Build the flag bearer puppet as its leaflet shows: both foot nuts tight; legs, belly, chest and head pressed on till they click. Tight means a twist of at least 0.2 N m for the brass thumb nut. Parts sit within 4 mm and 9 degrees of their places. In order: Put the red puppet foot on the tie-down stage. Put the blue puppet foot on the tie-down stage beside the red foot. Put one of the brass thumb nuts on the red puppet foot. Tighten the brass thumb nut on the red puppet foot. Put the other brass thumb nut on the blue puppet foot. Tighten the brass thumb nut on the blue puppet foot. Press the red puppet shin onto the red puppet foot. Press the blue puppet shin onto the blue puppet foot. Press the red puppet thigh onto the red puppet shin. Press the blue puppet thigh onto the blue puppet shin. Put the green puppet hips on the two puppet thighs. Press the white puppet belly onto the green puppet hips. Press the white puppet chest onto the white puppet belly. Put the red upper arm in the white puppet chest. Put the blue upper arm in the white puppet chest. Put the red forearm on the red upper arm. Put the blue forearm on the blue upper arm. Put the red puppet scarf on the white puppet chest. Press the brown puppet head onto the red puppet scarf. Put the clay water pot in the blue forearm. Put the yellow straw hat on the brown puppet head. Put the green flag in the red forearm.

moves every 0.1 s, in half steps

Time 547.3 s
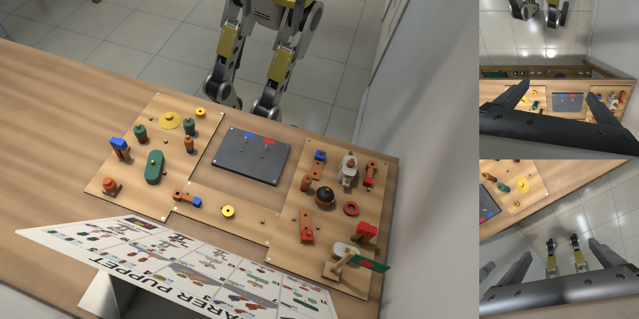C556 R460596440500600500418501557110e415553496 L515607410500600500583500443110e587562409

hold
B504500494
B513500479
B523499462
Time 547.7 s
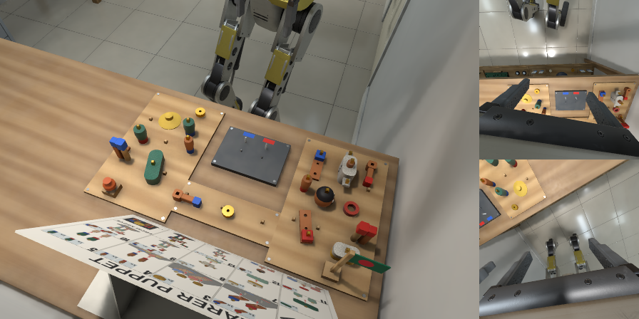C556 R455596440500600499420500560110e413553497 L509607408500600500580500440110e583562405

L495502497 B529499451
R496502501 L496500499 B530499451
B523499461
B512499480
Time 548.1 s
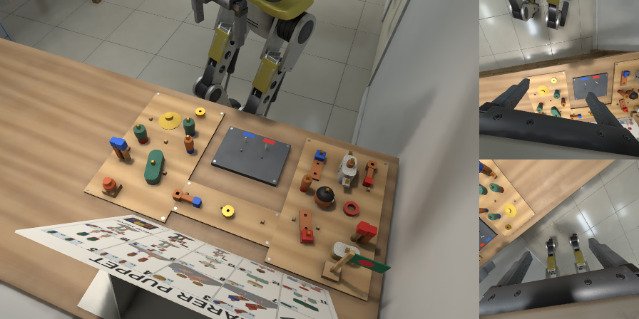C556 R437597441501600500429501570110e403553503 L487607401500600500572500430110e558562389

R504498501 B509500495
L506498501 B518500501
B531500501
L495504497 B536500501
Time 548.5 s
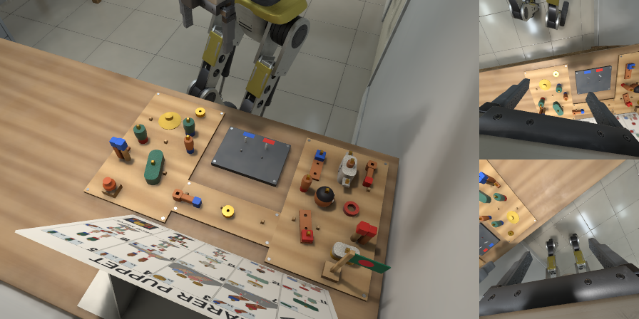C556 R431597434500600500429501570110e398553498 L480607395500600500572500430110e552562383

B528500500
B514500501
B512500511
B524501526
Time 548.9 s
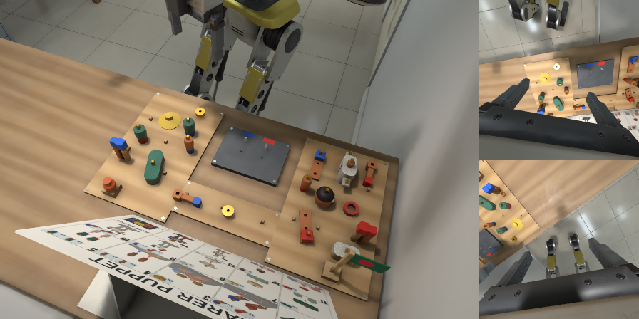C556 R427596427500600499427501568110e391553490 L478607389500600500573500432110e547562376

R499502494 B539501539
B546502544
B542502541
L502498502 B530501529
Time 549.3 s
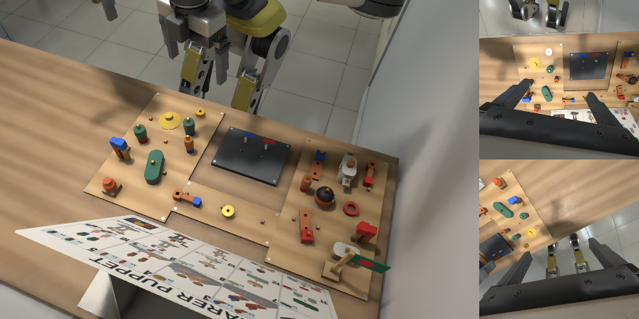C556 R424597403500600500419500559110e382553463 L479607372500600500581500441110e550563369

B513500513
R499498504
L501498504
hold
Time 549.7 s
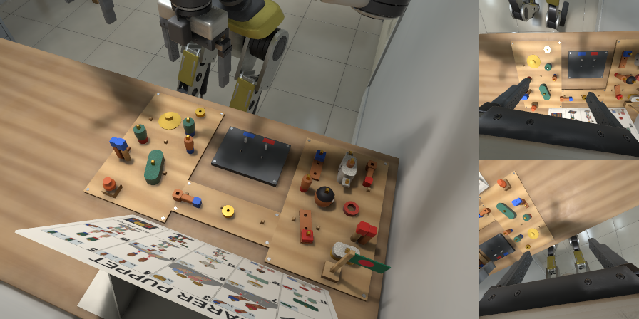C556 R424596402500600500418500558110e380553458 L479607371500600500582500442110e551562368

hold
hold
hold
L505480495500498500460
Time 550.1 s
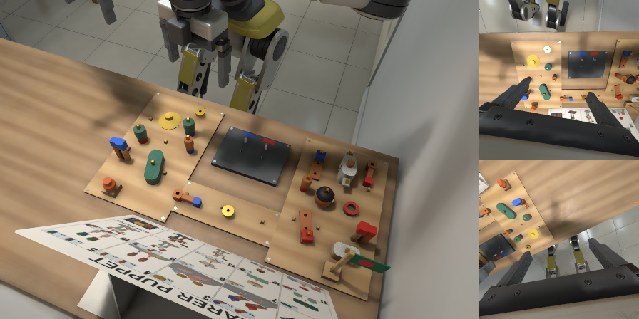C556 R424596402500600500418501558110e380553458 L479607371500600500582500442110e551563368

L513464485500496500460
L534488460500490500460
L558526435500484500464
L569548420500480500500
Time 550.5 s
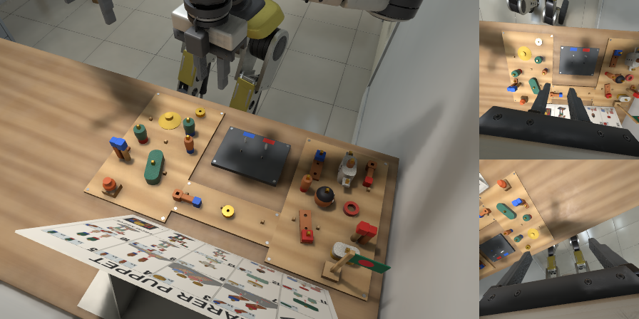C556 R424596402500600500419501558110e380553458 L489607360500600500587500450034e557564370

L571554420500480500500
L571556420500480500500
L571556420500480500500
L571556420498480498500
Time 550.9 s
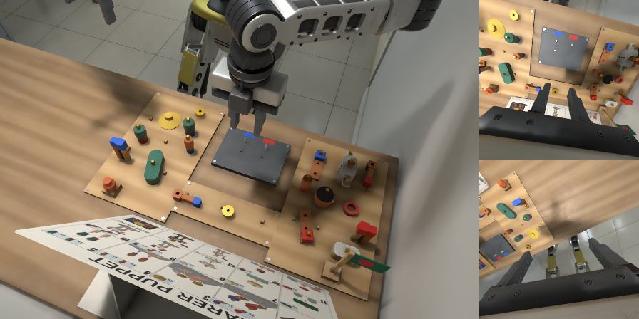C556 R424596402500600500418501558110e380553458 L504619342500600501593501464034e567571375

L571554420498480498500e519512512
L569554420500480500500e512508508
L569554418498480500500e502506502
L570556418498478498500
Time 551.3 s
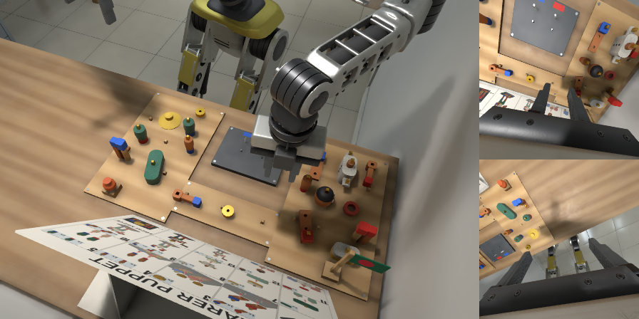C556 R424596402500600500418501558110e380553458 L520631325500600500598500479034e570574377

L569556420498480500500
L562560426498482500500
L553562434498484500500
L534556458500490500500
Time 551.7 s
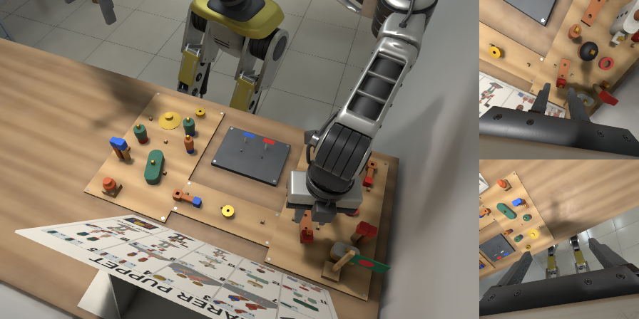C556 R424596402500600500418501558110e380553458 L533645310500600500600500492034e566577374

L514548481
L499530494498498500500
L498514498
hold
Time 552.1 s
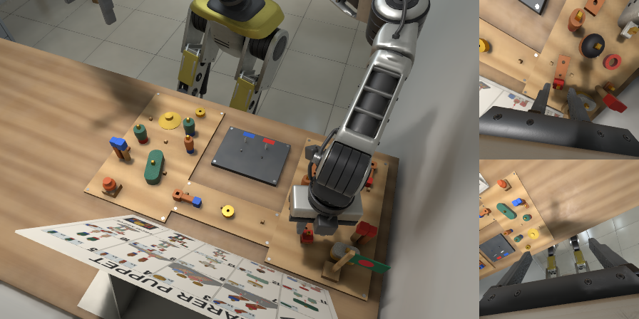C556 R424596402500600500418501558110e380553458 L534650308500600500600500493034e563579372

hold
hold
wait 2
L498516498
L498532498
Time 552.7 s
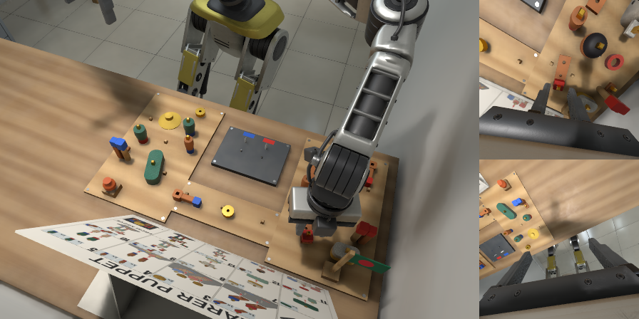C556 R424596402500600500418501558110e380553458 L534653308500600500600500494034e563580372

L498538500
L498534500
L498520500
hold
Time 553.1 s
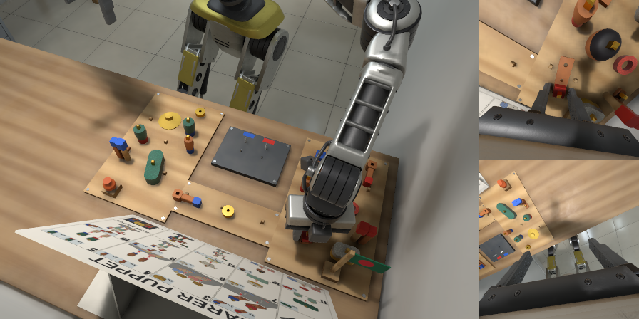C556 R424596402500600500418501558110e380553458 L533658308500600500600500493034e561582371

hold
L500500500500500500466
hold
hold
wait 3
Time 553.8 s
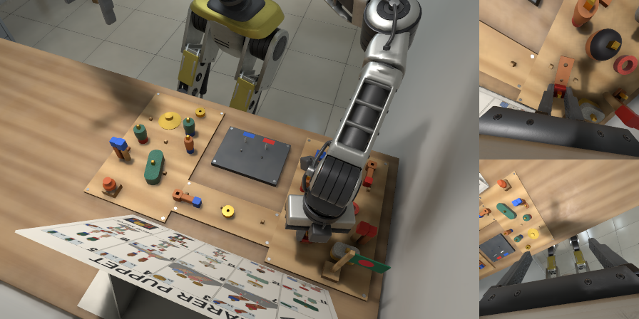C556 R424596402500600500418501558110e380553458 L534658308500600500600500494021e561582371

L500474500
L497446505
L488422521500504500500
L479418543502508498500
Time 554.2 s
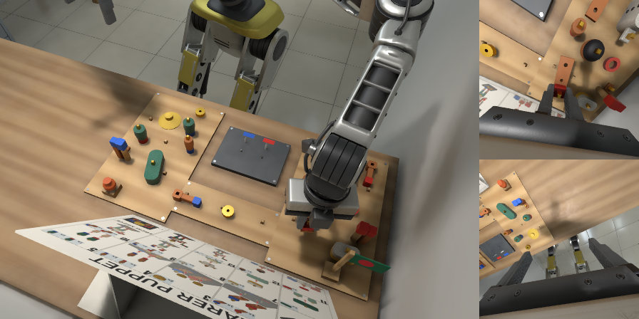C556 R424596402500600500418500558110e380553458 L532648310500600500600500492021e565579373

L464442573502514500500
L451476598500520500500
L446502612500522500500
L442516614502522500500
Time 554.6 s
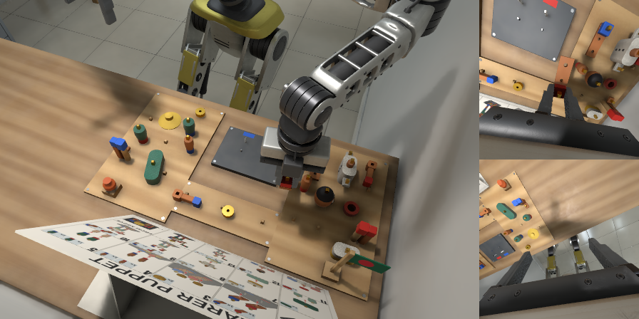C556 R424596402500600500418500558110e380553458 L523641330501600499598499479021e574577380

L442524614502522502500
L447528607502520502500
L463536575502514502500
L480542539502508500500e492500491
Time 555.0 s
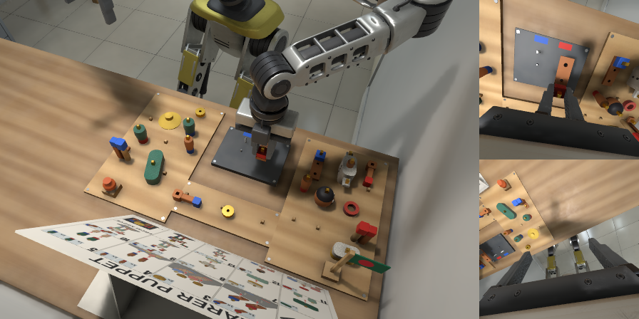C556 R424596402500600500418501558110e380553458 L512648352500600500594500465021e576578382

L491532514
L497516505
hold
hold
L500500498
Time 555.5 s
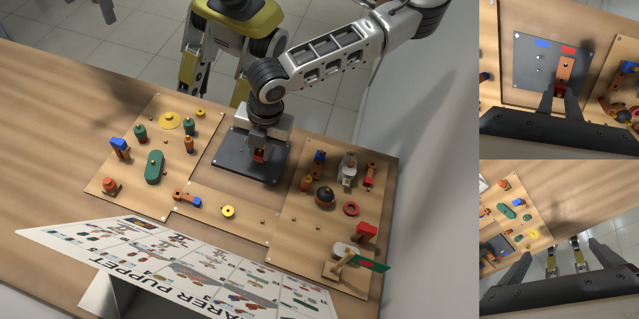C556 R424596402500600500418500558110e380553458 L511651353501600500593499464021e575578381

hold
hold
hold
L502500500500500502500
L504502499498500502500
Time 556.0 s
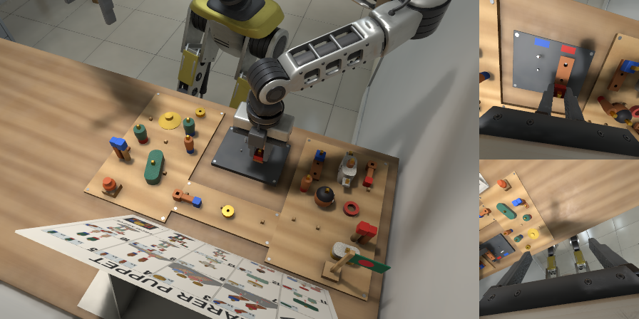C556 R424596402500600500418501558110e380553458 L511651352500600500593500464021e575578381

L502508500
L500514500
L500516500
L502516500
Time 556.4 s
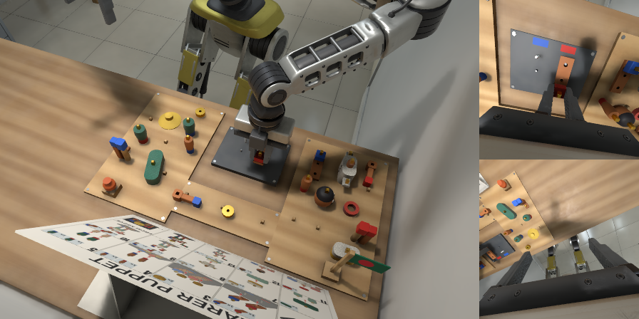C556 R424596402500600500418501558110e380553458 L511653352499600499593500464021e575579381

L500514500
L500512500
L500512500
L500512500
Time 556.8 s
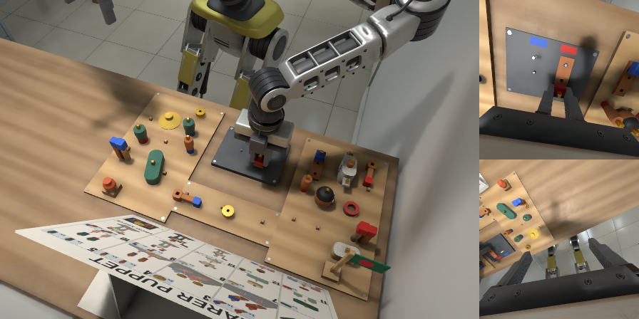C556 R424596402500600500418501558110e380553458 L511656352499600499593500464021e575579380

L500508500
L500504500
hold
hold
L500504500500500500513
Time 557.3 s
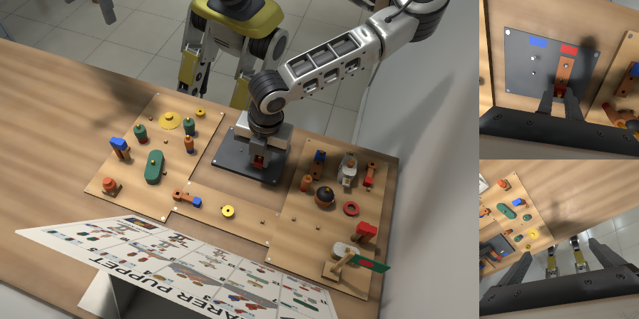C556 R424596402500600500418501558110e380553458 L511657352500600500593500464021e574579380

hold
hold
hold
hold
hold
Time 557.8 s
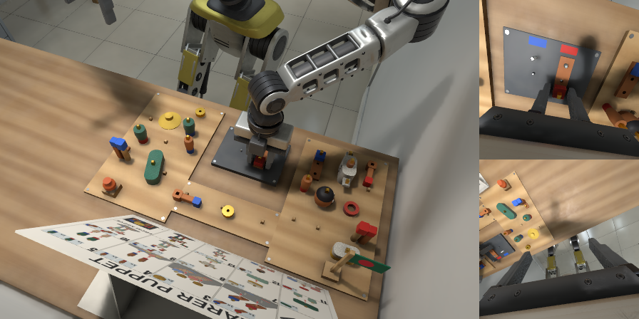C556 R424596402500600500418501558110e380553458 L511658352500600500593500464034e574579380

L500476500
L504452501
L527442502
L557446506
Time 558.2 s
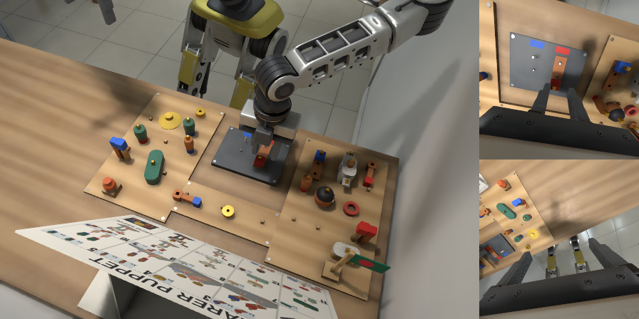C556 R424596402500600500418501558110e380553458 L515648353500600499593500464034e578578383

L588466512
L609488514500498500500e566506588
L617500514502498500500e559514596
L609504514
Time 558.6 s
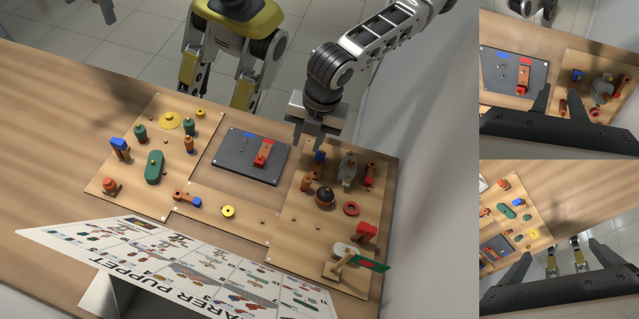C556 R424596402500600500418501558110e380554458 L539645356499600500594501465034e591579401

L576518511
L542530505
L516524501
L504512501
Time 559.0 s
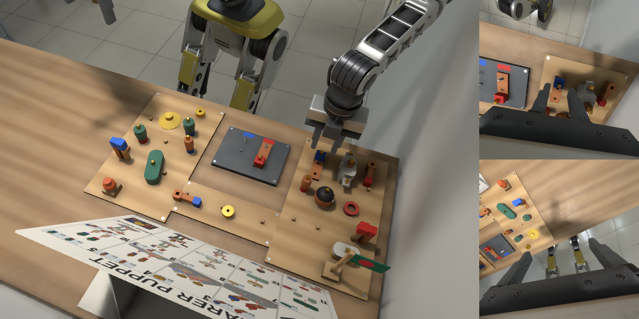C556 R424596402500600500418501558110e380554458 L547650357499600500594501465034e595579409

L500504500
hold
hold
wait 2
L500516500
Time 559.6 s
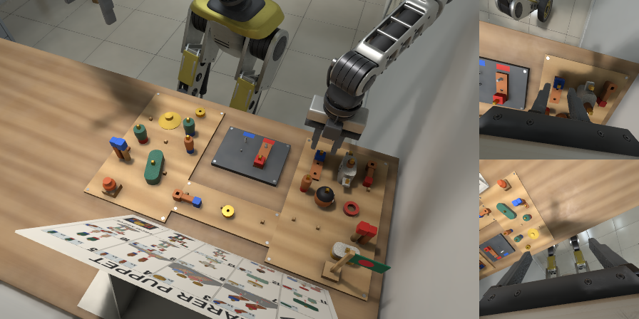C556 R424596402500600500418501558110e380554458 L547650357500600500594500465034e595579409

L500534500
L500540500500498498500
L500534500
L500520502
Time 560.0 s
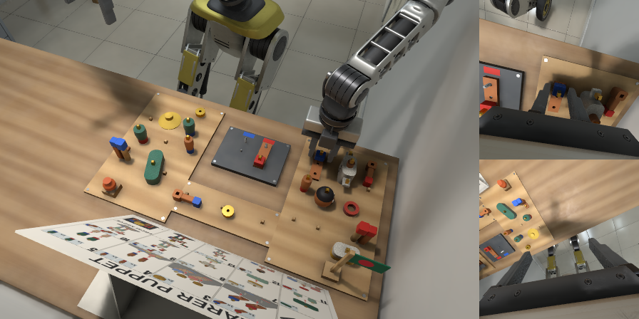C556 R424596402500600500418501558110e380554458 L547658357501600500594500466034e594578406

hold
hold
hold
L500500500500500500466
hold
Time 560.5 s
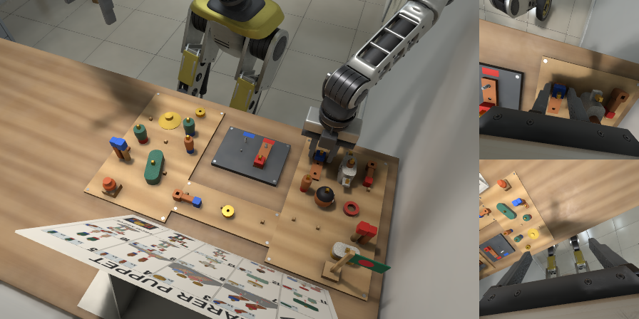C556 R424596402500600500418501558110e380554458 L547658357500600500594500466021e594578406

hold
hold
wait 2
L498478500500498500500
L494454499500490500500
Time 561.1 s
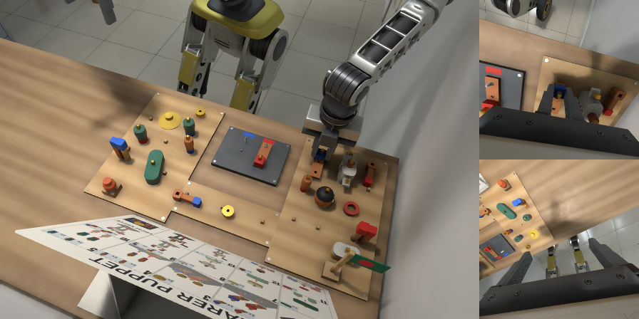C556 R424596402500600500418500558110e380554458 L547655357500600500594499467021e594578407

L479440498500462500500e501508504
L463440500500430500500
L451462500500412500500
L447486501500404502500
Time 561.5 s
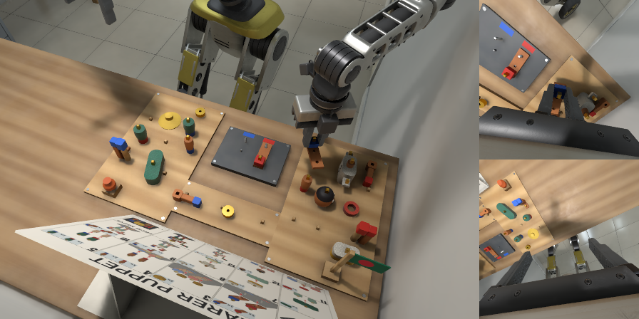C556 R424596402500600500418500558110e380553458 L540645357501600500599499511021e593579404

L447498499500400502500
L447500499500398500500
L447500499500398500500
L447500499498398500500
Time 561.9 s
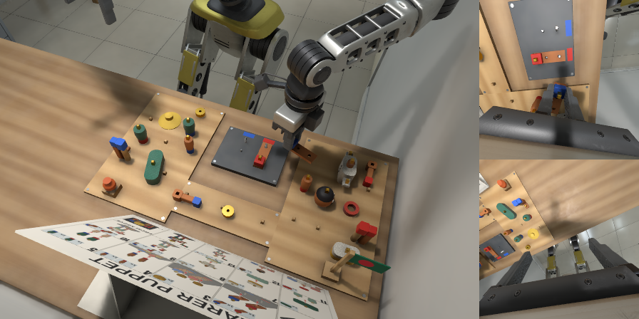C556 R424596402500600500418500558110e380553458 L527645357501600500557500582021e588578395

L447500499498398502500
L447502501500398502500
L447502501500398500500
L447500499500398500500e463494461
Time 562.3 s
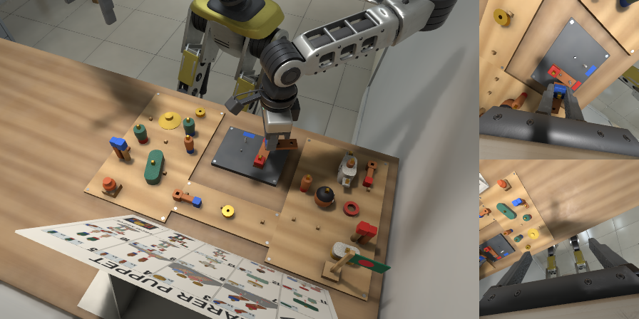C556 R424596402500600500418500558110e380553458 L517645357500600500494500600021e581578387

Re498496502 L447500499500398502500e461492461
L447500499498398502500e462496463
L447500499498398500500e458500464
L449506501500404500500e456498466
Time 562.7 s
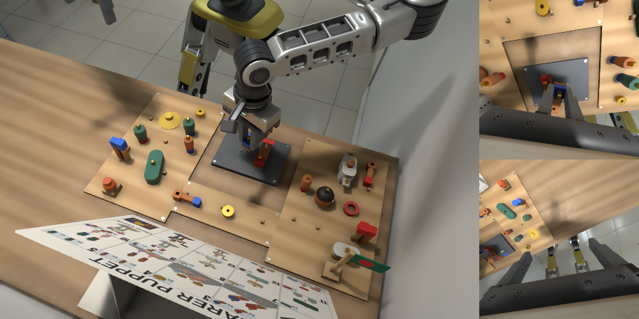C556 R424596402500600500418500558110e380553458 L503645357500600499420501561021e572577378

L464522502500430500500e466500474
L480534500500458502500
L492526500500480502500
L498514500
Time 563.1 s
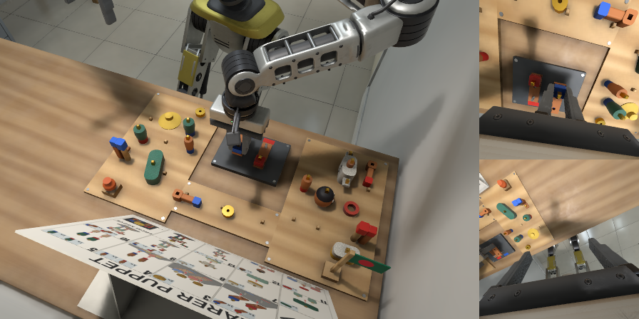C556 R424596402500600500418500558110e380553458 L499651357500600500407500536021e567578375

hold
hold
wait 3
L500500502502498500500
L502502502
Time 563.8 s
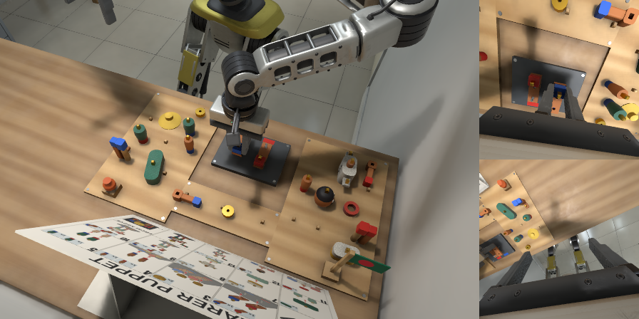C556 R424596402500600500418501558110e380553458 L499651357500600500407500536021e567578375

L502508502
L500512500500498500500
L500514500
L500516500
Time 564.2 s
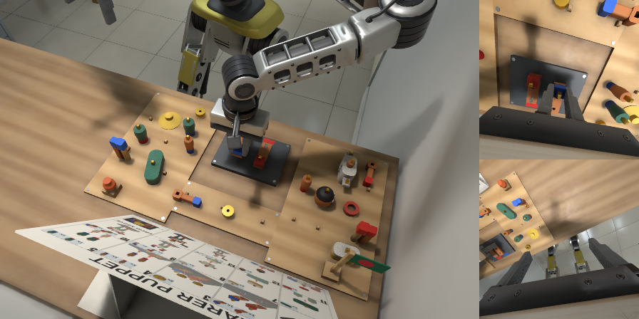C556 R424596402500600500418501558110e380553458 L499653357500600501406500535021e567579374

L500514500
L500514500
L500512500
L500510500
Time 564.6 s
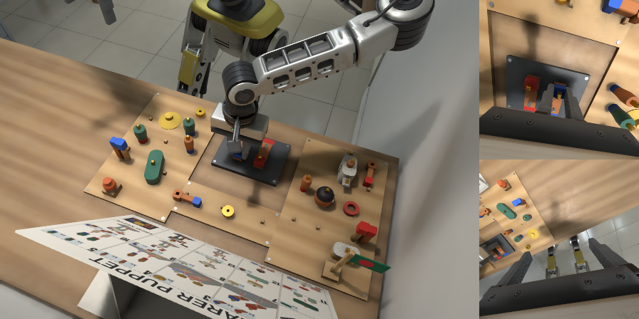C556 R424596402500600500418501558110e380553458 L499657357500600501406500535021e566579374

L500508500
hold
L500502500
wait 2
L500502500500500500513
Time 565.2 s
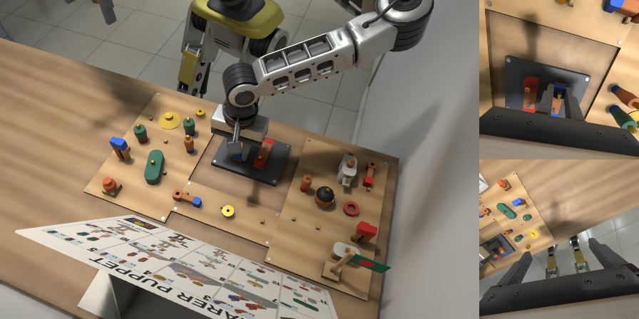C556 R424596402500600500418501558110e380553458 L499657357500600501406500535021e566580374

hold
hold
hold
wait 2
L500478500
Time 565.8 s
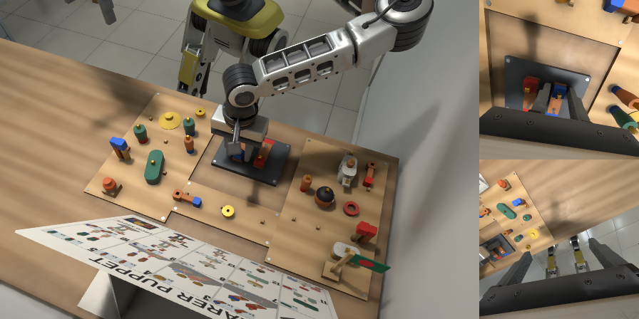C556 R424596402500600500418501558110e380553458 L499658357500600501406500535034e566580374

L499454496500498500503
L496444470500488500500
L491454440500476500500
L485478411500464500500
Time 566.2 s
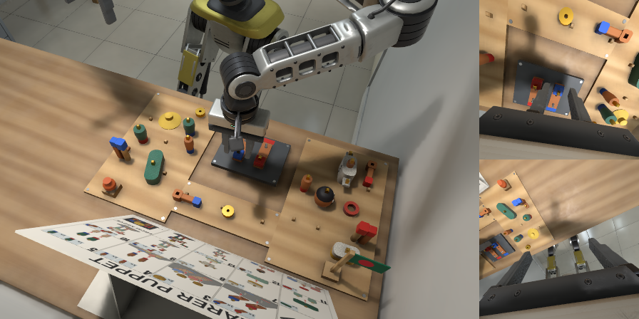C556 R424596402500600500418501558110e380553458 L499647351500600500403500526037e565577374

L483504391500456498500e446496468
L481516383500452498500e434498467
L483518391498454500500
L490526424498468500500
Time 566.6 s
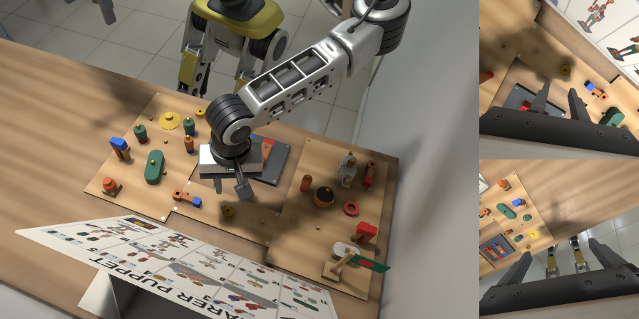C556 R424597402500600500419500558110e380553458 L495649327500600501400500492037e552578367

L495534458498484498500
L498528482498494498500
L501514496
L500504500
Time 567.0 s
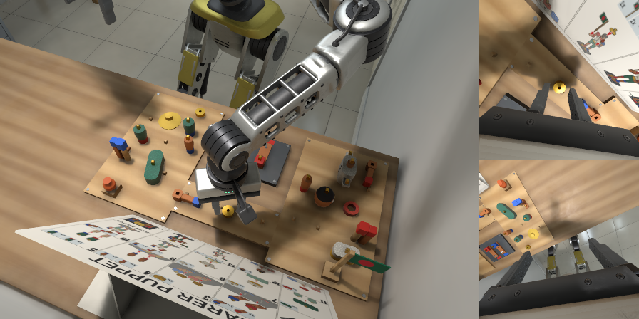C556 R424596402500600500418501558110e380553458 L494655322501600500401501484037e547580366

L500502500
hold
hold
hold
L500510500
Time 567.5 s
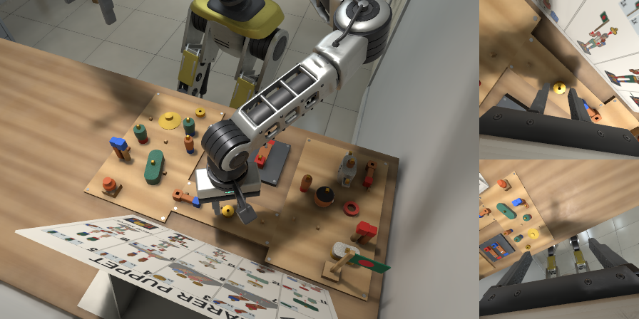C556 R424596402500600500418501558110e380553458 L494655321501600500401501484037e547580366

L498520500500500502500
L498524502
L498522502
hold
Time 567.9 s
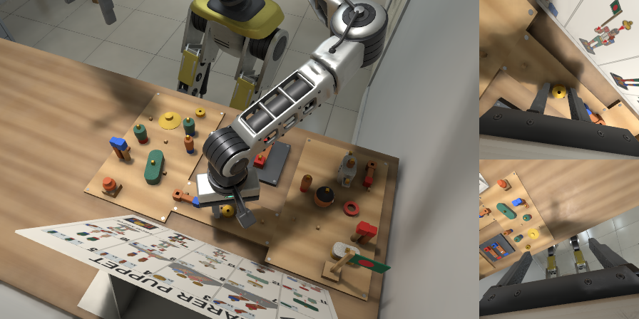C556 R424596402500600500418500558110e380553458 L494659322500600500401500484037e547582366

L500504500
hold
hold
L500500500500500500463
hold
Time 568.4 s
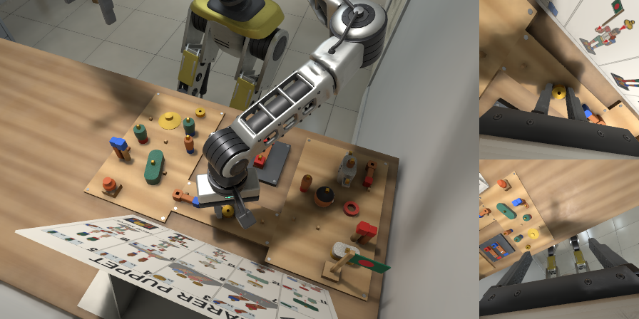C556 R424596402500600500418501558110e380553458 L494660322500600500401500484024e547582366

hold
hold
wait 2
L500478500
L503454505500496500500
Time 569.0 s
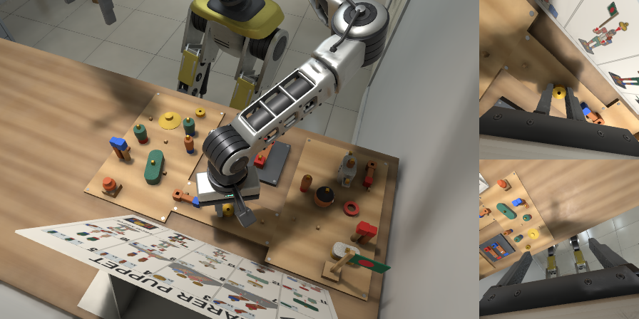C556 R424596402500600500418500558110e380553458 L494657322500600500401500484024e547582366

L513436524500482500500
L525436550500464500500
L540458575502446500500
L551486596502432500500
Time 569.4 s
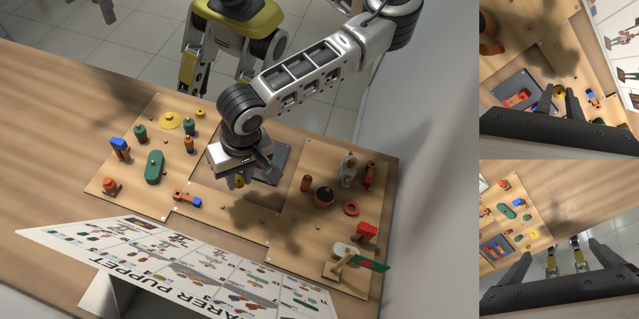C556 R424596402500600500418501558110e380553458 L501646334500600500411500454024e559577370

L555500605502424502500
L555504607502424500500
L553508603502426500500
L549514594502432500500
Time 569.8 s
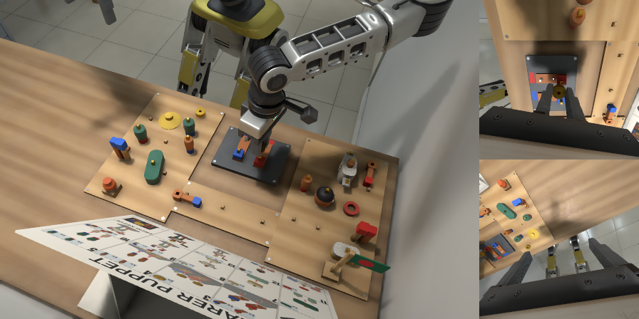C556 R424596402500600500418501558110e380553458 L512647357499600499449499414024e577578382

L534526564502454500500
L517534533502476500500
L504528511
L501514504
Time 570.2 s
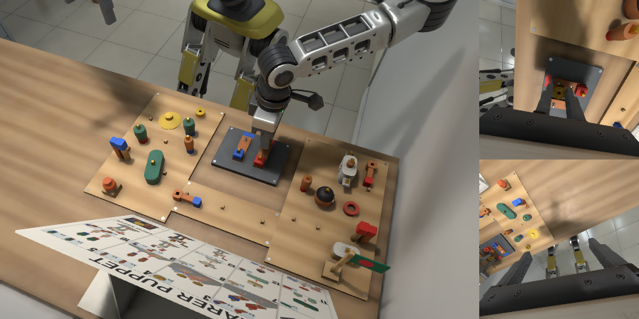C556 R424596402500600500419501558110e380553458 L516653364500600500464500407024e581579387

hold
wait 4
L502502500
hold
L502506500
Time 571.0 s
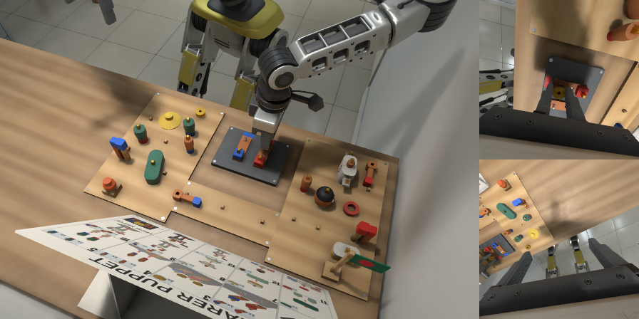C556 R424596402500600500418501558110e380553458 L516653364500600500464500407024e582579387

L502510500
L500510500
L500510498
L500510498
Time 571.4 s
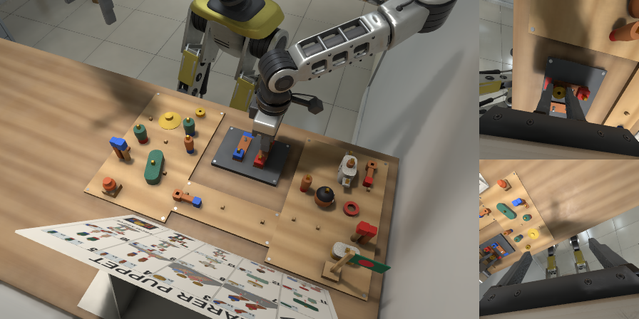C556 R424596402500600500418501558110e380553458 L516655364500600500464500407024e581579387

L500508500
L500506500
hold
hold
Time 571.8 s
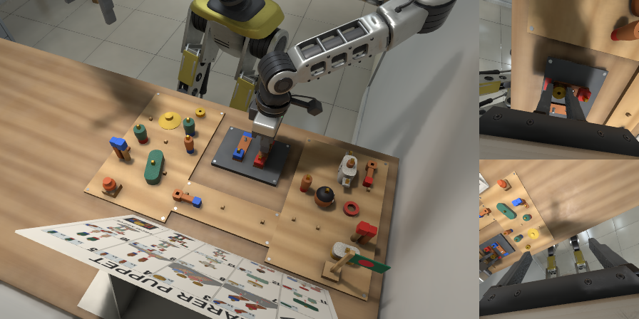C556 R424596402500600500418501558110e380553458 L516656364500600500464500407024e581579386

L500504500500546500500
L500504500498592500500
L500504500498610500500
L500504500500610500500
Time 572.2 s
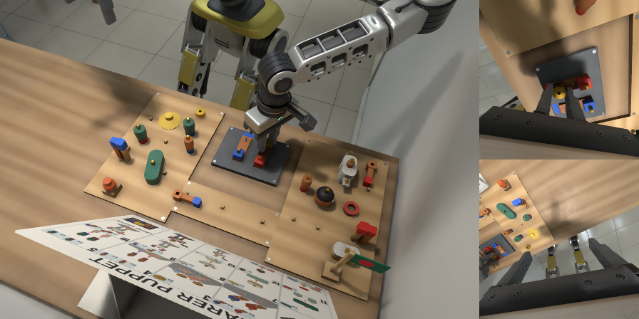C556 R424596402500600500418501558110e380553458 L516656364500600500415500447024e581579386

L502504500500610500500
L502504500498612500500
L502504500498612500500
L502504500498612500500
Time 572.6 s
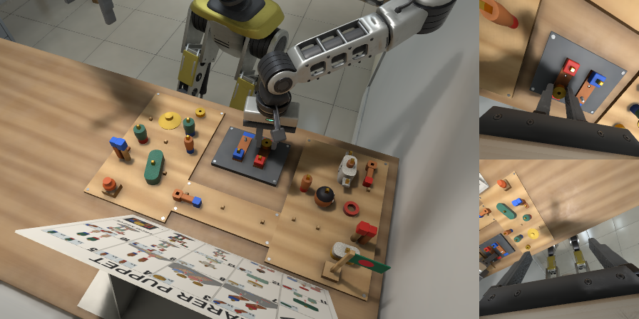C556 R424596402500600500418501558110e380553458 L516656364500600500404500526024e581580386

L502504500500612500500
L502504500500610500500
L502504500500610500500e500494498
L502504500500612500500
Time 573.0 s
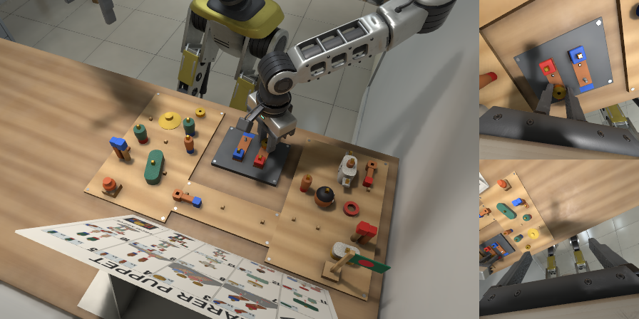C556 R424596402500600500418501558110e380553458 L516656364499600500445500584024e581579386

L502504500498612500500
L502504500498610500500
L502504500498610500500
L502504500498612498500
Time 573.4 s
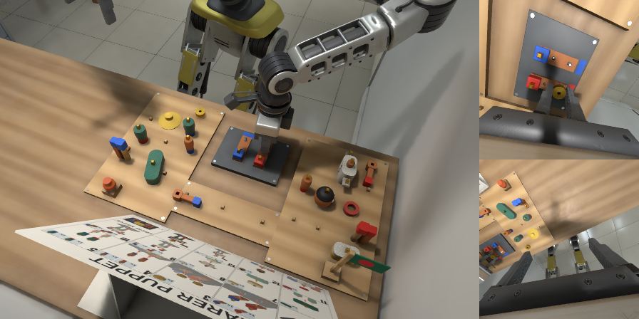C556 R424596402500600500418501558110e380553458 L516656364499600500534500594024e581579386

L502504498498612498500
L502504498498612500500
L502504498498610500500
L502504498498610500500
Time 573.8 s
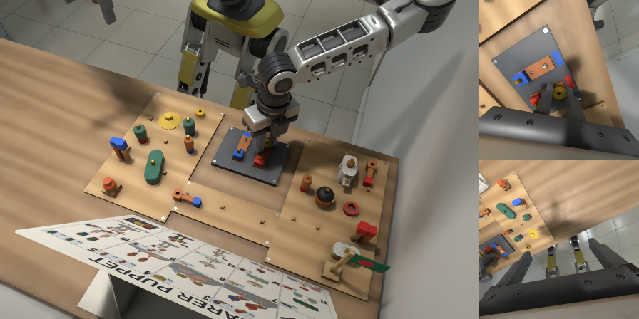C556 R424596402500600500418501558110e380553458 L516656364499600501592500538024e581579386

L502504498498612500500
L502504498498612500500
L502504498498612500500
L502504498498610500500
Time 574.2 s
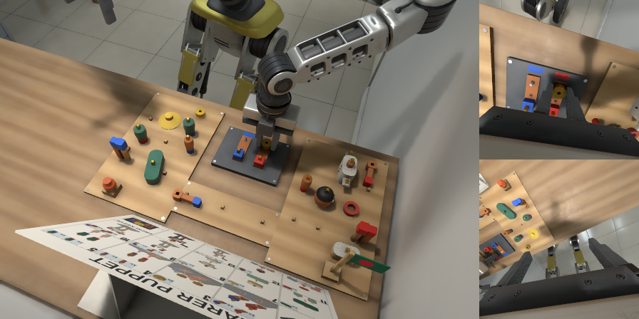C556 R424596402500600500418501558110e380553458 L516656364500600501590500457024e581579386

L502504498498610500500
L502504498498604500500
L502504498498566500500
hold
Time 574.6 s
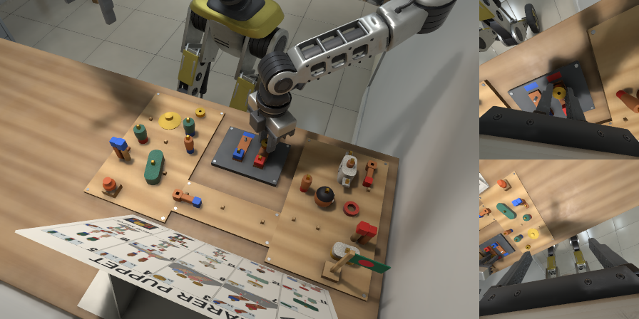C556 R424596402500600500418501558110e380553458 L516656364500600500551500414024e581579386

hold
L502504498500502500500
hold
hold
L500500500
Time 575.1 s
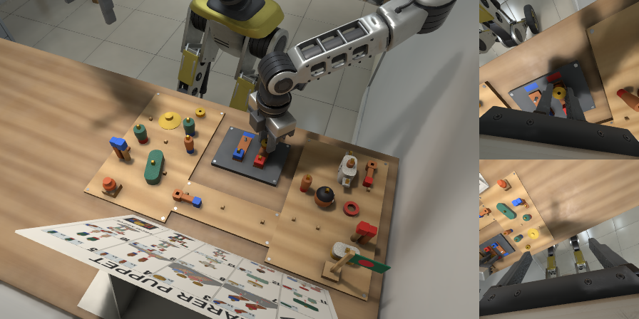C556 R424596402500600500418501558110e380553458 L516656364500600500550500414024e581579386

hold
hold
hold
L500500500500500500510
L500500500500500500509
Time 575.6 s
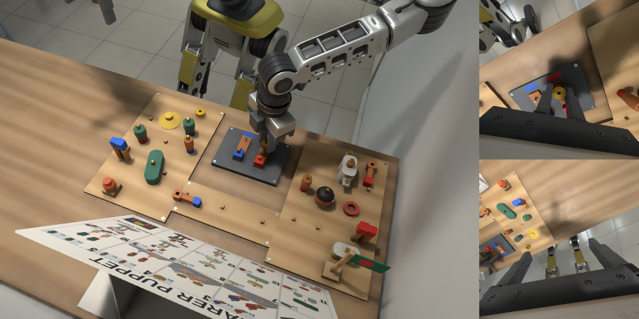C556 R424596402500600500418501558110e380553458 L516656364500600500550500414030e581579387

hold
hold
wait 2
L500502500500450500500
L502502500500402500500
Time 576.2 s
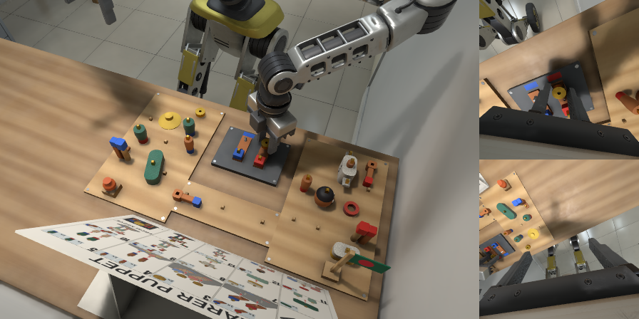C556 R424596402500600500418501558110e380553458 L516656364500600500562500422033e581580387

L502502498500384500500
L500500498500382502500
L500500500500382502500
L500500500500384500500
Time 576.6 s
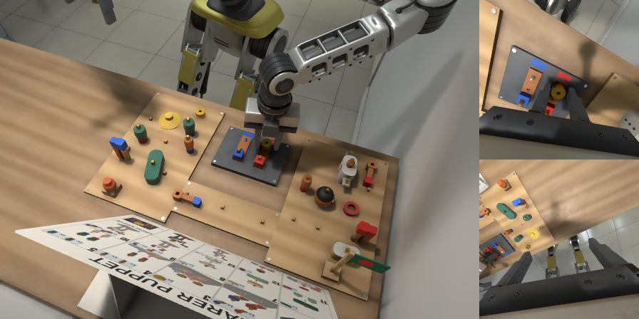C556 R424596402500600500418501558110e380553458 L516657364499600500600501498033e581580387

L500500500502384500500
L500502500502382500500
L500500500500382500500
L498500500500382500500
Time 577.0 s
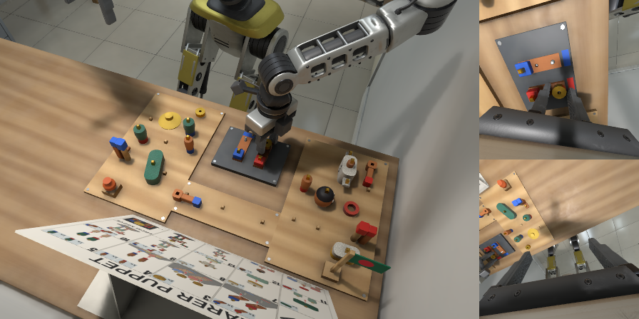C556 R424596402500600500418501558110e380553458 L516657364500600500565500576033e581580387

L500500500500382502500
L500500500500382502500
L500500502502384500500
L500500500502384500500
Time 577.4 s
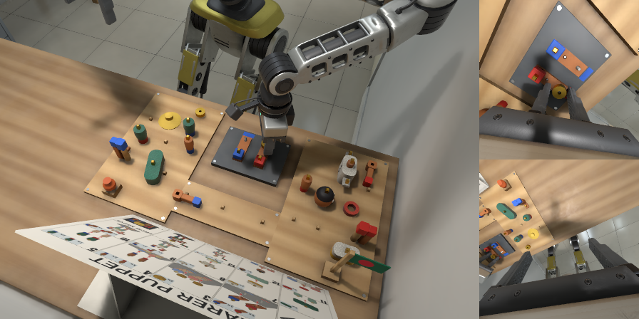C556 R424596402500600500418501558110e380553458 L516657364499600500482500598033e581580387

L500500498500382500500
L500500500500382500500
L500500500500382500500
L500500500500382500500
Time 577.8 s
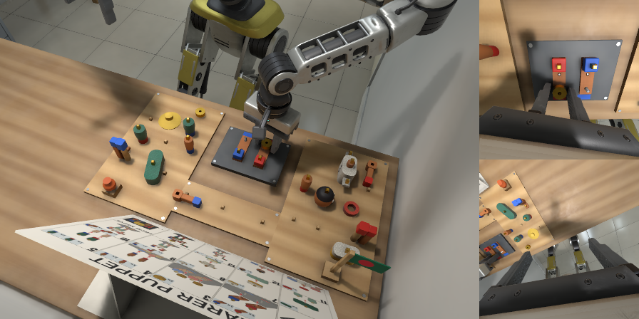C556 R424596402500600500418501558110e380553458 L516657364499600500418500558033e581580387

L500500500502382500500
L500500500502384502500
L500500500500384500500
L500500502500382500500
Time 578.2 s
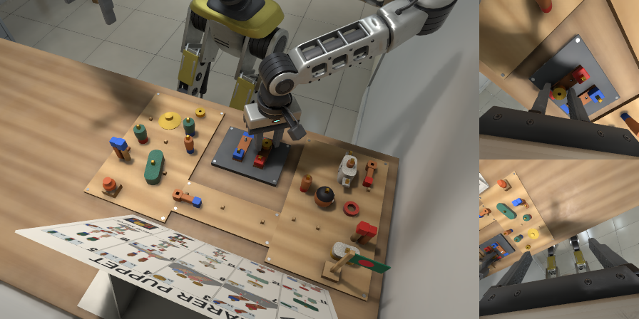C556 R424596402500600500418501558110e380553458 L516657364499600500407499463033e581580387

Re500502500 L500500500500382500500e498494498
L500500500502382500500
L500500498500382502500
L500502500500390500500
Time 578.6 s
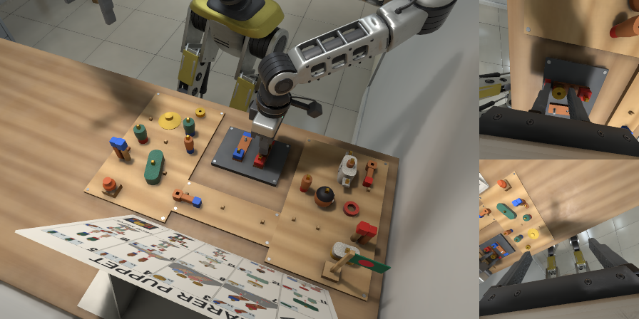C556 R424596402500600500419501558110e380553458 L516657364499600500470499404033e581580387

L500500500502432500500
L500498500502476500500
L500500500500496500500
hold
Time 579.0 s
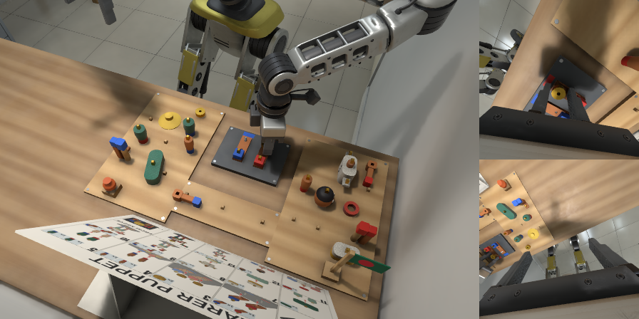C556 R424596402500600500418500558110e380553458 L516657364500600500501500400033e581580387

L500500500500502500467
hold
hold
hold
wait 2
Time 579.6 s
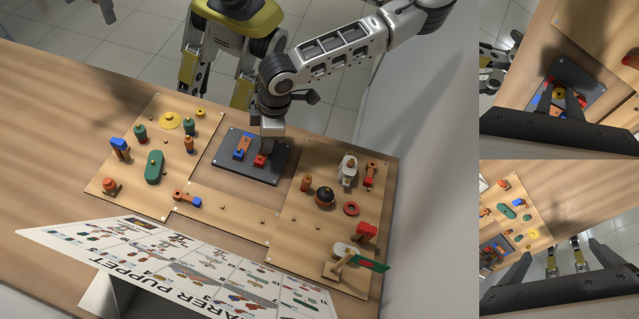C556 R424596402500600500418501558110e380553458 L516657364500600500500500400024e581580387

L500500500498548500500
L500500500498598500500
L500500500500616500500
L500500500498618500500
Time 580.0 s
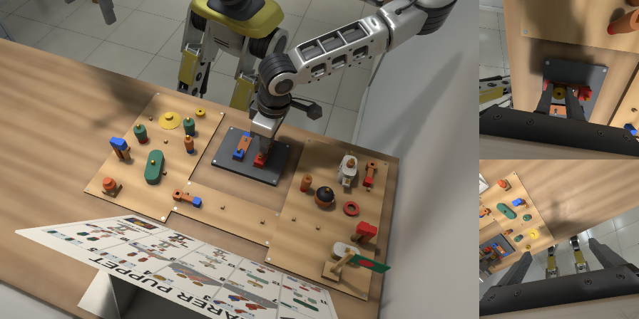C556 R424596402500600500418501558110e380553458 L516657364499600500446500416024e581580387

L500500500498618500500
L500500500498616500500
L500500500498616500500
L500500500498618500500
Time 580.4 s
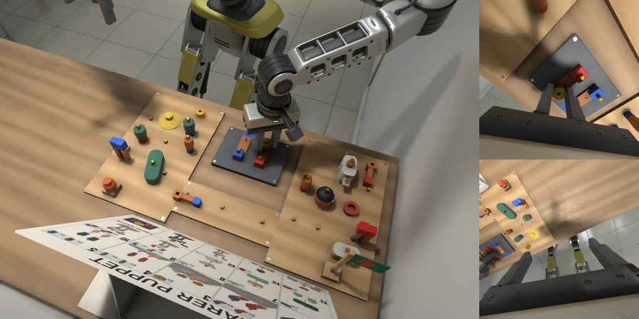C556 R424596402500600500418501558110e380553458 L516657364500600500401500489024e581580387

L502500502498618500500
L502500502498618500500
L502500502498618500500
L502500502500618500500
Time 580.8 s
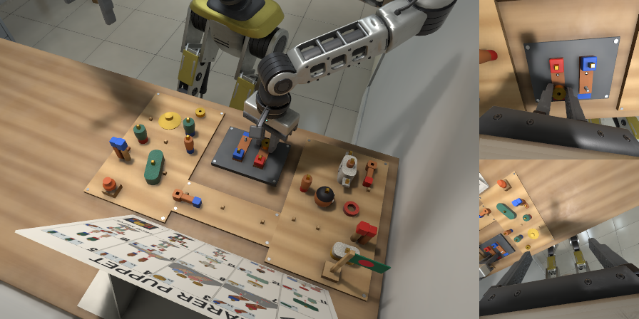C556 R424596402500600500418501558110e380553458 L516657364499600500421500562024e581580387

L502500502500616500500
L504500499500616498500
L504500499500618498500
L504500499498618500500
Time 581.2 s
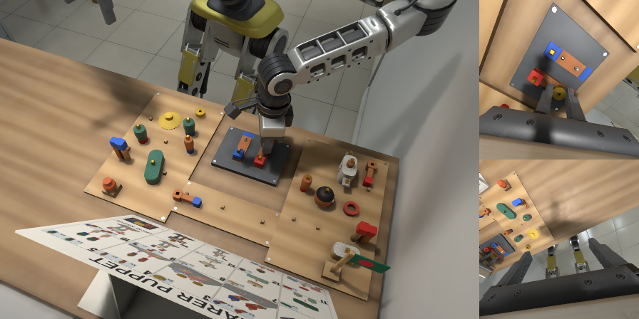C556 R424596402500600500418501558110e380553458 L516657364499600500509500600024e581581387

L504500499498616500500
Re502500500 L504500499498616498500e500492498
L503500497498618498500
L503500497498624500500
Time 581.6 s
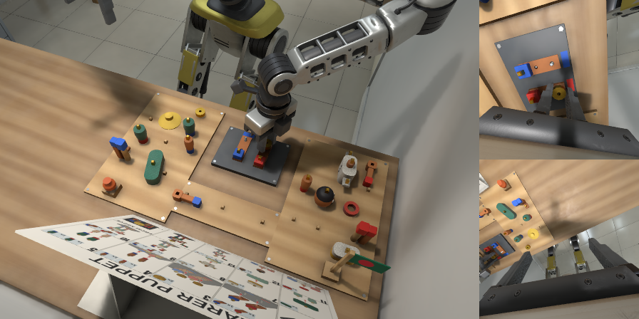C556 R424596402500600500418501558110e380553458 L516657364499600501582500557024e581580386

L503500497496620501500
L502500498496616501500
L502500498498616500500
L502500498498618500500
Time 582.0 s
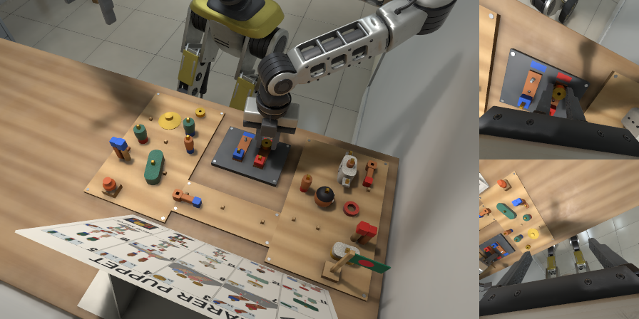C556 R424596402500600500418501558110e380553458 L516657364500600501596501472024e581580386

L502500498498618500500
L502500498498610500500
L502500498498568500500
L500500498498524500500
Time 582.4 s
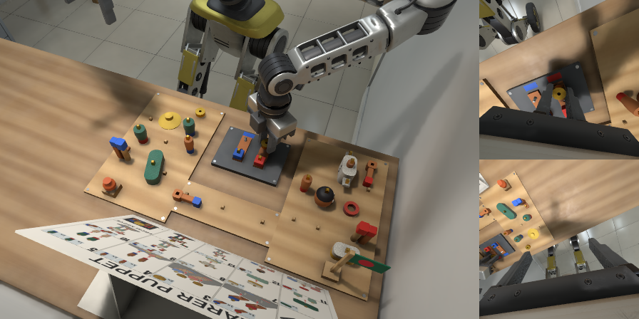C556 R424596402500600500418501558110e380553458 L516657364499600500552500415024e581580387

hold
hold
L500500498500500500510
L500500498500500500509
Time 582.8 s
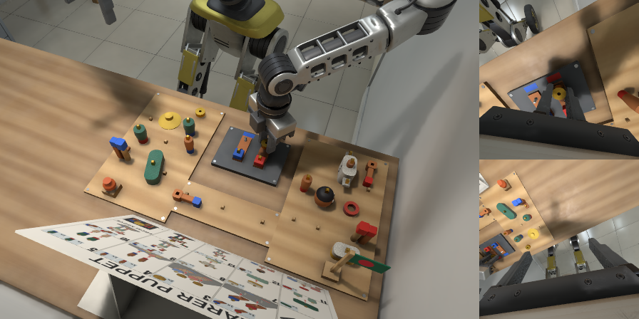C556 R424596402500600500418501558110e380553458 L516657364500600500551501414024e581580387

hold
hold
L500500502
hold
hold
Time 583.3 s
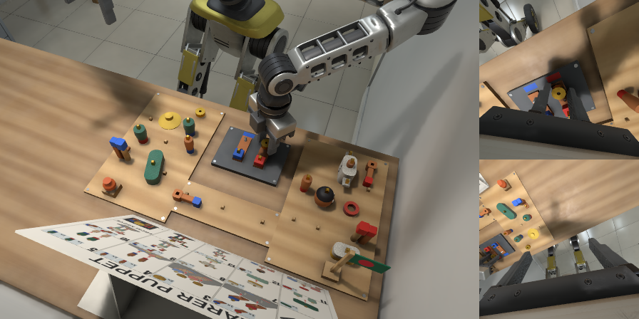C556 R424596402500600500418501558110e380553458 L516657364499600500551500414033e581580387

hold
L500500500500450500500
L500500500500402500500
L500500500500384500500
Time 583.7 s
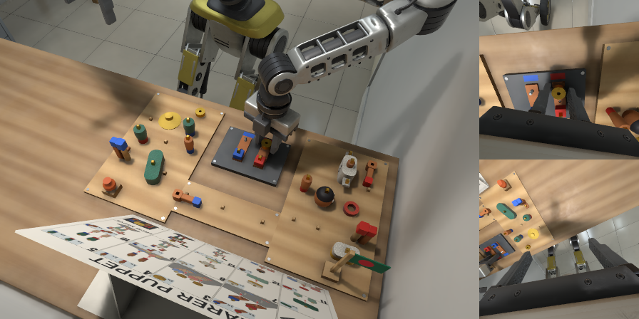C556 R424596402500600500418501558110e380553458 L516657364500600500584500446033e581580387

L500500500500382500500
L500500500502382502500
L500500500500382502500
L500500500500382500500
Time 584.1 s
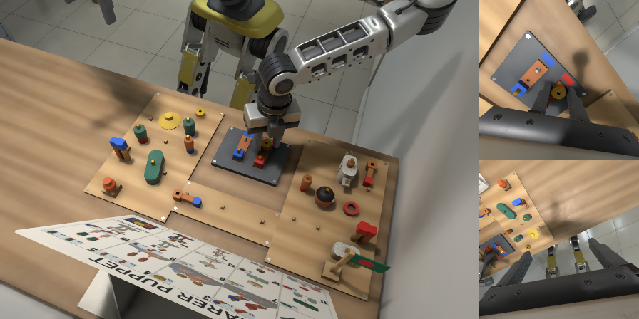C556 R424596402500600500418500558110e380553458 L516657364499600500595501532033e581580387

L500500500502384500500
L500500500502384502500
L500500500500382500500
L500500500500382500500
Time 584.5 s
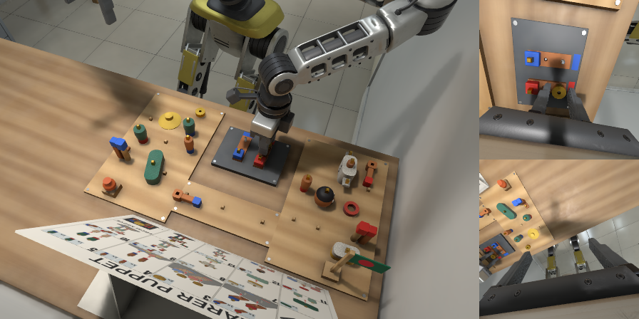C556 R424596402500600500418500558110e380553458 L516657364500600500536500593033e581580387

L500500500500382500500
L500500500502382500500
L500500500500382500500
Re500502500 L500500500500382500500e500492498
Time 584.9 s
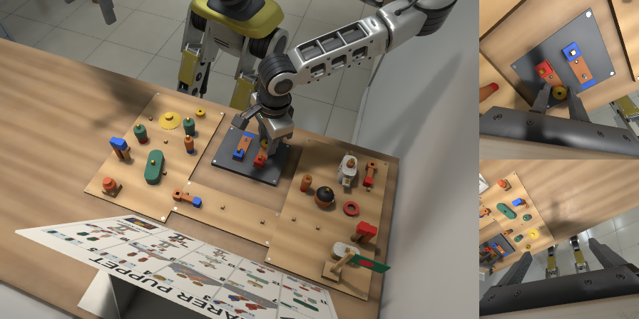C556 R424596402500600500418501558110e380553458 L516657364500600500460500592033e581581387

L500500500500384502500
L500498498500382502500
L502502502502382500500
L500500500502382500500
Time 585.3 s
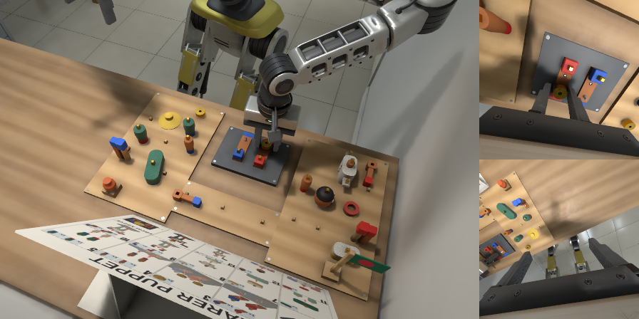C556 R424596402500600500418500558110e380553458 L516657364499600500401499516033e581580387

L498500500500382500500
L500500500500382500500
L500500500502384500500
L500500500502384500500
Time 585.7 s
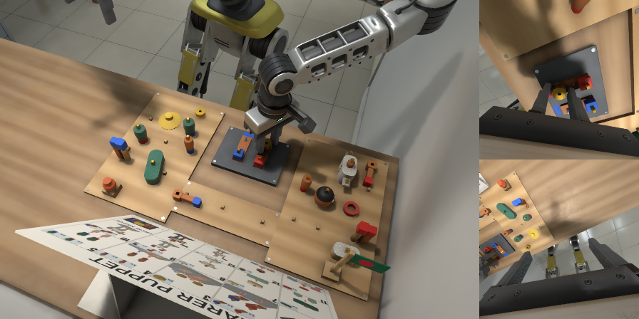C556 R424596402500600500418501558110e380553458 L516657364499600500418500443033e581580387

L500500500500382500500
L500500500500382500500
L500500500500390502500
L500500500500432500500
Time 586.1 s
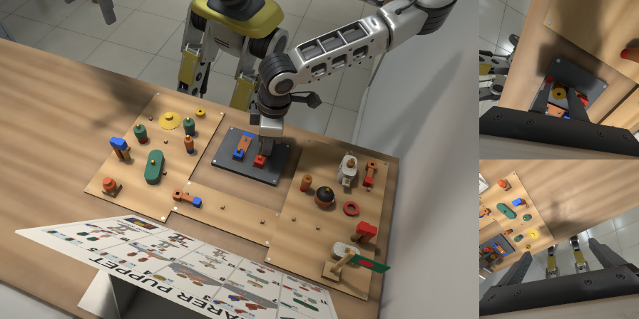C556 R424596402500600500418501558110e380553458 L516657364499600500497500400033e581580387

L500500500500476500500
hold
hold
L500500500500500500467
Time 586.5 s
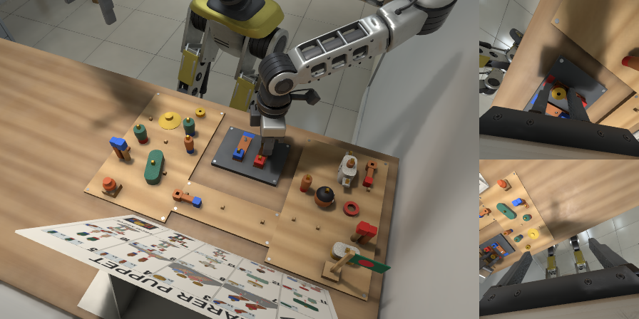C556 R424596402500600500418501558110e380553458 L516657364499600500501500400028e581580387

hold
hold
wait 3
L500500500500546500500
L500500500500592500500
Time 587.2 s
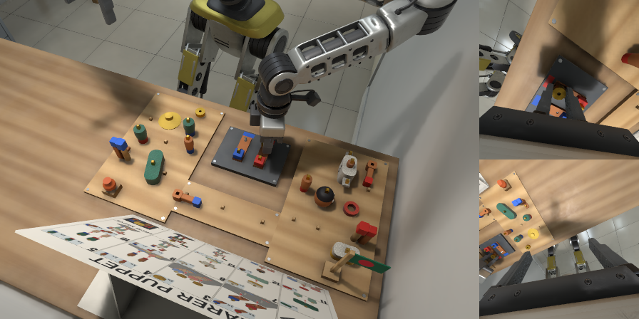C556 R424596402500600500418501558110e380553458 L516657364499600500488500401024e581580387

L500500500500608500500
L500500500500608500500
L500500500498610500500
L500500500498610500500
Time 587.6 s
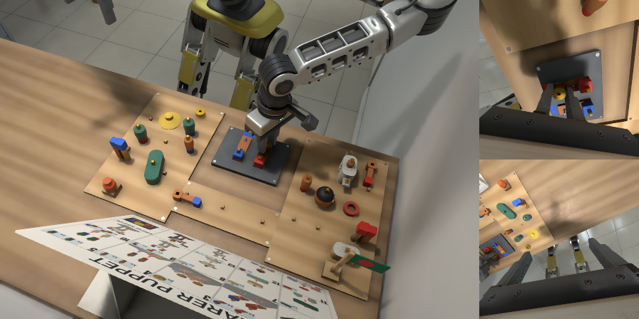C556 R424596402500600500418501558110e380553458 L516657364499600500419500441024e581580387

L500500500498610500500
L500500500498610500500
L502500502498608500500
L502500502498608500500
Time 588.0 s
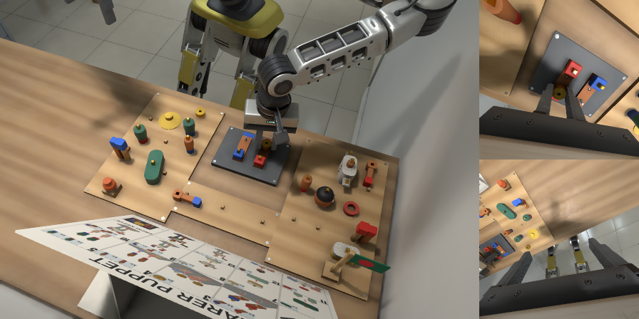C556 R424596402500600500418501558110e380553458 L516657364500600500402499519024e581581387

L502500502498610500500
L502500502498610500500
L502500502500608500500e500494498
L502500502500608498500
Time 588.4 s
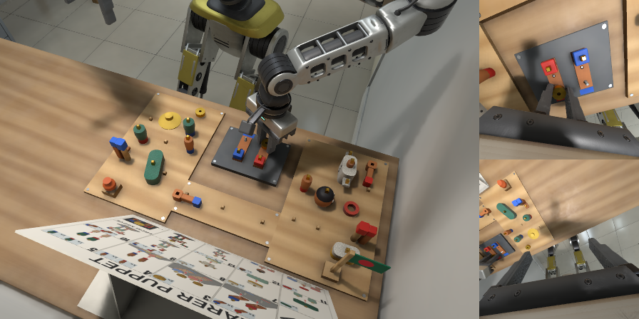C556 R424596402500600500418501558110e380553458 L516657364499600500447500585024e581580387

L504500499500610498500
L504500499498610498500
L504500499498608498500
L504500499498608498500
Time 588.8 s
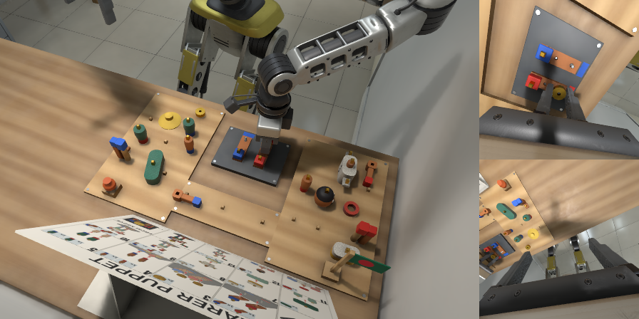C556 R424597402500600500418501558110e380553458 L516657364499600500527500596024e581580387

L504500499498610500500
L504500499498610500500
L503500497498608498500
L503500497498608498500
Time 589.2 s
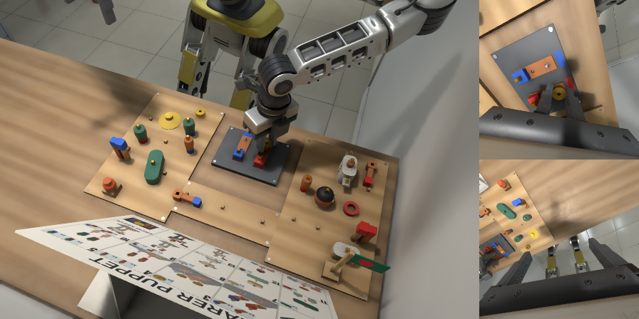C556 R424596402500600500418501558110e380553458 L516657364499600501589500546024e581580387

L503500497498610500500
L502500498498610500500
L502500498498608500500
L502500498498608500500
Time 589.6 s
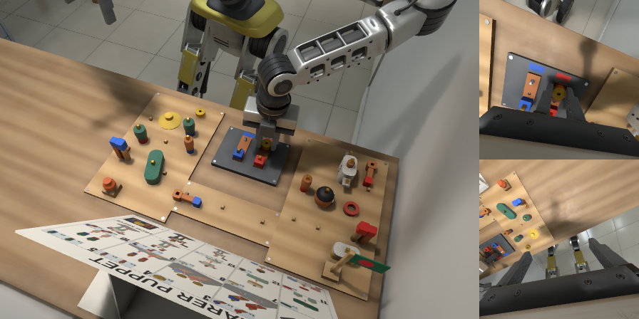C556 R424596402500600500418501558110e380553458 L516657364500600501594500466024e581580387

L502500498498610500500
L502500498498602500500
L502500498498564500500
hold
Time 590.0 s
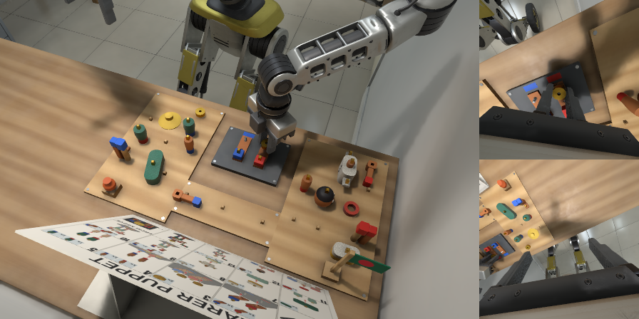C556 R424596402500600500418501558110e380553458 L516657364500600500552500414024e581580387

hold
hold
L500500498500500500510
L500500498500500500509
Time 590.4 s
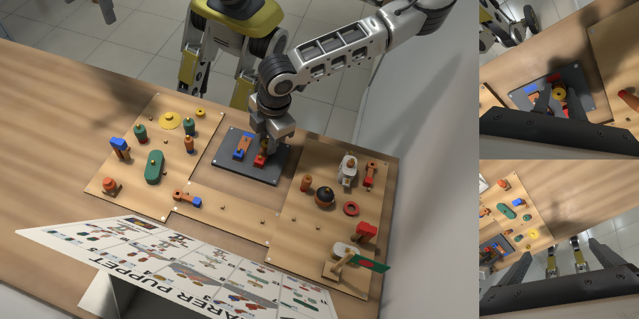C556 R424596402500600500418501558110e380553458 L516657364500600500550500413033e581580387

hold
hold
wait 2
L500500500500450500500
L500500500500402500500
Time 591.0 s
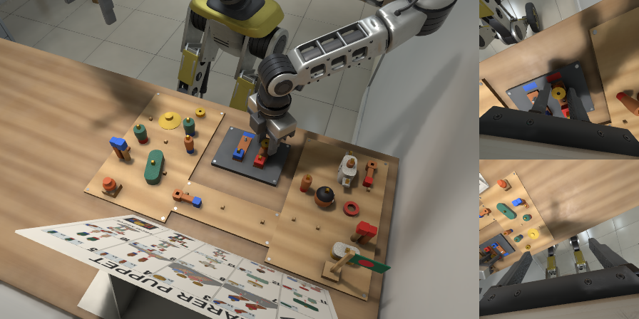C556 R424596402500600500418501558110e380553458 L516657364500600500562500422033e581580387

L500502502500384500500
L500502502500382502500
L500500500500382502500
L500498500502382500500
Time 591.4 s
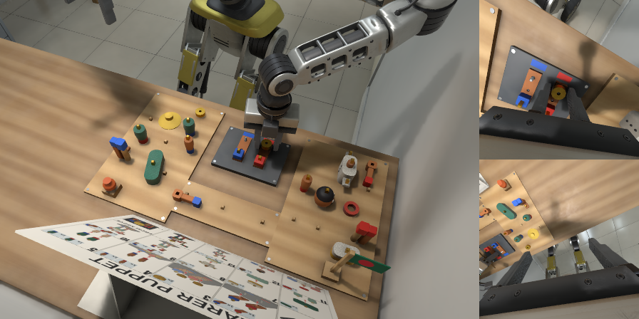C556 R424596402500600500418501558110e380553458 L516657364499600500600501498033e581580387

L500500500502384500500
L500500500500384500500
L500500500500382500500
L500500500500382500500
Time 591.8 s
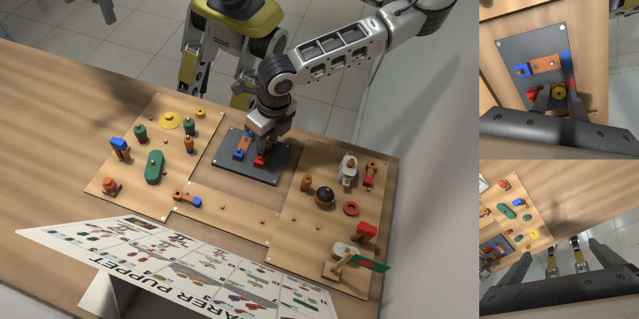C556 R424596402500600500418501558110e380553458 L516657364500600500565500576033e581581387

L500500500500382502500
L500500500500382502500
L500500500502382500500
L500500500502384500500
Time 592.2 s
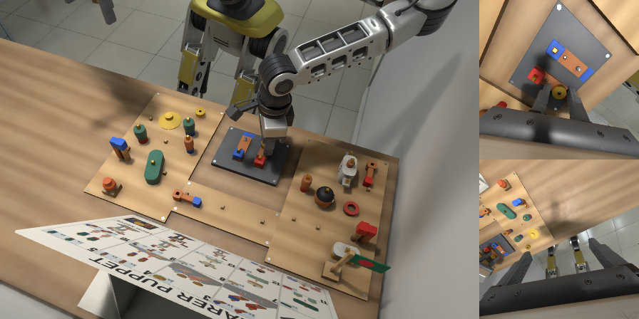C556 R424596402500600500418501558110e380553458 L516657364499600500482500598033e581581387

L500500500500384500500
L500500500500382500500
L500500500500382500500
L500500500500382500500
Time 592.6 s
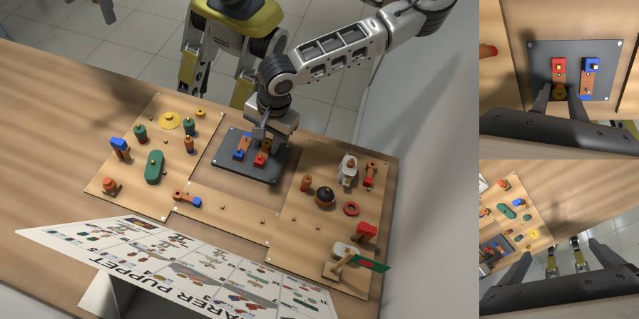C556 R424596402500600500418501558110e380553458 L516657364500600500412500548033e581581387

L500500500500382502500
L500500500502382502500
L500500500502384500500
L500500500502384500500
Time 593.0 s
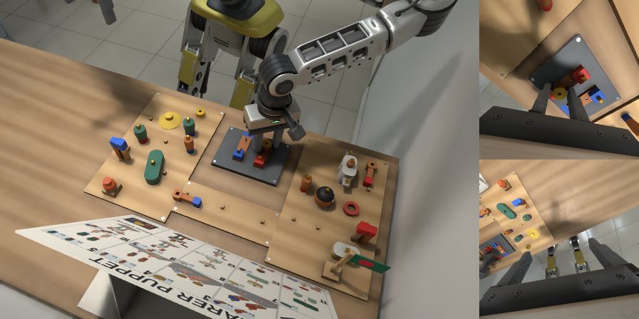C556 R424596402500600500418501558110e380553458 L516657364499600500407499463033e581581387

L500500500500382500500
L502500500500382500500
L500500500502382500500e499494496
L500500500502390500500
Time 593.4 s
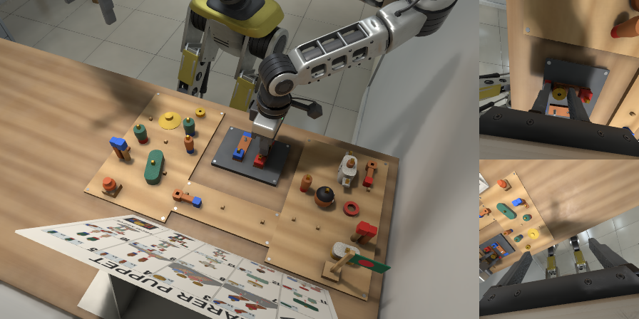C556 R424596402500600500418501558110e380553458 L516657364499600500470500405033e581581387

L500500500500432500500
L500502500500476500500
hold
hold
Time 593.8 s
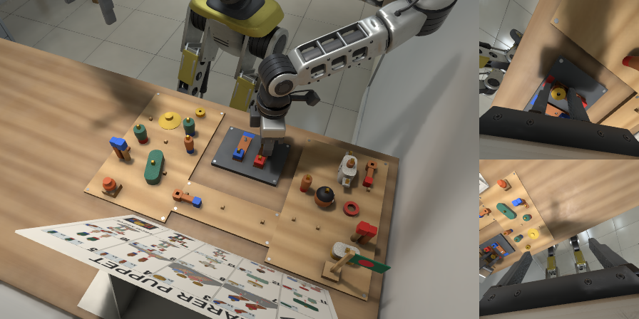C556 R424596402500600500418501558110e380552458 L516657364500600500501500400033e581581387

L500500500500500500467
hold
hold
hold
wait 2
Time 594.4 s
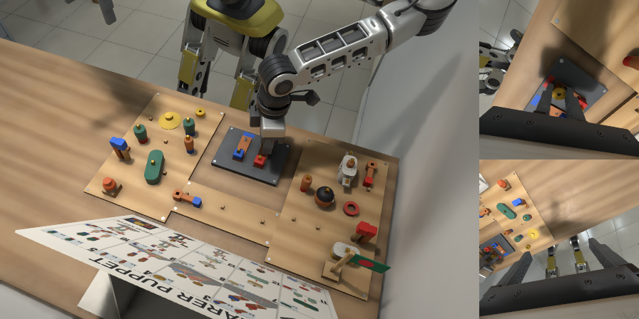C556 R424596402500600500418501558110e380552458 L516657364500600500501500400024e581581387

L500500500498550500500
L500500500498600500500
L500500500498616500500
L500500500498616500500
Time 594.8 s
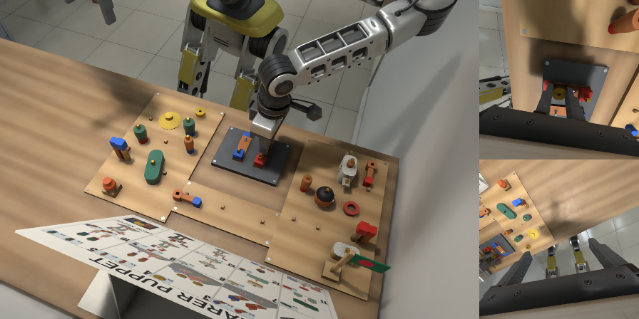C556 R424596402500600500418501558110e380552458 L516658364499600500445500416024e581581387

L500500500498618500500
L500500500498618500500
L500500500498618500500
L500500502498618500500
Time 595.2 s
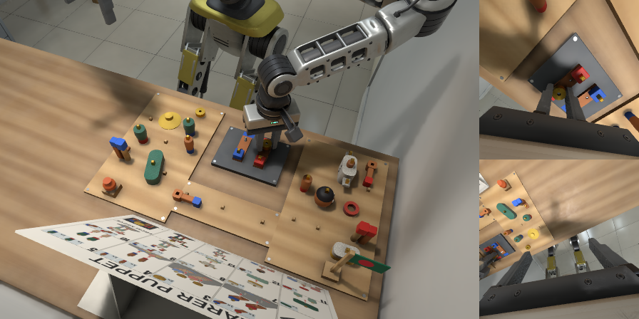C556 R424596402500600500418501558110e380552458 L516658364500600501401500489024e581581387

L502500502498618500500
L502500502498618500500
L502500502500616500500
L502500502500616500500
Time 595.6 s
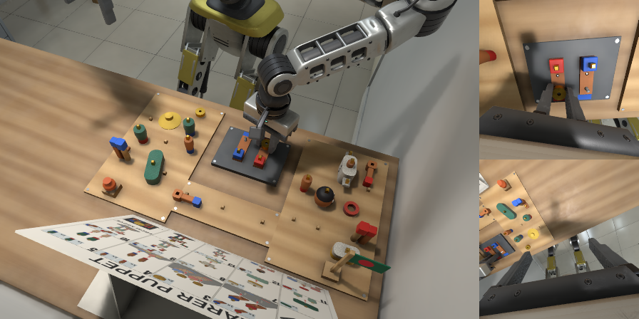C556 R424596402500600500418501558110e380552458 L516658364499600500422500562024e581581387

L502500502500618500500
L504500499500618500500
L504500499498618500500
L504500499498618498500
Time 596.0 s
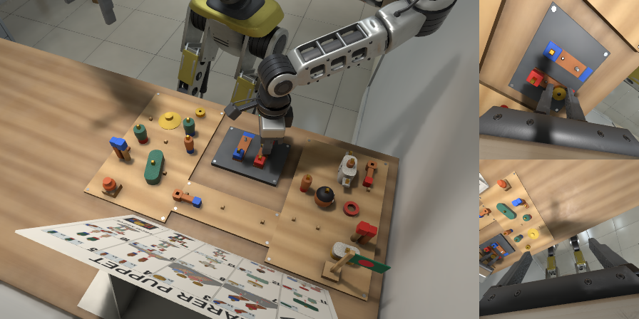C556 R424596402500600500418501558110e380552458 L516658364499600500509500600024e581581387

L504500499498616498500
L504500499498616498500
L504500499498618498500
L503500497498618500500
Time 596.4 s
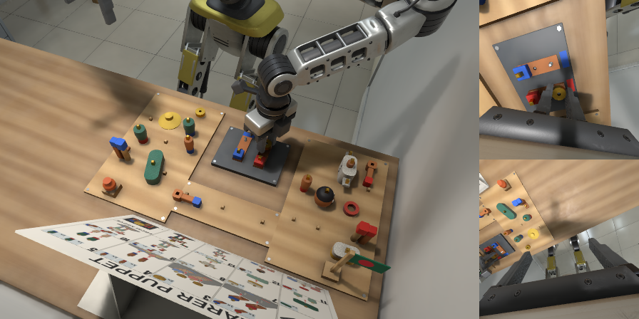C556 R424596402500600500418501558110e380552458 L516658364499600500583500556024e581581387

L503500497498618500500
L502500498498616500500
L502500498498616500500
L502500498498618500500
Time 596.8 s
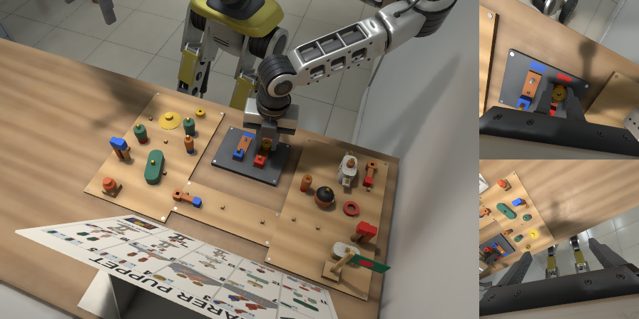C556 R424596402500600500418501558110e380552458 L516658364500600501596501472024e581581387

L502500498498618500500
L502500498498610500500
L502500498498568500500
L500500498498524500500
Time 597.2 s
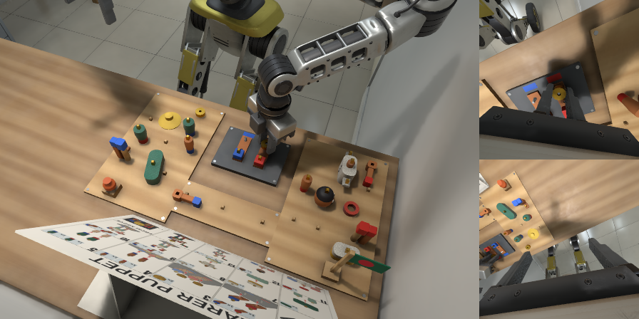C556 R424596402500600500418501558110e380552458 L516658364499600500552501415024e581581387

hold
hold
L500500498500500500510
L500500498500500500509
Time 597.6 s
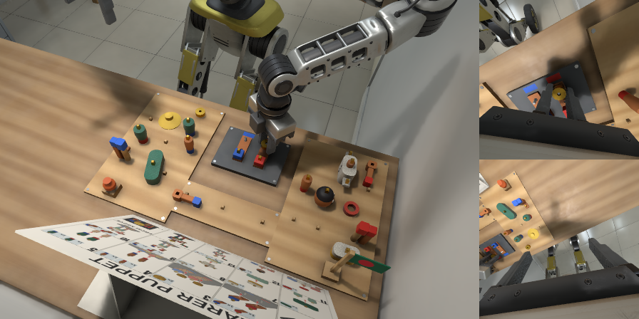C556 R424596402500600500418501558110e380552458 L516658364499600500551500414034e581581387

L500500500
hold
hold
hold
L500500500500454500500
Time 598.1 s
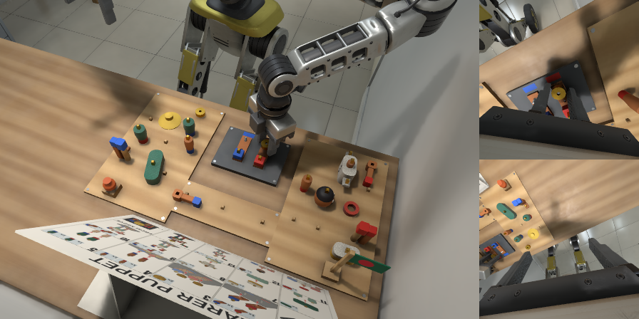C556 R424596402500600500418501558110e380552458 L516658364499600500554500416033e581581387

L500500500500406500500
L500500500500390500500
L500500502500390500500
L500500502502390502500
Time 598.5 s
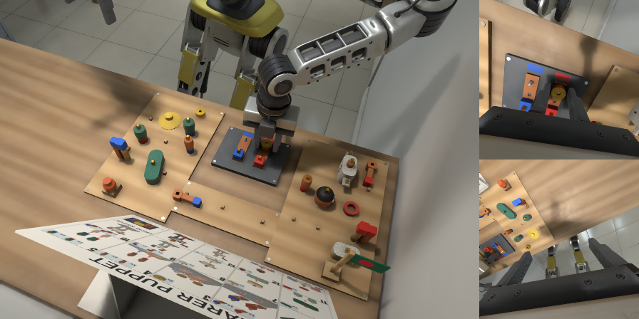C556 R424596402500600500418501558110e380552458 L516658364500600500598500482033e581581387

L500500500502388502500
L500500498500388500500
L500500500500388500500
L500500500500390500500
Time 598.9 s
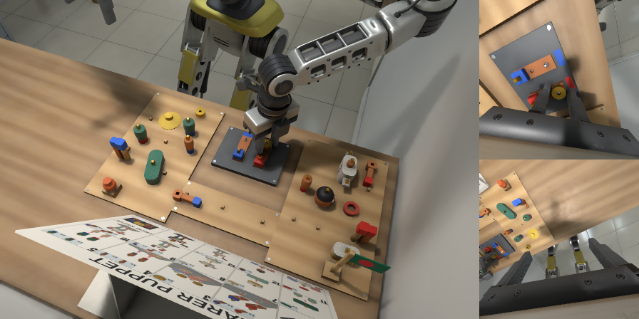C556 R424596402500600500418501558110e380552458 L516658364499600500579501562033e581582387

L500500500502390500500
L500500500502388502500
L500500500500388500500
L500500500500390500500
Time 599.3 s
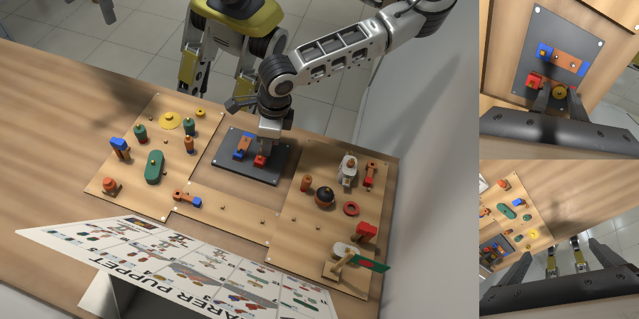C556 R424596402500600500418501558110e380552458 L516658364500600500507500600033e581582387

L500500500500390500500
L500500500500388500500
L500500500500388500500
L500500500500390502500
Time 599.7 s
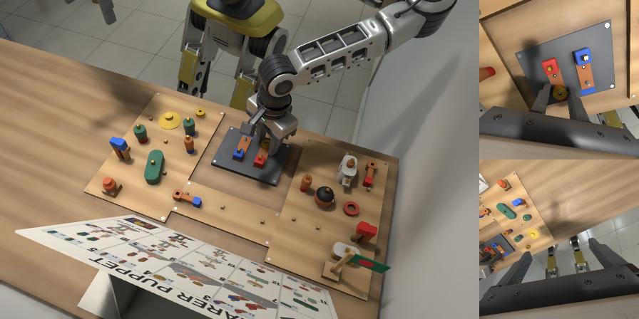C556 R424596402500600500418501558110e380552458 L516658364500600500431500572033e581582387

L500500500500390502500
L500500500502388500500
L500500500502396500500
L500500500500436500500
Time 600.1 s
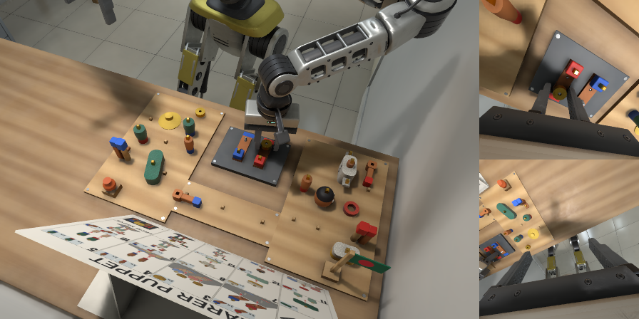C556 R424596402500600500418501558110e380552458 L516658364499600500400499503033e581582387

L500500500500478500500
hold
hold
L500500500500500500467
hold
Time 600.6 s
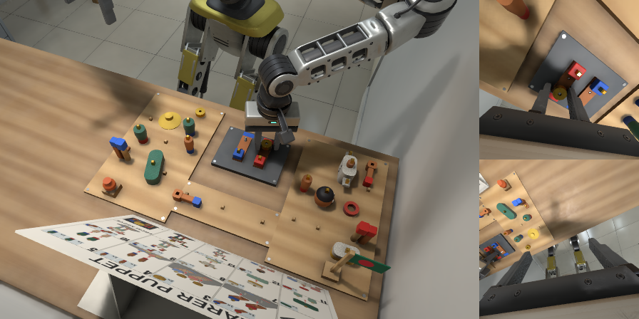C556 R424596402500600500418501558110e380552458 L516658364499600500400499499024e581582387

hold
hold
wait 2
L502500500500546500500
L502500500500594500500
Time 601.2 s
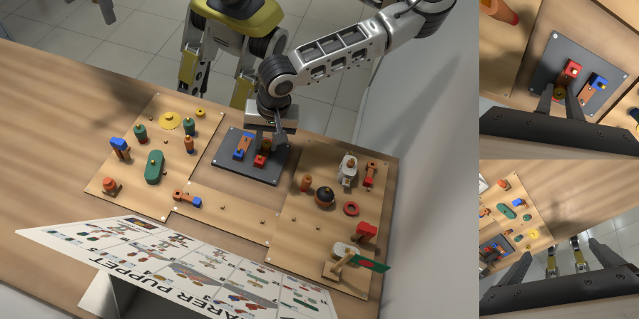C556 R424596402500600500418501558110e380552458 L516658364499600500402499522024e581582387

L502500500498612500500
L502500500498612500500
L502500500498612498500
L502500500498612498500
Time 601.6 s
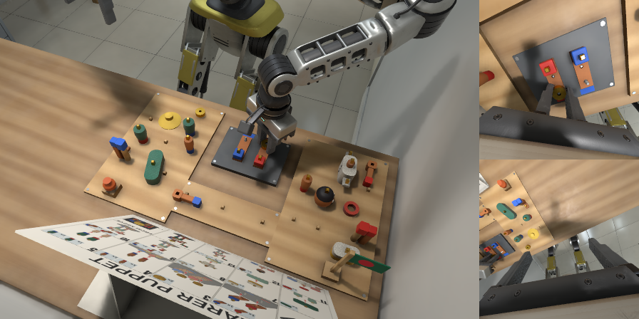C556 R424596402500600500418501558110e380552458 L516658364499600500451500587024e581582387

L502500500498612498500
L502500500500612498500
L502500500500612498500
L502500500498612500500
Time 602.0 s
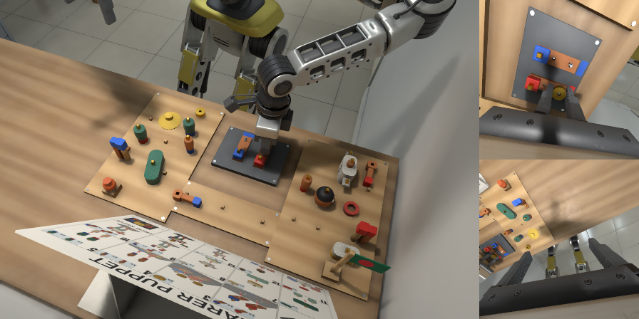C556 R424596402500600500418501558110e380552458 L516658364499600500533500594024e581583387

L502500500498610500500
L502500500498610500500
L502500500498612500500
L502500500498610498500e502492498
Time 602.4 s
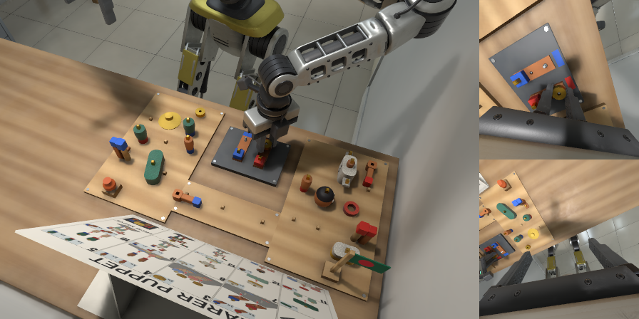C556 R424596402500600500418501558110e380552458 L516658364499600500592501540024e581582387

L502500500498594498500
L502500500500574500500
L500500502500548500500
L502500502500526500500
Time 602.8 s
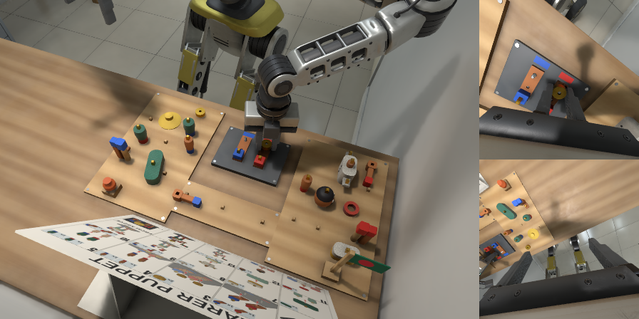C556 R424596402500600500418501558110e380552458 L516658364499600500600501496024e581582387

L502500502500514500500
L502500502500510500500
L502500502500510500500
L502500502500510500500
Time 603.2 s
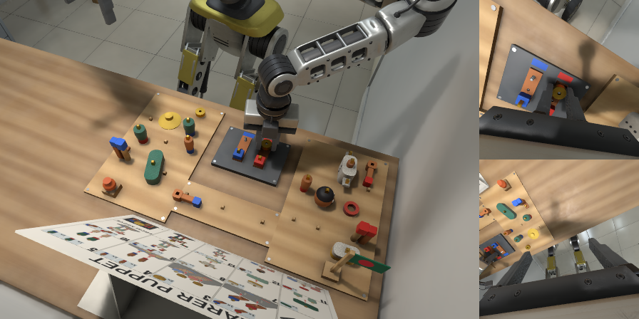C556 R424596402500600500418501558110e380552458 L516658364499600500599501488024e581581387

hold
hold
L502500502502512500500
L502500502500522500500
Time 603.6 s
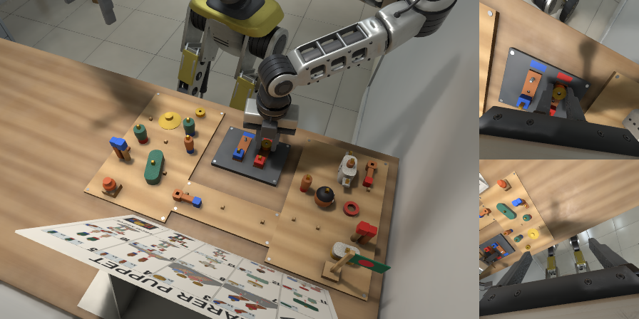C556 R424596402500600500418501558110e380552458 L516658364499600500598501481024e581582387

L502500500500520500500
L502500500500514500500
hold
hold
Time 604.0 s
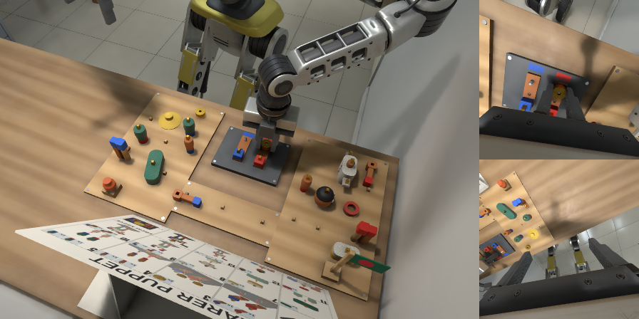C556 R424596402500600500418501558110e380552458 L516658364499600500596501473024e581582387

L502500500500514500500
L502500500500524500500
L502500502500522500500
L502500502500516500500
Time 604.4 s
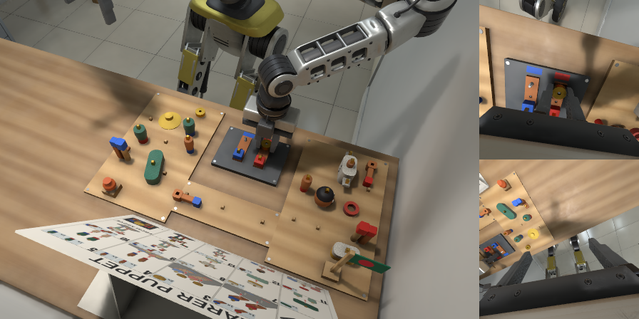C556 R424596402500600500418501558110e380552458 L516658364499600500593501464024e581582387

hold
hold
L502500500500504500512
hold
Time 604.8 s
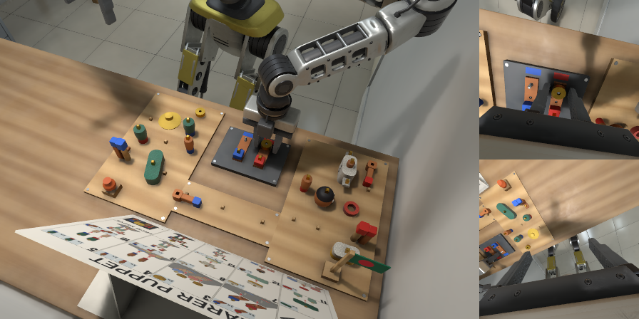C556 R424596402500600500418501558110e380552458 L516658364499600500592501460036e581581387

hold
hold
hold
hold
L500476500
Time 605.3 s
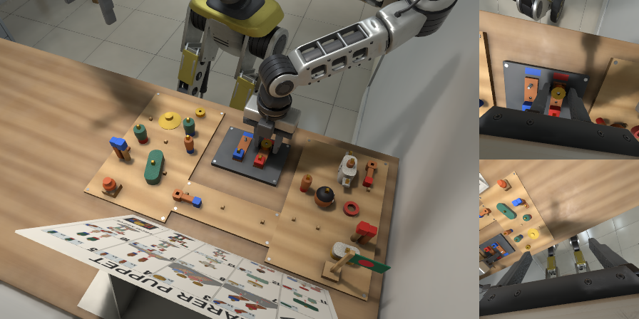C556 R424596402500600500418500558110e380552458 L516657364499600500591501460036e581581387

L493452506500492500500
L466450524500462498500
L437462542502430500500
L421480551502412500500
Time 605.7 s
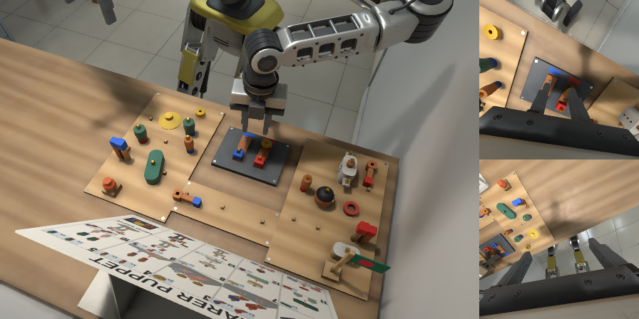C556 R424596402500600500418500558110e380552458 L507648370499600500600501495036e579583385

L417496554500404500500e436558456
L415504555500402500500e423560457
L415506555502402500500
L414508557502402500500
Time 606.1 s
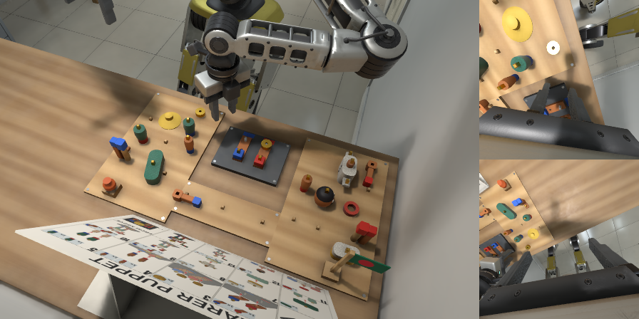C556 R424596402500600500418500558110e380552458 L488648382500600500578500562036e562597376

L412508559500398500500
L428518548500416500500
L457534530500450502500
L482534512500476502500
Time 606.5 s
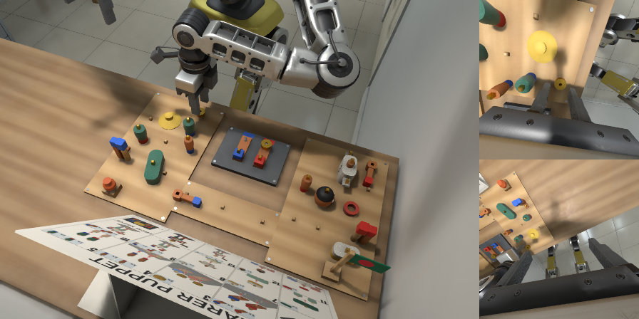C556 R424596402500600500418500558110e380552458 L475654391500600500538500593036e545609374

L495520503
hold
hold
hold
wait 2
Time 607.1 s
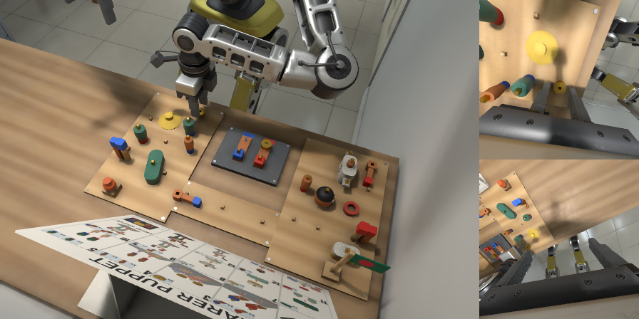C556 R424596402500600500418501558110e380552458 L475655391500600500536500593036e545610374

Re502508500 L502518502e500516500
L502534502500500498500
L502526502
hold
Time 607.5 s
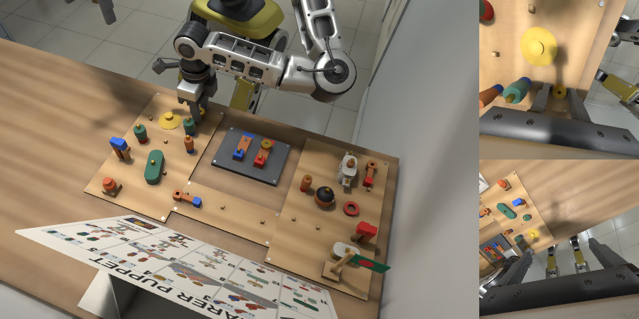C556 R424596402500600500418501558110e380553458 L475660391500600500536500593036e545613375

hold
hold
L500500500500500500464
hold
hold
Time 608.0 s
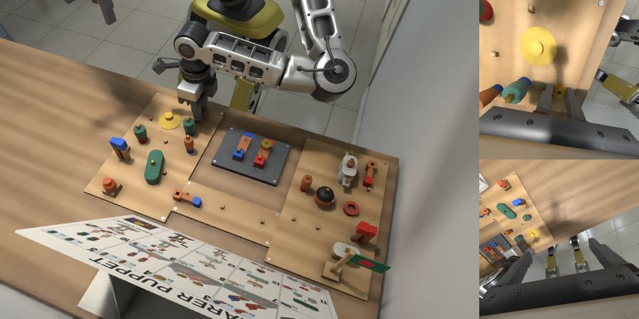C556 R424596402500600500418500558110e380553458 L475660391500600500536500593024e545613375

hold
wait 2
L502480498500498500500
L509462492500492500500
L533460473500464500500
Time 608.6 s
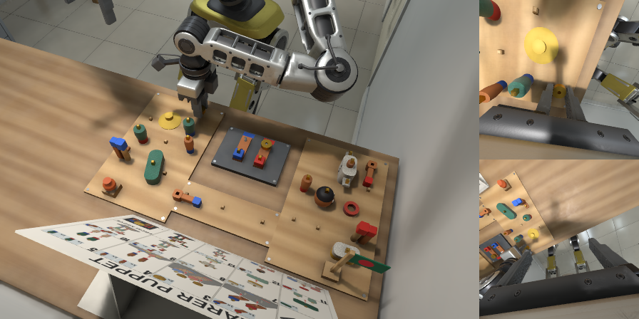C556 R424596402500600500418501558110e380553458 L476656390500600500534500594024e545612374

L561466452500436500500
L579476438500418500500
L584482433500412500500
L582486434500414500500
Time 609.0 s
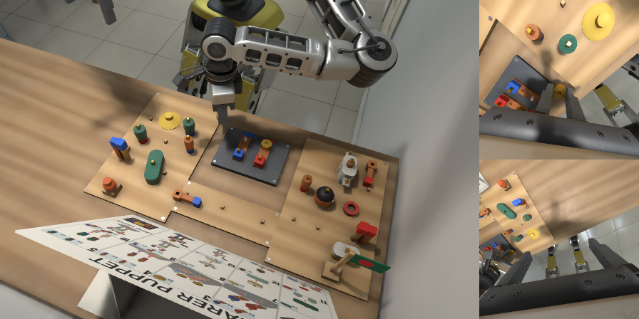C556 R424596402500600500418501558110e380553458 L492650378500600500477500597024e563602377

L575492439500420498500
L552508458500444498500
L528522478500472500500
L510522492500488500500
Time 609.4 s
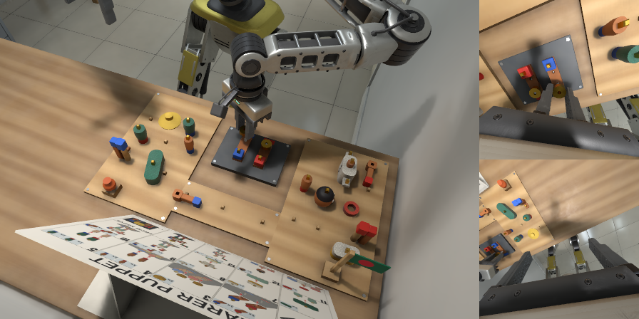C556 R424596402500600500418501558110e380553458 L503651368500600500439500579024e574594382

L502512500
L500504500
hold
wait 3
L500500502
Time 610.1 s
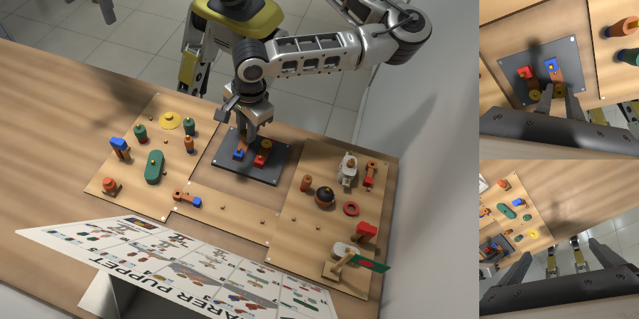C556 R424596402500600500418501558110e380553458 L504653368500600500437500578024e574594382

L500502502
L500506502500500498500
L500508500
L500510500
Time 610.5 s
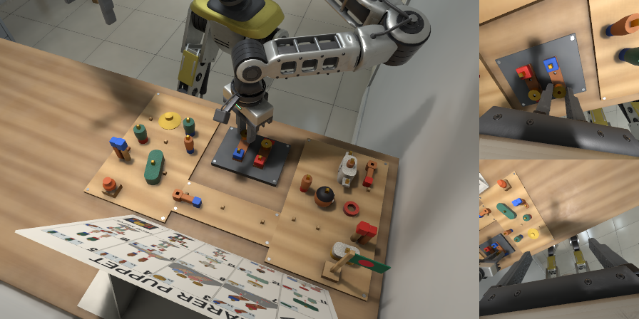C556 R424596402500600500418501558110e380553458 L504654368501600500437501578024e574595382

L500510500
L500510500
L500508500
L500506500
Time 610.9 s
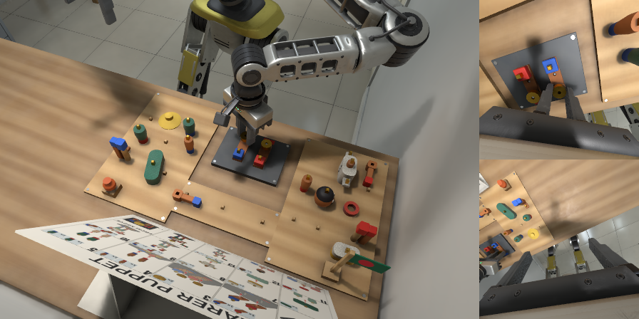C556 R424596402500600500418501558110e380553458 L504656369501600501437500578024e574595383

hold
hold
L500502500500548500500
L500502500500594500500
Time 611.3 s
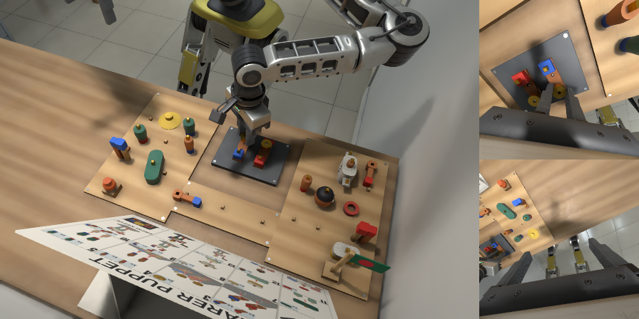C556 R424596402500600500418501558110e380553458 L504656369501600500457500590024e574595383

L500502500502612500500
L500502500502614500500
L500502500502614502500
L500502500502610502500
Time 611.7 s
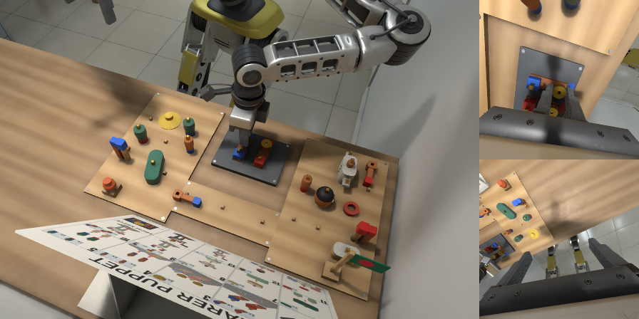C556 R424596402500600500418501558110e380553458 L504656368501600500540500592024e574594382

L500502502502582500500
L500502502502554500500
L500502502502542500500
L500502502502538500500
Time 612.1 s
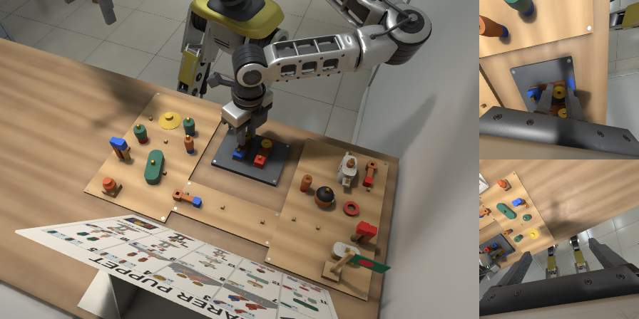C556 R424596402500600500418501558110e380553458 L504656368501600500574500567024e574594382

L500502502502536500500
L500502502502542500500
L500502502504570499500
L500502502503598497500
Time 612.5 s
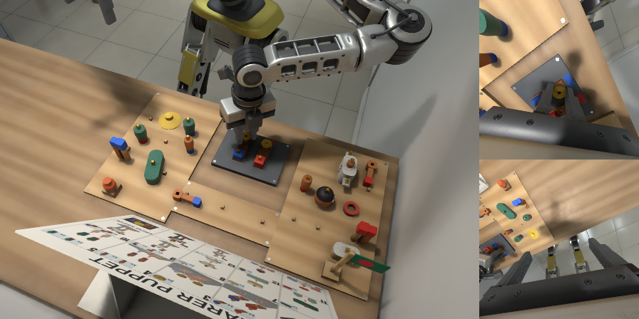C556 R424596402500600500418501558110e380553458 L504656368500600500596500529024e574593382

L500502502502610498500
L500502502502612500500
L502502502502614500500
L502502502502614498500
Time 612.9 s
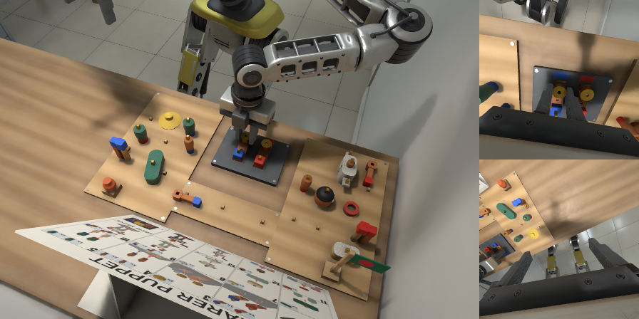C556 R424596402500600500418501558110e380553458 L504656368500600500585500447024e574593382

L502502502502614498500
L502502502502606500500
L502502502502566498500
L502502502502524498500
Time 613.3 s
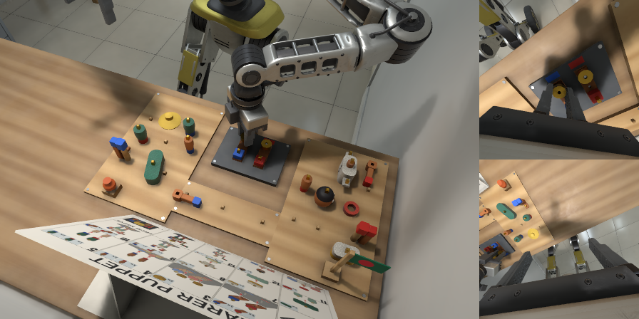C556 R424596402500600500418501558110e380553458 L503656368501600500539500408024e574593382

hold
hold
L500500500500500500500
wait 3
L500500500500500500510
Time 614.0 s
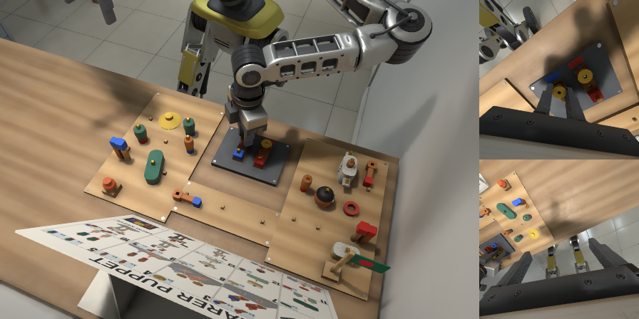C556 R424596402500600500418501558110e380553458 L503656368501600500538500407025e574593382

L500500500500500500509
hold
hold
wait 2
L502502500500448500500
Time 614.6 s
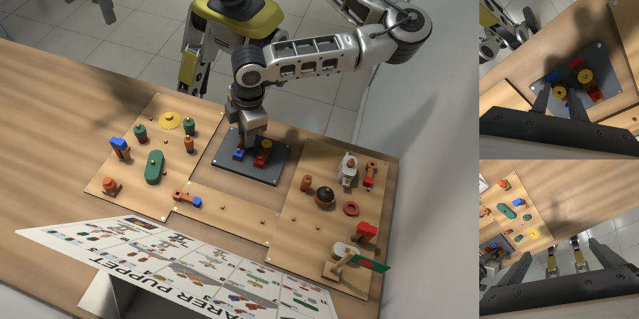C556 R424596402500600500418501558110e380553458 L504656368501600500542500409033e573593382

L502502502500400500500
L502502502500384500500
L500500500500382498500
L500500500500382498500
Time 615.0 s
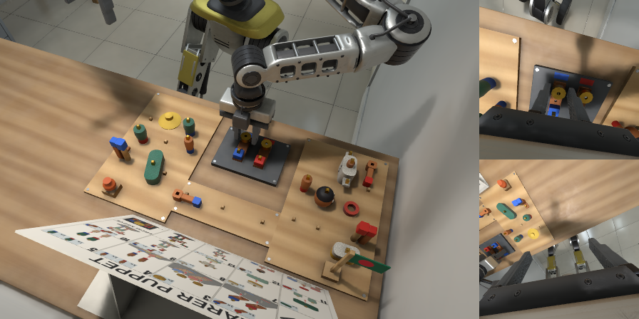C556 R424596402500600500418501558110e380553458 L504657369501600501597499474033e574594382

L500500500498384500500
L500500500498384500500
L500500500500382500500
L500500500500382500500
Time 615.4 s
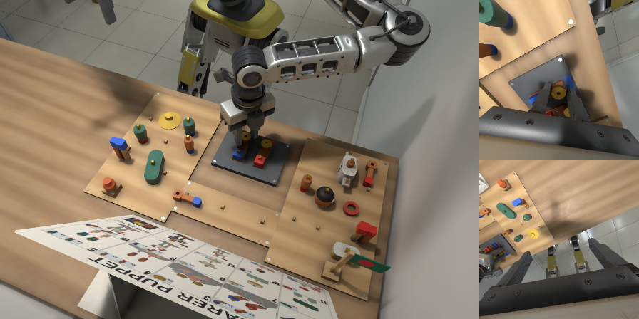C556 R424596402500600500418501558110e380553458 L504657369501600501581499558033e574595382

L500500500498382498500
L500500500498382498500
L498500500498382500500
L500500500498384500500
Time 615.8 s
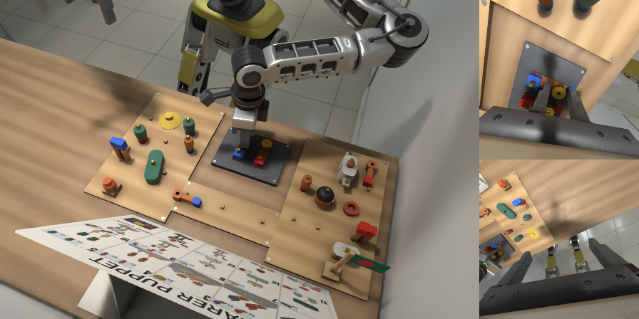C556 R424596402500600500418501558110e380553458 L504657369501600500506500600033e574596383

L500500500500384500500
L500500500500382500500
L500500500498382498500
L500500500498382498500e500500500
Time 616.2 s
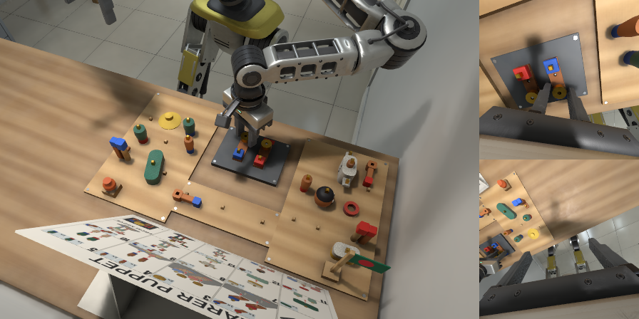C556 R424596402500600500418501558110e380553458 L504657369501600500427501568033e574597383

L500500500498382500500
L500500500500382500500
L500500500500384500500
L500500500498384500500
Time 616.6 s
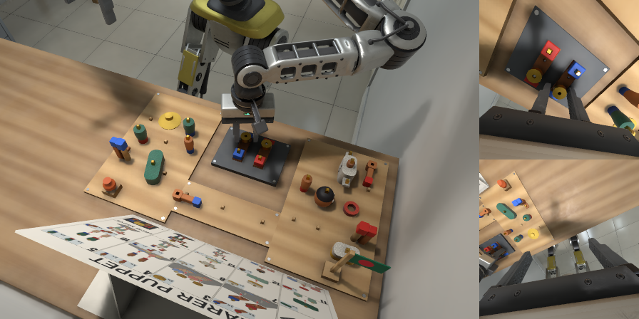C556 R424596402500600500418500558110e380553458 L504657369501600501401501486033e574598384

L500500500498382498500
L500500500500382498500
L500500500500382500500
L500500500498382500500
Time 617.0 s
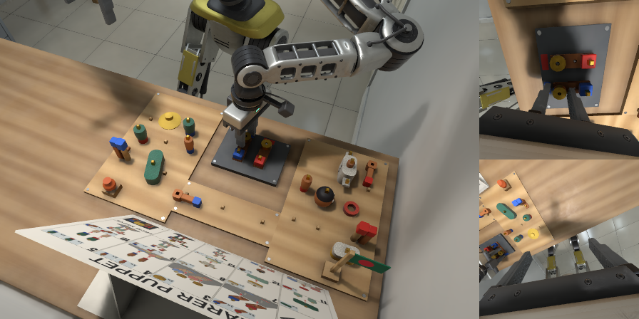C556 R424596402500600500418501558110e380553458 L504657369501600501448501414033e574600384

L500500500498392500500
L500500500500432500500
L500500500
hold
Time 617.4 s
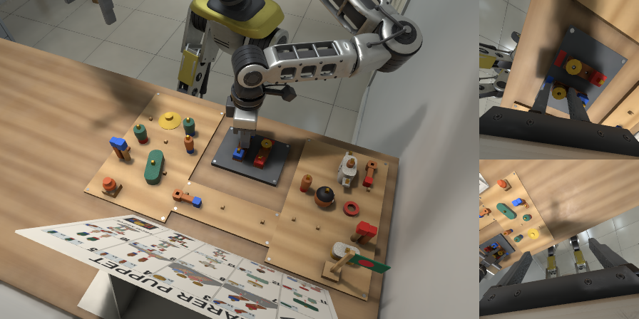C556 R424596402500600500418501558110e380553458 L504657369501600500487500401033e574601385

L500500500500500500500
L500500500
hold
L500500500500500500467
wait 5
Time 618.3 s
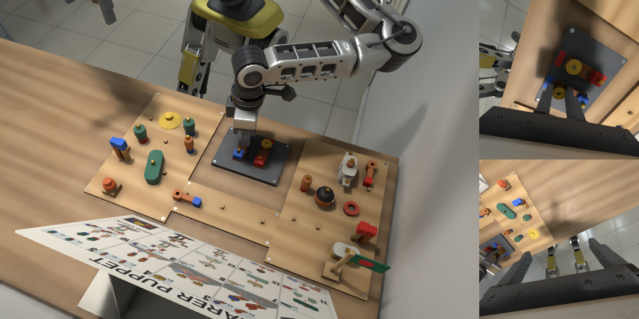C556 R424596402500600500418501558110e380553458 L504657369501600500487500401024e574601385

L500500500500550500500
L500500500502598500500
L500500500502614500500
L500500502502616500500
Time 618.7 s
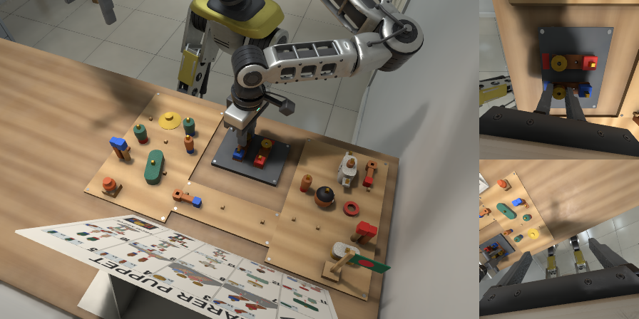C556 R424596402500600500418500558110e380553458 L504657368501600500435501424024e574600384

L500500502502618500500
L500500502502618500500
L500500502502616500500
L500500502502616500500
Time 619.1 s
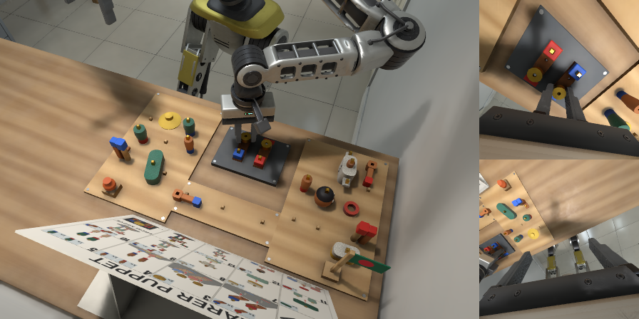C556 R424596402500600500418500558110e380553458 L504657368501600500400501501024e574598384

L500500502502618500500
L502500502502618500500
L502500502502616498500
L502500502502616498500
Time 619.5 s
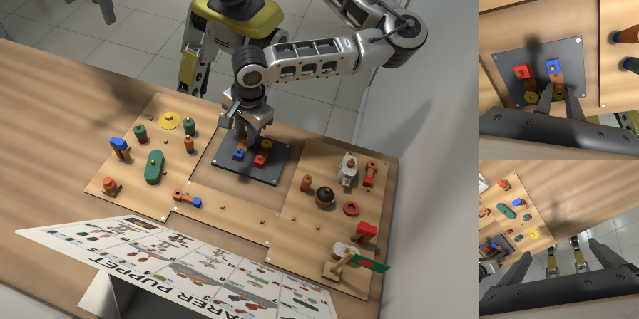C556 R424596402500600500418501558110e380553458 L504657368500600500438501578024e574597383

L502500502502618500500
L502502502502618500500
L502502502502616498500
L502502502502616498500
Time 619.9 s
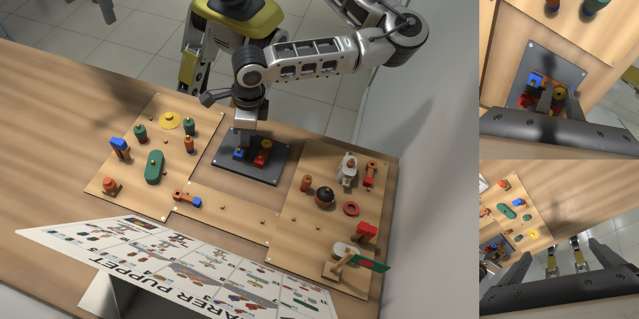C556 R424596402500600500418501558110e380553458 L503657369500600500521500598024e574596383

L502502502502618498500
L502502500504618499500
L502502500503616497500
L502502500502616498500
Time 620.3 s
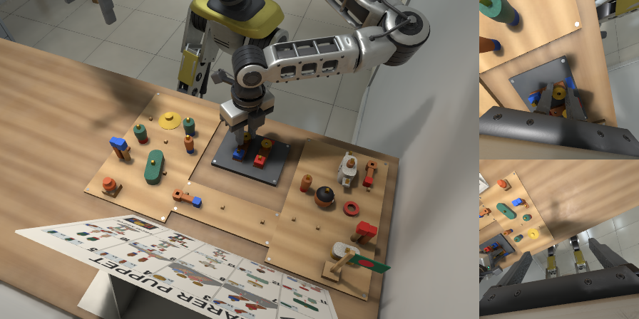C556 R424596402500600500418501558110e380553458 L504657369500600500589499546024e574595383

L502502500502618500500
L502502500502612500500
L502502500500584498500
L502502500500554500500
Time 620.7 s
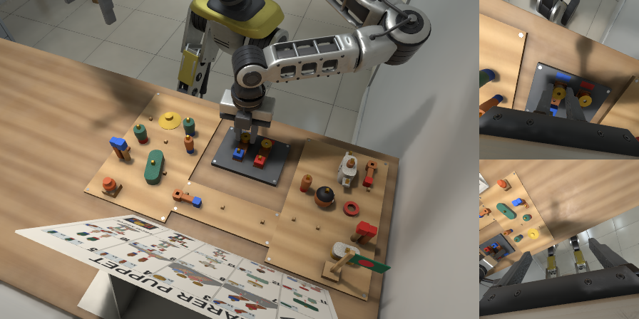C556 R424596402500600500418501558110e380553458 L504657369501600500596499471024e574594382

L502502500500542500500
L502502500500540498500
L500502500502538500500
L500502500502544500500
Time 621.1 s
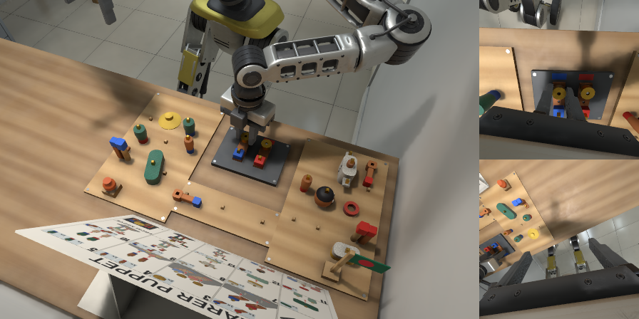C556 R424596402500600500418501558110e380553458 L504657369501600501582500443024e574594382

L500502500500570500500
L500502500500592500500
L500502500502566500500
hold
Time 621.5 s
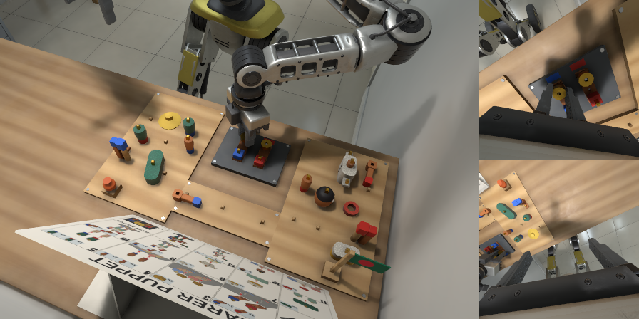C556 R424596402500600500418501558110e380553458 L504657369501600500543500410024e574593382

L500502500500504500500
hold
hold
L500502500500498500510
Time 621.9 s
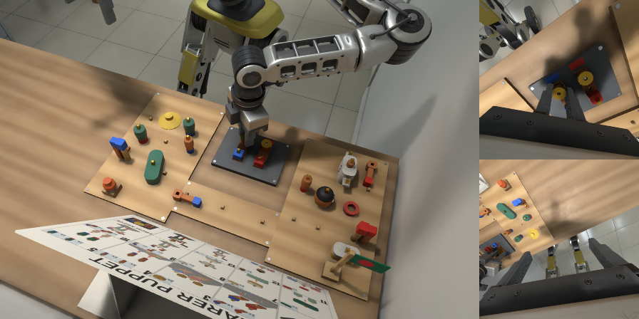C556 R424596402500600500418501558110e380553458 L504657369501600500541500409024e574593382

L500502500500498500509
hold
hold
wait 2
L500498500500452500500
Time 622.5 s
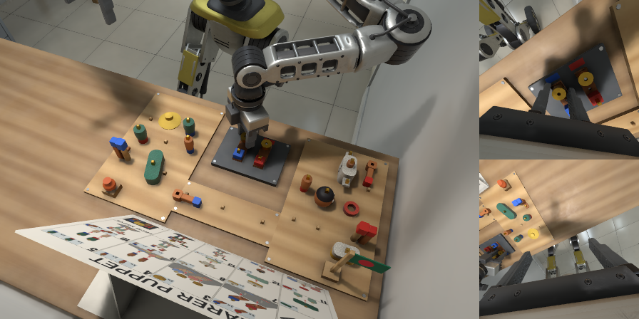C556 R424596402500600500418501558110e380553458 L504657369501600500541500409033e574593382

L500498500500402500500
L500498500500384500500
L500500500498382500500e498498498
L500500500498382498500
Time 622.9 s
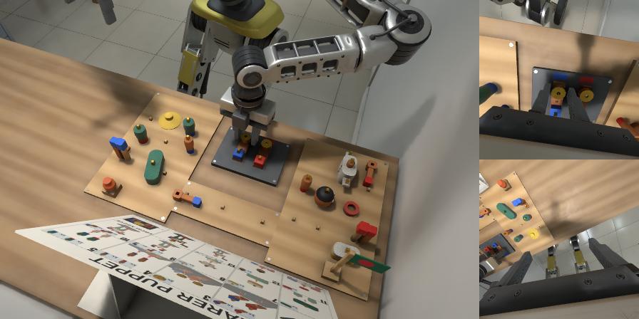C556 R424597402500600500419500558110e380553458 L504657369501600501594499466033e574594382

L500500500500382500500
L500500500500382500500
L500500500498384500500
L500500500498384500500
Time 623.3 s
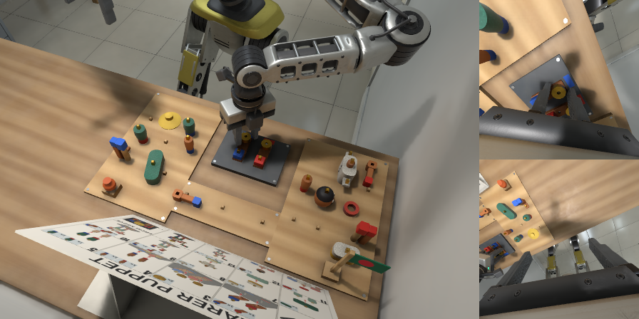C556 R424596402500600500418501558110e380554458 L504657369501600500586499551033e574594382

L500500500500382500500
L500500500500382498500
L500500500500382498500
L500500500498382500500
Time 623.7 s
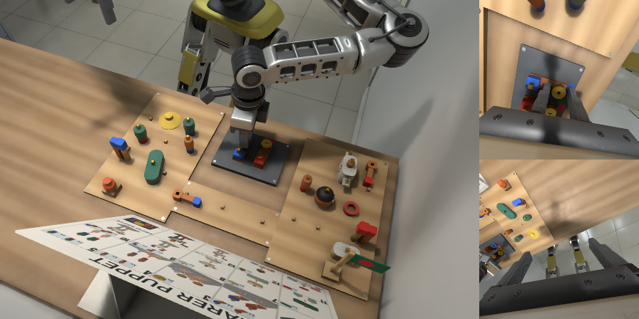C556 R424596402500600500418501558110e380554458 L504657369501600501514499599033e574596383

L500500500498382500500
L500500500498384500500
L500500500500384500500
L500500500500382498500
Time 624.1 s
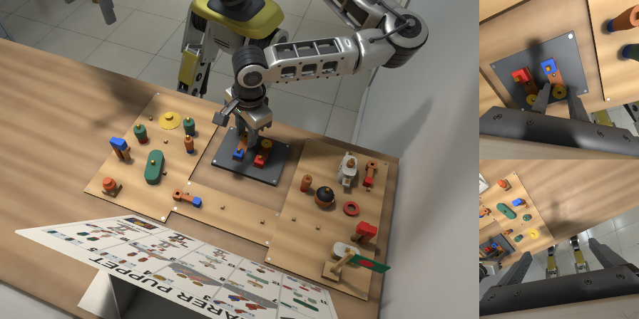C556 R424596402500600500418501558110e380554458 L504657369501600501433500574033e574597383

L500500500500382498500
L500500500498382500500
L500500500498382500500e498500500
L500500500500384500500
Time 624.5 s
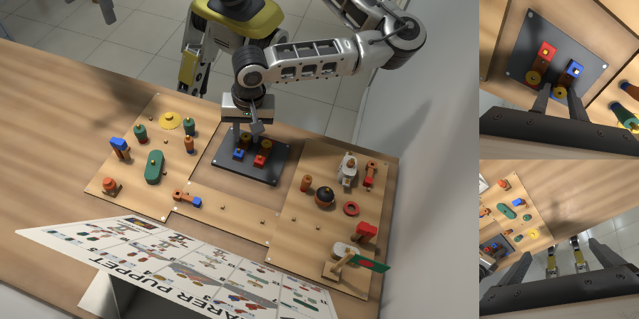C556 R424596402500600500418501558110e380553458 L504657369501600500400501494033e574598384

L500500500500384500500
L500500500500382498500
L498500500500382498500
L500500500498382498500
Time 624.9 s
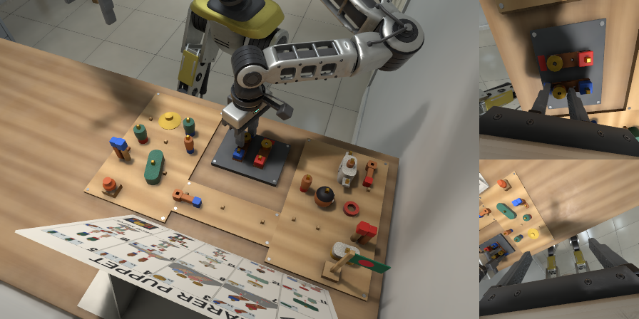C556 R424596402500600500418501558110e380553458 L504657369501600501441501419033e574600384

L500502500498390498500
L500500500500432500500
L500500500500476500500
hold
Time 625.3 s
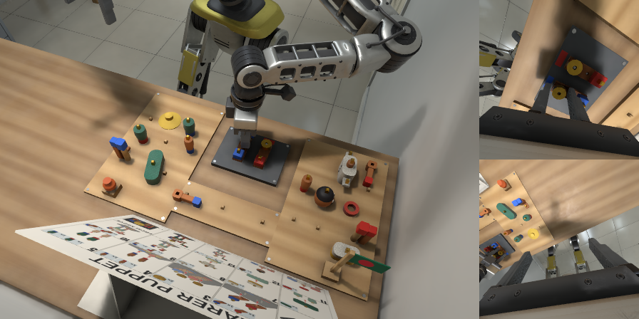C556 R424596402500600500418501558110e380553458 L504657369501600501490501400033e573601385

hold
L500500500500500500467
hold
hold
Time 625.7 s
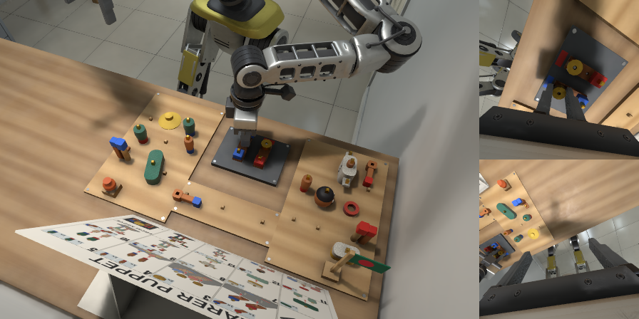C556 R424596402500600500418501558110e380553458 L504657369501600500491501400024e573601385

hold
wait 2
L500500500500546500500
L500500500502592502500
L500500500502608502500
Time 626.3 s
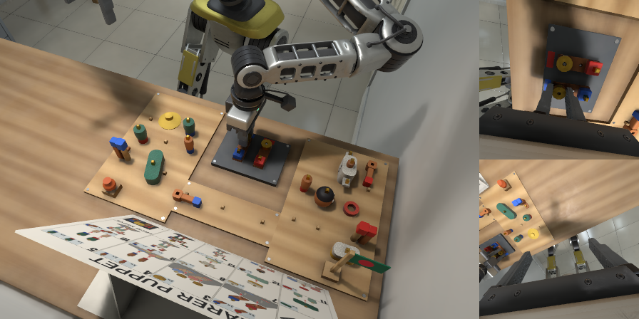C556 R424596402500600500418501558110e380553458 L504657368501600500449501414024e574600384

L500500502502610500500
L500500502502610500500
L500500502502608500500
L500500502502608500500
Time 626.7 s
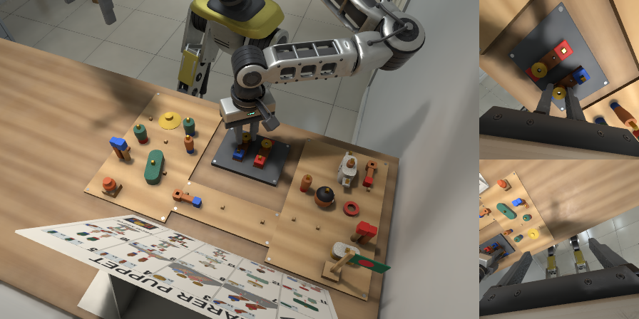C556 R424596402500600500418500558110e380553458 L504657368501600500402501479024e574599384

L500500502502610500500
L500500502502610500500
L502500502502610500500
L502500502502610500500
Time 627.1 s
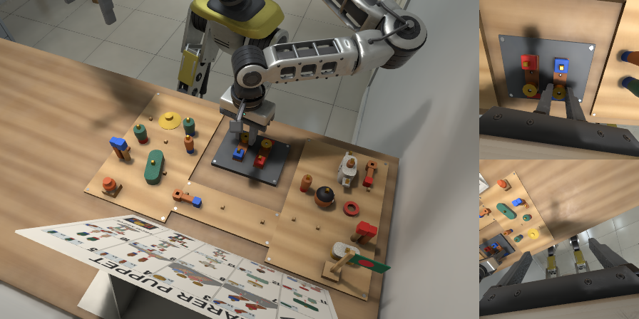C556 R424596402500600500418501558110e380553458 L504657368501600500418501558024e574597383

L502500502502610500500
L502500502502608500500
L502500502502608500500
L502500502502610500500
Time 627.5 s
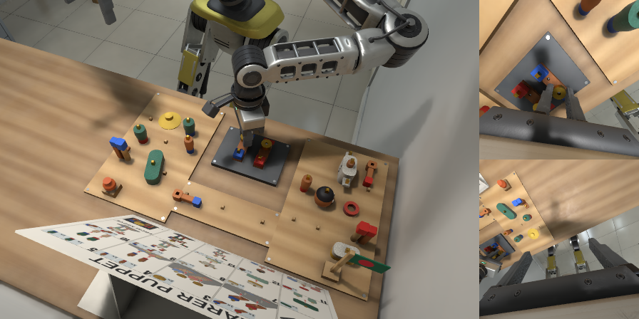C556 R424596402500600500418501558110e380553458 L504657369500600500486500599024e574596383

L502500502502610498500
L502500502502608498500
L502500502503608497500
L502500500504610499500
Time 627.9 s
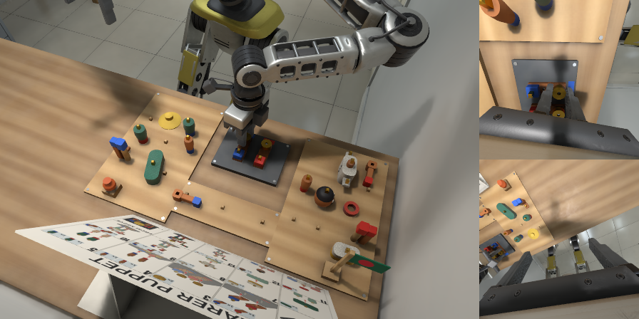C556 R424596402500600500418501558110e380553458 L504657369501600500563500577024e574595383

L502500500502610500500
L502500500502608498500
L502500500502608498500
L502500500502610500500
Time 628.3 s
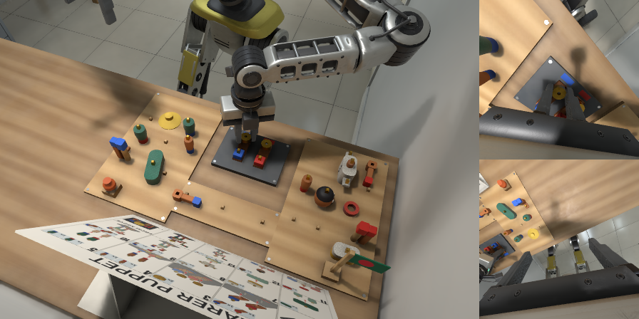C556 R424596402500600500418501558110e380553458 L504657369500600500599499517024e574595382

L502500500502610500500
L502500500500610500500
L502502500500610500500
L500502500502608500500
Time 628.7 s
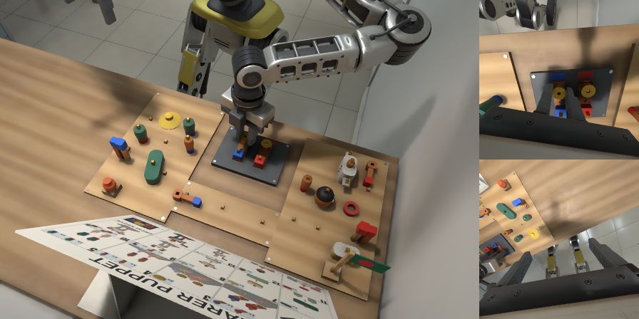C556 R424596402500600500418501558110e380553458 L504657369501600500572500431024e574594382

L500502500502600500500
L500502500500564500500
L500500500500524500500
hold
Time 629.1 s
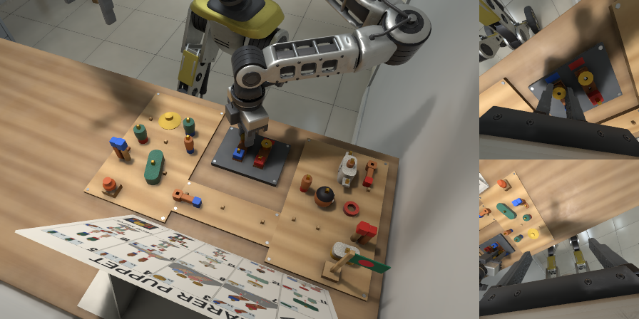C556 R424596402500600500418501558110e380553458 L504657369501600500540500409024e574594382

hold
L500500500500500500510
L500500500500500500509
hold
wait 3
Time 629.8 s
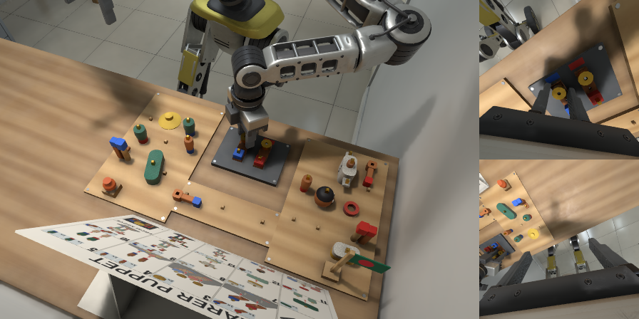C556 R424596402500600500418501558110e380553458 L504657369501600500540500409033e574594382

L500500500500450500500
L500500500500402500500e500494498
L500500500500384500500
L500500500498382500500
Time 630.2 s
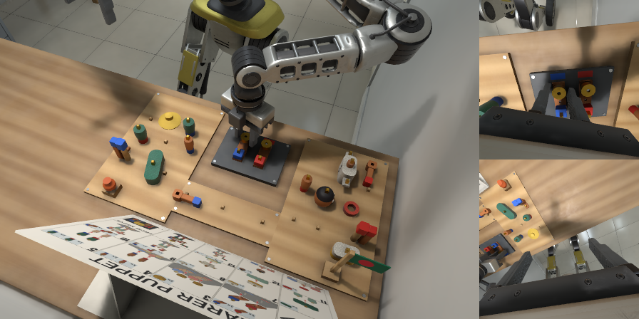C556 R424596402500600500418501558110e380553458 L504657369501600501584500446033e574593382

L500502500498382498500
L500500500500382498500
L500500500500382500500
L500500500498384500500
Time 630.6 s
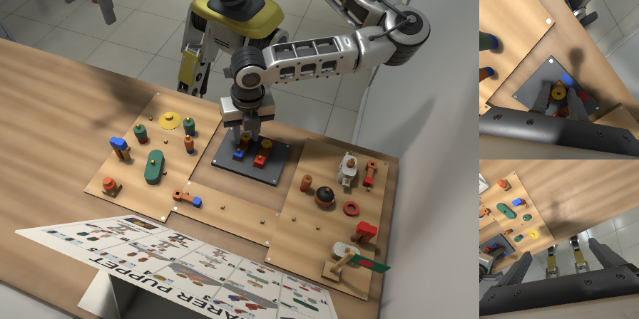C556 R424596402500600500418501558110e380553458 L504657369501600501595498531033e574594382

L500500500498384500500
L500500500498382500500
L500500500498382500500
L500500500500382500500
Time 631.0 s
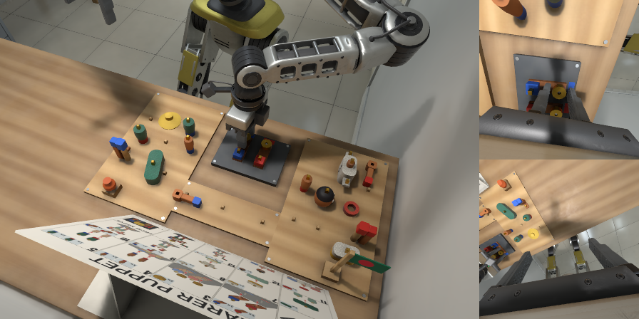C556 R424596402500600500418501558110e380553458 L504657369501600500536499593033e574595383

L500500500500382500500
L500500500500382498500
L500500500500384498500
L500500500498384500500
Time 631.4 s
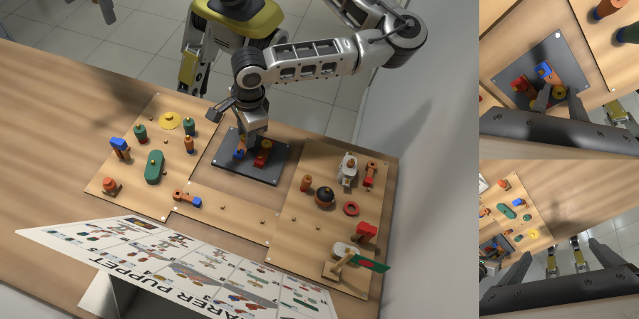C556 R424596402500600500418501558110e380553458 L504657369501600501451500587033e574597383

L500500500498382500500
L500500500498382498500
L500500500500382498500
L500500500500382500500
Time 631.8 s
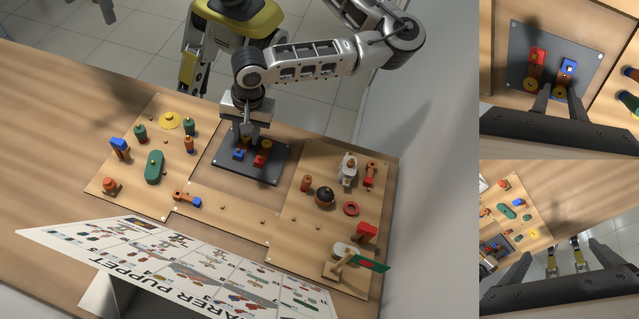C556 R424596402500600500418501558110e380553458 L504657369501600501401501517033e574598383

L500500500498384500500
L500500500498384498500
L500500500500382498500e500502500
L500500500500382500500
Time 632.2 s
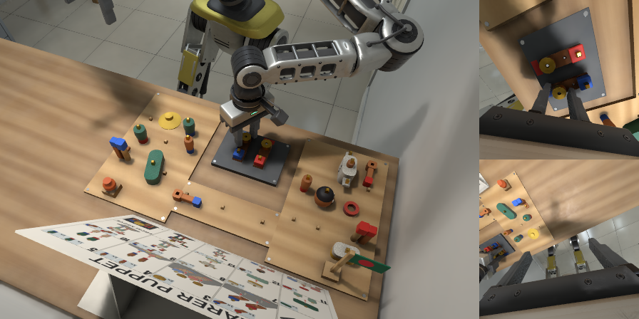C556 R424596402500600500418501558110e380553458 L504657369501600501425501434033e574599384

L500500500498382500500
L500500500498390500500
L500500500500432500500
hold
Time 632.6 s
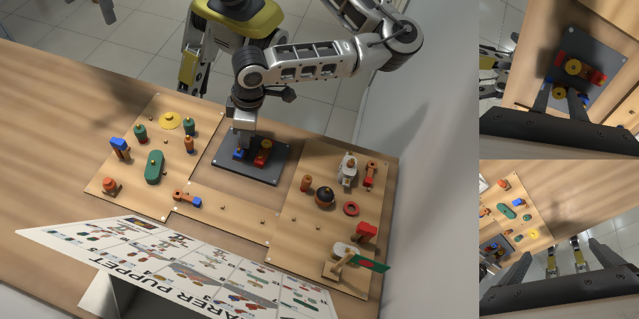C556 R424596402500600500418500558110e380553458 L504657369501600500488501401033e574600385

L500500500500496500500
hold
hold
L500500500500502500467
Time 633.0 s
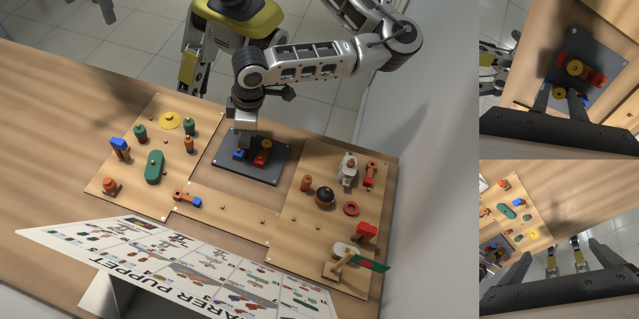C556 R424596402500600500418501558110e380553458 L504657369501600500490501401033e574600385

hold
hold
hold
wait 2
L500500500500548500500
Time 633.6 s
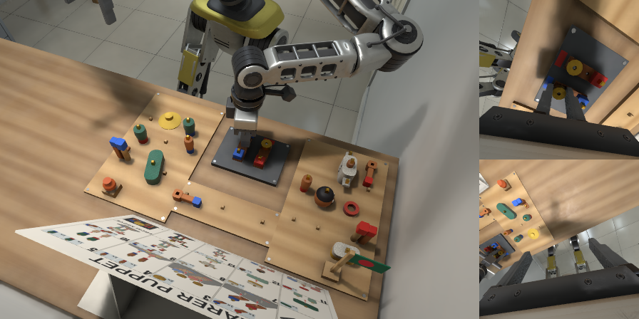C556 R424596402500600500418501558110e380553458 L504657369501600500489500401024e574600385

L500500500502598500500
L500500500502616500500
L500500502502616500500
L500500502502618500500
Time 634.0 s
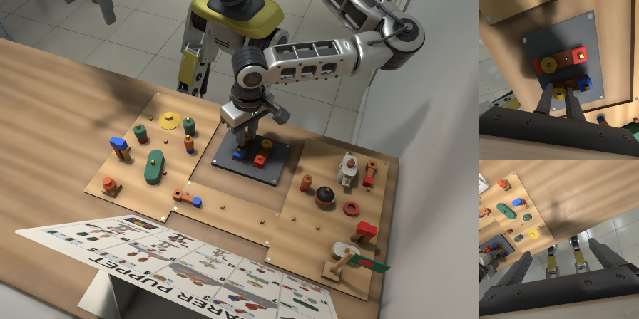C556 R424596402500600500418500558110e380553458 L504657368501600500415500447024e574599384

L500500502502618500500
L500500502502618500500
L500500502502618500500
L500500502502616500500
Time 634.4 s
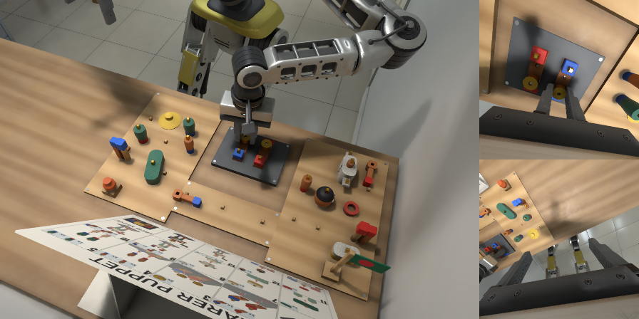C556 R424596402500600500418500558110e380553458 L504657368500600500402500522024e574597383

L502500502502616500500
L502500502502618498500
L502500502502618498500
L502500502502618500500
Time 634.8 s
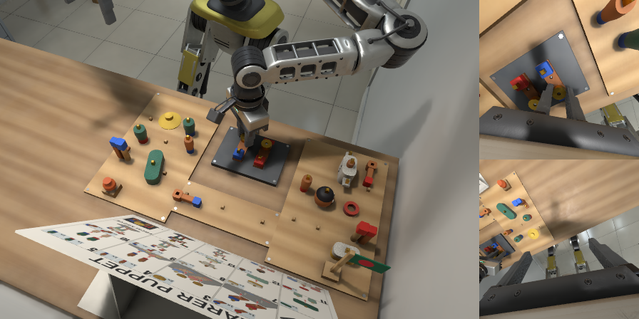C556 R424596402500600500418501558110e380553458 L503657368501600500465500594024e574597383

L502500502502618500500
L502500502502618500500
L502500502502616500500
L504500501502616500500
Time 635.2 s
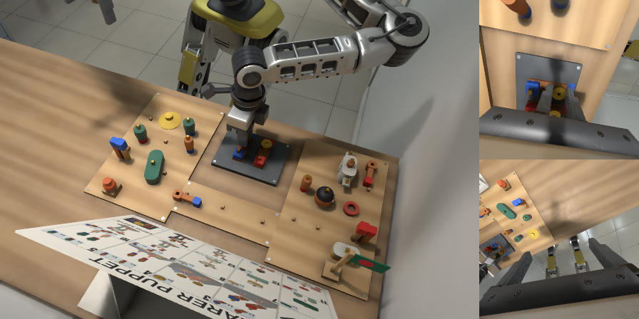C556 R424596402500600500418501558110e380553458 L504657369500600500550500586024e574595383

L504500499502618498500
L502500500502618498500
L502500500502616498500
L502500500502616498500
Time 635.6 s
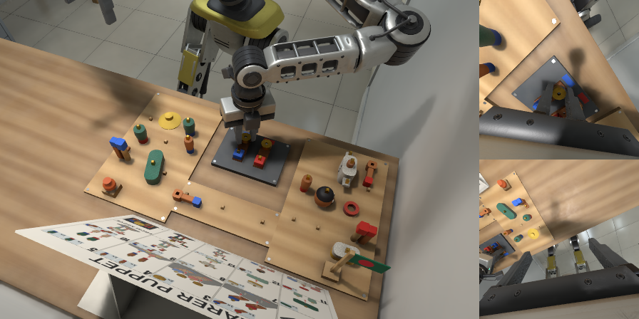C556 R424596402500600500418501558110e380553458 L504657369500600500599500516024e574594383

L502500500502618498500
L502500500502618498500
L502500500502618498500
L502500500502618500500
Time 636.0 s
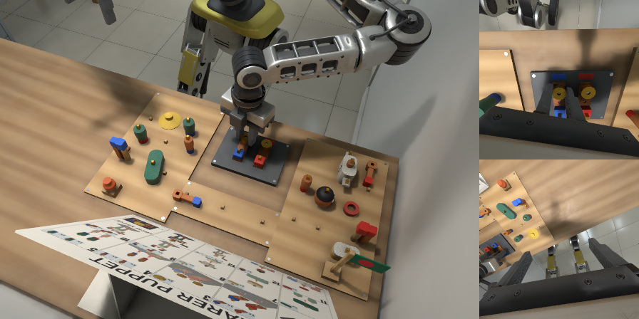C556 R424596402500600500418501558110e380553458 L504657369501600501575500433024e574594382

L500500500500610500500
L500500500500568500500
L500500500500524500500
hold
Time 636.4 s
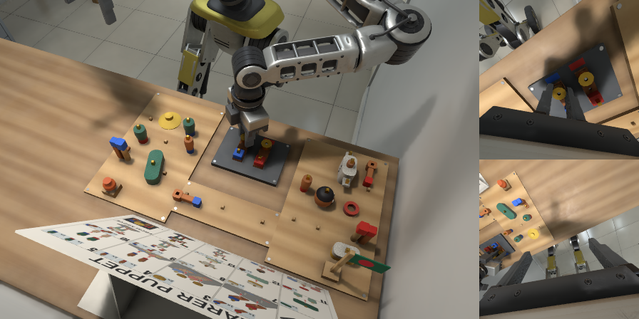C556 R424596402500600500418501558110e380553458 L504657369501600500541500409024e574593382

hold
L500500500500500500510
L500500500500500500509
hold
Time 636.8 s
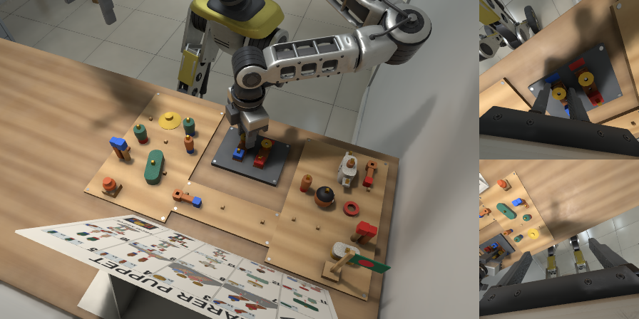C556 R424596402500600500418501558110e380553458 L504657369501600500541500409033e574593382

hold
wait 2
L500500500500450500500
L500500500500402500500
L500500500500384500500
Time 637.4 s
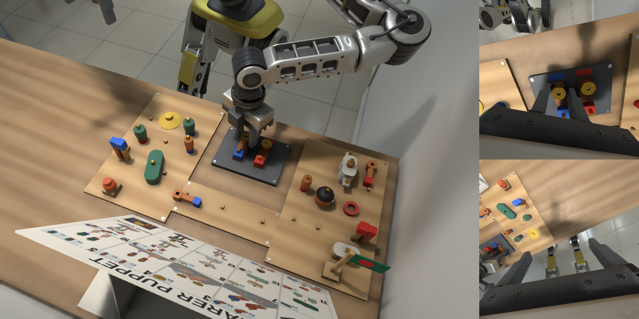C556 R424596402500600500418501558110e380553458 L504657369501600501578500437033e574594382

L500500500500384500500
L500500500498382498500e500498498
L500502500498382498500
L500500500498382500500
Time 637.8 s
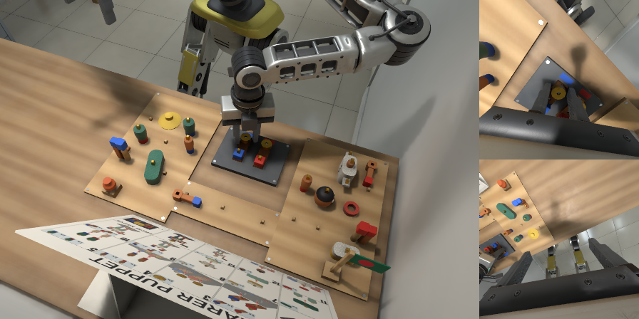C556 R424596402500600500418501558110e380554458 L504658369501600500598499521033e574594382

L500500500500382500500
L500500500500384500500
L498500500498384500500
L500500500498382500500
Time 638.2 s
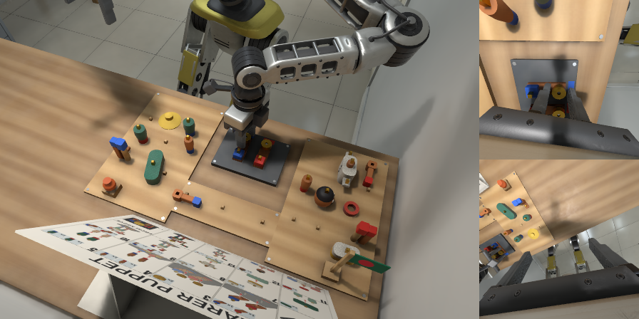C556 R424596402500600500418501558110e380553458 L504657369501600500546499589033e574595382

L500500500500382500500
L500500500500382498500
L500500500500382498500
L500500500498382500500
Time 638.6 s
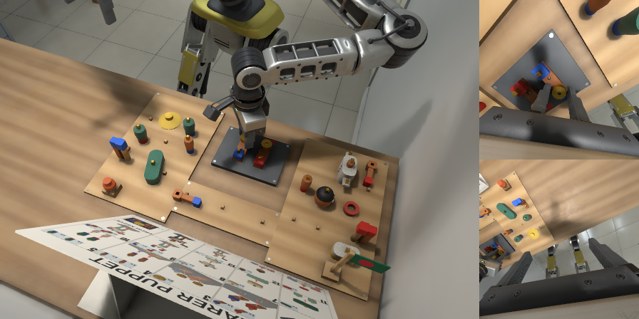C556 R424596402500600500418501558110e380553458 L504657369501600501460500592033e574596383

L500500500498384500500
L500500500500384498500
L500500500500382498500
L500500500498382500500
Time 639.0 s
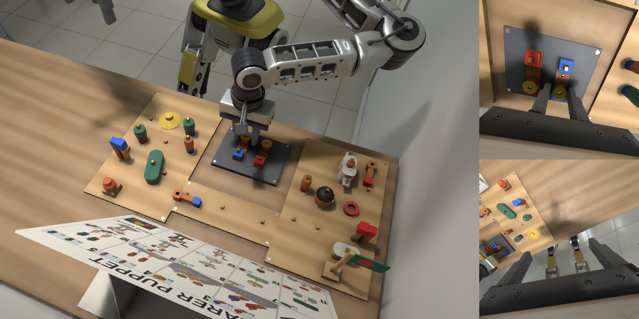C556 R424596402500600500418501558110e380553458 L504657369501600501404501527033e574598383

L500500500498382500500
L500500500498382498500
L500500500500382498500e500502500
L500500500500384500500
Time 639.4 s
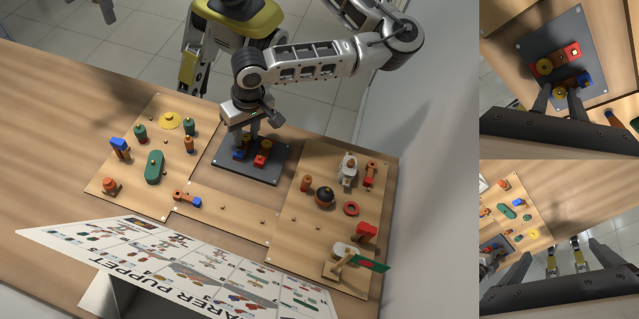C556 R424596402500600500418501558110e380553458 L504657369501600501418501442033e574599384

L500500500498384500500
L500500500498382498500
L500500500500390498500
L500500500500432500500
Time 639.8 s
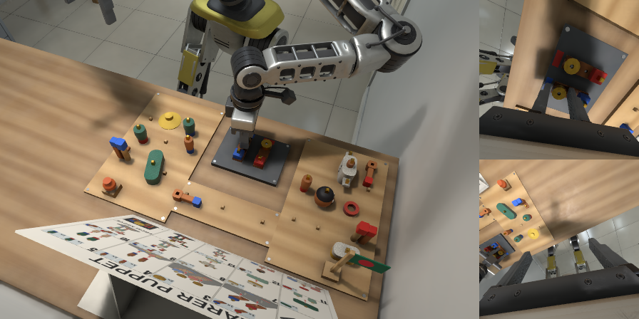C556 R424596402500600500418501558110e380553458 L504657369501600501486501401033e573601384

L500500500500476500500
L500500500
hold
L500500500500500500467
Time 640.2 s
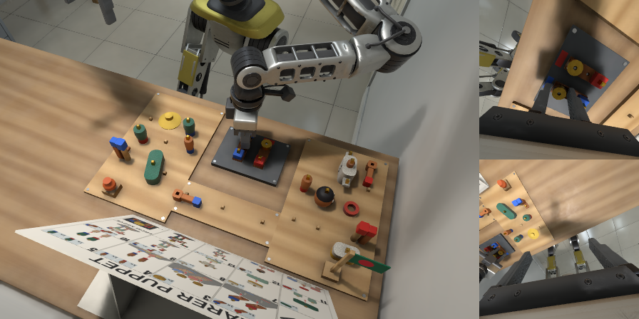C556 R424596402500600500418501558110e380553458 L504657369501600501490501400032e573601385

hold
hold
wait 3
L500500500500548502500
L500500500500594502500
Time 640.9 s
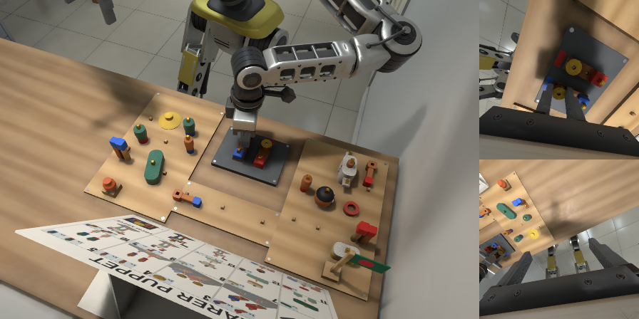C556 R424596402500600500418501558110e380553458 L504657369501600500477501403024e574600384

L500500500502610500500
L500500502502610500500
L500500502502612500500
L500500502502612500500
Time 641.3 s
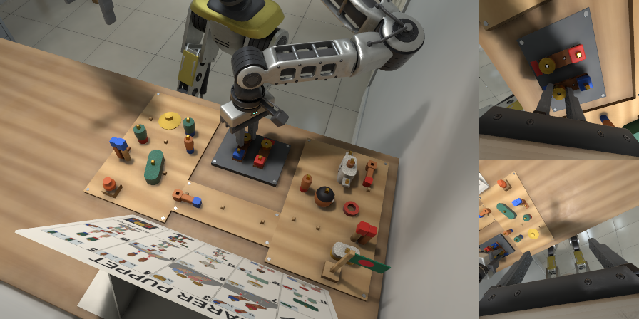C556 R424596402500600500418500558110e380553458 L504657368501600500418501443024e574599384

L500500502502612500500
L500500502502612500500
L500500502502612500500
L502500502502612500500
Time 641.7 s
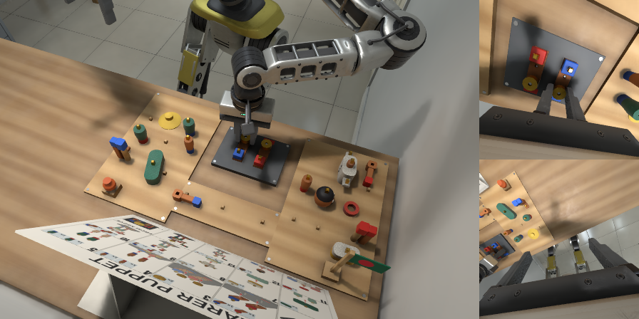C556 R424596402500600500418500558110e380553458 L504658368501600500406501533024e574598383

L502500502502612500500
L502500502502612500500
L502500502502610500500
L502500502502610500500
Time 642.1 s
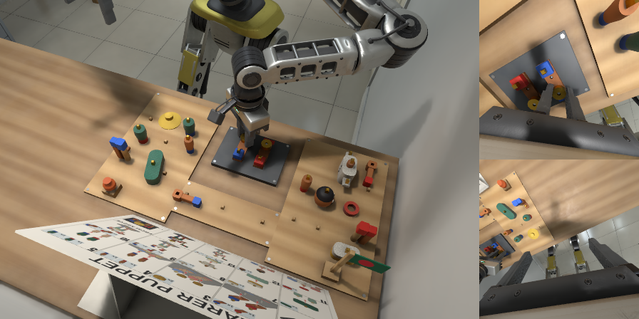C556 R424596402500600500418501558110e380553458 L504658368500600500462500592024e574596383

L502500502502612498500
L502500502503612497500
L502500502504612499500
L502500500502612500500
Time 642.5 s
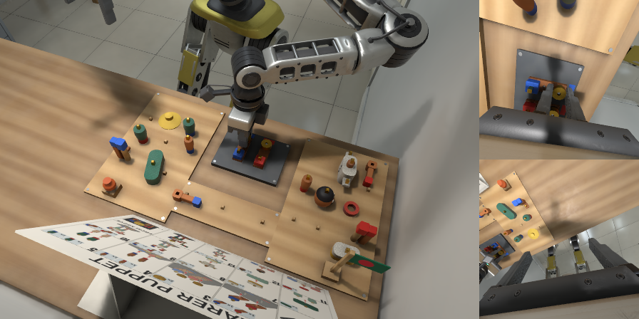C556 R424596402500600500418501558110e380553458 L504658369501600500534500594024e574596383

L502500500502612500500
L502500500502612500500
L502500500502610498500
L502500500502612498500
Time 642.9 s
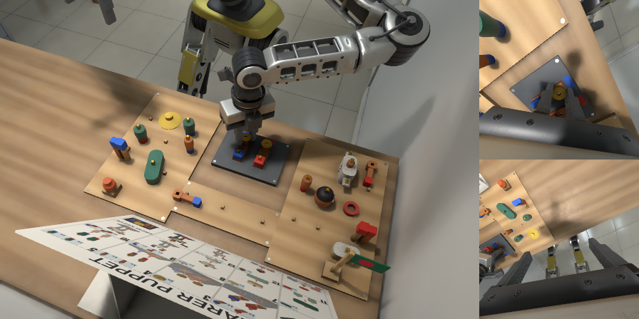C556 R424596402500600500418501558110e380553458 L504658369500600500596500528024e574595382

L502502500502614500500
L502502500502608500500
L502500500500578500500
L502500500500544498500
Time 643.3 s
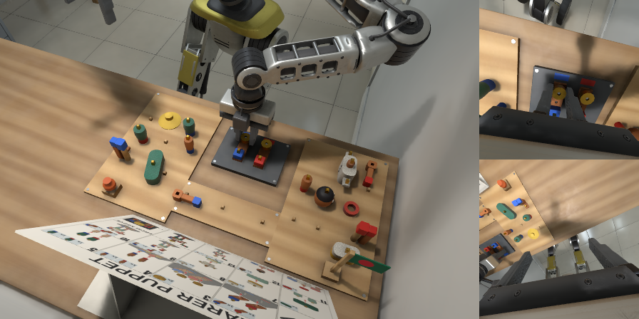C556 R424596402500600500418501558110e380553458 L504658369500600501591500459024e574594382

L502500500500528498500
L502500500500526500500
L500500500500526500500
L500500500500524500500
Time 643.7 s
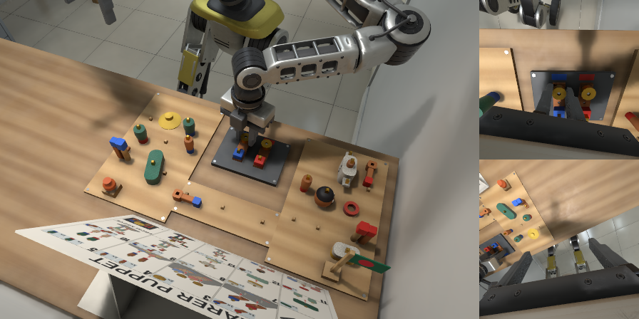C556 R424596402500600500418501558110e380553458 L504658369501600501582500443024e574594382

L500500500500518500500
L500500500500514500500
L500500500500512500500
L500500500500512500500
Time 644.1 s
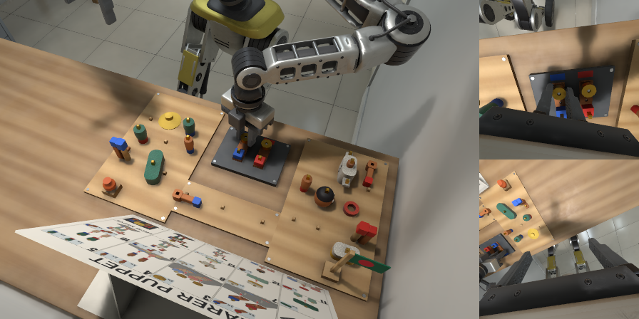C556 R424596402500600500418501558110e380553458 L504658369501600501575500434024e574594382

L500500500500510500500
L500500500500510500500
hold
hold
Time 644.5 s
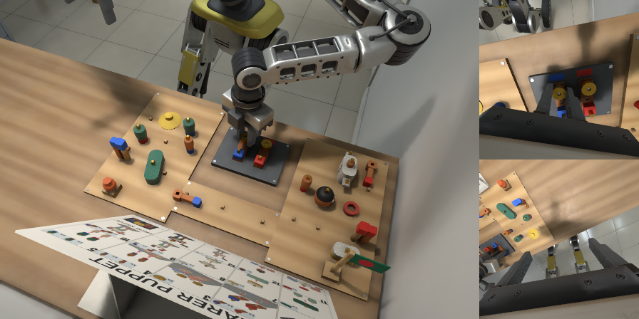C556 R424596402500600500418501558110e380553458 L504658369501600501571500430024e574594382

L500500500500512500500
L500500500500522500500
L500500500500520500500
L500500500500514500500
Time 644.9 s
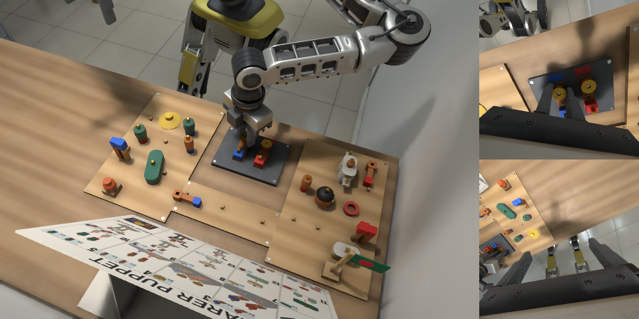C556 R424596402500600500418501558110e380553458 L504658369501600501563500423024e574594382

hold
hold
L500500500500504500512
hold
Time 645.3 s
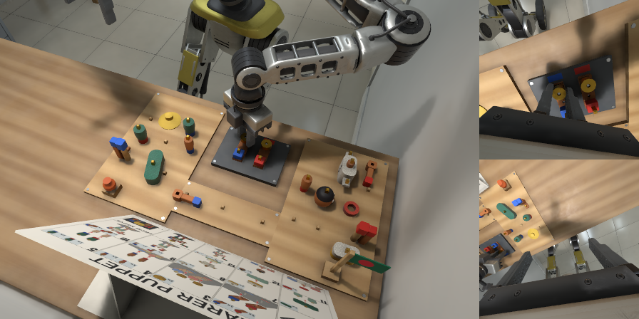C556 R424596402500600500418501558110e380553458 L504658369501600501561500421024e574594382

hold
hold
hold
hold
L500476500500498500500
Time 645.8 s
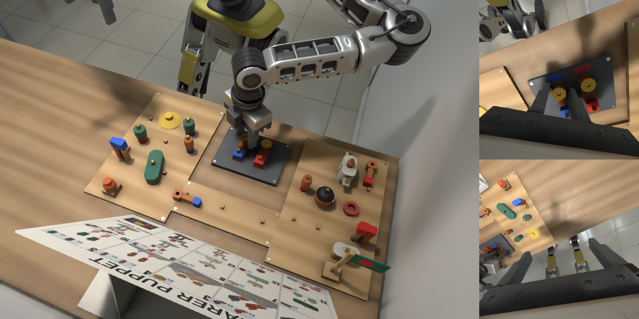C556 R424596402500600500418501558110e380553458 L504658369501600501560500420036e574594382

L505450495500492500500
L522444477498458500500
L540450459498422500500
L550466448500402500500
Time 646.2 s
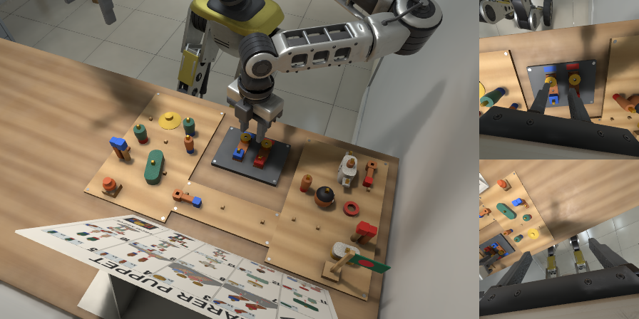C556 R424596402500600500418501558110e380553458 L509647364501600500582499443036e577587384

L554478446500396500500
L555484443500394500500
L555484443498394500500
L554486444498394500500
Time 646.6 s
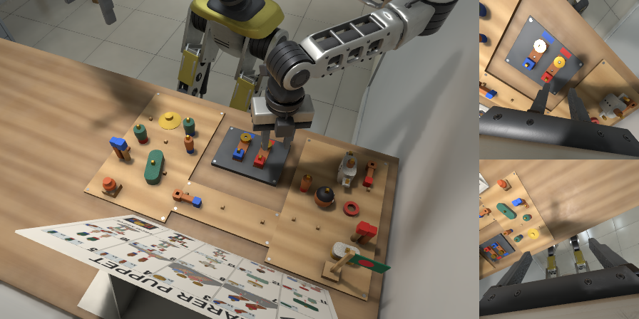C556 R424596402500600500418501558110e380553458 L521642352500600500598500519036e582580388

L554486446500394500500
L556486445500394500500
L552490446498400500500
L538508459498424498500
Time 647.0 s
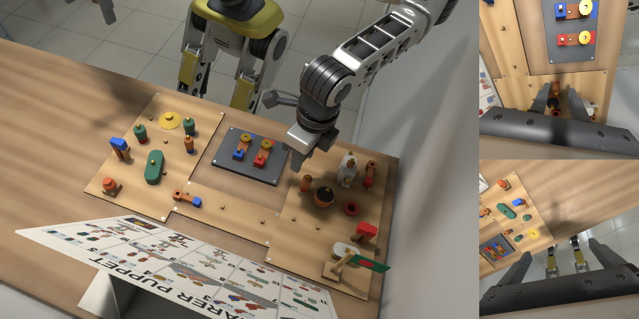C556 R424596402500600500418501558110e380553458 L532640340500600500556500583036e584578390

L524526477500454500500
L512524489500478500500
L503512497
hold
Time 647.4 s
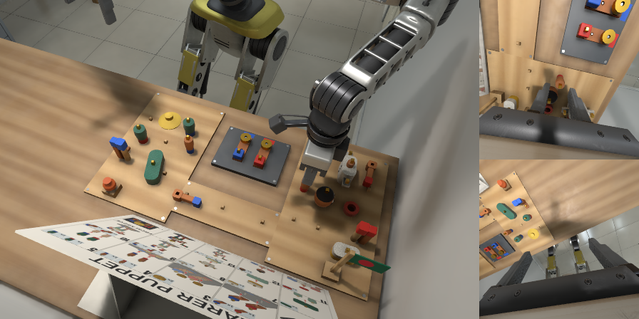C556 R424596402500600500418501558110e380553458 L536644336500600500536500593036e584578389

L498502500
hold
hold
hold
L500510502500500500479
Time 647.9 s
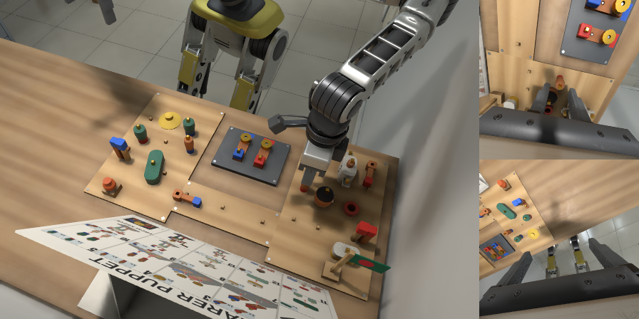C556 R424596402500600500418501558110e380553458 L536644337500600500536500593036e584579389

L503522503
L502526502
L502522500
L500514500
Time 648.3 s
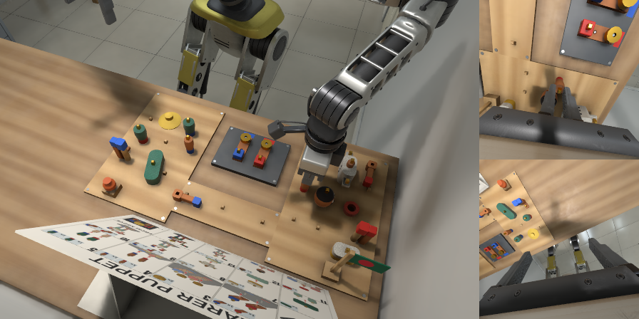C556 R424596402500600500418501558110e380553458 L536649337500600500536500593015e583579389

hold
hold
L498502500500500500485
hold
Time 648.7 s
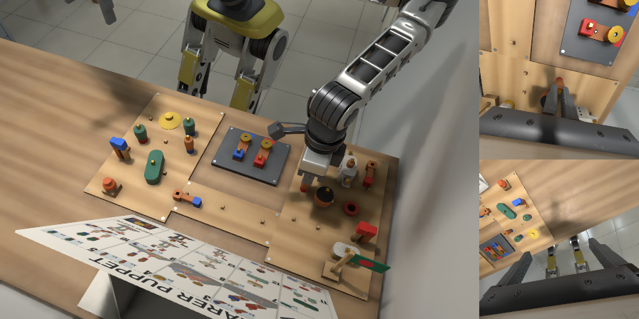C556 R424596402500600500418501558110e380553458 L536649337500600500536500593009e583579389

hold
hold
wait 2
L498478500
L491456506
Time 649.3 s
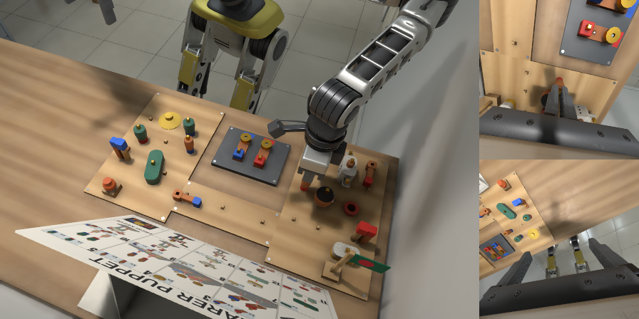C556 R424597402500600500418500558110e380553458 L536646337500600500536500593006e583579389

L459448527
L426454548
L408464558
L408474558e471528469
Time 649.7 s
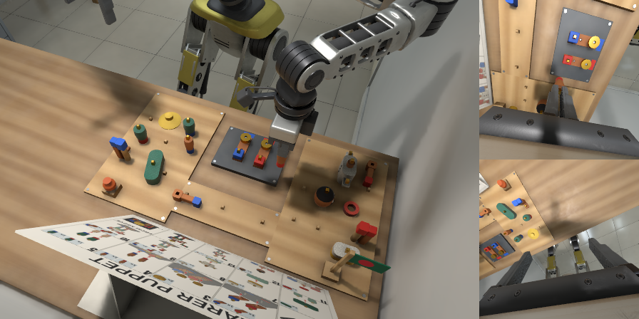C556 R424596402500600500418500558110e380553458 L519637347500600500536500593006e581582387

L431494543e474522475
L461510527e480518484
L482516512
L495512503
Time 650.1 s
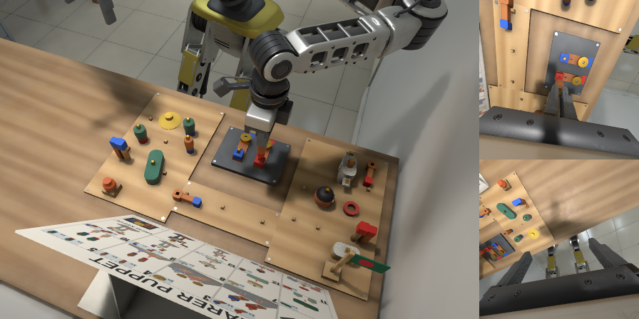C556 R424596402500600500418500558110e380554458 L512638352501600500536500593006e577586383

hold
hold
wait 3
L500506500
L500512500
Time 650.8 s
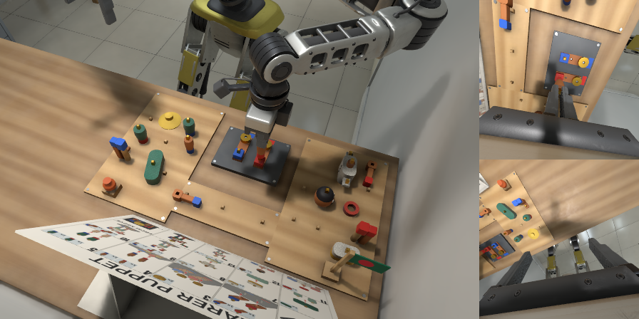C556 R424596402500600500418501558110e380554458 L512639352500600500536500593006e577586383

L500516500
L500516500
L500518500
L500520500
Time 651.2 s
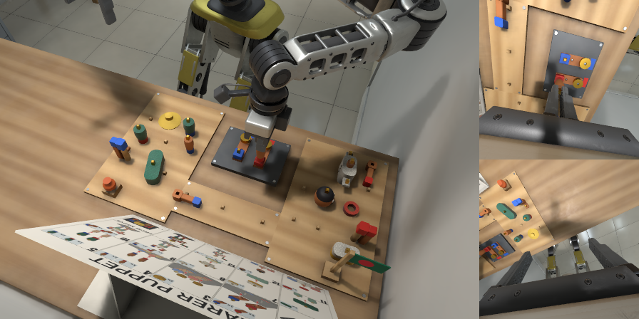C556 R424596402500600500418501558110e380554458 L512643352500600500536500593006e577586383

L500524500
L500532500
L500534500
hold
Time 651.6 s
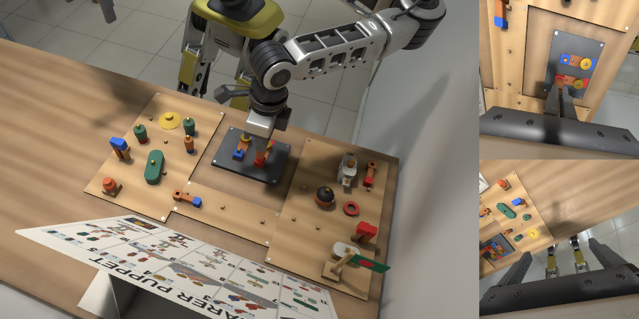C556 R424596402500600499418501558110e380554458 L512643352500600499536501593006e577586383

L500522500
L500510500
L500502500
L500498500
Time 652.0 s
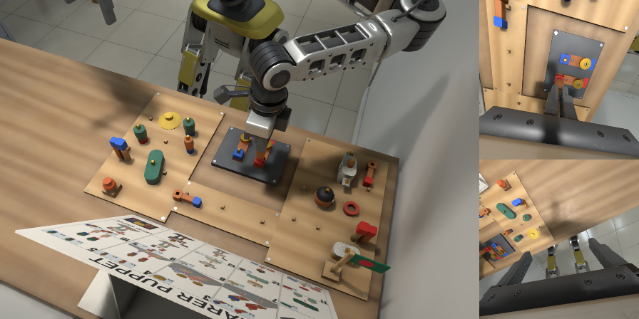C556 R424597402500600500419501558110e380554458 L512643352500600500536500593006e577587383

L500496500
hold
hold
L500500500
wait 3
L500500500500500500510
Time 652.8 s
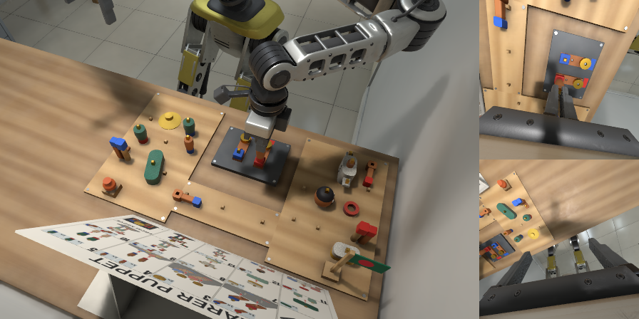C556 R424596402500600500418500558110e380554458 L512643352500600500536500593006e577586383

hold
hold
hold
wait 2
L500472500
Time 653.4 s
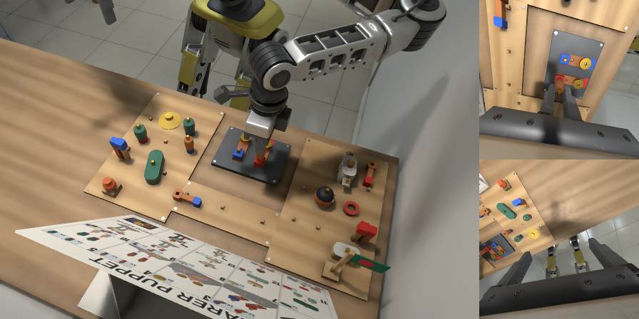C556 R424596402500600500418501558110e380554458 L512643352500600500536500593016e577586383

L492448502
L453456512
L412478521
L388498524500498500500
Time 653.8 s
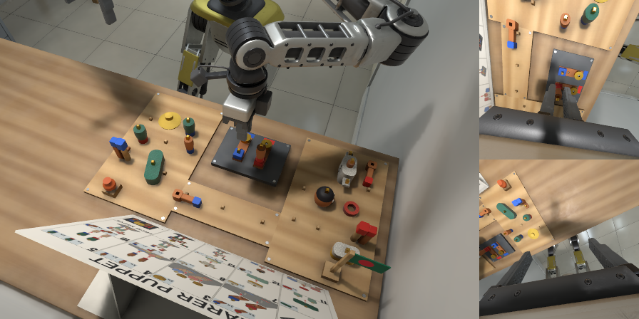C556 R424596402500600500419500558110e380554458 L499634355500600500536500593016e569591378

L381512527
L380518530500498500500e391532458
L387522528500498500500e397514467
L422530519
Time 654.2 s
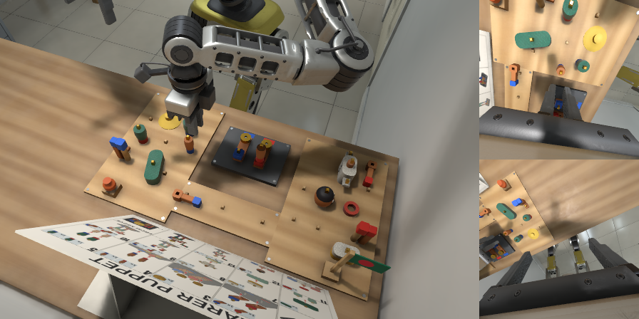C556 R424596402500600500418500558110e380554458 L474639361501600500535500594016e546598368

L459538511
L484530503
L496514501
hold
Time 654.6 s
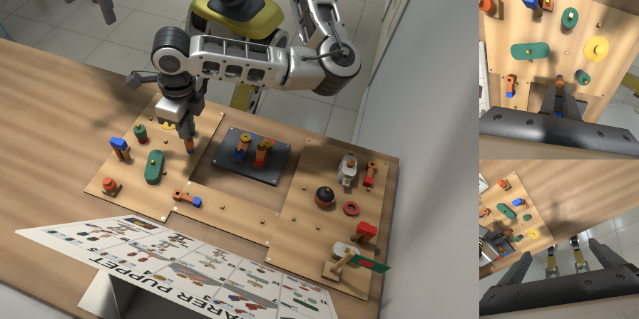C556 R424596402500600500418500558110e380554458 L470644362501600500535500594016e541601368

hold
hold
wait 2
L500512500
L500524502
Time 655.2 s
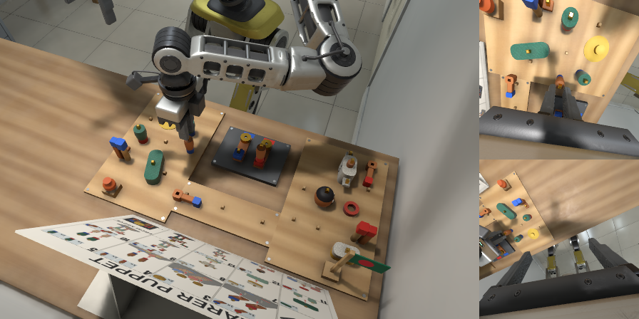C556 R424596402500600500418501558110e380554458 L471644362500600500535500594016e541601368

L502528502
L502526502
L500516502
hold
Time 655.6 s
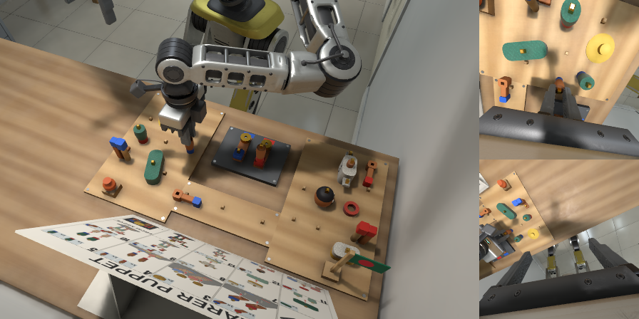C556 R424596402500600500418501558110e380554458 L471649362500600500535500594016e542603369

hold
L500502500500500502484
hold
L500504500500500500500
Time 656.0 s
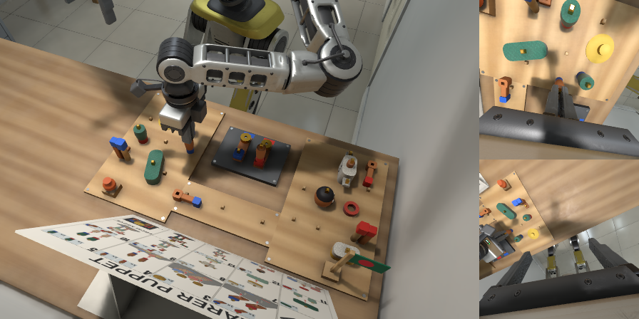C556 R424596402500600500418501558110e380554458 L471649362499600500535500594006e543603369

hold
hold
hold
L502480500
L510456498
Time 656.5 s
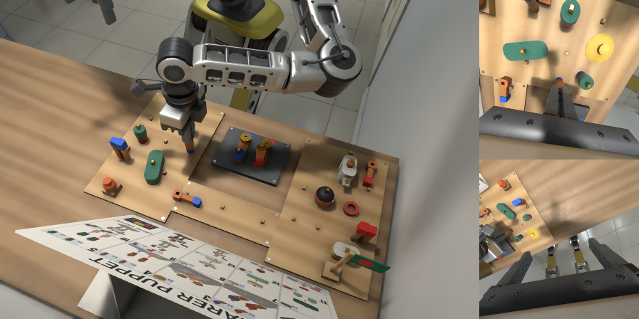C556 R424597402500600500418500558110e380554458 L471648362500600500535500594006e542602369

L547446490
L587454484
L610464481
L608476481502502500500
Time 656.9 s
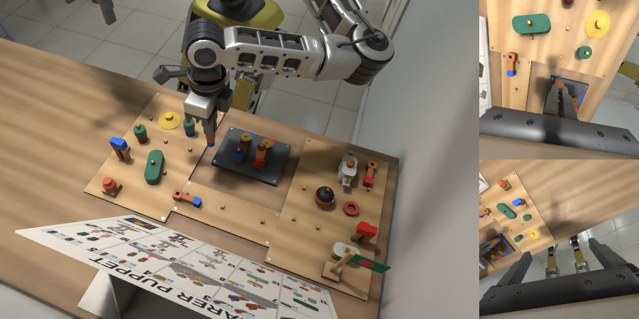C556 R424596402500600500418501558110e380554458 L487638359499600500535501594006e558595372

L581496485
L547512492
L522516495
L506510499
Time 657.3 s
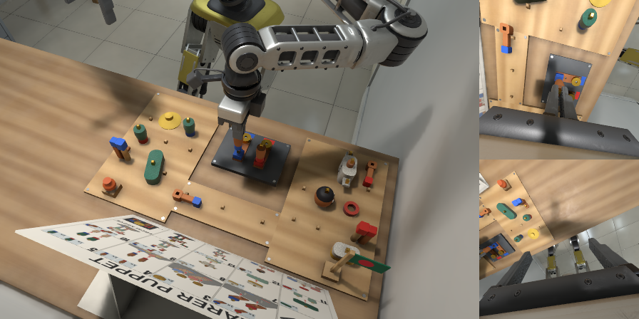C556 R424596402500600500418501558110e380554458 L499638357499600501535500593006e569590377

hold
hold
hold
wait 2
L500506500500500498500
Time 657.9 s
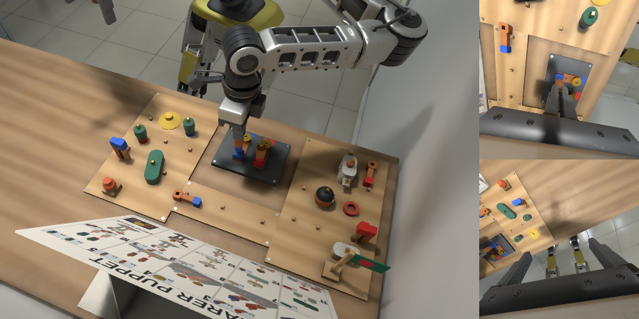C556 R424596402500600500418501558110e380554458 L499639357500600500535500594006e569590377

L500512500
L500516500
L500516500
L500518500
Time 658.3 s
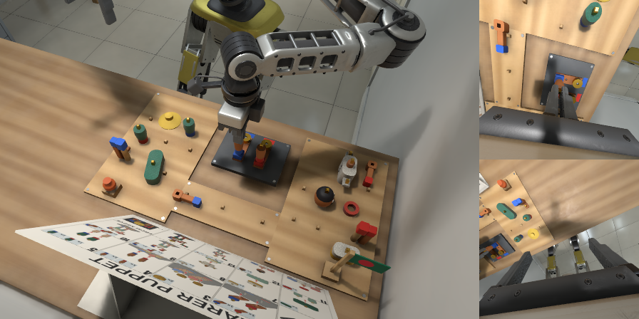C556 R424596402500600500418501558110e380554458 L499642357500600500535500594006e568591377

L500520500
L500524500
L500532500500500500500
L502536500
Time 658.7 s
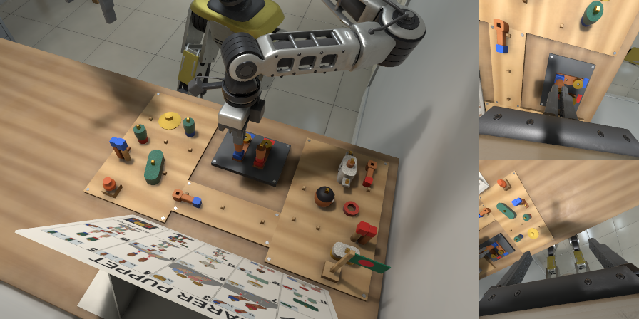C556 R424596402500600499418501558110e380554458 L500643357500600499535501594006e569592377

L500534500
L500522500
L500510500
L500504500
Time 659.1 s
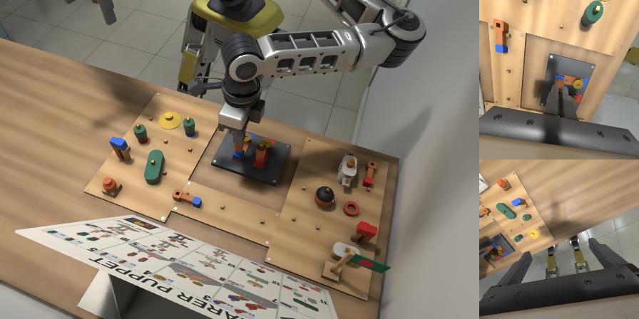C556 R424597402500600500419501558110e380554458 L500643357500600500535500594006e569592377

L500498500
L500496500
hold
hold
L500500500
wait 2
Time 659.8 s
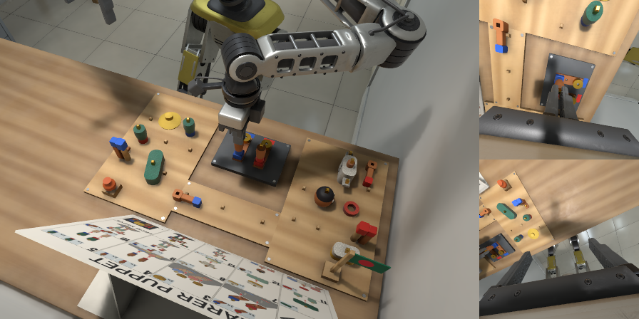C556 R424596402500600500418501558110e380554458 L500643357500600500535500594006e569592377

hold
L500500500500500500510
hold
hold
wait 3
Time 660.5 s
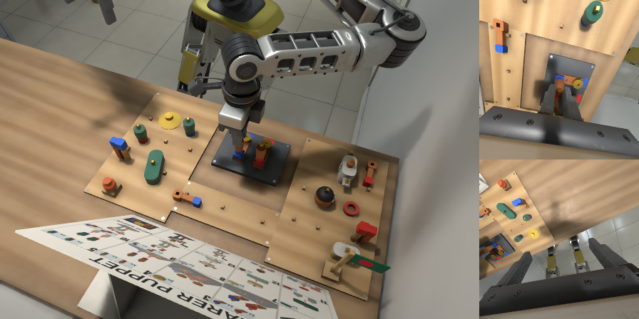C556 R424596402500600500418500558110e380554458 L500643357500600500535500594016e569592377

L500476500
L494454501
L467450507500502500500
L436458516500504500500
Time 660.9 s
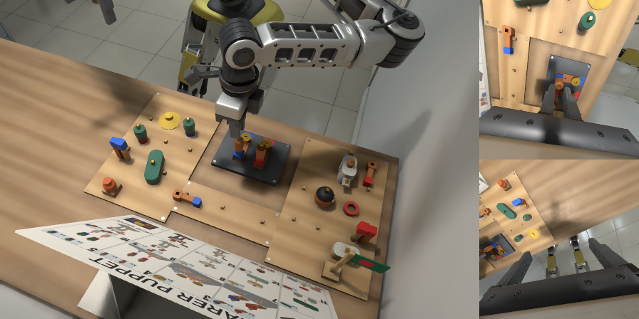C556 R424596402500600500418500558110e380554458 L497635358500600500536500593016e566591375

L408478519500506498500
L392502523500506500500e400516460
L387512524500508500500e394502465
L387512524500508500500e396496473
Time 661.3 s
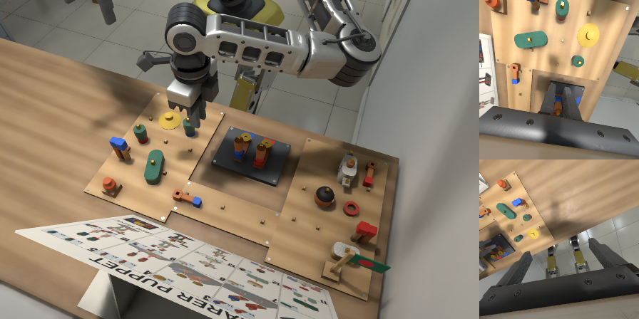C556 R424596402500600500418500558110e380554458 L478633362500600500540500592016e544594367

L387512524500508502500e390496482
L388514524498506502500e394506494
L392518523498506500500
L404526520500506500500
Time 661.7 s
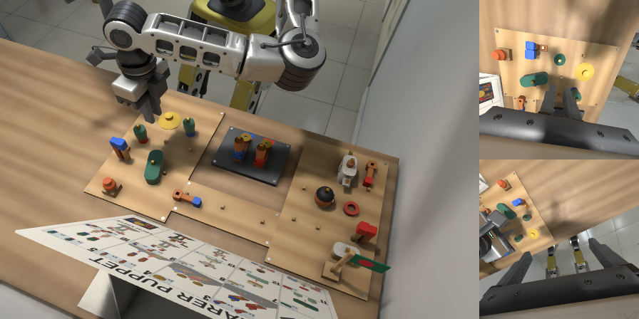C556 R424596402500600500418500558110e380554458 L450637368501600500545500589016e520595365

L437534513500506502500
L473538506
L494530501
L498514500
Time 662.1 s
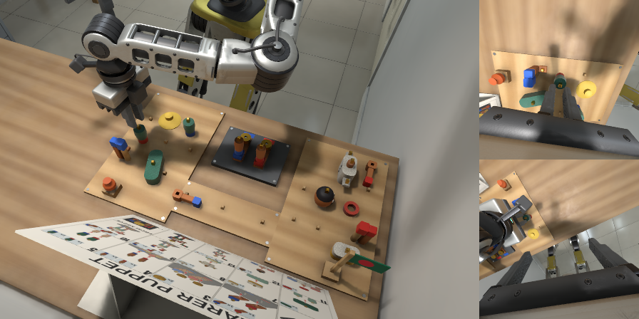C556 R424596402500600500418500558110e380554458 L441644370500600500548500588016e513598367

L500504498
hold
hold
hold
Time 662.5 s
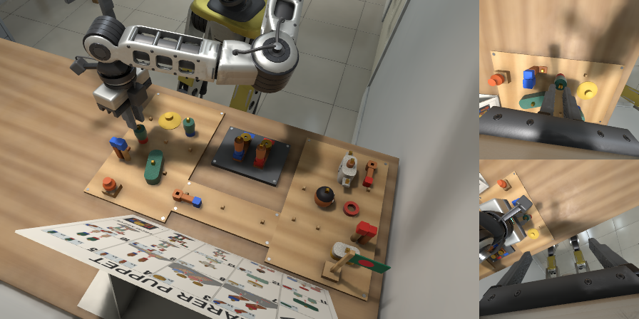C556 R424596402500600500418501558110e380554458 L441644369500600500548500588016e513598367

hold
L501510504500498500500
L501522506500496500500
L501528504
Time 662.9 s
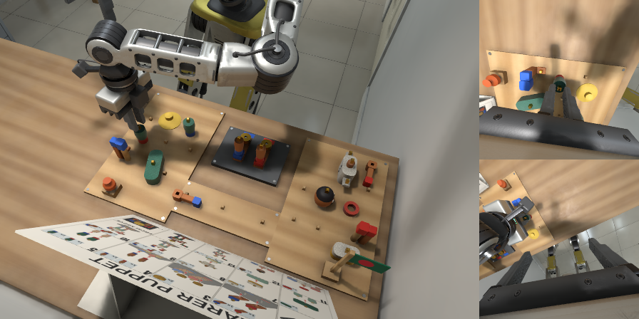C556 R424596402500600500418501558110e380554458 L441647370500600500546500589016e513599367

L500524502
L500514500
hold
hold
L500502500500500500484
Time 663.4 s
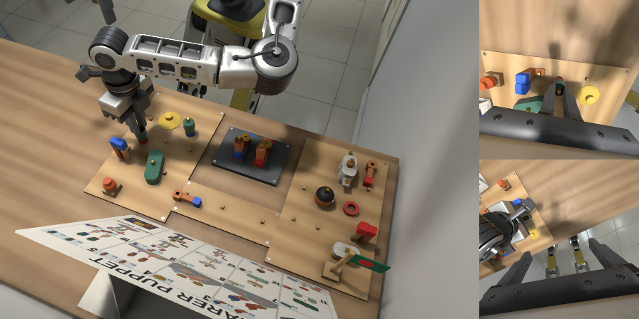C556 R424596402500600500418501558110e380554458 L441650370500600500546500589016e513601367

hold
hold
hold
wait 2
L502480500
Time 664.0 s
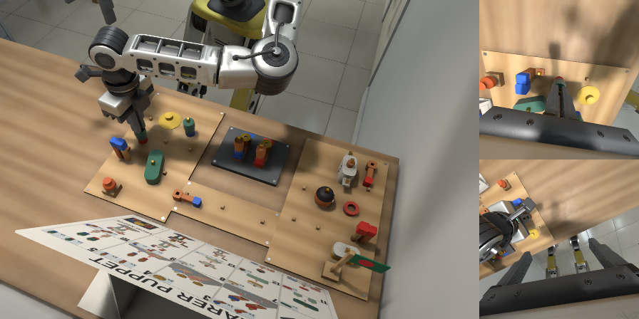C556 R424596402500600500418501558110e380554458 L441650370500600500546500589006e513601367

L510458498
L539446490500498500500
L570446483500496500500
L593452476502496500500
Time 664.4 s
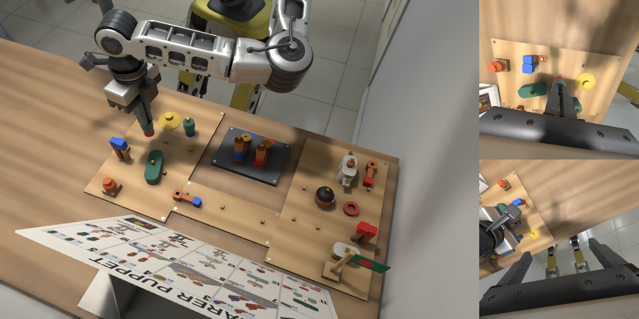C556 R424596402500600500418501558110e380554458 L450639368500600499545501589006e521596365

L602462472502496500500
L609468473500494500500
L609470473500494498500
L609468473500496498500
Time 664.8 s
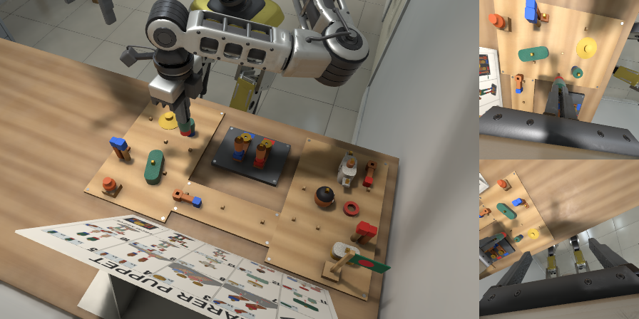C556 R424596402500600500418501558110e380554458 L473632362499600499541501591006e544592366

L609468473502496498500
L609468473502494500500
L607470473500494500500
L605476474
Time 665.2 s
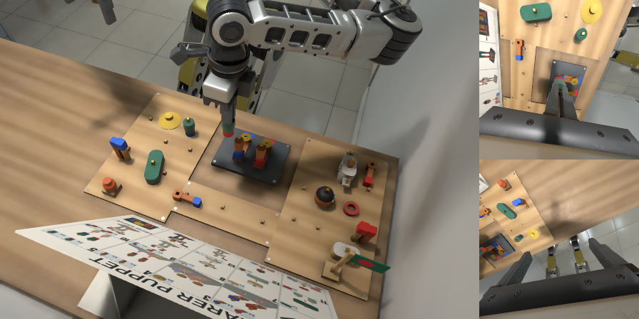C556 R424596402500600500418501558110e380554458 L497625356499600500538501593006e565585374

L595486476500496498500
L564510482
L529530492
L509526496
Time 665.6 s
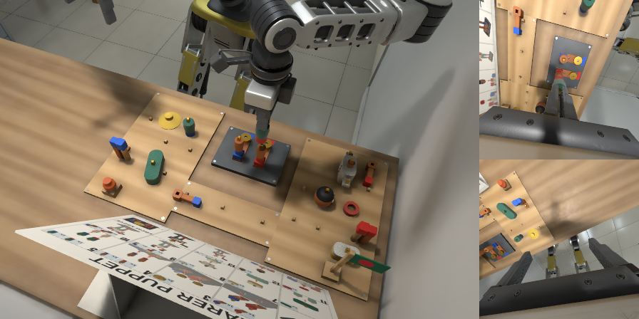C556 R424596402500600500418501558110e380554458 L511626353500600500536500593006e576582382

L502514500
hold
hold
hold
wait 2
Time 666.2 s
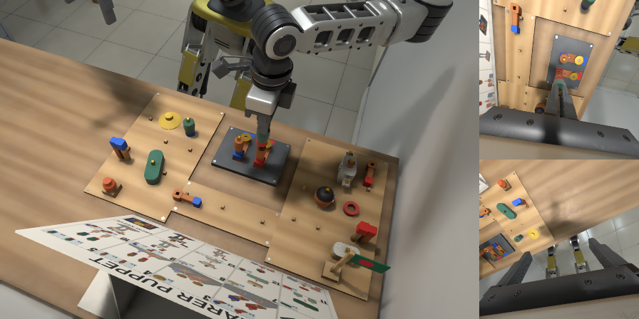C556 R424596402500600500418500558110e380554458 L511628353500600499536500593006e577582382

L500506498502500500500
L500512498
L500516498
L500516500
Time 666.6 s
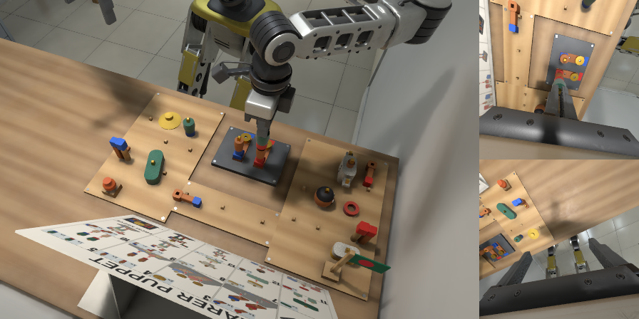C556 R424596402500600500418501558110e380554458 L511630352501600500536499593006e576582382

L500518500
L500520500
L500524500
L500532500
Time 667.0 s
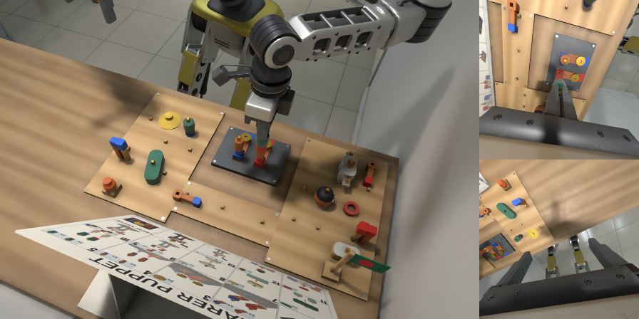C556 R424596402500600499418501558110e380554458 L511632352500600499536500593006e577582382

L500534500
hold
L500522500
L500510500
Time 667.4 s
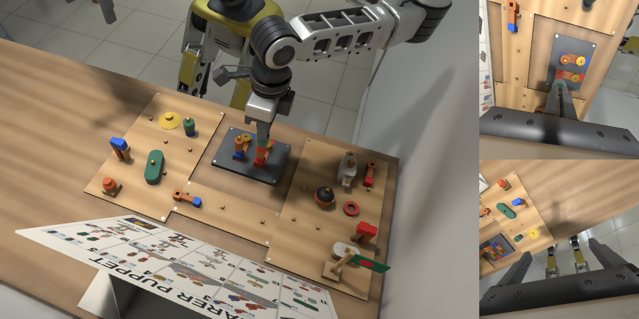C556 R424597402500600500418501558110e380554458 L511632352500600500536500593006e577582382

L500502500
L500498500
L500496500
hold
hold
L500500500
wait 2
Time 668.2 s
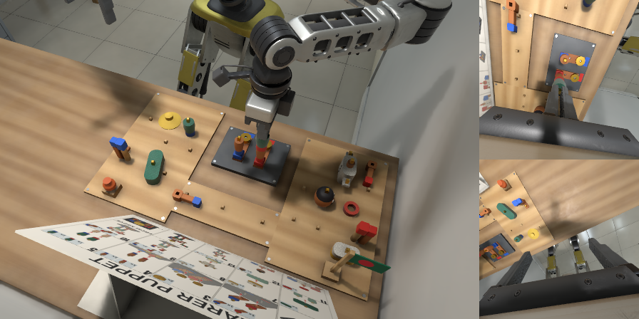C556 R424596402500600500418501558110e380554458 L511632352500600500536500593006e577582382

hold
L500500500500500500510
hold
hold
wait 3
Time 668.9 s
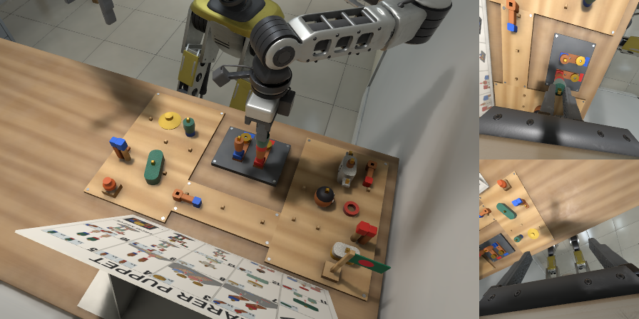C556 R424596402500600500418501558110e380554458 L511632352500600500536500593016e577582382

L500476500
L493454504
L465460520500498500500
L434482536502496500500
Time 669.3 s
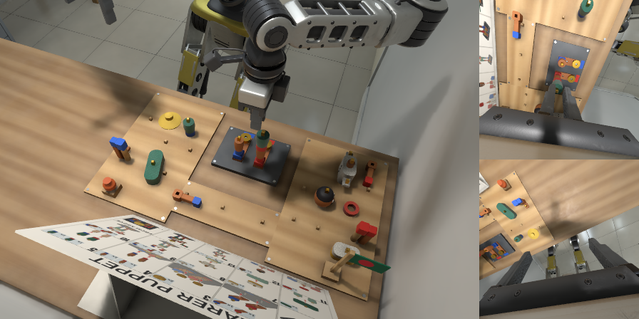C556 R424596402500600500418500558110e380554458 L506625355500600500535500594016e574583380

L413510545500494500500
L404532551500494500500
L401542554500496500500
L401542554500496500500
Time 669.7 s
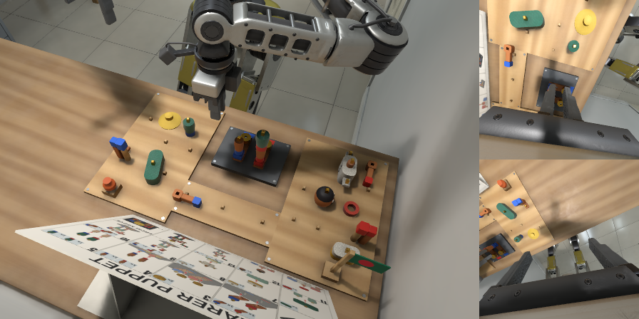C556 R424596402500600500418500558110e380554458 L485631366501600500532500595016e558590371

L405544553500494502500
L414546547500494502500
L443546530
L472542514
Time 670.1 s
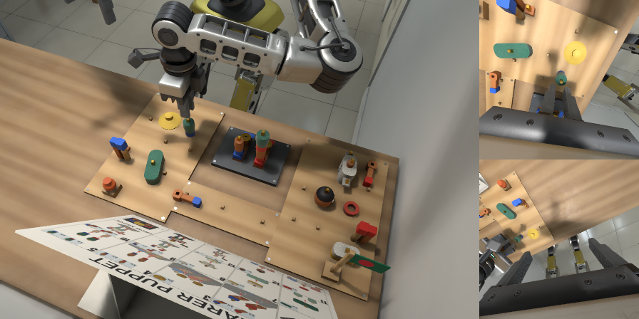C556 R424596402500600500418500558110e380554458 L470641375500600501528499596016e541598367

L493528506
L500514500
hold
hold
hold
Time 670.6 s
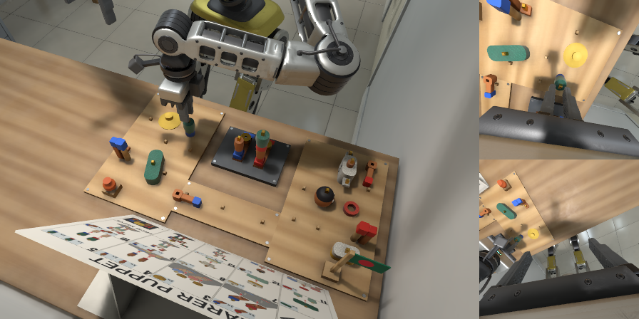C556 R424596402500600500418501558110e380554458 L469644375500600501528499596016e540600367

hold
hold
L501512504498498500500
L501522506
L503526503
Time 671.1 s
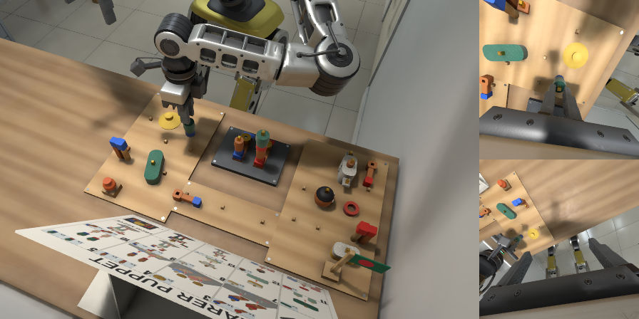C556 R424596402500600500418501558110e380554458 L469646376500600500528500596016e541601368

L502526500
L500518500
hold
hold
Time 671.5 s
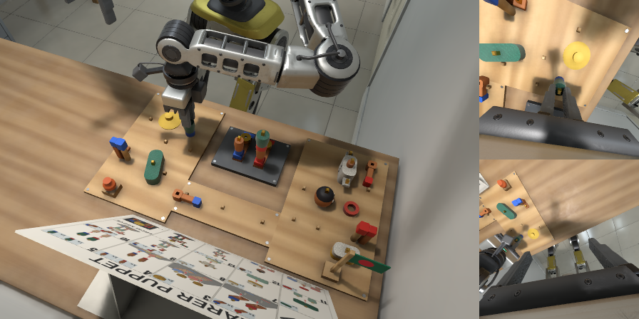C556 R424596402500600500418501558110e380554458 L470650376500600500528500596016e541602368

L500502500500500500484
hold
hold
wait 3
L502480500
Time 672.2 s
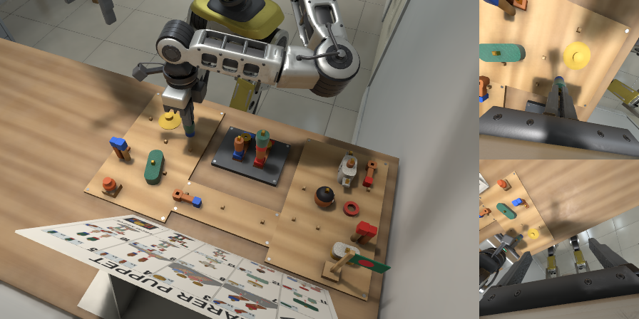C556 R424596402500600500418501558110e380554458 L470650376500600500528501596006e541602368

L509458496
L534442478500502500500
L561436460500506500500
L578436451500506500500
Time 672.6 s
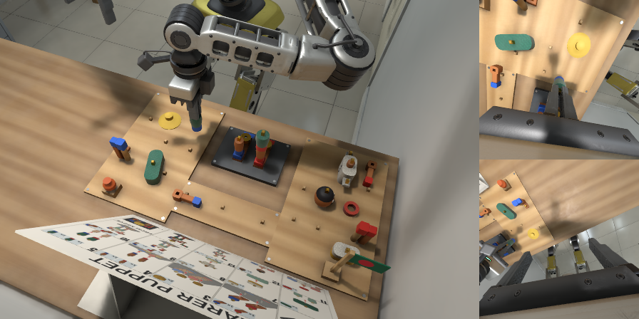C556 R424596402500600500418501558110e380554458 L477638371499600499529501596006e548596368

L583442448500508498500
L583444448502508498500
L578452451502506500500
L558478463500504500500
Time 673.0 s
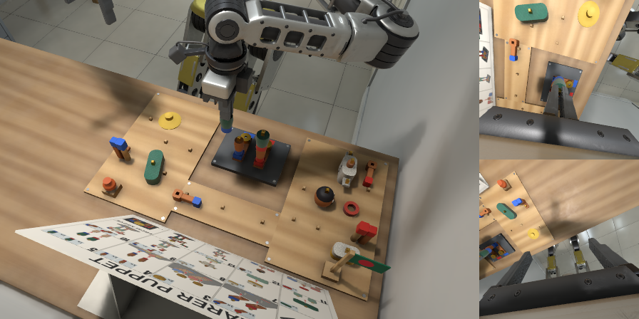C556 R424596402500600500418501558110e380554458 L495626360499600500534500594006e564587374

L534506478
L514514491
L503510497
hold
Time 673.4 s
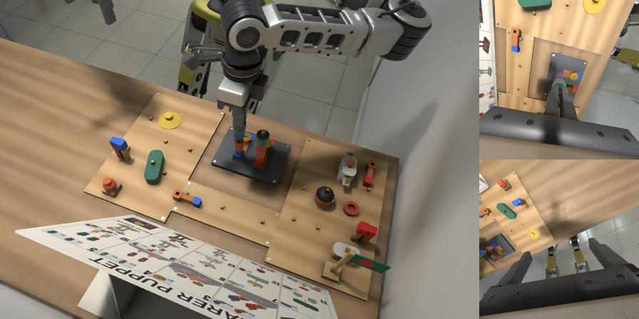C556 R424596402500600500419501558110e380554458 L499628357500600500535500594006e568586376

L498502500500502500500
hold
L500500500
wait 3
L502502502
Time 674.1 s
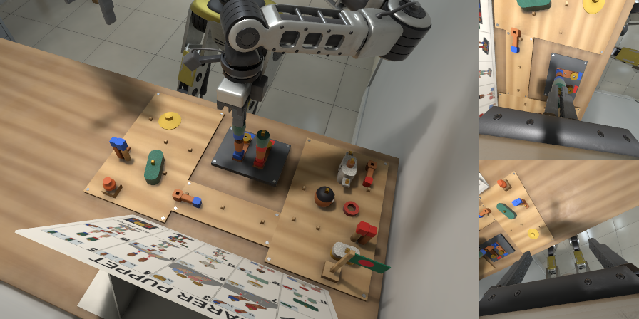C556 R424596402500600500418501558110e380554458 L499628357500600500536500593006e568586376

L502502502500498498500
L502506502
L500512500
L500514500
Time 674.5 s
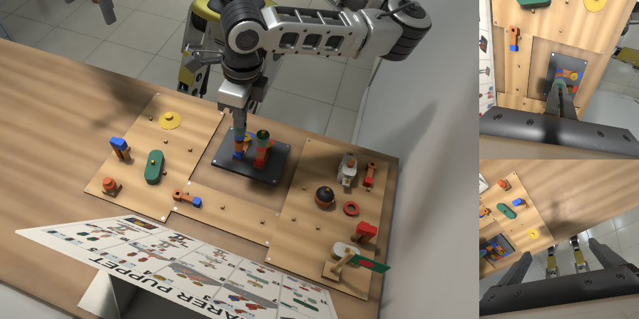C556 R424596402500600500418501558110e380554458 L500629357501600500535500594006e568587376

L500514500
L500518500
L500520500
L500524500
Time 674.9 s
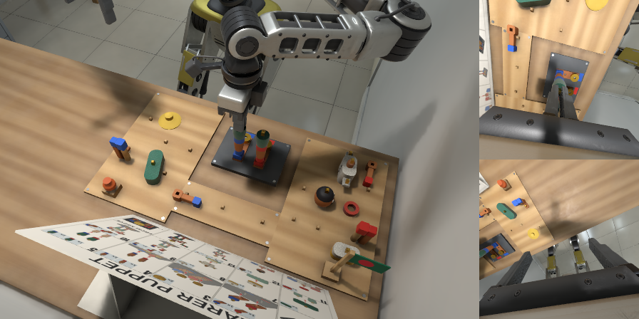C556 R424596402500600500418501558110e380554458 L500632357500600499535501594006e568587376

L500532500
L500536500
hold
L502522502
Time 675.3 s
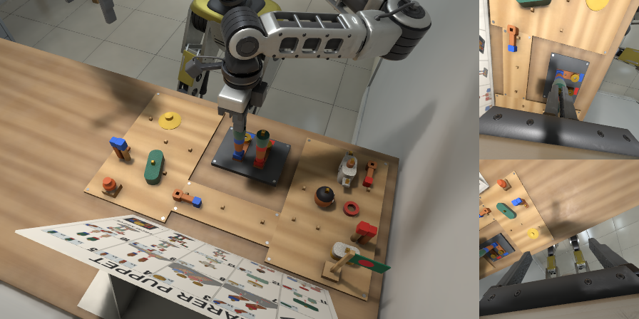C556 R424596402500600499418501558110e380554458 L500632357500600499535501594006e568587376

L502510502
L500502500
L500498502
L500496502
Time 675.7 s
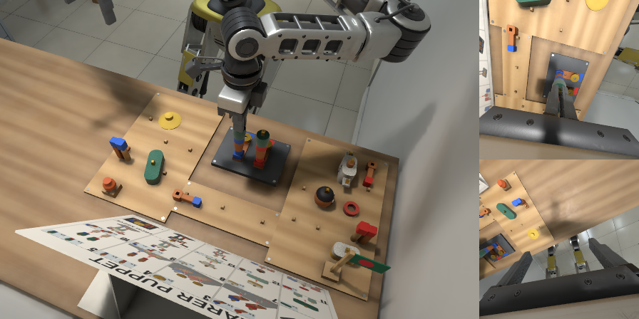C556 R424597402500600500419501558110e380554458 L500632357500600500535500594006e568588376

hold
hold
L500500500
hold
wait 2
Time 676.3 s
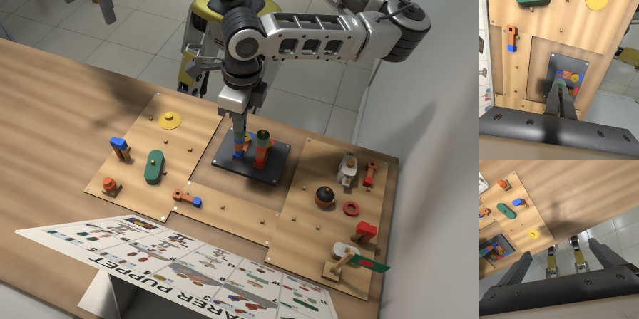C556 R424596402500600500418501558110e380554458 L500632357500600500535500594006e568587376

L500500502500500500510
hold
L500500500
hold
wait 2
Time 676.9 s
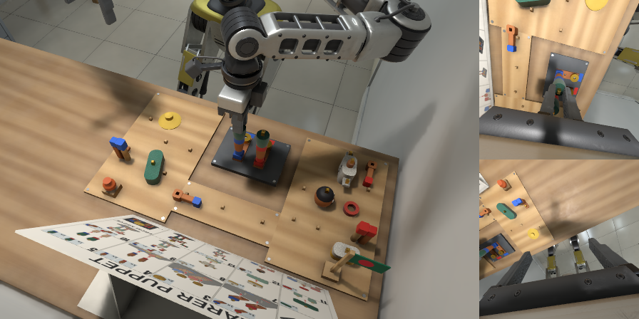C556 R424596402500600500418500558110e380554458 L500632357500600500535500594016e568587376

L500474500
L494452499
L460464492500494500500
L421494484500484500500
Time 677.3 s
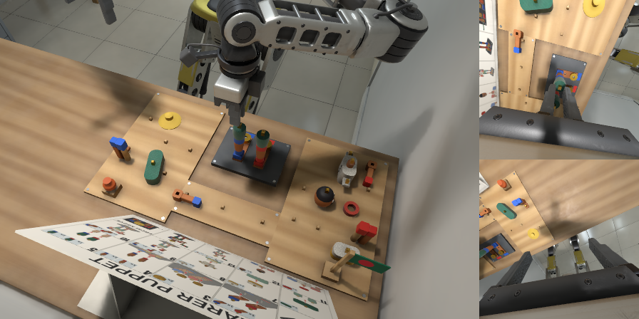C556 R424596402500600500418500558110e380554458 L496625357500600500534500594016e564587374

L398524481500480500500
L392544480500480500500
L389552478500478500500
L389554478498478500500
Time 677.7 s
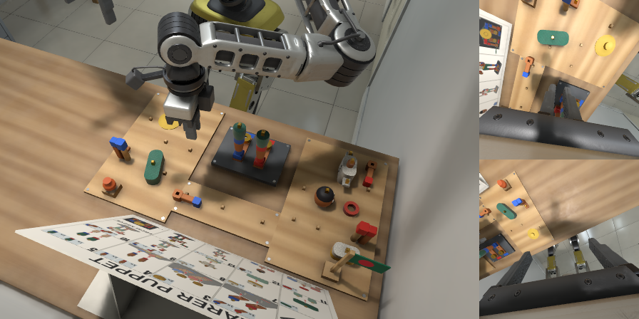C556 R424596402500600500418500558110e380554458 L473633352501600501518499598016e541594366

L393556480498480500500
L404556479498482502500
L436554485498486502500
L468550493
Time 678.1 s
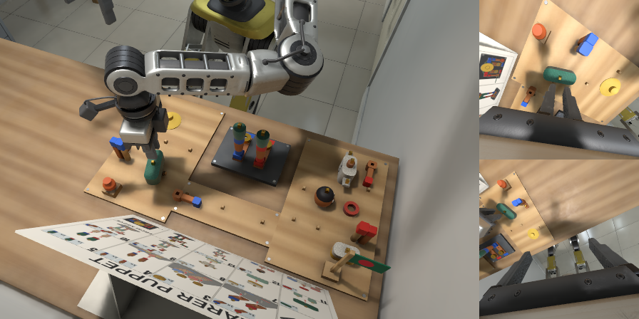C556 R424596402500600500418500558110e380554458 L453644348501600500505500600016e522599366

L489534498
L498516498
hold
hold
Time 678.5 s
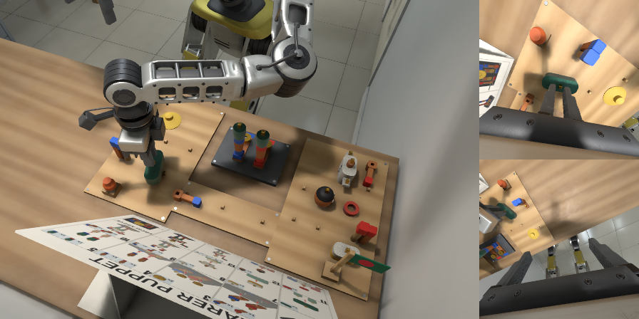C556 R424596402500600500418500558110e380554458 L452649348500600500505500600016e521601367

hold
hold
hold
L503512503
L501522506
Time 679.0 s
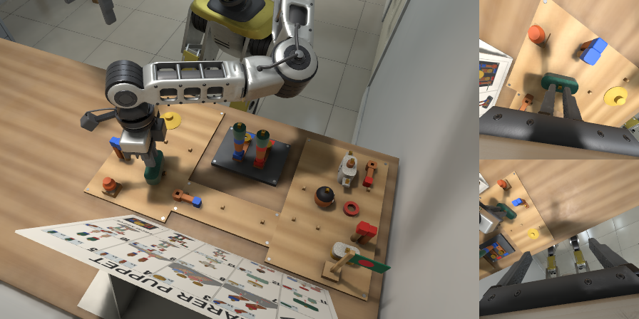C556 R424596402500600500418501558110e380554458 L452650348500600500505500600016e522601367

L501528504
L500524500
L500514500
hold
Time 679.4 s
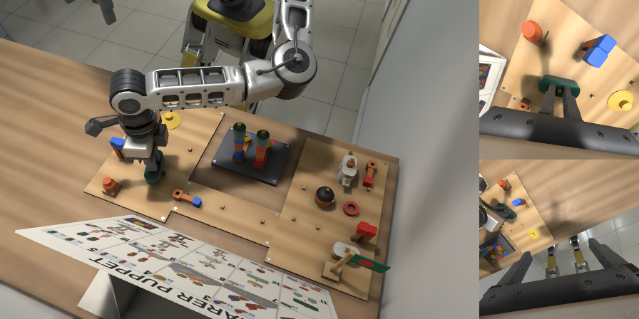C556 R424596402500600500418501558110e380554458 L452655349500600500505500600016e522603367

L500502500
hold
L500502500500500500484
hold
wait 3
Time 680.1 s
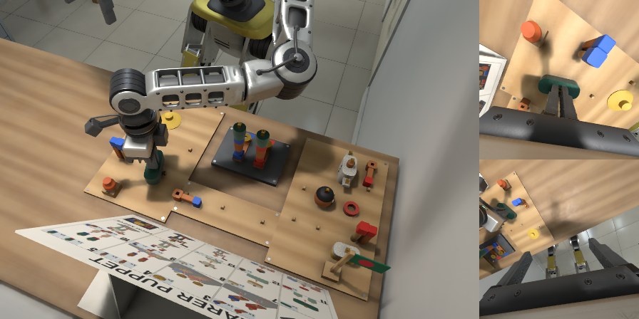C556 R424596402500600500418501558110e380554458 L452655349500600500505500600006e522603367

hold
L500480500
L504454501500496500500
L519428502500486500500
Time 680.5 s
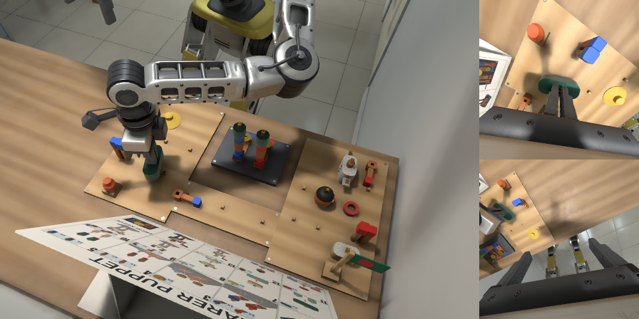C556 R424596402500600500418501558110e380554458 L453648349500600500502500600006e522601367

L540416504500474500500
L567422506502456500500e561468491
L590436510502440500500e587462496
L603444511502430500500e599458504
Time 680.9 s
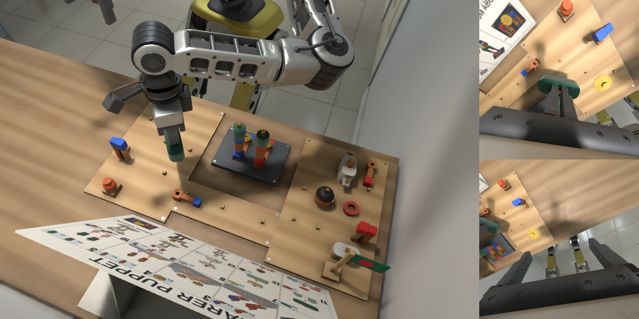C556 R424597402500600500418501558110e380554458 L466634350500600500472500596006e535594365

L609448512500428500500e607452514
L609452514502426500500
L609452514502426500500
L607454512502428500500
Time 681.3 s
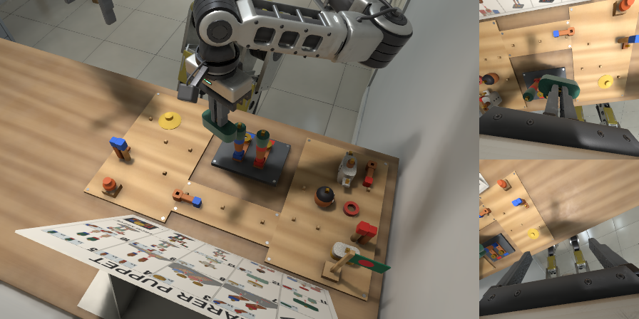C556 R424596402500600500418501558110e380554458 L492621353499600499422500562006e558586370

L601462511502432498500
L570492510502452498500
L536522505500474500500
L515526501
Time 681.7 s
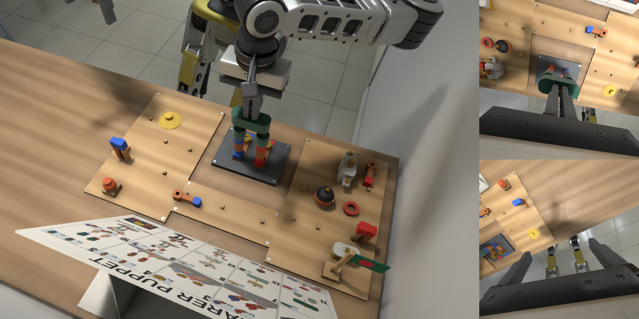C556 R424596402500600500418501558110e380554458 L505621355500600500407500536006e571582378

L504514499
hold
hold
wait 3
L502504500502500500500
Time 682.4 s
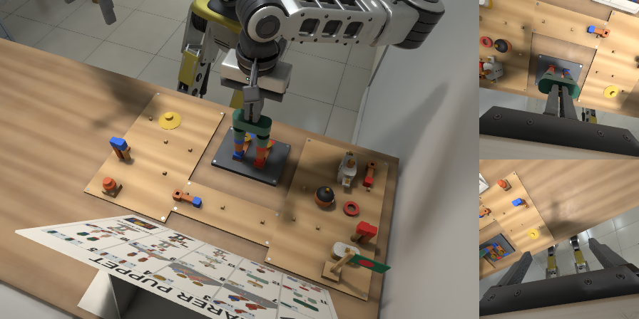C556 R424596402500600500418501558110e380554458 L505622355500600500407500536006e572582378

L502510500502500498500
L500512500502500498500
L500512500
L500514500
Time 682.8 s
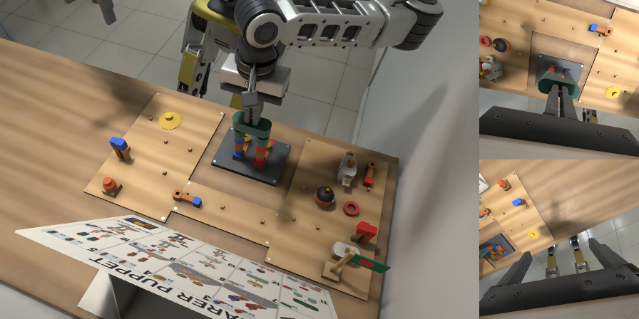C556 R424596402500600500418501558110e380554458 L506624355501600501407501536006e572583378

L500512500
L500508500
L500504500
hold
hold
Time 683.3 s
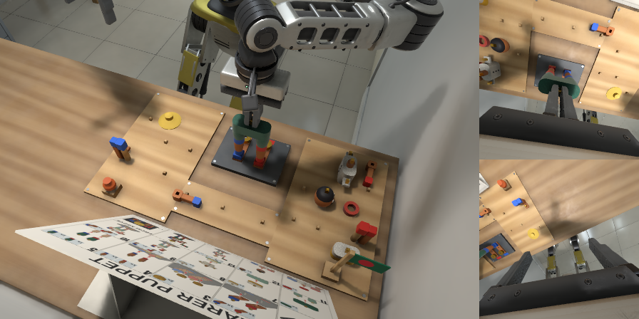C556 R424596402500600500418501558110e380554458 L506626355501600501407500536006e572583379

L500504500500500500510
hold
hold
hold
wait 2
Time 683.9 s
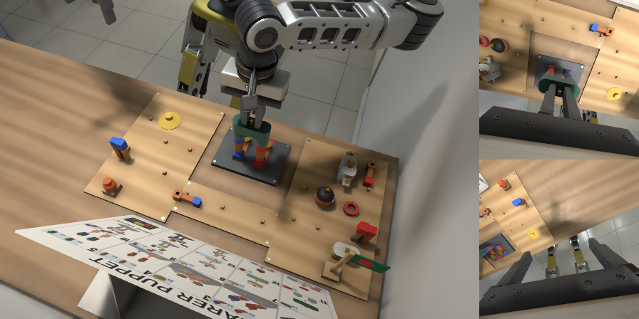C556 R424596402500600500418501558110e380554458 L506626355501600500407500536016e572583379

L502480500
L505458495
L524460470
L547480443
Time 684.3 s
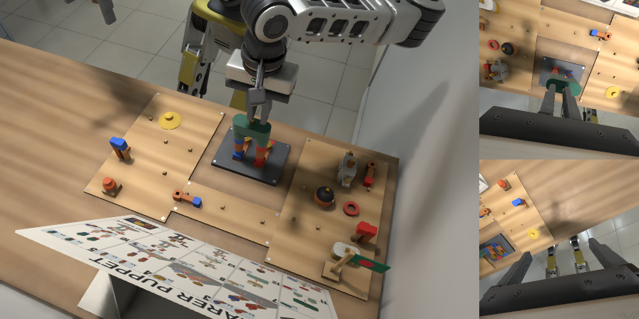C556 R424596402500600500418501558110e380554458 L508620352501600501407500536016e572582379

L563508423
L570530416
L572540413500498500500
L573542411
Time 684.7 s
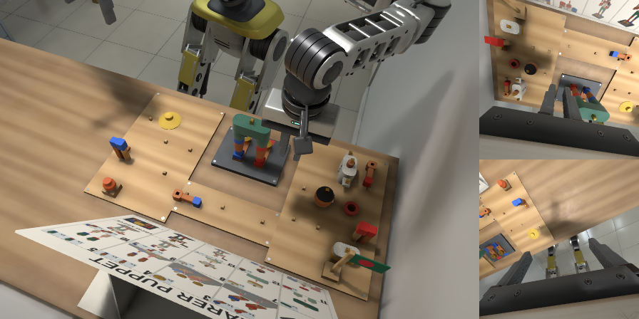C556 R424596402500600500418501558110e380554458 L524625332500600502406500535016e575582381

L573544411
L571544409
L571544409498498500500
L571544411
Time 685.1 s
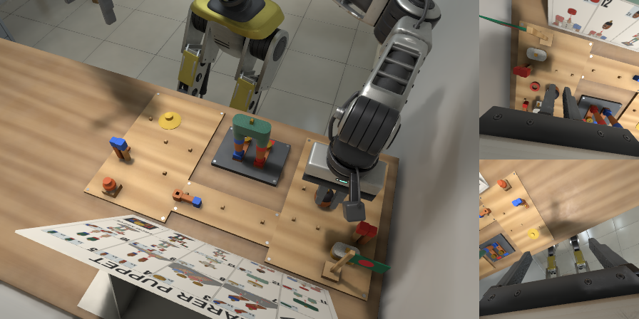C556 R424596402500600500418501558110e380554458 L538633315500600502406499534016e572584378

L567546418
L556548429498500498500
L539550451
L519548474
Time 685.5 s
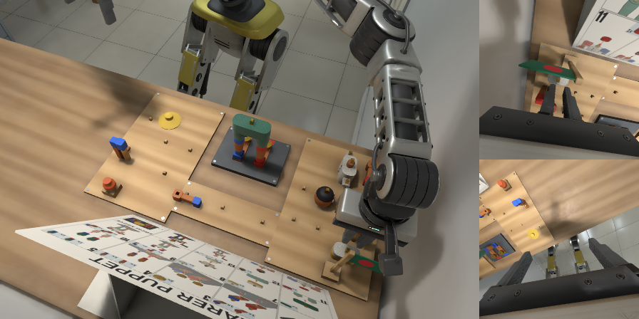C556 R424596402500600500418501558110e380554458 L551645300500600501406499534016e560588372

L506534491498500498500
L499518496
hold
hold
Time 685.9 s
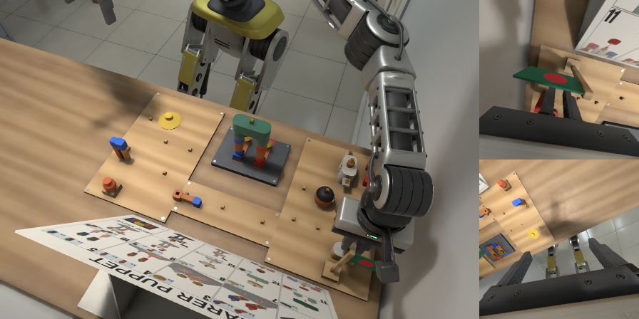C556 R424596402500600500418501558110e380554458 L552649299500600501406500534016e558590371

L500500500
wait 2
L500498502500490500500
L500496502500482500500
L500498500500488500500
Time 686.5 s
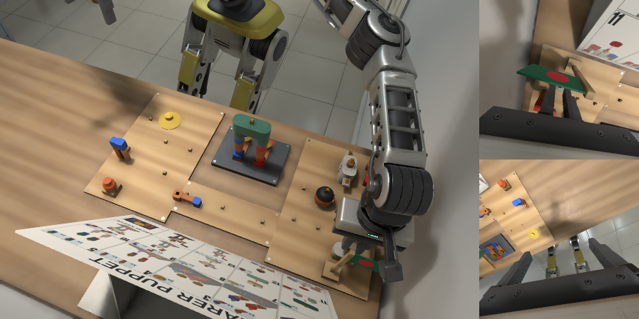C556 R424596402500600500418501558110e380554458 L552648300500600500404500527016e559590371

L500502500500496500500
L500504500
hold
hold
hold
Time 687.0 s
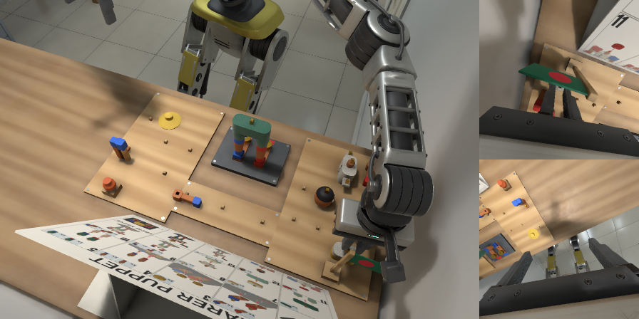C556 R424596402500600500418501558110e380554458 L552649300500600500403500526016e559590371

hold
L496512501498504500500
L494522499498508500500
L498526498
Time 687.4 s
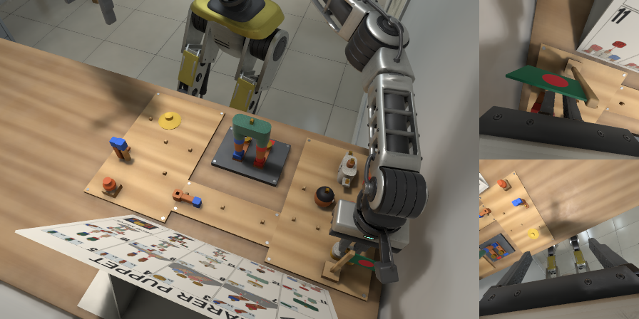C556 R424596402500600500418501558110e380554458 L551652300500600500404500529016e559591371

L500524500500502500500
L500516500
hold
hold
hold
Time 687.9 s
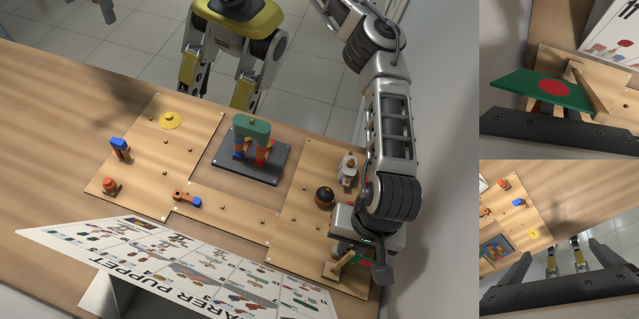C556 R424596402500600500418501558110e380554458 L551654300500600500404500529016e558592371

L500502500500500500485
hold
hold
hold
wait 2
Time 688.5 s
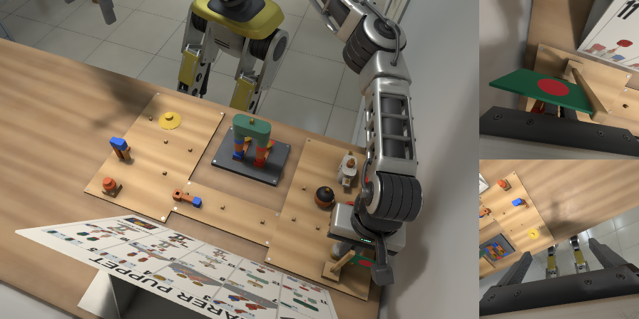C556 R424596402500600500418501558110e380554458 L551654300500600500404500529006e558592371

L500480500
L500452500
L498424502
L494410509
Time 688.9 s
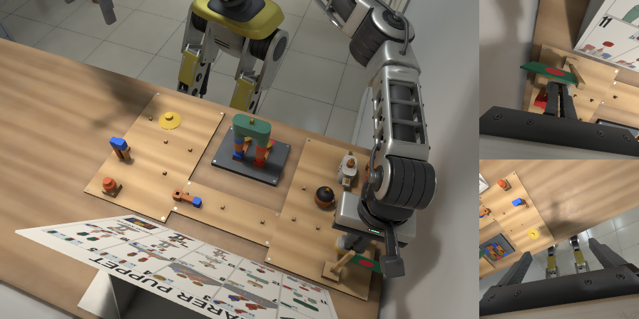C556 R424596402500600500418500558110e380554458 L551642300500600499404500529006e560588372

L481406525
L467410540500502500500e536468515
L453426557
L440442574502502502500
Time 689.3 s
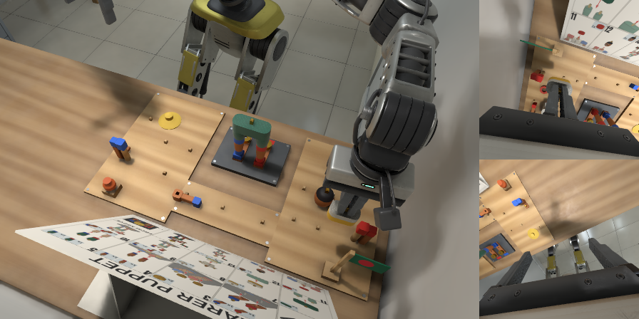C556 R424596402500600500418500558110e380554458 L542624310500600499405501530006e568582376

L430458586502504502500
L425466591
L423470592502502500500
L423470592502504502500
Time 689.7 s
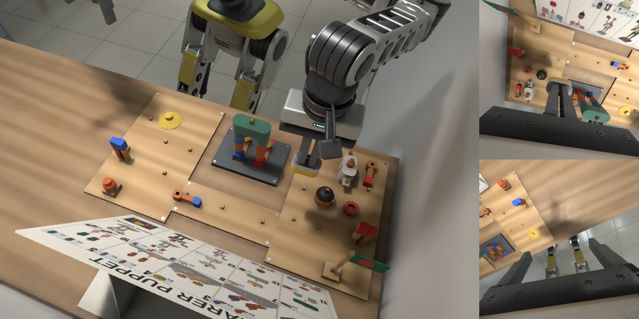C556 R424596402500600500418500558110e380554458 L526616330501600499406501533006e574580380

L423470592
L423472592502502502500
L423476590502504500500
L430486582
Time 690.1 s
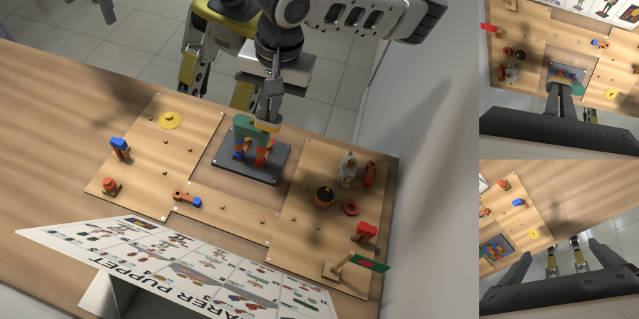C556 R424596402500600500419500558110e380554458 L510611349501600499406501535006e572580379

L451510557
L475530528
L490530510
L497516503500502502500
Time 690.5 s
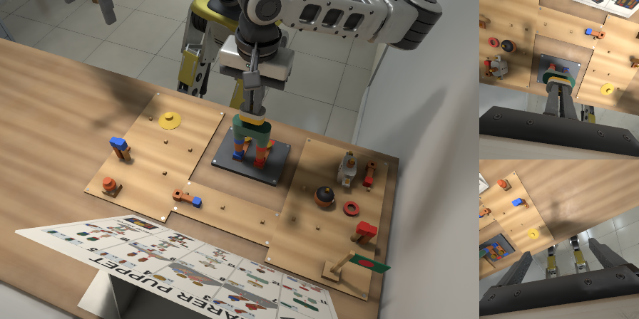C556 R424596402500600500418500558110e380554458 L505615355500600500406500535006e570582377

hold
hold
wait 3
L500506500502498500500
L502512500
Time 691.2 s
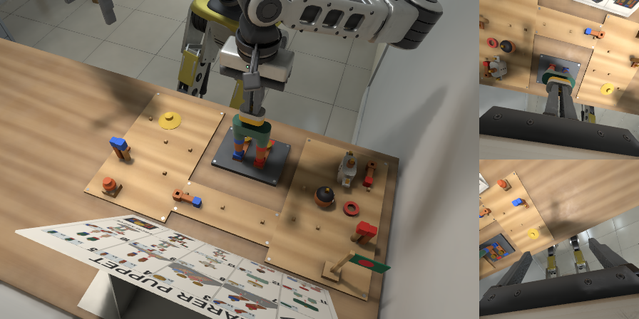C556 R424596402500600500418501558110e380554458 L505616355500600500407500535006e571582377

L502514500502500500500
L500514500
L500518500
L500520500
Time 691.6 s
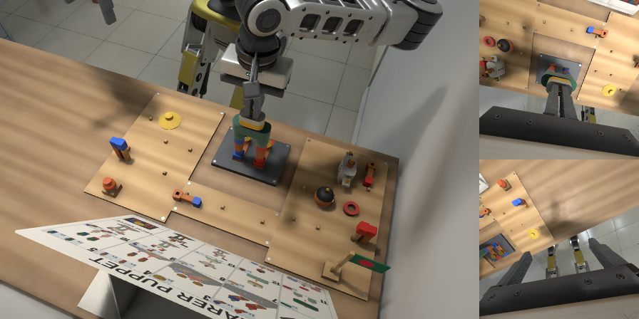C556 R424596402500600500418501558110e380554458 L505619355500600501407500535006e571582378

L500524500
L500534500
L500536500
hold
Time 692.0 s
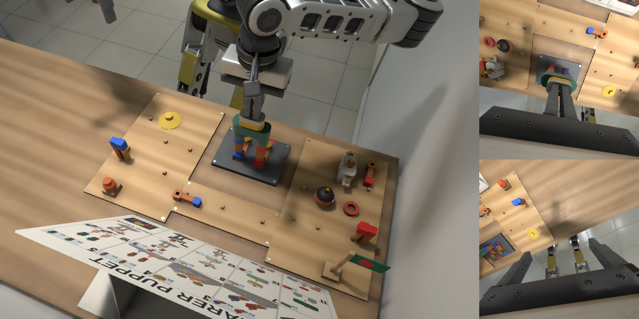C556 R424596402500600499418501558110e380554458 L505619355500600500406500535006e572582378

L500524500e500498500
L500512500e498494498
L500506500
L500502500
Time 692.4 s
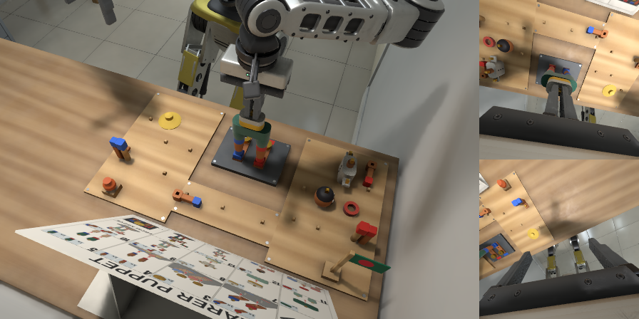C556 R424597402500600500419501558110e380554458 L505619355500600500407500535006e572582378

hold
hold
L500502500502500500510
hold
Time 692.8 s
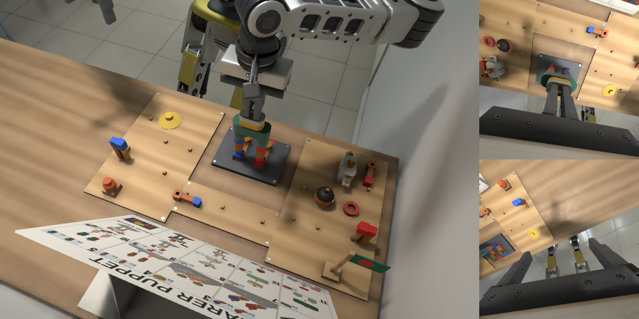C556 R424596402500600500418501558110e380554458 L505619355500600501407500535016e571582378

L500502500500500500500
hold
hold
hold
L500480500
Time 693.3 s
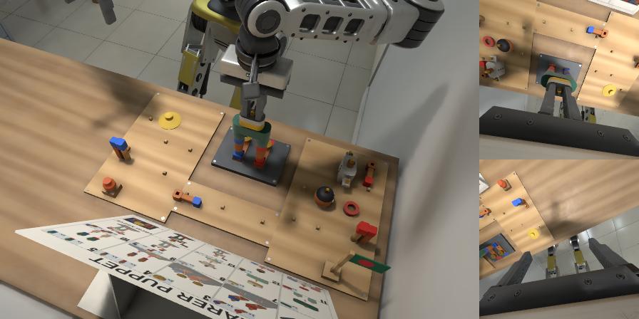C556 R424596402500600500418501558110e380554458 L505619355500600501407500535016e571582378

L506460499500494500500
L536464495500470500500
L569484489500442500500
L591514485500420500500
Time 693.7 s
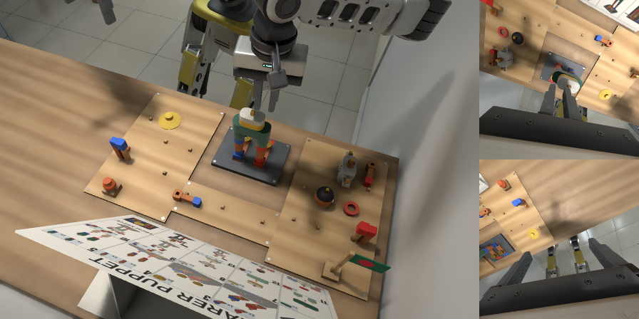C556 R424596402500600500418501558110e380554458 L513613354500600501401500513016e576579382

L601540483500412500500
L605550484500408498500
L607552484500408498500
L607552484500408500500
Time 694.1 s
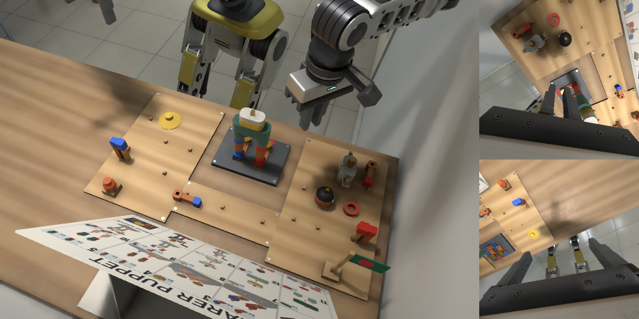C556 R424596402500600500418501558110e380554458 L536623350500600501415501447016e589574398

L605552484498410500500
L597554484498414498500e522482546
L587554486500424498500e512490528
L557552490500452500500e504496511
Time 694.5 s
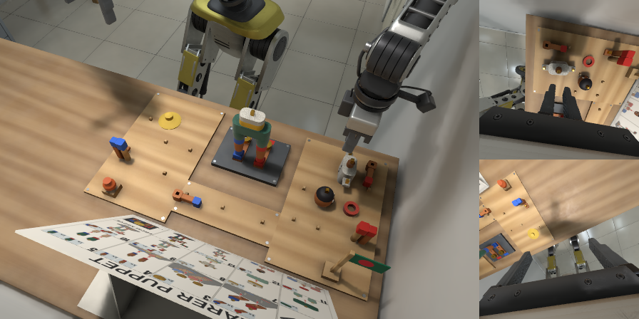C556 R424596402500600500418501558110e380554458 L555633347500600500458500409016e594569408

L526546497500478500500e500500500
L506528499e500502498
L500514500
hold
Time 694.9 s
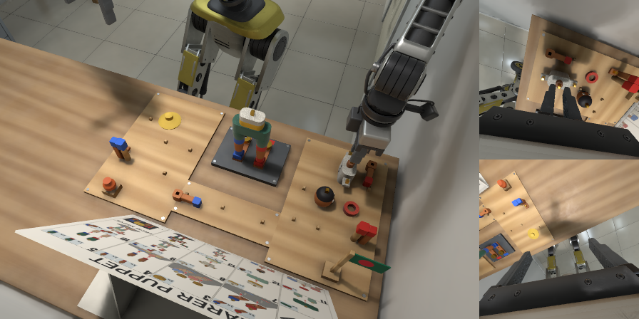C556 R424597402500600500418501558110e380554458 L561642346500600500474500404016e594569408

hold
hold
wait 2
L500510500
L500522500
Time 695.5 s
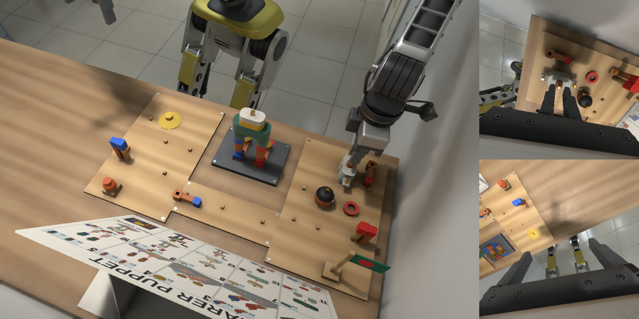C556 R424596402500600500418501558110e380554458 L560643346500600500473500404016e594569407

L500528500
L498524500
L498514500
hold
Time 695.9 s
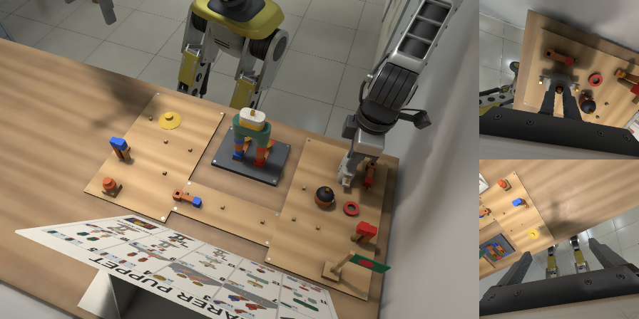C556 R424596402500600500418501558110e380554458 L560647346500600500473500404016e594570406

hold
L500502500500500500484
hold
hold
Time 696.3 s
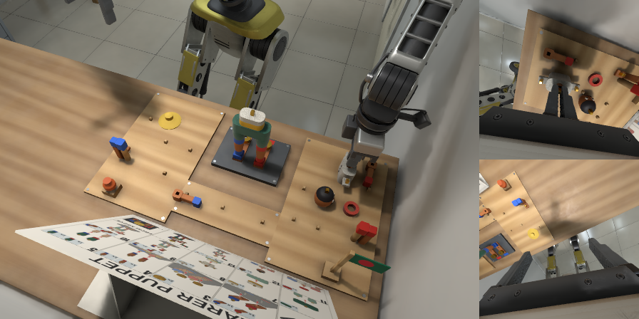C556 R424596402500600500418501558110e380554458 L560647346500600500473500404006e594570406

hold
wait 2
L500480500
L494456499500506500500
L472434504500524500500
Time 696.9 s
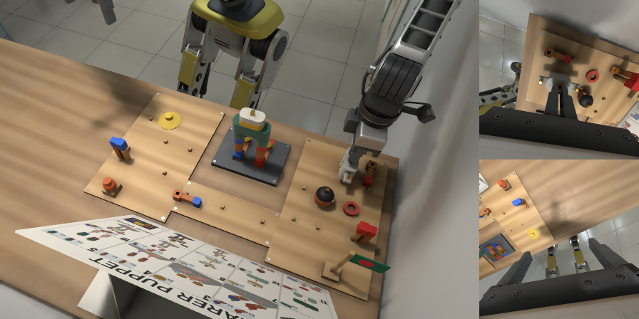C556 R424596402500600500418500558110e380554458 L559641346500600500469500405006e594569407

L449422509500544500500
L431418511500560500500
L419422511500570500500
L413424514500574500500
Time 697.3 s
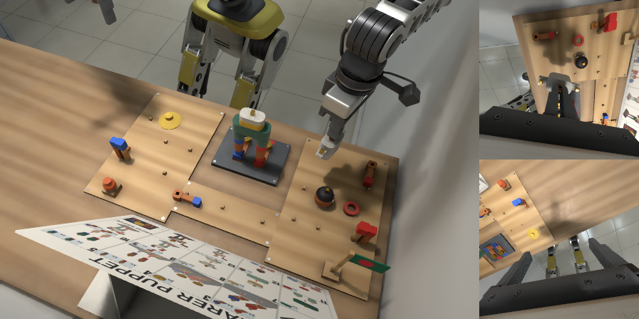C556 R424596402500600500418500558110e380554458 L543623349500600500429500429006e592571403

L413424514500576500500
L413426514502576500500
L417428512502572500500
L431442511500560500500
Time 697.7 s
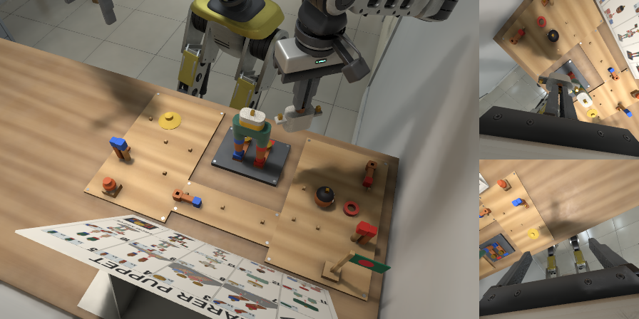C556 R424596402500600500418500558110e380554458 L527609351500600500404500472006e584576389

L449456509500546500500
Re500500500 L457462507500538500500e464496465
Re500500500 L454464506500538500500e465478469
L439468509500552500500e456472466
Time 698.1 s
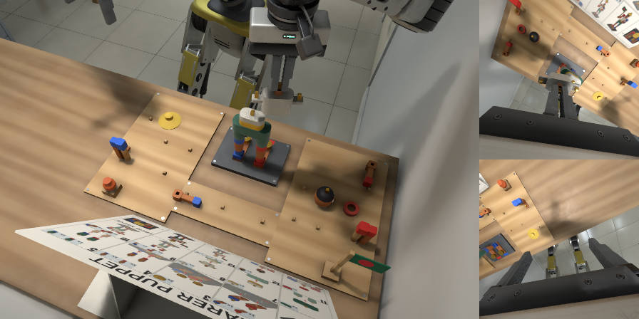C556 R424596402500600500418500558110e380554458 L514599353501600500400501510006e575576380

L429478511500560500500e451480463
L451506508500542500500e469494478
L480530504500518502500e495506497
L496528501500506502500e507506505
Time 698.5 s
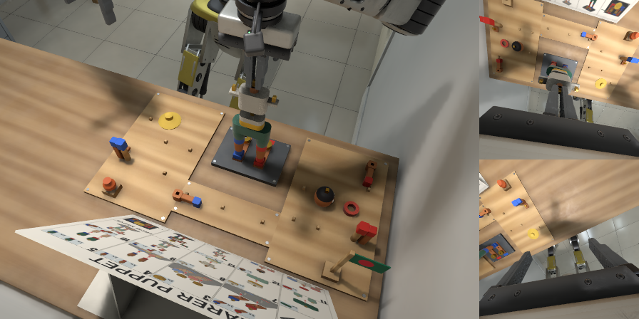C556 R424597402500600500418500558110e380554458 L505601355500600500407500536006e568574375

L500514498
hold
L500502500
hold
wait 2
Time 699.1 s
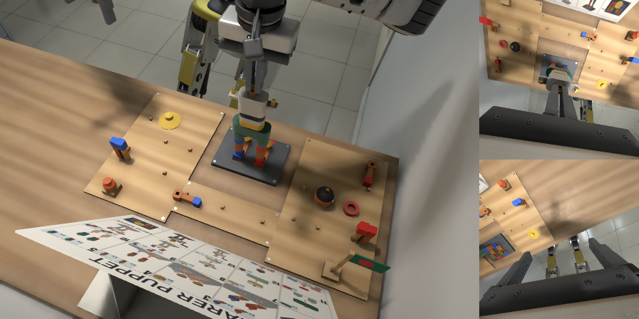C556 R424596402500600500418501558110e380554458 L505602355500600500407500536006e569574376

L500500502502500500500
L503500503
L502504502502502500500
L500510502
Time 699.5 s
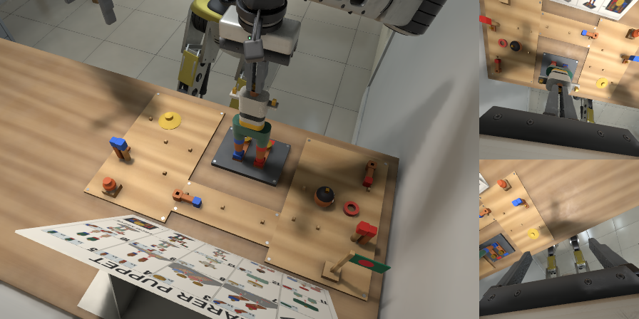C556 R424596402500600500418501558110e380554458 L506603355500600501407500537006e569574376

L500514500
L500516500
L500518500
L500520500
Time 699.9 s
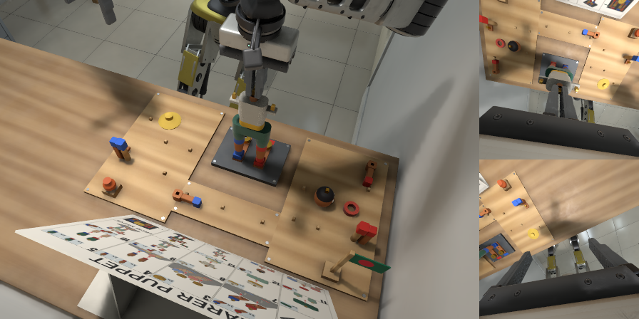C556 R424596402500600500418501558110e380554458 L506606355500600501407500537006e570575376

L500524500
L500532500
L500534500
hold
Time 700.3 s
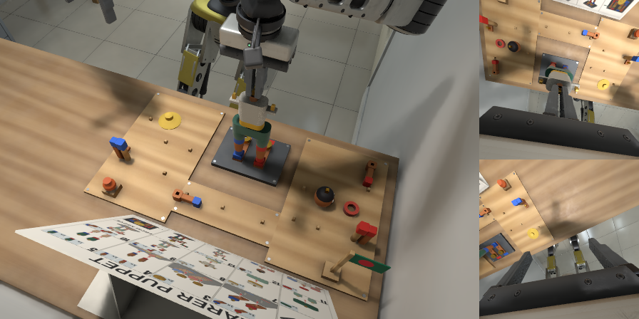C556 R424596402500600499418501558110e380554458 L506606355500600500407500537006e570575377

L500522498
L500510498
L500504500
L500502500
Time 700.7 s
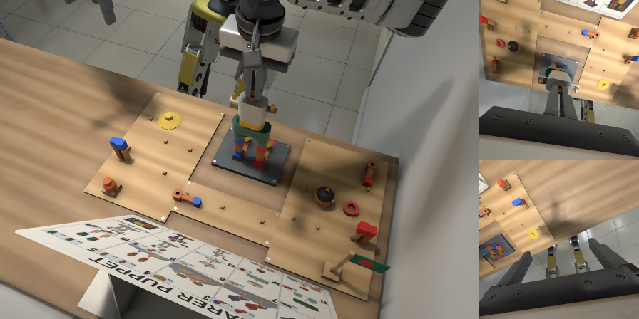C556 R424597402500600500419501558110e380554458 L505606355500600501407500537006e570575376

hold
L500500500
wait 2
L500500502500500500510
hold
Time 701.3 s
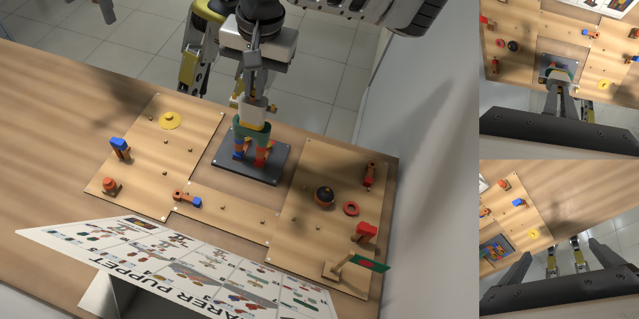C556 R424596402500600500418501558110e380554458 L505606355500600501407500537016e570575376

hold
hold
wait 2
L500478500500500500513
L503456497500502500500
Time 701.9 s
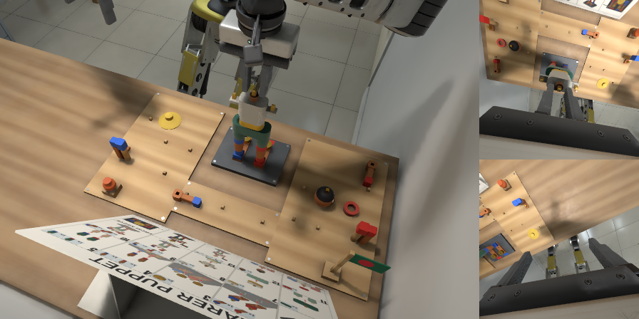C556 R424596402500600500418500558110e380554458 L506604355500600501407500537022e569575376

L517448484500514500500e496482499
L532452469500528498500e506470507
L554488454499544496500e522482518
L569532440499556496500
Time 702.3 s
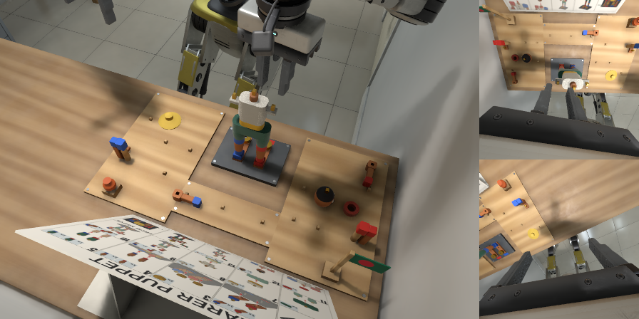C556 R424596402500600500418501558110e380554458 L514597347502600500419501559029e571571378

L576560433499562496500
L576564433499564496500
L576564435499564496500
L576564435501564496500
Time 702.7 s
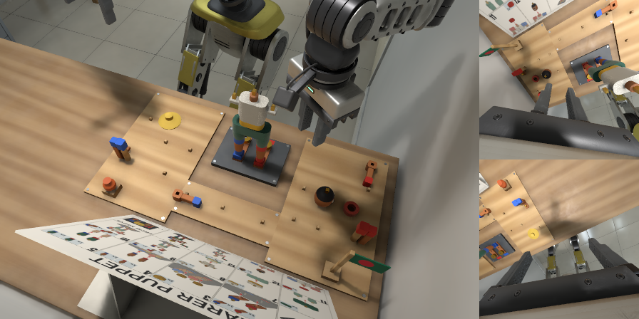C556 R424596402500600500418501558110e380554458 L531611333504600499455503589029e577575383

L576564433501564494500
L576564433501566494500
L576564433501566496500
L574564433501564496500
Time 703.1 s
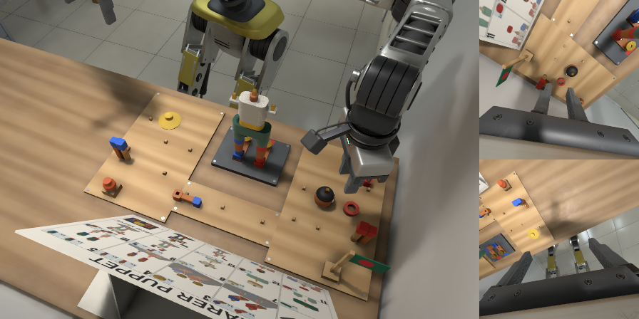C556 R424596402500600500418501558110e380554458 L548625318507600498502502600029e578577383

L568566436501560494500
L560568444501554494500
L541562463501536496500
L519552482500518498500
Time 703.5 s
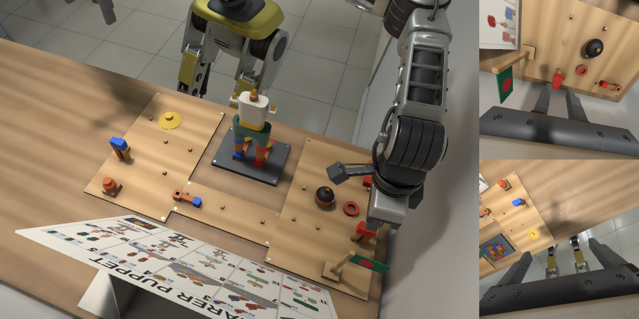C556 R424596402500600500418501558110e380554458 L560639308510599497534499594029e574579380

L503534493
L500516498
hold
hold
L498500498
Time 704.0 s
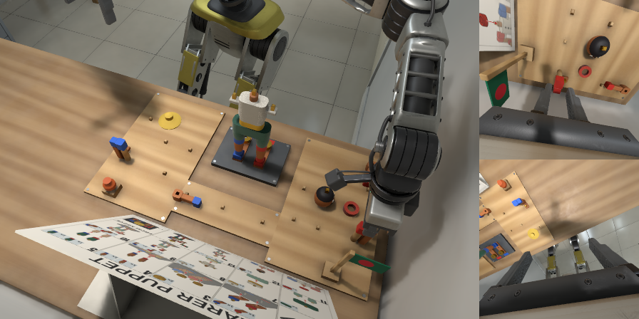C556 R424596402500600500418501558110e380554458 L560642308510599496536500593029e573580379

hold
hold
hold
L498512500500502502500
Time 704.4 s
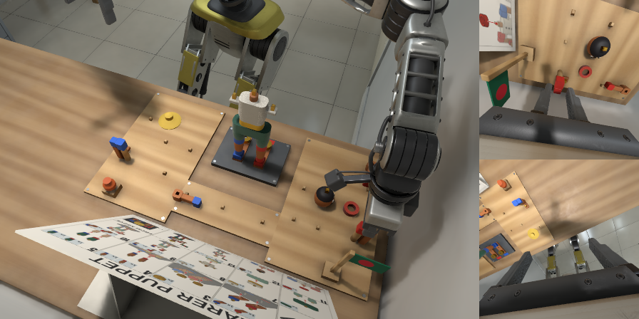C556 R424596402500600500418501558110e380554458 L560642308510599496536500593029e573580379

L496526499
L496532499e495500495
L498528500
L500514500
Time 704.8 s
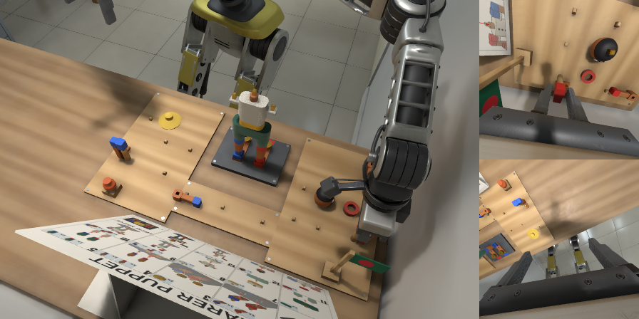C556 R424596402500600500418501558110e380554458 L559648308509600496536500593029e572581378

L500506500
hold
hold
L500500500500500502471
hold
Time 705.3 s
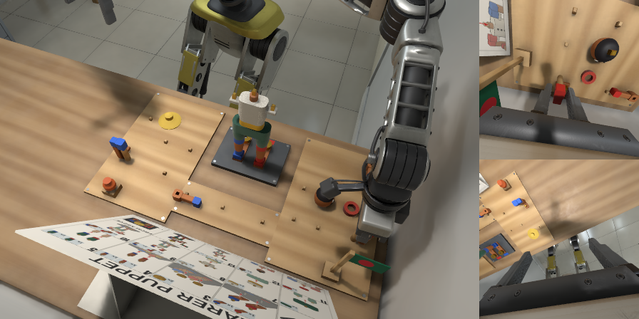C556 R424596402500600500418501558110e380554458 L559649308509600496536500593029e572581378

hold
hold
hold
hold
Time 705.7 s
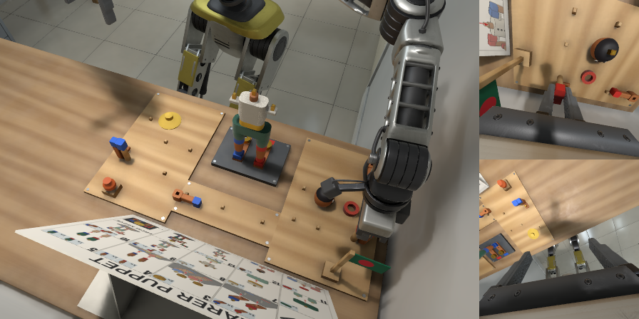C556 R424596402500600500418501558110e380554458 L559649308508600496536500593017e572581378

hold
hold
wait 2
L500476500
L500450500
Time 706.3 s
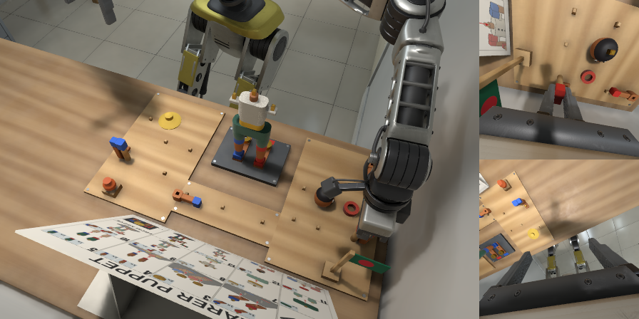C556 R424596402500600500418500558110e380554458 L559647308508600497536500593017e572581379

L500426500
L495416505500500498500
L475416528
L453424551500500498500
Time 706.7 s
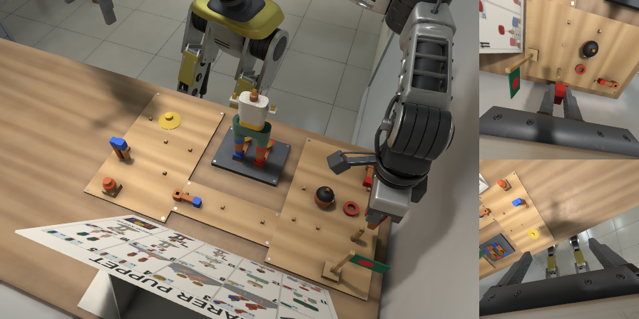C556 R424596402500600500418500558110e380554458 L557630310509600496536501593017e575577381

L438436566500500498500
L430444574502500498500
L427448579502500498500
L425450581
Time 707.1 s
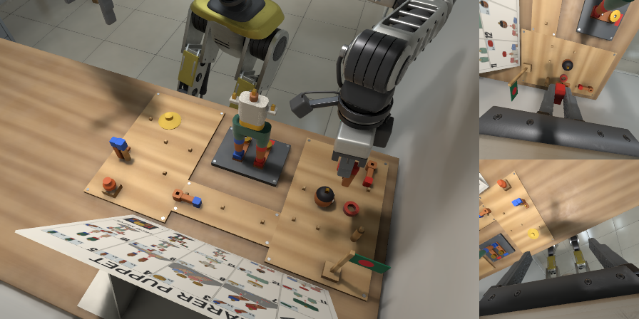C556 R424596402500600500418500558110e380554458 L544618323511599495537501593017e579576385

L425450581502498498500
L423450580
L424456577502500498500
L427468573e473484479
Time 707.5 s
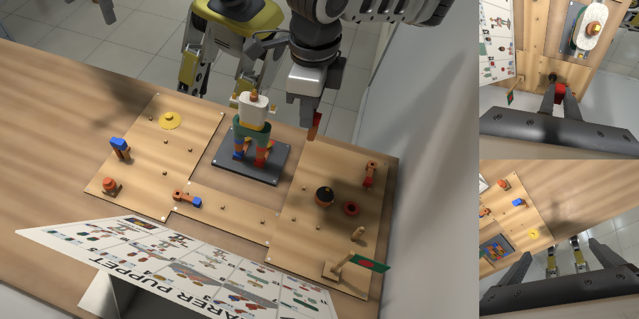C556 R424596402500600500418500558110e380554458 L526605343513599495536500593017e577574382

L443496551
L461518529502500500500
L478522513
L489514506
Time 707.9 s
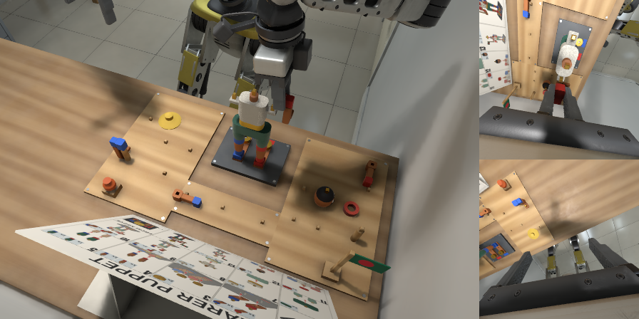C556 R424596402500600500418500558110e380554458 L518606350514599495536500593017e573573379

hold
hold
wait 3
L494500501498500502500
L490502502497502503500
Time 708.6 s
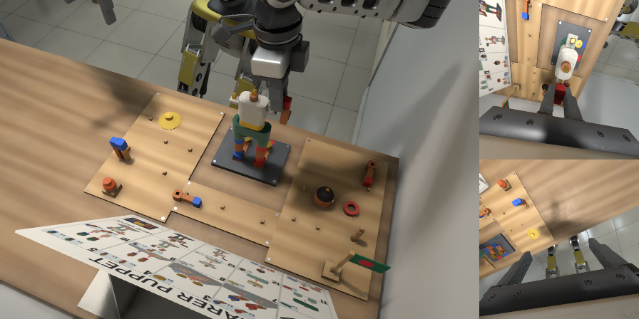C556 R424596402500600500418500558110e380554458 L516607351513599495536500593017e573573379

L492506502
L496508501
L500512500
L500514500
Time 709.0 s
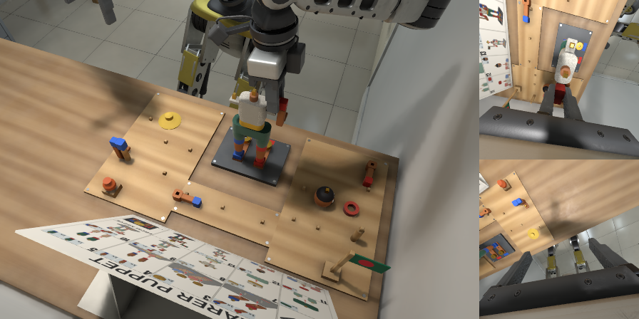C556 R424596402500600500418501558110e380554458 L515609351512599494537501593017e573574379

L500512500
L500510500
L500508500
L500506500
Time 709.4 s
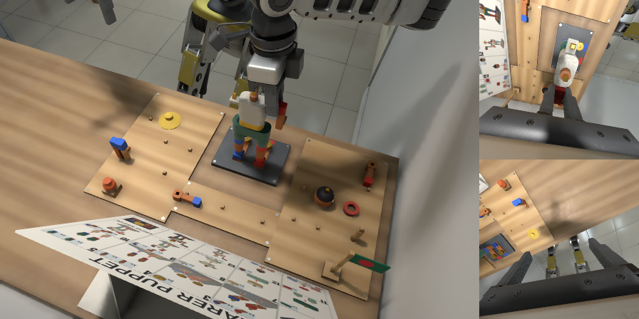C556 R424596402500600500418501558110e380554458 L515611351512599494537501593017e574574380

hold
hold
L500500500
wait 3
L500500500500500500511
hold
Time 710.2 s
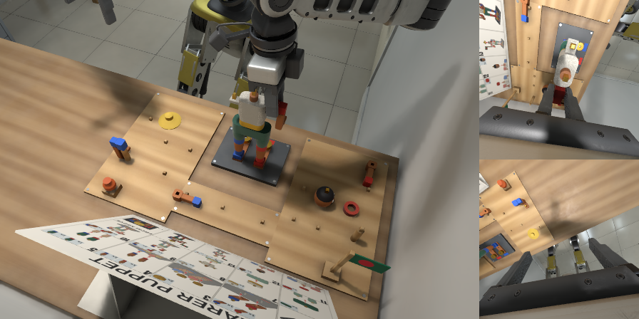C556 R424596402500600500418501558110e380554458 L515611351512599494537501593020e574574380

hold
hold
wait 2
L500480500
L500458498
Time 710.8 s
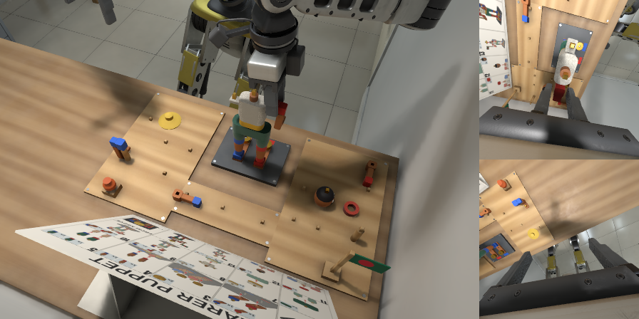C556 R424596402500600500418500558110e380554458 L515608351512599494537501593028e573574379

L496444499
L488440501e483474489
L480442500e479456490
L448466505500500502500e459454480
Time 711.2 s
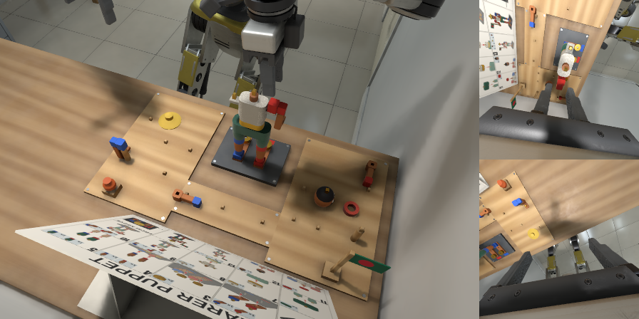C556 R424596402500600500418500558110e380554458 L511596351512599494537502593028e570568377

L413496506
L397528505503498503500
L395548506
L397558507501500504500
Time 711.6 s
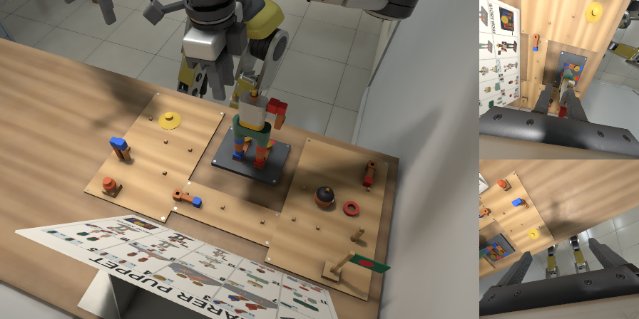C556 R424596402500600500418500558110e380554458 L489603352510599495536501593028e555563370

L395560508501500504500
L395560506
L395560506501500504500e412508482
L395560508
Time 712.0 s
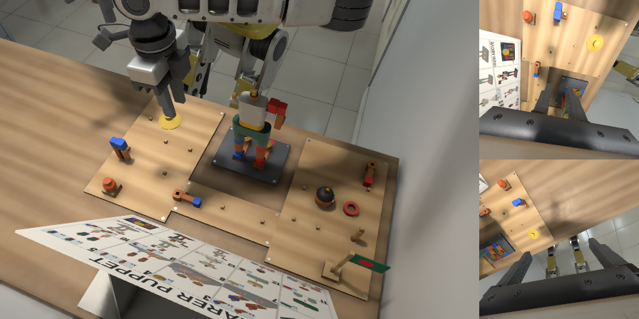C556 R424596402500600500418500558110e380554458 L466616354509600496536500593028e536565364

L395560508501500504500
L395562506501500504500
L397562505501500504500
L405564506501500504500
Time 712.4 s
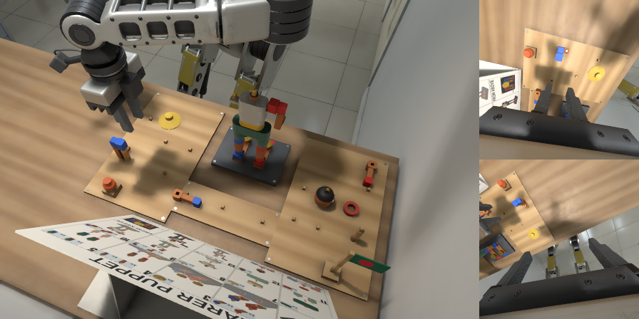C556 R424596402500600500418500558110e380554458 L444629355507600497536500593028e514570364

L417564503501500504500
L447560501501500504500
L476550501
L494532499
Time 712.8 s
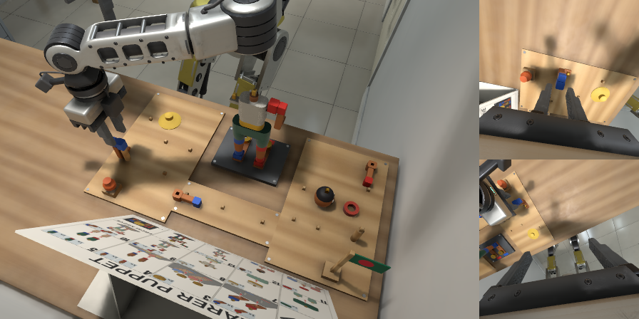C556 R424596402500600500418500558110e380554458 L434641356505600498536500593028e502577367

L500514498
hold
L502502500
hold
hold
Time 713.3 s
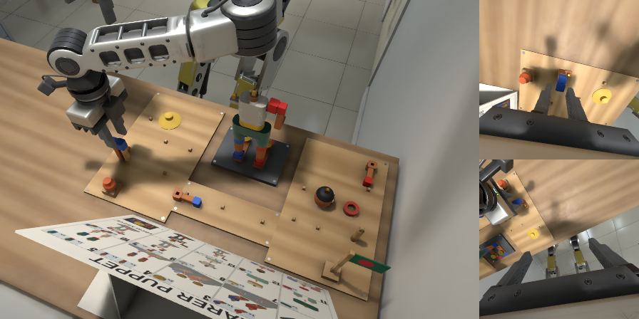C556 R424596402500600500418501558110e380554458 L434642356505600498536500593028e502578367

hold
L498512502
L499526506500502500500
L499532504
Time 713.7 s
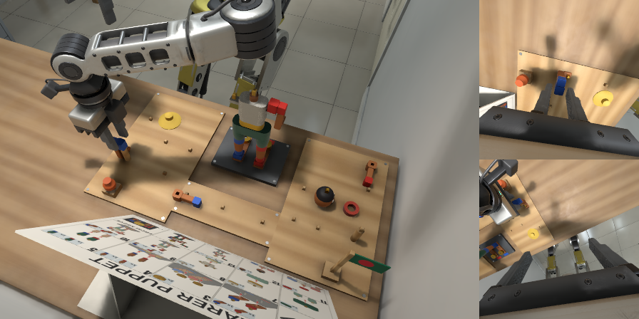C556 R424596402500600500418501558110e380554458 L434645357505600498536500593028e502579367

L498526502
L500516500
hold
hold
hold
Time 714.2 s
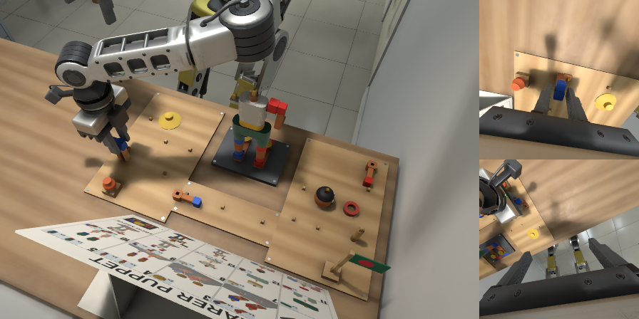C556 R424596402500600500418501558110e380554458 L434648357505600498536500593028e502581367

L500500500498500500472
hold
hold
hold
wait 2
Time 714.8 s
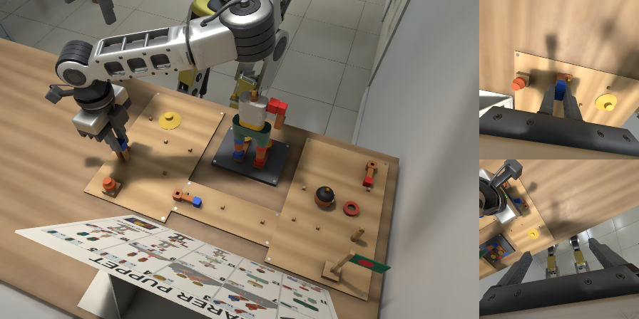C556 R424596402500600500418501558110e380554458 L434648357505600497536501593017e502581367

L500476500
L500448500
L500424500
L506410501
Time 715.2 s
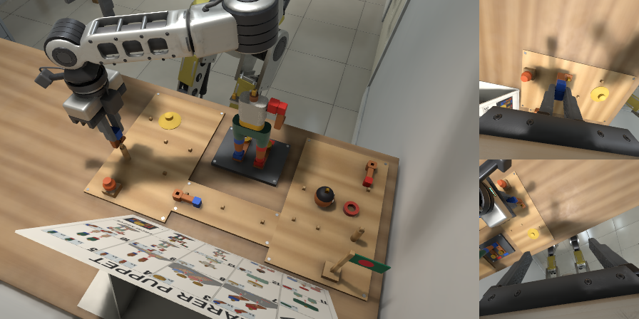C556 R424596402500600500418501558110e380554458 L434636357505600497536501593017e503576366

L527406502502500500500
L552412503502500502500e553452489
L580428503
L602444507502500502500
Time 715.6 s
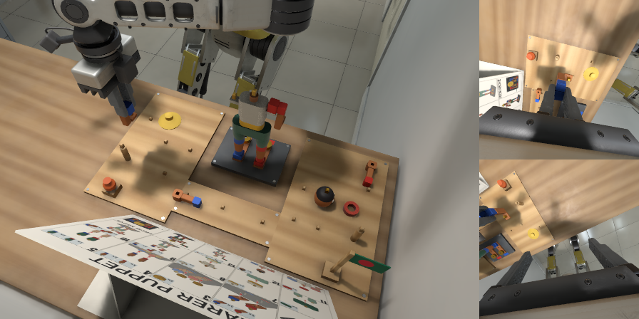C556 R424596402500600500418501558110e380554458 L448618357503600497537501593017e515567364

L612452507
L614454507502500502500
L614456509502500502500
L616458508502500502500
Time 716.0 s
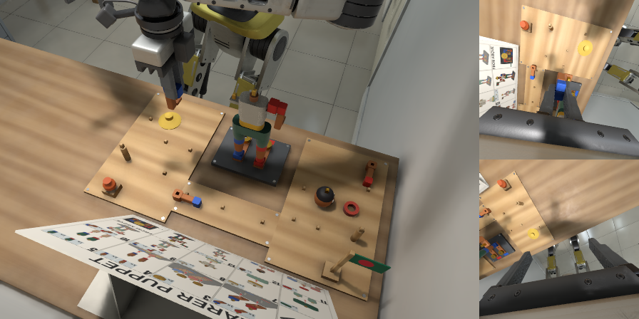C556 R424596402500600500418501558110e380554458 L472608359501600498536501593017e540564365

L613462505502500502500
L605474504
L580498500502498500500
L550520494
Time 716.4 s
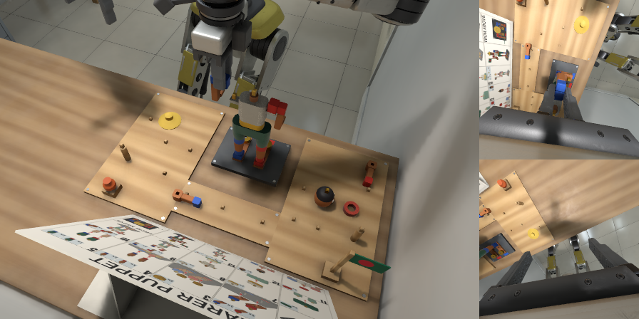C556 R424596402500600500418501558110e380554458 L492604360500600499536501593017e560567371

L523522493502500500500
L507514496
L502506500
hold
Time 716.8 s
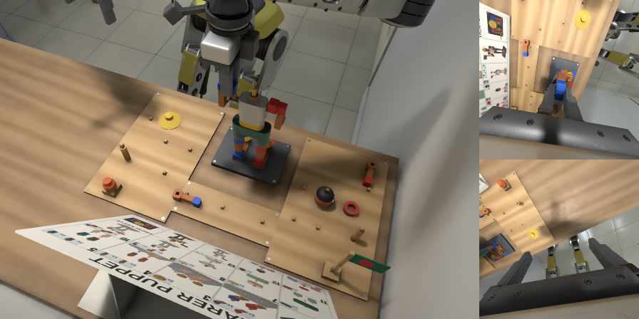C556 R424596402500600500418501558110e380554458 L494607359500600500536500593017e563569373

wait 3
L506500499498500498500
L510500498
L508504498498500498500
L504508499
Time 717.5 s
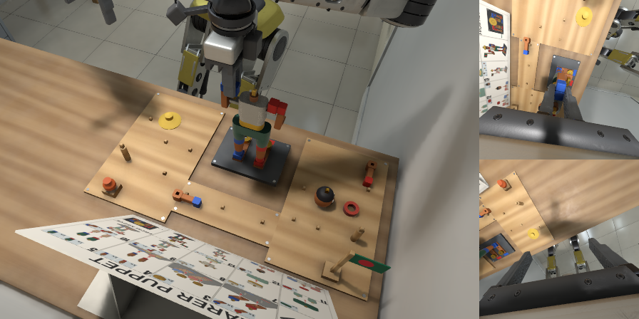C556 R424596402500600500418500558110e380554458 L496607359501600498536501593017e564569373

L500512500
L500512500
L500512500
L500512500
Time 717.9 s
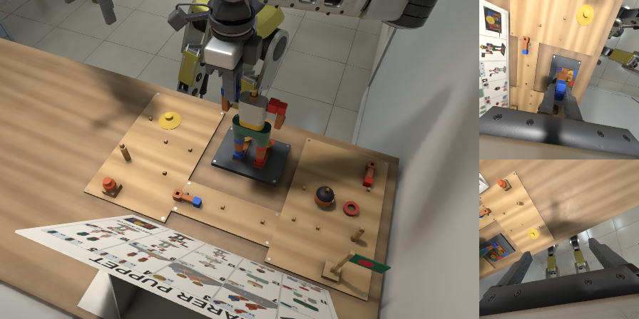C556 R424596402500600500418501558110e380554458 L496610359501600498536501593017e564570373

L500508500
L500504500
hold
hold
L500502500500500500511
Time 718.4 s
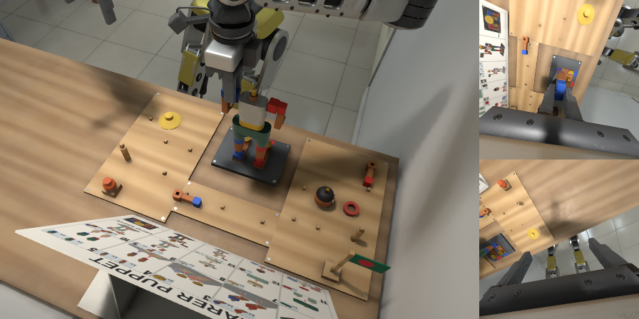C556 R424596402500600500418501558110e380554458 L496611359501600498536501593017e565570374

hold
hold
hold
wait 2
L500476500500500500516
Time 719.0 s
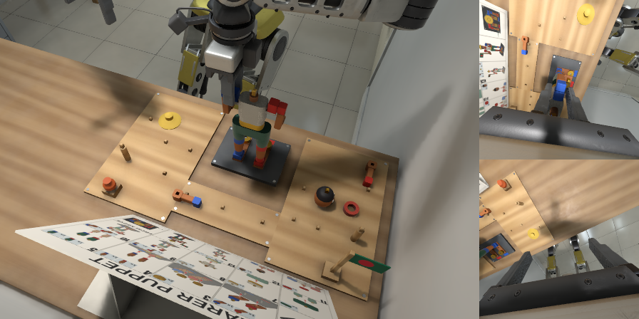C556 R424596402500600500418501558110e380554458 L496611359501600498536501593028e565570374

L502450500e496478501
L521436493500490500500
L546440484500476500500
L576478474500462502500
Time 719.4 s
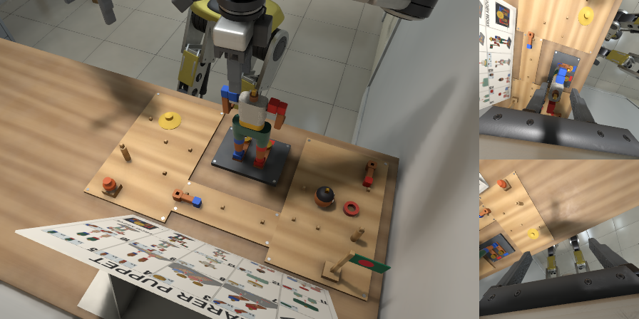C556 R424596402500600500418501558110e380554458 L501599357501600498528501596044e566567375

L599522467500452502500
L609546463500446500500
L609550465500446500500
L608552469500444500500
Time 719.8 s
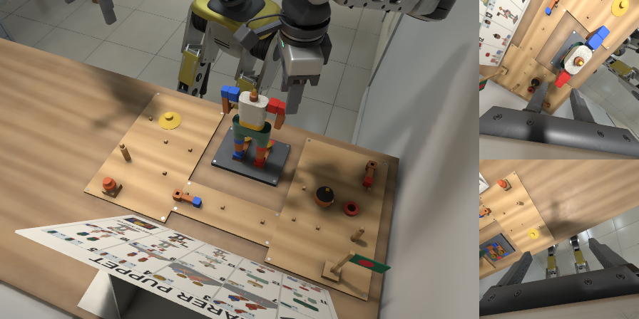C556 R424596402500600500418501558110e380554458 L523606350500600499489501599044e581574387

L609554473500442500500
L608556479500440500500
L607560485500436500500
L605564494500430500500e534528564
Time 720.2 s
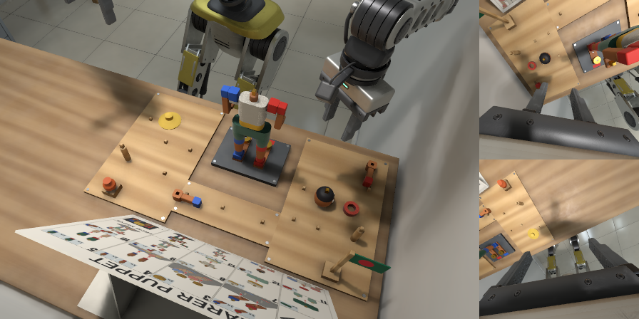C556 R424596402500600500418501558110e380554458 L547619345500600500446500584044e591579400

L600568501500430500500
L587576506500438500500
L571582507500448500500
L550586504500462500500
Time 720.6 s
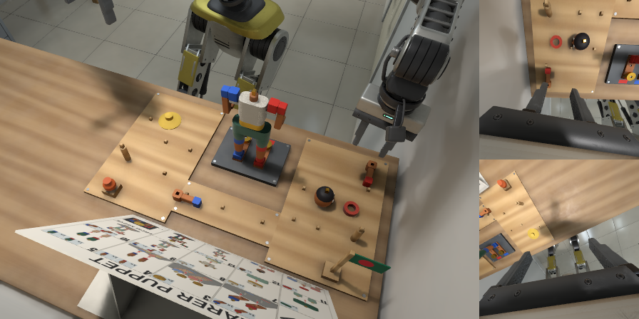C556 R424596402500600500418501558110e380554458 L567636346500600500413500549044e596583412

L533586503500476498500e505504515
L519574502498488498500e501506504
L508556500e500502500
L500532500500498500500e500498498
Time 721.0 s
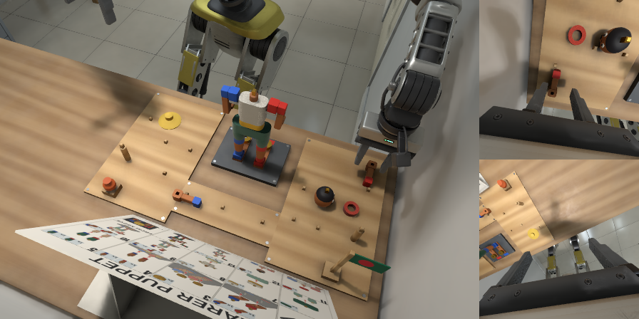C556 R424596402500600500418501558110e380554458 L572652346500600500408500539044e597584413

L498514500e500500498
hold
hold
hold
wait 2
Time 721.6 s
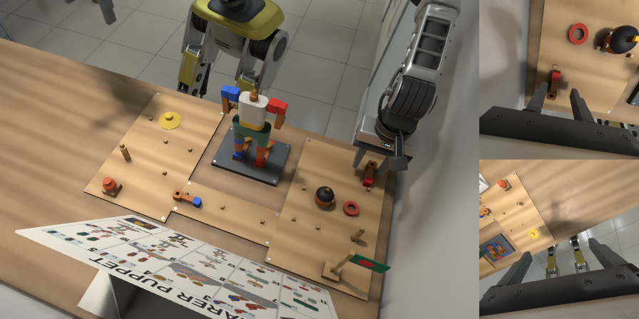C556 R424596402500600500418501558110e380554458 L571654346500600500407500538044e596584413

L500512500
L500524500
L500528500500502500500
L500526500
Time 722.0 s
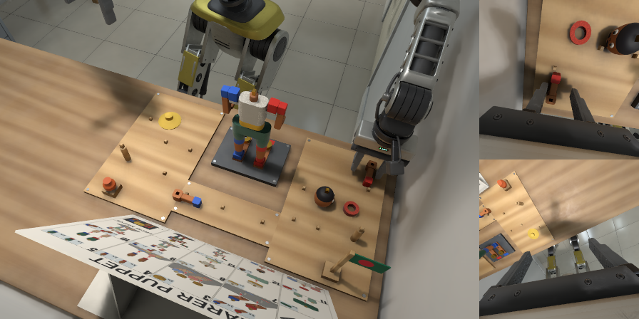C556 R424596402500600500418500558110e380554458 L571658346500600500408500538044e596583411

L500516502
hold
hold
hold
L500500500500500502460
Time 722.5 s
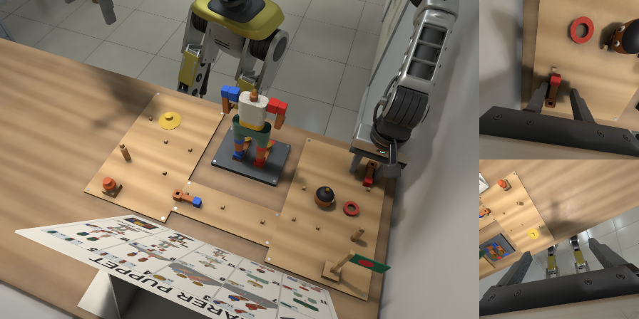C556 R424596402500600500418501558110e380554458 L571660347500600500408500539044e596583411

L500500500500500502460
L500500500500500500462
hold
hold
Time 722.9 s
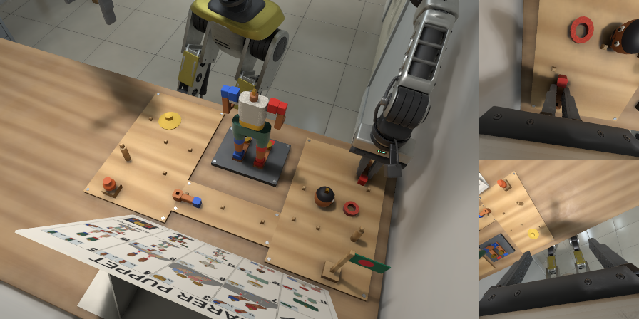C556 R424596402500600500418501558110e380554458 L571660347500600500408500539012e596583411

hold
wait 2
L500478500
L494452501
L473432510e505504515
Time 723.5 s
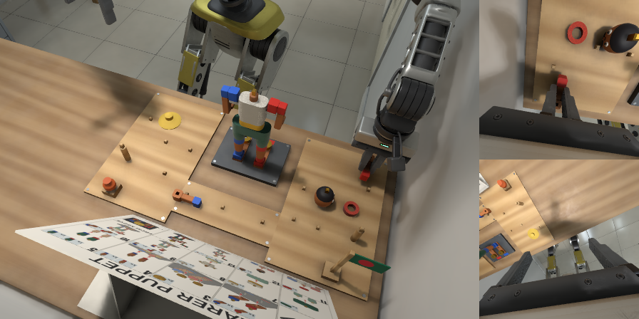C556 R424596402500600500418500558110e380554458 L570653347500600500408500539012e596583412

L449420519500498502500e502506508
L428418526e497504497
L416424530502498502500e495498485
L411428531e493494475
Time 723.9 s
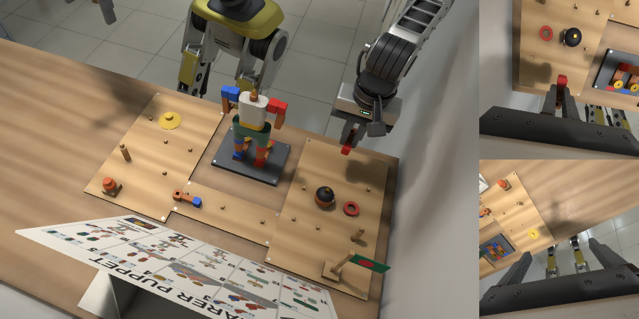C556 R424597402500600500419500558110e380554458 L554635353499600500407499537012e596584412

L411428533503498503500e489498470
L411426533
L411428533501498504500
L411432531
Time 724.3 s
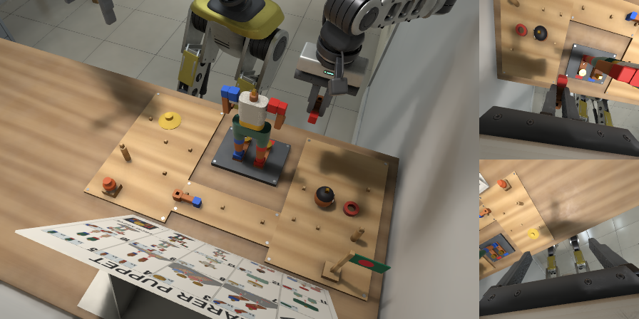C556 R424596402500600500418500558110e380554458 L534619360497600500407497536012e593582404

L418438526
L439470509502500502500
L460504492
L481514488
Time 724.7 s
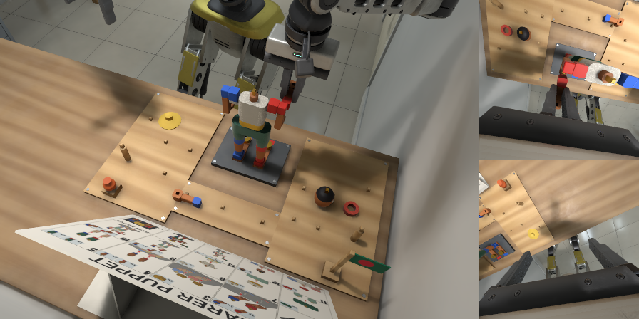C556 R424596402500600500418500558110e380554458 L522615361496600501407496536012e587578393

L494510491
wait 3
L500500500
hold
hold
L497500497
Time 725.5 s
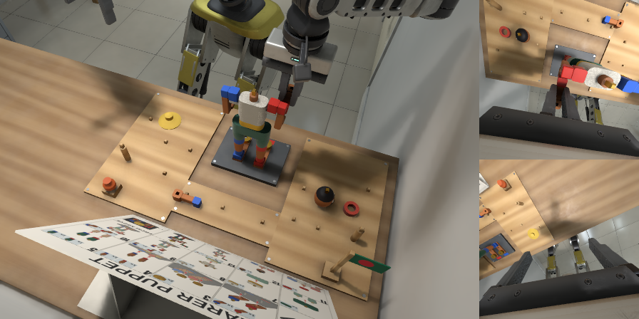C556 R424596402500600500418501558110e380554458 L522615360496600501407496536012e586577393

L496502493500498502500
L496506493
L499508496500500500500
L500510500
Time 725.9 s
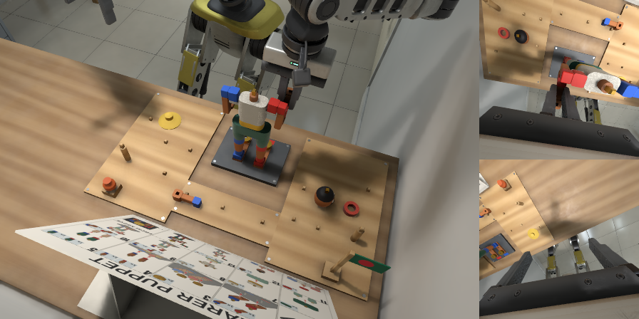C556 R424596402500600500418501558110e380554458 L522616359495600501407495536012e586577392

L500512500
L500514500
L500512500
L498508500
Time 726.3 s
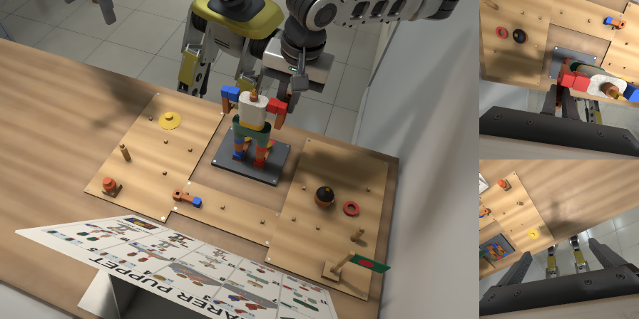C556 R424596402500600500418501558110e380554458 L521619359495600501407495536012e586578393

hold
L500502500
hold
hold
L500500500500500500512
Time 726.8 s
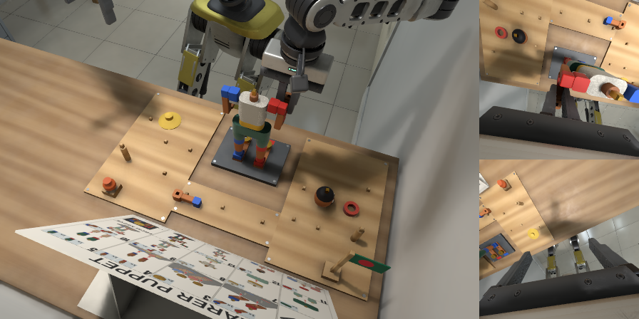C556 R424596402500600500418501558110e380554458 L521620359495600501407495536017e586578393

hold
hold
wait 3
L500474502500500500520
L502446502
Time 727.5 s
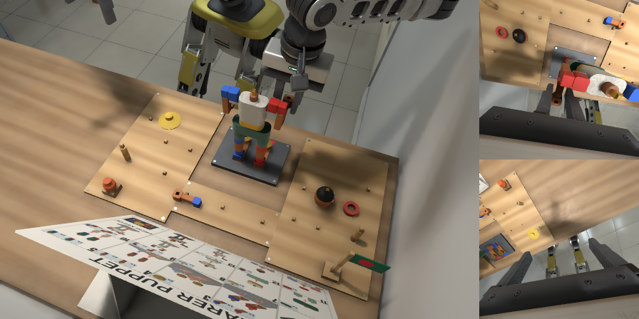C556 R424596402500600500418500558110e380554458 L521618359495600501407495536024e586577392

L500422502500498500500
L494408499502490500500
L470412484502468498500
L442430467502446498500
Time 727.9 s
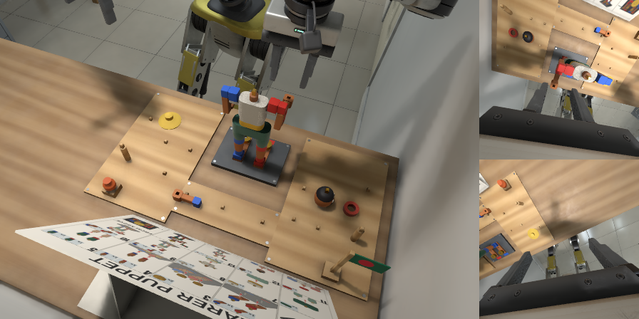C556 R424596402500600500418500558110e380554458 L519599358495600501403495525044e581573386

L416472452503424497500e428458440
L402512441503408497500e421462443
L397534436501404496500e413472447
L395544438501404496500e408482452
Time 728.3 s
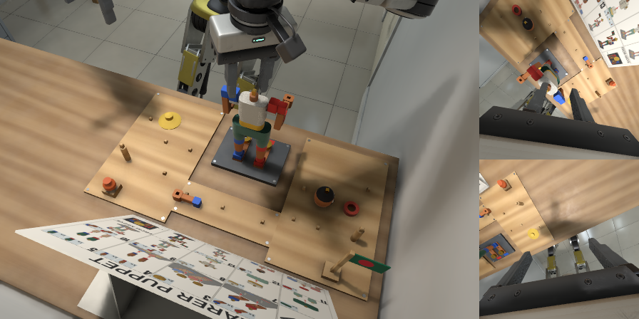C556 R424596402500600500418500558110e380554458 L499598346498600501407498462044e563565373

L400552441500408498500e408488460
L408560444498414498500
L425572453498428498500
L442584465500446500500
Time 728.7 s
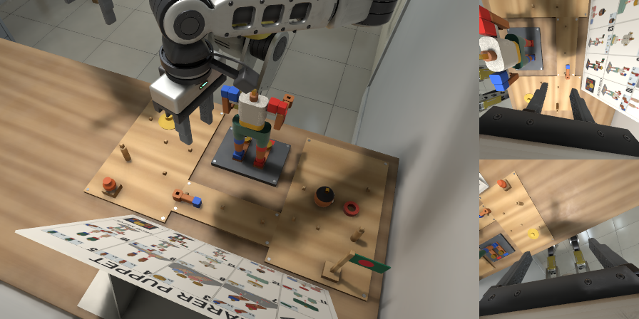C556 R424596402500600500418500558110e380554458 L481608336500600500443500418044e544565366

L462592477498464500500
L481594486498480500500
L492592493
L497590497500498500500
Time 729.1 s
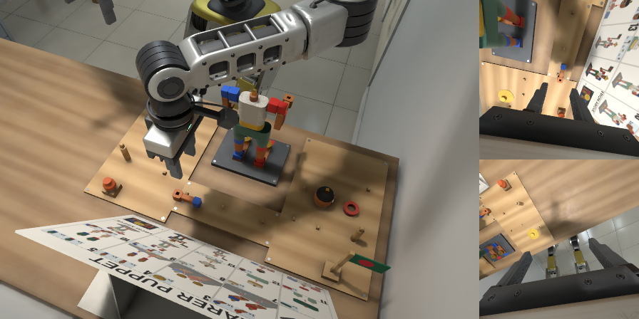C556 R424596402500600500418500558110e380554458 L473630331500600500464500407044e538572364

L500588498
L500586500
L500574502
L500558500
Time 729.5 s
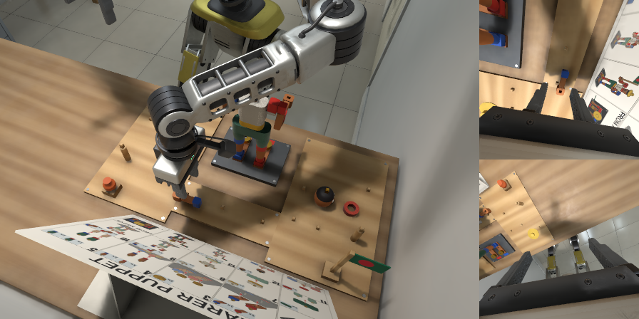C556 R424596402500600500418501558110e380554458 L473649331500600500464500407044e536579363

L500534500
L500514500
hold
L500502500
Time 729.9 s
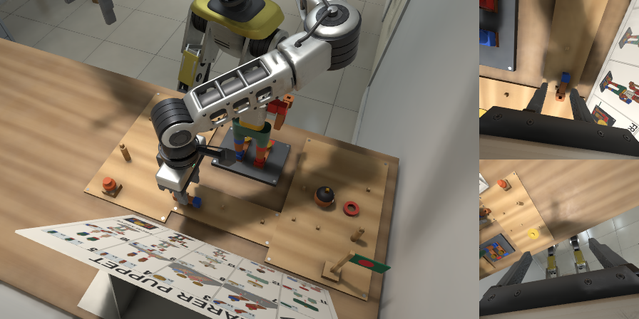C556 R424596402500600500418501558110e380554458 L473653331500600500464500407044e536581363

hold
hold
hold
L500510502
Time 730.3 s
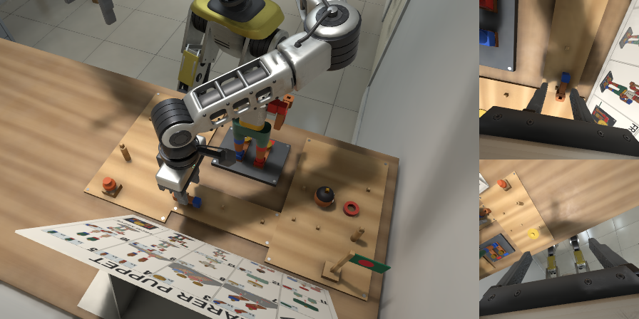C556 R424596402500600500418501558110e380554458 L473654331500600500464500407044e536582363

L501522504
L501530504
L500526502
L500516500
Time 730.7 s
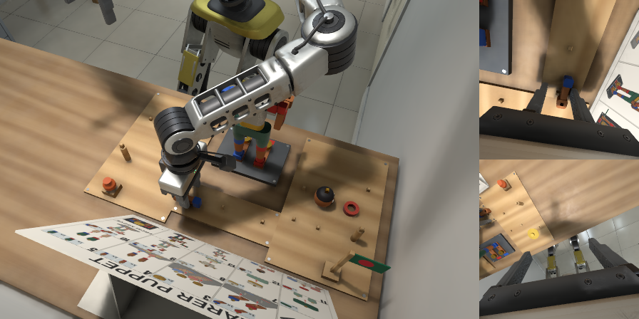C556 R424596402500600500418501558110e380554458 L473659332500600500464500407044e535584363

hold
hold
hold
L500500500500500500460
L500500500500500500460
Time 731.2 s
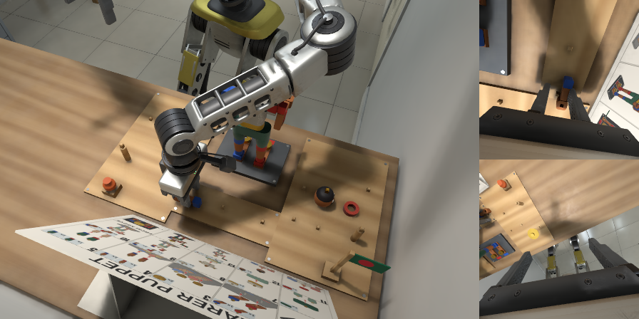C556 R424596402500600500418500558110e380554458 L473659330499600499464499407021e535584363

L500500500500500500466
L504502511502502500500
L504502509
hold
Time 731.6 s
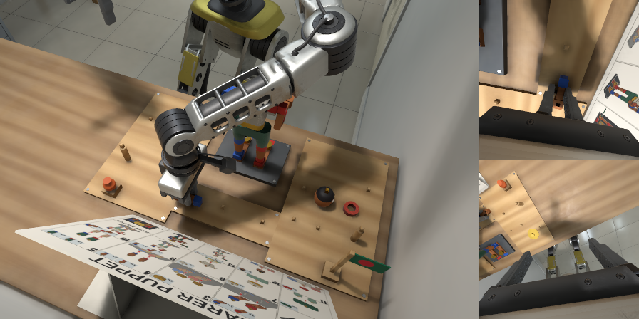C556 R424597401500600500418500558110e380554458 L473659330499600499464498407019e535584363

hold
hold
hold
hold
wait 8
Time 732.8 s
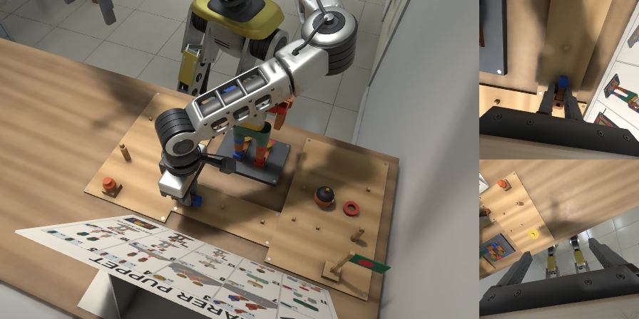C556 R424597401500600500418500558110e380554458 L473659330499600498464498407019e535584363

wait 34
L500498500500500500500
hold
hold
hold
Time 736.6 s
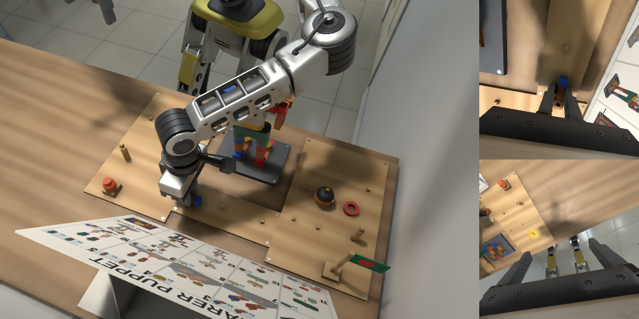C556 R424596402500600500418500558110e380554458 L473659330499600498464498407019e535584363

L500500500
hold
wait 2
L500500500500500500525
hold
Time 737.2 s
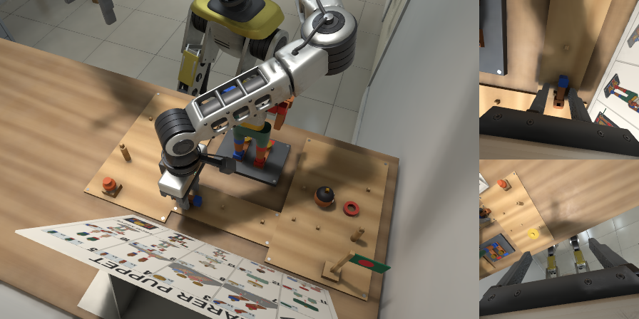C556 R424596402500600500418501558110e380554458 L473659330499600499463498407044e535584363

hold
hold
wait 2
L501486506502500500500
L504474509
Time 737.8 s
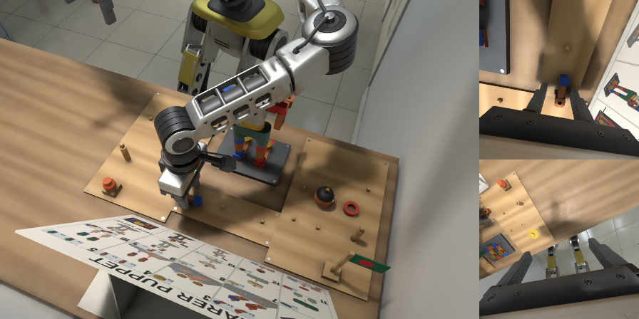C556 R424596402500600500418500558110e380554458 L473657331499600499463499407044e535584363

L503470505502498498500
L502474502
hold
L500500500
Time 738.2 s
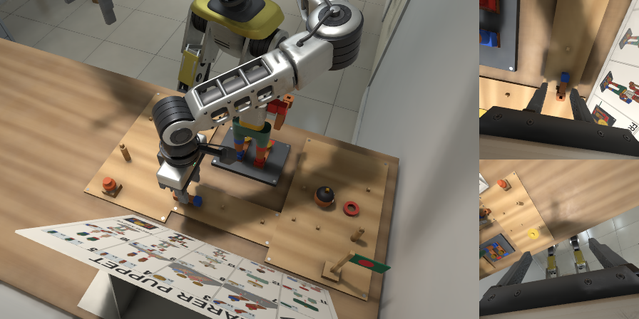C556 R424596402500600500418501558110e380554458 L473653332500600500464500407044e536581363

hold
hold
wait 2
L500502500
hold
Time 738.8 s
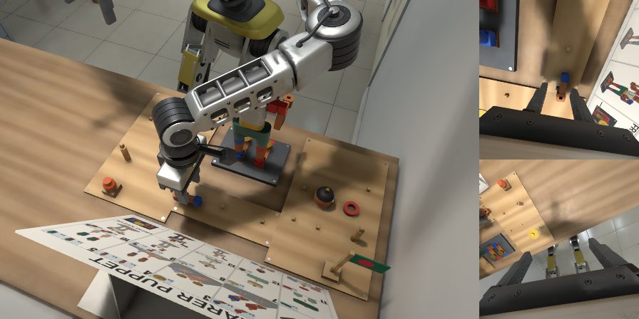C556 R424596402500600500418501558110e380554458 L473654331500600500464500407044e536582363

hold
hold
L499512504500496500500
L499524506500492500500
L501528504500494500500
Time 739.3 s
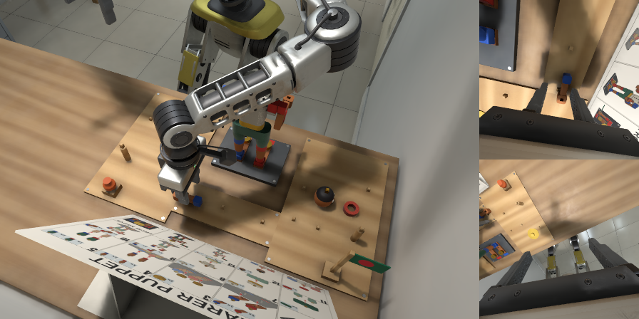C556 R424596402500600500418501558110e380554458 L473655332500600500466500406044e536583363

L500524500
L500516500
hold
hold
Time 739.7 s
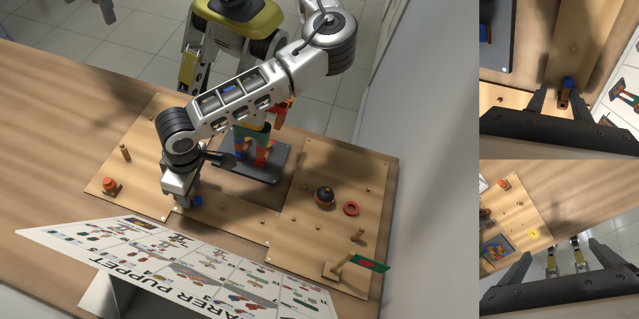C556 R424596402500600500418501558110e380554458 L473660332500600500468500405044e535584363

hold
L500500500500500500460
L500500500500500500460
L500500500500500500460
hold
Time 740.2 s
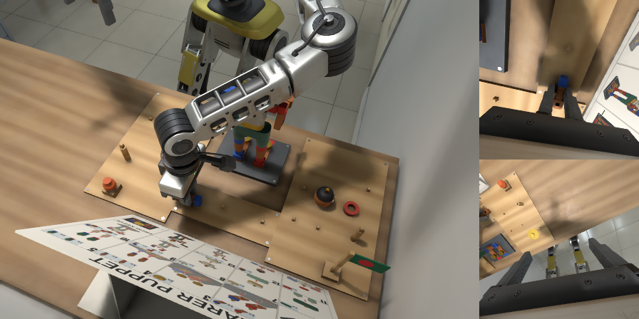C556 R424597401500600500419500558110e380554458 L473659330499600498468498405019e535584363

hold
hold
hold
hold
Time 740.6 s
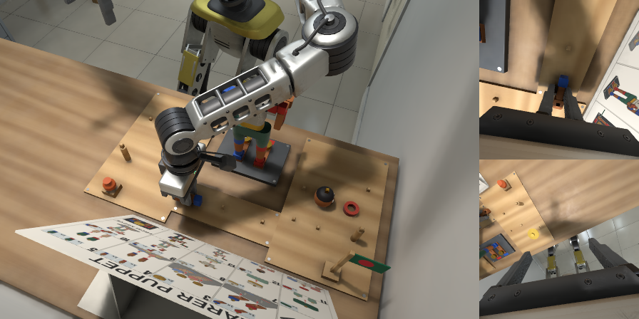C556 R424597401500600500418500558110e380554458 L473659331499600498468497405019e535584363

hold
hold
hold
hold
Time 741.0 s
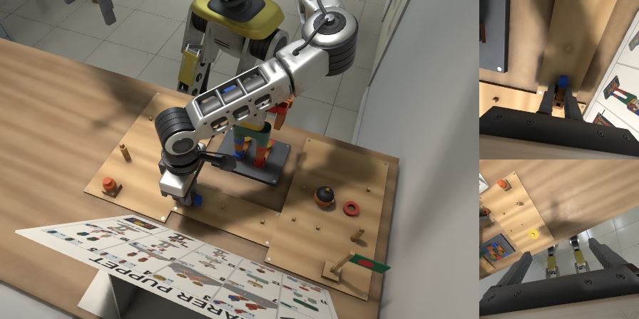C556 R424597401500600500418500558110e380554458 L473659331499600498468497405019e535584363

hold
hold
hold
hold
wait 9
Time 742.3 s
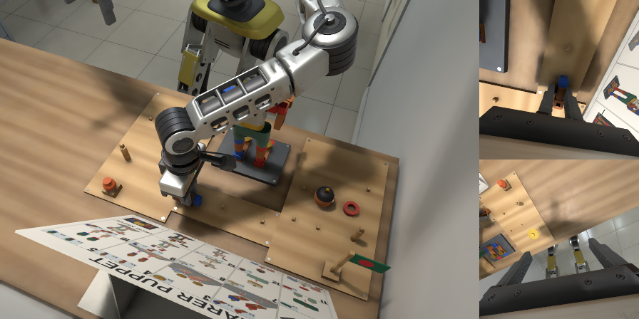C556 R424597401500600500418500558110e380554458 L473659331499600497468497405019e536584363

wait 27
L500498502500500500500
hold
hold
hold
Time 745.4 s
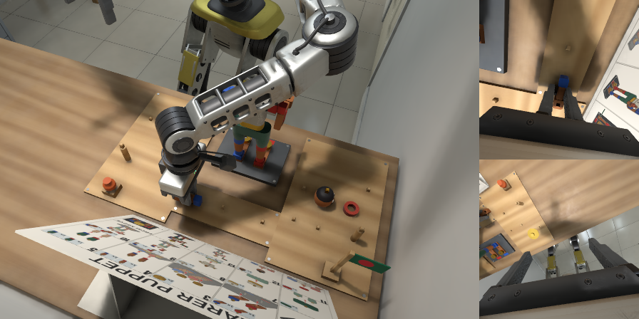C556 R424596402500600500418500558110e380554458 L473659330499600497467497406019e536584363

L500500500500500500500
hold
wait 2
L500500500500498500525
hold
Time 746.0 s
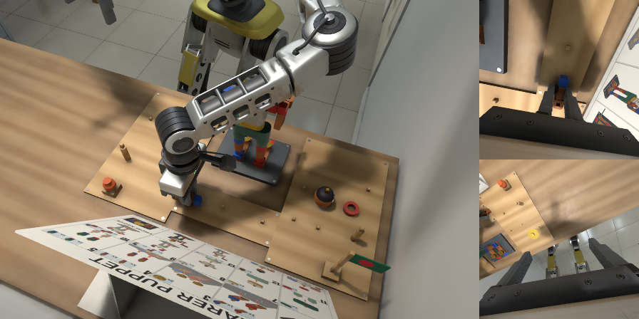C556 R424596402500600500418501558110e380554458 L473659330499600497467497406028e535584363

hold
hold
hold
hold
L502486508506498499500
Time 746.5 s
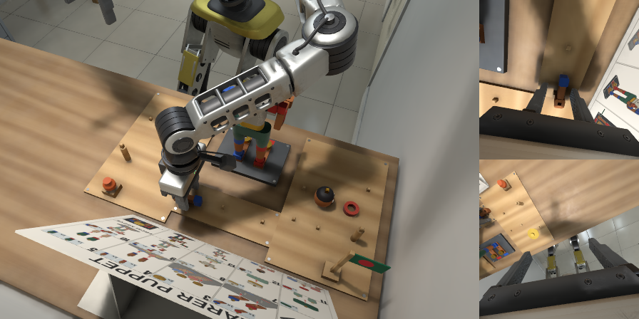C556 R424596402500600500418501558110e380554458 L473659331499600497468497405044e535584363

L505474513
L504470509
L501476504
L500488500
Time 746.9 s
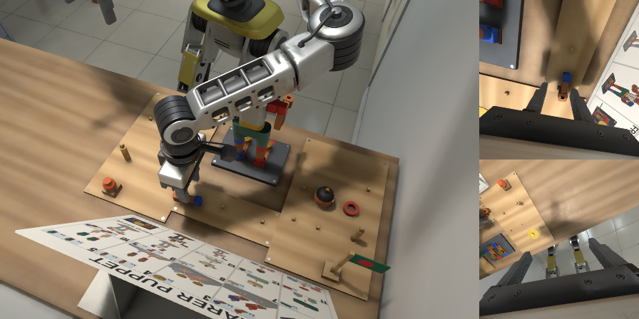C556 R424596402500600500418501558110e380554458 L473653332499600499468499405044e537582363

L500500500502500500500
L500504500
hold
hold
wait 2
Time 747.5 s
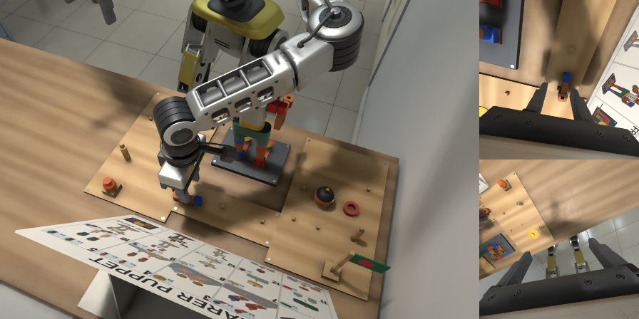C556 R424596402500600500418501558110e380554458 L473654332499600500468500405044e537582363

L500512500500496498500
L500526498500494498500
L500530498500494500500
L500526500500494500500
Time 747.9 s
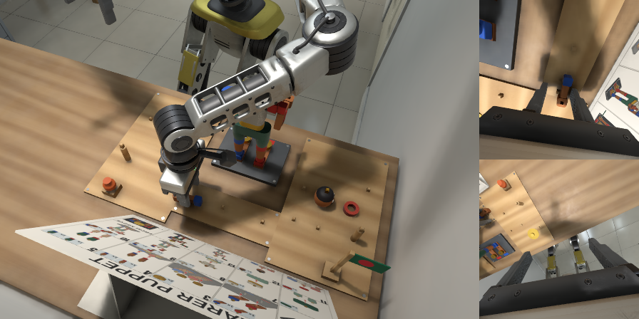C556 R424596402500600500418500558110e380554458 L473659332500600500472500404044e535584363

L500516500
hold
hold
hold
L500500500500498500460
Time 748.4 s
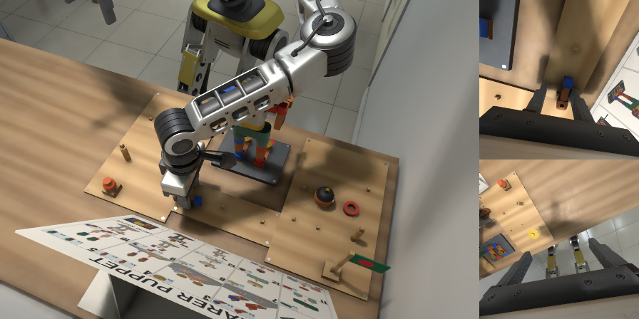C556 R424596402500600500418501558110e380554458 L473660332500600500473500404044e535585363

L500500500500498500460
L500500500500500500462
hold
hold
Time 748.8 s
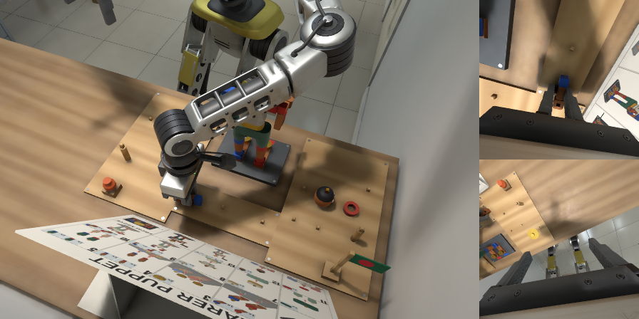C556 R424597401500600500418500558110e380554458 L473660331499600499473499404019e535585363

hold
hold
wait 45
L500498502500500500500
hold
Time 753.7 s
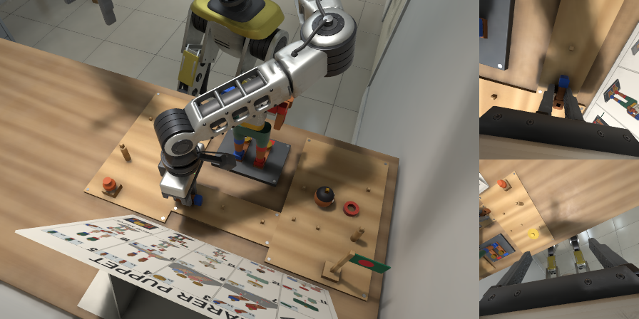C556 R424597402500600500418500558110e380554458 L473660331499600498473498404019e535585363

hold
hold
L500500500500500500500
hold
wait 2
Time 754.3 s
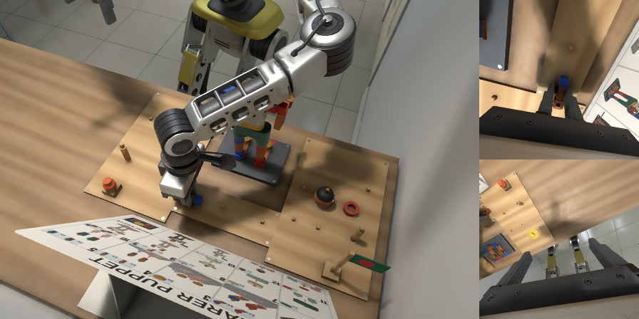C556 R424596402500600500418501558110e380554458 L473660331499600498472498404019e535585363

L500500500500498500525
hold
hold
hold
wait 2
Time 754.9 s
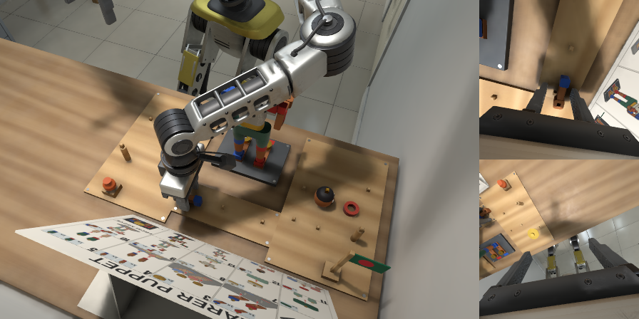C556 R424596402500600500418501558110e380554458 L473660331499600498472498404044e535585363

L501486506502498498500
L502472512503498497500
L502468508
L502474502
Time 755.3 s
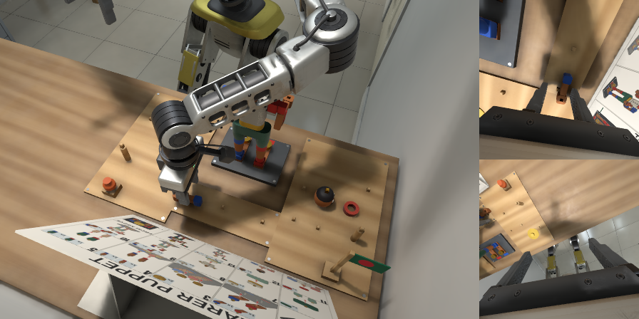C556 R424596402500600500418501558110e380554458 L473655332501600500473500404044e536583363

hold
L500500500
hold
hold
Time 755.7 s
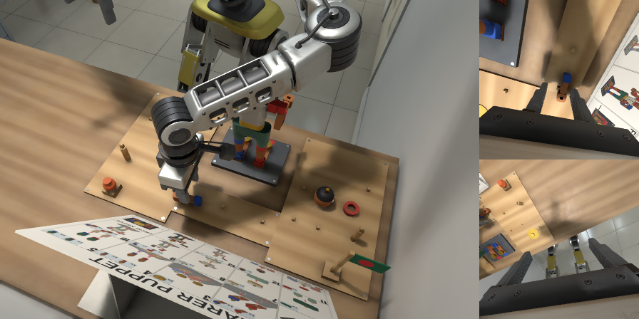C556 R424596402500600500418501558110e380554458 L473654332501600500473500404044e536582363

hold
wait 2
L500512500
L500524500
L500528500500500502500
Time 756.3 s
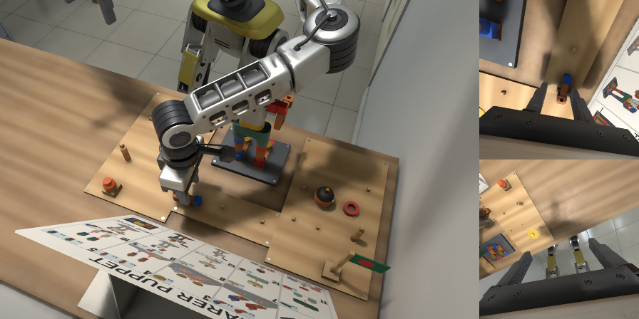C556 R424596402500600500418501558110e380554458 L473656332501600500473500404044e535583363

L500526500
L500516500
hold
hold
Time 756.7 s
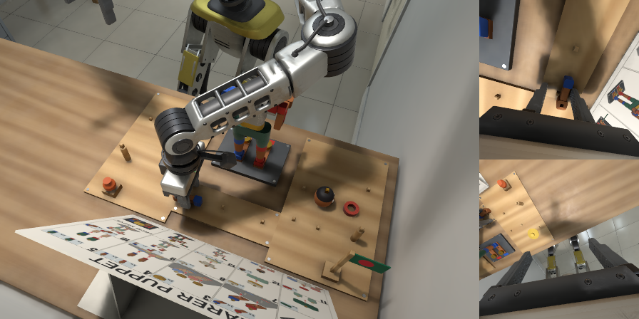C556 R424596402500600500418501558110e380554458 L473660332500600500473500404044e535585363

hold
L500500500500500500460
L500500500500500500460
L501500506502502500473
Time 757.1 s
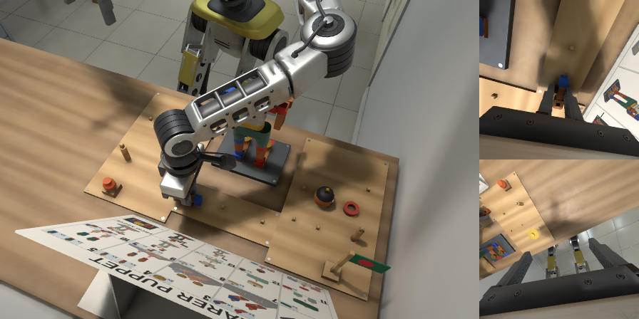C556 R424597401500600500418500558110e380554458 L473659331499600499473499404019e535585363

hold
hold
hold
hold
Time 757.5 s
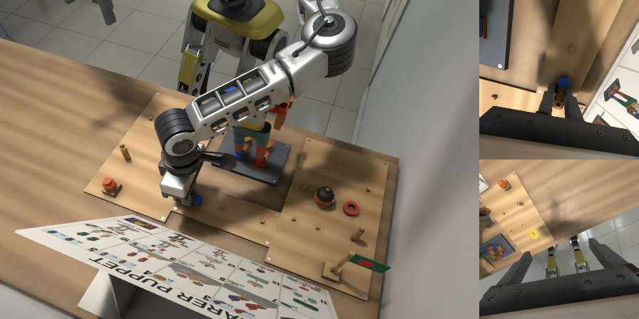C556 R424597401500600500418500558110e380554458 L473659331499600498472498404019e535585363

hold
hold
hold
hold
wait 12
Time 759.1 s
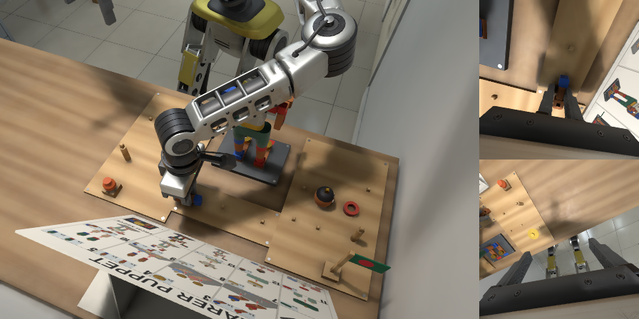C556 R424597401500600500418500558110e380554458 L473659331499600498472498404019e535585363

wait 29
L500498502500500500500
hold
hold
hold
L500500500500500500500
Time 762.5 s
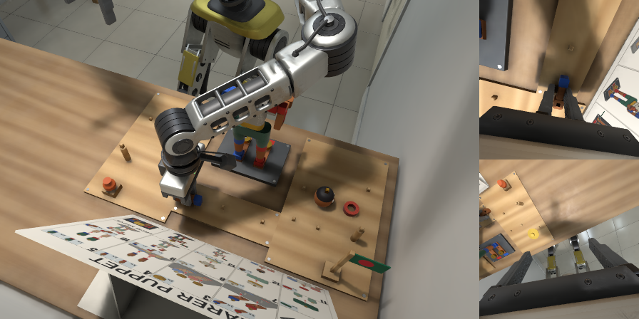C556 R424596402500600500418500558110e380554458 L473659331499600498471498404019e535585363

hold
hold
hold
L500500500500498500525
hold
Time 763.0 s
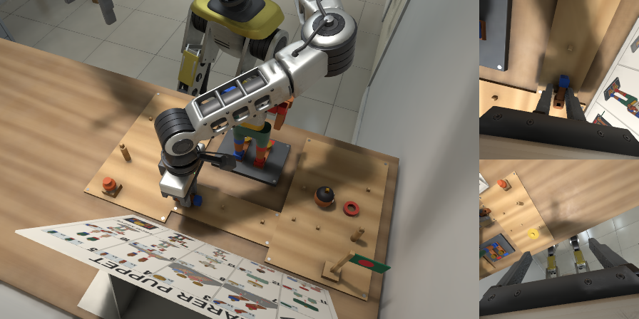C556 R424596402500600500418501558110e380554458 L473659331499600498471498404041e535585363

hold
hold
hold
hold
L501486506503496497500
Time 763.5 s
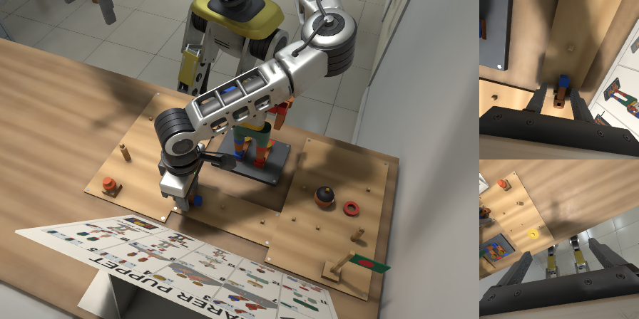C556 R424596402500600500418501558110e380554458 L473659331499600498472498404044e535585363

L504474511
L502468508
L502474502
L500488500
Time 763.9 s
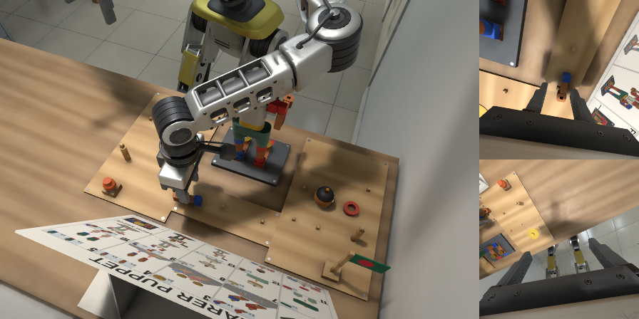C556 R424596402500600500418501558110e380554458 L473654332500600500473500404044e536583363

L500500500
hold
L500502500
hold
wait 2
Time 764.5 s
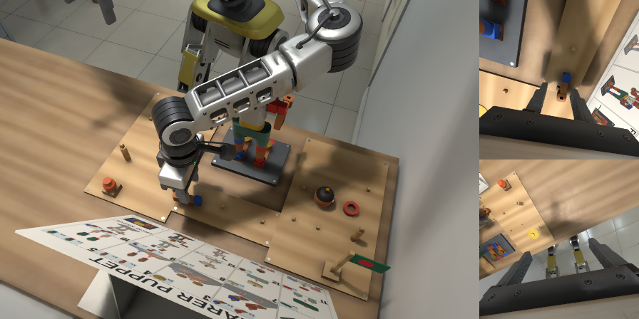C556 R424596402500600500418501558110e380554458 L473654332500600500473500404044e536583363

L500512500
L500524500500498500500
L500530500
L500526502502498500500
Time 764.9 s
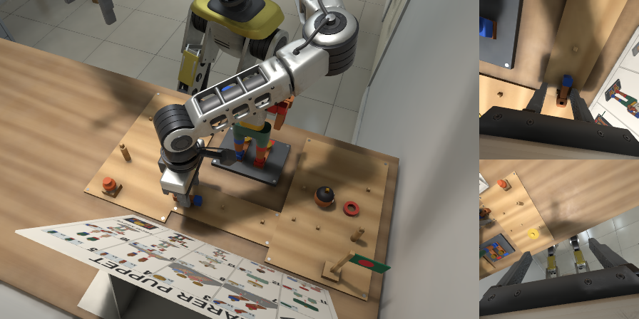C556 R424596402500600500418501558110e380554458 L473659332500600500474500403044e536584363

L500514502
hold
hold
L500500500500500500460
L500500500500500500460
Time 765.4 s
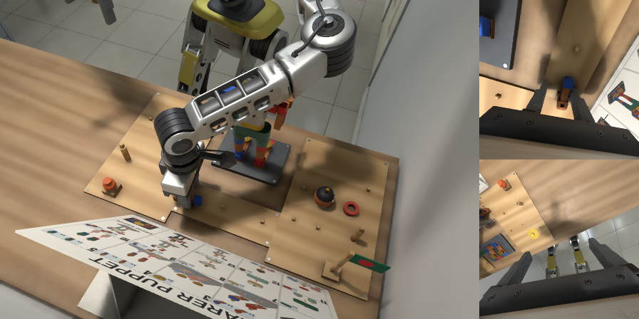C556 R424596402500600500418501558110e380554458 L473660332500600500474500403030e535585363

L500500500500500500460
L503504514502500500481
L502504512502500500500
hold
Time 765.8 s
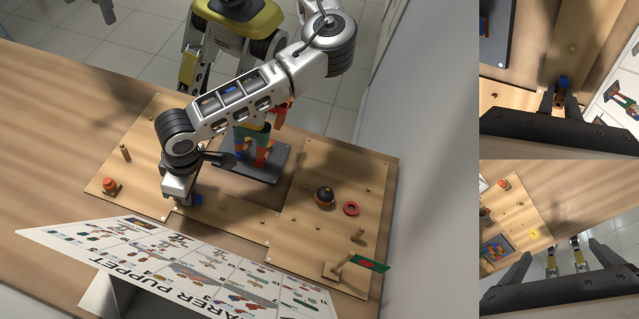C556 R424596401500600500418500558110e380554458 L473659331499600499474498403019e535585363

hold
hold
hold
hold
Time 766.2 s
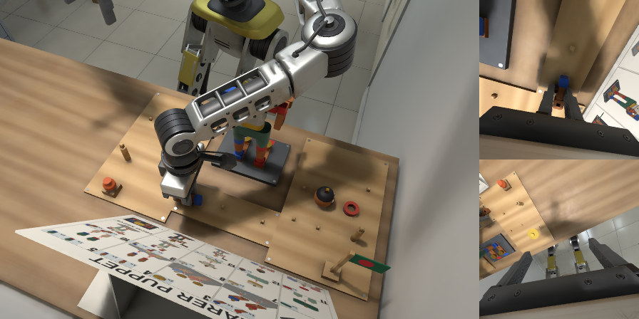C556 R424597401500600500418500558110e380554458 L473659331499600499474499403019e535585363

hold
hold
hold
hold
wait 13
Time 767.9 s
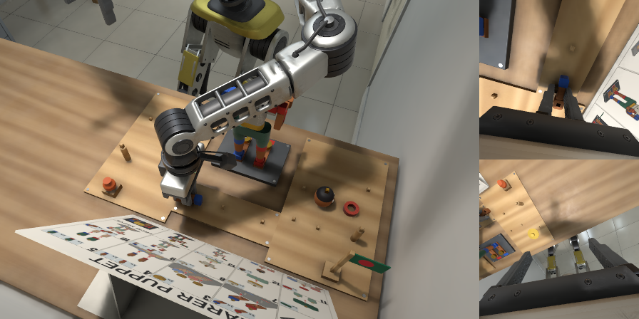C556 R424597401500600500418500558110e380554458 L473659331499600499474498403019e535585363

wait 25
L500498500500500500500
hold
hold
hold
L500500500500500500500
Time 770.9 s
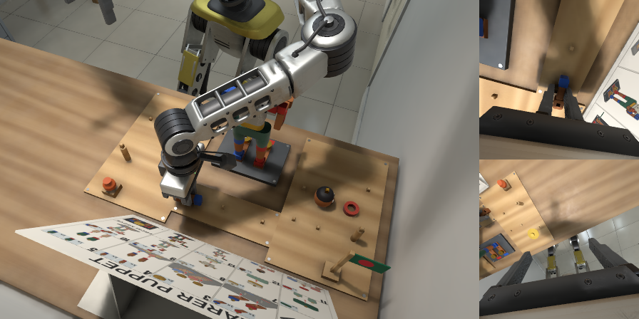C556 R424596402500600500418500558110e380554458 L473659331499600499473498404019e535585363

hold
hold
hold
L500500500500498500525
hold
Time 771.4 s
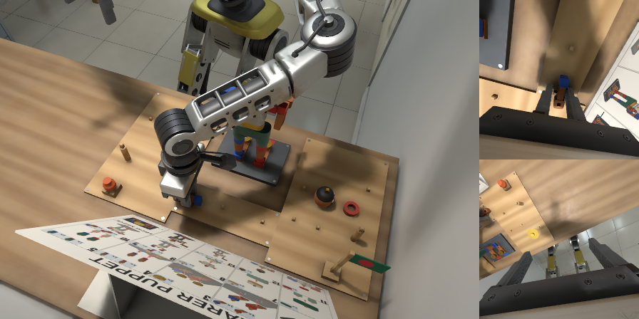C556 R424596402500600500418501558110e380554458 L473659331499600499473499404040e535585363

hold
hold
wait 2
L501488506504498499500
L502474512
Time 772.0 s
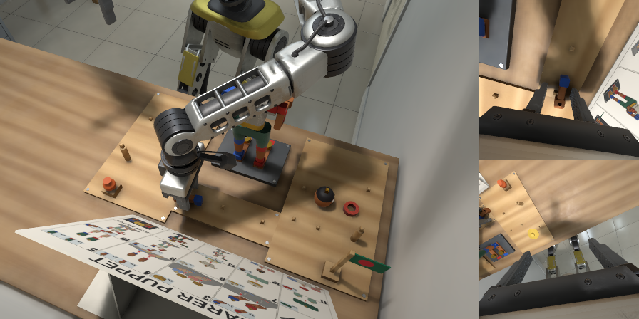C556 R424596402500600500418500558110e380554458 L473658331499600500474500403044e535585363

L502470508
L503474503
L500488500
hold
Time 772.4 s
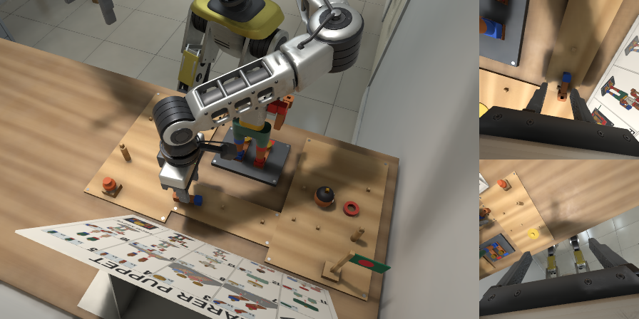C556 R424596402500600500418501558110e380554458 L473653332499600500474500403044e537583363

L500504500
hold
hold
hold
hold
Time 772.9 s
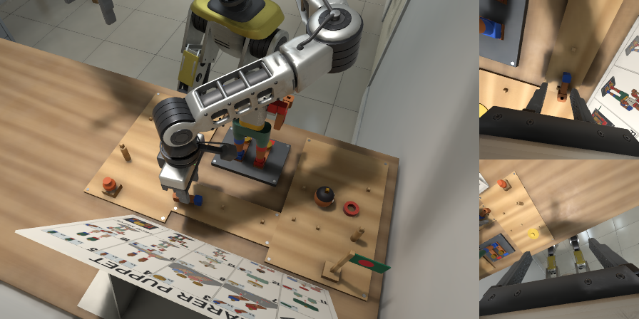C556 R424596402500600500418501558110e380554458 L473654332499600500474500403044e537583363

L498512500500496498500
L500524500500494498500
L500528500500494498500
L500524500
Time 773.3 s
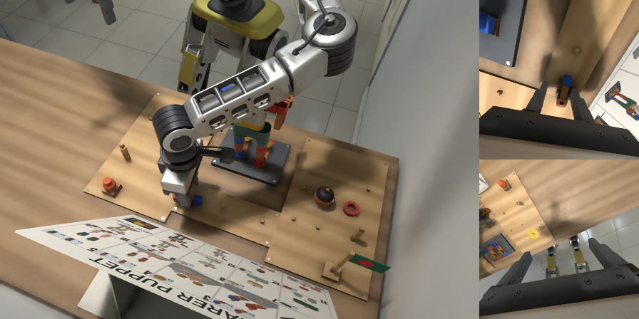C556 R424596402500600500418500558110e380554458 L473658332501600500478500403044e535585363

L500514500500498500500
hold
L500500500
hold
L500500500500500500460
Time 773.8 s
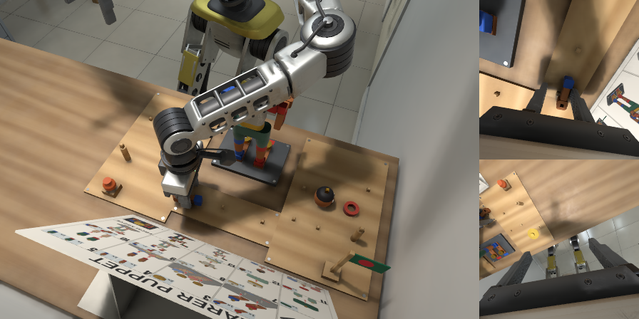C556 R424596402500600500418501558110e380554458 L473660332501600500478500402041e535586363

L500500500500500500460
L501502506502500500473
hold
hold
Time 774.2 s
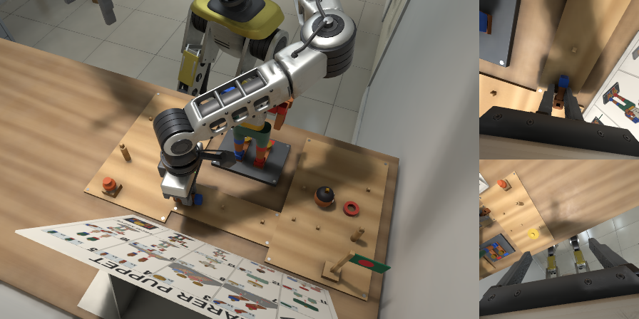C556 R424596401500600500418500558110e380554458 L473659331500600499479499402020e535585363

hold
hold
hold
hold
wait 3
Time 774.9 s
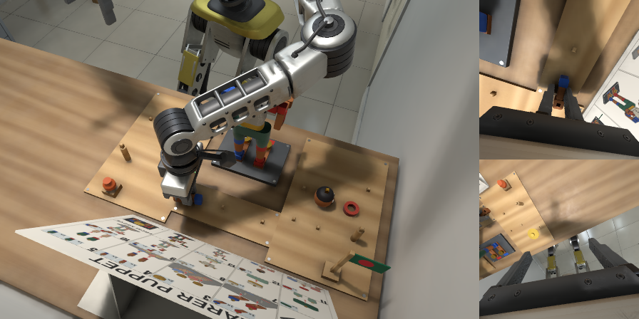C556 R424597401500600500418500558110e380554458 L473659331500600498478498402020e535585363

hold
hold
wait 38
L500498500500500500500
hold
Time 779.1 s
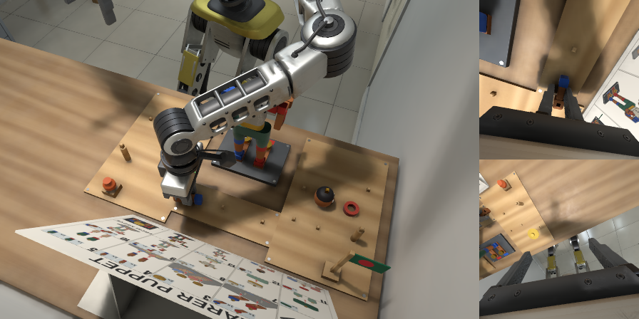C556 R424597402500600500418500558110e380554458 L473659331500600498478498403020e535585363

hold
hold
L500500500500500500500
hold
hold
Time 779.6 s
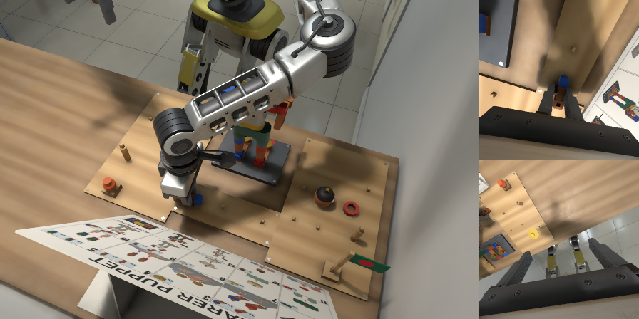C556 R424596402500600500418501558110e380554458 L473659331500600498477498403020e535585363

hold
L500500500500498500525
hold
hold
hold
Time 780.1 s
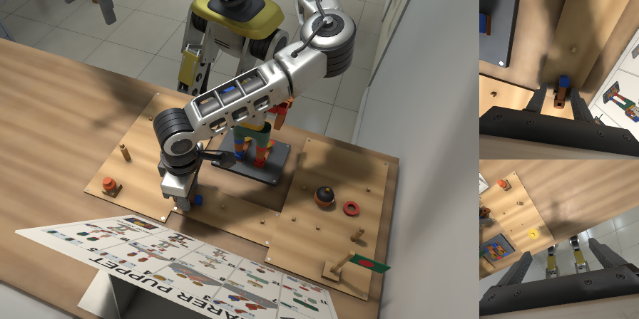C556 R424596402500600500418501558110e380554458 L473659331500600498477498403045e535585363

hold
hold
L501486506502498500500
L502474512504498499500
L502470508
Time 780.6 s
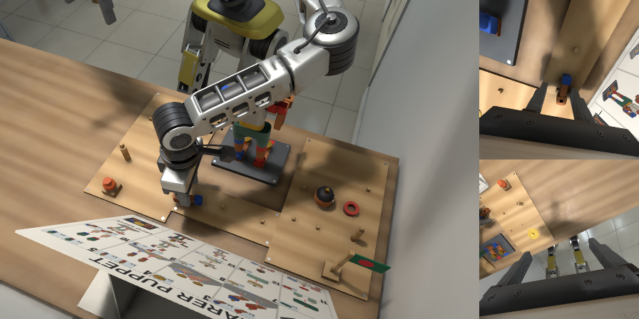C556 R424596402500600500418501558110e380554458 L473656332500600500478500402045e536584363

L500474502
hold
L500500500
hold
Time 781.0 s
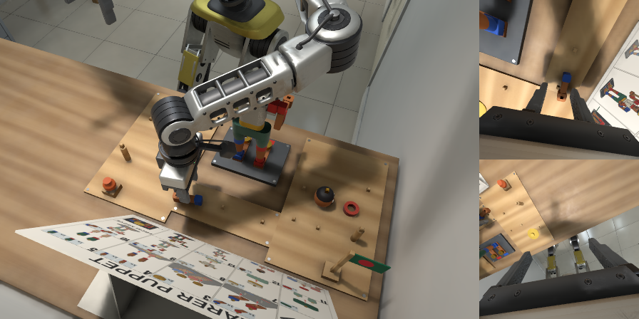C556 R424596402500600500418501558110e380554458 L473653332500600500478500402045e536583363

hold
L500502500
hold
hold
hold
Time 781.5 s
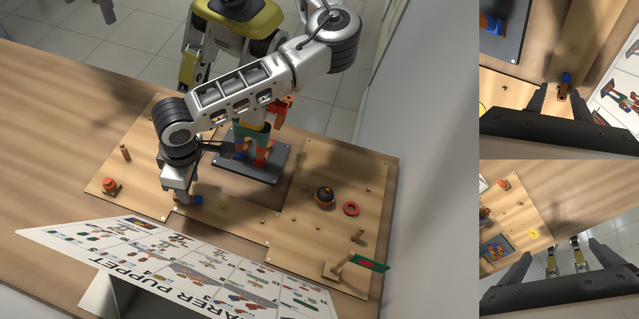C556 R424596402500600500418501558110e380554458 L473654332500600500478500402045e536583363

L500512500500498500500
L500524500500496500500
L500528502
L500524502498498500500
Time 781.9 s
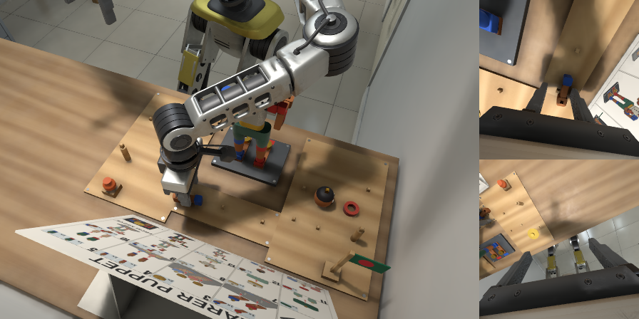C556 R424596402500600500418500558110e380554458 L473658332500600500480500402045e536585363

L500514500
L500504500500498500500
L500500500
hold
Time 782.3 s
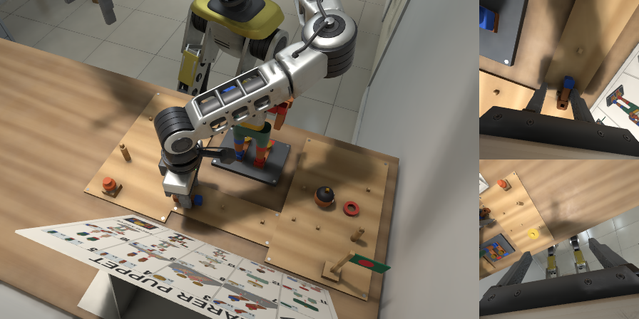C556 R424596402500600500418501558110e380554458 L473660332500600500481500402045e535586364

L500500500500500500460
L500500500500500500460
L500500500500500500465
hold
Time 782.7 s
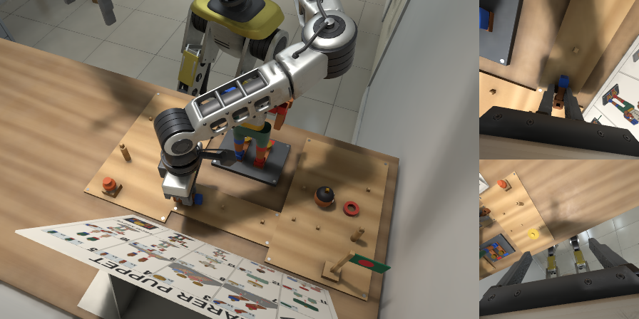C556 R424597401500600500418500558110e380554458 L473659331500600498481498402020e535586363

hold
hold
hold
hold
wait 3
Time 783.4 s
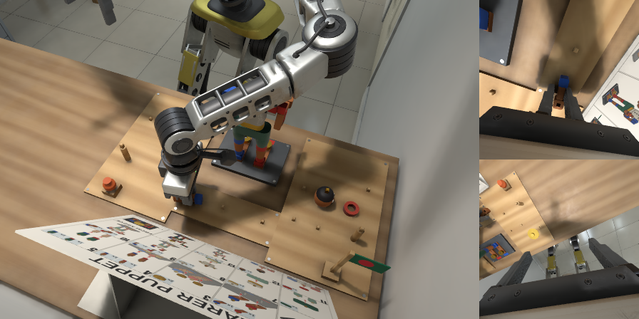C556 R424597401500600500418500558110e380554458 L473659331499600498481498402020e536586364

hold
hold
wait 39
L500498502500500500500
hold
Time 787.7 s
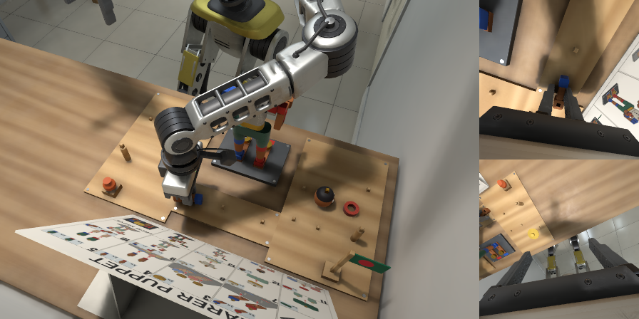C556 R424597402500600500418500558110e380554458 L473659331499600497481497402020e536586364

hold
hold
L500500500500500500500
hold
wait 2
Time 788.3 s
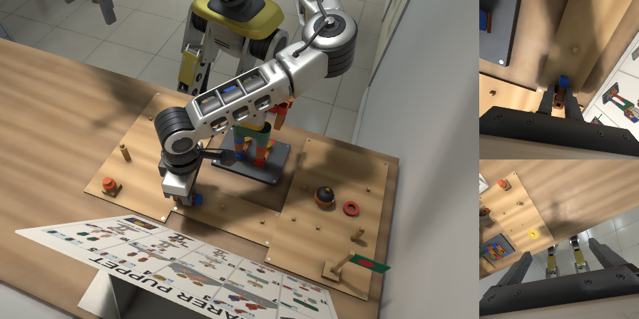C556 R424596402500600500418501558110e380554458 L473659331499600497480497402020e535586364

L500500500500498500524
hold
hold
hold
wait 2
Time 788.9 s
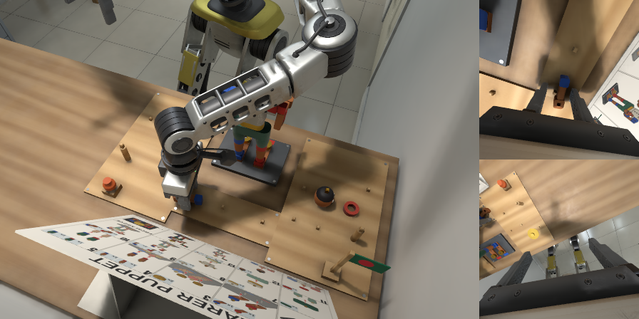C556 R424596402500600500418501558110e380554458 L473659331499600497480497402044e535586364

L489502506506498499500
L476502511508496498500
L469502509506496499500
L474500503504498499500
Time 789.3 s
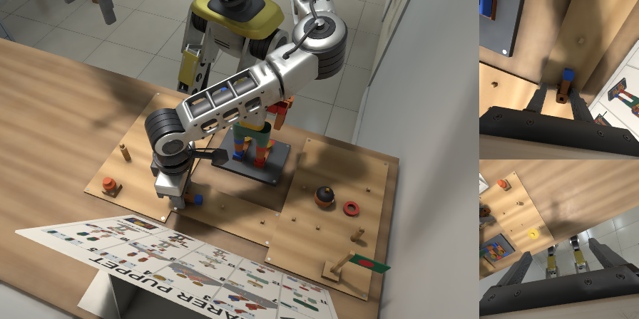C556 R424596402500600500418501558110e380554458 L469660332500600501483501402044e531586363

L484500501
L494500499
hold
hold
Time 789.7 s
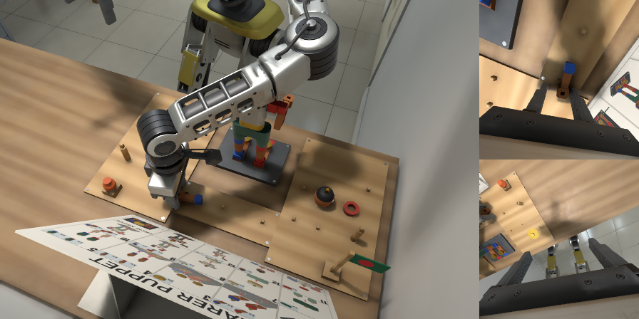C556 R424596402500600500418500558110e380554458 L467660332500600502483502402044e528587363

L499498494498500500500
L499496488496500499500
L498498490
L499500496498500500500
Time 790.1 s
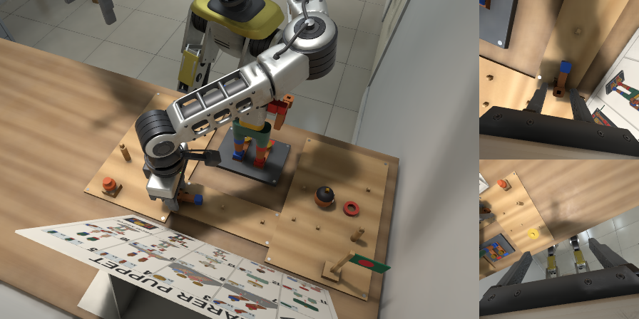C556 R424596402500600500418501558110e380554458 L466659331501600500483501401044e528586363

L500500500
hold
L500500500500500500460
L500500500500500500460
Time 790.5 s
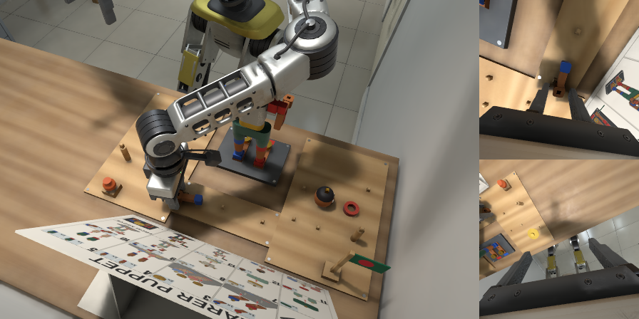C556 R424596402500600500418501558110e380554458 L466659331501600500483500401023e528586363

L500500500500500500462
hold
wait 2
L500476500
L500448500
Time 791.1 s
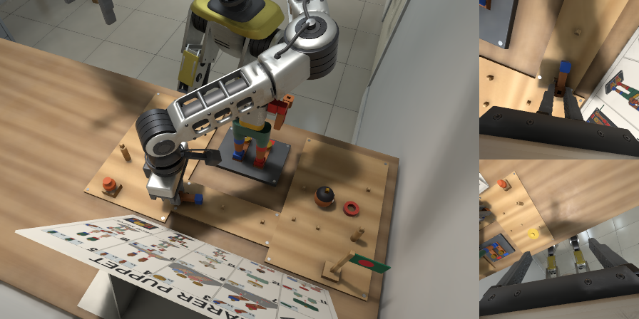C556 R424596402500600500418500558110e380554458 L466657331501600500483500401019e528586363

L500422502500502500500
L501408506500508500500
L503398514500518500500
L505396525502532498500
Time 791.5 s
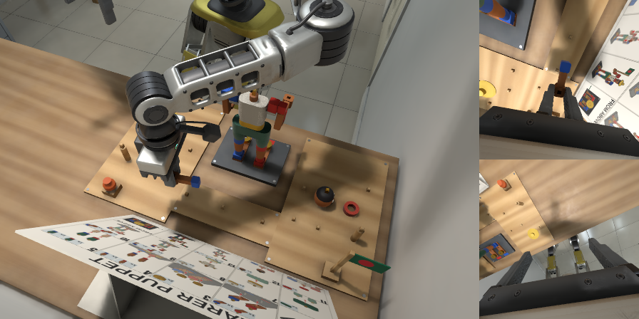C556 R424596402500600500418501558110e380554458 L467638332500600500476500403019e532578363

L509400543502554498500
L517406560502574498500
L528414574501588496500
L540422583501596496500e548466512
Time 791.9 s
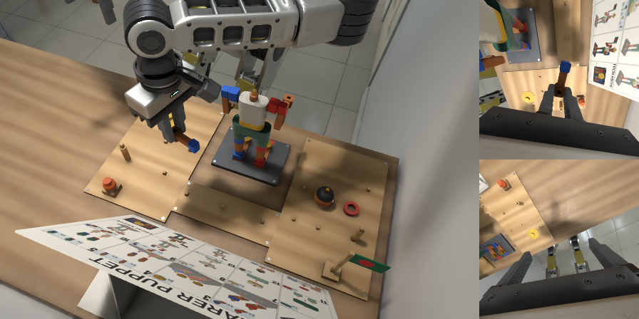C556 R424596402500600500418501558110e380554458 L470617344502600499431501428019e539570364

L553430585502594498500
L563434585503588497500
L571440583503580495500
L574450580503574495500
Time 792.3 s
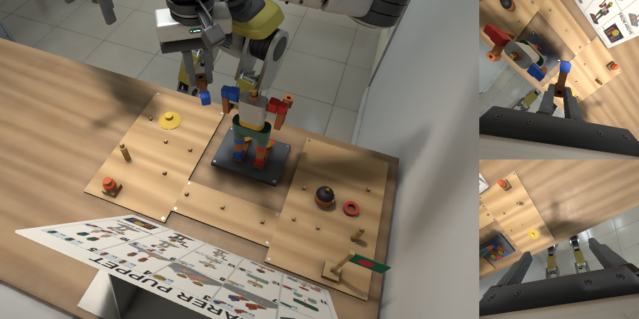C556 R424596402500600500418501558110e380554458 L483602363503600498401503486019e552565368

L576472578505572495500
L572500569505568495500
L550542543503548497500
L526572517504526499500
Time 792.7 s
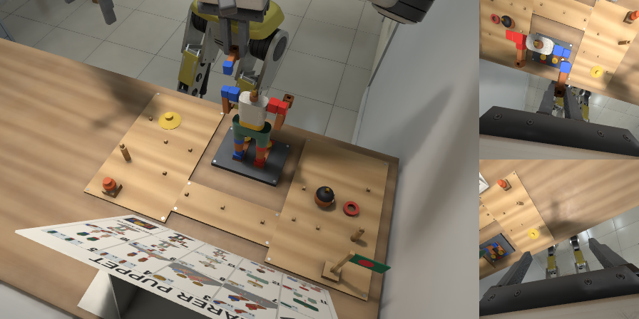C556 R424596402500600500418501558110e380554458 L497600376505600497405505530019e564568374

L509574502502512500500
L501558496
L497532495
L497514497
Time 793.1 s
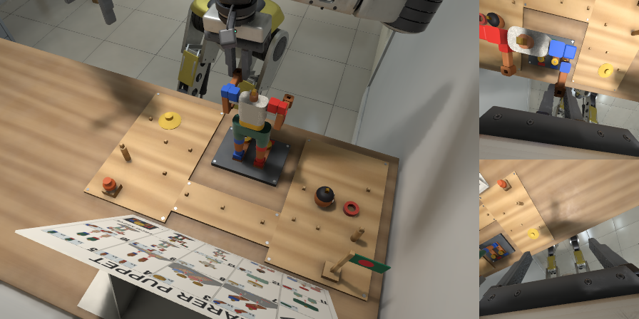C556 R424596402500600500418501558110e380554458 L499614376505600498408505538019e567573375

hold
L500500498
hold
hold
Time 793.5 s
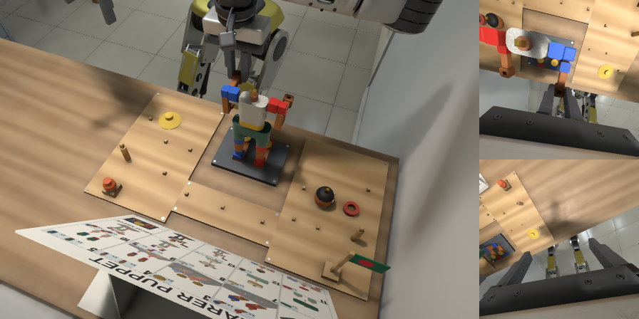C556 R424596402500600500418501558110e380554458 L499615376505600498407505538019e567573375

hold
L499500496
L501502494500502498500
L501506496
L502508498
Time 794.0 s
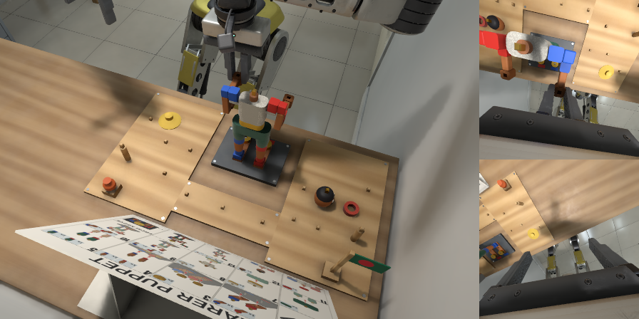C556 R424596402500600500418501558110e380554458 L499615375506600498408506538019e567573375

L502512500
L500514500
L500512500
L500510500
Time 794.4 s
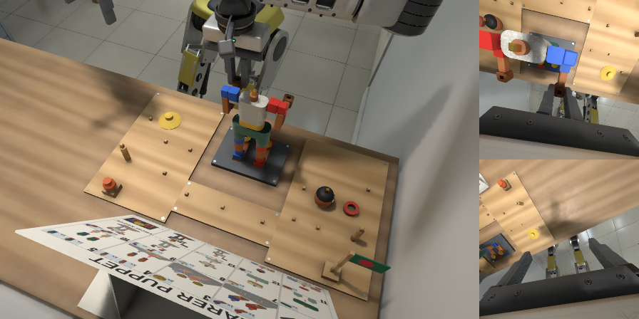C556 R424596402500600500418501558110e380554458 L499618375506600498408506538019e567574375

L502508500
hold
L500502500
hold
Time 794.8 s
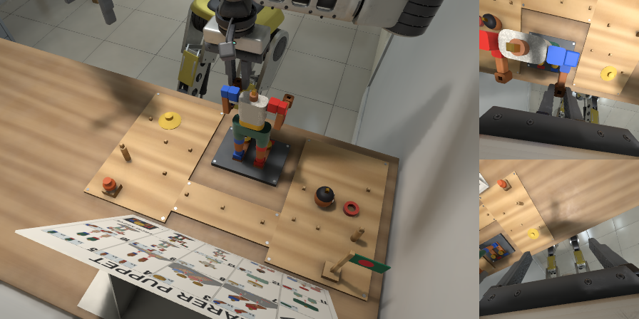C556 R424596402500600500418501558110e380554458 L499619375505600498408506538019e567574375

hold
L500502500500500500512
hold
hold
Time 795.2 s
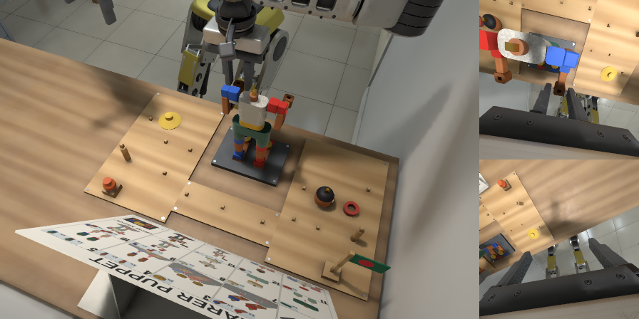C556 R424596402500600500418501558110e380554458 L499619375505600497408506538031e567574375

hold
hold
hold
L500478502500500500512e498486500
L505454503500502500500
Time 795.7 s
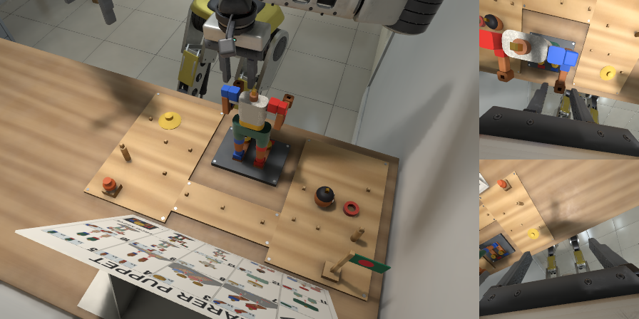C556 R424596402500600500418501558110e380554458 L499616375505600498408506538043e567573375

L522438499502510500500
L547438492502520502500
L577470480502534502500
L600508471502544500500
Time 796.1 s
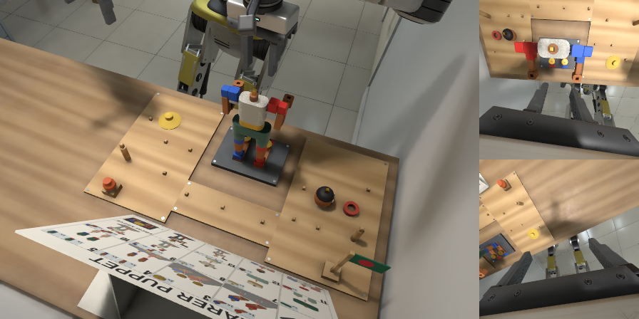C556 R424596402500600500418501558110e380554458 L512607372504600498417504556043e575572381

L609530465502548500500
L608534461502550500500
L602536450502552500500
L593536439502552502500e532518557
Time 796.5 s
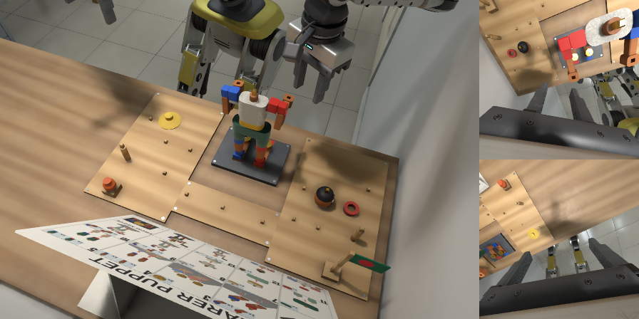C556 R424596402500600500418501558110e380554458 L535615362503600499443502582043e591578399

L585538427502552502500e515514532
L574538415502554500500e501504506
L562536405500552500500e490496484
L553538401500550500500
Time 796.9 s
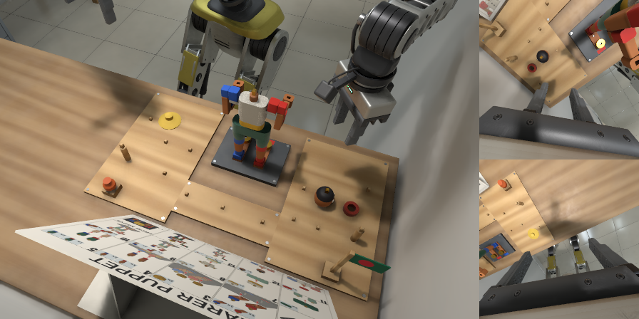C556 R424596402500600500418501558110e380554458 L551623344501600500478500598043e592579402

L545546405500546500500
L535556415500542500500
L527568433498532500500
L518578449498524500500
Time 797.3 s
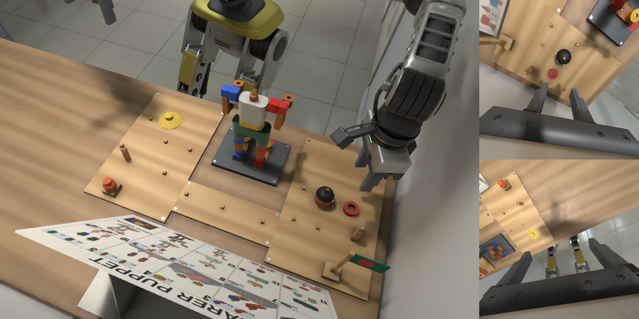C556 R424596402500600500418501558110e380554458 L559636328501600501505499600043e587578394

L509582467498514500500
L500582482498508500500
L498570492
L498552498
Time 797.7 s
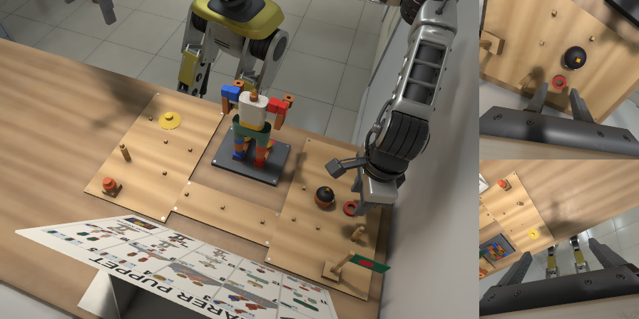C556 R424596402500600500418501558110e380554458 L560652324501600500511500599043e584579390

L498530500
L500514500
hold
L498500498
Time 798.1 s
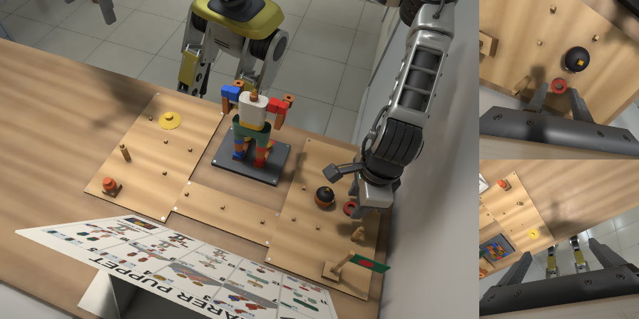C556 R424596402500600500418501558110e380554458 L560655324501600500511500599043e583579389

L498500498
hold
hold
L500518500500500502500
L498532500
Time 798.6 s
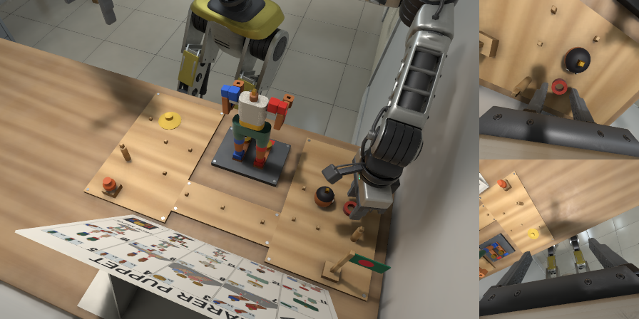C556 R424596402500600500418501558110e380554458 L560657324500600500511500599043e583580389

L498526500
hold
hold
hold
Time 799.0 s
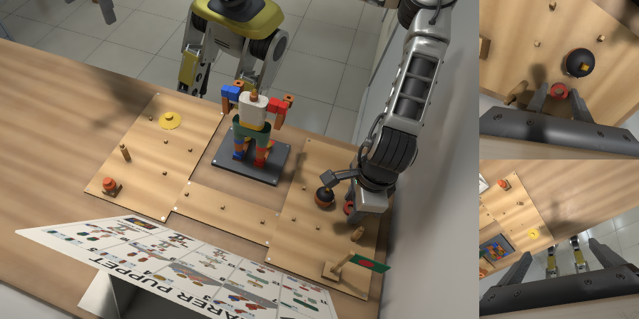C556 R424596402500600500418501558110e380554458 L559660324500600500511500599043e582580388

L500500500500500500460
L500500500500500500460
L500500500500500500460
hold
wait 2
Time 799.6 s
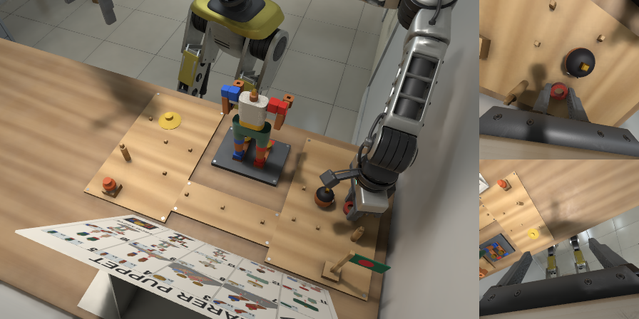C556 R424596402500600500418501558110e380554458 L559660324500600500511500599030e582580388

L500476500
L500448500
L500424500
L500412500
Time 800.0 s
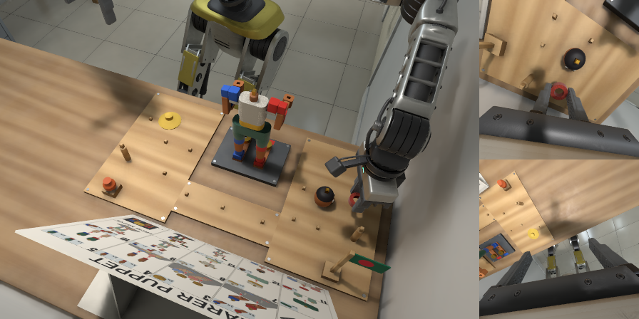C556 R424596402500600500418500558110e380554458 L559648324500600500511500599030e584579390

L502404500
L498402500
L493402504
L484404510
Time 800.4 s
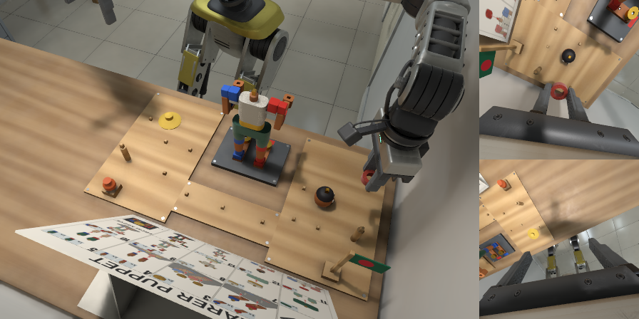C556 R424596402500600500418500558110e380554458 L558626325500600500511500599030e585578392

L465408520
L445416530
L425430542
L410444550
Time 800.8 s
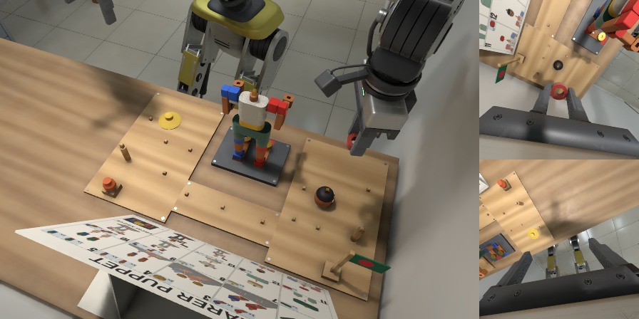C556 R424596402500600500418500558110e380554458 L545609332500600500511500599030e584576390

L403456555
Re500502500 L400462558e477484476
L396464559
L396462559
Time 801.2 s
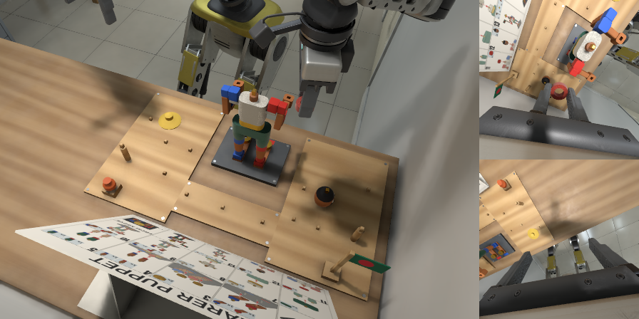C556 R424596402500600500418500558110e380554458 L523600345500600500511500599030e579573384

L398470558
L405478553
L436504536
L467530519
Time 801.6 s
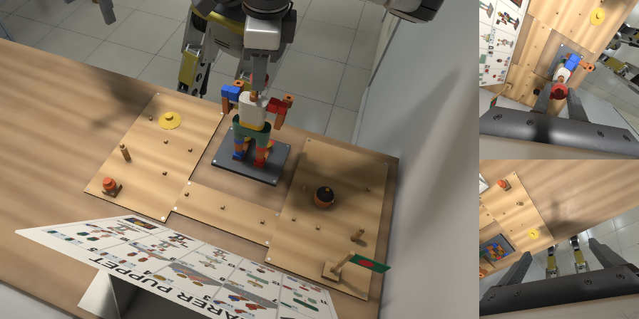C556 R424596402500600500418501558110e380554458 L507597354500600500511500599030e570569377

L489530506
L498516500500500502500
hold
hold
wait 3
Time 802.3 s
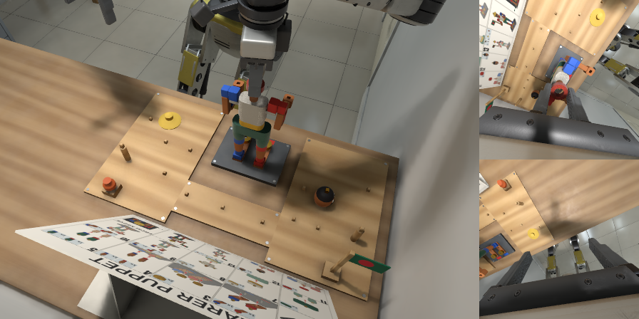C556 R424596402500600500418501558110e380554458 L506601355499600500511500599030e570570377

L498500500
L498502500500502498500
L498510500
L498516500
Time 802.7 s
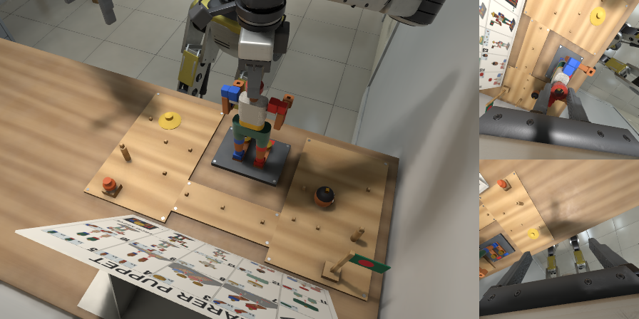C556 R424596402500600500418501558110e380554458 L505603355500600500512500599030e570571377

L500518500
L502516500
L500514500
L500512500
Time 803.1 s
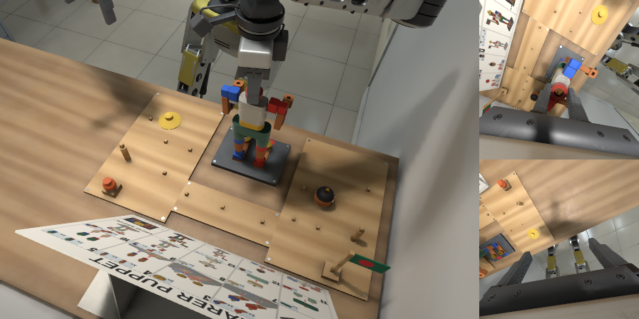C556 R424596402500600500418501558110e380554458 L505606355500600500512500599030e570572377

L500512500
L500512500
L500510500
L500508500
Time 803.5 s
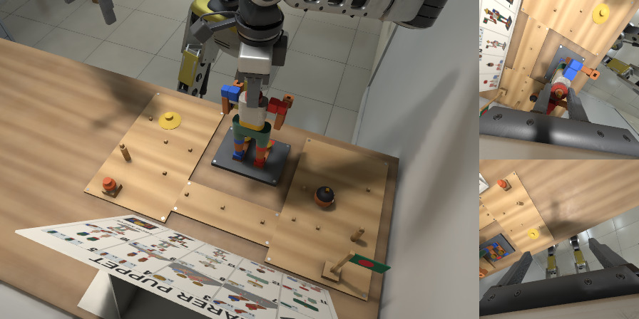C556 R424596402500600500418501558110e380554458 L505608355500600500511500599030e571572378

hold
hold
L500502500500500500513
hold
hold
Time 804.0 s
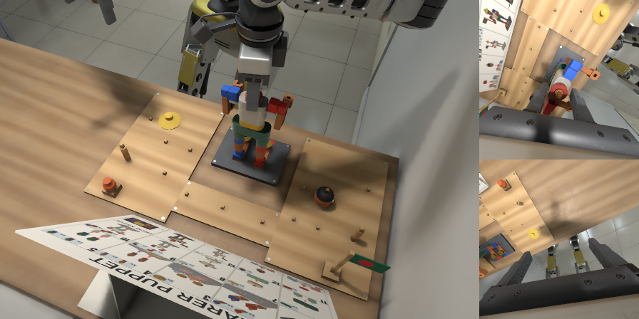C556 R424596402500600500418501558110e380554458 L505608355500600500511500599044e571572378

hold
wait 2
L502476498
L509454494500502500500
L538464476500504500500
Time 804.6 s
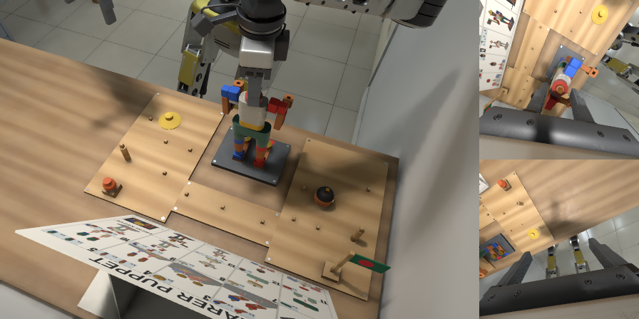C556 R424596402500600500418501558110e380554458 L506604354500600500512500599043e570571377

L574488452500506500500
L595510437500508500500
L601526436500510500500
L597536437500510500500
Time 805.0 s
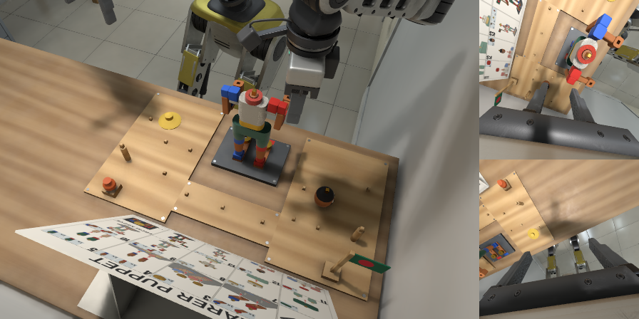C556 R424596402500600500418501558110e380554458 L522604344500600500517500599043e578574384

L592546440500510500500
L577560449498508498500
L561574460498506498500
L539582473
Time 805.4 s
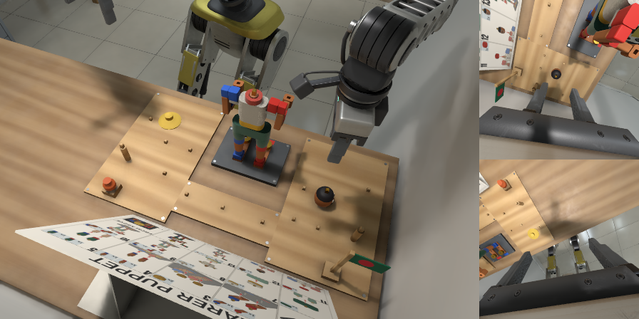C556 R424596402500600500418501558110e380554458 L542617331500600500524500597043e583577389

L521586485500502500500
L509588494
L503584497
L500570500
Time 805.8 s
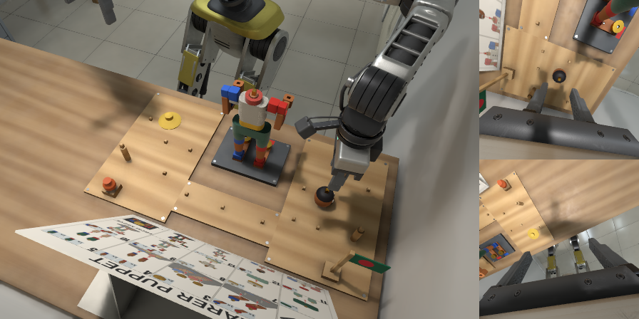C556 R424596402500600500418501558110e380554458 L545636329500600501525499597043e584578390

L498554500
L500532500
L500514500
hold
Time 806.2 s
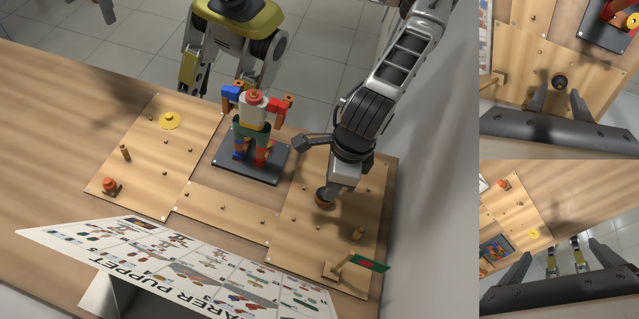C556 R424596402500600500418501558110e380554458 L545644329500600500525500597043e583579389

hold
L500500500
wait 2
L500512502498498500472
L500524502
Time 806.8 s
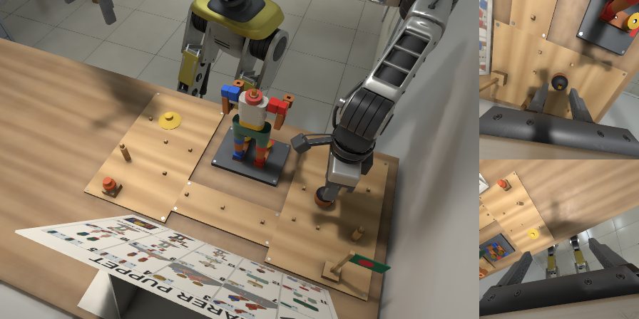C556 R424596402500600500418501558110e380554458 L545645329500600500524500597025e584579389

L500528502
L500524500
L500514500
hold
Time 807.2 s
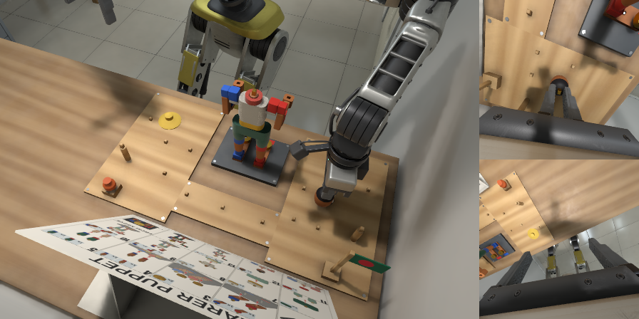C556 R424596402500600500418501558110e380554458 L545650329500600499524501597015e583579389

hold
L500502500500500500485
hold
L500504500
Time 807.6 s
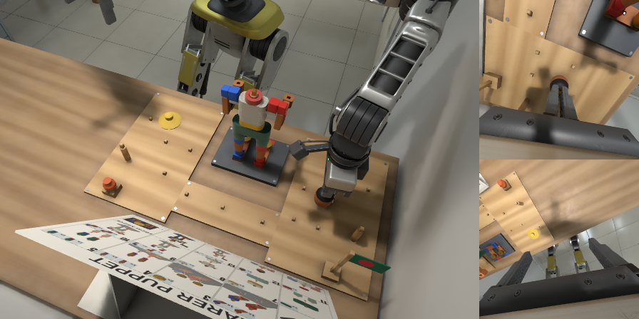C556 R424596402500600500418501558110e380554458 L545650329500600499524501597006e583579389

hold
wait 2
L500478500
L500450500
L500422500
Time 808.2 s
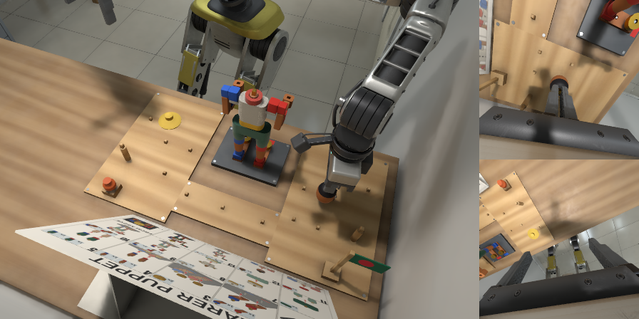C556 R424596402500600500418500558110e380554458 L545645329500600499524501597006e584579390

L500406500
L500400500
L498400502502498500500
L491400506502492500500
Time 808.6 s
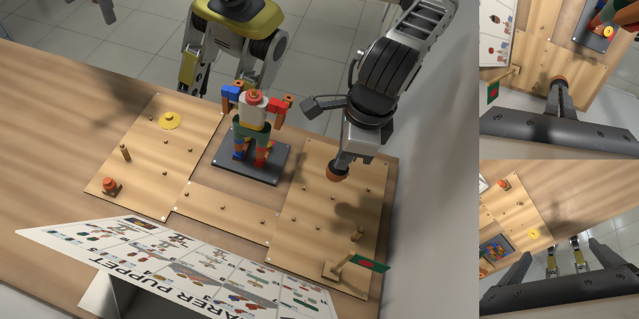C556 R424596402500600500418500558110e380554458 L545621330499600500522501597006e584577390

L482400512500482500500
L468402521500466500500
L453410530502452500500
L451434531502450500500
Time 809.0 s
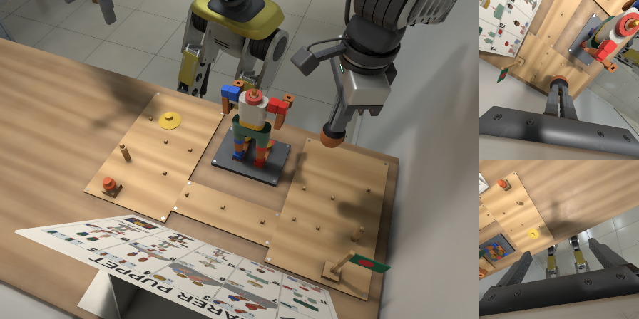C556 R424596402500600500418500558110e380554458 L537600335500600500495500600006e580575386

Re500500500 L455458528500452500500e485482487
L459470527500454500500e488476492
L459470527500456500500e489470494
L444466536500442502500e481466488
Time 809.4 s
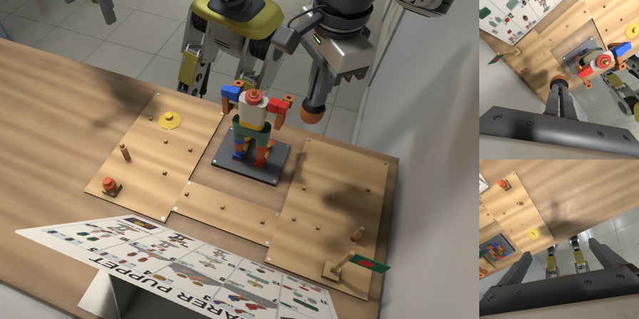C556 R424596402500600500418500558110e380554458 L529594340500600500465501594006e577570383

L426456546500422502500e474458485
L414458555500410502500e466448483
L410468558500404500500e461450482
L428494548500422502500e470470486
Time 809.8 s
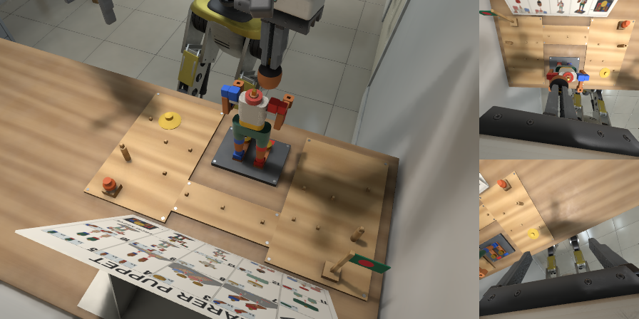C556 R424596402500600500418501558110e380554458 L509585353501600499412501548006e570560380

L461528527500456502500
L486538509500482502500
L496524501
L500508498
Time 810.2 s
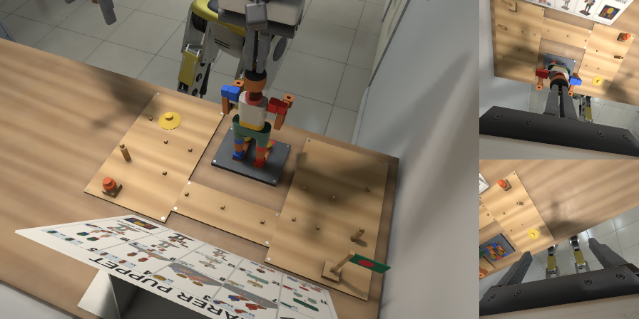C556 R424596402500600500418500558110e380554458 L505591355500600499407500536006e569561379

hold
hold
L500500500
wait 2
L500504500502500500500
L500510500504498499500
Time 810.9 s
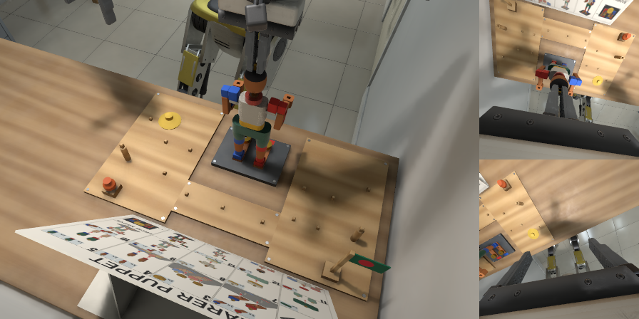C556 R424596402500600500418501558110e380554458 L505592355500600500407500536006e569561379

L500514500
L500516500
L500520500
L500528500
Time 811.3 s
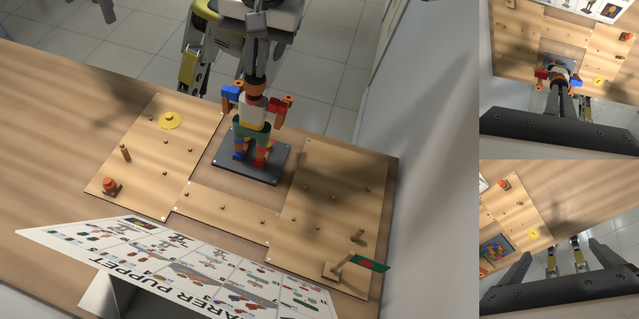C556 R424596402500600500418501558110e380554458 L505594355500600500406500535006e570562379

L500532500
L500540500
L502542498
hold
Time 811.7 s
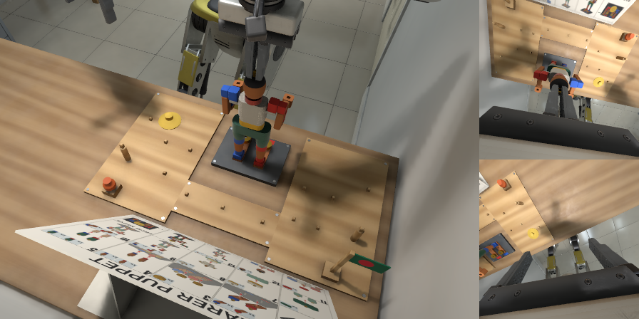C556 R424596402500600499418501558110e380554458 L505595355500600499406500535006e570562379

L500522498
L500510498
L500504500
L500502502
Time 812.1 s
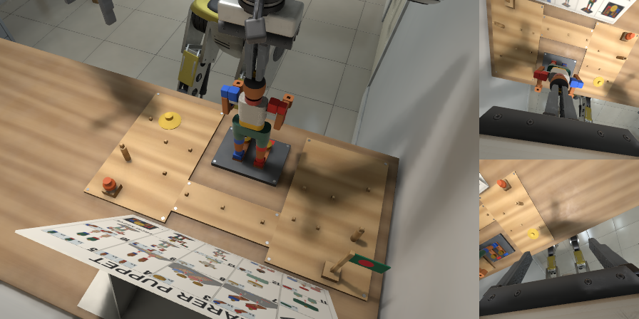C556 R424597402500600500419501558110e380554458 L505595355500600500406500535006e570562379

hold
L500500500
hold
hold
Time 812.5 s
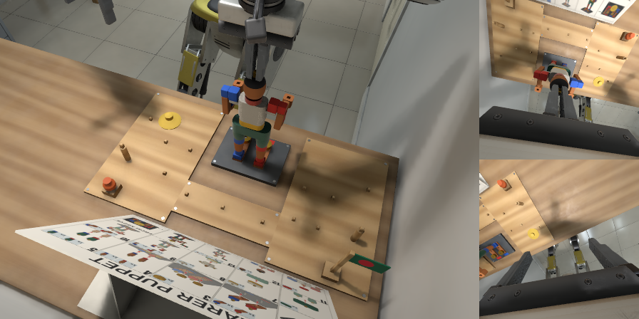C556 R424596402500600500419501558110e380554458 L505595355500600500406500535006e570562379

L500502500500500500510
hold
hold
hold
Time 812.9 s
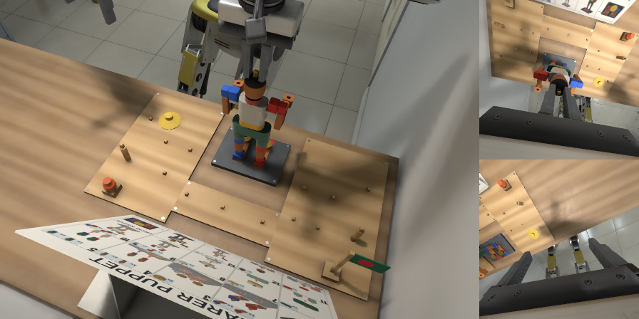C556 R424596402500600500418501558110e380554458 L505595355500600500406500535016e570562379

hold
hold
L500478500500502500521
L496456499
L474448493500510500500
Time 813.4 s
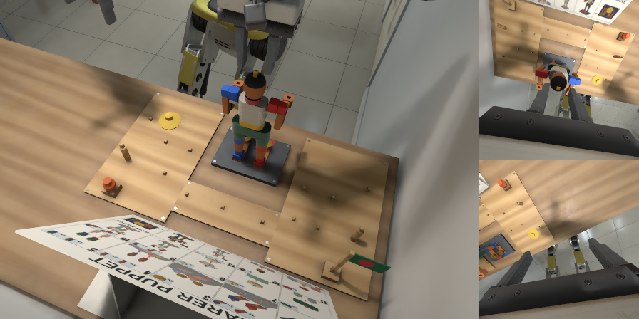C556 R424596402500600500418500558110e380554458 L504589355500600500407500537037e568561378

L450460486500520500500e451460482
L428506480500528498500e442468477
L415550477500534500500e437486472
L409572476500536500500
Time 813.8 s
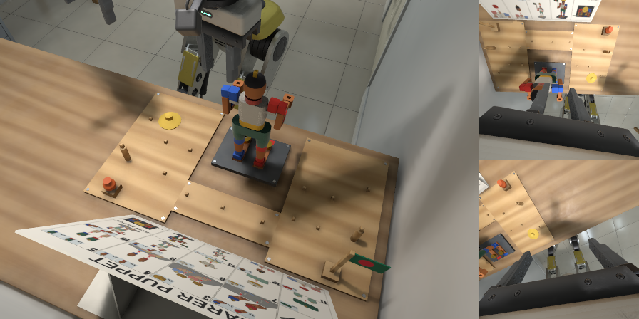C556 R424596402500600500418500558110e380554458 L488592350501600501418500557037e556554373

L409576474500536500500
L409576476500538502500
L409576476498538502500
L409576474498536502500
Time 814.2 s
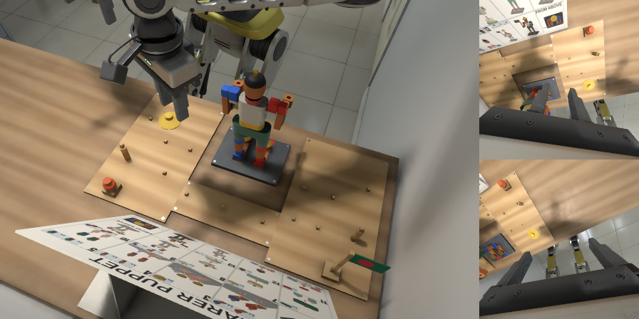C556 R424596402500600500418500558110e380554458 L468609345501600501437500577037e539557367

L409576474498536502500
L411576474498536500500
L411576476498536500500
L409576476498538502500
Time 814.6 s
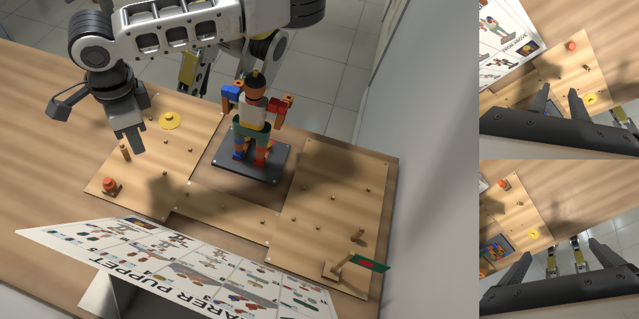C556 R424596402500600500418500558110e380554458 L449625340501600501460500592037e518564364

L409576476500538502500
L417578477500534500500
L430578478498528500500
L456566487498518502500
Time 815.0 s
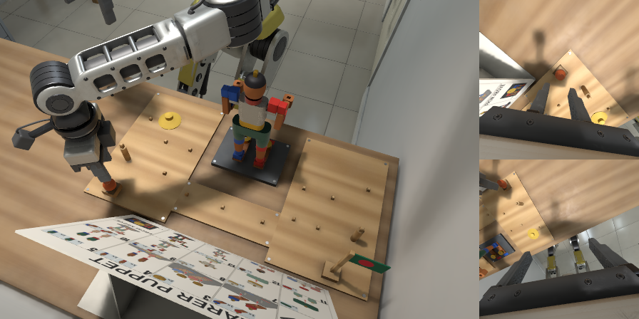C556 R424596402500600500418500558110e380554458 L432641335501600501483499598037e496576369

L480552494498508502500
L495532495
L500516498
hold
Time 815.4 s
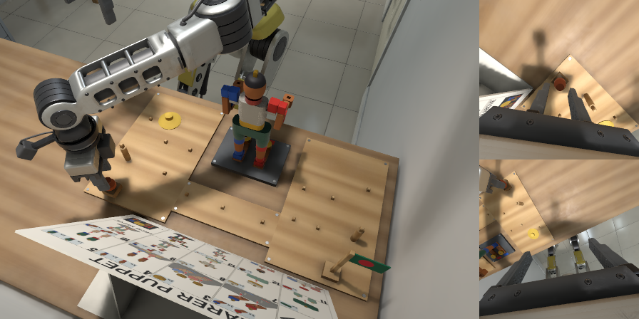C556 R424596402500600500418500558110e380554458 L431647335500600501484499599037e492581371

hold
hold
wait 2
L498516500
L498532500
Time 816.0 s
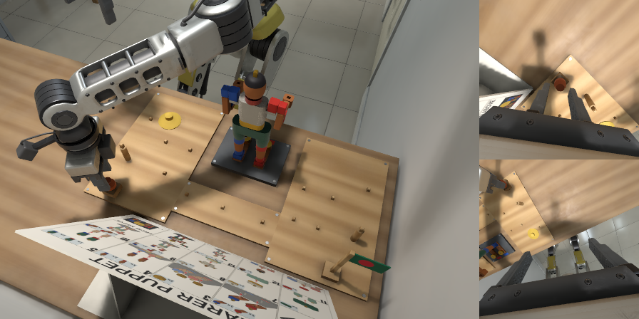C556 R424596402500600500418501558110e380554458 L431648335500600500484500599037e492581371

L498540502
L498534502
L500522502
hold
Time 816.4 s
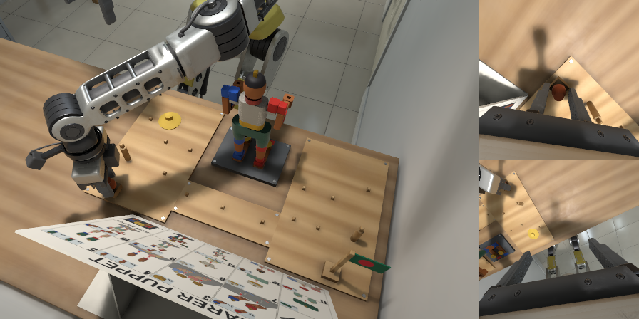C556 R424596402500600500418501558110e380554458 L430656335500600500484500599037e490585372

hold
hold
L500500500500500500464
hold
hold
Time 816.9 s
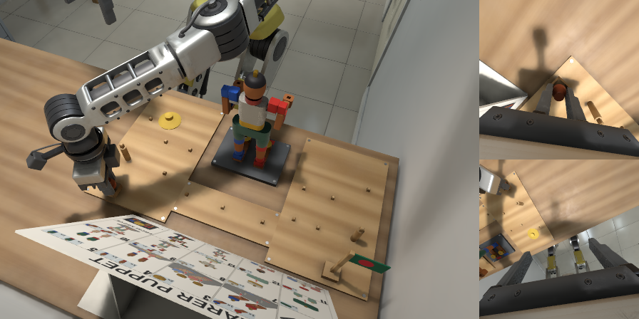C556 R424596402500600500418501558110e380554458 L431656335500600500484500599024e490585372

hold
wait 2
L500476500
L503452503
L520436516498500500500
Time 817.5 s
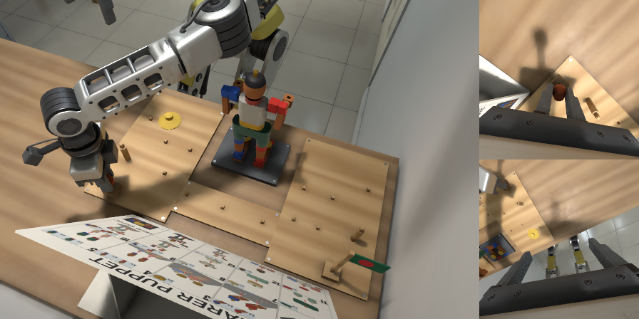C556 R424596402500600500418501558110e380554458 L431651335500600500484500599024e492582371

L538434533e575442468
L557442549498500500500e591442468
L570456561498500498500e595452476
L580462567e595460484
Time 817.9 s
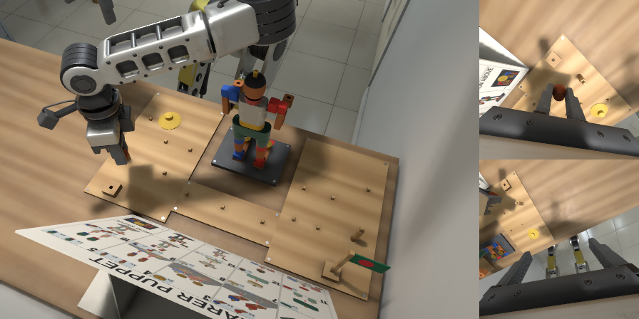C556 R424596402500600500418501558110e380554458 L442638345500600497485503599024e511570365

L582462570500500498500
L587458572498500498500
L591456571498500498500
L592452566498500498500
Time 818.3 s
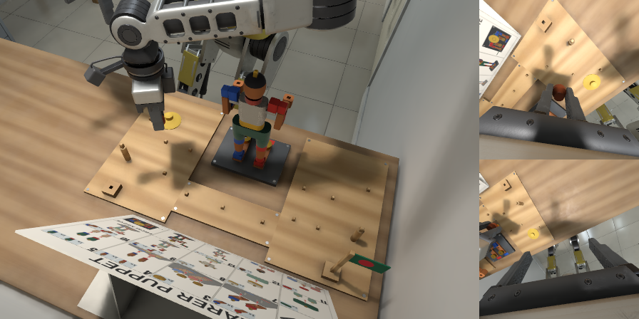C556 R424596402500600500418501558110e380554458 L461629360500600495485505599024e532564364

L594446558498500498500
L596440547495500497500
L596438539495500497500e593488532
L596436531495500497500e592494538
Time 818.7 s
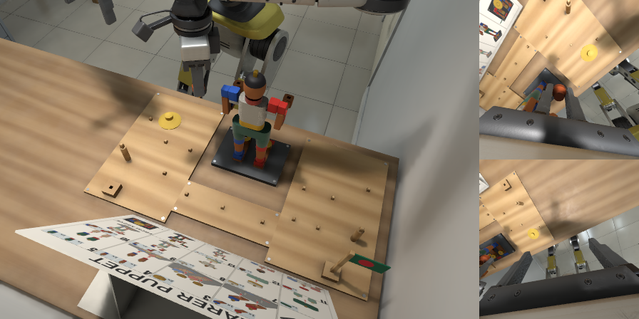C556 R424596402500600500418501558110e380554458 L481616371500600491485509598024e553560370

L595436523496500499500e589506543
L579462516498500498500e571514538
L549504508
L523524503500500498500
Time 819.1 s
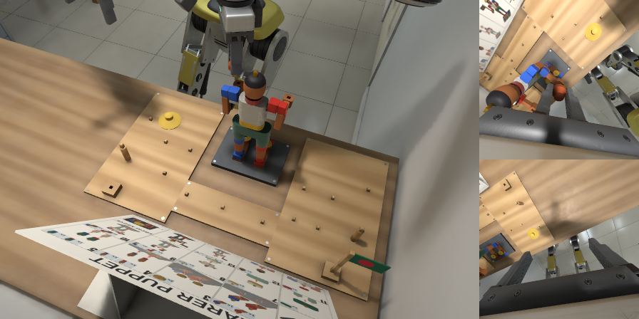C556 R424596402500600500418501558110e380554458 L497609375501599488485512598024e568563377

L508518500
L500508500
hold
hold
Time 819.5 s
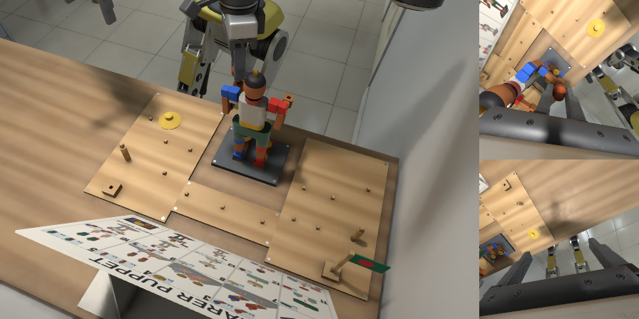C556 R424596402500600500419501558110e380554458 L498612375501599488485512598024e569564378

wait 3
L502500500
L504500501
L502504502
L500508500
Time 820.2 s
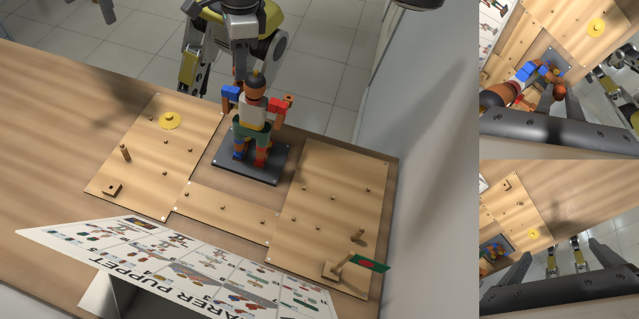C556 R424596402500600500418500558110e380554458 L499612375501599488485512598024e570565378

L500510498
L502510498
L502510498
L500510500
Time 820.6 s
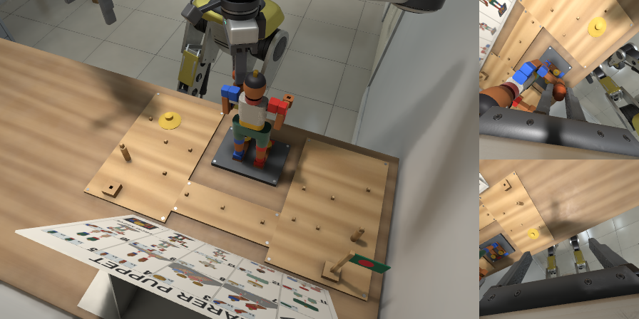C556 R424596402500600500418501558110e380554458 L499614375501599488485512598024e570566378

L500510500
hold
L500502500
hold
hold
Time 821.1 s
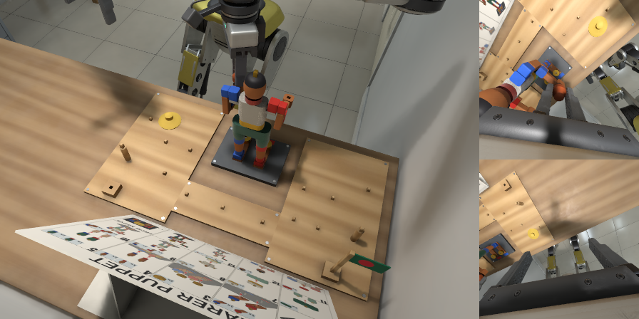C556 R424596402500600500418501558110e380554458 L499616375501599488485512598024e570566378

L500500500500500500513
hold
hold
hold
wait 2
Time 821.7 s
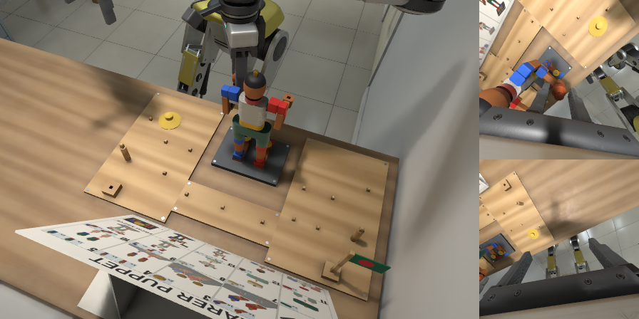C556 R424596402500600500418501558110e380554458 L499616375501599488485512598037e570566378

L500476502
L497450505
L478444511502496500500
L457458517504492501500
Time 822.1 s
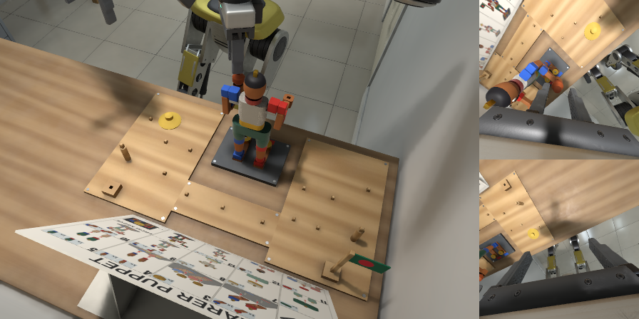C556 R424596402500600500418500558110e380554458 L497607376501599489484511598037e567562377

L436510518504488501500
L422566519504486501500e421484464
L416594518507486503500e413496463
L416598518507486503500
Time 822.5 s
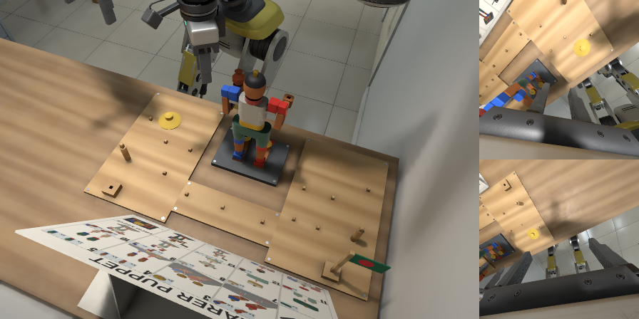C556 R424596402500600500418500558110e380554458 L479620380501600493473507596037e551558369

L418598517507484503500
L418598517507484503500
L418596517507486503500
L426592516505488503500
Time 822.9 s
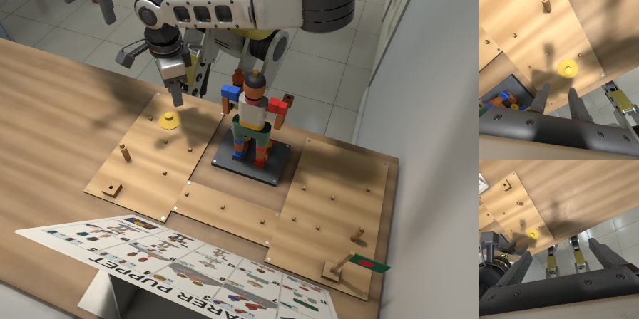C556 R424596402500600500418500558110e380554458 L461640384501600499462502593037e529565364

L451580510503492503500e438534497
L477560505502496502500e467526499
L492534500
L498516498
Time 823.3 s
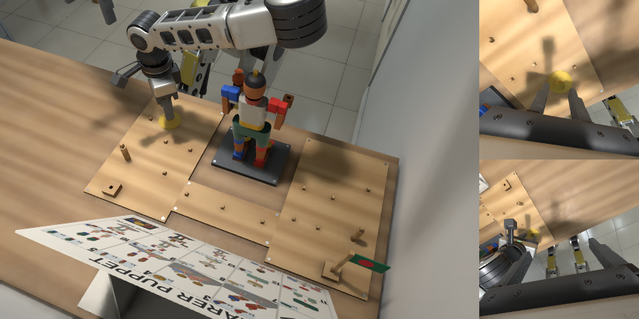C556 R424596402500600500418500558110e380554458 L456651385501600500460500591037e520571363

hold
L502502500
hold
hold
hold
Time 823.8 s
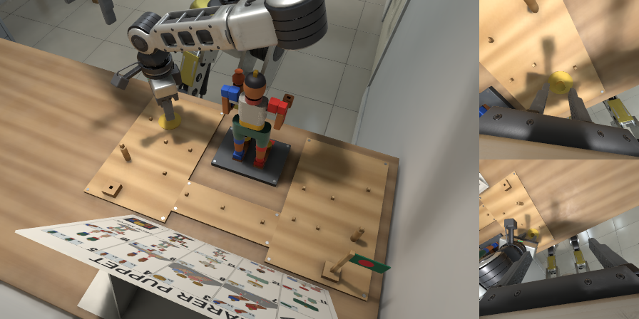C556 R424596402500600500418501558110e380554458 L456652385500600500460500592037e520572363

L501512504500498500495
L501522506500498502500
L501526504
L500524500
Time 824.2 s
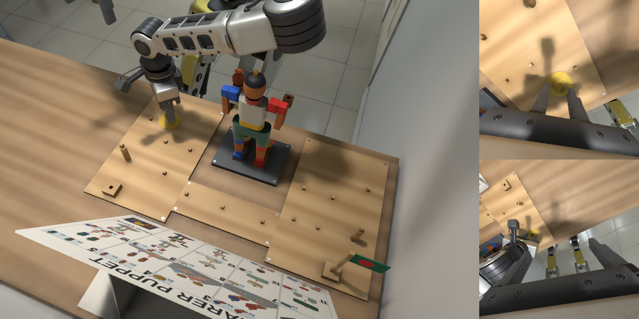C556 R424596402500600500418501558110e380554458 L456656386500600500459500591032e519574363

L498514500
L498504500
hold
hold
L500500500500500500468
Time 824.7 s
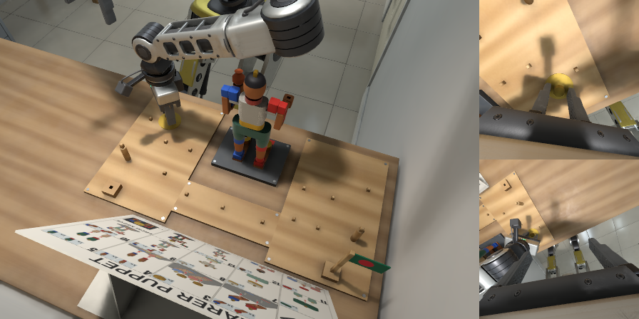C556 R424596402500600500418501558110e380554458 L456657386500600500459500591032e519575363

hold
hold
hold
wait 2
L500476500
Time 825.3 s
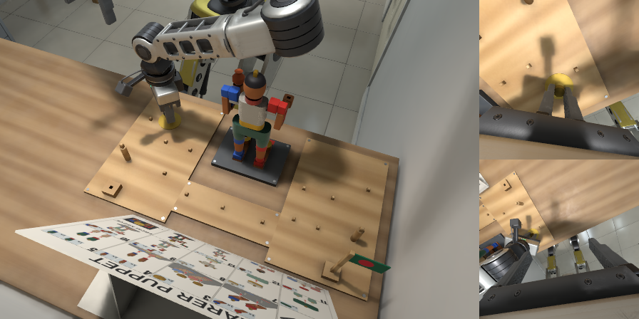C556 R424596402500600500418501558110e380554458 L456657386500600500459500591019e519575363

L500448500
L500424500
L502410500
L505402497e520450506
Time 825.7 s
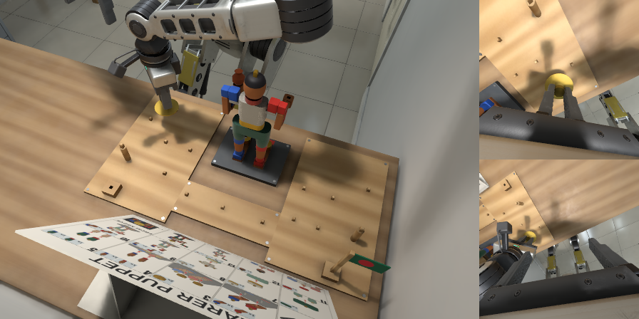C556 R424596402500600500418501558110e380554458 L456642386499600500459500591019e522568363

L513400493e526448509
L526400488e541456510
L541402481e556462513
L557408472
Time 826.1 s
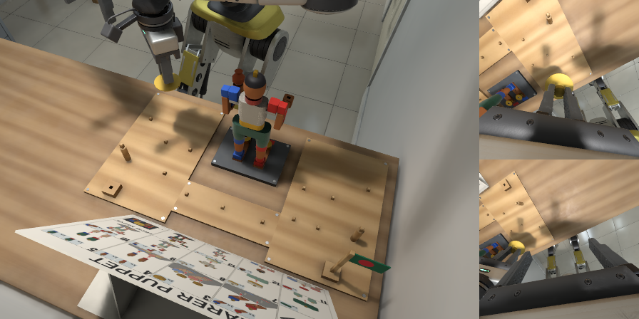C556 R424597402500600500419501558110e380554458 L461620383499600500459500591019e532558366

L570414465
L582422460
L587426457
L590428454
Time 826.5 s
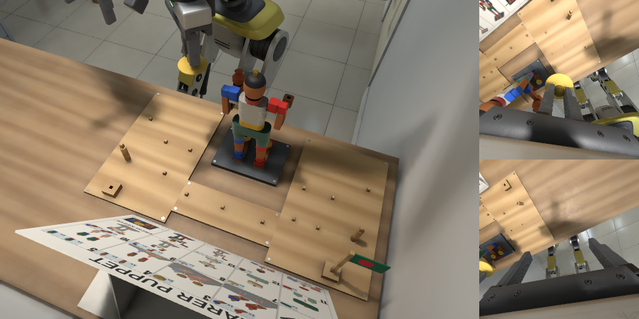C556 R424596402500600500418501558110e380554458 L479602375499600500459500591019e551556370

L590428454
L590428454e562504530
L589430455
L577440459
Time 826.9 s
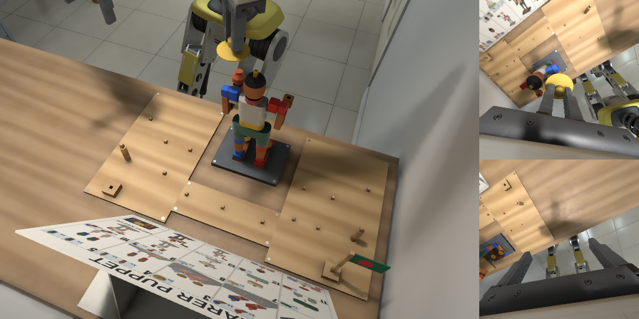C556 R424596402500600500418501558110e380554458 L498586365499600500459499591019e565558377

L564452466e529498520
L557462470e528482527
L543492479e525494521
L526522486e521512512
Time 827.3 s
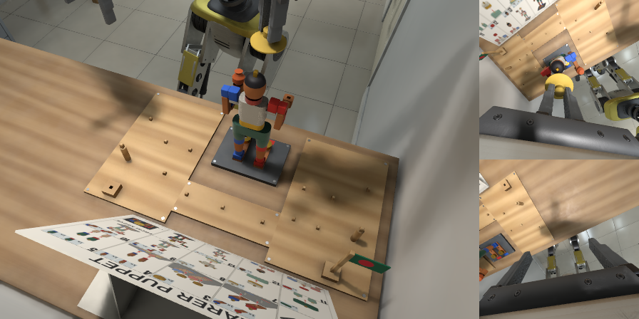C556 R424596402500600500418501558110e380554458 L511579359499600500459500591019e571557382

L512526491e511516504
L503512495
L500504500
hold
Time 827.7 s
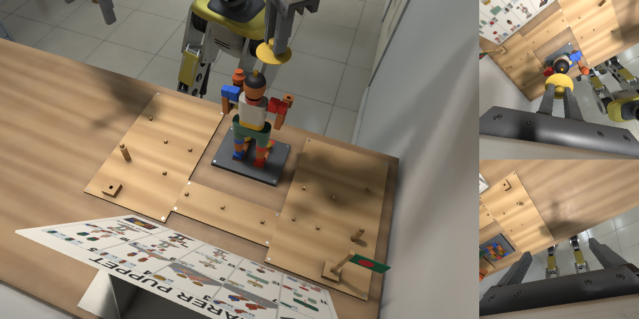C556 R424596402500600500418501558110e380554458 L512582358500600500459500591019e573559382

hold
hold
hold
L491506496
L482512492
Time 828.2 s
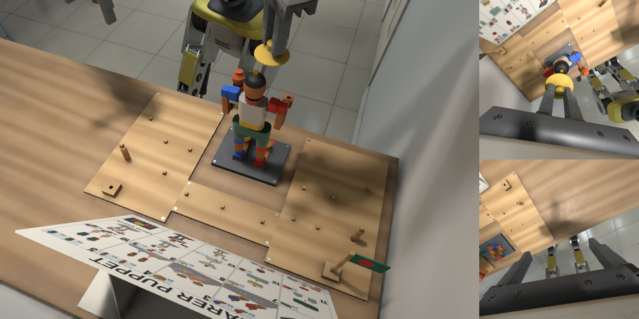C556 R424596402500600500418500558110e380554458 L512583358500600500459500591019e573559382

L477518488
L475520489498500500500
L478516490
L482512494
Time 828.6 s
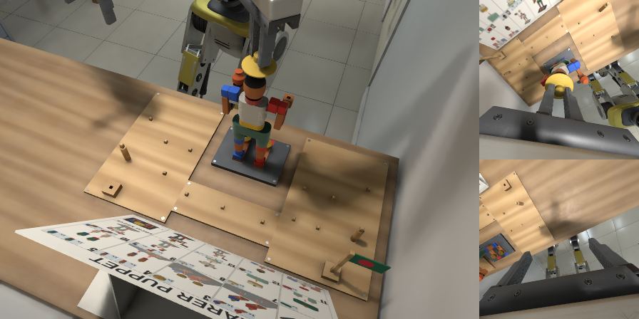C556 R424596402500600500418500558110e380554458 L506587355500600499459500591019e570558380

L491508496
L498506498
L500508500
L500512500
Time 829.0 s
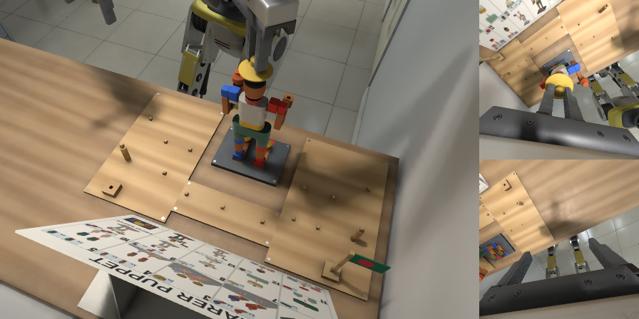C556 R424596402500600500418500558110e380554458 L505589355499600499459500591019e569558380

L500510500
L500506500
hold
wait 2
L500508500500524500500
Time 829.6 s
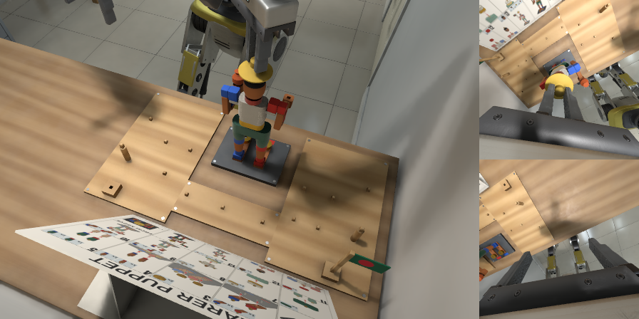C556 R424596402500600500418501558110e380554458 L505589355499600499459501591019e569558380

L500508500500544500500
L500508500502532500500
L500508498502512498500
hold
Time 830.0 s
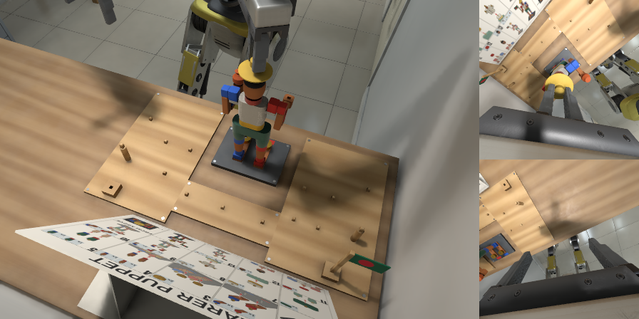C556 R424596402500600500418501558110e380554458 L505589355499600499479501598019e569559379

L502508500
hold
hold
L500508500502478500500
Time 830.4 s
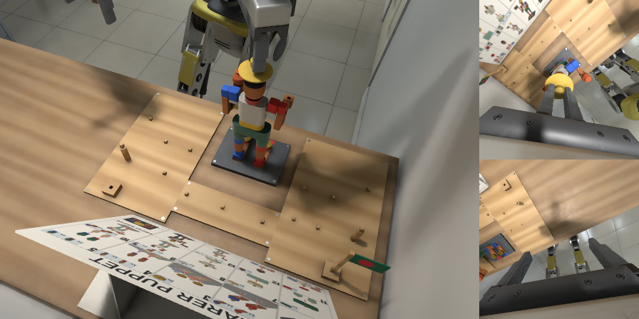C556 R424596402500600500418501558110e380554458 L505589355500600499477501597019e569559379

L500508500502454500500e503494503
L500508500500444500500
L500508500500448500500
L502506500500468500500
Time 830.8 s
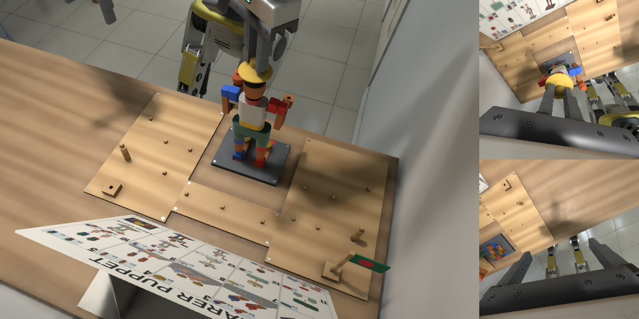C556 R424596402500600500418501558110e380554458 L505590355500600499443501582019e569558380

hold
hold
hold
L500504500
L500510498
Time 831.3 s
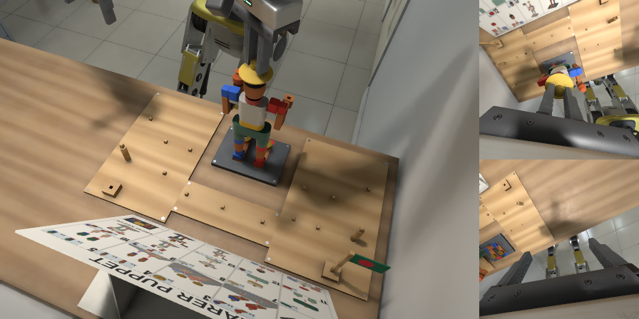C556 R424596402500600500418501558110e380554458 L505590355500600499442501581019e570558380

L500510500
L500508500
L500506500
hold
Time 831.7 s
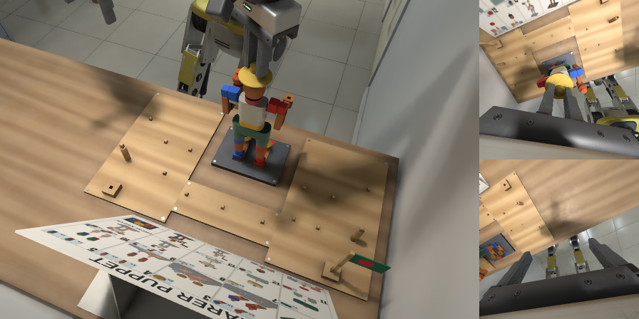C556 R424596402500600500418501558110e380554458 L505592355500600499441501581019e570559380

hold
L500502500502498500513
hold
L500502500500500500500
hold
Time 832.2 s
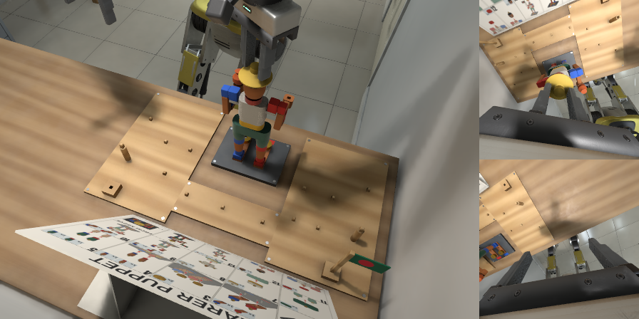C556 R424596402500600500418500558110e380554458 L505592355500600500441500581032e570559380

hold
hold
R500496500 L500496500
R500482500e500482500 L500482500e500482502
R500466500e500466500 L500466500e500464500
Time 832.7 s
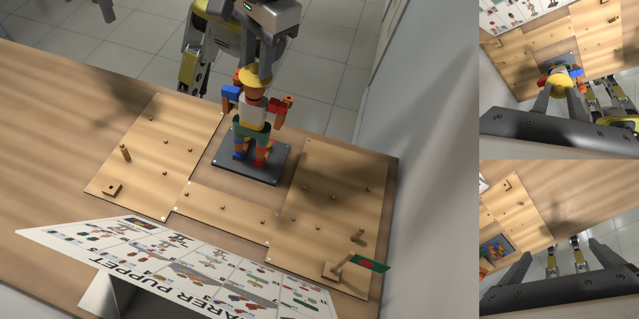C556 R424595402500600500418500558110e380553458 L505590355500600500441500581032e570557380

R500454500e500456500 L500454500e500456500
R500454500e500456500 L500452500e500456500
R500456500e500458500 L500456500e500458500
R500468500e498462500 L500468500e502462502
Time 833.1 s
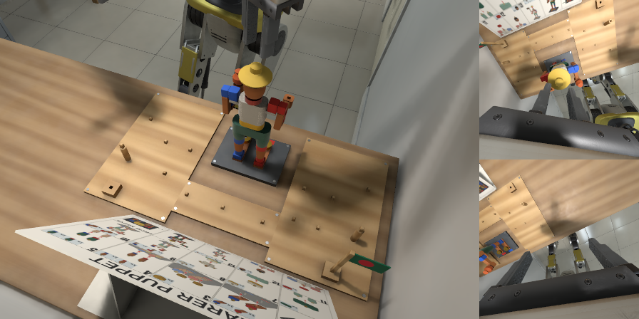C556 R424584402500600500418501558110e381543458 L505580355500600499441500581032e570548380

R500486500 L500486500e502476502
Le502492502
hold
hold
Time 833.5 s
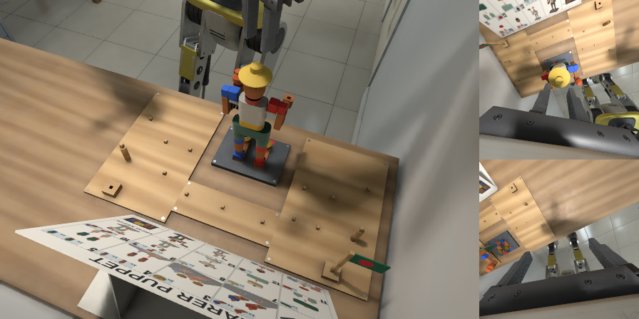C556 R424583402500600500418500558110e380540458 L505579355500600499441500581032e570545380

hold
L503480495500502500500
L507466486500506498500
L524492458499518496500
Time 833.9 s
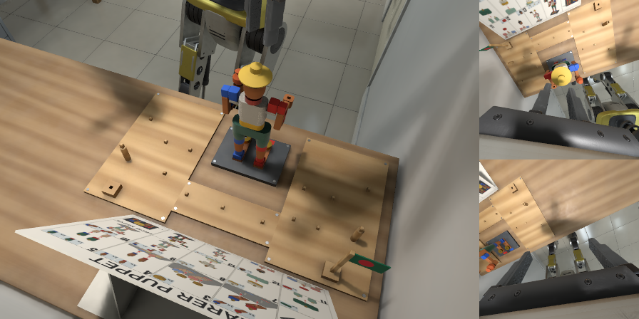C556 R424583402500600500418501558110e380540458 L507574353501600499444501583032e569543380

L542530430498530492500
L552554417498536490500
L552562415498538490500
L552564415498538490500
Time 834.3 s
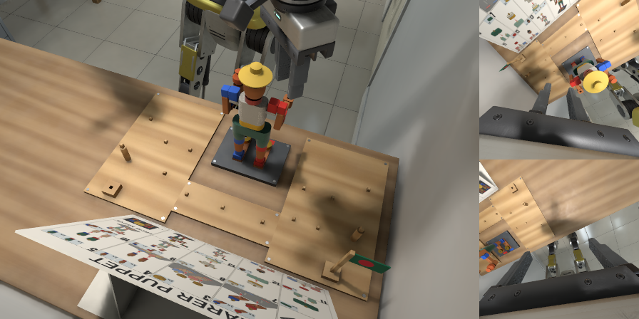C556 R424583402500600500418501558110e380540458 L518586335507600498469504595032e570548379

L551564414498538490500
L551564414498538488500
L551564414499538488500e478504484
L552564415502538489500e472500481
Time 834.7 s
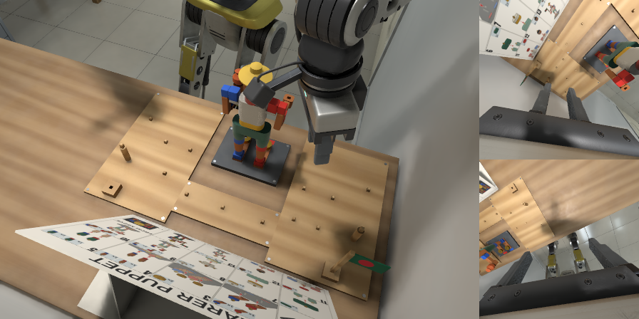C556 R424583402500600500418501558110e380540458 L529600316514599495497505600032e567550376

L551562414500538490500
L551562414499538488500
L552564415501538487500
L545568421502534489500
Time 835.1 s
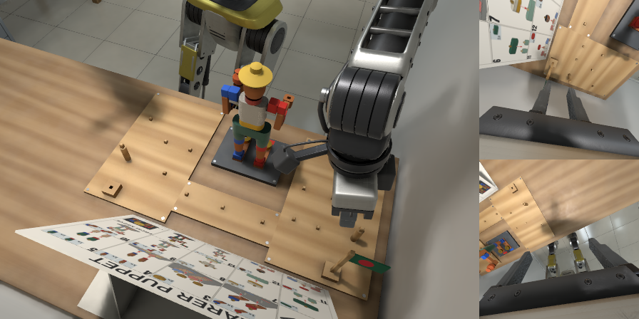C556 R424583402500600500418501558110e380540458 L540614298520598493525502597032e557553370

L537568433502528491500
L523560456501518494500
L510548479499510496500
L503530493
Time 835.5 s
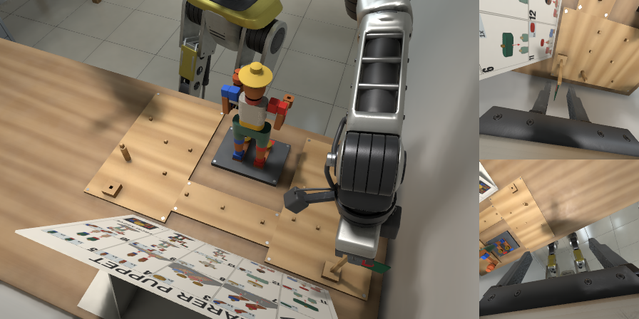C556 R424583402500600500418501558110e380540458 L545626291523597491536499593032e546560365

L500514498
hold
hold
hold
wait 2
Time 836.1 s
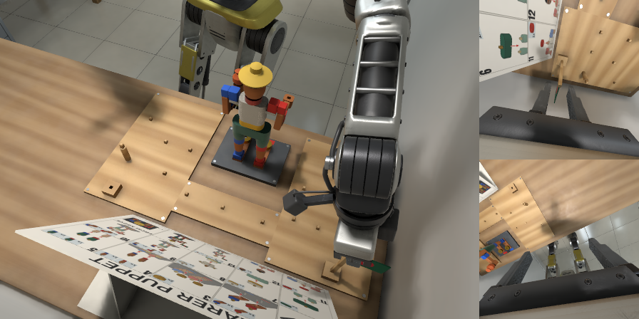C556 R424583402500600500418501558110e380540458 L545627290523597491536500593032e546561365

L498516500500500500496
L498534500
L498544500
L500546498500498502500
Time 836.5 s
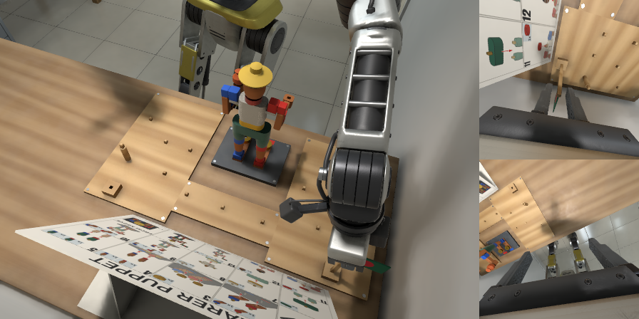C556 R424583402500600500418501558110e380540458 L545634290523597491536500593028e545564365

L500548500
L498548500
L498542500
L498536500
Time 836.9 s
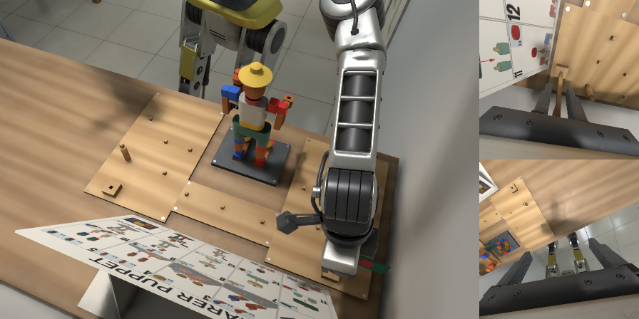C556 R424583402500600500418501558110e380540458 L544644291523597492536500593028e541570364

L500522500
hold
hold
hold
L500500500500500500472
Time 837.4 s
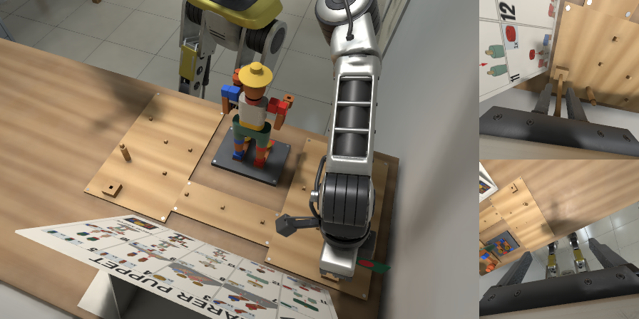C556 R424583402500600500418501558110e380540458 L544646291522597491536500593028e540572364

hold
hold
L500500498
hold
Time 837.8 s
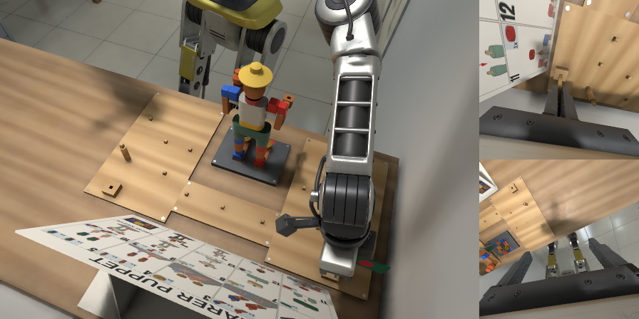C556 R424583402500600500418501558110e380540458 L544646291522597492536500593007e540573364

hold
L500476500
L498450500
L497426513
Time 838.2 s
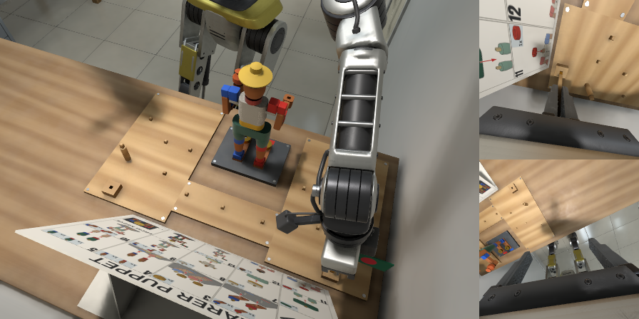C556 R424583402500600500418500558110e380540458 L544640291523597491536500593007e542569364

L494414532
L489424553498498500500
L482442571498498502500
L479452584498500502500e581474544
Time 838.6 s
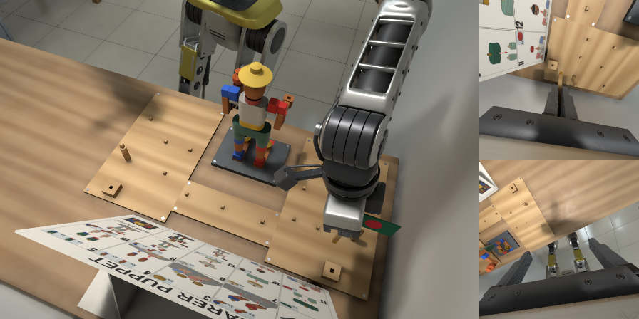C556 R424583402500600500418501558110e380540458 L542624301522597490535502594007e560557371

L476454597498500502500
L472454608498500502500
L472452610498500500500
L472450610498500500500
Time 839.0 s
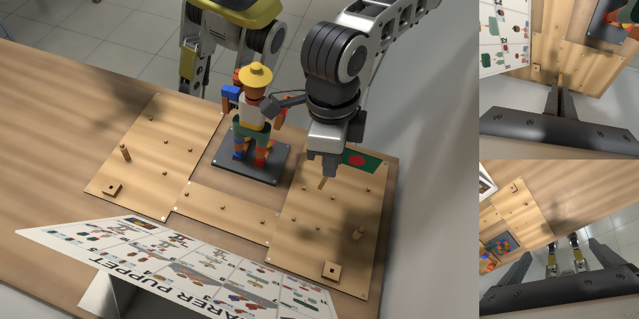C556 R424583402500600500418500558110e380540458 L536614323521597486535506593007e576558382

L472452608498500502500
L474452608498500502500
L474452610498500502500
L472454610498500502500
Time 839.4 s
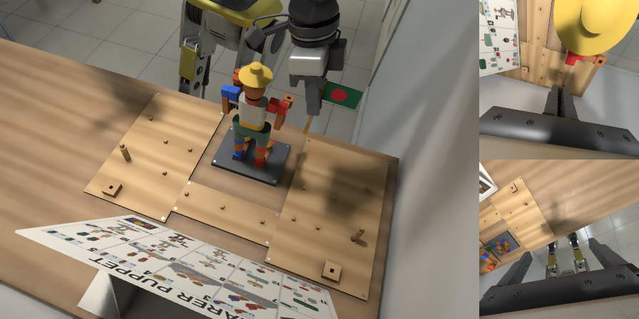C556 R424583402500600500418500558110e380540458 L530603347519597483535510593007e583562389

L473460606498500500500
L479482584500500500500
L486514552
L495528524
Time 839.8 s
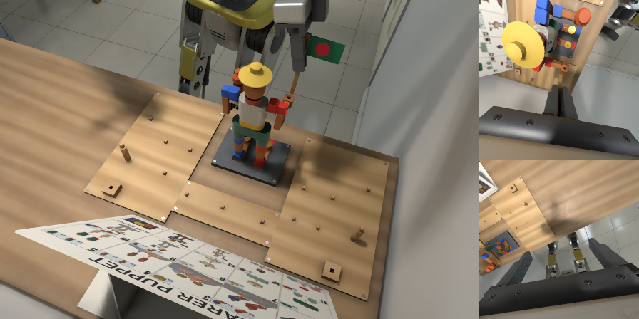C556 R424583402500600500418501558110e380540458 L526599364518596481535512593007e584563390

L497522507
L498510500
hold
hold
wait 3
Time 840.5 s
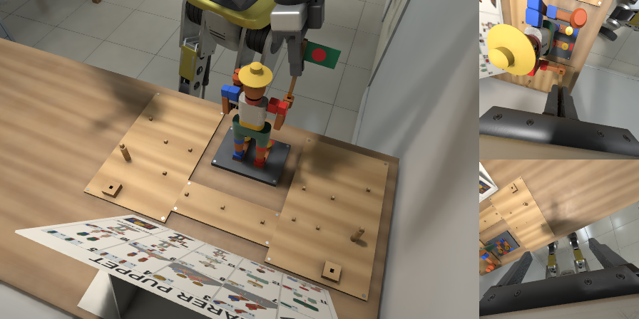C556 R424583402500600500418501558110e380540458 L525602365518597482535511593007e584563390

L502500500500502502500
L502502500501504504500
L502504500
L500506500
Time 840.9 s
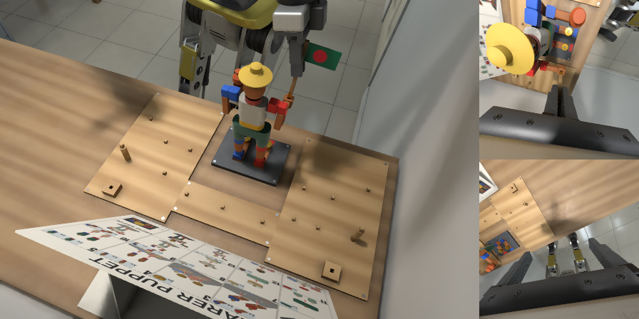C556 R424583402500600500418501558110e380540458 L526602365516597482536511592007e585564392

L500510500
L500512500
L498510498
L498510498
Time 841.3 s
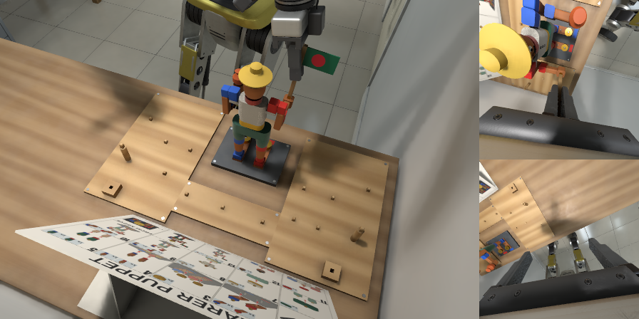C556 R424583402500600500418501558110e380540458 L525605365516597482536511592007e585565392

L500508500
L500506500
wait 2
L500500500
hold
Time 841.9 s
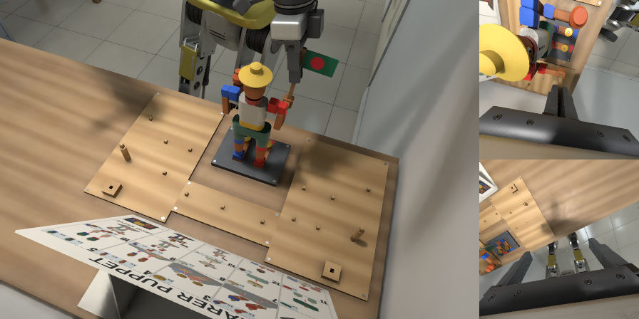C556 R424583402500600500418501558110e380540458 L525606365516597482536511592007e586565392

L500500500500500500521
hold
hold
hold
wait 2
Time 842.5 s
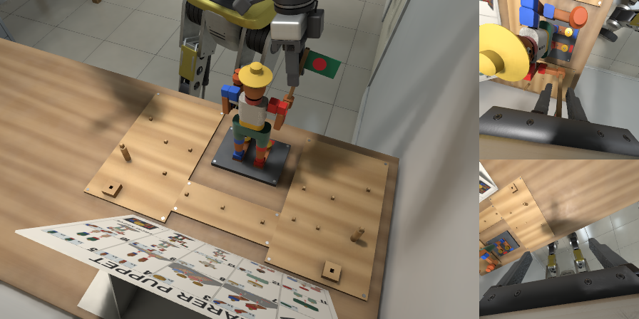C556 R424583402500600500418501558110e380540458 L525606365516597482536511592028e586565392

L491480506
L483460514
L476448519
L472440522
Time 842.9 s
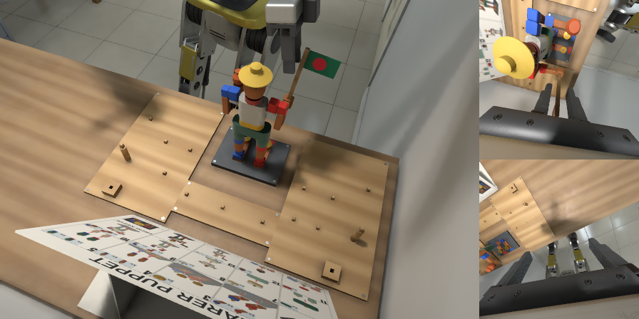C556 R424583402500600500418500558110e380540458 L522598368516597482537511592028e583561388

L467426525e465446471
L463418528e462434473
L467428525e465440481
L475448518
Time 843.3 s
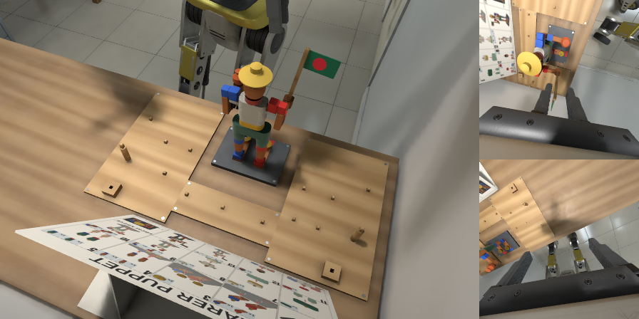C556 R424583402500600500418500558110e380540458 L515584373516597482537511592028e575549383

L488472509
hold
hold
hold
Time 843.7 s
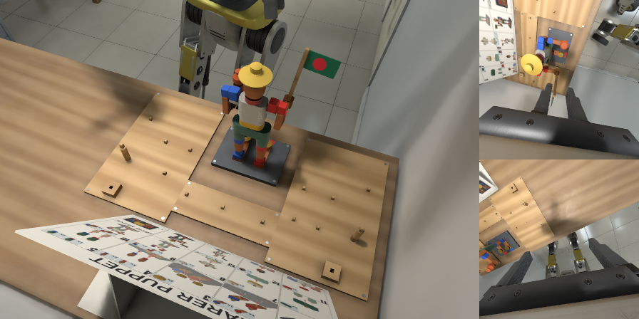C556 R424583402500600500418500558110e380540458 L513579374516597482536511592028e573546382

hold
hold
hold
hold
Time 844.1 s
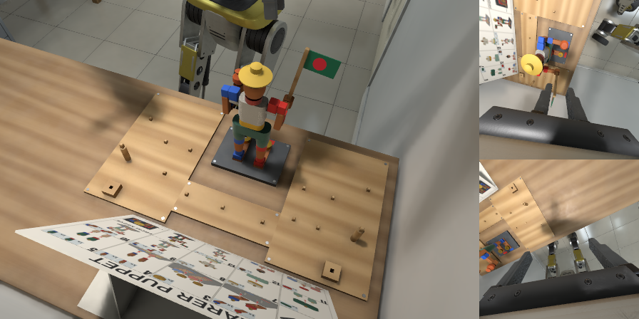C556 R424583402500600500418501558110e380540458 L513579374516597482536511592028e573546382

hold
hold
hold
hold
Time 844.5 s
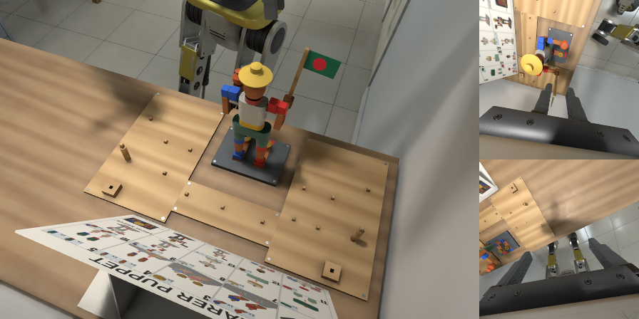C556 R424583402500600500418501558110e380540458 L513579374516597482536511592028e573546382

done
